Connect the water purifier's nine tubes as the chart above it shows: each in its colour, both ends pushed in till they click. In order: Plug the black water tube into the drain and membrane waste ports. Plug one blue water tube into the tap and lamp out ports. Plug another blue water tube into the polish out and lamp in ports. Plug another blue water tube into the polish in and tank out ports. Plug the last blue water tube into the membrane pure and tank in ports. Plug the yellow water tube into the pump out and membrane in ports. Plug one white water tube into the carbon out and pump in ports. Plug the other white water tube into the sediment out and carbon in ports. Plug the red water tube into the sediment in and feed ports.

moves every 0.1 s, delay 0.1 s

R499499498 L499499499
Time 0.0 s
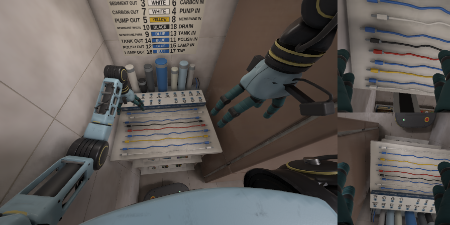C553 R546559294500600500402500479112t519434631i519566631m481566631r481434631e603501242 L446624349500600500598500522112t519566631i519434631m481434631r481566631e435593277 E488553

R499498498 L499498499
R499492499e499492501 L499492499e500492500
R499485499e499484501 L500485498e500485500
R500476499e499477501 L500476498e500477500
R500469498e499473500 L500469498e500472501
R500467498e499472500 L499467499e500470502
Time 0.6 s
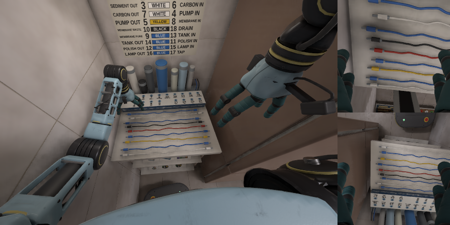C553 R546558294500600500402500479112t519434631i519566631m481566631r481434631e603501242 L446623348500600499598500521112t519566631i519434631m481434631r481566631e435593277 E488553

R499468498e499471501 L499468499e500470502
R499470499e499471501 L499471499e500471501
R499472499e499471502 L500472499e500471500
R499472499e500471501 L500472499e500471500
R499473498e500471501 L500472498e500471500
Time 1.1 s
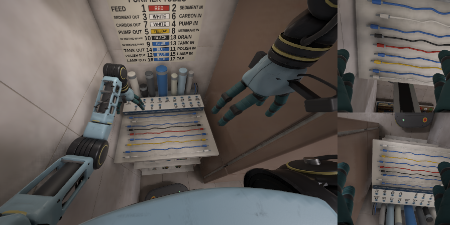C553 R546557294500600500402500478112t519434631i519566631m481566631r481434631e602501242 L445622349500600499598500521112t519566631i519434631m481434631r481566631e435593278 E488553

R499472498e500471501 L499471498e500471500
R499471498e500471501 L499471498e500471500
R499471498e500471501 L499471499e500471500
R500472499e500471501 L499473499e500471500
R500476499e500471502 L499476499e500472499
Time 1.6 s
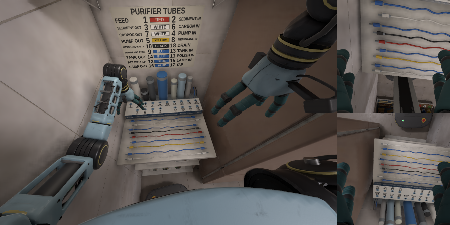C553 R546557293500600500402500479112t519434631i519566631m481566631r481434631e602501242 L446622349500600499598500521112t519566631i519434631m481434631r481566631e435593277 E488553

R500483499e500477502 L500483499e500479499
R499491498
hold
L499498498
hold
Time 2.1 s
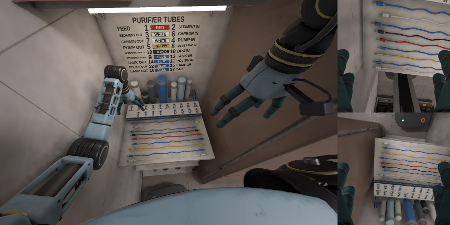C553 R546559294500600500402500478112t519434631i519566631m481566631r481434631e603501242 L446624349500600499598500521112t519566631i519434631m481434631r481566631e435593277 E488553

hold
hold
B498501496
B493503484
B485506467
B477509451
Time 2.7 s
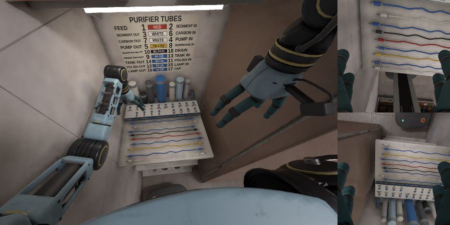C553 R546559293500600499402500479112t519434631i519566631m481566631r481434631e603501242 L446624348500600499598500521112t519566631i519434631m481434631r481566631e435593275 E488553

B471511440
B469512435
B471512438
B476510447
B483507462
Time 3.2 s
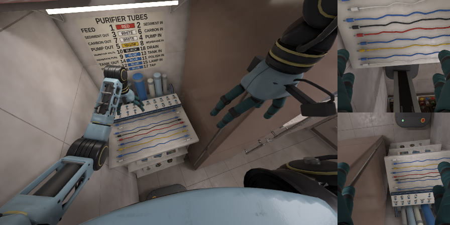C553 R546559294500600500402500478112t519434631i519566631m481566631r481434631e601502247 L445623349500600500598500521112t519566631i519434631m481434631r481566631e433594279 E488553

B491504480
hold
hold
hold
hold
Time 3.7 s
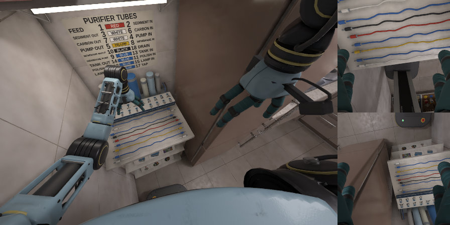C553 R546559294500600499402500479112t519434631i519566631m481566631r481434631e603501242 L446624349500600499598500521112t519566631i519434631m481434631r481566631e435593277 E488553

L500498496
hold
hold
hold
hold
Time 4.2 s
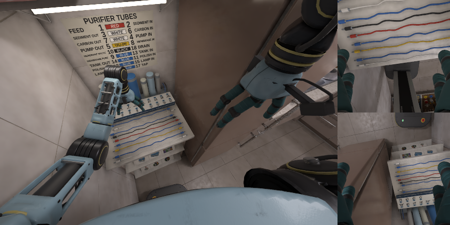C553 R546559294500600500402500479112t519434631i519566631m481566631r481434631e603501242 L446623349500600500598500521112t519566631i519434631m481434631r481566631e435593277 E488553

B494498501
B481494504
B467490507
B462489508
B466490507
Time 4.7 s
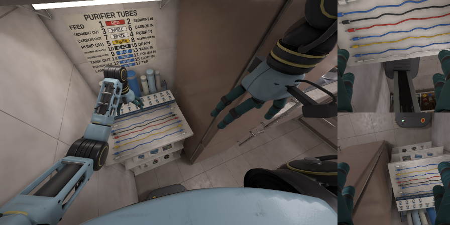C553 R546559292500600499402500478112t519434631i519566631m481566631r481434631e603502240 L446624347500600499598500521112t519566631i519434631m481434631r481566631e436594276 E488553

B479494504
hold
hold
hold
hold
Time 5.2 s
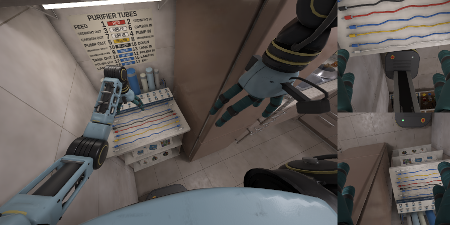C553 R545559294500600499402500479112t519434631i519566631m481566631r481434631e602501243 L445624349500600499598500521112t519566631i519434631m481434631r481566631e435593278 E488553

hold
hold
hold
hold
hold
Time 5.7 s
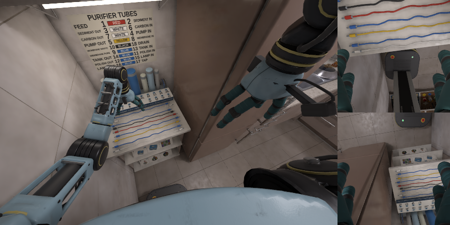C553 R546559294500600500402500478112t519434631i519566631m481566631r481434631e602502243 L445623349500600500598500521112t519566631i519434631m481434631r481566631e434594278 E488553

hold
hold
hold
hold
R495506497498498501500t500507500i500493500m500493500r500507500e503501514 L501502498500502498500t500493500i500507500m500507500r500493500
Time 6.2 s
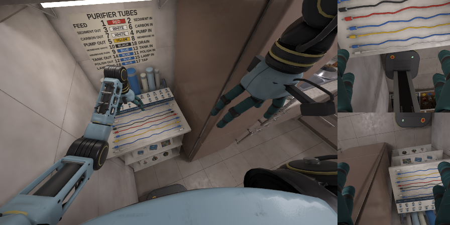C553 R546559293500600500402500479112t519434631i519566631m481566631r481434631e603501241 L446623348500600499598500521112t519566631i519434631m481434631r481566631e435593277 E488553

R487514499495495503500t500512500i500488500m500488500r500512500e506504527 L501506501499503495500t500488500i500512500m500512500r500488500
R476524500492492506500t500511500e509508544 L502512503499506491500t500488500i500512500m500512500r500488500
R467531500489490510500t500511499i500489499m500489499r500511499e505508551 L504516503499508488500t500489500i500511500m500511500r500489500
R456539497485488516500t500511500i500489500m500489500r500511500e498507557 L507521502500511483500t500489500i500511500m500511500r500489500
R446546493482487521500t500511500i500489500m500489500r500511500e490506562 L510525501500513479500t500489500i500511500m500511500r500489500
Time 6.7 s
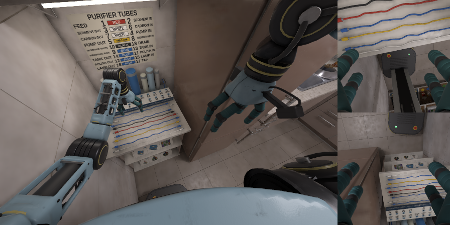C553 R539567293494599490405491470087t519449631i519552631m481552631r481448631e604503252 L447627349509600498598491515087t519551631i519448631m481448631r481552631e435593277 E488553

R440551487481489525500t500512500i500488500m500488500r500512500e486511566 L513528501502514475500t500489500i500511500m500511500r500489500
R437554483480491527500t500512500i500489500m500489500r500511500 L516530501504515473500t500489500i500511500m500511500r500489500
R438555479480495530500t500512500i500489500m500489500r500511500 L519531501507514470500t500489500i500511500m500511500r500489500
R442556477480500531500t500512500i500488500m500488500r500512500 L523532500510514468500t500488500i500511500m500511500r500489500
R451557478482506532500t500512500i500488500m500488500r500512500 L527533499513512467500t500488500i500512500m500512500r500488500
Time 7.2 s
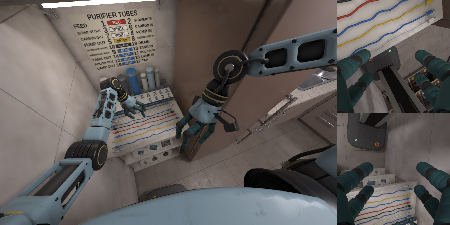C553 R515587287466586461419453466053t519467631i519536631m481536631r481464631e598507279 L454639350543590496590457495054t519534631i519463631m481463631r481537631e434594276 E488553

R462559482485512531500t500512500i500488500m500488500r500512500 L531532498517511467500t500488500i500512500m500512500r500488500
R481563493491519528500t500512500i500487500m500487500r500512500 L533532496520508468500t500487500i500513500m500513500r500487500
R501568504498526523500t500506500i500488500m500488500r500512500 L533531494523506471500t500494500i500513500m500513500r500487500
R522569514506532516500t500504500i500494500m500494500r500506500 L530528493522505477500t500495500i500506500m500506500r500494500
R536566520512535510500i500498499m500498499r500502499 L525525492521504484500t500498499i500502499m500502499r500498499
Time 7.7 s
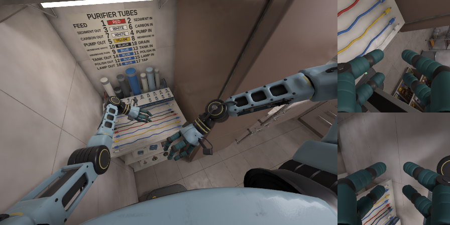C553 R503611284430559460439421490020t519483631i519519632m481519632r481481632e602531295 L467651350577564507563428469021t519518632i519481632m481481632r481519632e436598272 E488553

R544560523516536504500t500505499i500494498m500494498r500506498 L520522490519504490500t500494499i500506498m500506498r500494498
R545553523518537500500t500501500i500498500m500498500r500502500 L516520490517504495500t500499500i500503500m500503500r500497500
R542547522519537497500 L512518490515504499500i500502500m500502500r500498500
R536541521519537496500 L509516490513505501500
R527534520519537495500 L507515490512506504500
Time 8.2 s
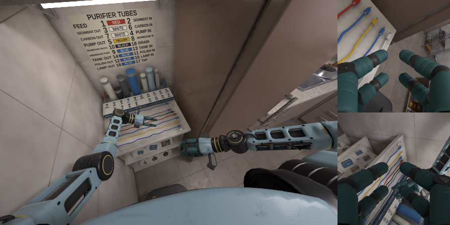C553 R519634295419557511442418501014t519485631i519516631m481516631r481484631e619552274 L474660348584552516552432448014t519515631i519485631m481485631r481515631e438603268 E488553

R519528519517537495500 L507514489511507505500
R507519519516538495500 L506512489511509508500
R497510520515538496500 L506511488511510509500
R485498525513539496500e466579450 L505510488512512511500
R476487531511539496500 L504509487512513513500
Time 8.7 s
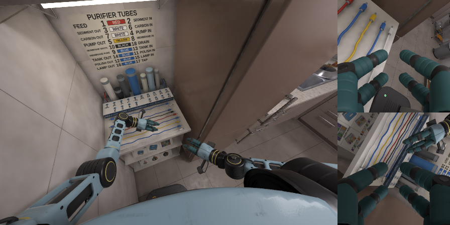C553 R525643306441552561442420513015t519485631i519516631m481516631r481484631e621574250 L477665344580557515551446433014t519515631i519485631m481485631r481515631e440606265 E488553

R469474540507540497500 L504507487513516516500
R467463548503539497500 L504504486514518519500
R471455556497537497500 L505498486515520522500
R476451561490533497500 L507492486516522525500
R485450564482527499500 L510483486517522526500
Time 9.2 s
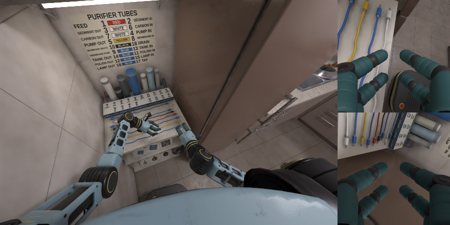C553 R517632325485549586451421537015t519485631i519516631m481516631r481484631e595608239 L479668339567574510543473414014t519515631i519485631m481485631r481515631e442610259 E488553

R492451563476520502500e405525573 L512476487517522527500
R496456553474512505500e423507574 L513472488516519524500
R498462541475505507500 L514471490514516520500
R497470527480500508500 L512474491511511515500
R497477517485498508500 L510479493508508511500
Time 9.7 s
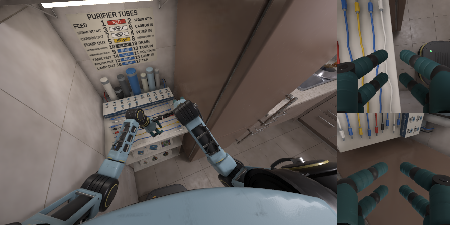C553 R515615347501574568465437569015t519485631i519516631m481516631r481484631e561619263 L483659334542590514522504403015t519515631i519485631m481485631r481515631e443613252 E488553

R497485508 L506486495505505506500
R498492504496499503500
R499496501
hold
hold
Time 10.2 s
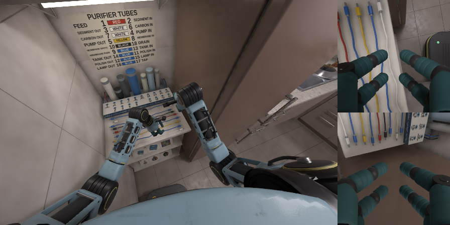C553 R513611350495580559467442575015t519485631i519516631m481516631r481484631e553616272 L485654333536592517516512402015t519515631i519485631m481485631r481515631e443614251 E488553

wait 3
R500500498 L499499498
hold
hold
R500499498
hold
hold
B502500501
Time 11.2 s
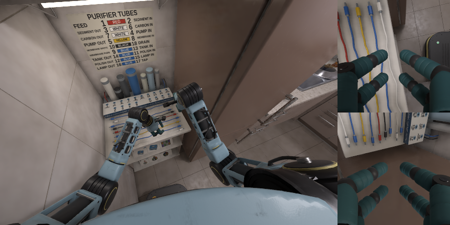C553 R513611350495580560467442575015t519485631i519516631m481516631r481484631e553616272 L485654333536592517516511402015t519515631i519485631m481485631r481515631e442614251 E488553

B509499503
B519498507
B529498511
B538497514
B545496517
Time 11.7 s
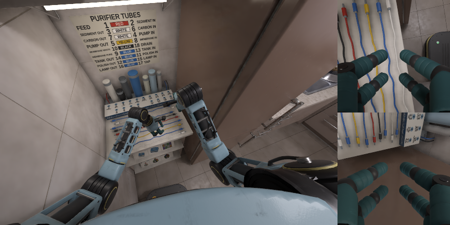C553 R513611351495580560467442575015t519485631i519516631m481516631r481484631e553616272 L484654334536592517516512402015t519515631i519485631m481485631r481515631e442614252 E488553

B549496519
B552497520
B553496520
B552496520
B549496519
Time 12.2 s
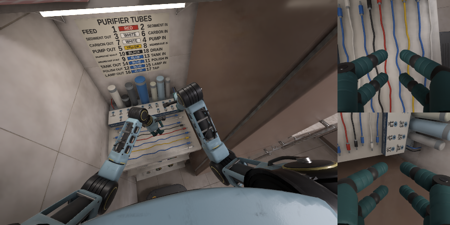C553 R513611350495580560467442575015t519485631i519516631m481516631r481484631e554616269 L485654333536592517516511402015t519515631i519485631m481485631r481515631e443614249 E488553

B544497517
B537497514
B529498510
B520498507
hold
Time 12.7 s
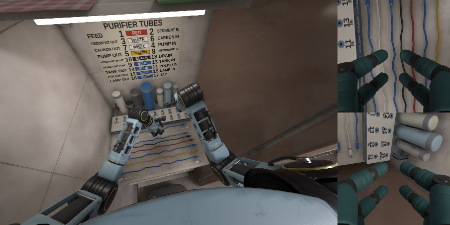C553 R514611349495580559467442575015t519485631i519516631m481516631r481484631e554616269 L485654332536592516516511402015t519515631i519485631m481485631r481515631e443614248 E488553

hold
hold
hold
hold
hold
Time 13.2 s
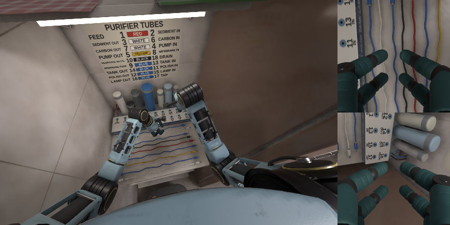C553 R513611350495580560467442575015t519485631i519516631m481516631r481484631e553616273 L485654333536592517516512402015t519515631i519485631m481485631r481515631e442614252 E488553

L500500501
hold
hold
hold
hold
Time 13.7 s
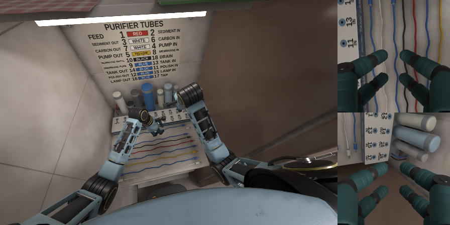C553 R513611350495580560467442575015t519485631i519516631m481516631r481484631e553616272 L485654333536592517516511402015t519515631i519485631m481485631r481515631e442614251 E488553

hold
hold
E512504
E532512
E549518
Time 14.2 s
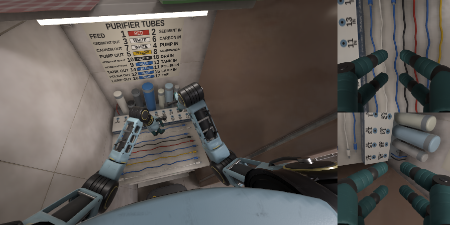C553 R516611350496580560469442576015t519485631i519516631m481516631r481484631e554616271 L487654333537592516514511402015t519515631i519485631m481485631r481515631e443614253 E489553

E548518
hold
hold
hold
hold
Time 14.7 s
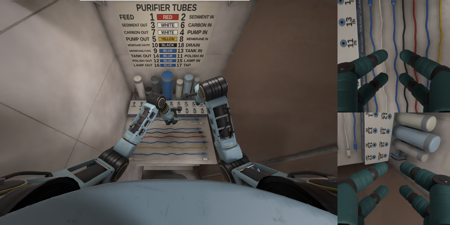C557 R538610346507580559483442580015t519485631i519516631m481516631r481484631e560615261 L506653335539592509496511401015t519515631i519485631m481485631r481515631e448613264 E500557

hold
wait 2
R501503498 L497502498502500498500
R502507498499500501500 L493505498505500496500
R504514497498501502500 L487510497510500493500
R505520496497501503500 L481515496514499490500
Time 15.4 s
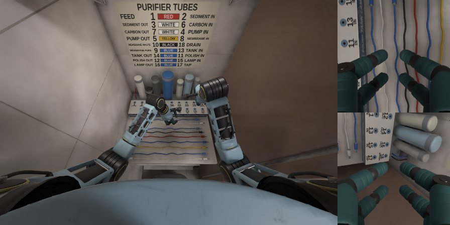C558 R538611346507581559484443580015t519485631i519516631m481516631r481484631e561615260 L505654335541590511496514401015t519515631i519485631m481485631r481515631e447613262 E500557

R508530494496502504500 L474522495519498488500
R510539492494502504500 L466527495523495487500
R513548491492503505500 L459532494526491492500
R514554491490503505500 L455535494525487498500
R514557490488503505500 L454534494521483508500
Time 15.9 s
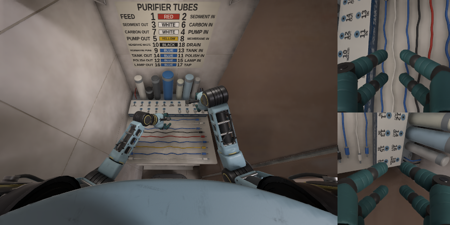C557 R542625344504585552489448585015t519485631i519516631m481516631r481484631e563617254 L494663334551577537505541409015t519515631i519484631m481484631r481516631e437618246 E500557

R513557490487503504500 L455531496514480515500
R512555489486503504500 L456527497506479521500
R510554489485503503500 L456524498499480523500
R509554489484502503500 L453520499491483524500
R507555489483502503500 L450517499485486523500
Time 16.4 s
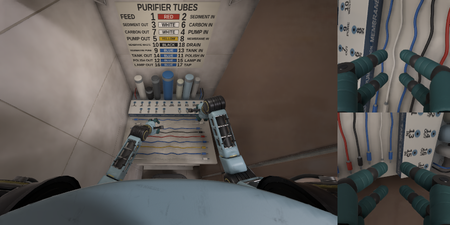C557 R547648340501594535495465593015t519485631i519516631m481516631r481484631e563618249 L476675334523579557516555418015t519515631i519484631m481484631r481516631e438619231 E500557

R506554488483502503500 L447514499478492519500
R505553488483502502500 L446511499474497515500
R505549488484501502500 L447508498470503509500
R504546488486501502500 L450505498470507505500
R503539490488501502500 L457502497472509501500
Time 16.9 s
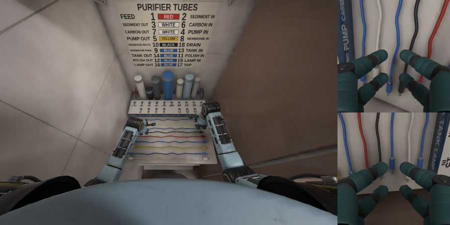C557 R549670335498599513499487599015t519485631i519516631m481516631r481484631e563617252 L455681333501595531511531405015t519515631i519484631m481484631r481516631e439619240 E500557

R502532491490501502500 L465501497476509499500
R502523493493500502500 L473500497481507498500
R502516495495500501500 L481499498486505498500
R501509496 L488498499491503499500
hold
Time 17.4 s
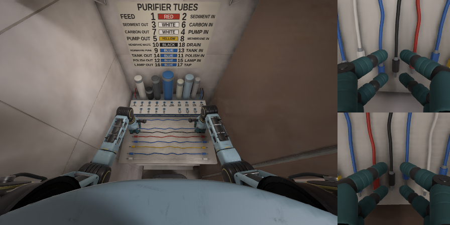C558 R550681332496600501499499600015t519485631i519516631m481516631r481484631e562616256 L443682331504600503501503400015t519515631i519484631m481484631r481516631e433616253 E500557

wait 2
R500500499
hold
Rt500501499i500498499m500498499r500502499 L500500499
R501503499t500501500i500498500m500498500r500502500 L501503499
R502507499 L502507498
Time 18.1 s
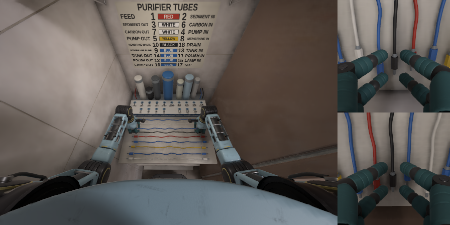C558 R550682332496600500499500600014t519485631i519516631m481516631r481484631e562616256 L441682331504600500500500400015t519515631i519484631m481484631r481516631e432616255 E500557

R503511498 L503512498
R503515498 L503515498
R503517498 L503517498
R503518498 L503518498
R502518498 L502519498500500499500
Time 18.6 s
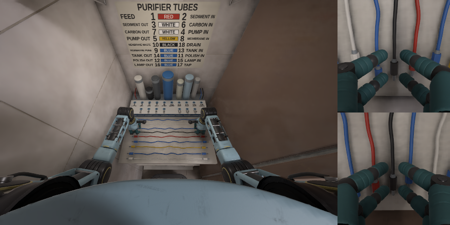C558 R551686331496600500499500600012t519486631i519514631m481514631r481486631e562616257 L442686331504600500500500400015t519515631i519484631m481484631r481516631e433616256 E500557

R501518498 L501518498
R501516499 L501516499
R500513499 L500513499
R500508499 L500508499
R500504499
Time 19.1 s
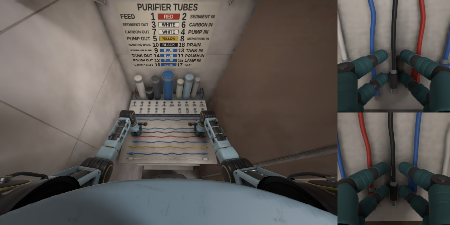C558 R552693331496600500499500600012t519486631i519514631m481514631r481486631e562615258 L443693331504600500500500400015t519515631i519484631m481484631r481516631e434615258 E500557

hold
L500502499
hold
hold
Rt500505500i500495500 Lt500494500i500505500m500504501r500496501
hold
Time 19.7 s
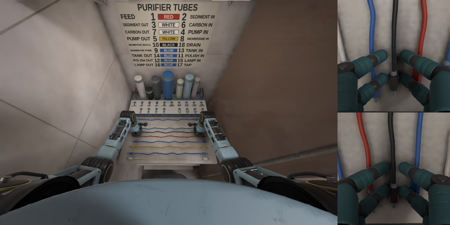C557 R552694332496600500499500600012t519486631i519514631m481514631r481486631e561615259 L443694331504600500500500400015t519515631i519484631m481485631r481516631e434615259 E500557

Rt500506500i500494500 Lt500494500m500504500r500496500
Rt500506500i500494500 Lt500494500i500505500m500501500r500499500
Rt500506500i500494500 Lt500494499i500505500r500500499
Rt500507499i500493499 Lt500494499i500505500
Rt500504498i500496498m500498499r500502499 Lt500493500i500506500
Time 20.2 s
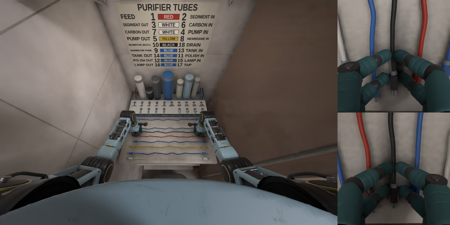C557 R552694332496600500499500600002t519491633i519509633m481514631r481486631e561615259 L443694331504600500500500400002t519508632i519490632m481486631r481515631e434615259 E500557

Rt500514493i500480490m500482493r500518493 Lt500498499i500507499
Rt500524486i500466478m500468482r500532482 Lt500492496i500512495m500510497r500490497
Rt500531480i500458467m500460472r500539473 Lt500481489i500528484m500526487r500474488
Lt500471481i500539471m500538475r500462476
Lt500469480i500541468m500539472r500461473
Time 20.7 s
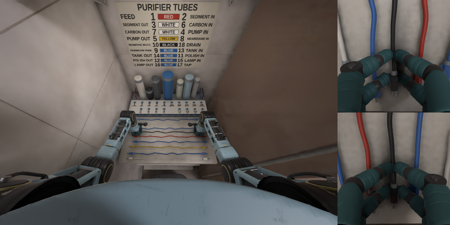C557 R552694332496600500499500600000t519492632i519508632m481512631r481488631e561615259 L443694331504600500500500400000t519507632i519491632m481488631r481513631e434615259 E500557

R500499499 L500500498t500470480m500539472
R500493500 L501494498
R500485500500501500500 L502486499500499500500
R501477502503505500500 L504477501503495500500
R501471503507510500500 L507471502507490501500
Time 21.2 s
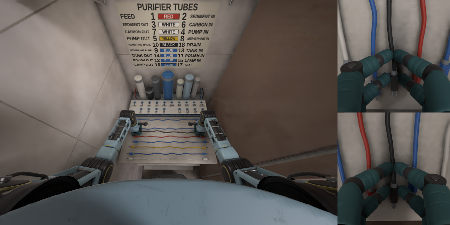C558 R552692331496600500500500600000t519492632i519508632m481512631r481488631e562615258 L443692331504600500500500400000t519506632i519492632m481489631r481513631e434615257 E500557

R502465505512517500500 L511465504512483500500
R503460507516522501500 L516459506516478500500
R504456509519525501500t500530480 L521454508519476499500
R505453511521525502500 L525451509521476499500e525506471
R505451513522524503500 L528448510523478498500
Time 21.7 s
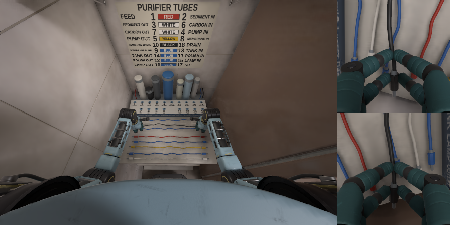C557 R553677335498598519524482595000t518492632i519508632m481512631r481488631e561618249 L449677334502598519524518405000t519506632i519492632m481489631r481513631e437618249 E500557

R506449514523523504500 L531446510525480497500
R506447515524522505500 L534443511527482496500
R507445515526520507500 L536442511528485494500
R508444515527518508500 L536441511529488492500
R508444515528516510500 L536442512530491490500
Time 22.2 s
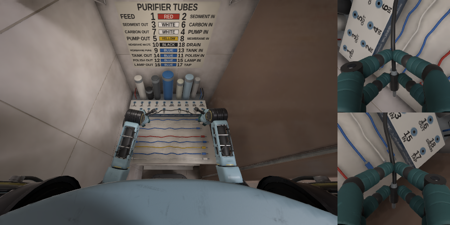C557 R555656342501587549553458574000t518493632i519508632m481512631r481488631e556619240 L461655339498586551548546425000t518505631i519492632m481489631r481513630e447619238 E500557

R509445515528514511500 L536443513531494488500
R510445515528513513500 L535444513530497486500
R511446515527511514500 L532446513529499483500e498499486
R511447514527510516500 L530448513528500480500e489501493
R511449513526509518500 L527451514526502477500e487501497
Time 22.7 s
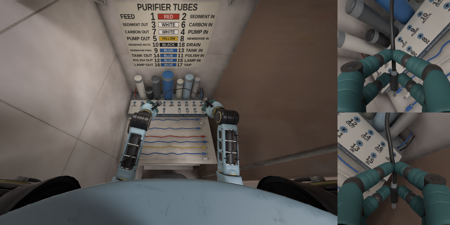C557 R558634349500564577572447544000t518493632i519507632m481512631r481488631e552619233 L475633346506559580562561451000t518505631i519492632m481489631r481513630e453617230 E500557

R511451513525508519500 L525453514523503475500e491501500
R512454512524508520500 L522456514520504473500e493501503
R512457510523507522500 L519459513517504472500e493502506
R512461509522506523500 L515463513514505470500
R511465507521506524500 L512467512511505469500
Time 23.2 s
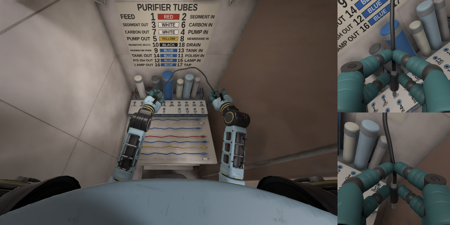C557 R563616354496535593589459520000t518493632i519507632m481512631r481488631e550618231 L485615352524529593580548464000t518505631i519492632m481489631r481513630e450618230 E500557

R510469506520505525500 L508471510508506468500
R509474504519504525500 L505476508506506468500
R508480502517503523500i500460468 L502481506503506471500
R507486501514502520500 L500487504502505475500
R504491500510501516500 L498491502501504481500
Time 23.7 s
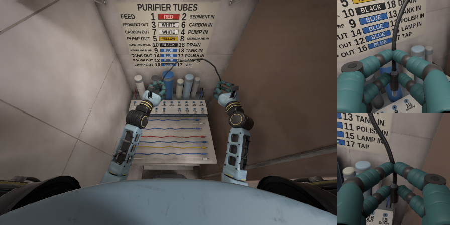C557 R567604357494509599599487507000t518493631i519507632m481512631r481488631e552618230 L488604356539507592591515461000t518505631i519493632m481489631r481513630e445619234 E500557

R502495499507501512500 L498495501500503486500
R501497499505500508500 L498497500500502491500
R500499499503500504500
hold
hold
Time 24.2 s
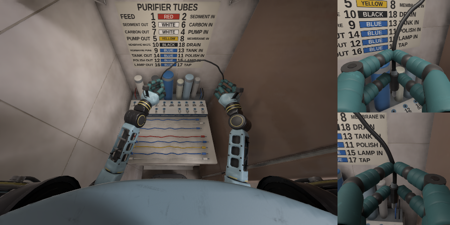C557 R568603357494500600600500506000t518493631i519507632m481512631r481488631e555618229 L488602357542500591591500458000t518505631i519493632m481489631r481513630e440619236 E500557

hold
hold
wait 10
R500500498 L500500499
R500503498e499503500 L500503499e498503501
R500507499e499508500 L500508498e498508501
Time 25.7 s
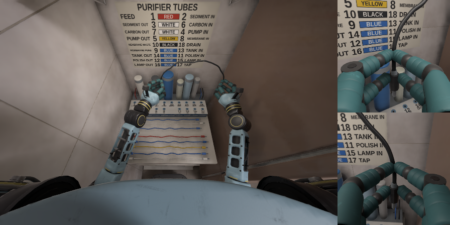C557 R568603357494500600600500506000t518494631i519507632m481512631r481488631e555618229 L488603357542500591591500458000t518505631i519493632m481489631r481513631e440619236 E500557

R500513499e499514501 L500514498e498514501
R499519499e499520501 L499519499e499520501
R499525499e500525500 L500525499e500525501
R500530499e502528499 L500530499e499528500
R500533499e504529499 L500534499e499529500
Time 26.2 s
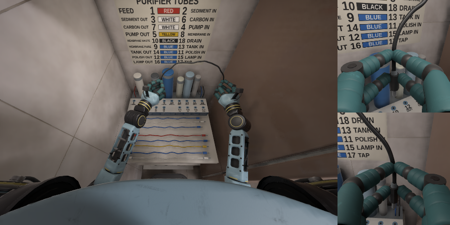C557 R568603357494500600600500506000t518494631i519507632m481512631r481488631e555617229 L488603357542500591591500458000t518505631i519493632m481489631r481513631e439618237 E500557

R500533499e503529499 L500533499e499529500
R500531499e502529500 L499531499e499529500
R500529499e500529500 L499529499e500529500
R500529499e500529500 L499529499e500529500
R500527499e499529501 L500527499e500529500
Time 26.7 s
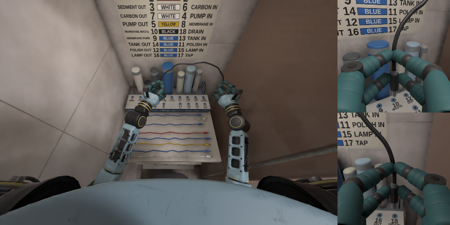C557 R568604357494500600600500506000t518494631i519507632m481512631r481488631e556617228 L488604357542500591591500458000t518505631i519493632m481489631r481513631e438618236 E500557

R500528499e499529501 L500528499e500529500
R499528499e500529501 L500528499e500529500
R499528499e500529501 L500528499e500529500
R499528499e500529500 L500528499e500529500
R500527499e499529501 L500527499e500529500
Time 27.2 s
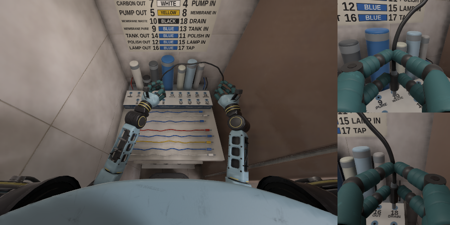C557 R568604357494500600600500506000t518494631i519507632m481512631r481488631e556617228 L488604357542500591591500458000t518505631i519493632m481489631r481513631e439618236 E500557

R500528499e500529501 L500528499e500529500
R500528499e500529501 L499528499e500529500
R500529499e500529500 L499529499e500529500
R500529499e500529500 L499529499e500529500
R500528499e499529501 L500528499e500529500
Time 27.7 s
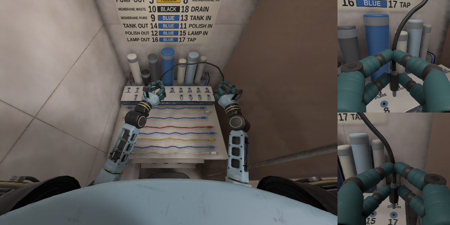C557 R568604357494500600600500506000t518494631i519507632m481512631r481488631e556617228 L488604357542500591591500458000t518505631i519493632m481489631r481513630e439618236 E500557

R500528499e500529501 L500528499e500529500
R499528499e500529501 L500528499e500529500
R499527499e499529501 L500527499e500529500
R500528499e499529501 L500528499e500529500
R500528499e499529501 L500528499e500529500
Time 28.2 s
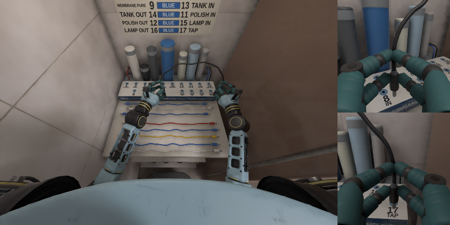C557 R567604357494500600600500506000t518494631i519507632m481512631r481488631e556617228 L488604357542500591591500458000t518505631i519493632m481489631r481513630e439618236 E500557

R500526499e499529501 L500527499e500529500
R500522499e497529502 L499523499e501529501
R500517499e496524503 L499517499e502524501
R500511499e497516502 L499510499e501516501
Re498508501 Le501508500
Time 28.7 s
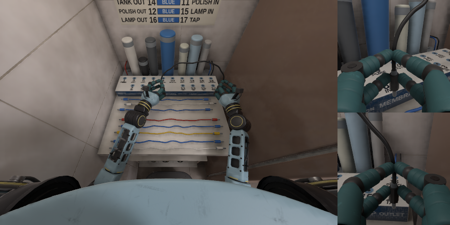C557 R568603357494500600600500506000t518494631i519507632m481512631r481488631e555618229 L488603357542500591591500458000t518505631i519493632m481489631r481513630e439618237 E500557

hold
hold
hold
R498500505 L503502504
R498500511 L506502509
R497501520 L510502519
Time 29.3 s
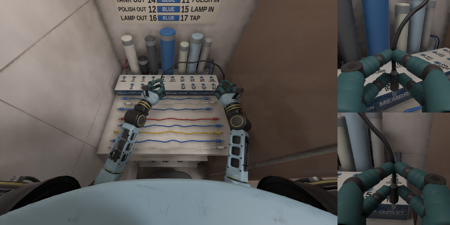C557 R567602358494500600600500506000t518494631i519507632m481512631r481488631e554619231 L488603358542500591591500458000t518505631i519493632m481489631r481513630e440619238 E500557

R498502529 L514502528
R497502538 L518501538
R497502545 L521502545
R497501549 L523502549
R497501550 L524502550
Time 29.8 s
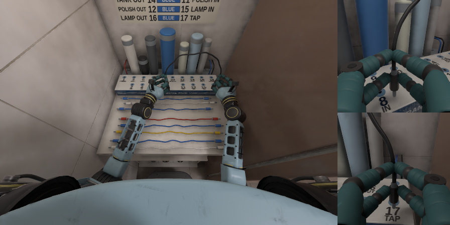C557 R567603369494499600600500506000t518494631i519507632m481512631r481488631e554619241 L493603369542500591591500458000t518505631i519493632m481489631r481513630e444618248 E500557

R497501546499501500500t500527482 L522501546
R497500540 L520500541
R497500532 L515500532499500500500
R498499524 L511500524
R499500514 L506499514
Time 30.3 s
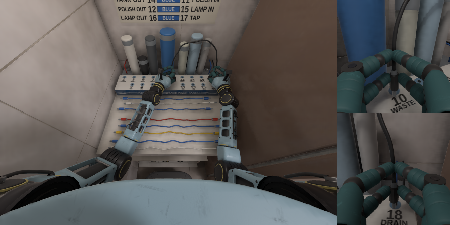C558 R566604387494500600600500506000t519494631i519507632m481512631r481488631e555616257 L502604387542499591591500458000t518505631i519493632m481489631r481513630e450611266 E500557

hold
L501499501
hold
hold
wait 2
R500501498 L499502500500501500500
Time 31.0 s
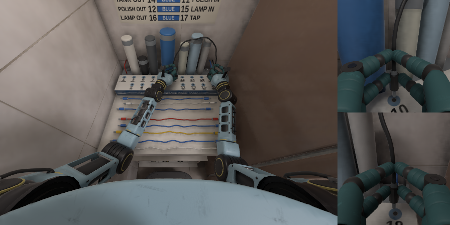C558 R565604391495500600600500505000t519494631i519507632m481512631r481488631e555614261 L504605391542500591591500458000t518505631i519493632m481489631r481513630e452609270 E500557

R501504498 L499504501
R501506498 L499507501
R501508498 L500508500
R501509499 L500509499
R500510499 L500509499
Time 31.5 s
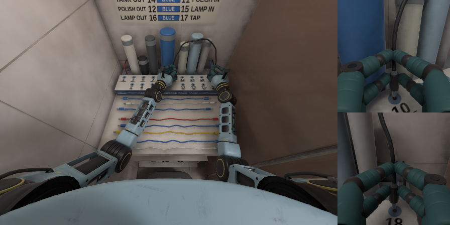C558 R566606391495500600600500505000t518494631i519507632m481512631r481488631e557615260 L504607391543500590590500457000t518505631i519493632m481489631r481513630e450609271 E500557

R499510499 L500510499
R499510499 L500510499
R499511499 L500512499
R499513500500499500500 L500515499
R499513501 L500515500
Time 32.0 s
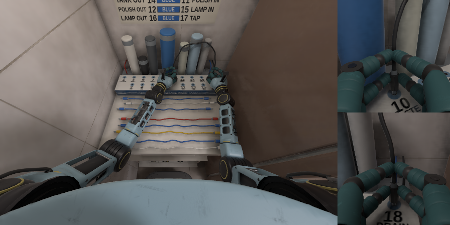C557 R566610391495500600600500505000t519494631i519507632m481512631r481488631e560615260 L504610392543500590590500457000t518505631i519493632m481489631r481513630e450609272 E500557

R500514501 L500516500
R500513502 L500515501
hold
hold
R499509502498500500500
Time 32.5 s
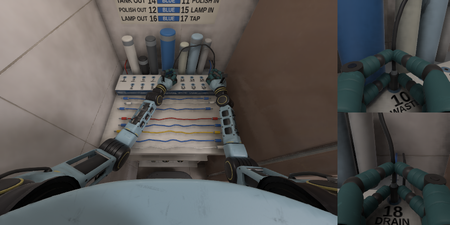C557 R566612392494498600600500506000t519494631i519507632m481512631r481488631e565615262 L504612392543498590590500457000t518505631i519493632m481489631r481513630e449608274 E500557

hold
hold
hold
R500504501499500500500m500462473 L500505501499500501500t500473482i500538470m500538473r500462474
R500500500500500500500t500519488i500470479m500470482r500529482 L500501501500501500500t500481488i500529480m500530482r500470483
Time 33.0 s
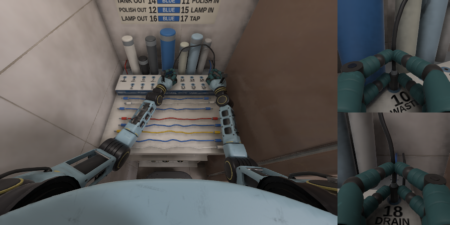C557 R566612392495498600600499505000t519494631i519507632m481512631r481488631e565615262 L504612392543498590590500457000t518505631i519493632m481489631r481513630e449608274 E500557

Rt500502497i500491493m500489495r500511495 L500500501t500499497i500508494m500511495r500489495
R500500499t500490500i500508499m500504500r500496500 L499500500t500511500i500492499m500496500r500503500
R500499494t500488501i500510499m500506500r500494500 L497499495t500513500i500489499m500493500r500505500
R500498487t500487501i500512500m500506500r500494500 L494498488t500513501i500487501m500493500
R501495477t500494501i500507501 L489495477t500507501i500493501r500503501
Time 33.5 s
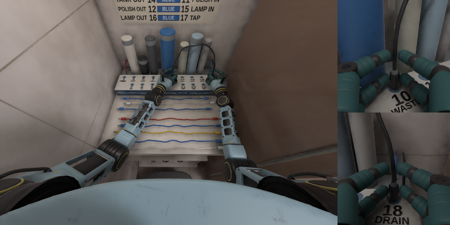C558 R566612390495499600600499505013t519485631i519514631m481516631r481484631e563615259 L503612390544499590590500456013t518515631i519486630m481485631r481517631e447609271 E500557

R500492468t500499500i500502500m500501500r500499500 L485491467500499500500t500501500m500498500r500501500
R501489459500500500500 L481489458m500500501
R502487454i500499500m500499500 L478487453t500498500i500501500m500501500r500499500
R502485450 L476486450500500500500
R502484449500500500500 L475485449
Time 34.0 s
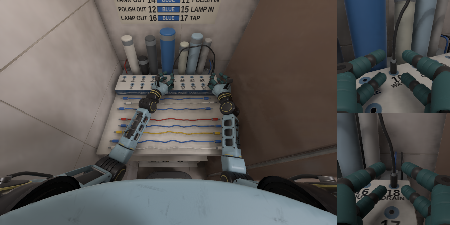C558 R567609376494499600600500506020t519482631i519518631m481518631r481482631e559618247 L497608376543499590590500457020t518518631i519482631m481482631r481518631e445615258 E500557

R501485452500500500500 L478485452500500500500
R501486458 L480487457e484505461
R501489467 L485489466500500500500
R501492475500500500500 L488492474
R500495485 L493495484
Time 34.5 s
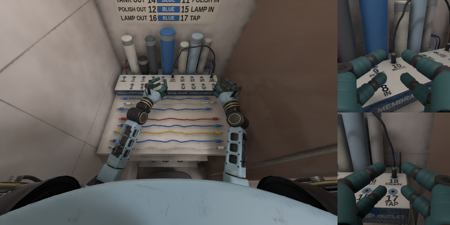C557 R568603359495500600600500505019t519482631i519518631m481518631r481482631e555619232 L489603360543500590590500457019t518518631i519483631m481482631r481517631e440619241 E500557

R500497492
hold
hold
hold
R500498499 L500499499
R500495499e502496500 L500495499e500496500
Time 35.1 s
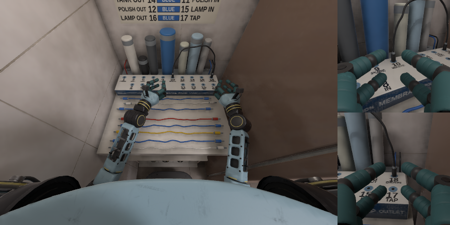C557 R568603357494500600600500506019t519482631i519518631m481518631r481482631e554618229 L488603357543500590590500457019t518518631i519483631m481482631r481517631e438619237 E500557

R500490499e502490500 L500490499e500490500
R499483499e502483500 L500483499e500483500
R499478499e501477500 L500478499e500477500
R499472499e499474501 L500472499e500474500
R500466499e497472502 L499466499e501472501
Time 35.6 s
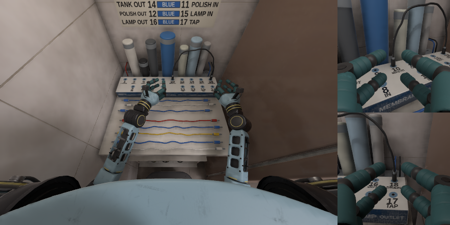C557 R568602357494500600600500506019t519482631i519518631m481518631r481482631e554619229 L488602357543500590590500457019t518518631i519483631m481482631r481517631e438620237 E500557

R500465499e497472502 L499465499e501472501
R500468499e498472502 L500468499e501472501
R500470499e499472501 L500471499e501472500
R500471499e500472500 L500471499e500472500
R500472499e501472500 L500472499e500472500
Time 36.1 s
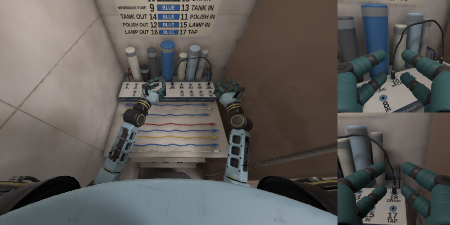C557 R568601357494500600600500506019t519482631i519518631m481518631r481482631e554619229 L488601357543500590590500457019t518518631i519483631m481482631r481517631e439620237 E500557

R499472499e500472500 L500471499e500472500
R499473499e500472500 L500472499e500472500
R499471499e500472500 L499471499e500472500
R500472499e500472500 L499472499e499472500
R500471499e500472500 L499471499e500472500
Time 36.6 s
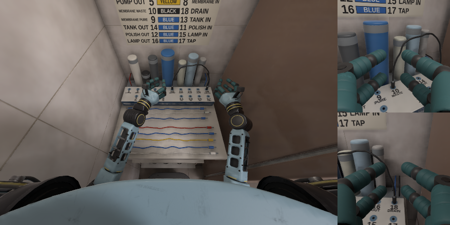C557 R568601357494500600600500506019t519482631i519518631m481518631r481482631e554619229 L488601357543500590590500457019t518518631i519483631m481482631r481517631e439620237 E500557

R500472499e500472500 L500472499e499472500
R500471499e500472500 L500472499e500472500
R500471499e500472500 L500472499e500472500
R500471498e500472500 L500472499e500472500
R499472498e500472500 L500472499e500472500
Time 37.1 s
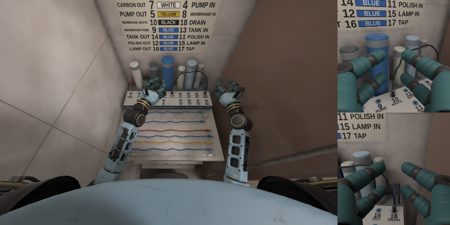C557 R568601357494500600600500506019t519482631i519518631m481518631r481482631e554619229 L488601357543500590590500457019t518518631i519483631m481482631r481517631e439620237 E500557

R499472499e500472500 L500471498e500472500
R499472499e500472500 L500471498e499472500
R500471499e501472501 L499471499e499472500
R500471499e501472500 L499472499e499472501
R500472499e501472500 L499473499e500472500
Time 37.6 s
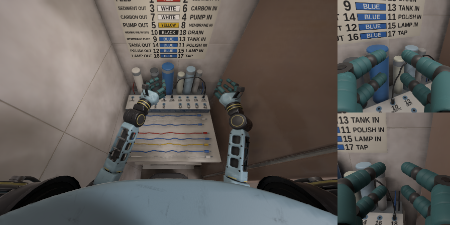C557 R568601357494500600600500506019t519482631i519518631m481518631r481482631e554619229 L488601357543500590590500457019t518518631i519483631m481482631r481517631e439620237 E500557

R500476499e502472499 L500476499e499472500
R500481499e504475498 L500481499e498475500
R500487499e503482498 L500487499e498482500
hold
hold
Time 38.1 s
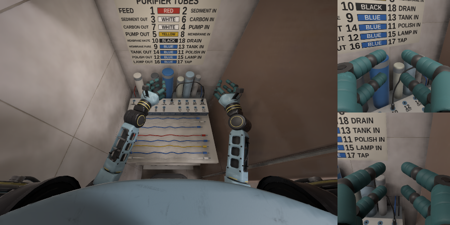C557 R568603357494500600600500506019t519482631i519518631m481518631r481482631e555618228 L488603357543500590590500457019t518518631i519483631m481482631r481517631e438619237 E500557

hold
hold
R499499499499500498500t500501500i500498500m500498500r500502500 L500499498500499503500t500499500i500502500m500502500r500498500
R498499499497499496500t500507497i500489496m500489496r500511496 L501499498500498507500t500494498i500508497m500508497r500491497
R498501499494499492500t500503499i500495499m500495499r500505499 L501501498500497512500t500497499i500503499m500503499r500496499
R497503499491499488500t500509497i500486495m500487495r500513495 L501503497500495517500t500493498i500510497m500509497r500490497
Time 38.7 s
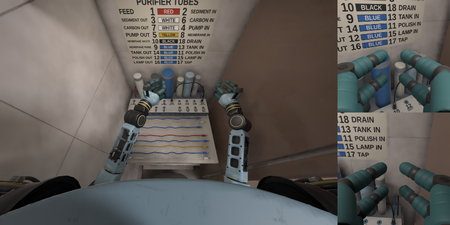C557 R567603357494502600600497506011t519486630i519513630m481513630r481487629e554618229 L488603357542502591591504458012t518514630i519486630m481486630r481513630e439619236 E500557

R496508498488498484500t500500501i500499500m500499500r500501500 L499507496499494523500t500502501i500497501m500498501r500503501
R495512497485497481500t500505499i500492497m500492497r500508497 L497511495498493528500m500497502
R494517496483496479500t500495502i500509503m500508503r500492503 L493516493496493531500i500495502
R493521495482496478500m500508503r500492503 L490519491494493532500
R492526494482495478500t500495502 L486523490492494532500e511498493
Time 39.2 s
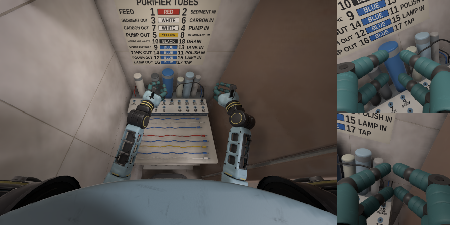C557 R565609356493524597595473513008t519486630i519511629m481511630r481488629e551618232 L486608355530519594586537465014t518515631i519485631m481485631r481515631e449618233 E500557

R491529493481494478500 L482527489489494531500e508499495
R489534491480493478500 L478531488486494530500e505499497
R489537490479492479500 L474534487483494528500
R488541489478492480500 L471537487479494526500
R488543488478491481500 L469540487476494524500
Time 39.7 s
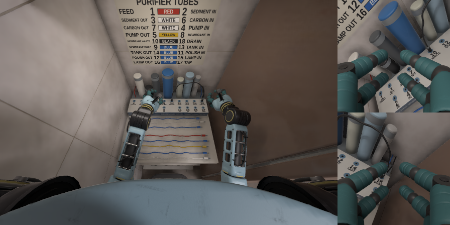C557 R562621353495547588583453530015t519484631i519515631m481515631r481485631e553619233 L479620351512542590570560462015t518515631i519485631m481485631r481515631e451618231 E500557

R487546488477491481500 L467543488473495521500
R486547487476490482500 L464546489471497518500
R485549487475489483500 L462549489469499514500
R485549487474487485500 L461550490468501511500
R486549487474485486500 L461551490468504508500
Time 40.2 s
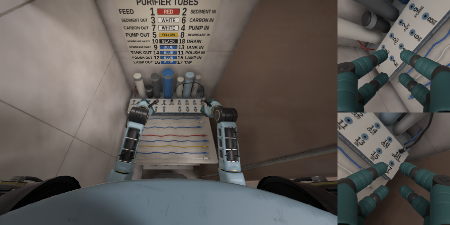C557 R557641348500573568565448556015t519484631i519515631m481515631r481485631e555619236 L465639346494573568556559442015t518516631i519485631m481485631r481515631e450618236 E500557

R486548487474484488500 L461550491468507506500
R487546488474482489500 L463549492470511504500
R487543488474481491500 L466546492471514503500
R488539489474479492500 L469543492474518502500
R490536490475478494500 L472539492476522501500
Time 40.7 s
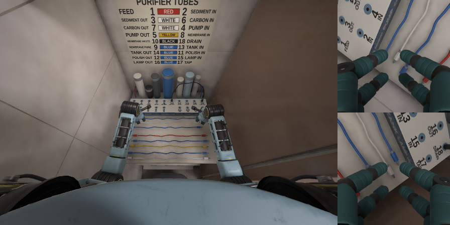C557 R551661343501592539540464584015t519484631i519515631m481515631r481484631e559619245 L450659342493594534543533416015t518516631i519485631m481485631r481515631e445618247 E500557

R492533490476477495500 L475536493478525500500
R493530491477476497500 L478532493480526500500
R495525493479478498500 L483527493482525500500
R496520494482480499500 L487521494485522500500
R498517495488486500500 L491518495490516499500
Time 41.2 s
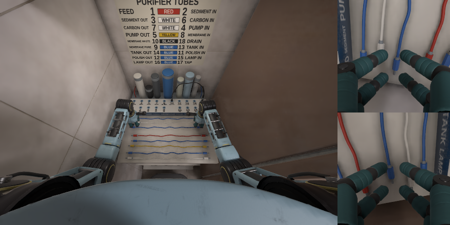C558 R548674339500600508510492599015t519484631i519515631m481515631r481484631e561616258 L442673339499600507511507401015t518516631i519485631m481485631r481515631e436615258 E500557

R499515496493492500500 L493516496
R499511496 L496511496498504500500
R500506497 L498506497
hold
hold
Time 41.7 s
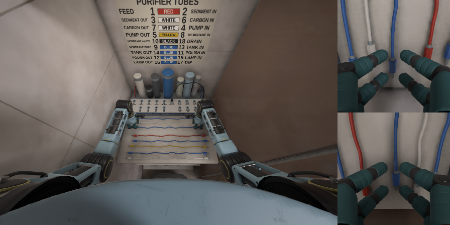C558 R548679338500600499500501600015t519484631i519515631m481515631r481484631e561614263 L439679337500600500500500400015t518516631i519485631m481485631r481515631e434614262 E500557

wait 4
L501499499
hold
hold
hold
R500503500 L500503500500500499500
R500508501500500501500 L500507500
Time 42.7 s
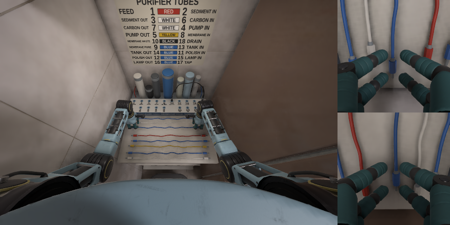C558 R548679338500600500500500600015t519484631i519515631m481515631r481484631e561614263 L439679338500600500500500400015t518516631i519485631m481485631r481515631e434614262 E500557

R500513502500499502500 L500512500500500498500
R501517502 L500516500500500498500
R501518502501499502500 L500519500
R501519500501499503500 L500520500500500498500
R501517499 L500517499501500498500
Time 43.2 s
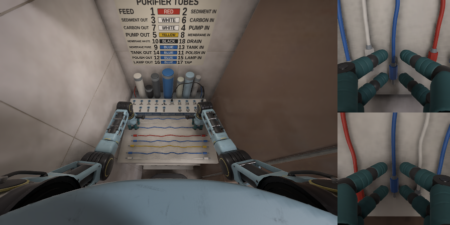C558 R548684339498600499499501600015t519484631i519515631m481515631r481484631e560613265 L439684338502600500500500400015t518516631i519485631m481485631r481515631e434613263 E500557

R501514499 L500514499501500498500
R501509499
R500505499
L500501499
R500500499
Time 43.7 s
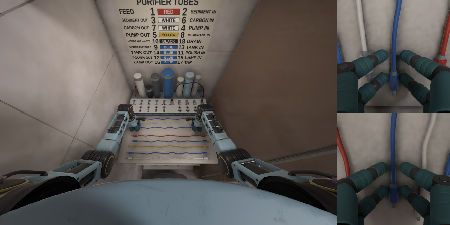C558 R548689339496600500499500600015t519484631i519515631m481515631r481484631e560612266 L439689338504600500500500400015t518516631i519485631m481485631r481515631e435613264 E500557

hold
hold
Rt500505500i500496500m500496500r500504500 Lt500495500i500505500m500505500r500496500
hold
Rt500505500i500496500m500496500 Lt500495500i500505500m500505500r500496500
Rt500505500i500496500m500501500r500499500 Lt500495500i500505500m500500499r500501500
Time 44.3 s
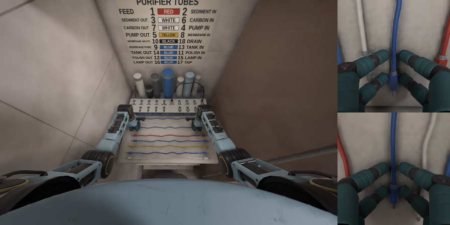C558 R548689339496600500499500600009t519488631i519513631m481514631r481486631e560612266 L439689338504600500500500400008t518512631i519488631m481486632r481514631e435613264 E500557

Rt500505500i500496500 Lt500495500i500505500m500500499
Rt500505500i500496500 Lt500495500i500505500
Rt500506500i500495500 Lt500494500i500506500
Rt500507499i500494500 Lt500493499i500507499
Rt500507499i500493499 Lt500497499i500504499m500501500r500499500
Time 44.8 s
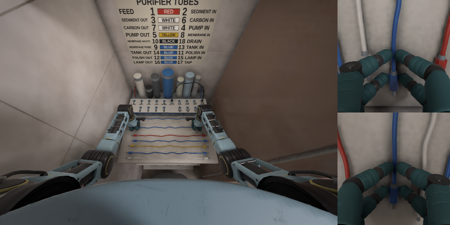C558 R548689339496600500499500600002t519492632i519510632m481515631r481485631e560612266 L439689338504600500500500400001t518508632i519491632m481485631r481514631e435613265 E500557

Rt500509496i500489495m500492497r500508497 Lt500486493i500520490m500517493r500482493
Rt500519489i500474485m500476489r500524489 Lt500476486i500534478m500531483r500468483
Rt500528481i500461472m500464477r500536478 Lt500470480i500542467m500539473r500461473
R500496500t500531479i500459468m500462474r500537474 L501496500
R499489500 L502489500
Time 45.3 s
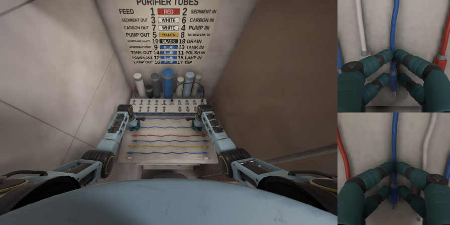C557 R548689339496600500499500600000t518494632i519509632m481513630r481488630e560612266 L439689338504600500500500400000t519507632i519492632m481488630r481512631e435613265 E500557

R498481500502502500500 L504480500502497500500t500471480
R497474500505507500500 L507474501505492500500
R496469501510514500500 L512469501509486500500
R495464502514520500500 L518464502513480500500
R493459504517524501500 L524459503517477499500
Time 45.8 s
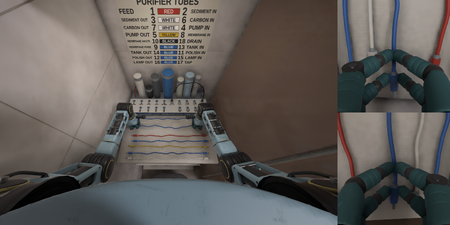C558 R547682339496600505505496600000t518494632i519509632m481512630r481489630e561614262 L441682339504600505507504400000t519506631i519493632m481488630r481512631e435614260 E500557

R493455505520526501500 L529455503520475498500
R491451506521526502500 L535453502523477497500
R490448506523524503500 L540450502525479496500
R488446506524522504500t500530480 L544448502528483495500
R487445506525519506500 L547446502529486493500
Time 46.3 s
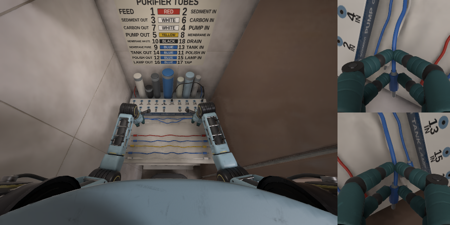C558 R544665342500595531536471589000t518494632i519509632m481512630r481489630e557618250 L453665341500595532536529412000t518505631i519493632m481488630r481512631e443618247 E500557

R486446507525516507500 L548445502531490491500
R486446506526513509500 L549445503531494489500e517498467
R485448506526511511500r500536475 L548445504531497487500
R485449505526509512500 L547445506530500485500
R484451505525507514500 L544446507529503482500
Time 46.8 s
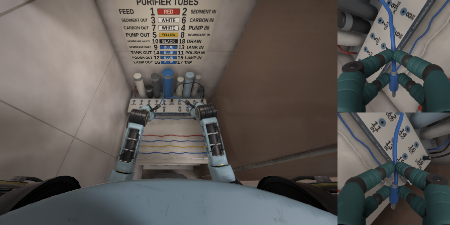C557 R539643346501580560558450565000t518495632i519509632m481512630r481489630e551618240 L471644343504575566552555435000t518505631i519493632m481488630r481512631e452618234 E500557

R484453504524505516500 L542446508527505480500
R484454504524504519500 L539447510525506477500i500539468
R485456504523503521500 L537448511522507475500
R486459503523502523500 L533450512519508472500
R487463503522501525500 L530453512515509470500
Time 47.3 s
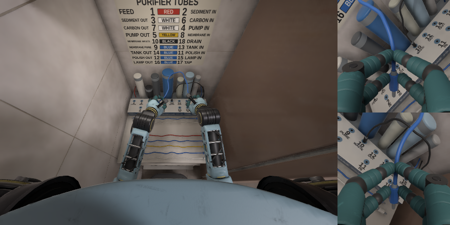C557 R532624349492556583574448543000t518495632i519508631m481512630r481489630e547618231 L488622348523544587565559453000t518505631i519494631m481488630r481512631e454617229 E500557

R489466502520500527500 L525456513511509469500
R491470502519500528500 L521460512507509468500i500538469
R493474501517499529500 L516464512504510468500t500473482
R495478500516499530500t500527481 L512470510500510468500
R497482499514498529500 L507476508498510470500
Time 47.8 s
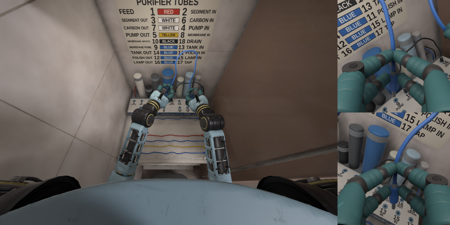C557 R528611350478527594590468531000t518497631i519508631m481512630r481489630e548617226 L499605353546516587580535452000t518505631i519494631m481488630r481512631e450618236 E500557

R499487499512498527500 L504483506496509474500
R501492499509497522500 L501488504496508479500
R502495498506497517500 L500492502496506484500
R502497498504498511500 L499496501497504490500
hold
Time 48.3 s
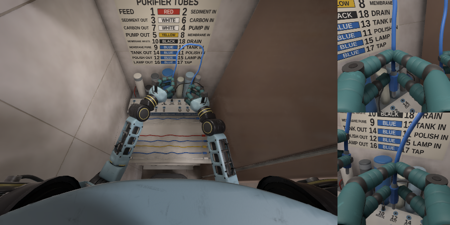C557 R527605350470503595595496531000t518498631i519508631m481512630r481489630e556618224 L501598356559502581581505441000t518505631i519494631m481488630r481512631e441619243 E500557

L499499499500501498500
hold
hold
hold
hold
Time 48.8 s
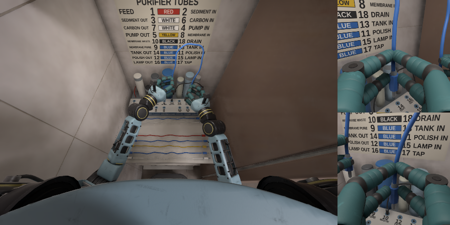C557 R527605350469500595595500531000t518498631i519508631m481512630r481489630e558618224 L501598356560500580580500440000t518505631i519494631m481488630r481512631e439619244 E500557

R500501499 L500500499
R500504499e503505501 L500504498e497504502
R500509499e503511501 L500509498e497510502
R500515499e502518501 L500516499e498517502
R500522499e501523501 L500522499e499523501
R500528499e501526500 L500528499e499526501
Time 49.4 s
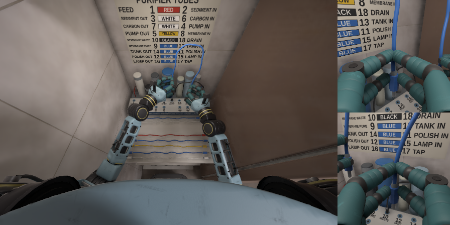C557 R527605350469500595595500531000t518498631i519508631m481512630r481489630e559618224 L501598356560500580580500440000t518505631i519494631m481488630r481512631e438618245 E500557

R500533499e503528500 L500533499e497528500
R500532499e502528500 L500532499e498528500
R500530499e501528500 L500530499e498528500
R500528499e500528500 L500528499e499528501
R500528499e500528500 L500528499e499528501
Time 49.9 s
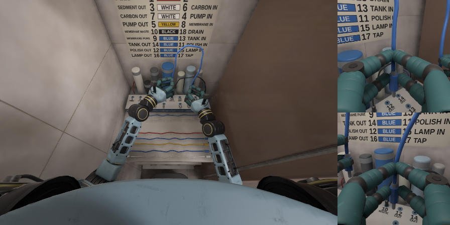C557 R527606350469500595595500531000t518497631i519508631m481512630r481489630e560618224 L501599356560500580580500440000t518504631i519494631m481488630r481512631e438618245 E500557

R500527499e500528500 L500527499e500528500
R500527499e500528500 L500527499e500528500
R500526499e500528500 L500526498e501528500
R499528499e500528500 L500527498e500528500
R499527499e500528500 L500527499e500528500
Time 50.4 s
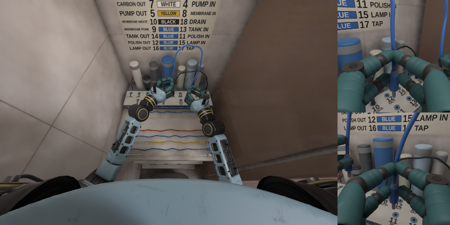C557 R528606350469500595595500531000t518498631i519508631m481512630r481489630e560618224 L501599356560500580580500440000t518504630i519494631m481488630r481512631e437618245 E500557

R499528499e500528500 L500528499e500528501
R500526499e500528500 L500527499e500528501
R500527499e500528500 L500527499e500528501
R500527499e500528500 L500527499e500528501
R500527499e500528500 L500527499e500528501
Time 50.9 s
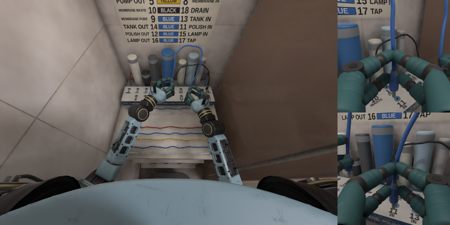C557 R527606350469500595595500531000t518498631i519508631m481512630r481489630e560618224 L501599356560500580580500440000t518504630i519494631m481488630r481512631e437618245 E500557

R500527499e500528500 L500527499e500528500
R500527499e500528500 L500527499e500528500
R500526499e500528500 L500526499e501528500
R500527499e500528500 L500527499e500528500
R500526499e499528500 L500526499e500528500
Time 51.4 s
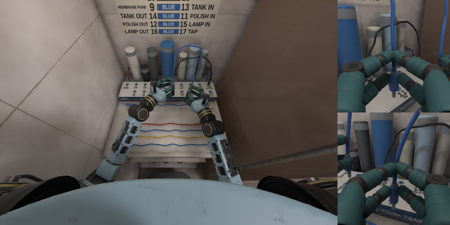C557 R527606350469500595595500531000t518498631i519508631m481512630r481489630e560618224 L501599356560500580580500440000t518504630i519494631m481488630r481512631e437618245 E500557

R500524499e498528501 L500524499e501528501
R500519499e497527501 L500519499e503527501
R500513499e498520501 L500513499e503519501
R500507499e498511501 Le502511500
hold
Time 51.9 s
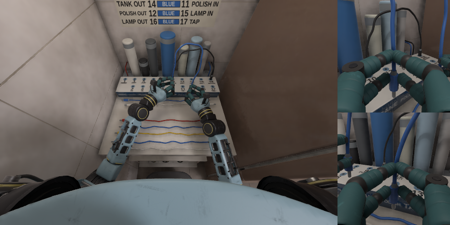C557 R528605350469500595595500531000t518498631i519508631m481512630r481489630e559618224 L501598356560500580580500440000t518504630i519494631m481488630r481512631e438618245 E500557

hold
hold
hold
B500500499
B500500497
B500500494
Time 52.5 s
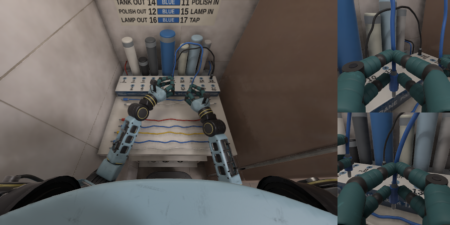C557 R528605350469500595595500531000t518498631i519508631m481512630r481489630e559618224 L501597356560500580580500440000t518504630i519494631m481488630r481512631e438618245 E500557

B500500492
B500500490
B500500487
B500500485
B500500484
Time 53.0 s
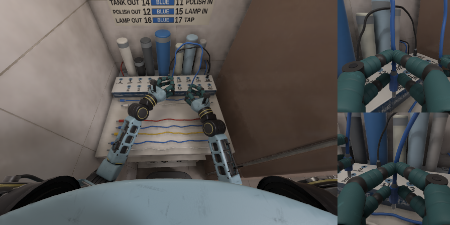C557 R528605350469500595595500531000t518498631i519508631m481512630r481489630e559618224 L501597356560500580580500440000t518504630i519494631m481488630r481512631e438618244 E500557

B500500484
B500499483
B500499483
B500500483
B500500484
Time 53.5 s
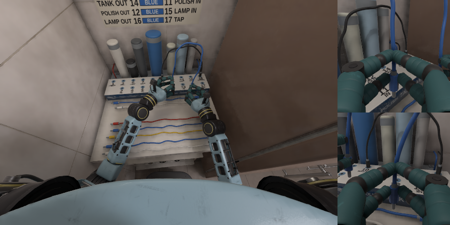C557 R527605350469500595595500531000t518497631i519508631m481512630r481489630e559618224 L501597356560500580580500440000t518503630i519494631m481488630r481512631e438618244 E500557

B500500486
B500500488
B500500489
B500500491
B500500494
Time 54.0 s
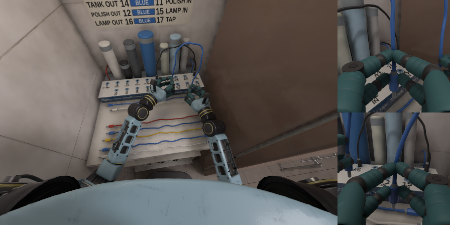C557 R528605350469500595595500531000t518497631i519508631m481512630r481489630e559618224 L501597356560500580580500440000t518503630i519494631m481488630r481512631e438618245 E500557

hold
B500500494
B500500483
B500500472
B500500474
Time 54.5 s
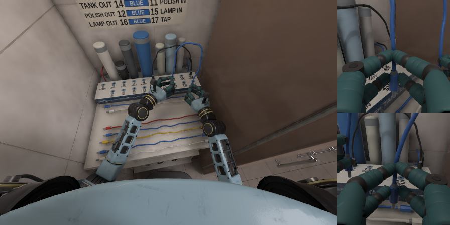C557 R528605350469500595595500531000t518497631i519508631m481512630r481489630e559618225 L501597356560500580580500440000t518503630i519494631m481488630r481512631e438618244 E500557

B500499486
hold
hold
hold
hold
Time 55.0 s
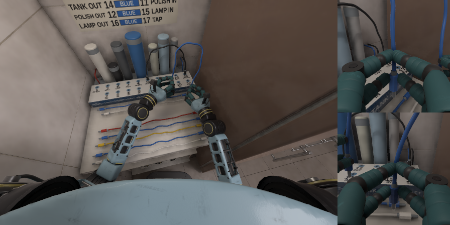C557 R528605350469500595595500531000t518497631i519508631m481512630r481489630e559618224 L501597356560500580580500440000t518503630i519494631m481488630r481512631e438618245 E500557

hold
R497499505
R494499512
R490499523
R486500532
R483500542
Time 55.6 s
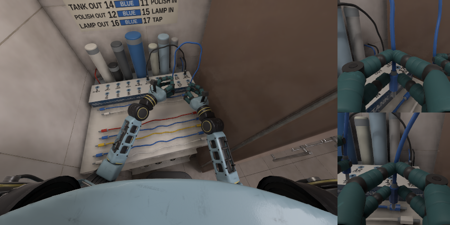C557 R526605354469500595595500531000t518497631i519508631m481512630r481489630e557618228 L501597356560500580580500440000t518503630i519494631m481488630r481512631e438618245 E500557

R481500549
R480500554
R480501557
R480501558500499500500
R480501557
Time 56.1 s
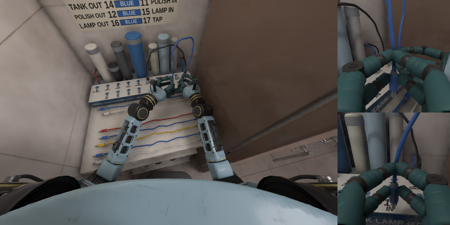C557 R519605373469500595595500531000t518498631i519508631m481512630r481489630e551618247 L501597356560500580580500440000t518503630i519494631m481488630r481512631e439618245 E500557

R482501552
R485501546
R489500536
R492500527
R495499516
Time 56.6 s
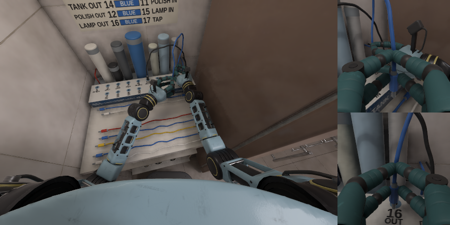C558 R512606393468499595595500532000t518498631i519508631m481512630r481489630e549611267 L501597356560500580580500440000t518503630i519494631m481488630r481512631e439618244 E500557

hold
hold
R500499500
hold
hold
hold
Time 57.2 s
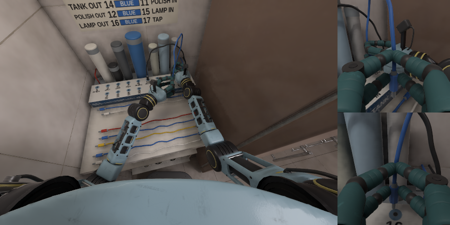C558 R510606398468500595595500532000t518498631i519508631m481512630r481489630e548609272 L501597356560500580580500440000t518503630i519494631m481488630r481512631e439618244 E500557

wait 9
R501502499
R503505499499500499500
R503507499
R502508499
R501509499
R500510499
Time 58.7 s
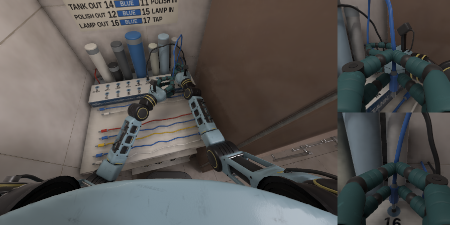C558 R511608398468501595595500532000t518498631i519508631m481512630r481489630e549609272 L501597356560500580580500440000t518503630i519494631m481488630r481512631e438618244 E500557

R500510499
R500510499
R500511499
R500514499
R499514499
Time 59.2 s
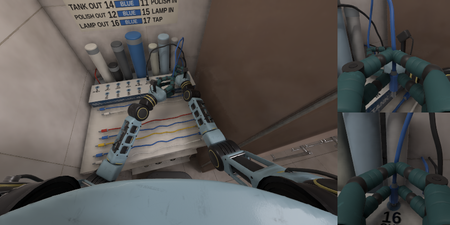C557 R511612398468500595595500532000t518498631i519508631m481512630r481489630e551609273 L501597356560500580580500440000t518503630i519494631m481488630r481512631e438618245 E500557

R499515500
R499514500499500500500
hold
hold
hold
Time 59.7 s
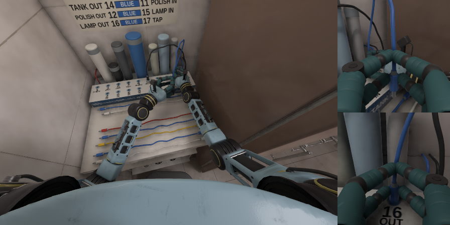C557 R511614399468499595595499532000t518498630i519508631m481512630r481489630e552608274 L501597357560500580580501440000t518503630i519494631m481488630r481512631e438619246 E500557

hold
R500504500t500522484i500464473m500465477r500533478
R501500500499500500500t500508493i500480487m500479489r500519490
Rt500491499i500501497m500498498r500501499
R501500499500500500500t500486501i500510500m500505501r500494501
R503499493t500485502i500512501m500506501r500494501
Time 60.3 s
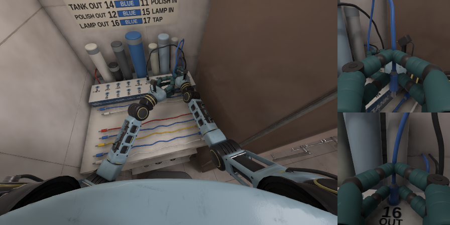C557 R511614398468499595595499532000t518493629i519508629m481513630r481487630e552609273 L501597356560500580580500440000t518503630i519494631m481488630r481512631e438618245 E500557

R505497485t500490502i500512502r500494501
R508494474t500497501i500505501r500497501
R511491465t500501500i500501500m500501500r500499500 L501499498
R514488455i500499500r500501500 L505502502
R517485448500500500500m500499500 L511507506
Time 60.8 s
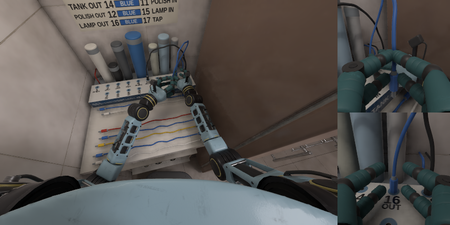C558 R514612390468500595595499532021t518482631i519519631m481518631r481481631e552612265 L501597356560500580580500440000t518503630i519494631m481488630r481512631e439618244 E500557

R518483444i500499500 L519513513
R520482442i500499500 L526517518
R522484442 L532517527
R523487442 L537516536
R524491447e523501450 L540512543
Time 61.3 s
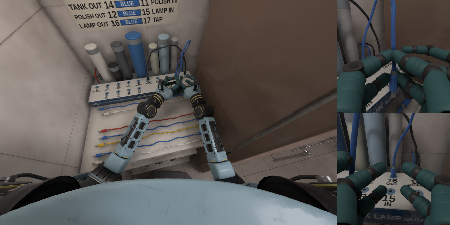C557 R522606368468501595595499532019t518483631i519518631m481517631r481483631e553618244 L510603363560499580580500440000t518503630i519494631m481488630r481512630e442618250 E500557

R521492454e524499457 L540511546
R516492463r500494501e519497466 L539510545500499501500
R512497473499500501500r500491502e514497475 L533504540
R508499483r500496501e510497484 L525502532
L518501524
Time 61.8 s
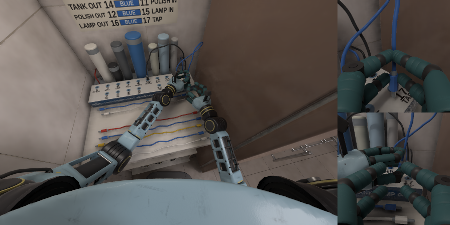C558 R529605352468500595595499532019t518483631i519518631m481517631r481483631e561618227 L524606381560499580580500440000t518503630i519494631m481488630r481512630e450609270 E500557

Rr500501500 L510501514
Rr500501500 L504500507
hold
hold
hold
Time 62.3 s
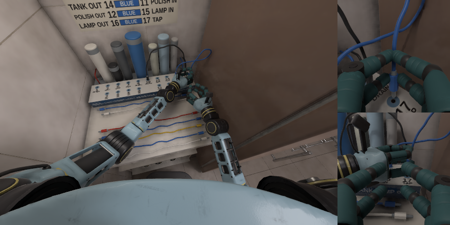C558 R530605351468501595595500532019t518483631i519518631m481517631r481483631e562618225 L528606386560500580580500440000t518503630i519494631m481488630r481512630e453604278 E500557

hold
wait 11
L500502500
L500504501499501500500
L500506501
L499507500
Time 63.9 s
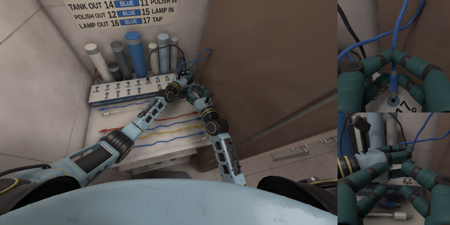C557 R530605351468500595595500532019t518483631i519518631m481517631r481483631e562618225 L528607386560500580580500440000t518503630i519494631m481488630r481512630e452603278 E500557

L499509499500500500500
L499510499
L500510498
L500510498
L499512498
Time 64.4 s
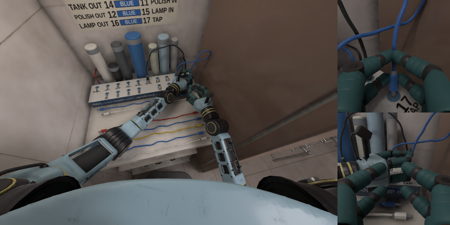C557 R530605351468500595595500532019t518483631i519518631m481517631r481483631e562618225 L528610386560500580580500440000t518503630i519494631m481488630r481512630e451602281 E500557

L499515499
L499516499
L499516499
L499516500
hold
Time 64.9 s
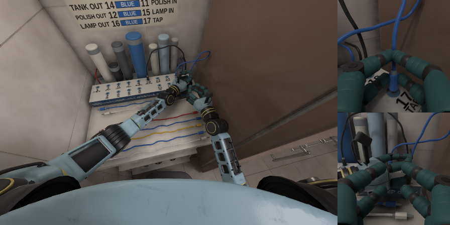C557 R530604352468500595595500532019t518483631i519518631m481517631r481483631e563618226 L528613387560498580580500440000t518503630i519494631m481488630r481512630e450601284 E500557

hold
hold
hold
hold
L500505501499500500500
L500501501t500481488i500532477m500531480r500468480
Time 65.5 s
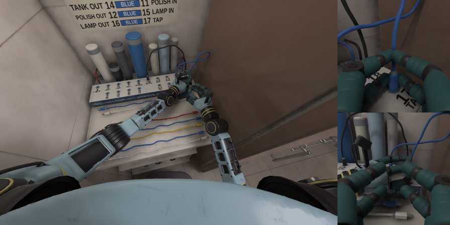C557 R530604352468500595595500532019t518483631i519518631m481517631r481483631e563618226 L528614387560498580580500440000t518503630i519494631m481488630r481512630e449600284 E500557

L499500501t500497496i500512492m500515493r500485493
L499500500t500511501i500492499m500498500r500502500
L496499495t500514501i500488500m500494500r500505500
L493498488t500514502m500493501r500505501
L486494480t500511501r500504500
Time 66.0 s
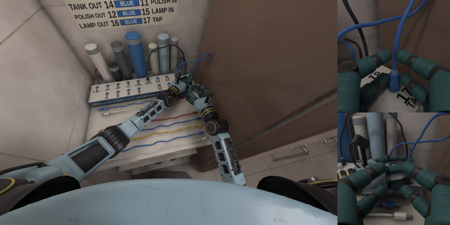C558 R530605351468501595595500532019t518483631i519518631m481517631r481483631e562618225 L527614385560499580580499440010t518514630i519487631m481485631r481516631e448601281 E500557

L480491471t500503500m500498500r500502500
L473486464t500499500
L469482459t500497500r500499500
L466478457
L465475457
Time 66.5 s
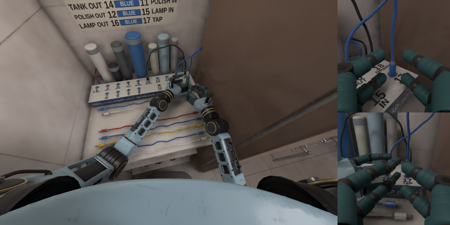C557 R530605351468500595595500532019t518483631i519518631m481517631r481483631e562618225 L519610373560500580580499440020t518518631i519482631m481482631r481518631e447612266 E500557

L469474461500500500500
L474473467
L481476475500500500500
L487480481
L492487488
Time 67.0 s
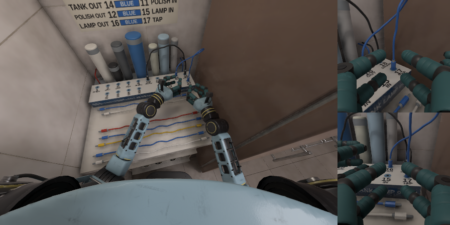C557 R530605351468500595595500532019t518483631i519518631m481517631r481483631e562618225 L508600360560501580580499440019t518518631i519482631m481482631r481518631e445618248 E500557

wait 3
L500499499
hold
hold
R500497499 L500496499
R500492499e501493500 L500492499e499493501
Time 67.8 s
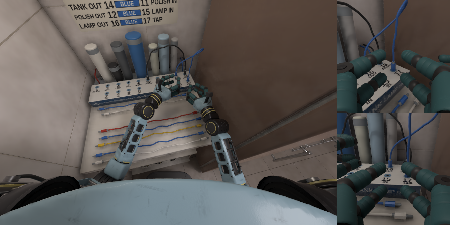C557 R530605351468501595595500532019t518483631i519518631m481517631r481483631e562618225 L507598358560500580580499440019t518518631i519482631m481482631r481518631e445618246 E500557

R500486499e501486500 L500486499e499486501
R500479499e501479500 L500480499e498479501
R500474499e500475500 L499474499e500475501
R500468499e498473501 L499468499e502473501
R499466499e497472501 L499465499e503472501
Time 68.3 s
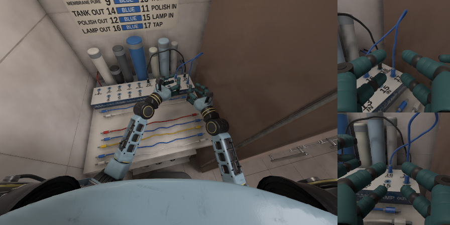C557 R530604351468501595595500532019t518483631i519518631m481517631r481483631e562618225 L506597358560500580580499440019t518518631i519482631m481482631r481518631e445618246 E500557

R499467499e498472501 L500467499e502471501
R499470499e499472500 L500470499e501471501
R500471499e500472500 L500471499e500471500
R500471499e500472500 L500471499e500471500
R500470499e500472500 L500470499e500471500
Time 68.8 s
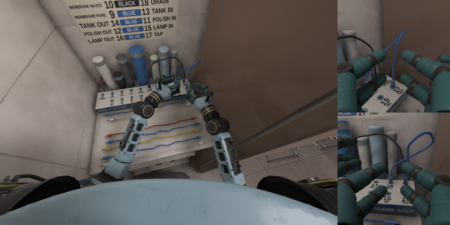C557 R530603351468501595595500532019t518483631i519518631m481517631r481483631e562619225 L507596358560500580580499440019t518518631i519482631m481482631r481518631e446619246 E500557

R500471499e500471500 L499471499e500471500
R499471499e500471500 L499471499e500471500
R499470499e500471500 L499471499e500471500
R499471499e501471500 L500471499e499471501
R500471499e501471500 L500471499e499471501
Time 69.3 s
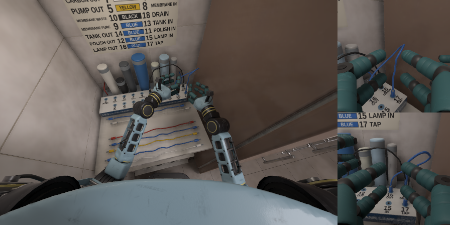C557 R530603351468501595595500532019t518483631i519518631m481517631r481483631e561619225 L506596358560500580580499440019t518518631i519482631m481482631r481518631e446619246 E500557

R500471499e501471500 L500471499e499471501
R500471499e500471500 L500471499e500471500
R500470498e500471500 L500470499e500471500
R500471498e500471500 L500471499e500471500
R500470499e500471500 L499470499e500471500
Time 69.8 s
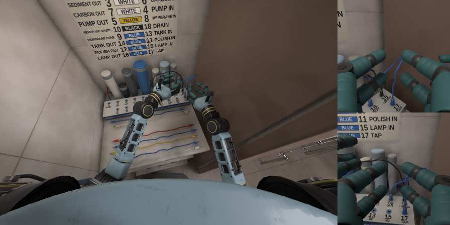C557 R530603351468501595595500532019t518483631i519518631m481517631r481483631e562619225 L507596358560500580580499440019t518518631i519482631m481482631r481518631e446619246 E500557

R499471499e500471501 L499471499e500471500
R499471499e500471501 L499471499e499471500
R499472499e501471500 L500472498e499471500
R500475499e502471500 L500475498e497471500
R500480499e503475500 L500480498e496475500
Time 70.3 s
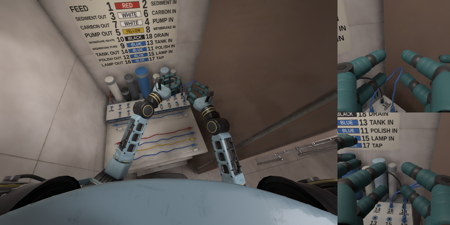C557 R530603351468501595595500532019t518483631i519518631m481517631r481483631e562619225 L507596358560500580580499440019t518518631i519482631m481482631r481518631e446619246 E500557

R500487499e502483500 L500487499e497483500
hold
hold
hold
hold
R499499498500500497500t500502499i500497499m500497499r500503499 L500499498502499503500t500498499i500503499m500502499r500497499
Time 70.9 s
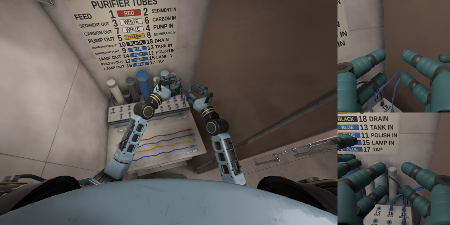C557 R530605351468501595595500532019t518483631i519518631m481517631r481483631e562618225 L507598358560500580580499440019t518518631i519482631m481482631r481518631e445618246 E500557

R499500498499501494500t500506498i500491497m500491497r500509497 L500500497503498506500t500493498i500511497m500510497r500490497
R498501498497502490500t500503499i500497499m500496499r500504499 L500502496505497511500t500498499i500505499m500504499r500496499
R498503498496503486500t500505498i500492497m500492497r500508497 L498505494507496515500t500493498i500512496m500511497r500489496
R497506497493503481500t500498502i500503502m500504502r500496502 L495509490509494521500t500502502i500496502m500497502r500504502
R498510495492503477500t500497502m500504502r500496502 L491513486510493525500i500495502
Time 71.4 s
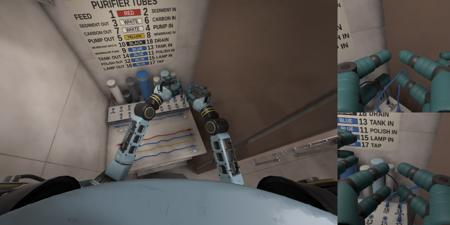C557 R530605351470505595595492530009t518487630i519512629m481511629r481489629e559618224 L506598357558502581581510442007t518513629i519490629m481488629r481511629e446618244 E500557

R499513493490503474500 L486518481510492529500t500504502
R500517491489502473500t500499500 L481522477508492530500i500496501
R501521490487501474500 L476526473506491531500
R502524488486500474500 L472530471503491532500
R503527487485499476500 L467533469499490532500
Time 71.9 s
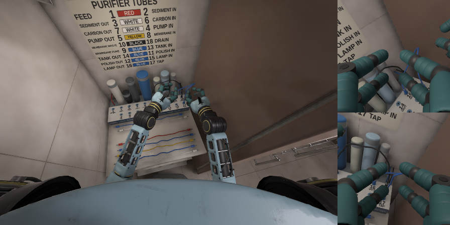C557 R530612349478527594588464531014t518485631i519515631m481515631r481485631e550617224 L501606350547512588575546453014t518515631i519485631m481485631r481515631e448619233 E500557

R504530486484498476500 L463536467494490531500
R504533485482497478500 L459538465490490530500
R504534484481496479500 L456540464486490528500
R504536484480495481500 L454542464482490526500
R504537484479493482500 L452543464479490524500
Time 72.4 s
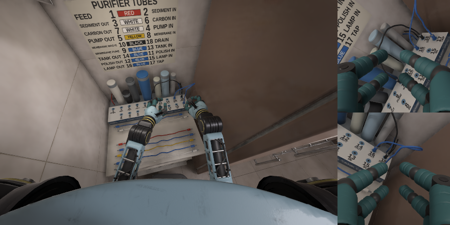C557 R531625344488552585572446543014t518485631i519515631m481515631r481485631e549617224 L486621337526534590555571457015t518515631i519485631m481485631r481515631e450615216 E500557

R503539484478492483500 L450544465476490522500
R502540483477491484500 L449545466473490519500
R502541483477489486500 L448546466471491515500
R501542483477487487500 L447546467469493512500e493502502
R501543484476485488500 L446546467468495509500
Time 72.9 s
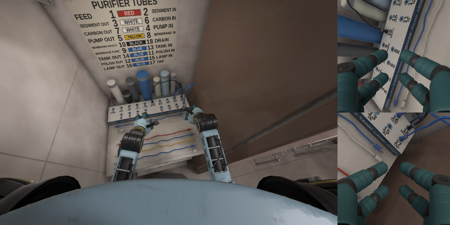C557 R533641337495576565553447566014t518485631i519515631m481515631r481485631e552618229 L466639323501565576541569440015t518516631i519485631m481485631r481515631e451611207 E500557

R500543484476483488500 L447546468467497507500
R499543484476480489500 L448545470468499504500
R499541484477478491500 L451543472469501502500
R499539485478477492500 L455541474471504500500
R499536486479476493500 L459538476472506498500
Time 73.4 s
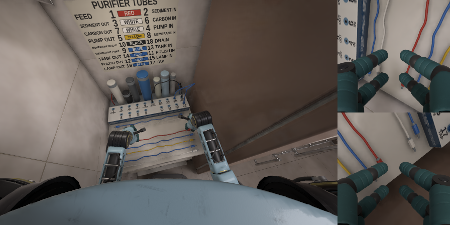C557 R533659330497593537526465590014t518485631i519515631m481515631r481485631e556619237 L445658310492590542537542417015t518516631i519485631m481485631r481516631e445614211 E500557

R499533487480474493500 L463535478475508497500
R500530488480474494500 L468531481477510497500
R501526489482475495500 L474526484480510497500
R501521491485478497500 L481521487483510497500
R502518493490485498500 L486518490488507498500
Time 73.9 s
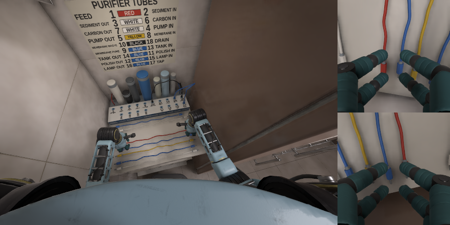C557 R532673324499600509491491599014t518485631i519515631m481515631r481485631e559618247 L431672301498599510528511405015t518516631i519485631m481485631r481516631e436617219 E500557

R502516495 L490516492
R501511496 L494512494
R501506498499499500500
hold
R500500499
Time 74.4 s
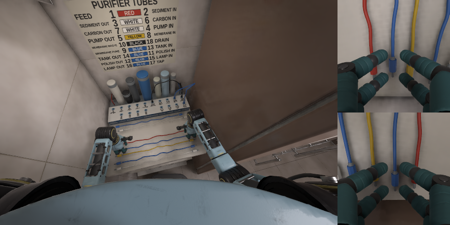C557 R533679322500600500478500597014t518485631i519515631m481515631r481485631e560618251 L427679298500600500522500403015t518516631i519485631m481485631r481516631e433617222 E500557

hold
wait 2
R501503500 L501503500
R501508501500500501500 L501507500501500499500
R502513501500500502500 L501513501501500498500
R502517502 L501517501
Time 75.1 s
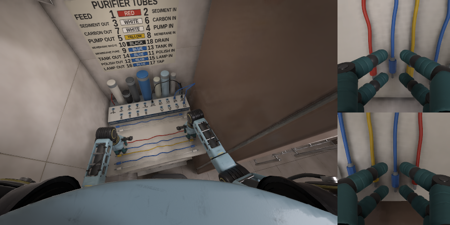C557 R533680323500600499478501597014t518485631i519515631m481515631r481485631e560617252 L427680298500600500522500403015t518516631i519485631m481485631r481516631e433617222 E500557

R502519501500500502500 L501519501501500498500
R501519501500500502500 L501519500501499498500
R501518500500500502500 L501517499
R501515499500500502500 L500514499
L500509499500500499500
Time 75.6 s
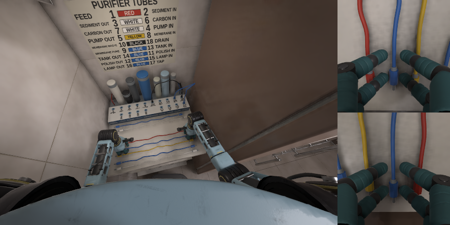C557 R533687323497600499478500597014t518485631i519515631m481515631r481485631e559617253 L427687299503600501523500403015t518516631i519485631m481485631r481516631e433617223 E500557

hold
R500501499
hold
hold
Rt500505500i500495500m500495500r500505500 Lt500494500i500505500m500505500r500495500
hold
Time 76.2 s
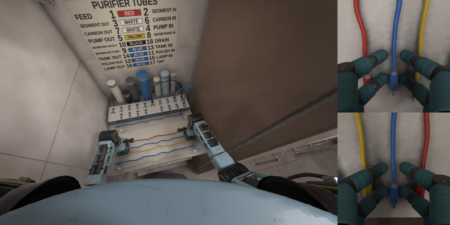C557 R533689324496600499478500597014t518485631i519515631m481515631r481485631e559617253 L427689299504600501523500403015t518516631i519485631m481485631r481515631e433617224 E500557

Rt500505500i500494500m500495500r500505500 Lt500494500i500505500m500505500r500495500
Rt500505500i500494500m500500499r500500499 Lt500494500i500505500m500500499r500500499
Rt500505500i500494500m500500499r500500499 Lt500494500i500505500m500500499r500500499
Rt500505500i500494500 Lt500494499i500506499
Rt500506499i500493499 Lt500492499i500507499
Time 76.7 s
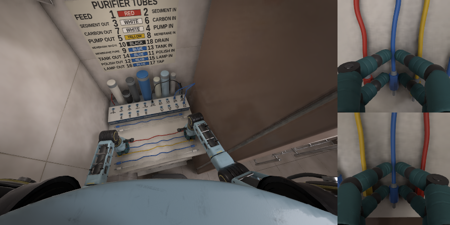C557 R533689324496600499478500597002t518491632i519509632m481514631r481486631e559617254 L427689299503600501523500403002t518508632i519490632m481486631r481514631e433617224 E500557

Rt500505499i500492499 Lt500497499i500505499
Rt500512494i500482491m500485494r500515494 Lt500487493i500518491m500516494r500484494
Rt500523487i500468479m500470484r500530484 Lt500477486i500533479m500531484r500470484
R500500499t500530480i500458466m500461473r500539473 L501500500t500469479i500542467m500539473r500461473
R500493499 L501493500i500541468
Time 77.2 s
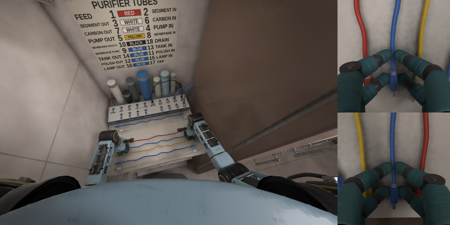C557 R533689324496600499478500597000t518492632i519507632m481513631r481488630e559617253 L427689299504600501523500403000t518507632i519491632m481488631r481513631e433617224 E500557

R500485500501500500500i500460467 L503485501501499500500
R499476502505504501500 L505476504502496501500
R498470505509509502500 L508469507504491501500
R495463508514515504500 L513460512507486502500
R494458511518519505500 L519453516510482503500
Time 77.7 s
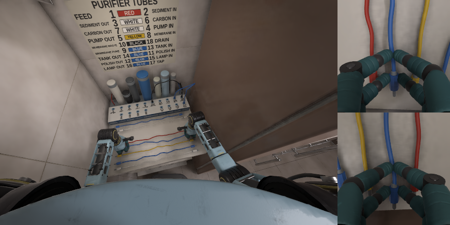C557 R533683324495600503481496598000t518492632i519506632m481512631r481489630e560618250 L429683300503600503526502404000t518506632i519491632m481489630r481512631e434617223 E500557

R491453515521521507500 L525446520513481504500
R490451517522522508500 L530442522516481505500
R488449520523521510500 L533439525519483505500
R488449521524520512500 L536438527522485505500
R488448522525518514500 L537438528525488504500
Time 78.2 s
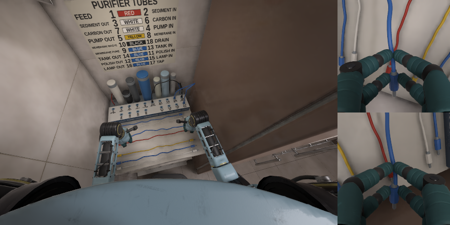C557 R529665331491595531509470595000t518492632i519506632m481512631r481489630e557619241 L438663309495598520548520415000t518506632i519491632m481489630r481512631e444617222 E500557

R488448523525516516500 L538438529528490503500
R489448523525514517500i500461468 L538441529530492502500
R489449523524513518500 L537443529532494501500e505498495
R491451523523511520500 L535448529533495498500e493500496
R492453523522510521500 L533452529534497496500e490501496
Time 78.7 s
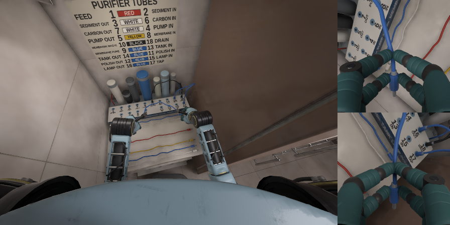C557 R524645341483576562537447576000t518495631i519506632m481512631r481489630e552619234 L452639321486584552557550435000t518506632i519491632m481489630r481512631e452616220 E500557

R494455522520509522500 L530457529533498492500e493500495
R495457522519508523500 L528460528532500490500
R497458521518507523500 L525463528531501487500
R498461521516506524500 L522467527530501484500
R499463519515505524500 L519471526528502481500
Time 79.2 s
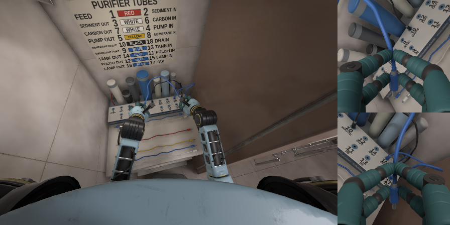C557 R521627351473550582562444555000t518495630i519506632m481512631r481489630e549618233 L464621334489556582565566463000t518506632i519491632m481489630r481512631e450616219 E500557

R500466518513504525500 L516473524526502478500
R501469517511504525500 L513476522523503475500
R501471515509503525500 L510479521520503473500t500471480
R502474513508503525500 L507482518517504471500
R502477511507502525500 L505484516514505470500
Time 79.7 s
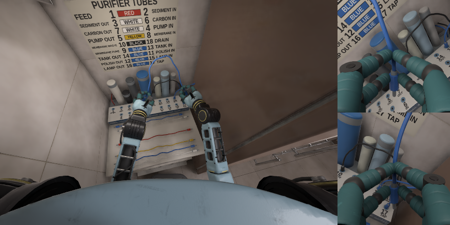C557 R521613359465526590582461543000t518495630i519506632m481512631r481489630e548618235 L470610344503526596583553483000t518505632i519491632m481489630r481512631e451616220 E500557

R503481509505501524500 L503487513512506469500
R504484507504501524500 L500488510509506469500
R503488505503500521500 L498491507507505472500
R503491503503500518500 L497493504505505476500
R502494501502500514500 L498495502503504481500t500472481
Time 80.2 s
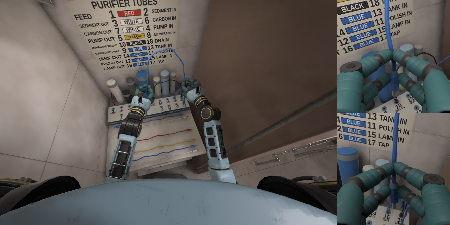C557 R522605363462507592591488539000t518495630i519506632m481512631r481489630e550618238 L472604350517507598597518482000t518505631i519491632m481489630r481512631e447617223 E500557

R502496499502500511500 L498497500502503486500
L499498499501502492500
hold
R500499499500500501500 L500499499
hold
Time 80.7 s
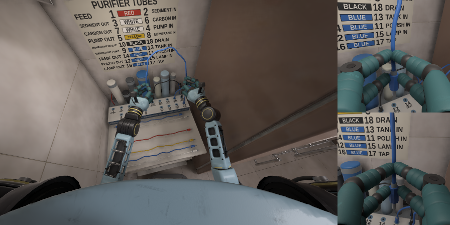C557 R523604363461500592592500539000t518495630i519506632m481512631r481489630e553619238 L471603351521500598598500479000t518504631i519492632m481489630r481512631e443618224 E500557

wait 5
R501499498 L501499498
hold
hold
hold
L500500498
R500502499 L500502499e495503501
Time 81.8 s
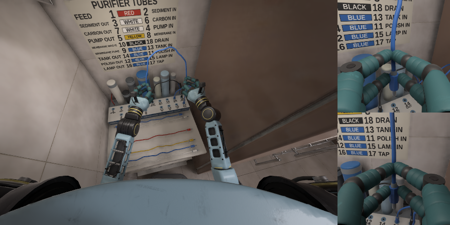C557 R523604363461500592592500539000t518495630i519506632m481512631r481489630e553619238 L471603351521500598598500479000t518504631i519491632m481489630r481512631e443618224 E500557

R500506499e504507501 L500507499e495508501
R499512499e504514501 L500513499e496514501
R500519499e503520501 L500519499e499520501
R500525499e502525500 L500525499e500525500
R500531499e503528500 L500530499e500527499
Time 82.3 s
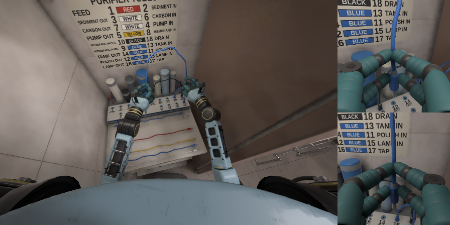C557 R523604363461500592592500539000t518495630i519506632m481512631r481489630e554618238 L471603351521500598598500479000t518504631i519491632m481489630r481512631e442617224 E500557

R500533499e504529500 L500532499e500528499
R500533499e503529500 L500532498e500528499
R500530498e502529500 L500531498e500528499
R500529498e501529500 L500529498e500528500
R500527498e499528500 L500527499e500529501
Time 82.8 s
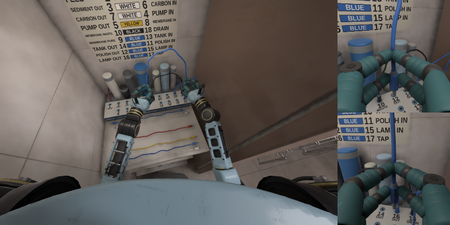C557 R523605363461500592592500539000t518495630i519506632m481512631r481489630e555618238 L471605351521500598598500479000t518504631i519491632m481489630r481512631e442617223 E500557

R500527499e499528501 L500527499e500529501
R500528499e500528501 L500528499e500529501
R500527499e500528501 L500528499e500529500
R500528499e500528501 L500528499e500528500
R500526499e499528501 L500527499e500528500
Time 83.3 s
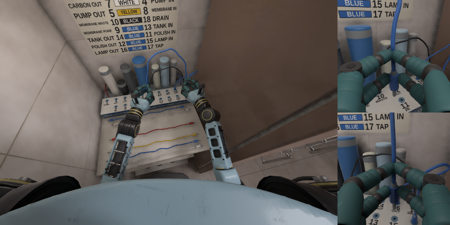C557 R523605363461500592592500539000t518495630i519506632m481512631r481489630e555618238 L471605351521500598598500479000t518504631i519491632m481489630r481512631e442617223 E500557

R500527499e500528501 L500527499e500528500
R500526499e499528501 L500526499e500528501
R500527499e500528500 L500527499e500528500
R500527499e500528500 L500527499e500528500
R500527499e500528500 L500527499e500528500
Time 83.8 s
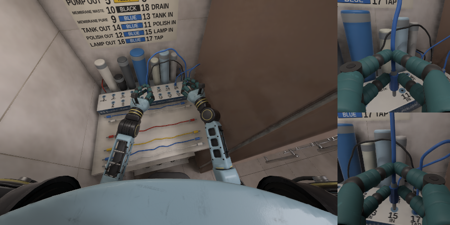C557 R523605363461500592592500539000t518495630i519506632m481512631r481489630e555618238 L471605351521500598598500479000t518504631i519491632m481489630r481512631e442617223 E500557

R500527499e500528500 L500527499e500528500
R500526499e499528500 L500526499e500528500
R500526499e499528500 L500526499e500528500
R500527499e500528500 L500527499e499528500
R500526499e499528500 L500526499e499528500
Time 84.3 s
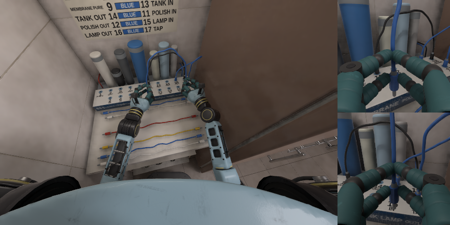C557 R523605363461500592592500539000t518495630i519506632m481512631r481489630e555618238 L471605351521500598598500479000t518504631i519491632m481489630r481512631e442617224 E500557

R500523499e497528501 L500523499e500528501
R500517499e496524501 L500517499e500524501
R500510499e497516501 L500511499e500516501
Re499508500 Le500508500
hold
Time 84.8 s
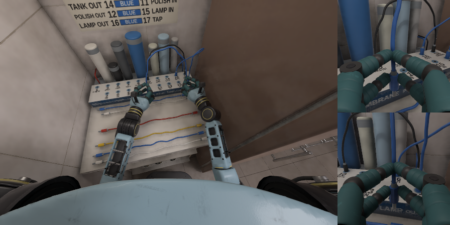C557 R523603363461500592592500539000t518495630i519506632m481512631r481489630e554619238 L471603351521500598598500479000t518504631i519491632m481489630r481512631e442618224 E500557

hold
R499501500 L500500500
R497502505 L501501505
R493503511 L502502513
R489503521 L505504524
R486504530 L507503534
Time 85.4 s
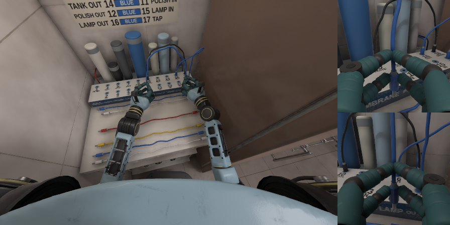C557 R522604365461500592592500539000t518495630i519506632m481512631r481489630e554619240 L472603352521500598598500479000t518504631i519491632m481489630r481512631e443618226 E500557

R484504536 L510503544500501500500
R483503537 L512502552
R485502532 L513502557
R488501525 L513502558
R493501515 L512501553
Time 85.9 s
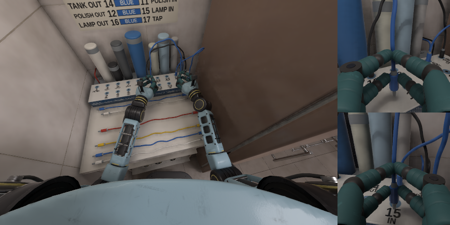C558 R516605378461500592592500539000t518496630i519506632m481512631r481489630e551617252 L475605370522500598598500478000t518504631i519491632m481489630r481512631e446618243 E500557

L511501547
R499499502 L509501537
L507500528
L504500517
hold
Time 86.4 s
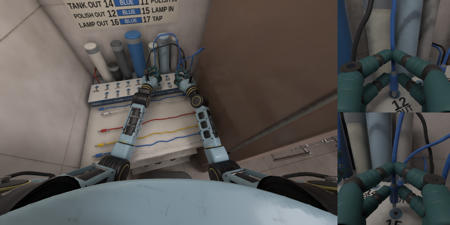C558 R514606382461500592592500539000t518496630i519506632m481512631r481489630e550616256 L479606388522500598598500478000t518504631i519491632m481489630r481512631e450614260 E500557

hold
hold
hold
R501502499500499500500 L501501500
R502505500 L501503501500500499500
R502507500 L501505501
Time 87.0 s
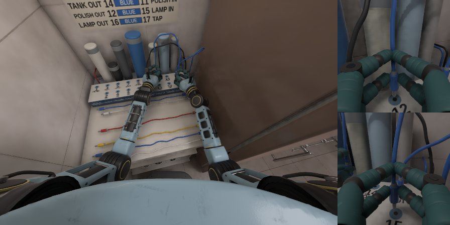C558 R514606382461500592592500539000t518496630i519506632m481512631r481489630e550616256 L480606391522500598598500478000t518504631i519491632m481489630r481512631e450613262 E500557

R501508499 L501507500
R500509499 L500509499
R500509499 L500510498
R500510499 L500510498
R500510499 L500511499
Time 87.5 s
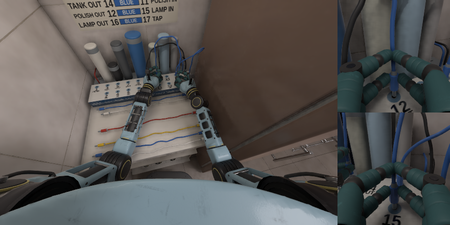C558 R514609382460500592592500540000t518496630i519506632m481512631r481489630e554616257 L480609391522500598598499478000t518504631i519491632m481489630r481512631e451613263 E500557

R499512499500499499500 L501511499
R500514499 L501514500
R500514500 L501514500
R500516500 L501515501
hold
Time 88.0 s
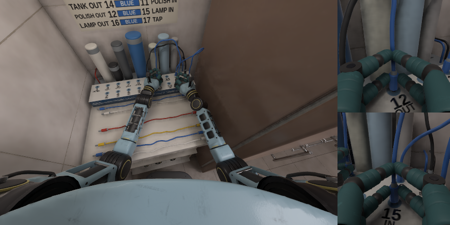C557 R515612383460499592592499540000t518496630i519506632m481512631r481489630e558616260 L480612392522498598598500478000t518504631i519491632m481488630r481512630e451613264 E500557

R500510501499500500500
hold
L500509502
hold
hold
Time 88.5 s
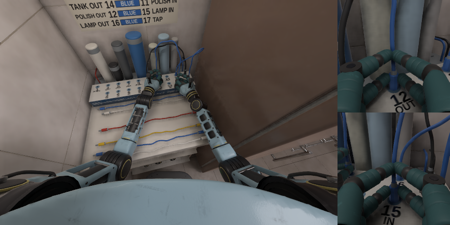C557 R515613383460498592592499540000t518496630i519506632m481512631r481489630e560615261 L480613392522498598598500478000t518504631i519491632m481488630r481512630e451613265 E500557

R500505500499500499500t500525484i500461469r500536475 L500504501499500500500t500473482i500540469m500537474r500463474
R500501500500500499500t500517489i500471479m500471482r500528483 L500500501500500500500t500482488i500531479m500529482r500471482
R500500500t500500498i500492494m500489495r500510495 L500499500t500499497i500510493m500510495r500489495
R501500499500499500500t500488501i500509499m500503500r500496500 L500499499t500512500i500493499m500496500r500504500
R502500495t500487502i500512500m500506501r500494501 L499499493t500513501i500491500m500494501r500506501
R504499490t500487502i500514501m500506501r500495501 L497497486t500513501i500489500m500494500
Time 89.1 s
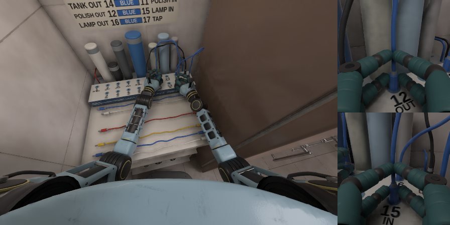C557 R515613382460498592592499540000t518493629i519507630m481513631r481486631e560616259 L480613391522498598598500478000t518507630i519491631m481487630r481513631e451613263 E500557

R506495482500500500500t500495501i500509501r500496501 L494494474t500506501i500493501m500496501
R509490475t500499500i500503500m500501500r500499500 L492491463t500501500i500498500m500499500r500501500
R511485469i500499500 L489488452500500500500
R513481467499500500500 L488486445
R513479469 L487485441e484509447
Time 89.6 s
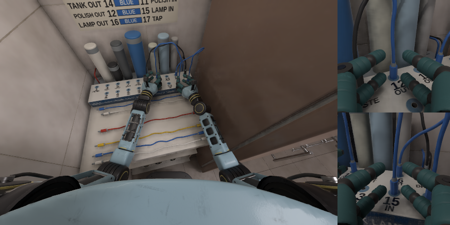C558 R518611375460498592592499540021t518482631i519519631m481518631r481482631e559618251 L478611380522499598598500478020t518518631i519482631m481482631r481518631e449617252 E500557

R512480472499501500500 L487484440500500500500
R510485477 L487485444
R507489482 L489486450500500500500
R505494488500500500500 L492488460
L494492470
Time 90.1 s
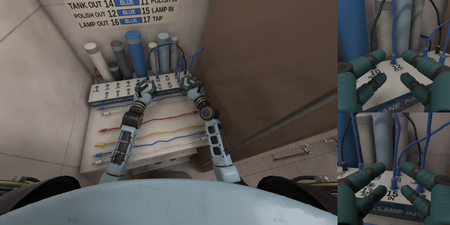C557 R522604365460500592592499540020t518482631i519518631m481518631r481482631e556619240 L473605358522500598598500478020t518518631i519482631m481482631r481518631e443619231 E500557

L496495481500500500500
hold
hold
hold
hold
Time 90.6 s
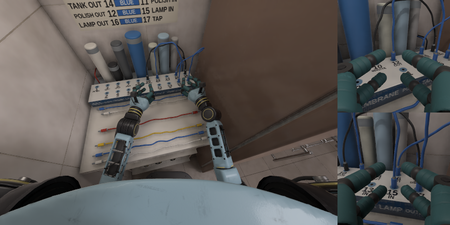C557 R523604363460500592592500540019t518482631i519517631m481518631r481482631e556619239 L471603351522500598598500478020t518518631i519482631m481482631r481518631e442618224 E500557

hold
B500500511
B500500529
B500500545
B500500550
B500500544
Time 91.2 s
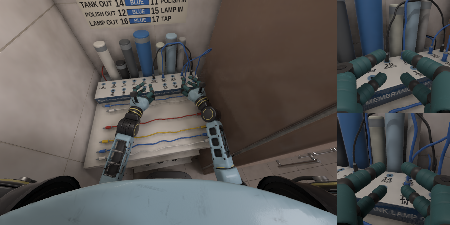C557 R523604363460499592592500540019t518482631i519517631m481518631r481482631e556619239 L471603351522500598598500478020t518518631i519482631m481482631r481518631e442618224 E500557

B500500529
L501499499
hold
hold
hold
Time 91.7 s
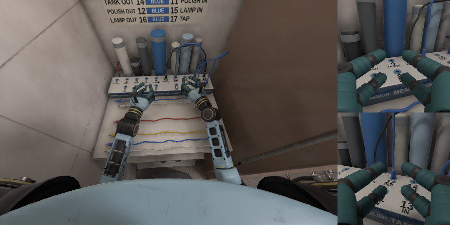C557 R523604363460500592592500540019t518482631i519517631m481518631r481482631e556619239 L471603351522500598598500478020t518518631i519482631m481482631r481518631e442618224 E500557

hold
hold
R500497499 L500497499
R500493499e500493500 L500493499e500493500
R500487499e500487500 L500487499e500487500
R500480499e501479500 L500480499e500479500
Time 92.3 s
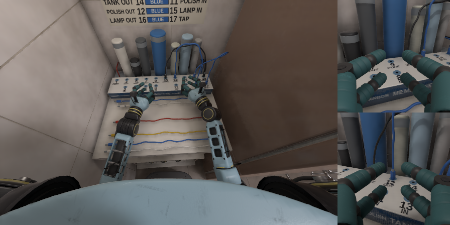C557 R523603363460500592592500540019t518482631i519517631m481518631r481482631e556619239 L471603351522500598598500478020t518518631i519482631m481482631r481518631e442618224 E500557

R500474499e500475500 L500474499e500475500
R500468499e498472501 L500468499e500473501
R500465499e496471501 L500465499e500472502
R500466499e497471501 L500467499e500472501
R500468499e498471501 L500469499e500472501
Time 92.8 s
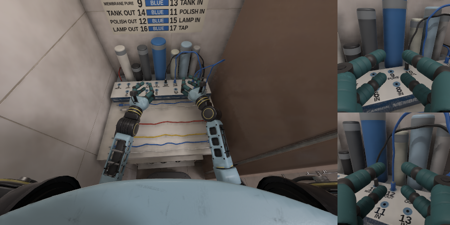C557 R523602363460500592592500540019t518482631i519517631m481518631r481482631e555620239 L471601351522500598598500478020t518518631i519482631m481482631r481518631e442619224 E500557

R500470499e500472500 L500471499e500472500
R500472499e501472500 L500472499e500472500
R500472499e500472500 L500472499e500472500
R500473499e501472500 L500472499e500472500
R500472499e500472500 L500471499e500472500
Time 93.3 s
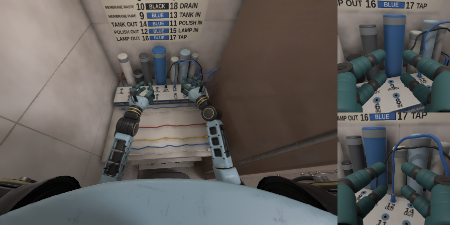C557 R523602363460500592592500540019t518482631i519517631m481518631r481482631e555620239 L471601351522500598598500478020t518518631i519482631m481482631r481518631e442619224 E500557

R500472499e501472500 L500472499e500472500
R500471499e500472500 L500471499e500472500
R500470499e500472500 L500471499e500472500
R500471499e500472500 L500472499e500472500
R500472499e500472500 L500472499e500472500
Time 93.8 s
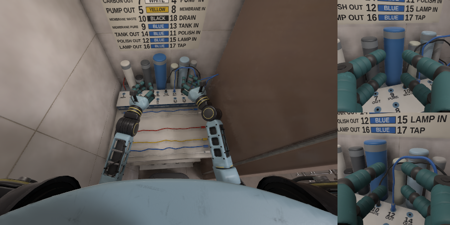C557 R523602363460500592592500540019t518482631i519517631m481518631r481482631e555620239 L471601351522500598598500478020t518518631i519482631m481482631r481518631e442619224 E500557

R500472499e501472500 L500472499e500472500
R500472499e500472500 L500471499e500472500
R500471499e500472500 L500471499e500472500
R500472499e500472500 L500472499e500472500
R500471499e500472500 L500472499e500472500
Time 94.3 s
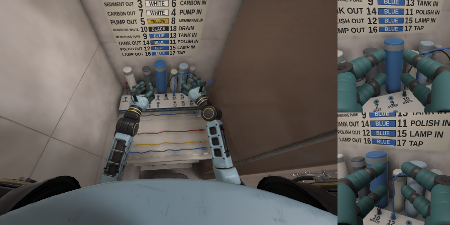C557 R523602363460500592592500540019t518482631i519517631m481518631r481482631e555620239 L471601351522500598598500478020t518518631i519482631m481482631r481518631e442619224 E500557

R500472499e501472500 L500472499e500472500
R500474499e502472500 L500474499e500472500
R500479499e505473499 L500478498e499472499
R500485499e504480499 L500485498e499479499
R500491498
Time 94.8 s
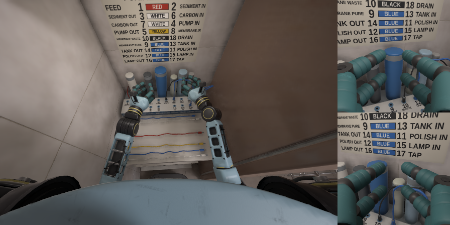C557 R523603363460499592592499540019t518482631i519517631m481518631r481482631e555620239 L471602351522500598598500478020t518518631i519482631m481482631r481518631e442619224 E500557

L500496499
hold
hold
hold
Rt500502500i500499500m500499500r500501500 Lt500499500i500501500m500501500r500499500
R500499499500500498500t500504499i500496499m500496499r500504499 L501499498500499503500t500497499i500504499m500504499r500496499
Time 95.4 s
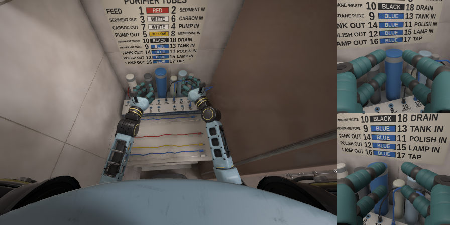C557 R523604363460500592592500540019t518482631i519517631m481518631r481482631e556619238 L471603351522500598598500478020t518518631i519482631m481482631r481518631e442618224 E500557

R500500499500501496500t500507497i500490496m500489496r500510496 L501500498500499507500t500492497i500512496m500512496r500488496
R499501498500501492500t500503499i500496499m500496499r500504499 L502501498499498512500t500497499i500505498m500505498r500495498
R499503496500501489500t500499501i500502501m500501501r500499501 L503502497499497517500t500493498i500511496m500510496r500489496
R500506494500502486500 L503505494498497523500t500503502i500495502m500495502r500505502
R501509491500502483500 L504508491497496527500
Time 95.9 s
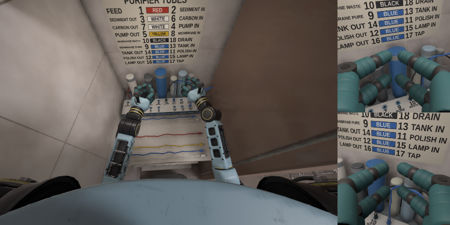C557 R523604363461503592592492539011t518486631i519513630m481513630r481487630e554619238 L472604350519504598597513480003t518511629i519492628m481491628r481508628e444618223 E500557

R502513487500502480500 L503510487495496530500
R503515484499502479500m500501500 L503513483494496531500
R504519481498502479500 L502515480492496532500
R505521479497501479500 L501518477490496531500e507495485
R506525476496501478500 L499520475488497531500e505495485
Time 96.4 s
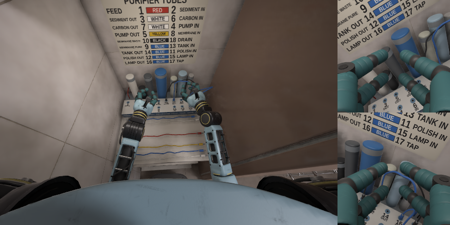C557 R524611358466514593587468537015t518485631i519516631m481515631r481485631e552619233 L473609345510518598585550482014t518515631i519485631m481485631r481515631e448616219 E500557

R508527473495501478500 L497522473485497530500e504495485
R509530470493501478500 L496524470483497528500e505494486
R510531468492501478500 L494526468480497526500
R511533466490501478500 L492529466478498524500
R512535465488501478500 L489531465475498521500
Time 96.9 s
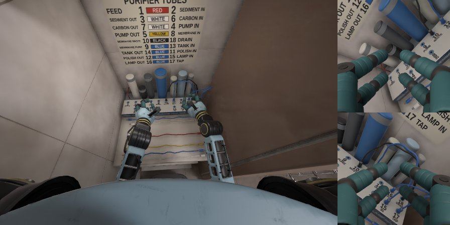C557 R527623347474531591574446539015t518485631i519516631m481515631r481485631e551617222 L471619334495540592561574471014t518515631i519485631m481485631r481515631e450614213 E500557

R513537463486500478500 L487533464472499518500
R514538462484500479500 L484536463470499515500
R515539460482499479500 L481538463469500511500
R515540459480498480500 L478540463468501508500
R515541458477496480500 L474542463467502504500
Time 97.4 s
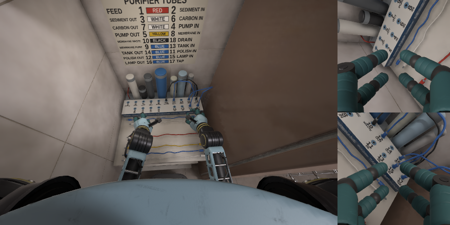C557 R533638332486554583556435552015t518485631i519516631m481515631r481485631e549613211 L465634319482568571544570444015t518515631i519485631m481485631r481515631e452612209 E500557

R515542458475494481500 L471544464467503501500
R515541459473492483500 L468545465468505498500
R515540460472491485500 L467546467470507496500
R515537462472489486500 L467544470472509494500
R514536464471487488500 L468542472475511494500
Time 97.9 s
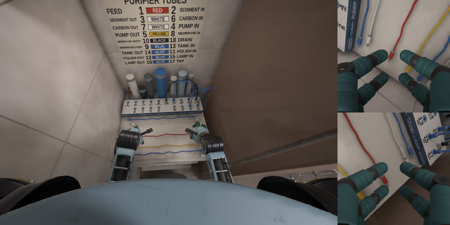C557 R539655315495580559535446576015t518485631i519516631m481515631r481485631e551611207 L453652305485592537539540417015t518516631i519485631m481485631r481515631e451612209 E500557

R512533467471485490500 L469540474478513494500
R511531471471484492500 L472537476481515495500
R510529474472482493500 L475535478483516495500
R509527477472482495500 L479531481485517496500
R507523481474482496500 L483527484487517497500
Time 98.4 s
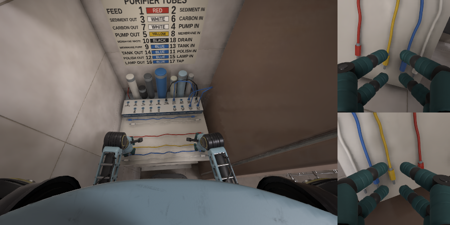C557 R544668302499597525510475596015t518485631i519516631m481515631r481485631e557614212 L443668294497599512523512404015t518515631i519485631m481485631r481515631e442614211 E500557

R506520486477484497500 L488522487489516498500
R505518490484489499500 L492519489493511499500
R504516492 L494516491496506500500
R503511494 L497512494
R502506496499499500500
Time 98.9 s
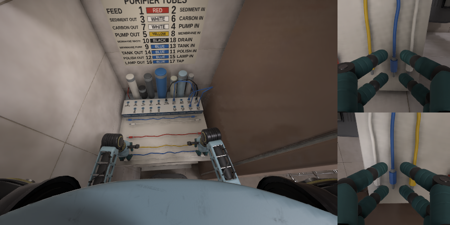C557 R546677296500600500493500600015t518485631i519516631m481515631r481485631e561617221 L438676289500600500507500400015t518515631i519485631m481485631r481515631e436615213 E500557

hold
L500500499
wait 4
R499500500 L499500500
hold
hold
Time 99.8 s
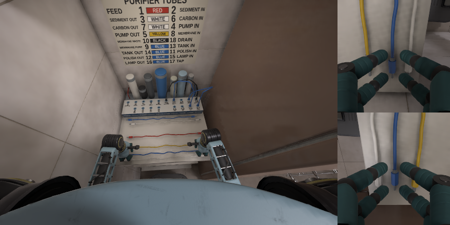C557 R547678296500600500493500600015t518485631i519516631m481515631r481485631e561617221 L438678289500600500507500400015t518515631i519485631m481485631r481515631e435615213 E500557

R500500500
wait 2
R500504500 L500503500
R500508500500500501500 L501508500500500499500
R500513500 L501513500500501498500
R500517501500500502500 L501517501
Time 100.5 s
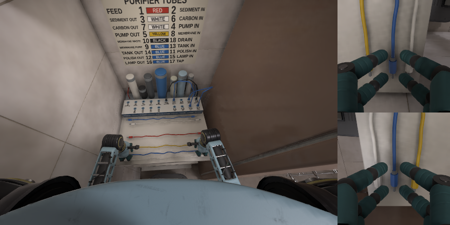C557 R546679296500600500493500600015t518485631i519516631m481515631r481485631e561617222 L438678289500600500507500400015t518515631i519485631m481485631r481515631e435615213 E500557

R500519501500500502500 L500519501500500498500
R500520500500500502500 L500519500500500498500
R501518500500500502500 L500517499
R501515499 L501514499501500498500
L500509499
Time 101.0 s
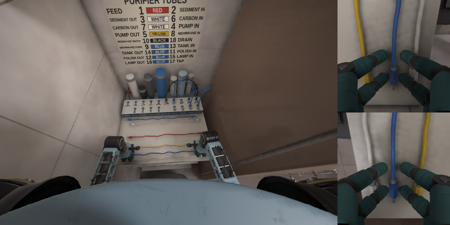C557 R546686297497600499493500600015t518485631i519516631m481515631r481485631e561617223 L438686289503600500506499400015t518515631i519485631m481485631r481515631e435615215 E500557

R500504499 L500505499
hold
hold
Rr500499500
hold
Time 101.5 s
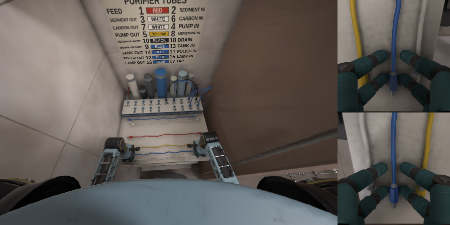C557 R546688297497600500493500600015t518485631i519516631m481515631r481485631e561618223 L438688289504600500506500400015t518515631i519485631m481484631r481515631e435615215 E500557

Rt500506500i500495500m500495500r500504500 Lt500495500i500504500m500504500r500496500
hold
Rt500506500i500495500 Lt500495500i500504500m500504500
Rt500506500i500495500m500501500r500499500 Lt500495500i500504500m500499500r500501500
Rt500506500i500495500 Lt500495500i500504500
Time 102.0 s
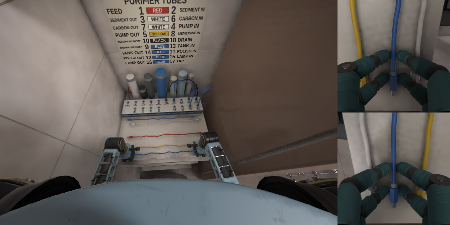C557 R546688297497600500493500600004t518491631i519511631m481514632r481486632e561618224 L438688289504600500506500400006t518510631i519488631m481486631r481514631e435615215 E500557

Rt500506500i500495500 Lt500495500i500504500
Rt500507499i500493499 Lt500494500i500505500
Rt500503499i500492499 Lt500493499
Rt500514493i500481491m500484494r500516494 Lt500493499i500507499
Rt500524486i500467479m500469483r500530483 Lt500492496i500511495m500508497r500492497
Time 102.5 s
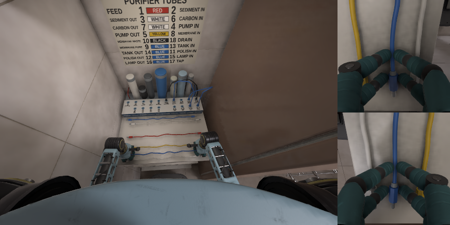C557 R546688297496600500493500600001t518493633i519510633m481515631r481485631e561618224 L438688289504600500506500400001t518507633i519489632m481485631r481514631e435615215 E500557

Rt500531479i500458467m500461473r500539473 Lt500481489i500527485m500524489r500476489
Lt500472481i500539472m500536477r500464477
R500500500 L500499501t500469479i500541468m500538474r500463474
R500494501i500460468 L501493501
R499486502500501500500 L503485503
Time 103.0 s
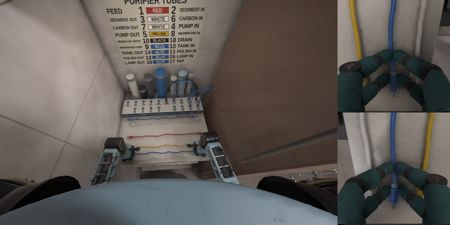C557 R546688297496600499493500600000t518493633i519509632m481512631r481489630e561617223 L438688289504600500506500400000t518506632i519491632m481488630r481512630e435615215 E500557

R498477505502506500500 L505477505505498501500
R496471508505512500500 L508473508510495501500
R494464513508519500500 L513469512517492500500
R491458517511524500500 L518465516522489499500
R488453522514527499500 L522463521525488498500
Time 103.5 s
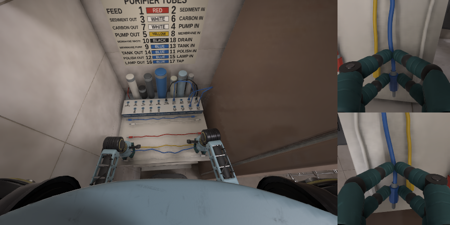C557 R545678300497600505506495600000t518493632i519509632m481512631r481489630e559617222 L441678293503599512512512401000t518506632i519491632m481488630r481512630e437614211 E500557

R486451524516528499500 L525462525526489496500t500471480
R484450526518527499500 L527463528526490494500
R483450527520526499500e480497499 L529463530526491492500
R483450528522524499500e489498500 L530464531526493491500
R483451529524523499500e492499501 L530465532525494489500
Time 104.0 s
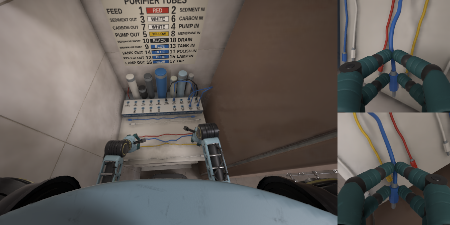C557 R539659310504596528541473587000t518494632i519509632m481512631r481489630e549616220 L451664304505589545527542413000t518505632i519491632m481488630r481512630e445610203 E500557

R483452529526521499500e499501503 L530465532524496488500
R483454529527519499500e500501504 L530465532523497486500
R484456528528517500500e499501503 L529464532521498484500
R485457528529516501500 L529464533520499483500i500540469
R486459528530515502500e498501503 L528463533519500481500
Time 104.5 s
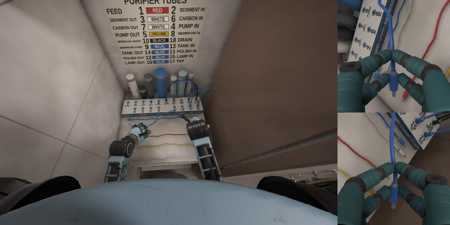C557 R533640322516581556561447559000t518494632i519509632m481512631r481489630e547616222 L463649317516569570540560431000t518504631i519491632m481488630r481512630e450609202 E500557

R487460528531513502500e501501505 L528462533518502480500
R488462528532511504500e504502506 L527461534516503479500
R489464527532509505500 L526460535515504478500
R491466527532507508500 L525459535513504476500
R493467527531505510500 L525458535511505475500
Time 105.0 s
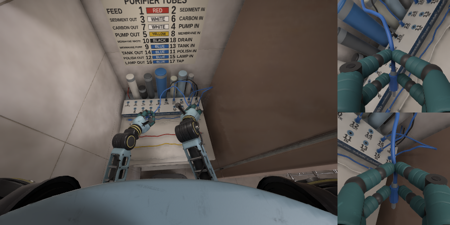C557 R529624334525553581572434521000t518494632i519508632m481512631r481489630e547616224 L474634332533545583556561444000t518504631i519492632m481488630r481512630e448613209 E500557

R495468527530502513500i500461469 L523457534508506474500
R496470526529499515500t501529480 L522457534506508474500
R499473524527496518500 L520458533504509474500
R500475522525494521500 L518459531501509474500
R502477519521492524500 L516463528499509474500
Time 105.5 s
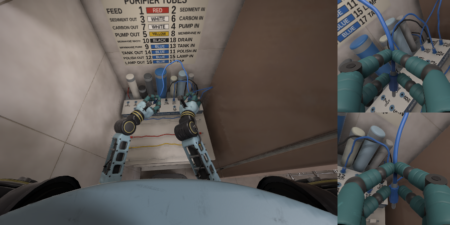C557 R527611345520523595584446496000t518495632i519508631m481512631r481489630e549617226 L483617345553522582570544444000t518504631i519492631m481488630r481512630e443618224 E500557

R504480516518490525500e521502505 L513466525497509475500
R505482513514488526500 L510471521495510476500
R506485510512486526500 L507475517494510477500
R506488507508487525500 L504481513493509480500
R505491504506488522500 L502486508493508483500
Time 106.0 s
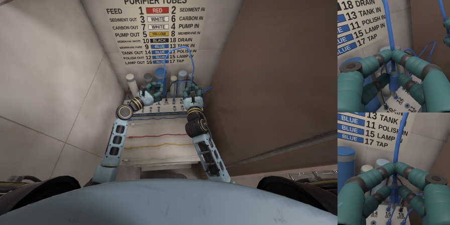C557 R528604351500506600598480501000t518497630i519508631m481512631r481489630e556618228 L488605355567506574572516433000t518504631i519492631m481488630r481512630e439619240 E500557

R504493501504491517500 L500492504495506488500
R503496500502493512500 L499495502496505491500
R502497499501496507500
hold
R501499499 L500499499
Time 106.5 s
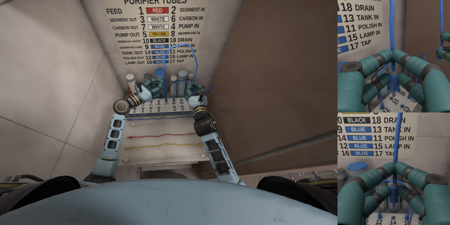C557 R529602352489500599599499511000t518497630i519508631m481512631r481489630e563618228 L488602357573500568568501427000t518504631i519492631m481488630r481512630e438618245 E500557

hold
hold
hold
hold
R500500498
L500499498
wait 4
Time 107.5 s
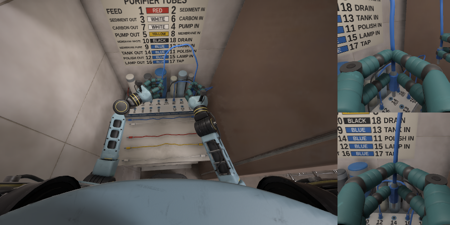C557 R529602352489500599599500511000t518497630i519508631m481512631r481489630e563618228 L488602357573500568568500427000t518504631i519492631m481488630r481512630e438618245 E500557

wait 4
L500500499
R500502499e503504502 L500503499e504504500
R500507499e503509502 L500508499e504509500
R500514499e503515502 L500514499e503515500
R500520499e501521501 L500519499e501521500
R500526499e500525500 L500525499e500525500
R499531499t500526482e497527498 L500531499e500528499
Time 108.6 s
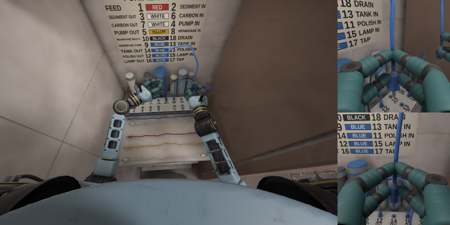C557 R529602352489500599599500511000t518497630i519508631m481512631r481489630e564618229 L488602357573500568568500427000t518504631i519492631m481488630r481512630e439618245 E500557

R500533498e496528497 L500533499e500528499
R500532498e497528498 L500532499e500528499
R500530499e499528499 L500529498e500528500
R500528499e500528500 L500528498e500528500
R500527499e501528501 L500527499e500528500
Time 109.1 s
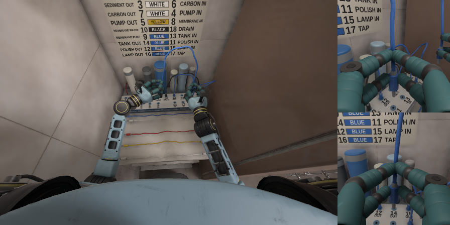C557 R529604352489500599599500511000t518497630i519508631m481512631r481489630e563618228 L488603357573500568568500427000t518504631i519492631m481488630r481512630e439618245 E500557

R500527499e500528501 L500527499e500528501
R500526499e501528501 L500526499e500528501
R500527499e500528500 L500527499e500528500
R500527499e500528501 L500527499e500528500
R500526499e501528501 L500526499e500528501
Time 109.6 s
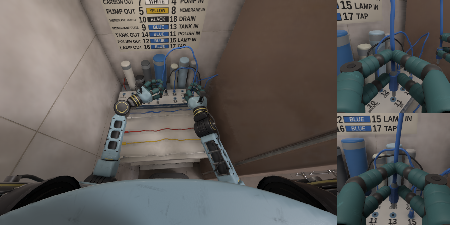C557 R529604352489500599599500511000t518497630i519508631m481512631r481489630e563618228 L488603357573500568568500427000t518504631i519492631m481488630r481512630e439618244 E500557

R500527499e500528500 L500527499e500528500
R500526499e501528501 L500526499e500528501
R500527499e500528500 L500527499e500528500
R500527499e501528500 L500527499e500528500
R500527499e500528500 L501527499e500528500
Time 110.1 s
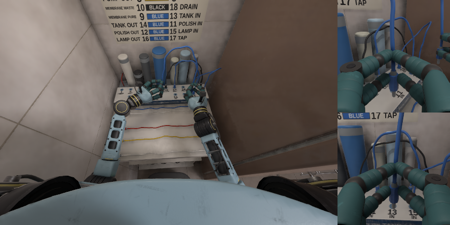C557 R529604352489500599599500511000t518497630i519508631m481512631r481489630e563618228 L488603357573500568568500427000t518504631i519492631m481488630r481512630e439618245 E500557

R500528499e500528500 L501528499e500528500
R500528499e500528500 L500528499e500528500
R500527499e501528500 L500527499e500528500
R500527499e501528500 L500527499e500528500
R500526499e501528501 L500526499e500528500
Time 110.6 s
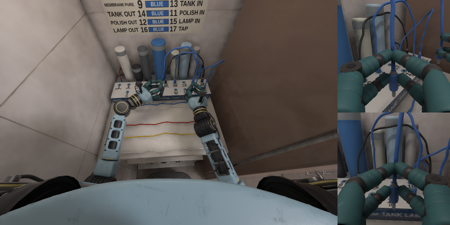C557 R529604352489500599599500511000t518497630i519508631m481512631r481489630e563618228 L488603357573500568568500427000t518504631i519492631m481488630r481512630e439618245 E500557

R500524499e502528501 L500524499e500528501
R500520499e504528503 L500520499e500528502
R500514499e504521503 L500514499e500521502
R500508499e503513502
Re501505501 L500503499
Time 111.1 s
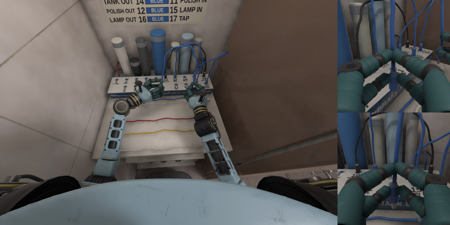C557 R529602352489500599599500511000t518497630i519508631m481512631r481489630e564618229 L488602357573500568568500427000t518504631i519492631m481488630r481512630e439618245 E500557

hold
hold
R499500506 L504501503
R497500513 L510501507
R496500525 L517501514
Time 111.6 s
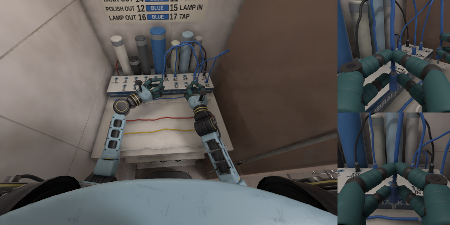C557 R529602353489500599599500511000t518497630i519508631m481512631r481489630e564618229 L489602357573500568568500427000t518504631i519492631m481488630r481512630e439618245 E500557

R495501534 L524502521
R495501545500499500500 L531502528
R494502552e493497551 L536502532
R494502558e491493555 L537502532
R494502559e488490555 L533502529500499500500
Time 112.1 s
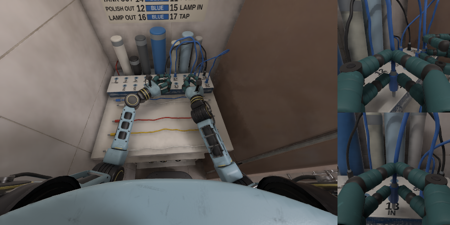C557 R527602369488500599599500512000t518497630i519508631m481512631r481489630e561619243 L500602367573500568568500427000t518504631i519492631m481488630r481512630e445616254 E500557

R494501554e487488550 L527502523
R494501547e487487544 L520501517
R495500537500500500500e489487535 L513500510
R496500528
R497500517
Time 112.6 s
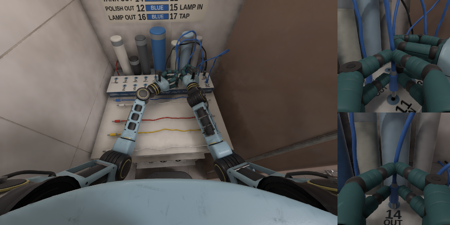C558 R525603389488500599599500512000t518497630i519508631m481512631r481489630e555614261 L509603375573500568568500427000t518504631i519492631m481488630r481512630e451613263 E500557

hold
hold
R500499500
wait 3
R501501499 L499502500
R501504500 L498504501499501500500
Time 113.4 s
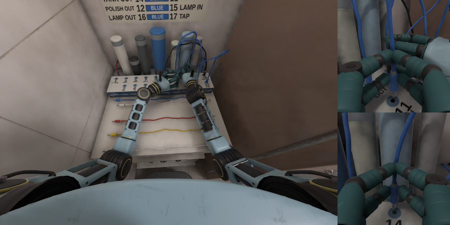C558 R524603392488500599599500512000t518497630i519508631m481512631r481489630e554613265 L509603376573500569569500427000t518504631i519492631m481488630r481512630e451612264 E500557

R501506500 L498506501
R500508500 L499507500
R500509499 L500509499
R500510498 L500509499
R500510498 L500510499
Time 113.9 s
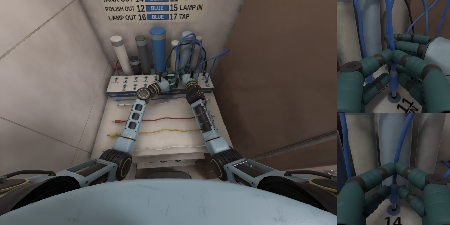C558 R524606393488500599599500512000t518497630i519508631m481512631r481489630e553613265 L509606376573500568568499427000t518504631i519492631m481488630r481512630e451612264 E500557

R500510499 L500510499
R499511499 L500512499
R500513500 L500514499
R499513500 L500514499
R500515501r500536474 L501515500
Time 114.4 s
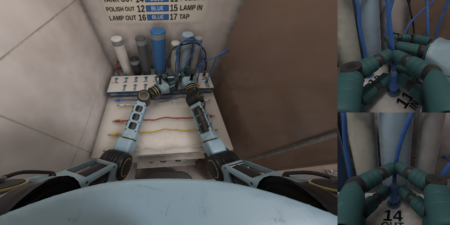C557 R524609393488499599599500512000t518497630i519508631m481512631r481489630e549613265 L509609377573499568568500427000t518504631i519492631m481488630r481512630e451612265 E500557

L501514501
R500510501
hold
hold
hold
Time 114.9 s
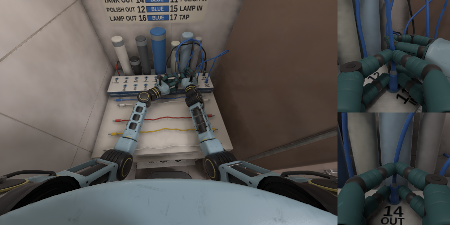C557 R524611394488498599599500512000t518497630i519508631m481512631r481489630e547613265 L509611377573499568568500427000t518504631i519492631m481488630r481512630e452612266 E500557

R500504501499500500500t500523485i500465474m500465477r500533478 L501505501499500500500t500476484i500536474m500534478r500466478
R501500500500500500500t500509494i500480488m500479489r500519490 L500501500t500490493i500520488m500520490r500480490
Rt500492500i500502498m500498498r500501499 L500500500t500507499i500499498m500502499r500499499
R501500499t500486501i500510500m500505500r500494501 L499500500t500513500i500490500m500495501r500506501
R501499493t500485501i500512500m500505500r500494501 L495499496t501514500i500488500m500494501r500506501
R502497485i500512501m500505501r500494501 L490497491i500488501m500494501r500505501
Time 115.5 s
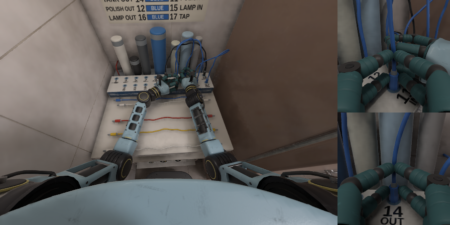C557 R524611393488498599599499512002t518491630i519509630m481514630r481486630e547613263 L508610376573499568568500427002t518510630i519491630m481487630r481514631e451612264 E500557

R503493473t500497500i500506500m500502500r500497500 L483493482t500503500i500495500m500497500
R504490462i500501500m500501500r500499500e522511472 L476491475i500499500m500499500r500501500
R505487453i500498500r500501500e527512464 L469486469i500502500r500499500
R507485445500500500500 L465483466
R507483441 L466482466t500499500
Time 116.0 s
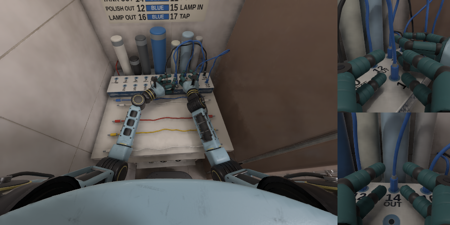C558 R526609382488499599599499512021t518482631i519519631m481517631r481482631e554617254 L501608369573500568568499427021t518518631i519481631m481482631r481519631e447616257 E500557

R506482440500500500500 L468483469500501501500
R505484444500500500500 L474486475
R504487451e513500459 L480489481
R504491460500500500500 L488493488
R504495470
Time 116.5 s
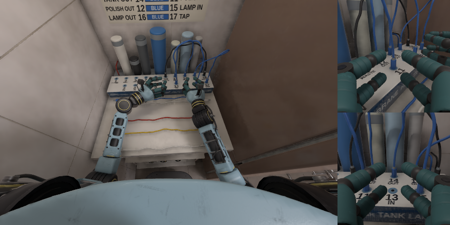C557 R528603360488500599599500512019t518482631i519518631m481518631r481483631e563619236 L490602358573501568568500427019t518517631i519483631m481482631r481518631e439618247 E500557

R503498481
hold
hold
hold
hold
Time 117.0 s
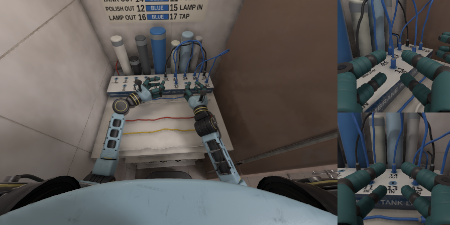C557 R529601352488500599599500512019t518482631i519518631m481518631r481483631e564618229 L488601357574500568568500426019t518517631i519483631m481482631r481518631e438618246 E500557

R500498499 L500498499
R500494499e500495500 L500494499e502495499
R500488499e500488500 L500488499e502488499
R500481499e499481500 L500481499e501481499
R500474499e500476501 L500475499e500476500
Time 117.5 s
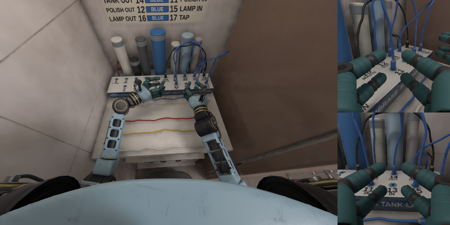C557 R529601352488499599599500512019t518482631i519518631m481518631r481483631e564619229 L488601357574500568568500426019t518517631i519483631m481482631r481518631e438619245 E500557

R500468499e502474503 L500468499e500473501
R500467499e502472503 L500467499e500472501
R500467499e502472502 L500467499e500472501
R500471499e500472501 L500471499e500472500
R500471499e500472501 L500471499e500472500
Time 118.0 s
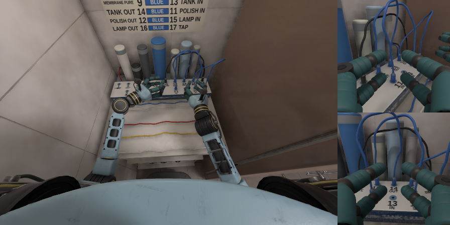C557 R529600352488499599599500512019t518482631i519518631m481518631r481483631e565619229 L488600357574500568568500426019t518517631i519483631m481482631r481518631e438619246 E500557

R500472499e500472501 L500471499e500472500
R500472499e500472500 L500472499e500472500
R500472499e500472500 L500472499e500472500
R500471499e500472501 L500471499e500472500
R500472499e499472500 L500472499e500472500
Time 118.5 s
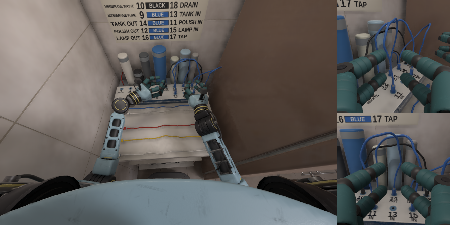C557 R529600352488499599599500512019t518482631i519518631m481518631r481483631e565619229 L488600357574500568568500426019t518517631i519483631m481482631r481518631e438619246 E500557

R500472499e499472500 L500472499e500472500
R500472499e499472500 L500472499e500472499
R500471499e500472501 L500471499e500472500
R500471499e500472501 L500471499e500472500
R500472499e500472500 L500472499e500472500
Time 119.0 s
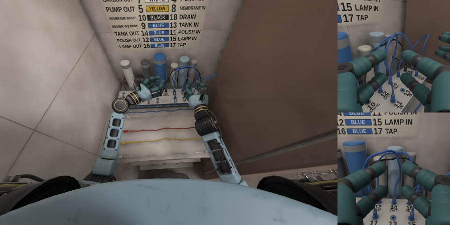C557 R529600352488500599599500512019t518482631i519518631m481518631r481483631e565619229 L488600357574500568568500426019t518517631i519483631m481482631r481518631e438619246 E500557

R500472499e500472500 L500472499e500472500
R500473498e500472500 L500473499e500472499
R500476498e498472499 L500475498e500472499
R500481498e497475498 L500481498e500475498
R500488499e497483498 L500488499e500483499
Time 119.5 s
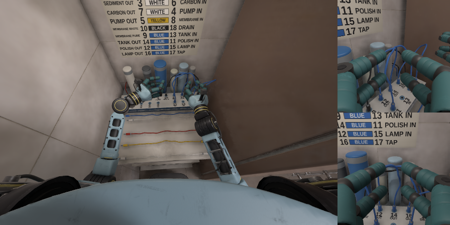C557 R529600352488499599599499512019t518482631i519518631m481518631r481483631e565619229 L488600357574500568568500426019t518517631i519483631m481482631r481518631e438619246 E500557

Re498491500 L500494499
hold
hold
hold
hold
R500499499499502498500t500501500i500499500m500499500r500502500 L500499498501498502500i500501500m500501500r500498499
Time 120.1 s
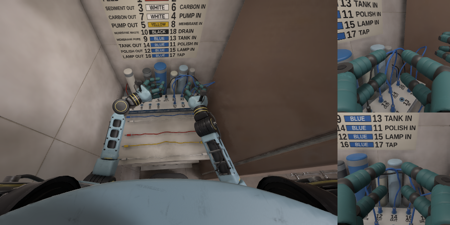C557 R529602352488500599599500512019t518482631i519518631m481518631r481483631e564618228 L488602357574500568568500426019t518517631i519483631m481482631r481518631e438618245 E500557

R499500499497504495500t500505498i500492497m500492497r500509497 L500500498503497505500t500496499i500508498m500508498r500491497
R498501499494507491500t500502500i500498500m500498500r500502500 L500502497505495509500t500498501i500502500m500503500r500498500
R498503500492509488500t500505498i500492497m500492497r500508497 L500505496507493513500t500495498i500509497m500509497r500491497
R498506500488511484500t500498501i500502501m500503501r500498501 L498509493509490519500t500501501i500499501m500499501r500502501
R499510501484513481500t500504499i500494498m500494498r500506498 L494513491510488524500i500497501m500498501r500503501
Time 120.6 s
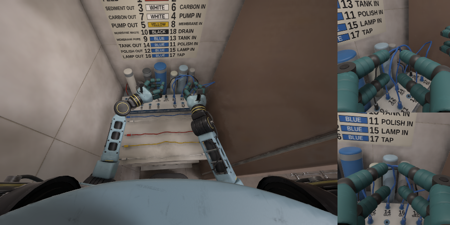C557 R529603352496507600599490505010t518486630i519512629m481513629r481489630e562618230 L488603356569504572571511431009t518514630i519488630m481488630r481511630e438619243 E500557

R501514501481513479500t500498502i500504502m500503502r500495502 L490517489510487527500
R502518501479512479500t500499501e481501524 L486522489508487529500i500497501
R505521502477509480500 L482526488505487530500
R507524502475506482500 L479529488502487531500
R510527502473502484500r500499500 L475532488498487531500
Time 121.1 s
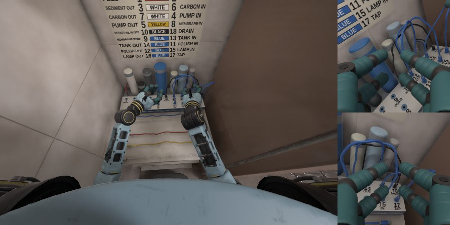C557 R530610354517530594593463496014t518485631i519515631m481515631r481485631e555619237 L483612353551519584571545446015t518516631i519485631m481485631r481515631e441619234 E500557

R511529502472499485500 L473534488494487530500
R512532502471495487500 L470537488490487529500
R512534502470491488500 L468538489486488528500
R513536501470488490500 L467538491483490526500e513498500
R513536501471485491500 L466537493480491524500e504500509
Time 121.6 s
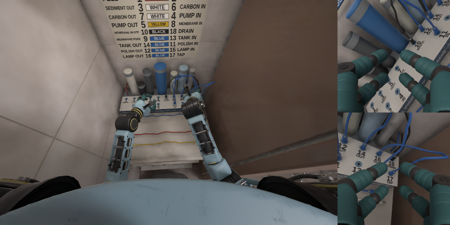C557 R535623355522560577583447517015t518485631i519515631m481515631r481484631e552618246 L471626348525543587556567451015t518516631i519484631m481485631r481515631e450618226 E500557

R514536501472483493500 L467536495478493521500
R513536501473481494500 L467535496477495518500
R512535500475479495500e518495524 L469533497476497516500
R512535500476477495500 L470532497475499514500
R512533499477476495500 L471530498474501512500
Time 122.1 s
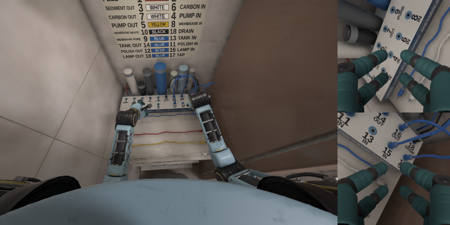C557 R539639355513583555568452556015t518485631i519516631m481515631r481484631e556616255 L458641346504571571542563435015t518516631i519484631m481485631r481515631e450618232 E500557

R511532499477475496500 L473528499474504509500
R510531499478474497500 L474527499474506507500
R509530499479474497500 L476525499474508506500
R509528498481473497500 L478524499474510505500
R508527498481473498500 L480522499475511504500
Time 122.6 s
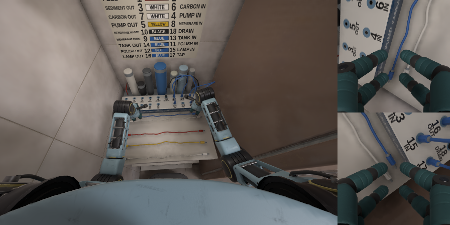C558 R543652354504595530540471587015t518485631i519516631m481515631r481484631e562613264 L447653345498591542531541414015t518516631i519484631m481485631r481515631e445618245 E500557

R508525497482472498500 L482521499475513502500
R507523498482472498500 L484520499475514501500
R506519497484473498500 L486518499477514501500
R505516497486477499500 L489515498480512500500
R504514497490484500500 L491514497487508500500
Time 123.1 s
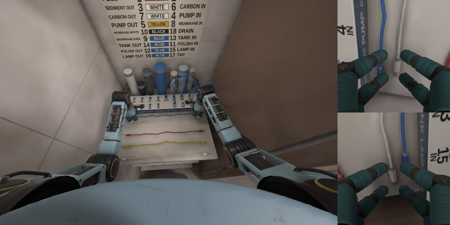C558 R546662353500600507503493600015t518485631i519516631m481515631r481484631e565608274 L441662345500600510513510401015t518516631i519484631m481485631r481515631e439614261 E500557

R503514498 L494513497493505499500
R502510498498496500500 L496509497497502500500
L498505498
hold
R500500499
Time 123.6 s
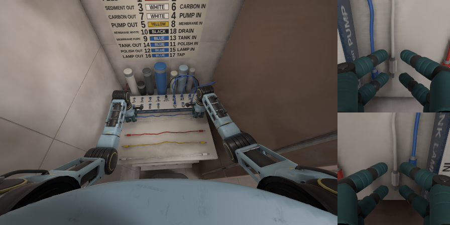C558 R547667352500600500492500600015t518485631i519516631m481515631r481484631e565605278 L438666344500600500507500400015t518516631i519484631m481485631r481515631e438612267 E500557

hold
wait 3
R500502499t500501500i500499500m500499500r500501500 L500503499t500499500i500501500m500501500r500499500
R500506500500500501500 L501506499500500499500
R500511501 L501511500500500498500
R500515501500500502500 L501515500t500499500
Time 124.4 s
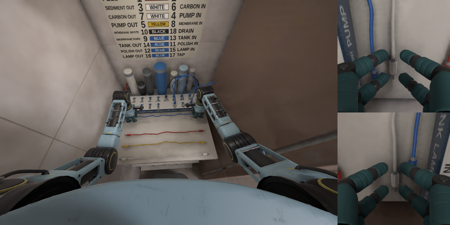C558 R547668352500600500492500600013t518485631i519515631m481515631r481485631e564605278 L438668344500600500507500400014t518515631i519485631m481486631r481515631e438612267 E500557

R500517501500500502500 L500518500500500498500
R500518500500500503500 L500518499501500498500
R501516500 L500516499501500498500
R501513498 L500513498
R501508495 L500508495500500499500
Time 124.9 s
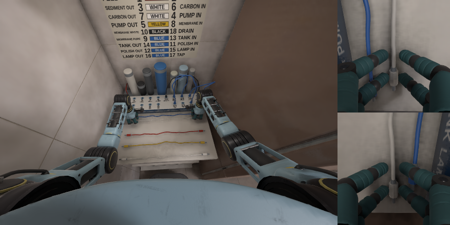C558 R547675353497600499492500600013t518485631i519515631m481514631r481485631e563604279 L439675344503600500507500400013t518514631i519485631m481486631r481515631e438611267 E500557

R500504492 L500504492
R501501488 L500500487
R501500485 L501499484
R501499483 L501499483
R501499482 L501499486
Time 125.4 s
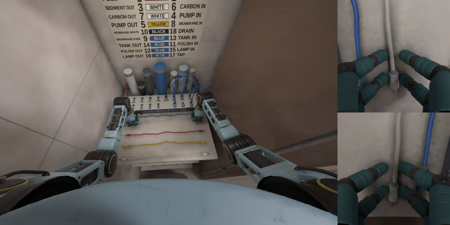C558 R547676350496600500492500600013t518485631i519515631m481514631r481485631e564606276 L439676340504600501507500400013t518514631i519485631m481486631r481515631e437613264 E500557

R501499484 L500496491
R501499487 L500491496
R501495492 L498485502
R500491496 L496482507
R498485502 L493482513
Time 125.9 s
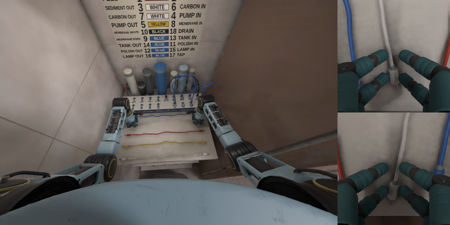C558 R547676345496600500492500600013t518485631i519515631m481514631r481485631e566609271 L439673338504600500507500400013t518514631i519485631m481486631r481515631e437614261 E500557

R496482507 L491485517500501500500
R493482513 L489489520
R490485518 L489491522
R489488521 L488492523
R488490522500501500500 L488492523
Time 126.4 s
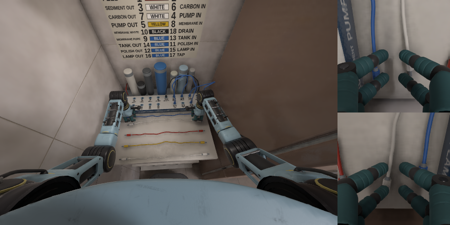C558 R545669350496600499492500600013t518485631i519515631m481514631r481485631e564606276 L434668347504600500507500400013t518514631i519485631m481486631r481515631e435610270 E500557

R488491522 L490493519
R488492522 L492494515
R490493519 L495496509
R492494515
hold
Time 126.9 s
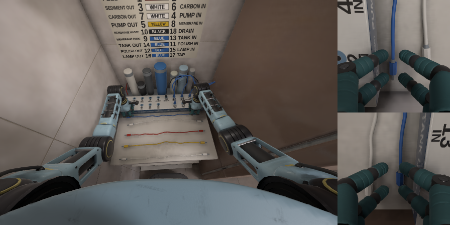C558 R540667358496600499493501600013t518485631i519515631m481514631r481485631e560600283 L431667353504600500507500400013t518514631i519485631m481486631r481515631e434606276 E500557

hold
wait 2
R500499499
hold
R500500499501500500500t500501500i500499500m500499500r500501500 L500499498501501500500i500501500
R501502497505500501500 L500502496505500500500
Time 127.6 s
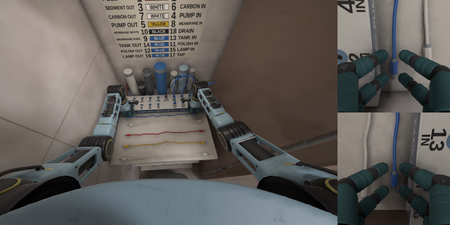C558 R539666360496600500493500600013t518485631i519515631m481514631r481485631e558598286 L431666353504600500506500400013t518514631i519485631m481486631r481515631e434606276 E500557

R501506494510500501500 L500505493510500500500
R502510491516500501500 L500509490515500501500
R502512490520500501500 L500511489518500501500
R501514492522500502500m500501500 L501513492520500501500
R500515495523500502500 L501514495520500501500
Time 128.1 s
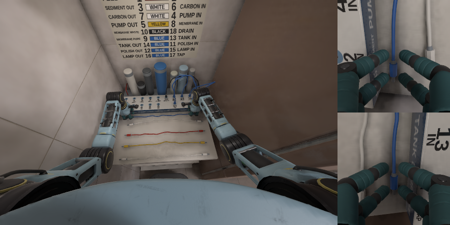C558 R540669358495599517493483598011t518486631i519514631m481513631r481486631e562606277 L431669351503599516506516401012t518514631i519486631m481486631r481515631e434611267 E500557

R499514498521500502500 L501514499519500501500
R499512500518500502500 L500513501517500501500
R499510502513500501500 L500511502512500501500
R500510502507501501500 L500509502506499501500
R500507500499504500500 L500507499499496500500
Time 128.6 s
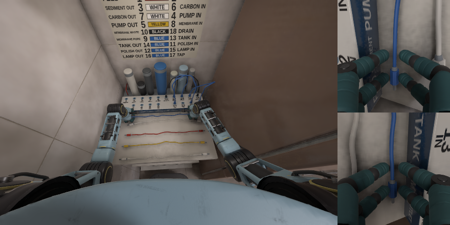C558 R539674359493591540494460591011t518486631i519514631m481514631r481486631e565613265 L431675352502593538506538407012t518514631i519486631m481486631r481515631e434616255 E500557

R501504496493507500500 L500504497494493499500
R501501494489510500500 L500502495491490499500
R501500492488511500500 L500501493489489498500
R502501492487511500500m500499500 L500501492488490498500
R502501492487509501500 L500501492488492498500
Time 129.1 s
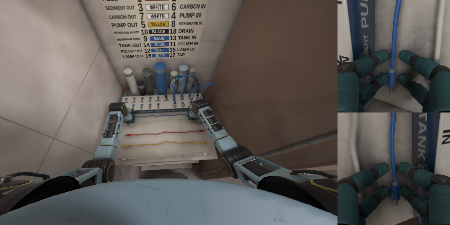C558 R540676357497595531504469595011t518486631i519514631m481515631r481487631e563612267 L431676350499596530516529406012t518514631i519486631m481484631r481514631e436615257 E500557

R501501493487505501500 L499502492487496498500m500503500
R501501493487501501500 L499502492487499498500
R500501494487496501500m500498500r500498501 L500503492487503497500m500505499
R500501494487493501500 L500501494488506497500
R499501495487492501500r500497501 L501501495488508498500
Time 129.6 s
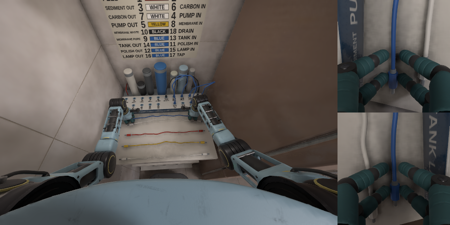C558 R540677355497599514508486599011t518486631i519514631m481515632r481488630e560609273 L431677348501599513520513403012t518514631i519486631m481485632r481513630e436613263 E500557

R499501496487492501500m500497499 L501501496488508498500
Lr500501501
Rr500497501 L501500499495503499500
R500500498498499500500m500497499r500497501 Lr500501501
Rm500497499 Lr500501501
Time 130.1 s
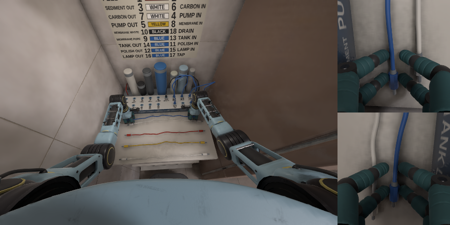C558 R540677353496600501500499600011t518486631i519514631m481515631r481486631e559604280 L431677346504600501512500401012t518514631i519486631m481486631r481514631e435610270 E500557

hold
hold
hold
Rt500505500i500495500m500499500 Lt500495500i500505500m500501500r500500501
Rm500500501r500499500 Lr500499500
Rt500505500i500495500m500501500r500499500 Lt500494500i500505500m500501500
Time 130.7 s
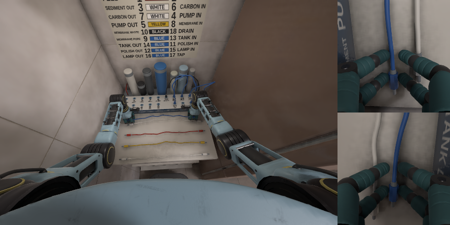C558 R540677353496600500499500600007t518489631i519512631m481514631r481485631e558603281 L431677346504600500512500401008t518512631i519488631m481485631r481514631e435609271 E500557

Rt500505500i500495500r500501500 Lt500494500i500506500m500501500
Rt500505500i500494500r500501500 Lt500494500i500506500
Rt500506499 Lt500494500i500507500
Rt500508499i500492499 Lt500494499i500503499
Rt500509496i500488495m500491497r500509497 Lt500486493i500520490m500517493r500483493
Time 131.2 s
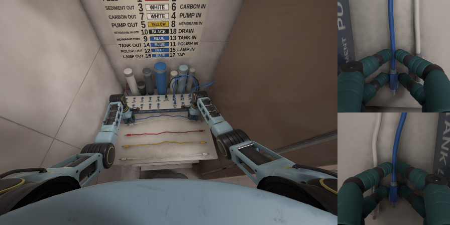C558 R540677353496600500500500600002t518492633i519510633m481515631r481485631e558603281 L431677346504600500512500401001t518508633i519490633m481485631r481514631e435609271 E500557

Rt501520489i500472484m500475488r500525488 L500501499t500476485i500534477m500532482r500468482
Rt501529481i500460470m500463476r500537476 Lt500470479i500543466m500541472r500460472
R500499499t501531479i500458466m500461473r500538473 L500499499
R500493499 L501493499
R500485499501500500500i500459467r500537474 L502485500501499500500r500461472
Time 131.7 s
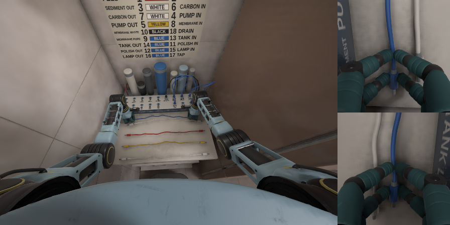C558 R540677353496600500500500600000t518493632i519508632m481512630r481489630e558603280 L431677346504600500512500401000t518507632i519492632m481488631r481512631e435609271 E500557

R499478500504502500500 L504478500505496501500
R498473499508506500500 L506474500509492501500
R496468499513510501500 L509470500515487502500
R495463499518513502500 L512466500520483502500
R493459500521515503500 L515462500524482502500
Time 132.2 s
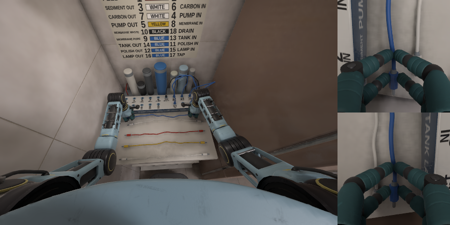C558 R539668354496599510506490599000t518493632i519508632m481512630r481489630e561607275 L433668347502599511520510403000t518507632i519492632m481488631r481512631e437612265 E500557

R491457500522516505500 L517460500527482501500
R489455500522517507500 L519459500528483500500
R488454501521516509500 L522459501530485499500
R488454502521516510500 L523458501531488497500
R488453502521516512500e496508477 L524458500531491495500
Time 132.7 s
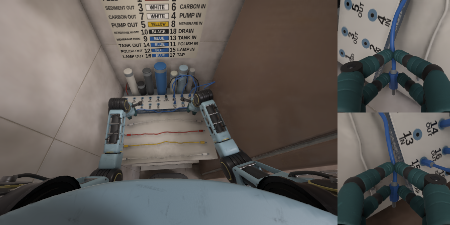C558 R535650355493592539529464589000t518493632i519508632m481512630r481489630e561614263 L440652349495589546541544420000t518506632i519492632m481488631r481512631e444618250 E500557

R489453502521515514500e494507478 L525457500531494493500
R489454502520514516500e492506478 L526458500531496490500
R491455502519514518500e490505479 L525458500531498487500
R492456502519513519500 L525459500530500485500
R494458502518512521500 L523459501528501482500
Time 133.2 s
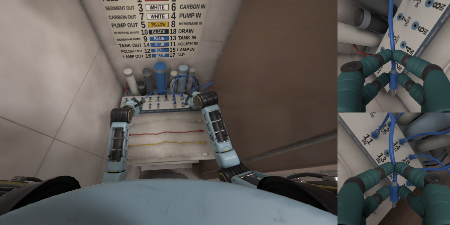C557 R531632357487576564554452569000t518494632i519508632m481512630r481489630e559617254 L450636350499564577553566446000t518505631i519492632m481488631r481512631e450618234 E500557

R495459502518511522500 L523460502526502479500
R497461502518511523500 L521461503524503476500
R499463502518510524500 L520463503521503474500
R501466501517509525500 L517465503518503472500
R502469500517508525500 L516466503515503470500
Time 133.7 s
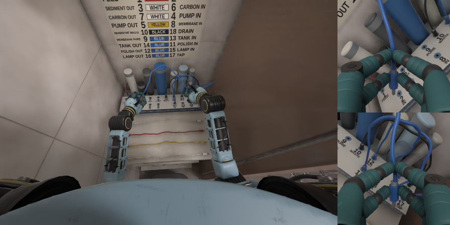C557 R529616359478553582577458548000t518494632i519508632m481512630r481489630e554618246 L460620352516533593571562466000t518505631i519492632m481488631r481512631e450618226 E500557

R503472500517507526500 L514469504511503469500
R503475500517506526500 L512472504508503468500
R504479499517504527500 L509476503506503467500
R504482499517503526500 L506479503504503468500
R504487498516502524500 L503484502502503471500
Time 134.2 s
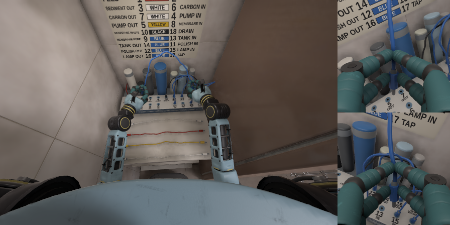C557 R530605359471524593592480534000t518494632i519508632m481512630r481489630e551619237 L465609354528511595590531470000t518505631i519492632m481488631r481512631e446618226 E500557

R504491498513501521500 L501488501501502475500
R504495498510501517500 L499492500500502480500i500541468
R503497498507500512500 L499495499500501485500
R502499498505500507500 L499497499500501491500
R501499498503500504500
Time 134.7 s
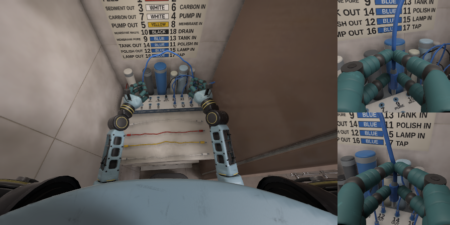C557 R531602359469502595595498531000t518494632i519508632m481512630r481489630e556619233 L465604354533500595594503467000t518505631i519492632m481488631r481512631e443618227 E500557

hold
L500499499
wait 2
R500501499 L500500499
R500505499e500506501 L500504499e502506501
R500511499e500512501 L500511499e502512501
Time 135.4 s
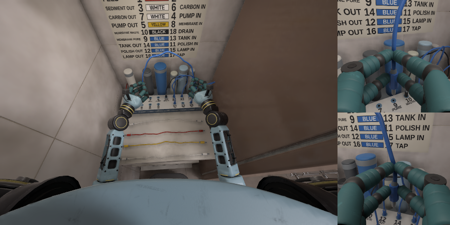C557 R531602359469499595595500531000t518494632i519508632m481512630r481489630e558619232 L465604354533500594594500467000t518505631i519492632m481488631r481512631e442618227 E500557

R500518499e500520501 L500519499e502520501
R501525499e501525501 L500525499e500525500
R500531499e503528500 L500531499e497528500
R500534499e503529500 L500534499e496529500
R500532499e502529500 L500532499e497529500
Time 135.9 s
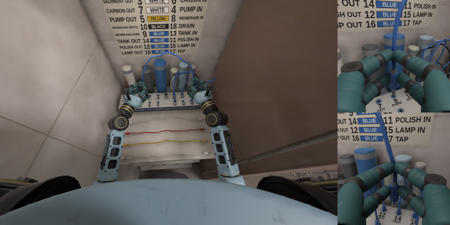C557 R531602359469500595595500531000t518494632i519508632m481512630r481489630e558619232 L465605354533500594594500467000t518505631i519492632m481488631r481512631e442618227 E500557

R500530499e501529500 L500530498e499529500
R500528499e500529500 L501529498e500529500
R500528499e500529500 L501529499e500529500
R501527499e499529500 L500527499e501529501
R501527499e500529500 L500527499e501529501
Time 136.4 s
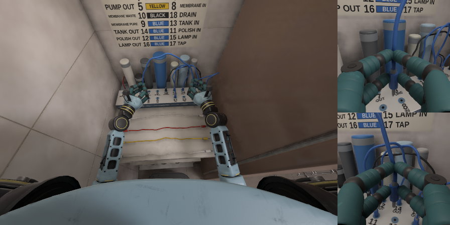C557 R531603359469499595595500531000t518494632i519508632m481512630r481489630e559619232 L465606354533500594594500467000t518505631i519492632m481488631r481512631e441618227 E500557

R500527499e500529500 L500527499e501529501
R500529498e501529500 L500529499e500529500
R500528498e500529500 L500529499e500529500
R500529499e500529500 L500529499e500529500
R500527499e499529501 L500527499e501529500
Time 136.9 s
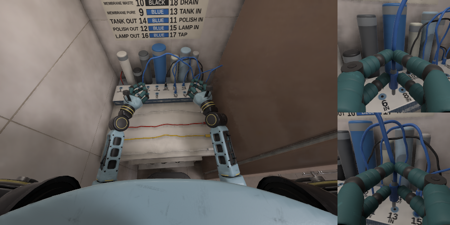C557 R531603359469499595595500531000t518494632i519508632m481512630r481489630e559619232 L465606354533500594594500467000t518505631i519492632m481488631r481512631e441618227 E500557

R500528499e500529501 L500528499e500529500
R500528499e500529500 L500527499e500529500
R500525499e498529501 L500525499e502529501
R500520499e496527501 L500520499e505527501
R500512499e497520501 L500513499e505520501
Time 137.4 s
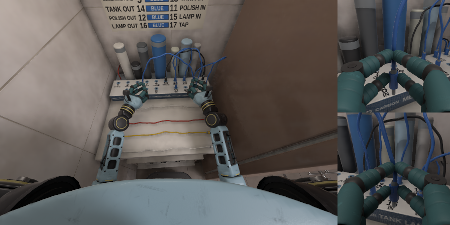C557 R531603359469500595595500531000t518494632i519509632m481512630r481489630e559619232 L465606354533500594594500467000t518505631i519492632m481488631r481512631e441618227 E500557

Le503511501
hold
hold
hold
R499505502 L503501505
R498510506 L505501511
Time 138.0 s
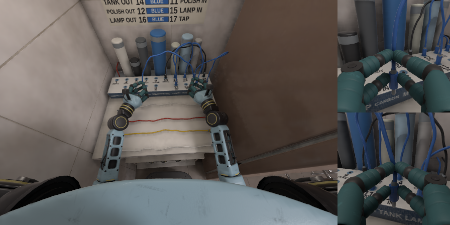C557 R531601359469499595595500531000t518494632i519509633m481512630r481489630e558619233 L465604354533500594594500467000t518505631i519492632m481488631r481512631e442618227 E500557

R495511517 L509501521
R491510527 L512502529
R489508535 L515502539
R488506537499500499500 L517503546
R489504532 L518503550499500500500
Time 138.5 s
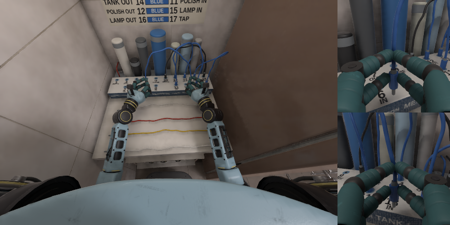C557 R529605366469499595595500531000t518494632i519509633m481512630r481489630e558619240 L469605363533499594594500467000t518505631i519492632m481488631r481512631e445619236 E500557

R491503525t500529481 L519502550
R494502515 L518502546
L516501541
R499499502 L513501533
L509501524
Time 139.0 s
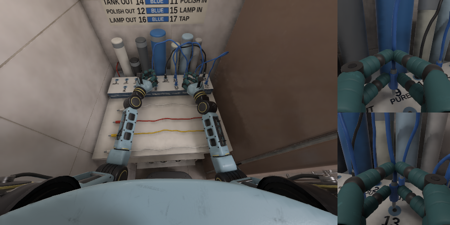C558 R526607376469500595595500531000t518494631i519509633m481512630r481489630e555618249 L475606382533500594594500467000t518505631i519493632m481488631r481512631e448616255 E500557

L505501514
L502500507
hold
hold
hold
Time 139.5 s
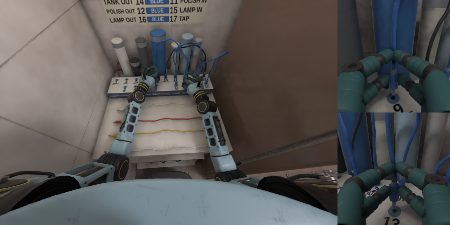C558 R525606376469500595595500531000t518494631i519509633m481512630r481489630e555618249 L478606389533500594594500467000t518505631i519493632m481488631r481512631e449614262 E500557

R500502500500499500500 L500502500
R501504500501499500500 L500504500
R501506500 L500506500
R501507500 L500508500
R501509499 L500508499
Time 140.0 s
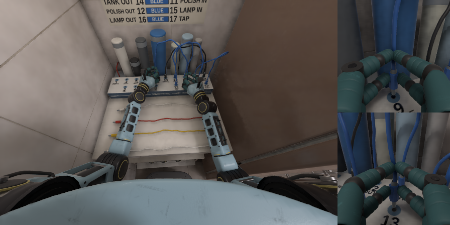C558 R526608376468500595595500532000t518494631i519509633m481512630r481489630e557618249 L478608390533500594594500467000t518505631i519493632m481488631r481512631e448613262 E500557

R500510499 L501509499
R500510499 L501510499
R499510499 L500510499
R499512500 L501513500
R499514500 L501515500
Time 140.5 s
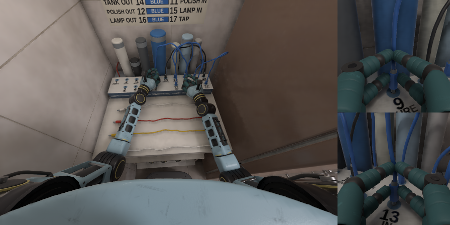C557 R526612377468499595595500532000t518494631i519509633m481512630r481489630e560618251 L478612390533500594594500467000t518505631i519493632m481488631r481512631e444614264 E500557

R499514500 L501514501
R499515501 L501516502499501500500
R499514502 L501515502
hold
hold
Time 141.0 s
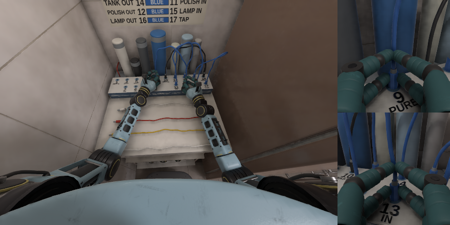C557 R526614378468498595595499532000t518494631i519509633m481513631r481489630e562618252 L478614391533498594594500467000t518505631i519493632m481488631r481511631e440613266 E500557

hold
hold
R500505501499499500500t500525484i500461471m500464477r500533478 L501505501499500500500t501475484i500537472m500536476r500464476
R501501500500499500500t500511492i500477485m500478489r500519490 L501501501500500500500t501489493i500521487m500521489r500479489
R501500500t500495498i500500496m500497498r500500499 L501500500t501506499i500499497m500502498r500498498
R501500499t500489500i500508498m500505500r500493501 L500500499t501512500i500490499m500495500r500506500
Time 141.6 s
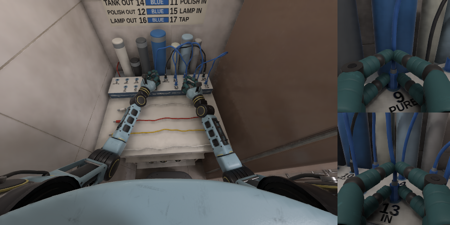C557 R526614377468497595595499532000t518494631i519509633m481513631r481489630e563618252 L478613391533498594594500467000t518506631i519492632m481488631r481512631e440613266 E500557

R502499495t500488501i500509499m500505500r500493501 L498499494t501513500i500488499m500494500r500506500
R503498489i500509500m500505500 L496497487t500510501i500488501r500506501
R505494480t500497500i500504500 L492494476500500500500t500503500i500495500r500503500
R507491473i500501500m500501500r500499500 L489491467i500499500m500499500r500501500
R509485468499501500500r500501500 L486489458500500500500t500499500i500501500m500501500r500499500
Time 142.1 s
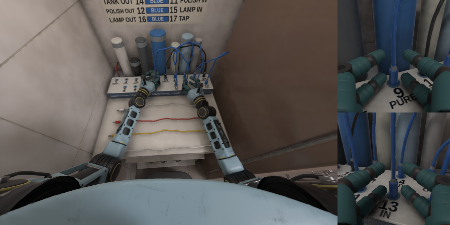C558 R527613373467498595595499533021t518481631i519518631m481518631r481482631e563618247 L477613386533499594594500467022t519519631i519481631m481482631r481518631e441615259 E500557

R510479467 L483486453
R510477469 L481485449500500500500
R509476472499500500500 L481484448500500500500
R507478480 L482485451
R504482488 L485486457500500500500
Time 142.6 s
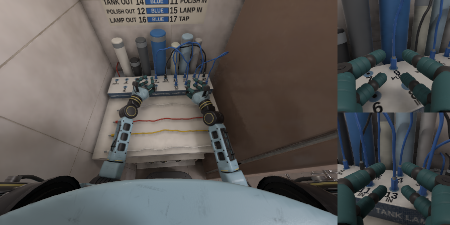C557 R531606362468499595595500532020t518482631i519518631m481518631r481482631e561619235 L470608368533500594594500467020t519518631i519482631m481483631r481518631e444619241 E500557

R502488494 L488488465
L491491474
L495494484
hold
L499498496
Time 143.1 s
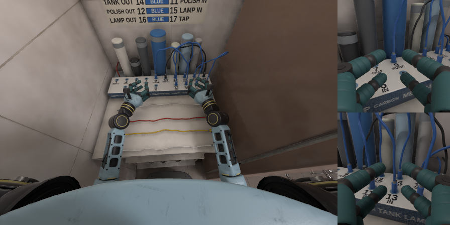C557 R532601359468500595595500532020t518482631i519518631m481518631r481483631e559619233 L466604355533500594594500467020t519518631i519482631m481483631r481518631e443618228 E500557

L500499498500500500500
hold
hold
hold
hold
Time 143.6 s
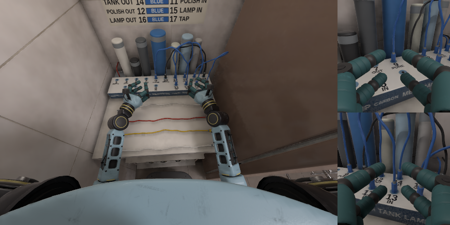C557 R532601359468500595595500532020t518482631i519518631m481518631r481483631e559619233 L466604354533500594594500467020t519518631i519482631m481483631r481518631e443618228 E500557

R500497499 L500497499
R500492499e500493500 L500493499e499493501
R500486499e500486500 L500486499e499486501
R500480499e501479500 L500480499e498479500
R500475499e500475500 L500474499e500475501
R500469499e498473501 L500469499e502473501
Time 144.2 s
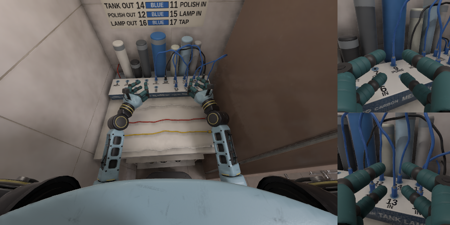C557 R532601359468500595595500532020t518482631i519518631m481518631r481483631e559620233 L466604354533500594594500467020t519518631i519482631m481483631r481518631e443619228 E500557

R500466499e497472501 L500466499e504472502
R500466499e498472501 L500467499e504472501
R500468499e499472501 L500468499e502472501
R500472499e500472500 L500471499e500472501
R500472499e500472500 L500472499e499472501
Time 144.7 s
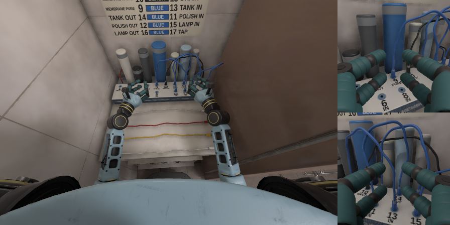C557 R532600359468500595595500532020t518482631i519518631m481518631r481483631e558620233 L466602354533500594594500467020t519518631i519482631m481483631r481518631e444619228 E500557

R500472499e500472500 L500472499e500472501
R500472499e500472500 L500472499e500472500
R500472499e501472500 L500472499e499472500
R500472499e500472500 L500471499e500472500
R500472499e501472500 L500472499e499472500
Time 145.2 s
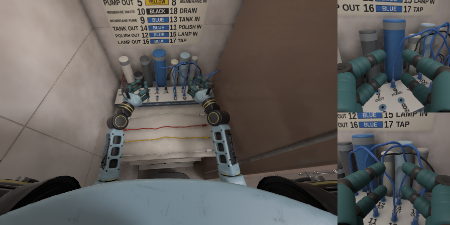C557 R532600359468500595595500532020t518482631i519518631m481518631r481483631e558620233 L466602354533500594594500467020t519518631i519482631m481483631r481518631e444619228 E500557

R500471499e500472500 L500471499e500472500
R500470499e500472501 L500471499e500472501
R500472499e500472500 L500472499e500472500
R500472499e500472500 L500472499e500472500
R500473499e501472500 L500472499e499472500
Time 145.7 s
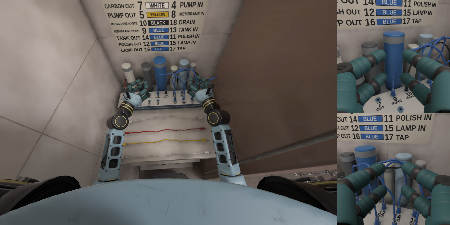C557 R532600359468500595595500532020t518482631i519518631m481518631r481483631e558620233 L466602355533500594594500467020t519518631i519482631m481483631r481518631e444619228 E500557

R500471499e500472500 L500471499e500472500
R500471499e500472500 L500471499e500472500
R500471499e500472500 L500472499e500472500
R500471499e500472500 L500471499e500472500
R500471499e500472500 L500472499e500472500
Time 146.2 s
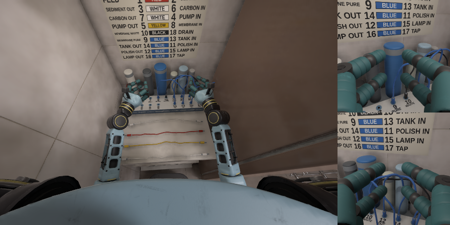C557 R532600359468500595595500532020t518482631i519518631m481518631r481483631e558620233 L466602355533500594594500467020t519518631i519482631m481483631r481518631e444619228 E500557

R500474499e501472500 L500473499e498472500
R500478499e504472499 L500478499e495472499
R500484498e504478499 L500484498e495478499
Re503486499 Le497487499
hold
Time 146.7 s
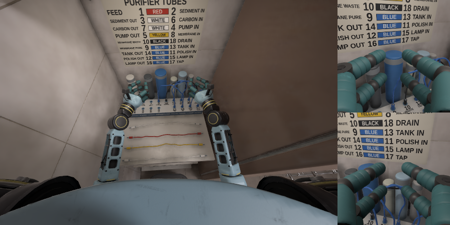C557 R532601359468500595595500532020t518482631i519518631m481518631r481483631e559620233 L466604354533500594594500467020t519518631i519482631m481483631r481518631e443619228 E500557

R500498499 L500498499
hold
hold
R499499499500501497500t500501500i500498500m500498500r500503499 L500499499500500503500t500498500i500502500m500502500r500496499
R499500498500501494500t500508498i500488496m500488496r500513495 L501500498500500507500t500493498i500511497m500511497r500488496
R499502497500502489500t500502499i500496499m500496499r500505498 L501502497499500512500t500497499i500504499m500505499r500495498
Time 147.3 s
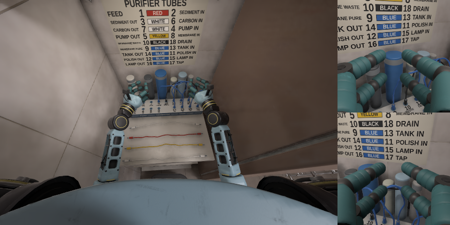C557 R531602359468500595595499532018t518482631i519517631m481517631r481484631e559619233 L466604354533501594594501467018t519517631i519483631m481483631r481516631e443618227 E500557

R499504496499503484500t500509497i500486495m500486495r500514495 L501504496499500517500t500492497i500513495m500513495r500487495
R499508492498503478500t500501500i500499500m500499500r500500501 L501509493498500524500t500502501i500497502m500496502r500505502
R499512489497504474500t500506498i500491497m500492497r500508497 L500514489498500529500
R501517484496503471500t500495502i500508503m500508503r500491503 L498520484497500532500i500493503
R502521480495503470500t500495502r500491503 L496525480495500533500m500496501
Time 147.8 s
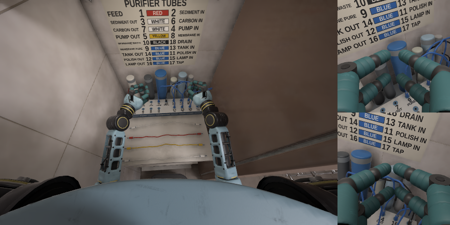C557 R531605356473510596592475529000t518490628i519506627m481508628r481494628e554619230 L466608352531512594590527466011t519514630i519487630m481487631r481513630e445618226 E500557

R505526476492503470500 L494529476493500533500
R507529473490503471500i500505502 L493534473491500532500
R508533470487502472500 L490538470489500532500
R509536468485502473500 L488541467486499531500
R510540466482501474500 L486544465483499529500
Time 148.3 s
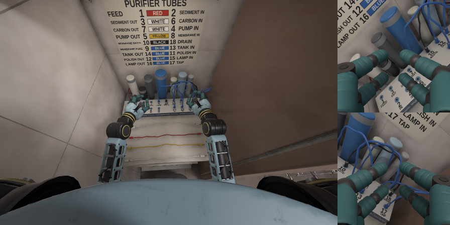C557 R534617347484530594576443531014t518485631i519515631m481515631r481485631e550617222 L463621343521534592570560461014t519515631i519485631m481485631r481515631e446616218 E500557

R512543464479500476500 L484547463480499527500
R512546463476499478500 L482548462477499525500
R513549463473498480500e502496489 L480550461475499522500
R512551463471497482500e505499496 L479549462473500519500
R512552464470495484500 L478549463471501516500
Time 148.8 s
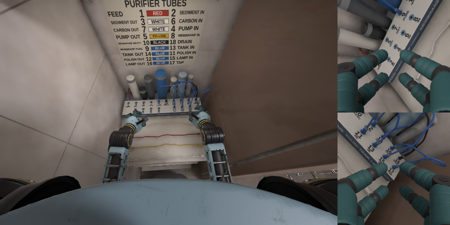C557 R539635333497559581555434550015t518485631i519515631m481516631r481484631e548614214 L456641328503563578547567443014t519515631i519485631m481485631r481515631e449613210 E500557

R511552466469493487500 L477547465470503513500
R510551468469490489500 L477544466470504510500
R509549470469488491500 L477541468470506507500
R509547472469485493500 L479539471471508504500
R508544474470483494500 L480536473472511503500
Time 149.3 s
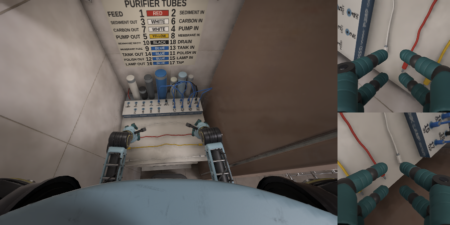C557 R543656319503586551537452580015t518484631i519515631m481516631r481484631e552615215 L447659314495588548534547418014t519515631i519485631m481485631r481515631e447614211 E500557

R507541477471481495500 L482534476473513501500
R506537480473479496500 L484531479474515501500
R506533482474478497500 L487528482475515500500
R505528485476479498500 L489524485478515499500
R505523488480481499500 L492520488481514499500
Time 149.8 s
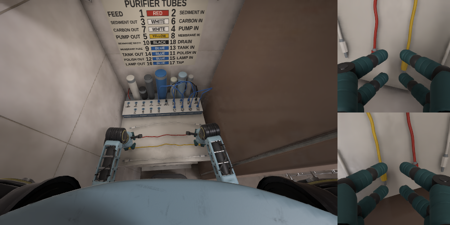C557 R545672310501599516510484598015t518484631i519515631m481516631r481484631e558618225 L441673304498599515516515402014t519515631i519485631m481485631r481515631e439617218 E500557

R504519491486487500500 L494517490487510499500
R503517492492492500500 L496516492
L497511494
R501506496 L499506496499501500500
hold
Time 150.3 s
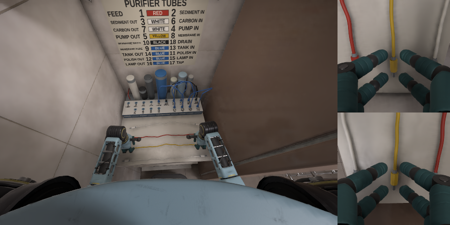C557 R547680306500600500495500600015t518484631i519515631m481516631r481484631e562619231 L438680300500600500506500400014t519515631i519485631m481485631r481515631e435618224 E500557

hold
L500500500
hold
hold
hold
R500504499500501501500 L500503499
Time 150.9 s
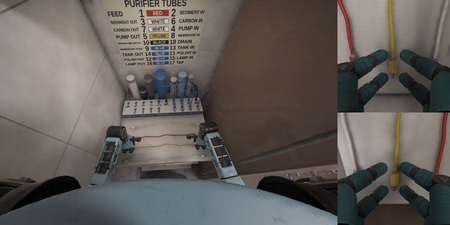C557 R547680306500600500495500600015t518484631i519515631m481516631r481484631e562619231 L438680300500600500505500400014t519515631i519485631m481485631r481515631e435618224 E500557

R500508500 L501507500500499499500
R500513501500502502500 L501513500
R500516501501503502500 L501517500500498498500
R501519501501503502500 L501519500
R501520501501503502500 L501519499500498498500
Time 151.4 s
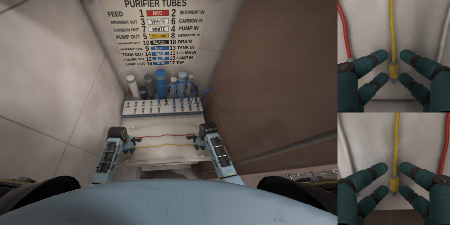C557 R547684307498600500497500600015t518484631i519515631m481516631r481484631e561619232 L439684300502600500507500400014t519515631i519485631m481485631r481515631e435618225 E500557

R501518500500502502500 L500517499501499498500
R500515499500502502500 L500514499501499498500
R500509499 L500509499
hold
L500501499
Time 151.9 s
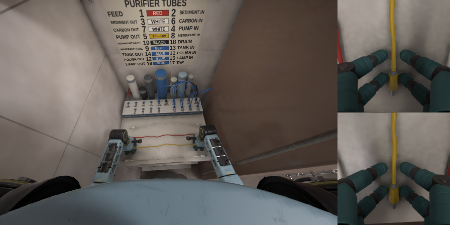C557 R547691307496600500500500600015t518484631i519515631m481516631r481484631e561619233 L439690301504600500508500400014t519515631i519485631m481485631r481515631e436618226 E500557

hold
hold
Lr500501500
Rt500504501i500495500m500496501r500504501 Lt500496500i500505500m500505500r500496500
hold
Rt500505500i500495500m500496500r500505500 Lt500496500i500505500m500505500r500496500
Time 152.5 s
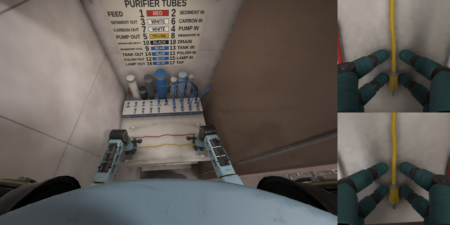C557 R547691307496600500500500600011t518486631i519514631m481515631r481485631e561619233 L439690301504600501508500400011t519514631i519486631m481486631r481514631e436618226 E500557

Rt500506500i500494500m500500499r500501500 Lt500496500i500505500m500500499r500501500
Rt500506500i500495500m500500499 Lt500496500i500505500m500500499
Rt500506500i500494500 Lt500496500i500505500
Rt500507499i500493499 Lt500495500i500506500
Rt500508499i500492499 Lt500495500i500507499
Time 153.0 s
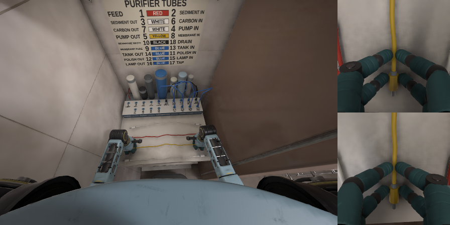C557 R547691307496600500500500600001t518492632i519509633m481515631r481486632e561619233 L439690301504600501508500400002t519509631i519491632m481485631r481514631e436618226 E500557

Rt500509496i500488495m500492497r500509497 Lt500494499i500508499
Rt500519489i500472484m500475488r500526487 Lt500492496i500511495m500508497r500492497
Rt500529481i500460470m500463477r500538475 Lt500482490i500527484m500524489r500475488
Rt500531479i500458466m500460473r500539472 Lt500473483i500539471m500536478r500463477
R500497500m500461473 L500496500t499470480i500541466m500538473r500461473
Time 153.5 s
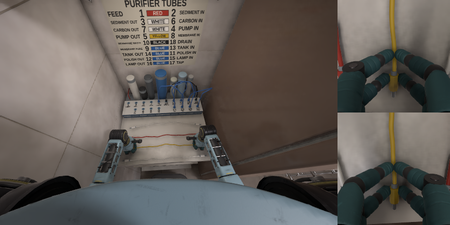C557 R547691307496600500500500600000t518493633i519507632m481513631r481489631e561619233 L439690301504600501508500400000t519508632i519493632m481488630r481513630e436618226 E500557

R499490500 L500489501m500537474
R497482502502501500500i500459467 L500481503502497500500i500540467
R495476504506504500500 L501476505505493501500
R491471506512507500500 L501472508510488501500t500473482
R487467509518510501500 L502468512515482501500
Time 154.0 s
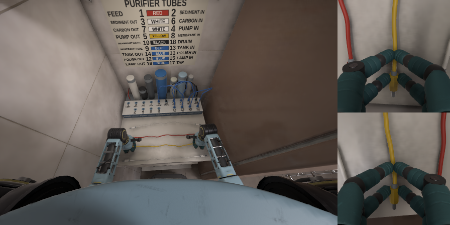C557 R546685308496600503502497600000t518493632i519507632m481513631r481489631e560619232 L439685302503600504512503401000t519507631i519494632m481489630r481512630e436618225 E500557

R483463513522512502500 L501465518519478500500
R479461517525513504500 L501463522521477499500
R476459521526513507500 L501461527523478498500
R472457524527512509500 L501460531525480497500
R469455527527510511500 L502458534526483496500
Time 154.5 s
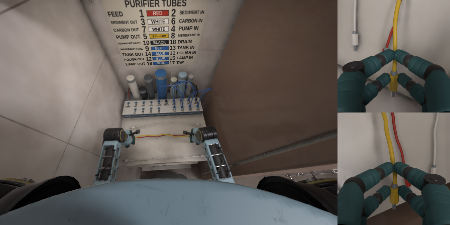C557 R538670315494594534519468593000t518493632i519507632m481513631r481489631e556617222 L439671311500595530539528412000t519507631i519494632m481489630r481512630e443617219 E500557

R466453529527508514500 L502457536528486495500
R465452531527506517500 L502455536528489494500
R464451532526504519500 L502454536529491492500
R464451532524502521500t501530480 L502452536529494490500
R463450533523501524500 L502451535529496488500
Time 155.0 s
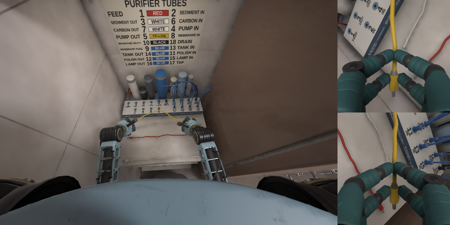C557 R524652328481574565537444574000t518493632i519506632m481512631r481489631e550615217 L440653326499578562557552436000t519506631i519494632m481489630r481512630e449615216 E500557

R464449533521499526500 L503450534528498486500
R465449533518498528500 L503449532528499485500
R466449532515497529500 L503449530526499482500
R468450531513496530500 L503449528525498480500
R470452529510496531500 L503450525522498477500
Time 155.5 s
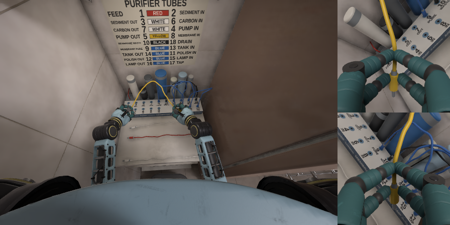C557 R510631342460545580557444560000t518496631i519506632m481512631r481489631e548617223 L441633340509550586570558459000t519506631i519494632m481489630r481512630e447616217 E500557

R472454527507495531500 L502452523520498475500
R476458525504495531500 L501456519518497473500
R480462522501495530500 L501459517516497471500i500539468
R484467519499495529500 L500465513513497470500
R488472515497495528500 L500470510511497470500
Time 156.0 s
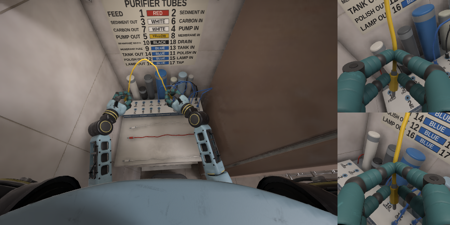C557 R499614352442518579573468561000t518496631i519506632m481512631r481489631e550618235 L442614349518521596589538475000t519506631i519494632m481489630r481512630e445617222 E500557

R492477512497496525500 L499476507509497471500
R496484508496496522500 L499482504508497474500
R498489505496496518500 L498488502506498479500
R500493502497497513500 L498493500505499484500
R501496500498498509500 L499496499503499489500
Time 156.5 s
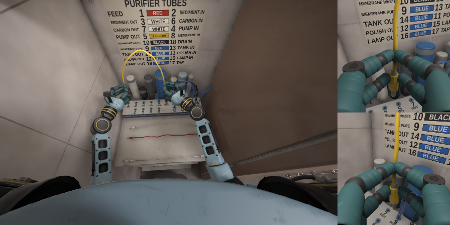C557 R496606356434503575575495566000t518496631i519506632m481512631r481489631e552618242 L441606352519504598598506481000t519506631i519494632m481489630r481512630e446618224 E500557

L499498499
hold
hold
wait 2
R500502499 L501502498e501503501
R500506499e499507501 L501506498e501507501
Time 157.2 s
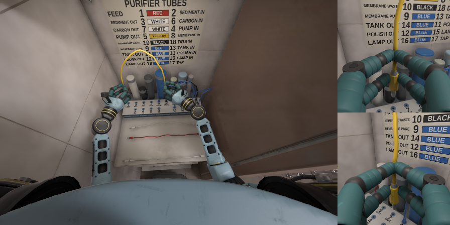C557 R496605356433500575575500567000t518496631i519506632m481512631r481489631e553619243 L441605352518500598598500482000t519506631i519494632m481489630r481512630e445618224 E500557

R500513499e499513501 L501513498e501513501
R501519499e499519501 L501519499e500520501
R501525499e500525500 L500525499e499525501
R501530499e502528500 L500530499e497528500
R500534499e503529500 L500534499e496529499
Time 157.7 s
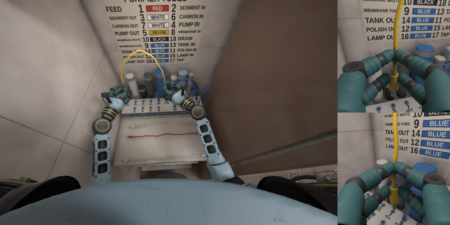C557 R496606357433500575575500567000t518496631i519506632m481512631r481489631e553619243 L441606352518501598598500482000t519506631i519494632m481489630r481512630e445618223 E500557

R500533499e502529500 L501533499e497529499
R500530499e501529500 L501530499e498529500
R501528499e500529500 L501528499e500529501
R501528499e500529500 L501528499e500529501
R501528499e500529500 L500529499e500529500
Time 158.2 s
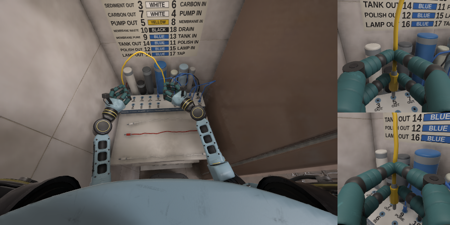C557 R496607357433500575575500567000t518496631i519506632m481512631r481489631e554619243 L441607352518500598598500482000t519506631i519494632m481489630r481512630e444618223 E500557

R500527499e500529500 L500527499e501529501
R500528499e500529500 L500528498e500529500
R500529499e500529500 L500528498e500529500
R500528499e500529500 L501528499e500529501
R501528499e500529500 L501528499e500529501
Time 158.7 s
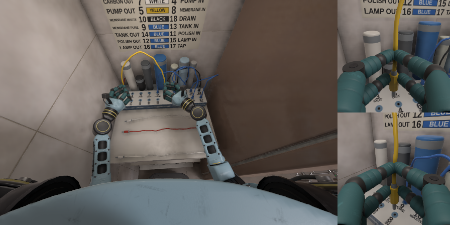C557 R496607357433500575575500567000t518496631i519506632m481512631r481489631e554619243 L441607352518500598598500482000t519506631i519494632m481489630r481512630e444618223 E500557

R501528499e500529500 L501528499e501529501
R501528499e500529500 L500528499e501529501
R500527498e500529500 L500527499e501529501
R500528498e500529500 L500528499e500529501
R500528499e500529500 L500528499e500529501
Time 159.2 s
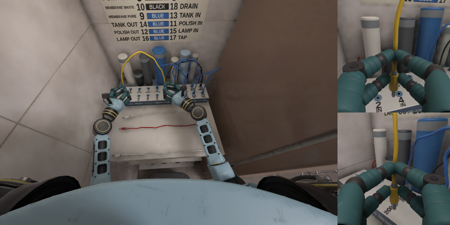C557 R496607357433500575575500567000t518496631i519506632m481512631r481489631e554619243 L441607352518500598598500482000t519506631i519494632m481489630r481512630e444618223 E500557

R500528499e500529501 L500528499e500529501
R500528499e500529501 L501528499e500529501
R500527499e500529501 L501527499e501529501
R501525499e498529501 L501524499e503529501
R501520499e497526501 L500520499e504527502
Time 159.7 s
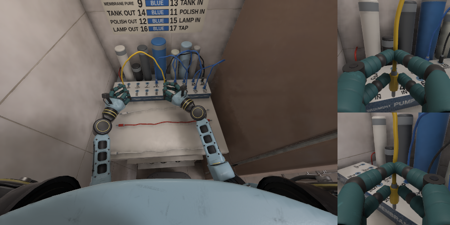C557 R496607357433500575575500567000t518496631i519506632m481512631r481489631e554619243 L441607352518500598598500482000t519506631i519494632m481489630r481512630e444618223 E500557

R501514499e497519501 L500514499e504520502
R500507499 Le502511501
hold
hold
hold
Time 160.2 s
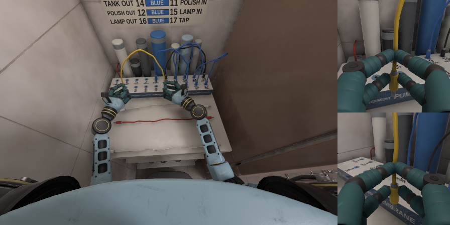C557 R496605357433500575575500567000t518496631i519506632m481512631r481489631e553618243 L441605352518500598598500482000t519506631i519494632m481489630r481512630e446618224 E500557

hold
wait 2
R497500502 L502500505
R493501507 L504500512
R487501513 L506501522
R482502519 L507502530
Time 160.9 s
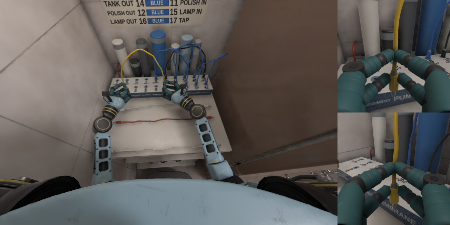C557 R495605358433500575575500567000t518496631i519506632m481512631r481489631e552618244 L441605354518500598598500482000t519506631i519494632m481489630r481512630e446618225 E500557

R477502525 L508502539
R473502529 L510502546
R473502529 L511501551
R475502526e492489532 L511502552
R480501520e498491528 L510501549500500500500
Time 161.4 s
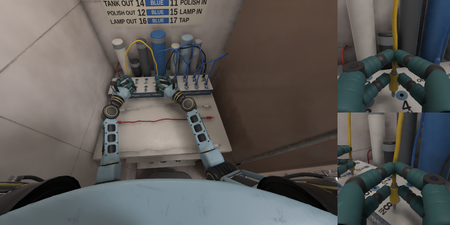C558 R485606368433500575575500567000t518496631i519506632m481512631r481489631e547616254 L445606371518500598598499482000t519506631i519494632m481489630r481512630e447619240 E500557

R486501515e502492523 L509501542
R492500509 L507500533
L506500525
L504500515
hold
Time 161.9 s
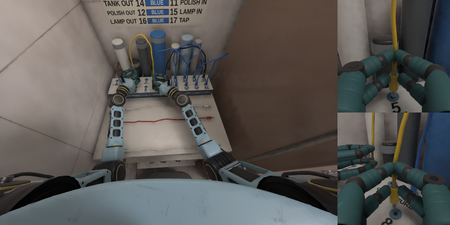C558 R480607373433500575575500567000t518496631i519506632m481512631r481489631e547613262 L448607386518500598598500482000t519506631i519494632m481489630r481512630e446616256 E500557

hold
hold
hold
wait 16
R501501500500499500500 L500501500501500501500
R502504500 L500502500
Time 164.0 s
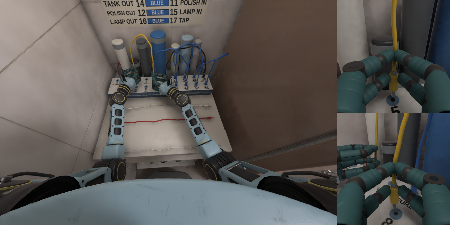C558 R480607374433500575575500567000t518496631i519506632m481512631r481489631e547613262 L448607388518500598598499482000t519506630i519494632m481489630r481512630e446615258 E500557

R502506500 L500505500
R501507500 L500507500
R501508499 L500509499
R501509499 L500509499
R501510499 L500510499e493501500
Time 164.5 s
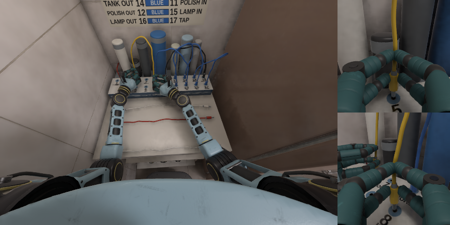C558 R480609374433500574574500567000t518496631i519506632m481512631r481489631e549613263 L448610388518500598598500482000t519506630i519494632m481489630r481512630e443615257 E500557

R501510499 L501510499e493500501
R500511499 L500511499e491500500
R500514500500500499500 L500514500e488500500
R500513500 L499514500
R500515500 L500515500
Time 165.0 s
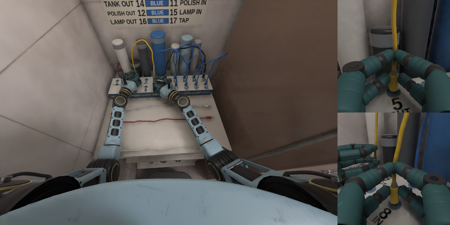C557 R480613374433499574574500567000t518496631i519506632m481512631r481489631e549613265 L447613388518499598598501482000t519506630i519494632m481489630r481512630e440616258 E500557

L500514502
R499510501
hold
L500509502
L500509502498501500500
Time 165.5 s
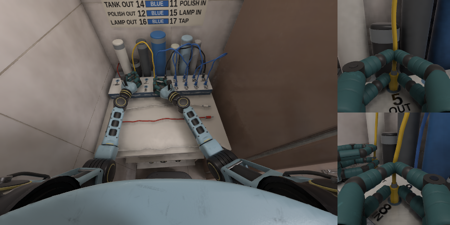C557 R480614375433499574574499567000t518496631i519506632m481512631r481489631e549613266 L447614389518498598598501482000t519506630i519494632m481489630r481512630e436616259 E500557

hold
hold
R500504501499499500500t500526482i500461468 L500504501499500500500t500474483m500536475r500463474
R501500500500500500500t500518488i500470478m500470482r500530481 L500500501500500500500t500482489i500530479m500528483r500471483
Rt500501497i500492493m500489495r500511494 L500499501t500498497i500508493m500510495r500489495
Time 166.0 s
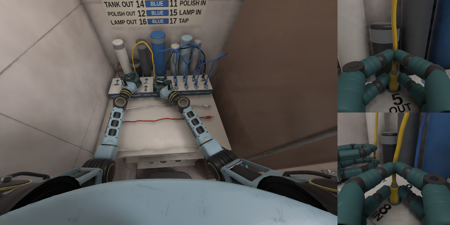C557 R480614375433499574574499567000t518496631i519506632m481512631r481489631e549613266 L447614389518498598598500482000t519506630i519494632m481489630r481512630e436616259 E500557

R501500499t500488500i500509499m500503500r500496500 L500499499t500510500i500491499m500496500r500503500
R504499496t500486501i500512500m500505501r500494500 L499499494500500501500t500512501i500488500m500494501r500505501
R508498491t500486502i500513501m500506501r500494501 L498498487t500512502i500486501m500493501r500505501
R514495484t500494501r500495500e516506487 L496495476t500505501i500491501r500504501
R519492477t500499500i500502500m500502500r500498500 L495491466i500497500m500498500r500502500
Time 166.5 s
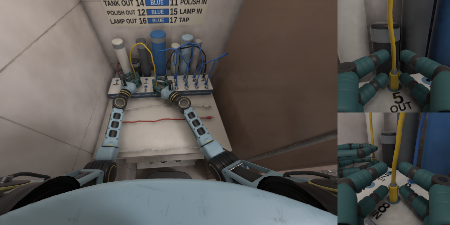C558 R482614373433499574574499567017t518483631i519516631m481516631r481483631e551614262 L447614386519499598598501481017t519517631i519484631m481484631r481517631e438616255 E500557

R524486471500499500500r500501500 L493489457500500500500t500499500i500501500r500500499
R526483469m500499500r500501500 L492486451m500501500r500499500
R526481470499500500500t500501500 L490485448
R523482473 L490484446500500500500
R519485478 L491485450
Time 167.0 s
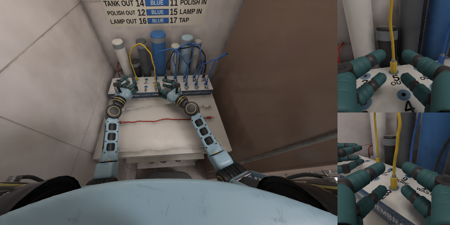C558 R491610363433499574574499567020t518482631i519518631m481518631r481482631e557617252 L444610370519499598598501481020t519518631i519482631m481482631r481518631e443619240 E500557

R514489483500500500500 L492487456500500500500
R509493490 L494490465
L495493473
L497495483500500500500
hold
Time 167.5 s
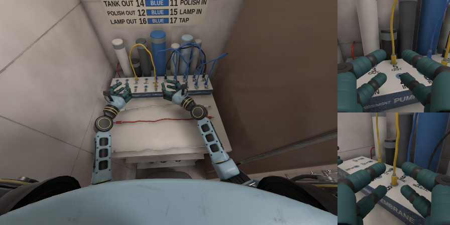C557 R496605357433500574574500567020t518482631i519518631m481518631r481482631e559618246 L441606354519500598598501481019t519518631i519482631m481482631r481517631e444618225 E500557

hold
hold
hold
R500498498 L501498499
R500494498e499495500 L501495499e502495501
R500489499e499489500 L501489499e502489501
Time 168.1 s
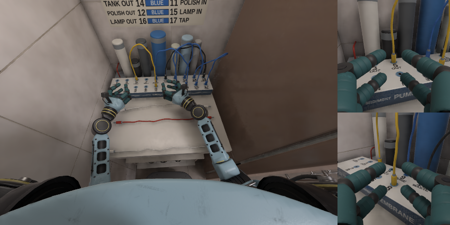C557 R496605357433500574574500567020t518482631i519518631m481518631r481482631e560618245 L441605352519500598598501481019t519518631i519482631m481482631r481517631e444618223 E500557

R501482499e500482501 L500482499e501482500
R501476499e499477501 L500476499e501477501
R500469499e498474501 L500469499e503474502
R500466499e497472501 L500466499e504473502
R500467499e498472501 L500468499e502472502
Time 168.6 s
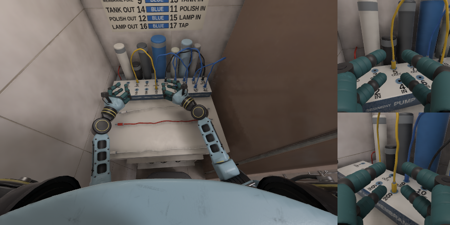C557 R496605357433500574574500567020t518482631i519518631m481518631r481482631e559619245 L441605352519500598598501481019t519518631i519482631m481482631r481517631e445618223 E500557

R501470499e499472501 L500470499e501472501
R500471499e500472501 L500471499e500472500
R500471499e500472501 L500471499e500472501
R500472499e500472501 L501472499e500472500
R500471499e500472501 L501471499e500472500
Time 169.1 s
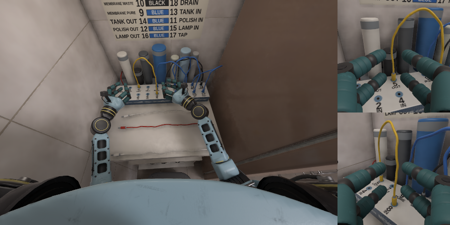C557 R496604357433500574574500567020t518482631i519518631m481518631r481482631e559618245 L441603352519500598598501481019t519518631i519482631m481482631r481517631e445618224 E500557

R501472499e500472500 L501472499e499472500
R501471499e500472500 L500471499e500472500
R501471499e500472500 L500471499e500472501
R500472499e500472501 L500472499e500472500
R500472499e500472501 L500472499e500472500
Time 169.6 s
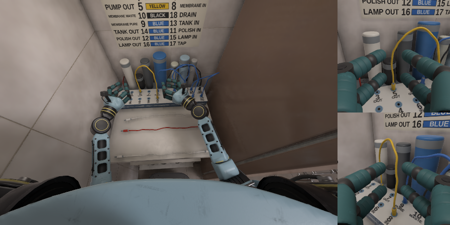C557 R496603357433500574574500567020t518482631i519518631m481518631r481482631e558619245 L441603352519500598598501481019t519518631i519482631m481482631r481517631e445618224 E500557

R500471499e500472501 L500471499e500472500
R500472499e500472501 L500472499e500472500
R500472499e500472500 L500472499e499472500
R500471499e500472500 L501471499e500472500
R500471499e500472500 L501471499e500472500
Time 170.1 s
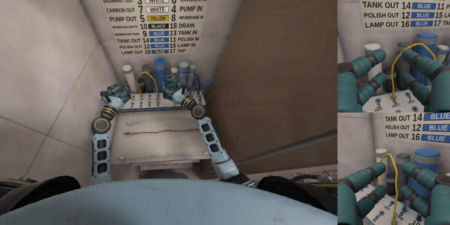C557 R496604357433500574574500567020t518482631i519518631m481518631r481482631e558618245 L441603352519500598598501481019t519518631i519482631m481482631r481517631e445618224 E500557

R500473498e501472500 L501473498e499472500
R501477498e503472500 L500477498e497472499
R501483499e503477500 L500483499e496477498
Re502485501
R500495499
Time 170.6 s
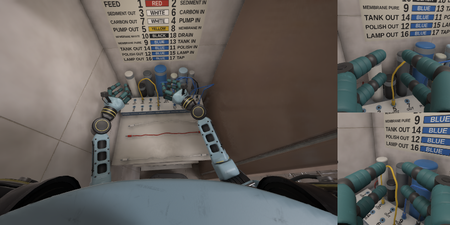C557 R496605357433500574574500567020t518482631i519518631m481518631r481482631e559619245 L441605352518500598598501482019t519518631i519482631m481482631r481517631e445618223 E500557

R500498499
hold
hold
R500499498500500498500t500502499i500498499m500497499r500503499 L501499498499500502500t500498499i500503499m500502499r500497499
R500500498500501495500t500506498i500491497m500490497r500510497 L501499498498500505500t500494498i500510497m500509497r500490496
R500501498501503491500t500502499i500496499m500496499r500504499 L502501499496501509500t500498499i500504498m500503499r500495498
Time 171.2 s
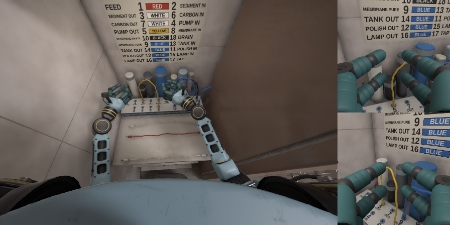C557 R496605357433500574574499567019t518483631i519518631m481517631r481482631e559619245 L441605352519500598598501481019t519517631i519483631m481482631r481517631e444618223 E500557

R500503498501504487500t500506498i500490497m500490496r500510497 L502503499494501513500t500494498i500510496m500509497r500490496
R502507497501506481500t500498501i500502501m500504501r500497501 L502507499492501518500t500503502i500497502m500497502r500504502
R506511497500507476500i500503502 L502512498489502523500t500499500i500503500m500503500r500498500
R511515496499507472500t500497502r500494502 L502517497487503527500t500503502i500494503m500495503r500506503
R516520495498507470500 L502522496486503528500m500497501
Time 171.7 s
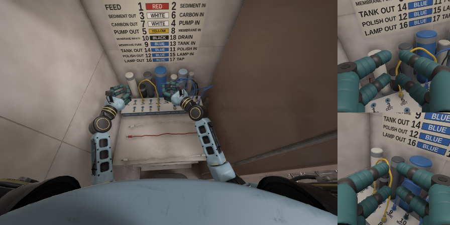C557 R496608356438512578576484563011t518486630i519512630m481512630r481488630e553619242 L442608352519512597596518479009t519514630i519489630m481488630r481511630e447618225 E500557

R521524494496507469500 L501526495485504528500
R526528494494506469500i500501500 L501530495484504528500
R530532493492505469500 L500534494482504527500i500499500
R533536493490505470500 L500538493480504526500r500501500
R536540493487504470500 L500541491478504524500
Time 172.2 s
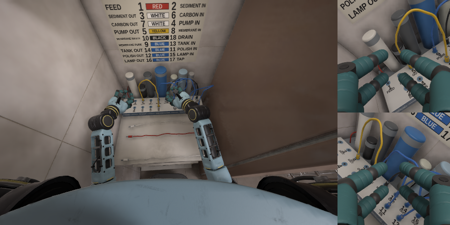C557 R505618354455539581568456559014t518485631i519515631m481515631r481485631e549618239 L442619350514538591582547468015t519516631i519485631m481485631r481515631e447618227 E500557

R539543493485503471500 L499543491477504523500
R541545493482502472500 L499545490476504522500
R542546493480501474500 L498547490474504520500
R541548492478499476500 L498547491473505517500
R541547493476498478500 L498547491472507515500
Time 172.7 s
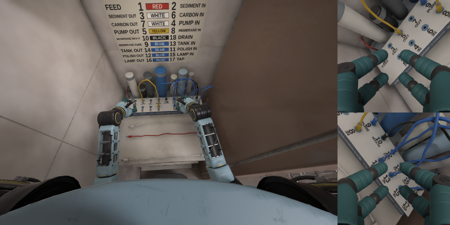C557 R520636352479567571550445567015t518485631i519515631m481515631r481485631e552619241 L442637347502567574563557447015t519516631i519485631m481485631r481515631e446619232 E500557

R539547493474496481500 L497545491471508513500
R538546494473494483500 L497543490470510511500
R534544494472492486500 L497541490470511508500
R532541495472491488500 L497538491470513505500
R528537495472489491500 L498535492471515503500
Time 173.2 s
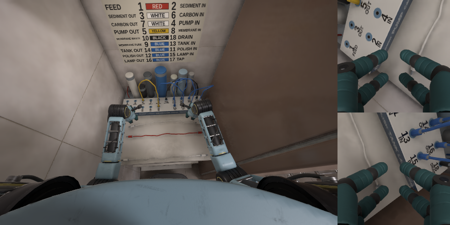C557 R536656349496590543532460586015t518485631i519516631m481516631r481485631e557617252 L440657343495590543546540421015t519516631i519485631m481485631r481515631e442619243 E500557

R525533496472488494500 L497531493472516501500
R520527496474488497500 L498526494474515499500
R515522497477490499500 L498521495478514497500
R511518497485493501500 L499518496485510497500
R508515497491496501500 L499516496491506498500
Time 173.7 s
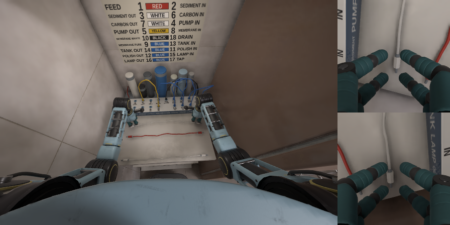C558 R545670347501600507515493599015t518485631i519516631m481516631r481485631e560612267 L439670339498600508527508404015t519516631i519485631m481485631r481515631e438615258 E500557

R505510497 L500511497
hold
hold
hold
hold
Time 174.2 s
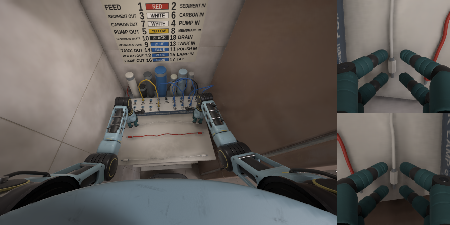C558 R547674346500600499512501599015t518485631i519516631m481516631r481485631e560610271 L439674339500600500522500403015t519516631i519485631m481485631r481515631e438614262 E500557

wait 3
R500499499
hold
hold
R500503500 L500503500
R499508500501500501500 L500508500501499499500
R498513500 L499513501
R498517499501500502500 L499516500501498498500
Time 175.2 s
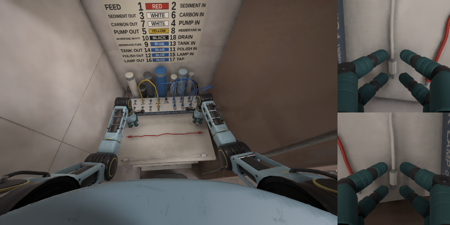C558 R547675346500600499512501599015t518485631i519516631m481516631r481485631e560609271 L439675339500600500523500403015t519516631i519485631m481485631r481515631e438614262 E500557

R498518499501500502500 L500518501
R499519498501500502500 L500519500501499498500
R500518498501500502500 L500518500501499498500
R500515499 L500514499
R500509499 L500509499
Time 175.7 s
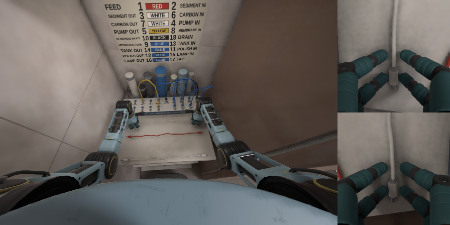C558 R547682346497600500512500599015t518485631i519516631m481516631r481485631e559609272 L439682339503600501524500403015t519516631i519485631m481485631r481515631e438613263 E500557

R500504499500500501500
hold
hold
R500500499
hold
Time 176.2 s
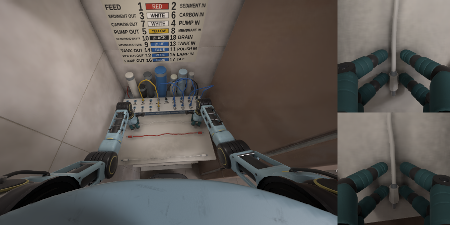C557 R547685347496600500512500599015t518485631i519516631m481516631r481485631e559609273 L439685339504600501525500403015t519516631i519485631m481485631r481515631e438613264 E500557

Rt500505500i500495500m500496500r500504500 Lt500494500i500505500m500504500r500495500
hold
Rt500506500i500495500 Lt500494500i500505500m500504500
Rt500506500i500495500m500501500r500499500 Lt500494500i500505500m500499500r500501500
Rt500505500i500495500r500499500 Lt500494500i500505500r500501500
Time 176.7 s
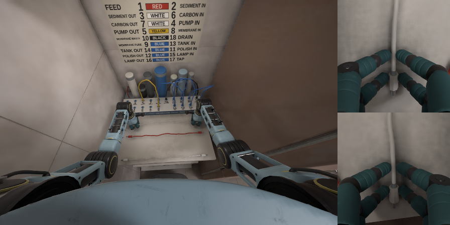C557 R547685347496600500512500599004t518490631i519511631m481514631r481486631e559609273 L439684340503600501525500403004t519510632i519489631m481486632r481514632e438613264 E500557

Rt500506500i500495500 Lt500494500i500505500
Rt500507499i500494499 Lt500492499i500507499
Rt500508499i500493499 Lt500496499i500508499
Rt500509496i500489495m500492497r500508497 Lt500490495i500513494m500510496r500490496
Rt500519490i500473485m500476489r500524489 Lt500480488i500528483m500526487r500474487
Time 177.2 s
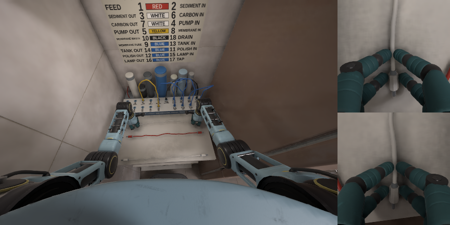C557 R547685347496600500512500599001t518493633i519511633m481515631r481485631e559609274 L439684340504600501525500403001t519507633i519490633m481485631r481515631e438613264 E500557

Rt500528481i500460471m500463477r500536477 Lt500471480i500540470m500537476r500463475
Rt500531478i500458467m500461473r500538473 Lt500469479i500542467m500539473r500461473
R500499499t500531479m500462474 L500499499m500538474
R499493499t500530479i500459468r500537474 L500493499
R497485499501500500500 L500485499501499500500i500541468
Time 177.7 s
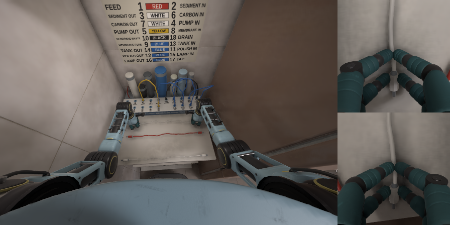C558 R547685346496600500512500599000t518494632i519509632m481512630r481489630e559609273 L439684340504600501525500403000t519506632i519491632m481488630r481512631e438613264 E500557

R494478499504503499500 L501477500504496501500
R490472499509507499500 L502472499507492502500
R483466499515512498500 L504467500512487502500
R476460498521515499500 L506462501517483502500
R469455497524517501500 L507458501521481502500
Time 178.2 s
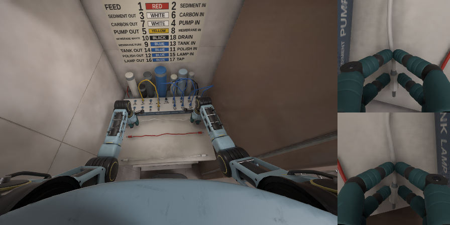C558 R543675347498599511519489598000t518494632i519509632m481512630r481489630e559612267 L440675340501599510534509406000t519506632i519491632m481488630r481512631e439615259 E500557

R464453496526516503500 L508455501523482501500
R459451496528515505500 L509453500524484499500
R456450496528513506500 L510452501525486497500
R453449496529511509500 L511452501526488495500
R451449496529508511500 L511453501526490494500
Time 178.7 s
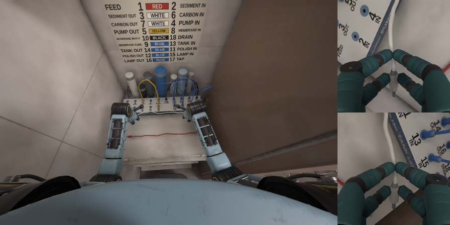C557 R528656347499589546539458582000t518494632i519509632m481512630r481489630e553617251 L443657342496591540553536423000t519506632i519491632m481488630r481512631e444618245 E500557

R450449496529505514500 L511453501526493492500
R449450496528502516500 L510453501526495490500
R450450497527500519500e491499475 L510453500525497489500
R450451498525498521500e493499480 L509453500525498487500
R452453499523496523500e502500489 L508454500525499485500
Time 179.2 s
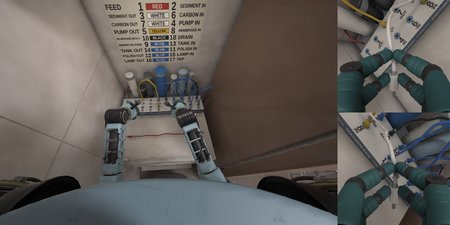C557 R508636347487565575554441560000t518495632i519509632m481512630r481489630e546618238 L447638343501573569565552444000t519506632i519491632m481489630r481512631e449618233 E500557

R453455499521494525500e508501496 L507455501524499483500
R455457500518492526500e509502502 L506456501523500481500m500537474
R457458501515491528500t500526482e506501505 L505457501522500480500
R459460502512490529500e506501510 L504459500520500478500
R462462503509488530500e508501515 L503461500519499476500
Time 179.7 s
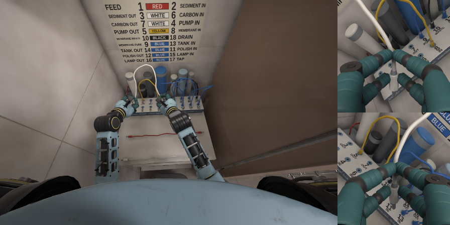C557 R490618347463536586569449551000t518497630i519508632m481512630r481489630e547618236 L450620344515546587578549461000t519505632i519491632m481489630r481512631e449617224 E500557

R466465503506487530500e512501521 L502464500517499474500
R471468504503487530500e516501526 L501467500516499472500
R477472504499486529500e522500531 L499471500514499471500
R482476504497486528500e526498534 L499475500513499471500
R488482504495486525500 L498481499511499473500
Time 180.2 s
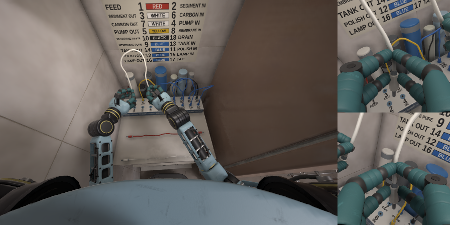C557 R476605349440512579575475561000t518497630i519508632m481512630r481489630e551618244 L451606345525519595592526471000t519505631i519491632m481489630r481512631e447617220 E500557

R494487503494488521500 L498486499509500476500
R498492502495490516500 L498492498506500481500
R501494501496493511500 L498496499504501486500
L499497499503500491500
R501498499499498503500
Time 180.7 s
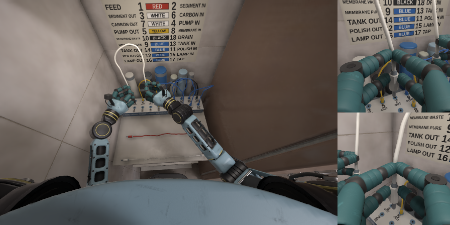C557 R474600350428501569569498572000t518498630i519508632m481512630r481489630e561617254 L450602345528502596596502472000t519504631i519491632m481489630r481512631e443616217 E500557

hold
hold
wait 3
R500501499 L500501499
R500504499e500505501 L500504499t500472481e499505501
R500510499e500510501 L500510498e500511501
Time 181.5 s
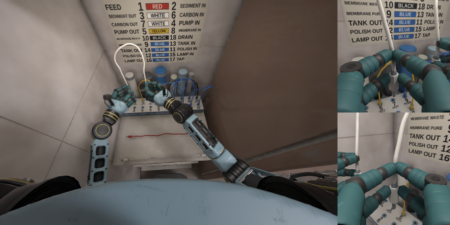C557 R474600350427500569569500573000t518498630i519508632m481512630r481489630e563616255 L450601345528500596596499472000t519504631i519491632m481489630r481512631e442616217 E500557

R501516499e500518501 L501517498e501518501
R501523499e500523501 L501523499e500524501
R501529499e501527501 L501529499e498527500
R500534499e502528501 L500534499e495528499
R500533499e501528501 L500533499e496528499
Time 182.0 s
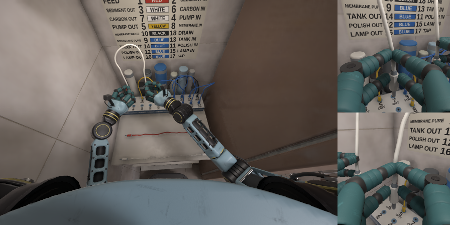C557 R474601350427500569569500573000t518498630i519508632m481512630r481489630e563616256 L450602345528500596596499472000t519504631i519491632m481489630r481512631e441616217 E500557

R500531499e501528500 L500531499e498528500
R501528499e500528500 L500528499e500528500
R501526499e500528500 L501527498e501528501
R501527499e500528501 L501527498e501528501
R500526498e500528501 L501526499e501529501
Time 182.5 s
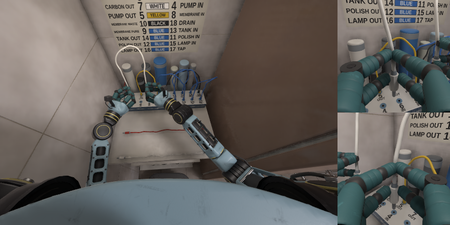C557 R474602350427500569569500573000t518498630i519508632m481512630r481489630e563616256 L450603345528500596596499472000t519504631i519491632m481489630r481512631e440616217 E500557

R500527498e500528501 L500527499e500529501
R500528499e500528500 L500528499e500529501
R500528499e500528500 L500527499e500529501
R500528499e500528500 L500528499e500529501
R501527499e500528501 L501527499e500529501
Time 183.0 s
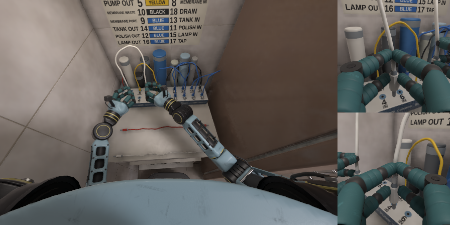C557 R474602350427500569569500573000t518498630i519508632m481512630r481489630e563616256 L450603345528500596596499472000t519504631i519491632m481489630r481512631e440616217 E500557

R501527499e500528501 L501528499e501529501
R501528499e500528500 L501528499e500529501
R500527499e500528500 L500527499e501529501
R500528499e500528500 L500527499e500529501
R500527499e500528501 L500527499e501529501
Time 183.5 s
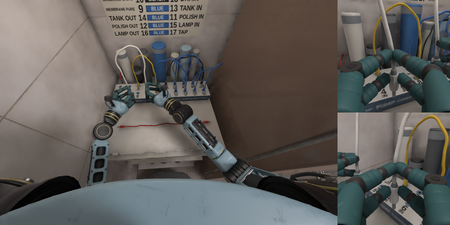C557 R474602350427500569569500573000t518498630i519508632m481512630r481489630e563616256 L450603345528500596596499472000t519504631i519491632m481489630r481512631e440616217 E500557

R500527499e500528500 L500527499e500529501
R501525499e499528500 L501525499e502529501
R501521499e498528500 L501521499e504529502
R500515499e499522501 L501515499e504522502
Re499513501 Le503513502
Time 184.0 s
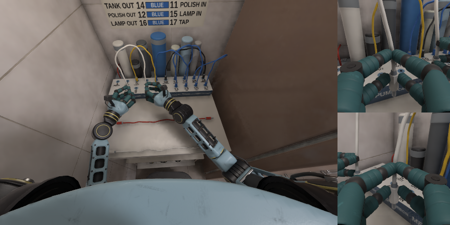C557 R474601350427500569569500573000t518498630i519508632m481512630r481489630e563616256 L450602345528500596596499472000t519504631i519491632m481489630r481512631e441616217 E500557

R500503499
L500501499
hold
hold
hold
hold
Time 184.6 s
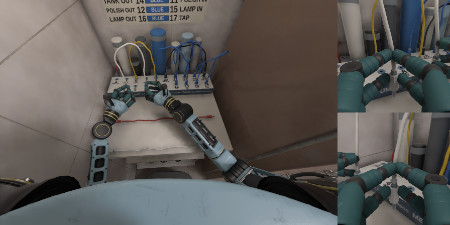C557 R474600350427500569569500573000t518498630i519508632m481512630r481489630e563616256 L450601345528500596596499472000t519504631i519491632m481489630r481512631e441616217 E500557

hold
L502501504
L505502511
L508504521
L510504529
L513504538500501501500
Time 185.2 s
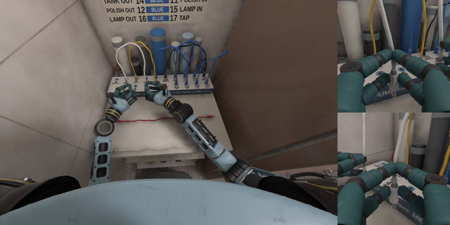C557 R474600350427500569569500573000t518498630i519508632m481512630r481489630e563616256 L451602349528500596596499472000t519504631i519491632m481489630r481512631e442617221 E500557

L515503545
L517503550
L517502552
L517502553
L517502552
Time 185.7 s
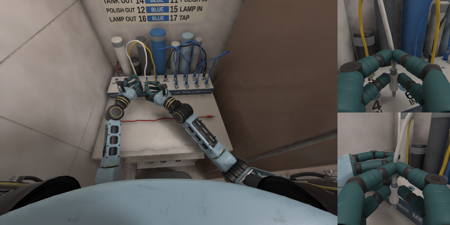C558 R474600350427500569569500573000t518498630i519508632m481512630r481489630e563616255 L457604368529500596596500471000t519504631i519491632m481488630r481512631e445619238 E500557

L515501548
L513501542
L510501533
L508501525
L505500515
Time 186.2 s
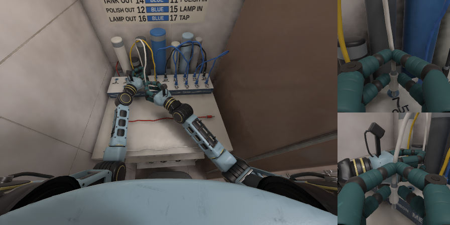C558 R474600350427500569569500573000t518498630i519507632m481512630r481489630e563616255 L462605386529500596596500471000t519504631i519491632m481488630r481512631e446616256 E500557

hold
hold
hold
hold
L500501500
L500502500
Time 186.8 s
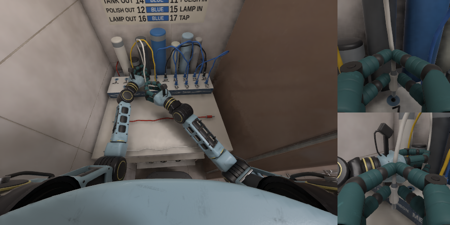C558 R474600350427500569569500573000t518498630i519507632m481512630r481489630e563616255 L463605389528500596596500472000t519504631i519491632m481488630r481512631e447614260 E500557

L500505500
L500507499
L500509499
L500510499
L500510499
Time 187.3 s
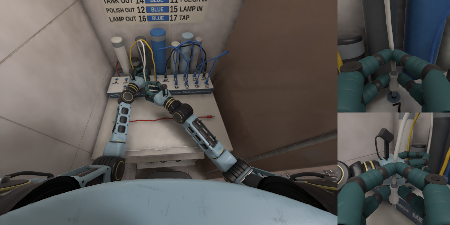C558 R474600350427500569569500573000t518498630i519507632m481512630r481489630e563616255 L463608389528500596596500472000t519504631i519491632m481488630r481512631e445615260 E500557

L500510499
L500511499500500501500
L501514499
L501514500
L501515500
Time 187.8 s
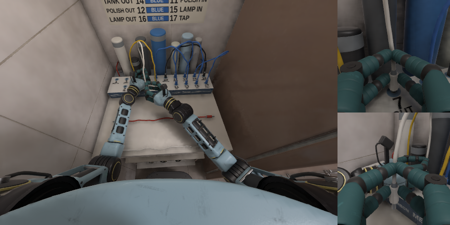C557 R474600350427500569569500573000t518498630i519507632m481512630r481489630e563616256 L463610389528499596596501472000t519504631i519491632m481488630r481512631e441615261 E500557

L501514501
hold
hold
hold
hold
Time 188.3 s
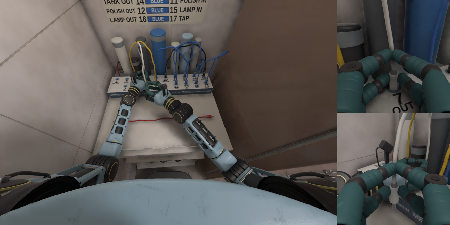C557 R474600351427500569569499573000t518498630i519507631m481512630r481489630e563616257 L463612390528499596596501472000t519504631i519491632m481488630r481512631e439615262 E500557

hold
L501504501499500500500t500476484i500538472m500534478r500465477
L500500500500500501500t500490492i500522486m500520489r500479489
L500499500t500507499i500500497m500501499r500498499
Lt500513500i500491499m500494501r500505500
L499499494t500514501i500490500m500494501r500505501
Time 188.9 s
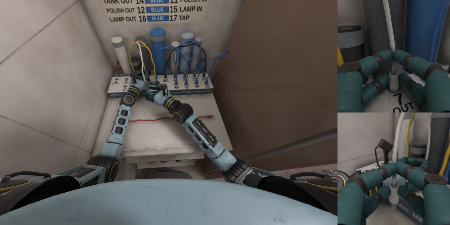C557 R474600350427500569569500573000t518498630i519507631m481512630r481489630e563616256 L463612389528499596596501472000t519507630i519491631m481487630r481514631e439615260 E500557

L497497487500500500500i500489500m500494501r500505500
L493494476t500503500i500495500m500497500r500503500
R500499498 L491492467i500499500m500499500r500501500
R496501501 L488489458t500499500m500501500
R492504506 L487487452r500499500
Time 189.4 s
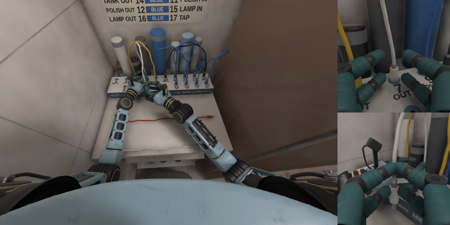C558 R474600350427500569569500573000t518498630i519507631m481512630r481489630e563616255 L460610381528499596596501472021t519518631i519481631m481482631r481518631e441617254 E500557

R485506512 L485485448500500500500i500501500
R479507517 L484484446e504503451
R473507523 L484484445500500499500
R469506528 L483485446500500499500
R466505531499499500500 L485487450
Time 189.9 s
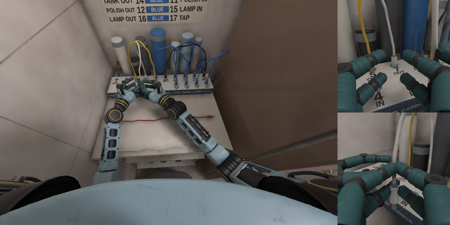C557 R467602356427499569569500573000t518498630i519507631m481512630r481489630e558615261 L454605361528500596596501472020t519518631i519482631m481483631r481516631e444619235 E500557

R463507532 L487487456r500504501
R465505530500500500500 L491490465r500507501
R469502527 L492494474r500509502
R476501521 L495496483r500509502
R483501516 Lr500502500
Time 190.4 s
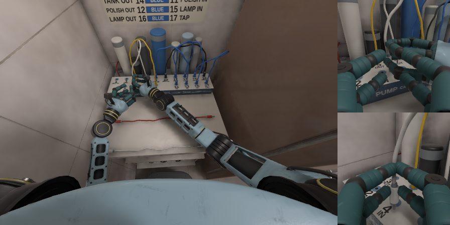C557 R453604368426500568568500574000t518498630i519507631m481512630r481489630e548607275 L449602346528500596596501472019t519518631i519482631m481483631r481518631e440617219 E500557

R490500509 L500499496500500500500r500499500
hold
L501499499
R501499500 Lr500499500
hold
hold
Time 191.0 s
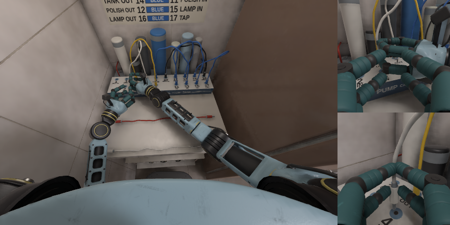C557 R450605372427500568568500573000t518498630i519507631m481512630r481489630e544602279 L449601345528500596596500472019t519518631i519482631m481483631r481518631e440616217 E500557

hold
hold
hold
R502499499
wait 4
R500501500
R500503501
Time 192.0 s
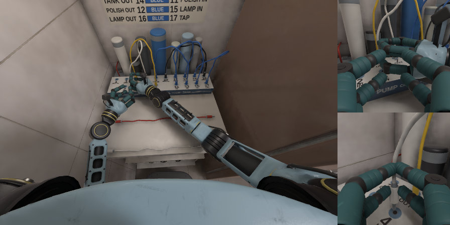C557 R450605372427500568568500573000t518498630i519507631m481512630r481489630e544602279 L449601345528500596596500472019t519518631i519482631m481483631r481518631e440616217 E500557

R500505501501500500500
R501507500
R501508499
R501509498
R501510499
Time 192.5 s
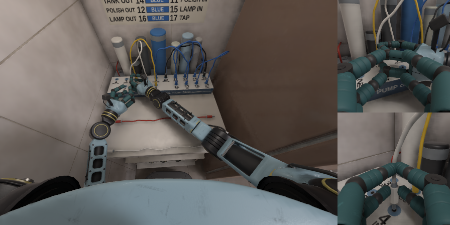C557 R450607372427500568568500573000t518498630i519507631m481512630r481489630e544601280 L449601345528500596596500472019t519518631i519482631m481483631r481518631e440616217 E500557

R501510499
R501511498
R501514498499500499500
R501515499
R500515499
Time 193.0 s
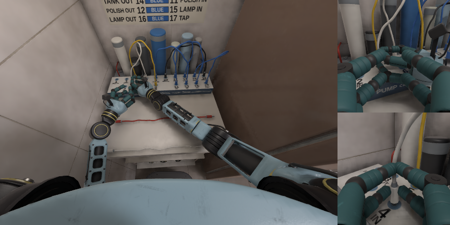C557 R450610372427499568568500573000t518498630i519507631m481512630r481489630e544601282 L449601345528500596596501472019t519518631i519482631m481483631r481518631e439616218 E500557

R500514500
hold
hold
hold
R500504500499500499500t500524484i500461469
R501500500500500500500t500516490i500470480m500471483r500528483
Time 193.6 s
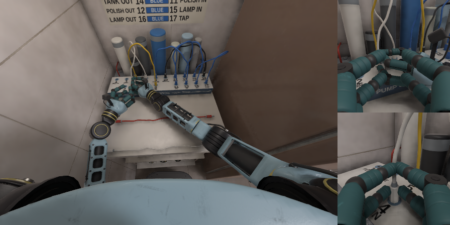C557 R450612373427498568568499573000t518498630i519507631m481512630r481489630e544601283 L449601345528500596596501472019t519518631i519482631m481483631r481518631e439616218 E500557

R501499500t500499498i500491494m500489495r500510495
R502499499t500486501i500508499m500503500r500495500
R505499495t500484502i500511500m500505501r500494501
R509498491t500486502i500513501m500506501r500494501
R515495484t500494501i500511501
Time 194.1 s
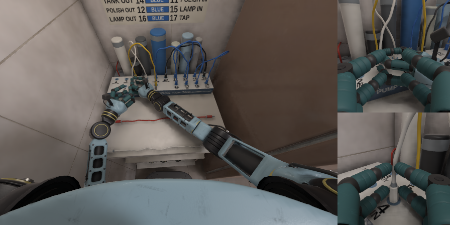C557 R451612372427498568568500573007t518487630i519511630m481515630r481485631e545601281 L449601345528500596596500472019t519518631i519482631m481483631r481518631e440616217 E500557

R521492478t500499500i500503500m500502500r500499500
R527487473500500500500t500501500
R532483470i500498500m500499500
R535479468500500500500t500501500
R536478467
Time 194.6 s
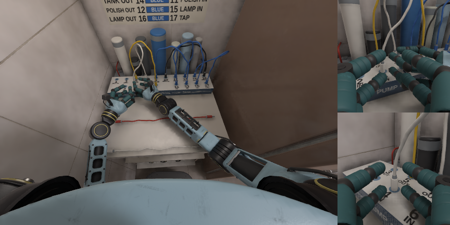C557 R459609364427499568568500573021t518482631i519519631m481518631r481482631e552610271 L449601345528500596596500472019t519518631i519482631m481483631r481518631e440616217 E500557

R533479469500500500500
R529483472
R523487477
R517490483
R510493489
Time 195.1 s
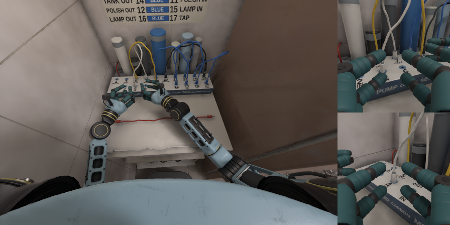C557 R472601352427500568568500573019t518482631i519518631m481517631r481482631e561616256 L449601345528500596596501472019t519518631i519482631m481483631r481518631e440616217 E500557

hold
R502499497
hold
hold
hold
R501498499 L501498499
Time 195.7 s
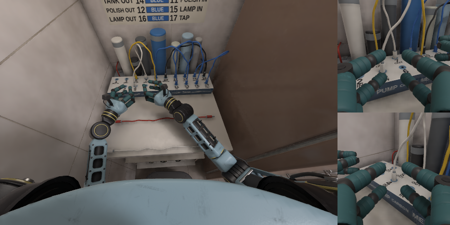C557 R474600350427500568568500573019t518482631i519518631m481517631r481482631e563616255 L449601345528500596596501472019t519518631i519482631m481483631r481518631e440616217 E500557

R501494499e501495502 L501495499e500496500
R500489499e501489502 L500489499e500490500
R500482499e501482501 L500483499e499483500
R500476499e500477501 L500477499e500477500
R501470499e499474501 L500471499e502474501
R501466499e498472501 L501466499e504473502
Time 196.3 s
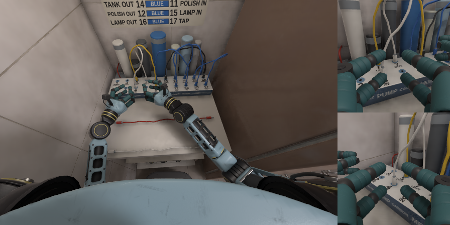C557 R474600350427500568568500573019t518482631i519518631m481517631r481482631e563616256 L449601345528500596596500472019t519518631i519482631m481483631r481518631e440616217 E500557

R500466499e498472501 L501466499e503472502
R500469499e499472500 L501468499e502472501
R500471499e500472500 L500470499e500472501
R500473499e500472500 L500472499e499472500
R500472499e500472500 L500471499e500472500
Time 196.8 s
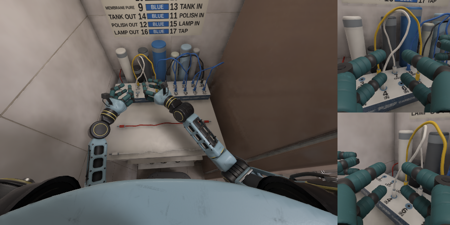C557 R474598350427500568568500573019t518482631i519518631m481517631r481482631e562616256 L449599345528500596596500472019t519518631i519482631m481483631r481518631e441616218 E500557

R501472499e501472500 L500472499e499472500
R501471499e500472500 L501471499e500472500
R501472499e501472500 L501472499e499472500
R500471499e500472501 L501471499e500472500
R500472498e501472501 L500472499e500472500
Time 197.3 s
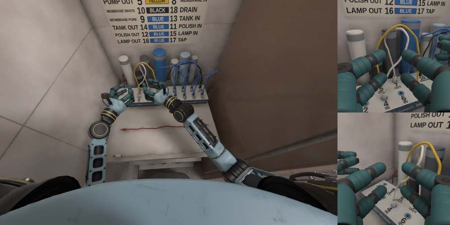C557 R474598350427500568568500573019t518482631i519518631m481517631r481482631e562616256 L449599345528500596596500472019t519518631i519482631m481483631r481518631e441616218 E500557

R500472498e500472500 L500472499e500472500
R501471499e500472500 L500472499e500472500
R501471499e500472500 L501471499e500472500
R501472499e500472501 L501472499e500472500
R500472499e500472501 L501471499e500472500
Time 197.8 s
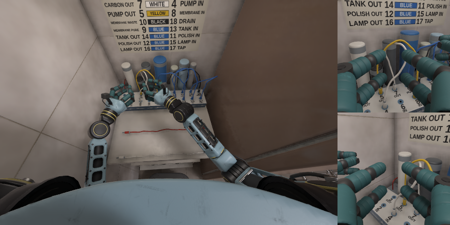C557 R474598350427500568568500573019t518482631i519518631m481517631r481482631e562616256 L449600345528500596596500472019t519518631i519482631m481483631r481518631e441616218 E500557

R500472499e500472501 L500472499e500472500
R500472499e500472501 L500472498e500472500
R500471499e500472501 L500472498e500472500
R501473499e501472500 L500473499e499472500
R501477498e502472500 L501477499e496471499
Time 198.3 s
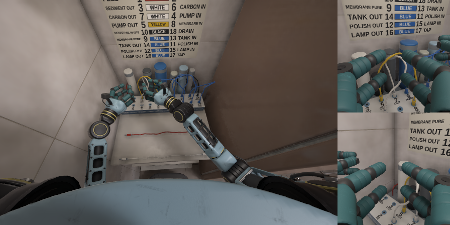C557 R474598350427500568568500573019t518482631i519518631m481517631r481482631e562616256 L449600345528500596596501472019t519518631i519482631m481483631r481518631e441616217 E500557

R501483498e502477500 L501482499e496477499
Re502485500 Le497485499
hold
hold
hold
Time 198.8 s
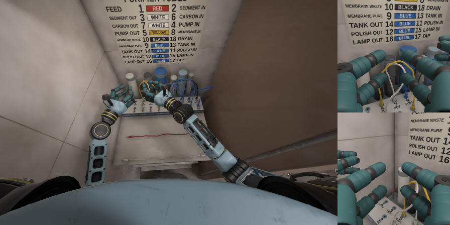C557 R474600350427500568568500573019t518482631i519518631m481517631r481482631e563616255 L449601345528500596596500472019t519518631i519482631m481483631r481518631e440616217 E500557

R500499499502501498500t500502500i500498500m500498500r500502500 L501499499500500503500t500498500i500502500m500502500r500498500
R500500498504503496500t500504498i500494498m500494498r500506498 L501500498500499506500t500496499i500506498m500506498r500494498
R501502496507505492500t500501500i500499500m500499500r500501500 L502503497499499512500t500498500i500502500m500502500r500498500
R502505493510507489500t500505499i500493498m500493498r500507498 L502506496499498516500t500495498i500508497m500508497r500491497
R506510488513509484500t500498501i500501501m500501501r500499501 L501512493498498522500t500501501i500498501m500499501r500501501
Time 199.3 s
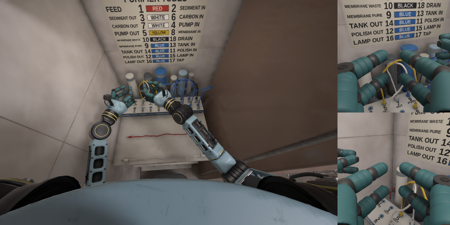C557 R474601349429500570570495571013t518485630i519515630m481514630r481485630e561617254 L449602344527502596596506472013t519515630i519485630m481486630r481514630e440616217 E500557

R510514483514511480500t500499501 L500519489498498527500t500501501i500498501m500498501
R516519478514513476500t500498501 L499526485496498530500
R521523474512514474500 L497532481495499531500
R526527470508514472500m500501500 L496538478493499530500
R531531468504514471500 L495541475492500530500
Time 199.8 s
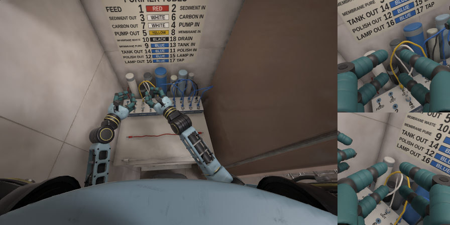C557 R478607343440504580573463557015t518484631i519515631m481515631r481485631e555619238 L449610341522515596589538474015t519515631i519485631m481485631r481515631e441615212 E500557

R534533467500514471500 L493544473490500529500
R537534466496513471500 L493545471488501527500
R539536465491512472500 L493545469486501525500
R541537465487511472500 L493545468485502524500
R542538465483510474500e493482462 L493543466483502522500
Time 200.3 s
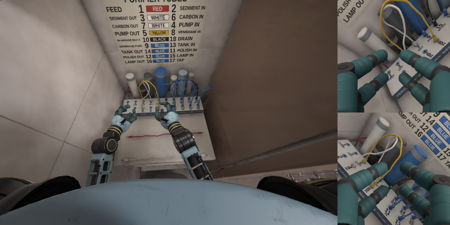C557 R492620331460524588562436545015t518484631i519515631m481515631r481485631e549615215 L446628330513535593568565466015t519515631i519484631m481485631r481515631e442610203 E500557

R542537466480509475500 L493542466482503520500
R543537467477507477500 L493540465481503518500
R543538467475505479500 L494538464480504517500
R543538468473503481500 L495535463478504515500
R543539468471502483500 L496533463477505514500
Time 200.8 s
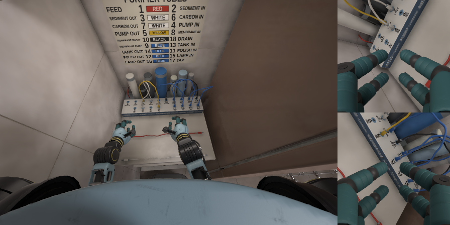C557 R509636318482556581544431557015t518484631i519515631m481515631r481485631e549609203 L443645317504558581548571448015t519515631i519484631m481485631r481515631e446605196 E500557

R543539469470500485500 L496531463476506512500
R544539469469498487500 L496529462475506510500
R543539470469495489500 L497527462473507509500
R542539470469492490500 L498526462472508507500
R540538471470489492500 L498525464471510506500
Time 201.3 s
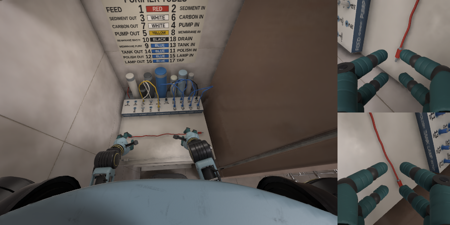C557 R527652305497585553530450581015t518485631i519516631m481515631r481484631e552609203 L441658301498581559532556424015t519515631i519484631m481485631r481515631e446603193 E500557

R539537473471486493500 L498524465470511504500
R535535475472483495500 L498523469469512503500
R532533477474482496500 L498522473469512502500
R526528481477482497500 L499521479471511501500
R520524485481483498500 L499518484475510500500
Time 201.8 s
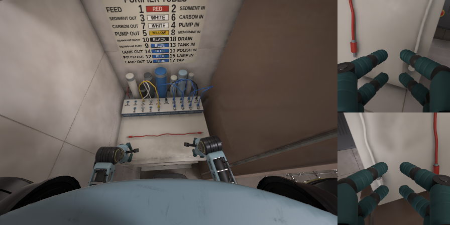C557 R542667294500598518509482598015t518485631i519516631m481515631r481484631e559613210 L440669287498597523516523404015t519515631i519484631m481485631r481515631e441607198 E500557

R515520489487488499500 L498517489483507499500
R511518492 L498515492490504499500
L499511495
R503506497499499500500
R501502498
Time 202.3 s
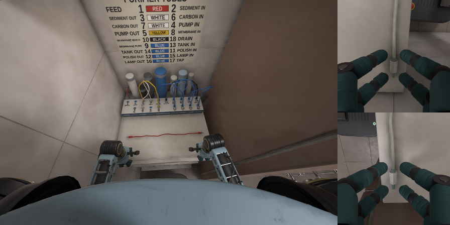C557 R548675288500600501494499600015t518485631i519516631m481515631r481484631e564615214 L440675281500600500507500400015t519515631i519484631m481485631r481515631e438611205 E500557

hold
L500500500
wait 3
R499500500 L500500500
L500500501
hold
hold
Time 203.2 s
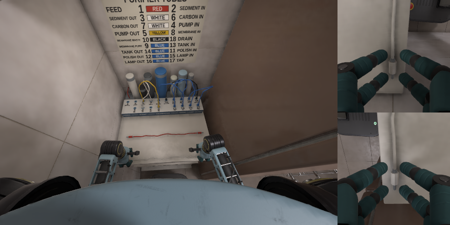C557 R548676288500600500493500600015t518485631i519516631m481515631r481484631e564615214 L440676281500600500507500400015t519515631i519484631m481485631r481515631e438611206 E500557

R500500500 L500500500
hold
R500500500
hold
R500502500 L500502500
R500506500 L500505500500500499500
R500511500500500501500 L499510500
R500516501500500502500 L499515500500500498500
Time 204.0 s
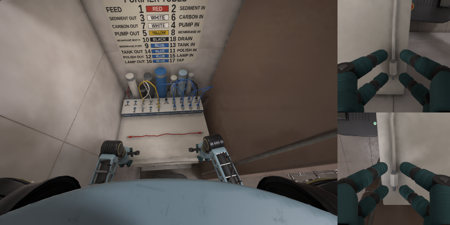C557 R548678289500600500493500600015t518485631i519516631m481515631r481484631e564615214 L440678282501600500507500400015t519515631i519484631m481485631r481515631e438612206 E500557

R500519501 L499518499
R500520501500500502500 L499520499501501498500
R500519500500500502500 L499519499501501498500
R500517499500500502500 L500517499
R500512499 L500512500
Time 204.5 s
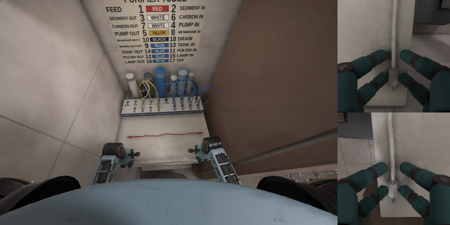C557 R548685289497600500493500600015t518485631i519516631m481515631r481484631e564615216 L439684281503600500506500400015t519515631i519484631m481485631r481515631e437612207 E500557

R500507499500500501500 L500506500500500499500
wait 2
L500501500
Lr500501500
hold
Rt500506500i500495500m500495500r500505500 Lt500495500i500505500m500505500r500495500
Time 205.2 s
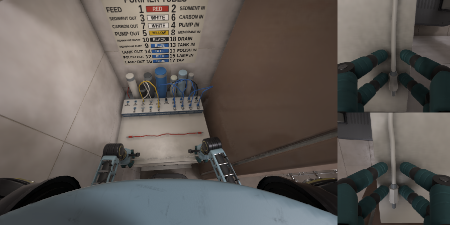C557 R548687289497600500493500600015t518485631i519516631m481515631r481485631e564615216 L439686282504600500506500400015t519515631i519484631m481485631r481515631e437612208 E500557

hold
Rt500506500i500495500 Lt500494500m500505500
Rt500506500i500495500m500501500r500499500 Lt500494500i500505500m500500499r500501500
Rt500506500i500495500r500500499 Lt500494500i500505500m500500499
Rt500506500i500494500 Lt500494499
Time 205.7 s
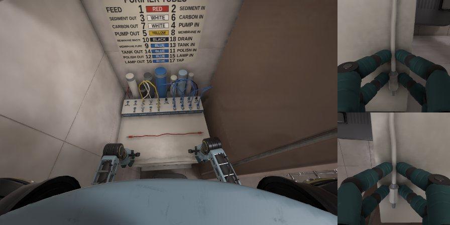C557 R548687289497600500493500600003t518492632i519511632m481514631r481486631e564615216 L439686282504600500506500400003t519508632i519490631m481486631r481514631e437612208 E500557

Rt500508499i500493499 Lt500493499i500506500
Rt500504498i500496498m500499500 Lt500493499i500507499
Rt500515493i500480490m500482493r500517494 Lt500493497i500509496m500507498r500493498
Rt500524485i500466478m500468482r500531483 Lt500482490i500525486m500524489r500476489
Rt500531479i500458467m500460472r500539473 Lt500473482i500538473m500536478r500463477
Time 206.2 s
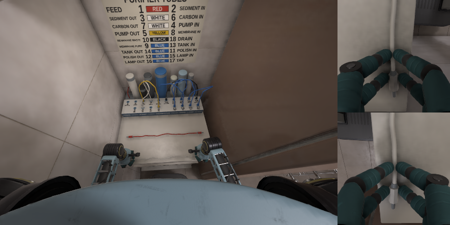C557 R548687289496600500493500600001t518493633i519510632m481513631r481488630e564615216 L439686282504600500506500400000t519506633i519490632m481486631r481513631e437612208 E500557

Ri500458468r500537474 Lt500470479i500541468m500539473r500461472
R500497501 L500497501
R499490502 L500490502t500471480
R496482505501503500500m500462473 L500482504502498500500
R493475507502509500500 L499475507505494501500
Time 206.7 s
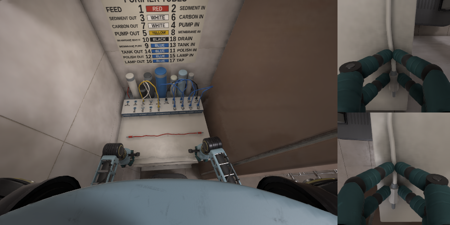C557 R547685289496600500493500600000t518493632i519509632m481512631r481489630e564615216 L439685282504600500506500400000t519505632i519491632m481488630r481512631e437612207 E500557

R488470512504516500500 L499471512509490501500e513496491
R483466517506523500500 L499468519514486502500
R478462523508528500500 L499465527517483502500
R474459527510530501500 L498464533519482503500
R472457531512530501500 L497464538521483502500
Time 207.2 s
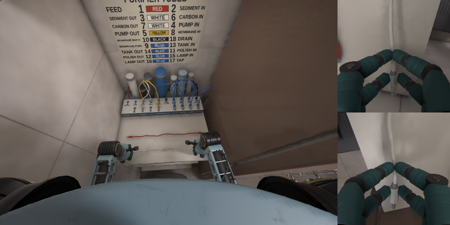C557 R541672295497600508519493598000t518494632i519509632m481512631r481489630e557616216 L439673289501599516522516404000t519504631i519492632m481488631r481512631e442611205 E500557

R469456533514529502500e471499510 L497464541522484502500
R468456534517528502500e486502514 L497464543523486502500
R466457534519527503500e493503515 L497464545524488502500
R465457534521525504500e497504516 L498464545524489501500
R463457534523524505500e497503518 L498463545525490500500
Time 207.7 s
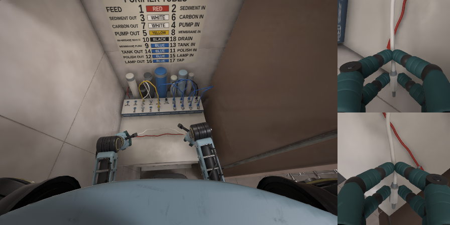C557 R529655309502596529555475580000t518494632i519509632m481512631r481489630e548616220 L437658306492590544539543419000t519504631i519492631m481488630r481512631e449611206 E500557

R462458534524522505500i500460469e500504521 L497463544526492498500
R461458534526520506500e497503521 L497463542526493497500e496504507
R461459533527518507500e500503524 L497463541527494495500e489505507
R460459532528516508500e497502523 L498462539527495493500i500539470e489505507
R459459531529513509500e501502528 L497461538527496491500e492504509
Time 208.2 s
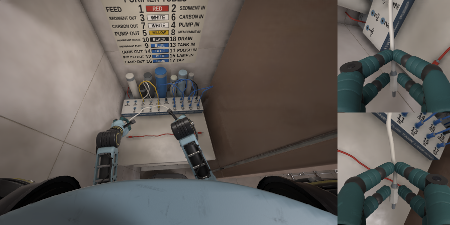C557 R514638323508582557577459548000t518494632i519508632m481512631r481489630e546617228 L436644324488570570549566443000t519504631i519493631m481488630r481512631e450613210 E500557

R458459531530511510500e499501528 L497459536527497489500e494505510
R458460531531508511500e502501533 L497458534527497486500i500538470e493505511
R458460530531506512500e501499534 L497457532526497483500e491505512
R458461529530502513500e502498533 L497456530525498481500
R459462528529499515500e500497529 L497455527524498478500
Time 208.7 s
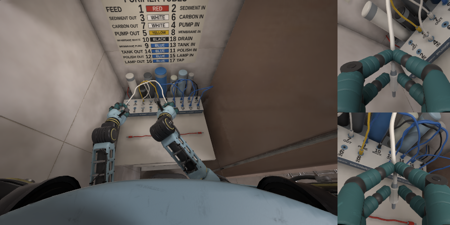C557 R497621337509553584588457518000t518494632i519508631m481512631r481489630e545618240 L435627339494543590564571471000t519504631i519493631m481488630r481512631e447615214 E500557

R461465526526495516500 L496457524522498476500
R465468524524491517500 L496458520519499473500
R469470521521487518500 L496461517517499472500
R474473518518484519500 L496464514514499470500
R479476516514482519500 L497468512512499470500
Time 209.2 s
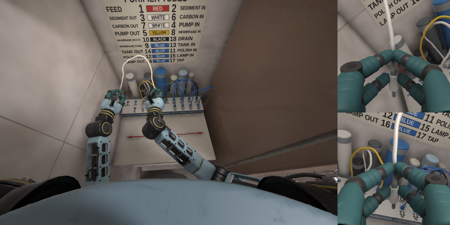C557 R482607347493523597595473514000t518494632i519507631m481512631r481489630e545616250 L433610349502517599586550489000t519504631i519493631m481488631r481512631e443617220 E500557

R485480514511480519500 L497472509510500469500
R490484511508480518500 L497478507508500470500
R495488508506481517500e527500512 L497483504506500473500
R499492504504484514500 L497488502505500478500
R502495502503487510500 L498493500503500484500
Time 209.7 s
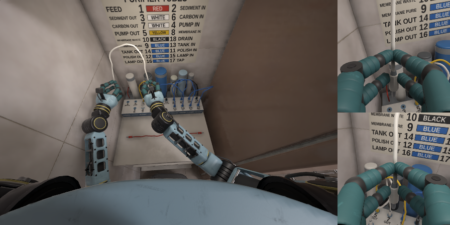C557 R475600352465505594593493535000t518495631i519507631m481512631r481489630e552616255 L432600352506503600599512494000t519504631i519493631m481488631r481512631e443618225 E500557

R503496500502491507500t501527482 L499496499502500489500
R502498500
hold
hold
hold
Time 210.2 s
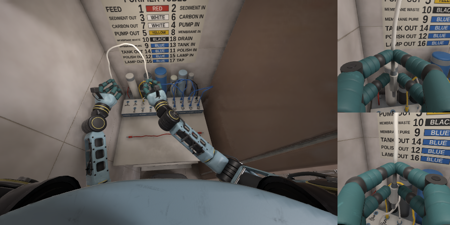C557 R475599353456500590590500544000t518497631i519508631m481512631r481489630e557616256 L431599352506500600600500494000t519504631i519493631m481488631r481512631e444618225 E500557

hold
hold
hold
R501499498 L501499498
hold
hold
L501499498
hold
hold
L501499499
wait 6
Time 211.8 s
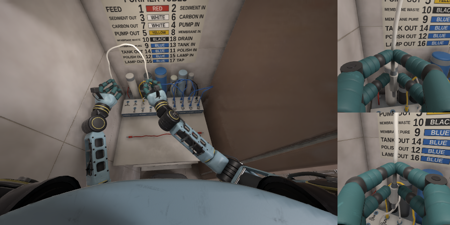C557 R475599353456500590590500544000t518497631i519508631m481512631r481489630e558616256 L431599352506500600600500494000t519504631i519493631m481488631r481512631e444618225 E500557

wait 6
R501501499 L501500498
R501504499e501503501 L501503499e499504500
R501509499e501509501 L501508499e499509500
R501514498e501515502 L501514499e500516501
R501520499e500522501 L501520499e500522501
R500526499e500526500 L501526499e500526500
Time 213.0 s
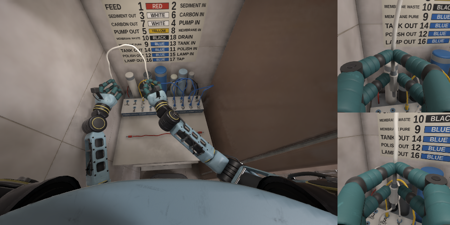C557 R475599353456500590590500544000t518497631i519508631m481512631r481489630e558615256 L431599352506500600600500494000t519504631i519493631m481488631r481512631e444617225 E500557

R500532499e499529498 L501532499e498528498
R500534499e498529497 L500534498e497528498
R501532498e499529498 L500532498e498528498
R501529498e499528499 L500530498e499528500
R501526498e500528501 L501527499e500528501
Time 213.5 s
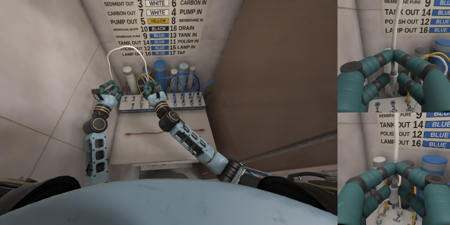C557 R475601353456500590590500544000t518497631i519508631m481512631r481489630e558615256 L431600352506500600600500494000t519504631i519493631m481488631r481512631e443617224 E500557

R501527499e500528501 L501527499e500528501
R501528499e500528501 L501527499e500528501
R500527499e500528501 L501527499e500528501
R500526499e500528501 L501526499e501528501
R500527499e499528501 L501527499e500528501
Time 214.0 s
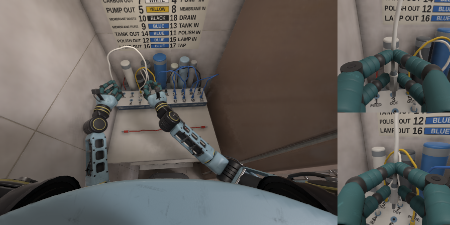C557 R475601352456500590590500544000t518497631i519508631m481512631r481489630e558615255 L431600352506500600600500494000t519504631i519493631m481488631r481512631e443617224 E500557

R501526499e500528501 L501526499e501528501
R501528499e500528500 L501528499e500528501
R501526499e500528501 L500526499e501528501
R501527499e500528500 L500527499e500528501
R500527499e500528500 L500527499e500528501
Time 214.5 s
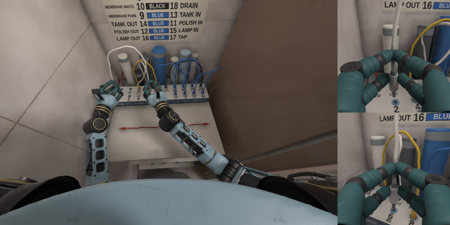C557 R475601353456500590590500544000t518497631i519508631m481512631r481489630e558615256 L431600352506500600600500494000t519504631i519493631m481488631r481512631e443617224 E500557

R500527499e500528500 L501527499e500528500
R500527499e500528501 L501527499e500528500
R501527499e500528501 L501527499e500528500
R501528499e500528500 L501527499e500528500
R501527499e500528500 L501527499e500528500
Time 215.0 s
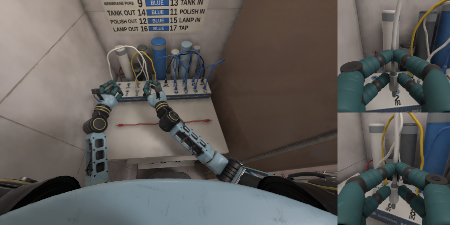C557 R475600353456500590590500544000t518497631i519508631m481512631r481489630e557615256 L431600352506500600600500494000t519504631i519493631m481488631r481512631e443617224 E500557

R501527499e500528500 L501527499e500528500
R500525499e500528502 L500525499e501528501
R500521499e501527504 L500521499e504529503
R500516499e501522504 L500516499e504523503
Re501514503 Le503515502
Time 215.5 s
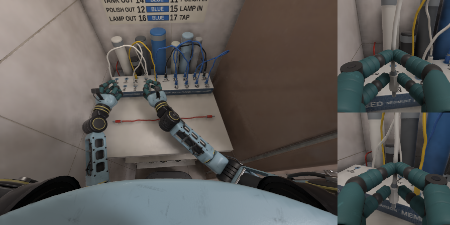C557 R475600353456500590590500544000t518497631i519508631m481512631r481489630e558615256 L431599352506500600600500494000t519504631i519493631m481488631r481512631e443617225 E500557

hold
hold
R501501498
hold
hold
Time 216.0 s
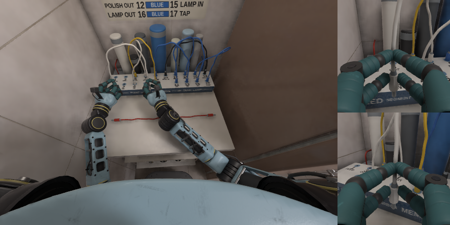C557 R475599353456500590590500544000t518497631i519508631m481512631r481489630e558616257 L431598352506500600600500494000t519504631i519493631m481488631r481512631e444618225 E500557

L501500499
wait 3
R498500504 L501500504
R495500509500500499500 L501501511
R491500516 L501501520
R488501522501500498500 L502502529
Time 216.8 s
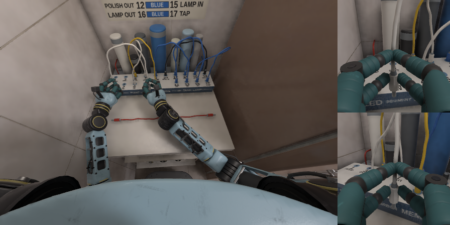C557 R474599354456500590590499544000t518497631i519508631m481512631r481489630e557616257 L431599354506500600600500494000t519504631i519493631m481488631r481512631e444618227 E500557

R485502529501500497500 L503502538
R482502533502500497500 L504501545
R482502534501500497500e478485526 L504501550
R483502531501500497500e480485524 L504501551
R487501524 L504501547
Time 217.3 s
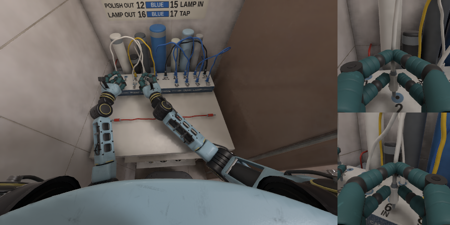C558 R468600366456500590590496544000t518497631i519508631m481512631r481489630e549612265 L432600371506500600600500494000t519504631i519493631m481488631r481512631e444619241 E500557

R491501518501500498500 L503501541
R495500510 L503500532
L502499524
R499499501 L502499514
hold
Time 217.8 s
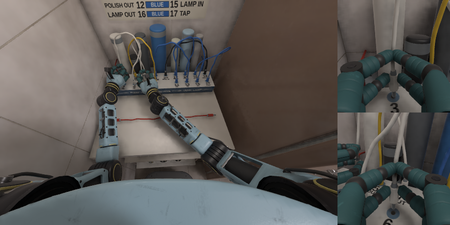C558 R465600372456500590590493544000t518497631i519508631m481512631r481489630e544609270 L433600385506500600600500494000t519504631i519493631m481488631r481512631e443616256 E500557

hold
L501499500501500500500
hold
hold
hold
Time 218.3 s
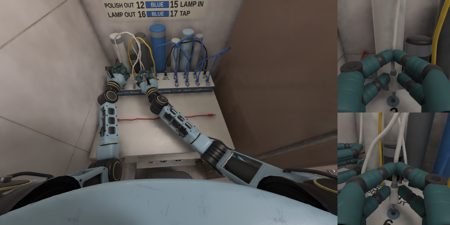C558 R464600372456500590590493544000t518497631i519508631m481512631r481489630e544608270 L433600387506500600600500494000t519504631i519493631m481488631r481512631e443616258 E500557

R501502499 L500501499
R502504499 L499504500
R501506499 L499506500499500500500
R501507499e502500502 L500508500
R501508499 L501508499
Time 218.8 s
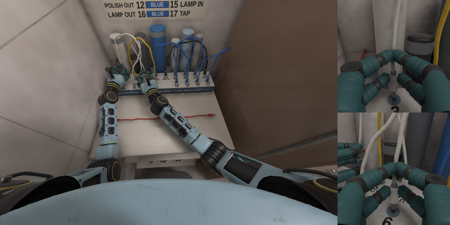C558 R465602372456500590590493544000t518497631i519508631m481512631r481489630e543609269 L432602387506500600600500494000t519504631i519493631m481488631r481512631e441616257 E500557

R501510499 L501509499
R501511499 L501510499
R501511499e501499501 L501511499
R501511499e501499501 L501512499r500462473
R502513500 L501515499
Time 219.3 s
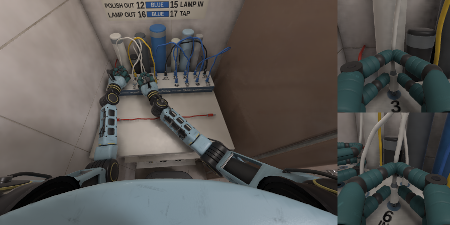C557 R464605373456500590590493544000t518497631i519508631m481512631r481489630e543609270 L432605387506500600600500494000t519504631i519493631m481488631r481512631e440616258 E500557

R501513501 L501515500
R501514501e502500501 L501516500
R501513502
hold
hold
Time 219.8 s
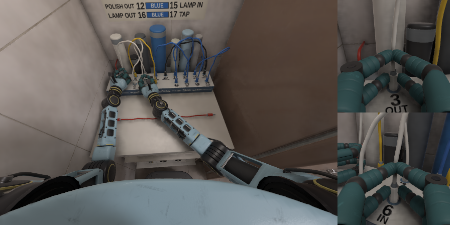C557 R464608373456499590590493544000t518497631i519508631m481512631r481489630e543609271 L432608388506499600600500494000t519504631i519493631m481488631r481512631e437616258 E500557

hold
hold
R501504501499500499500t500523484i500464473m500465476r500534477 L500505501499500500500t500477484i500535474m500535476r500465476
R502501500500500499500t500509493i500480487m500479488r500520489e500503495 L500501500500500500500t500490493i500519488m500521489r500479489
R502500500t500492499i500501497m500498498r500501498 L500500500t500507499i500498498m500502498r500498498
R502500499500500500500t500486501i500510500m500505501r500494501 L500500499t500513500i500489500m500495500r500506500
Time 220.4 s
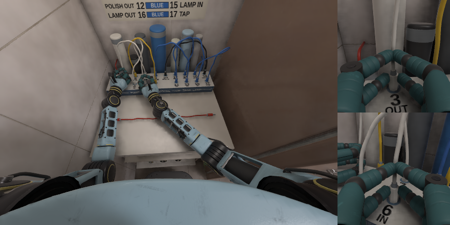C557 R465608373456498590589493544000t518496630i519507631m481513631r481488630e544609271 L432607387506498600600500494000t519505630i519493631m481488631r481512631e437616257 E500557

R504499495t500485502i500512501m500506501r500494501 L500499494t499514501i500487501m500494500r500506500
R506498490i500512502m500506501r500495501e505506490 L500497487t499510502i500487502m500494501r500505501
R509494481t500497500i500506500m500503500r500498500 L500494477t500503501i500494501m500497501
R513490474500500500500i500501500 L499492468500500500500i500499500m500500501r500501500
R516485468m500499500 L498489459i500502500m500501500r500499500
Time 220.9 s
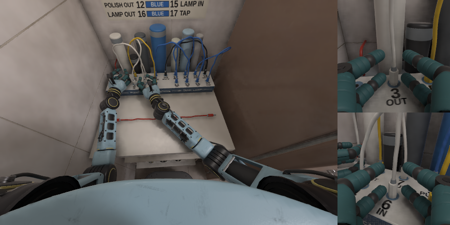C558 R467607368456499590589493544022t518481631i519519631m481519631r481482631e546611266 L432607382506499600600500494022t518519631i519481631m481481631r481519631e439617252 E500557

R517480465499500500500i500498500 L498487453
R516479465 L498486449500500500500
R515481468 L497485449
R512486474e519504491 L498486452
R510491480 L497487458500500500500
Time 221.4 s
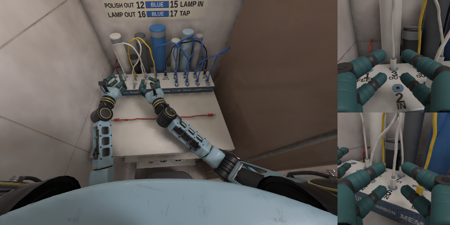C557 R473600356456500590589493544020t518482631i519518631m481518631r481482631e555615261 L431602364506500600600500494019t519518631i519483631m481482631r481518631e442619237 E500557

R507495487 L498490466
R504498493500500500500 L499492474
L500495484
hold
hold
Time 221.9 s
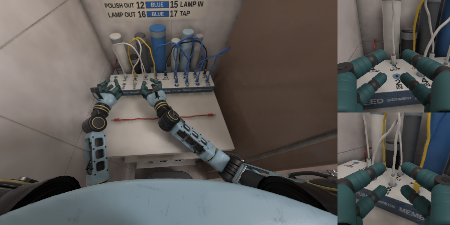C557 R475599352456500590589493544019t518482631i519517631m481518631r481482631e559616259 L431599353506500600600500494019t519518631i519483631m481482631r481517631e444618226 E500557

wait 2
R500498499 L501498498
R500495499e499496500 L501495499e500496500
R500490499e499490500 L500490499e500490501
R501484499e499484499 L500484499e499484501
R501479499e500478499 L500479499e499478500
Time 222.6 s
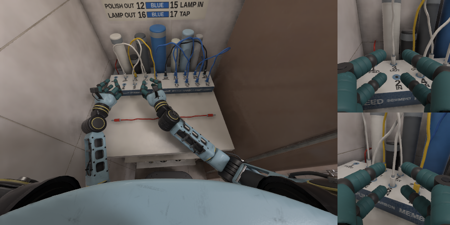C557 R475598352456500590589493544019t518482631i519517631m481518631r481482631e559616259 L431598352506500600600500494019t519518631i519483631m481482631r481517631e444618225 E500557

R501473499e500474500 L501473499e500474501
R501468499e500471502 L501468499e502472502
R500464499e500470503 L501464499e503472503
R500466499e500471502 L500466499e502472503
R500469499e500471501 L500469499e501472502
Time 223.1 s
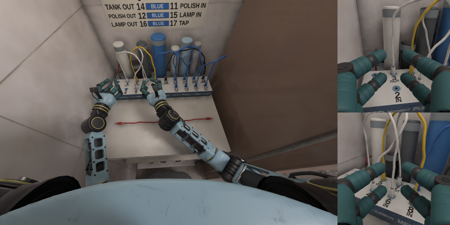C557 R475597352456500590589493544019t518482631i519517631m481518631r481482631e559614259 L431597352506500600600500494019t519518631i519483631m481482631r481517631e444617225 E500557

R501470499e500472500 L501471499e500472501
R501472499e500472500 L501472499e500472501
R501471499e500472500 L501471499e500472501
R501473499e500472500 L501472499e500472500
R500471499e500472500 L501471499e500472501
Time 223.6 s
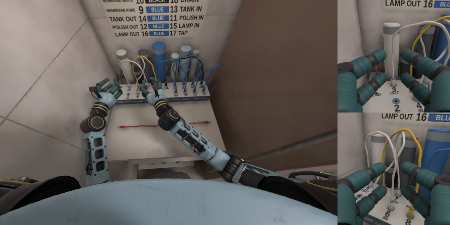C557 R475597352456500590589493544019t518482631i519517631m481518631r481482631e559615259 L431597352506500600600500494019t519518631i519483631m481482631r481517631e444618225 E500557

R500472499e500472500 L501472499e500472501
R500472498e500472500 L500472499e499472500
R501471499e500472500 L500471499e500472501
R501472499e500472500 L500472499e499472501
R501471499e500472501 L501471499e500472501
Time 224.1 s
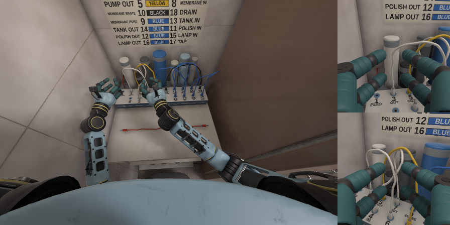C557 R475597352456500590589493544019t518482631i519517631m481518631r481482631e559615259 L431597352506500600600500494019t519518631i519483631m481482631r481517631e444618225 E500557

R501472499e500472500 L501472499e500472500
R501471499e500472500 L501471498e500472500
R501471499e500472500 L501471498e500472501
R500472499e500472500 L501471499e500472501
R500471498e500472501 L500471499e500472501
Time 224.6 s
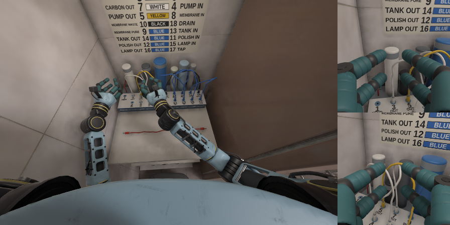C557 R475597352456500590589493544019t518482631i519517631m481518631r481482631e559615259 L431597352506500600600500494019t519518631i519483631m481482631r481517631e444618225 E500557

R500472499e500472500 L500472499e499472501
R501471499e500472500 L500472499e500472501
R501472499e500472500 L501472499e500472501
R501472499e500472500 L501472499e500472501
R501473498e500472500 L501473499e499472500
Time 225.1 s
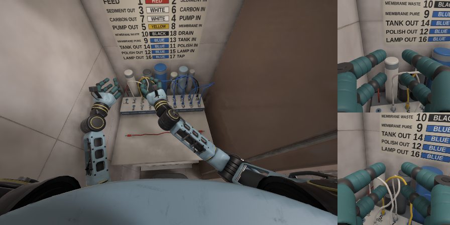C557 R475597352456500590589493544019t518482631i519517631m481518631r481482631e559615259 L431597352506500600600500494019t519518631i519483631m481482631r481517631e444618225 E500557

R501477499e500472498 L501476498e497472499
R501482499e499477498 L501482498e496476498
R501488499e499484498 L501488498e497483499
Re499492499
hold
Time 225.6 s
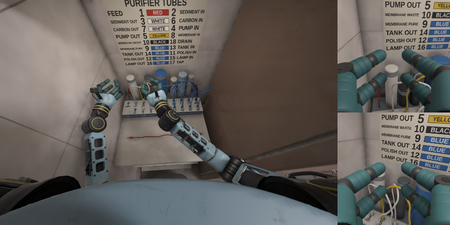C557 R475599352456500590589493544019t518482631i519517631m481518631r481482631e559616258 L431599352506500600600500494019t519518631i519483631m481482631r481517631e443618225 E500557

hold
hold
R500499498501502498500t500502500i500497500m500496499r500502500 L501499499498500503500t500497499i500503499m500503499r500497499
R500500497503504496500t500507497i500489496m500488495r500511496 L501500499497500506500t500493498i500509497m500509497r500491497
R500502496505507494500t500503499i500495499m500494498r500505499 L502501499495500511500t500497499i500504499m500504499r500496499
R501504495507509491500t500508497i500488495m500488495r500512495 L503503498493500515500t500494498i500509497m500509497r500491497
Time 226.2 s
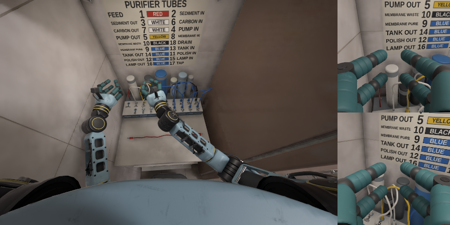C557 R475599352457500590590491543014t518484630i519515630m481514630r481485630e558616258 L431599352506501600600502494014t519515630i519485630m481485630r481515630e444618225 E500557

R504508493508513487500t500499501i500500501m500501501r500500501 L505507497490501521500t500502501i500497501m500497501r500503501
R507512491508516484500t500504499i500494498m500494498r500507498e486502488 L506512496488501525500i500496502m500496502
R512515489507518482500t500496502i500508503m500509503r500493503 L507517494486501527500
R517518487504519481500m500508503 L507521491485502528500r500503501
R522521485501519479500 L508526489483502528500
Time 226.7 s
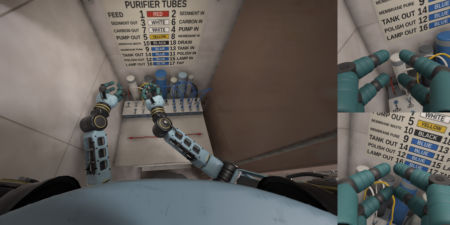C557 R477603350473497596593472525003t518489629i519508628m481508628r481492628e553617253 L433603351504516599595529491012t519515631i519486631m481486631r481514630e446618226 E500557

R526524484496519479500 L508530487482503527500
R531527483492518478500 L508534485481503525500
R535529483487517478500 L508537484480503524500
R538531483482515479500 L507539483479503522500
R539533484478513481500 L507540483479503519500
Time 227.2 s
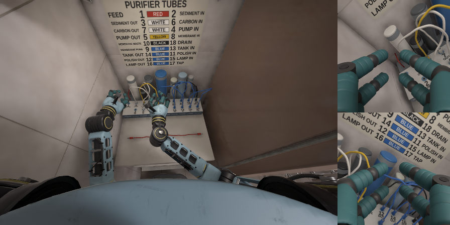C557 R488613344497506600584446505014t518485631i519515631m481515631r481485631e551618246 L435616347497540592579557477014t519515631i519485631m481485631r481515631e447618224 E500557

R540534485475510483500 L507540482478503517500
R540535486473508484500e502501485 L506540482478502514500
R541536486471505486500e505501488 L505539483478503512500
R540537487469502488500e506501491 L504538483478503510500
R540537488468499490500e508501494 L504537483479503508500
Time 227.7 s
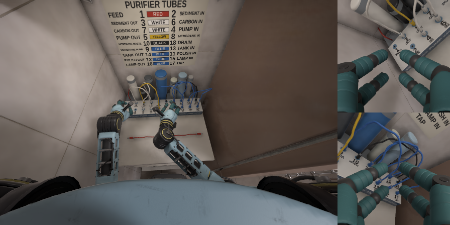C557 R504627339516536592570430515014t518485631i519515631m481515631r481485631e552619238 L437633340489563577563564457014t519515631i519485631m481485631r481515631e448617224 E500557

R539538489468497492500 L503536483479504506500
R538538490468494494500 L503536483479505505500
R537538490469492495500 L502535484479506504500
R536538491469489496500 L502534484480507503500
R535538492470487497500 L501533484480508502500
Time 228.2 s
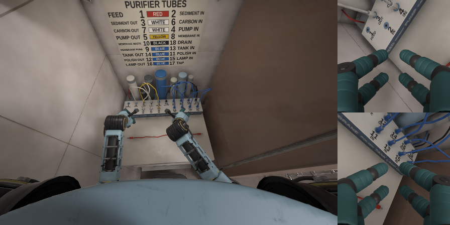C557 R519643335518569570560436548014t518485631i519515631m481515631r481485631e556619237 L438648333486581557555554436014t519515631i519485631m481485631r481515631e447618227 E500557

R534537492471485499500 L501532484481509501500
R533537492472483500500 L500531485481511500500
R532536492474481500500 L500531485481512499500
R530536492475479500500 L500530485481514499500
R528535493477477500500 L500529486482516499500
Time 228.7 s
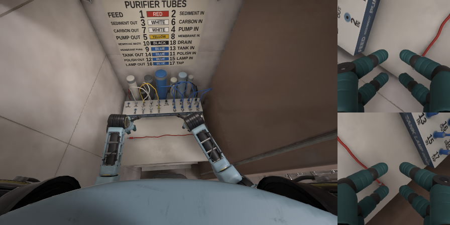C557 R532659331509591541544460580014t518485631i519515631m481515631r481485631e563619241 L439662327491593535544535417014t519515631i519485631m481485631r481515631e443619232 E500557

R526533493478476500500 L500527487482518499500
R524531493479475500500 L500526487482519499500
R522528492481474500500 L500524488483520499500
R519524493483476500500 L500521490484520499500
R515520493486478500500 L501518491487518498500
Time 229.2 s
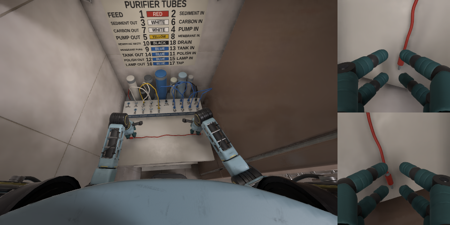C557 R542673328501599513513487598014t518485631i519515631m481515631r481485631e571617249 L439673321497599512523512403014t519515631i519485631m481485631r481515631e438619238 E500557

R512518494490485499500 L500517493491512499500
R508516496 L500516494
R505511497 L500511496
L500506497
hold
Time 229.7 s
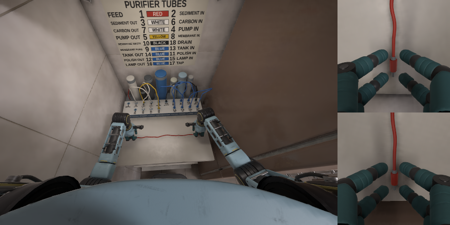C558 R547680326500600500494500600014t518485631i519515631m481515631r481485631e573615254 L439680318499600500507500400014t519515631i519485631m481485631r481515631e436619242 E500557

hold
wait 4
R499499500 L499500500
hold
hold
hold
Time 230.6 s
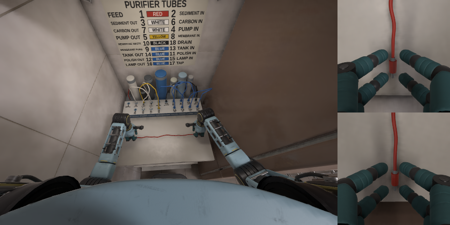C557 R547681326500600500494500600014t518485631i519515631m481515631r481485631e573615254 L439681318499600500507500400014t519515631i519485631m481485631r481515631e435619242 E500557

hold
R500503499500500501500 L500503499500500499500
R500508499 L501507499
R501513500500500502500 L501512500500500498500
R501517500500500502500 L501516500500500498500
R501519500500500503500 L500518500500500498500
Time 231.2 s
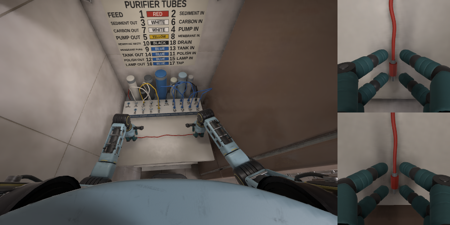C557 R547684326499600500493500600014t518485631i519515631m481515631r481485631e573615255 L439684319501600500507500400014t519515631i519485631m481485631r481515631e436618243 E500557

R500520500 L500519499500500498500
R500518500 L500517499501500498500
R500515499500500502500 L500514499501500498500
R501509499 L500509499
hold
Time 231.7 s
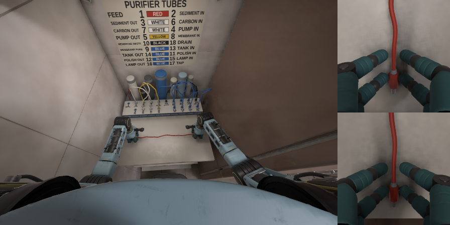C558 R547691326496600499493500600014t518485631i519515631m481515631r481485631e571615256 L439691319503600500507500400014t519515631i519485631m481485631r481515631e436618244 E500557

hold
hold
Rt500504500i500496500m500496500r500504500 L500500499t500495500i500505500m500505500r500496500
hold
Ri500496500m500496500 Li500506500m500505500
Rt500504500i500496500m500501500r500499500 Lt500495500i500506500m500500499r500501500
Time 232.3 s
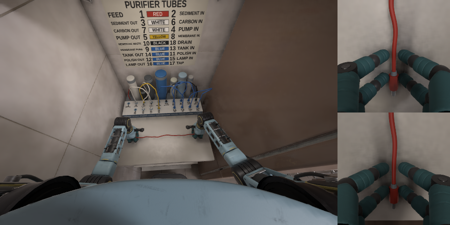C557 R547691326495600500493500600008t518488631i519512631m481514631r481486631e571615256 L439691319504600500507500400006t519511631i519489631m481486632r481514631e436618244 E500557

Rt500504501i500496501 Lt500495500i500505500m500500499
R500501499500500500500i500496501 Lt500495500i500506500
Rt500505500i500495500 Lt500494500i500507499
Rt500507499i500493499 Lt500493499i500508499
Ri500492499 Lt500492496i500512494m500509497r500491497
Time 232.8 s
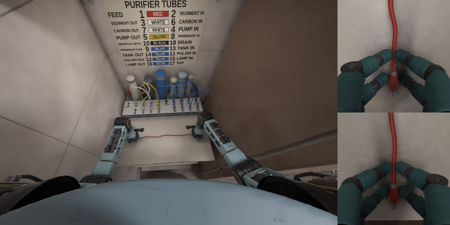C557 R547691326496600500493500600002t518491632i519509632m481514631r481486631e571615256 L439691319504600500507500400001t519509632i519491633m481486631r481515631e436618244 E500557

Rt500507497i500490496m500493498r500506498 Lt500481489i500528483m500525488r500474488
Rt500518490i500474485m500477489r500523489 Lt500472482i500540470m500537477r500463477
Rt500527482i500462472m500464478r500536478 Lt500470480i500542466m500539473r500461473
R500500498t500530480i500459467m500462474r500538474 L500499499m500538473
R499493499 L500493500i500541467
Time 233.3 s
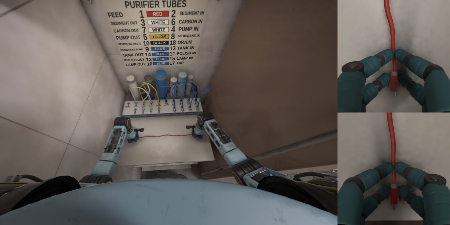C557 R547691326495600500493500600000t518492632i519508632m481512630r481488630e571615256 L439691319504600500507500400000t519508632i519493632m481489630r481513631e436618244 E500557

R498485500501501500500 L501485500500499500500
R497479502502505500500 L502479502501496500500
R495475503505511500500 L503476503503491500500
R493471506507519500500 L504473506505485501500
R489468509510526500500 L506469508508480501500
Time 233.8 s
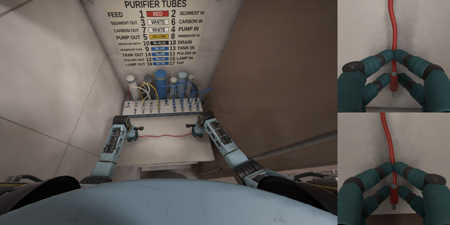C558 R546686327495600502498498600000t518493632i519507632m481512630r481489630e572615254 L440686319504600501510501401000t519506631i519493632m481489630r481513631e436618243 E500557

R487465512512529501500e491504489 L508467511509477501500
R485463515513530501500 L508465512511476502500
R483460517514530501500 L509464514512477502500
R481458518515530502500 L511462515514478502500
R479456519516530502500 L512461516515480502500
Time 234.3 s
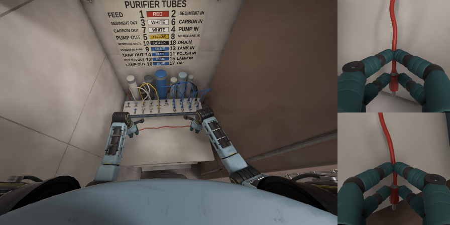C557 R541673333498598518534483592000t518493632i519507632m481512630r481489630e568617250 L442673324499599515539514409000t519506631i519494632m481489630r481513631e442619240 E500557

R477454521517529503500 L513459516517481503500
R475452522519528503500 L515457517520483503500
R474451523520527504500 L516456517523485502500
R472449522521525504500 L517455517525487502500
R470447522522524505500 L518453518528489501500e506499485
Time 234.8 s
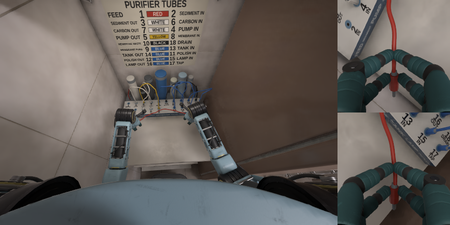C557 R533654341506592540567467566000t518493632i519506632m481512630r481489630e557618250 L447657332490593536559535427000t519506631i519494632m481489630r481513631e450618236 E500557

R469446521524522506500t501529481 L519452517530491500500e496500484
R468447520525520506500e476495507 L519451517532493498500e493500483
R468448517525517507500t501527482e488495511 L518452515532495495500
R468449515525514508500e494496512 L518453514533497493500
R469451512526511509500e501497514 L518454513532499491500
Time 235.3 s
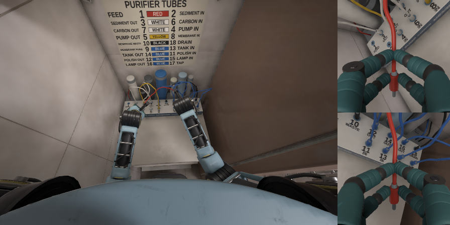C557 R521633351515576563585458530000t518495631i519506632m481512630r481489630e547616252 L454638340483572568568558455000t519506631i519494632m481489630r481513631e451618230 E500557

R470454510526508509500e502497512 L517455512532501489500
R471457508526505510500e502498507 L515456511531502486500
R473459506525502511500 L514458510529503483500
R474461504525498512500 L512459508527504479500
R476463502525496513500 L510461507524505477500
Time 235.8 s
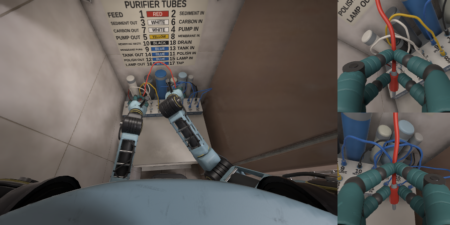C557 R509615356515553584593463506000t518496631i519506632m481512630r481489630e546615256 L460619346492540591578560481000t519506631i519494632m481489630r481513631e451617223 E500557

R479467500524493514500 L509464507521506474500
R482471499524490516500e512506487 L507467506518506473500
R486475498523487517500 L504471505514506471500
R490479497522485517500 L502475504511507470500
R494484497519485516500 L501480503508506472500
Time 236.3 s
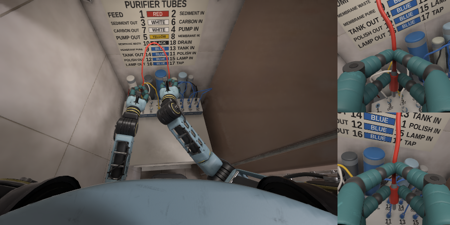C557 R500601357499524597598482505000t518496630i519506632m481512630r481489630e549617253 L464605349507513599594534489000t519506631i519494632m481489630r481513631e448617222 E500557

R498489497515486514500 L499486502506506476500
R500494497511489512500 L499491501504504481500
R501496498508491509500 L498495500503503486500
R501498498 L499497499501502492500
hold
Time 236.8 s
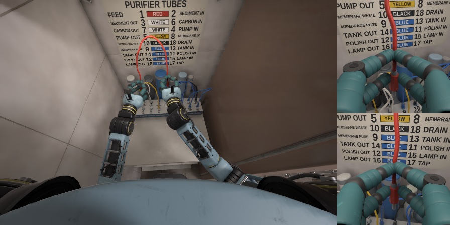C557 R498596356480503598598498520000t518496630i519506632m481512630r481489630e558618249 L464599350517501599599503483000t519506631i519494632m481489630r481513631e443618223 E500557

R501499499502499501500
hold
hold
hold
hold
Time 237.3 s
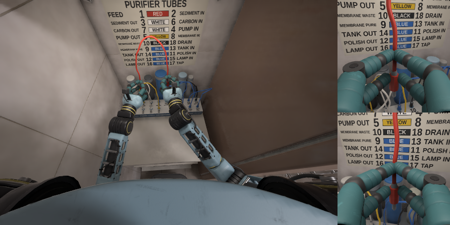C557 R498596356478499597597500522000t518496630i519506632m481512630r481489630e559618248 L464598350518500598598500482000t519506631i519494632m481489630r481513631e442618223 E500557

hold
R500500498 L500500499
R500504498e502503502 L500503499e497504501
R500509498e502508502 L500508499e497509501
R500515499e502515502 L500514498e498515501
R500520499e501521502 L500520499e499521500
R501525499e500525501 L500526499e499525500
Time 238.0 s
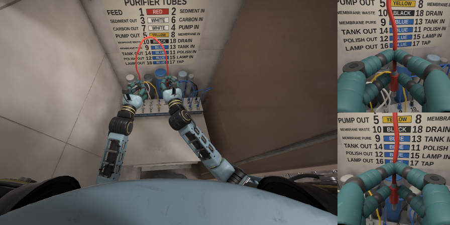C557 R498596356478499597597500522000t518496630i519506632m481512630r481489630e559617248 L464599350518500598598500482000t519506631i519494632m481489630r481513631e441617223 E500557

R501530499e500528499 L501531499e499527499
R501533499e499529498 L501533499e500528499
R500533499e499529498 L501532498e500528499
R500530499e499529499 L500530498e500528499
R500527499e500528501 L500527499e500528500
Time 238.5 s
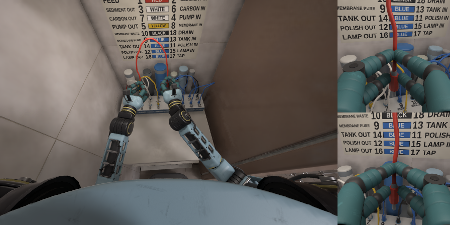C557 R498597356478499597597500522000t518496630i519506632m481512630r481489630e559617248 L464600350518500598598500482000t519506631i519494632m481489630r481513631e441617223 E500557

R500527498e500528500 L500527499e500528501
R500528498e500528500 L500527499e500528501
R501528499e500528500 L500527499e500528500
R501526499e500528501 L501526499e500528500
R501527499e500528501 L501527499e500528500
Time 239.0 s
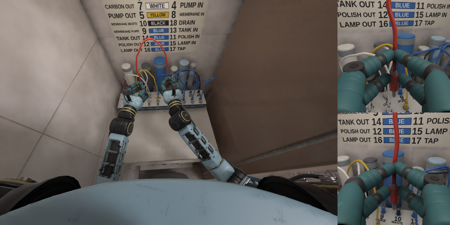C557 R498598356478499597597500522000t518496630i519506632m481512630r481489630e559617247 L464600350518500598598500482000t519506631i519494632m481489630r481513631e441617223 E500557

R500527499e500528501 L501527499e500528500
R500527499e500528501 L500527499e500528500
R500527499e500528500 L500527499e500528500
R500526499e500528501 L500527499e500528500
R500527499e500528500 L500527499e500528500
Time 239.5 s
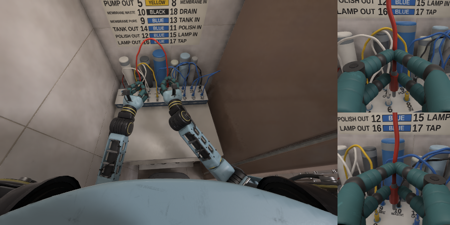C557 R498598356478499597597500522000t518496630i519506632m481512630r481489630e559617248 L464600350518500598598500482000t519506631i519494632m481489630r481513631e441617223 E500557

R500528499e500528500 L500528499e500528500
R500527499e500528500 L500527499e500528500
R500528499e500528500 L501528499e499528500
R501527499e500528500 L501527499e500528500
R501527499e500528500 L501527499e500528500
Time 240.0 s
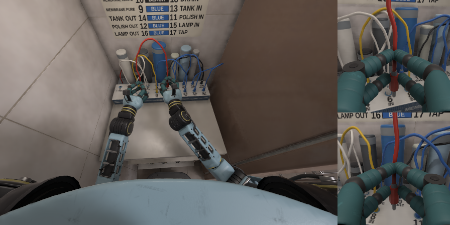C557 R498598356478499597597500522000t518496630i519506632m481512630r481489630e559617248 L464600350518500598598500482000t519506631i519494632m481489630r481513631e441617223 E500557

R501526498e500528500 L500526499e500528500
R500526498e500528501 L500526499e500528500
R500526499e500528501 L500526499e500528500
R500526499e500528502 L500526499e500528500
R500523499e501528503 L500523499e500528501
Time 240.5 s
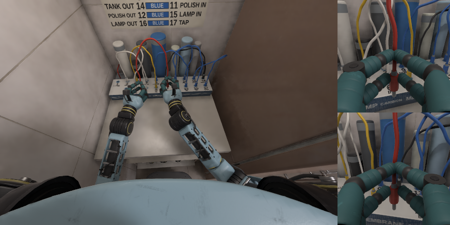C557 R498597356478499597597500522000t518496630i519506632m481512630r481489630e559617248 L464600351518500598598500482000t519506631i519494632m481489630r481513631e441617223 E500557

R500519499e501525503 L501518499e500525502
R500512499e500518503 L501512499e500518501
hold
hold
hold
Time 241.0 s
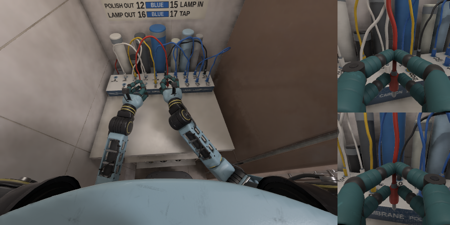C557 R498596356478499597597500522000t518496630i519506632m481512630r481489630e559618248 L464598350518500598598500482000t519506631i519494632m481489630r481513631e441618223 E500557

hold
B500500502
L500500499 B500501512
B500503528
B500505546
R499500499 B500507558
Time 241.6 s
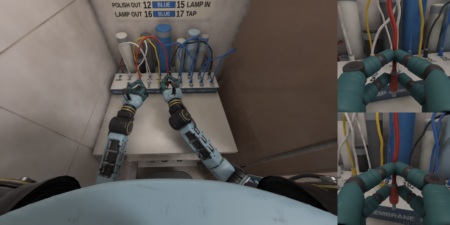C557 R498596356477499597597500523000t518496630i519506632m481512630r481489630e559618247 L464598350518500598598501482000t519506631i519494632m481489630r481513631e441618224 E500557

R499500499 B501508564
B501507562
B500506553
B500504539
B500502520
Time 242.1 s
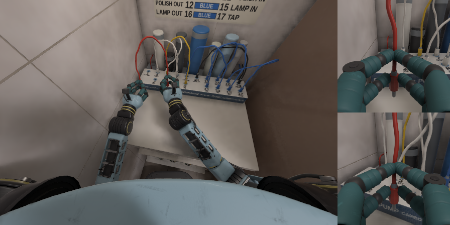C558 R498596356478499597597500522000t518496630i519506632m481512630r481489630e560618247 L464598350518500598598500482000t519506631i519494632m481489630r481513631e442618224 E500557

hold
hold
hold
hold
hold
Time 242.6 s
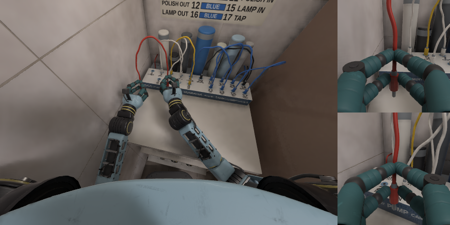C557 R498596356478499597597500522000t518496630i519506632m481512630r481489630e559618248 L464598350518500598598500482000t519506631i519494632m481489630r481513631e441618223 E500557

hold
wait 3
L501499506
L503500514
L505500525
L507501534
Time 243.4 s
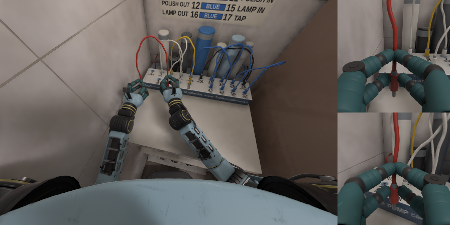C557 R498596356478499597597500522000t518496630i519506632m481512630r481489630e559618249 L464598353518500598598500482000t519506631i519494632m481489630r481513631e442618225 E500557

L508500545
L510500553
L511501558
L512501560
L511501560
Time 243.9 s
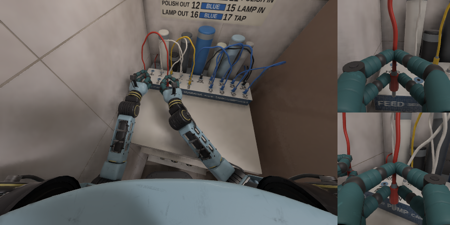C557 R498596356478500597597500522000t518496630i519506632m481512630r481489630e559618248 L468599373518500598598500482000t519506631i519494632m481489630r481513631e445619243 E500557

L511501559
L510501555
L509501548
L508500538
L506500528
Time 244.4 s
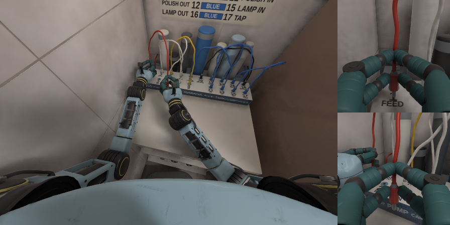C558 R498596356478500597597500522000t518496630i519506632m481512630r481489630e559618248 L471600395518500598598500482000t519506631i519494632m481489630r481512631e449612264 E500557

L503500517
hold
hold
hold
hold
L501501500
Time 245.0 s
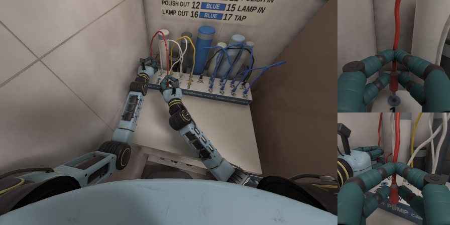C558 R498596356478499597597500522000t518496630i519506632m481512630r481489630e559618248 L472600401518500598598500482000t519506631i519494632m481489630r481512631e450608272 E500557

L501503500501499499500
L501506500
L500508499
L500509499500500500500
L500509499
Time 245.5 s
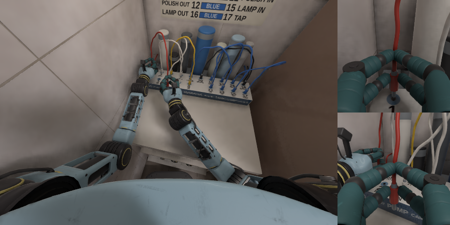C558 R498596356478499597597500522000t518496630i519507632m481512630r481489630e559618248 L472602401517499599599500483000t519506631i519494632m481489630r481512631e451608272 E500557

L500510499
L500510499
L500511499
L500514499
L500515499
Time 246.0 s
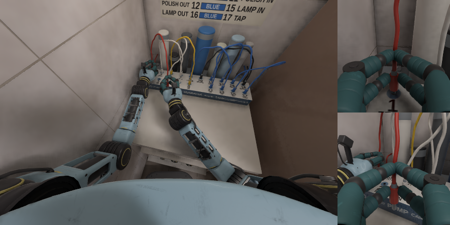C557 R498596356478499597597500522000t518496630i519507632m481512630r481489630e559618249 L472606402517499599599500483000t519506631i519494632m481489630r481512631e450608272 E500557

L500515500
hold
L500512501
hold
hold
L501504501499500500500t500475484i500536472m500534477r500465477
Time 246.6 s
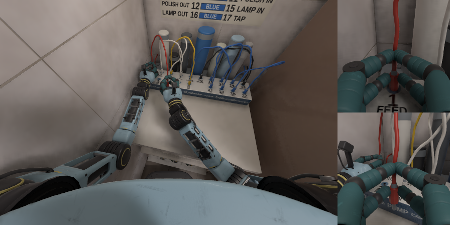C557 R498596357478499597597500522000t518496630i519507632m481512630r481489630e559618249 L472608402517498599599500483000t519506631i519494632m481489630r481512631e450608273 E500557

L501500500500500500500t500489493i500520487m500520489r500479489
L501499500t500505498i500497497m500501498r500498498
L501499499t500511500i500489499m500494500r500505500
L499499493t500512501i500487500m500494501r500506501
L498497485i500487501m500494501r500505501
L495493473t500503501i500495501m500497501r500502501
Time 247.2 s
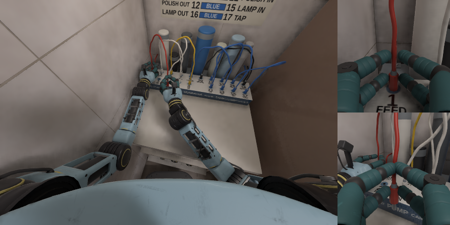C558 R498596356478500597597500522000t518496630i519507632m481512630r481489630e559618248 L473608401517498599599500483012t519515631i519487631m481484630r481516630e450609271 E500557

R499499498 L493491463m500499500
R494501502 L491488453t500499500i500502500m500501500e491518458
R488503507500500499500 L490485446500500500500e490518452
R480506514500500498500 L490484441e489516448
R474507522 L489483438e490513446
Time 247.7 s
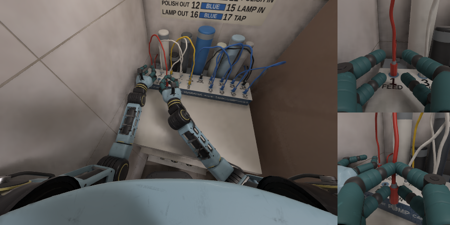C558 R496596357478499597597500522000t518496630i519507632m481512630r481489630e558618249 L470604386517499599599500483020t519518631i519482631m481482631r481518631e448615257 E500557

R473508534501500497500 L489485437500500500500e489509444
R475507544501500496500 L489488437
R480506547 L490492442
R484504544500499497500e484481540 L491495448500500500500
R489502536e490483535 L493497459
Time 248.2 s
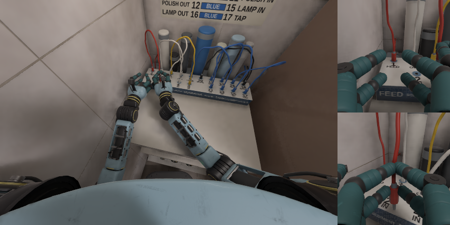C557 R487599371478499598597495522000t518497630i519506632m481512630r481489630e547614260 L466599362517500599599500483019t519518631i519482631m481483631r481518631e444619235 E500557

R492501528499499498500e494485528 L495498468
R496501517 L497499480
hold
R500500503500500499500
hold
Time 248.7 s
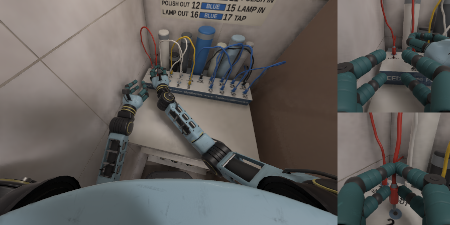C557 R483600381477500597597493523000t518497630i519506632m481512630r481489630e544609269 L464599350517500599599500483019t519518631i519482631m481483631r481518631e442618223 E500557

hold
R500499499500500500500
R501500499
R502502499
R503504500
R503507500
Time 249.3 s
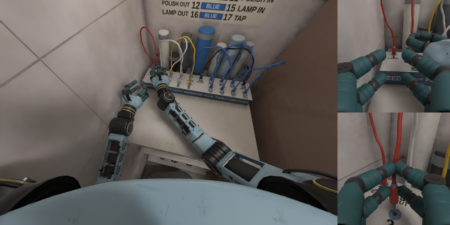C557 R483601382477500597597493523000t518497630i519507632m481512630r481489630e544609270 L464599350517500599599500483019t519518631i519482631m481483631r481518631e442618223 E500557

R502508500
R501509499
R500509499
R501510499
R501510499
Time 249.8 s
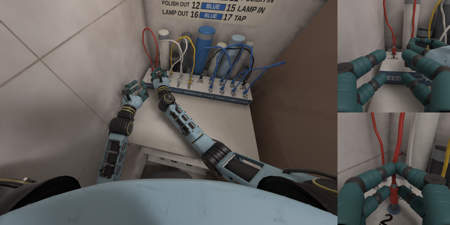C557 R484604382477500597597493523000t518497630i519506632m481512630r481489630e544609269 L464599350517500599599500483019t519518631i519482631m481483631r481518631e442618223 E500557

R502511499t500525483
R502514499
R502515499
R502514500
R502514500
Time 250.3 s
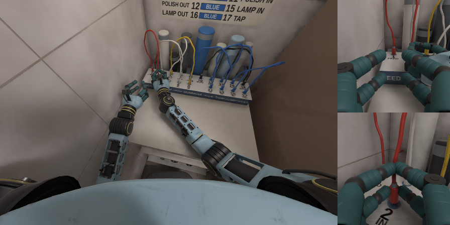C557 R484607383477499597597493523000t518497630i519506632m481512630r481489630e544610270 L464599351517499599599500483019t519518631i519482631m481483631r481518631e442618224 E500557

hold
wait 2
R501508501
R501507501i500461469r500536475
R501504500499500500500t500516489i500470479m500471482r500528483
R501500500500500500500t500500497i500492493m500489495r500510495
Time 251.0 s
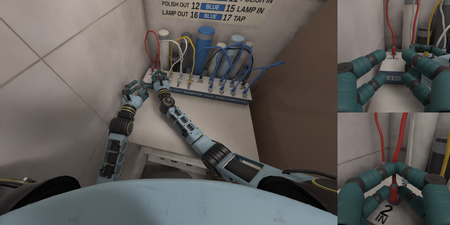C557 R484608383477499597597493523000t518497630i519507632m481512630r481489630e544610269 L464599351517499599599500483019t519518631i519482631m481483631r481518631e442618224 E500557

Rt500487501i500509499m500503500r500496500
R501499498t500486502i500512500m500506501r500494501
R502499493t500486503i500513501m500506501r500494501
R504496487t500494501i500511501m500505501
R506493477t500499500i500505500m500501500r500499500
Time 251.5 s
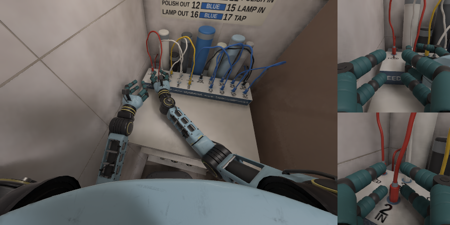C558 R485608381477499597597493523019t518482631i519517631m481517631r481483631e544610267 L464599350517500599599500483019t519518631i519482631m481483631r481518631e442618223 E500557

R508490470i500499500e514511480 L501499498
R509484462499500500500e517513476
R510478458t500501500e519512475
R509475459e517510476
R508476462e515508479
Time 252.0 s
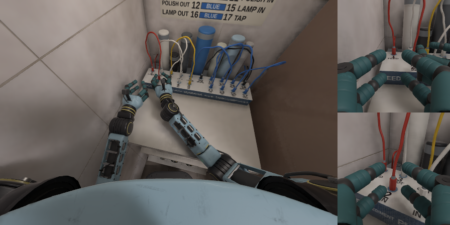C557 R488603368477500597597493523020t518482631i519518631m481518631r481482631e550615259 L464599350517500599599500483019t519518631i519482631m481483631r481518631e442618223 E500557

R507481470e511505484
R505485477e508504488
R503490486
hold
hold
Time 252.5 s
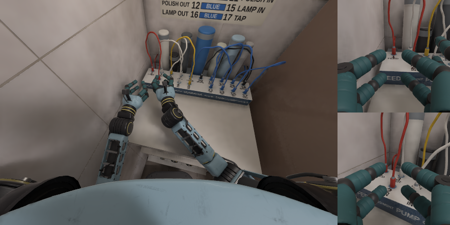C557 R490596358477500597597493523019t518482631i519518631m481518631r481482631e555617253 L464599350517500599599500483019t519518631i519482631m481483631r481518631e442618223 E500557

hold
R501499499
hold
R501499498t500494500i500506500m500506500r500494500 Lt500506500i500494500m500494500r500505500
R503499496t500492500i500508500m500507500r500492500 L501499495t500508500i500492500m500492500r500508500
R506498492m500507500r500493500 L502498491
R510497488 L503497484
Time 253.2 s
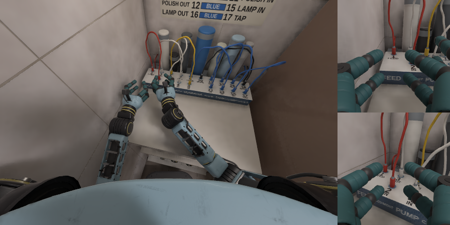C557 R490596357477500597597493523030t518476631i519523631m481523631r481477631e555617252 L464598350517500599599500483030t519524631i519477631m481477631r481523632e442618222 E500557

R514497483 L505496479
R517497478 L505496475
R521496474 L505495475
R522496472e523502478 L505496478
R523495472e524500478 L504496482
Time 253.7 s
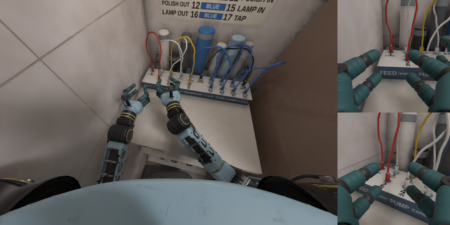C557 R497595350477500597597493523035t518474631i519526631m481526631r481474631e560618247 L465597341517500599599500483035t519526631i519475631m481475631r481526631e444615215 E500557

R521496474e522499479
R519496477500501500500e519498480 L501499494
R515497482
R511498486
R507498491
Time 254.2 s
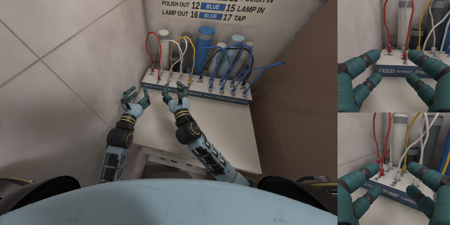C557 R504594341477500597597493523035t518474631i519526631m481526631r481474631e569618239 L466597338517500599599500483035t519526631i519475631m481475631r481526631e445614210 E500557

hold
hold
hold
hold
hold
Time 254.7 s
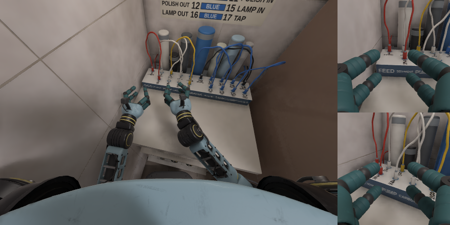C557 R506593340478500597597493522035t518474631i519526631m481526631r481474631e571618237 L466597338517500599599500483035t519526631i519475631m481475631r481526631e445614210 E500557

hold
hold
hold
hold
hold
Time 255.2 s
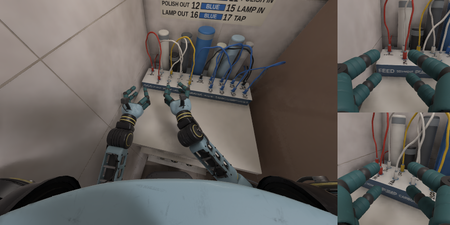C557 R505593340478500597597493522035t518474631i519526631m481526631r481474631e570618237 L466597338517500599599500483035t519526631i519475631m481475631r481526631e445614210 E500557

done
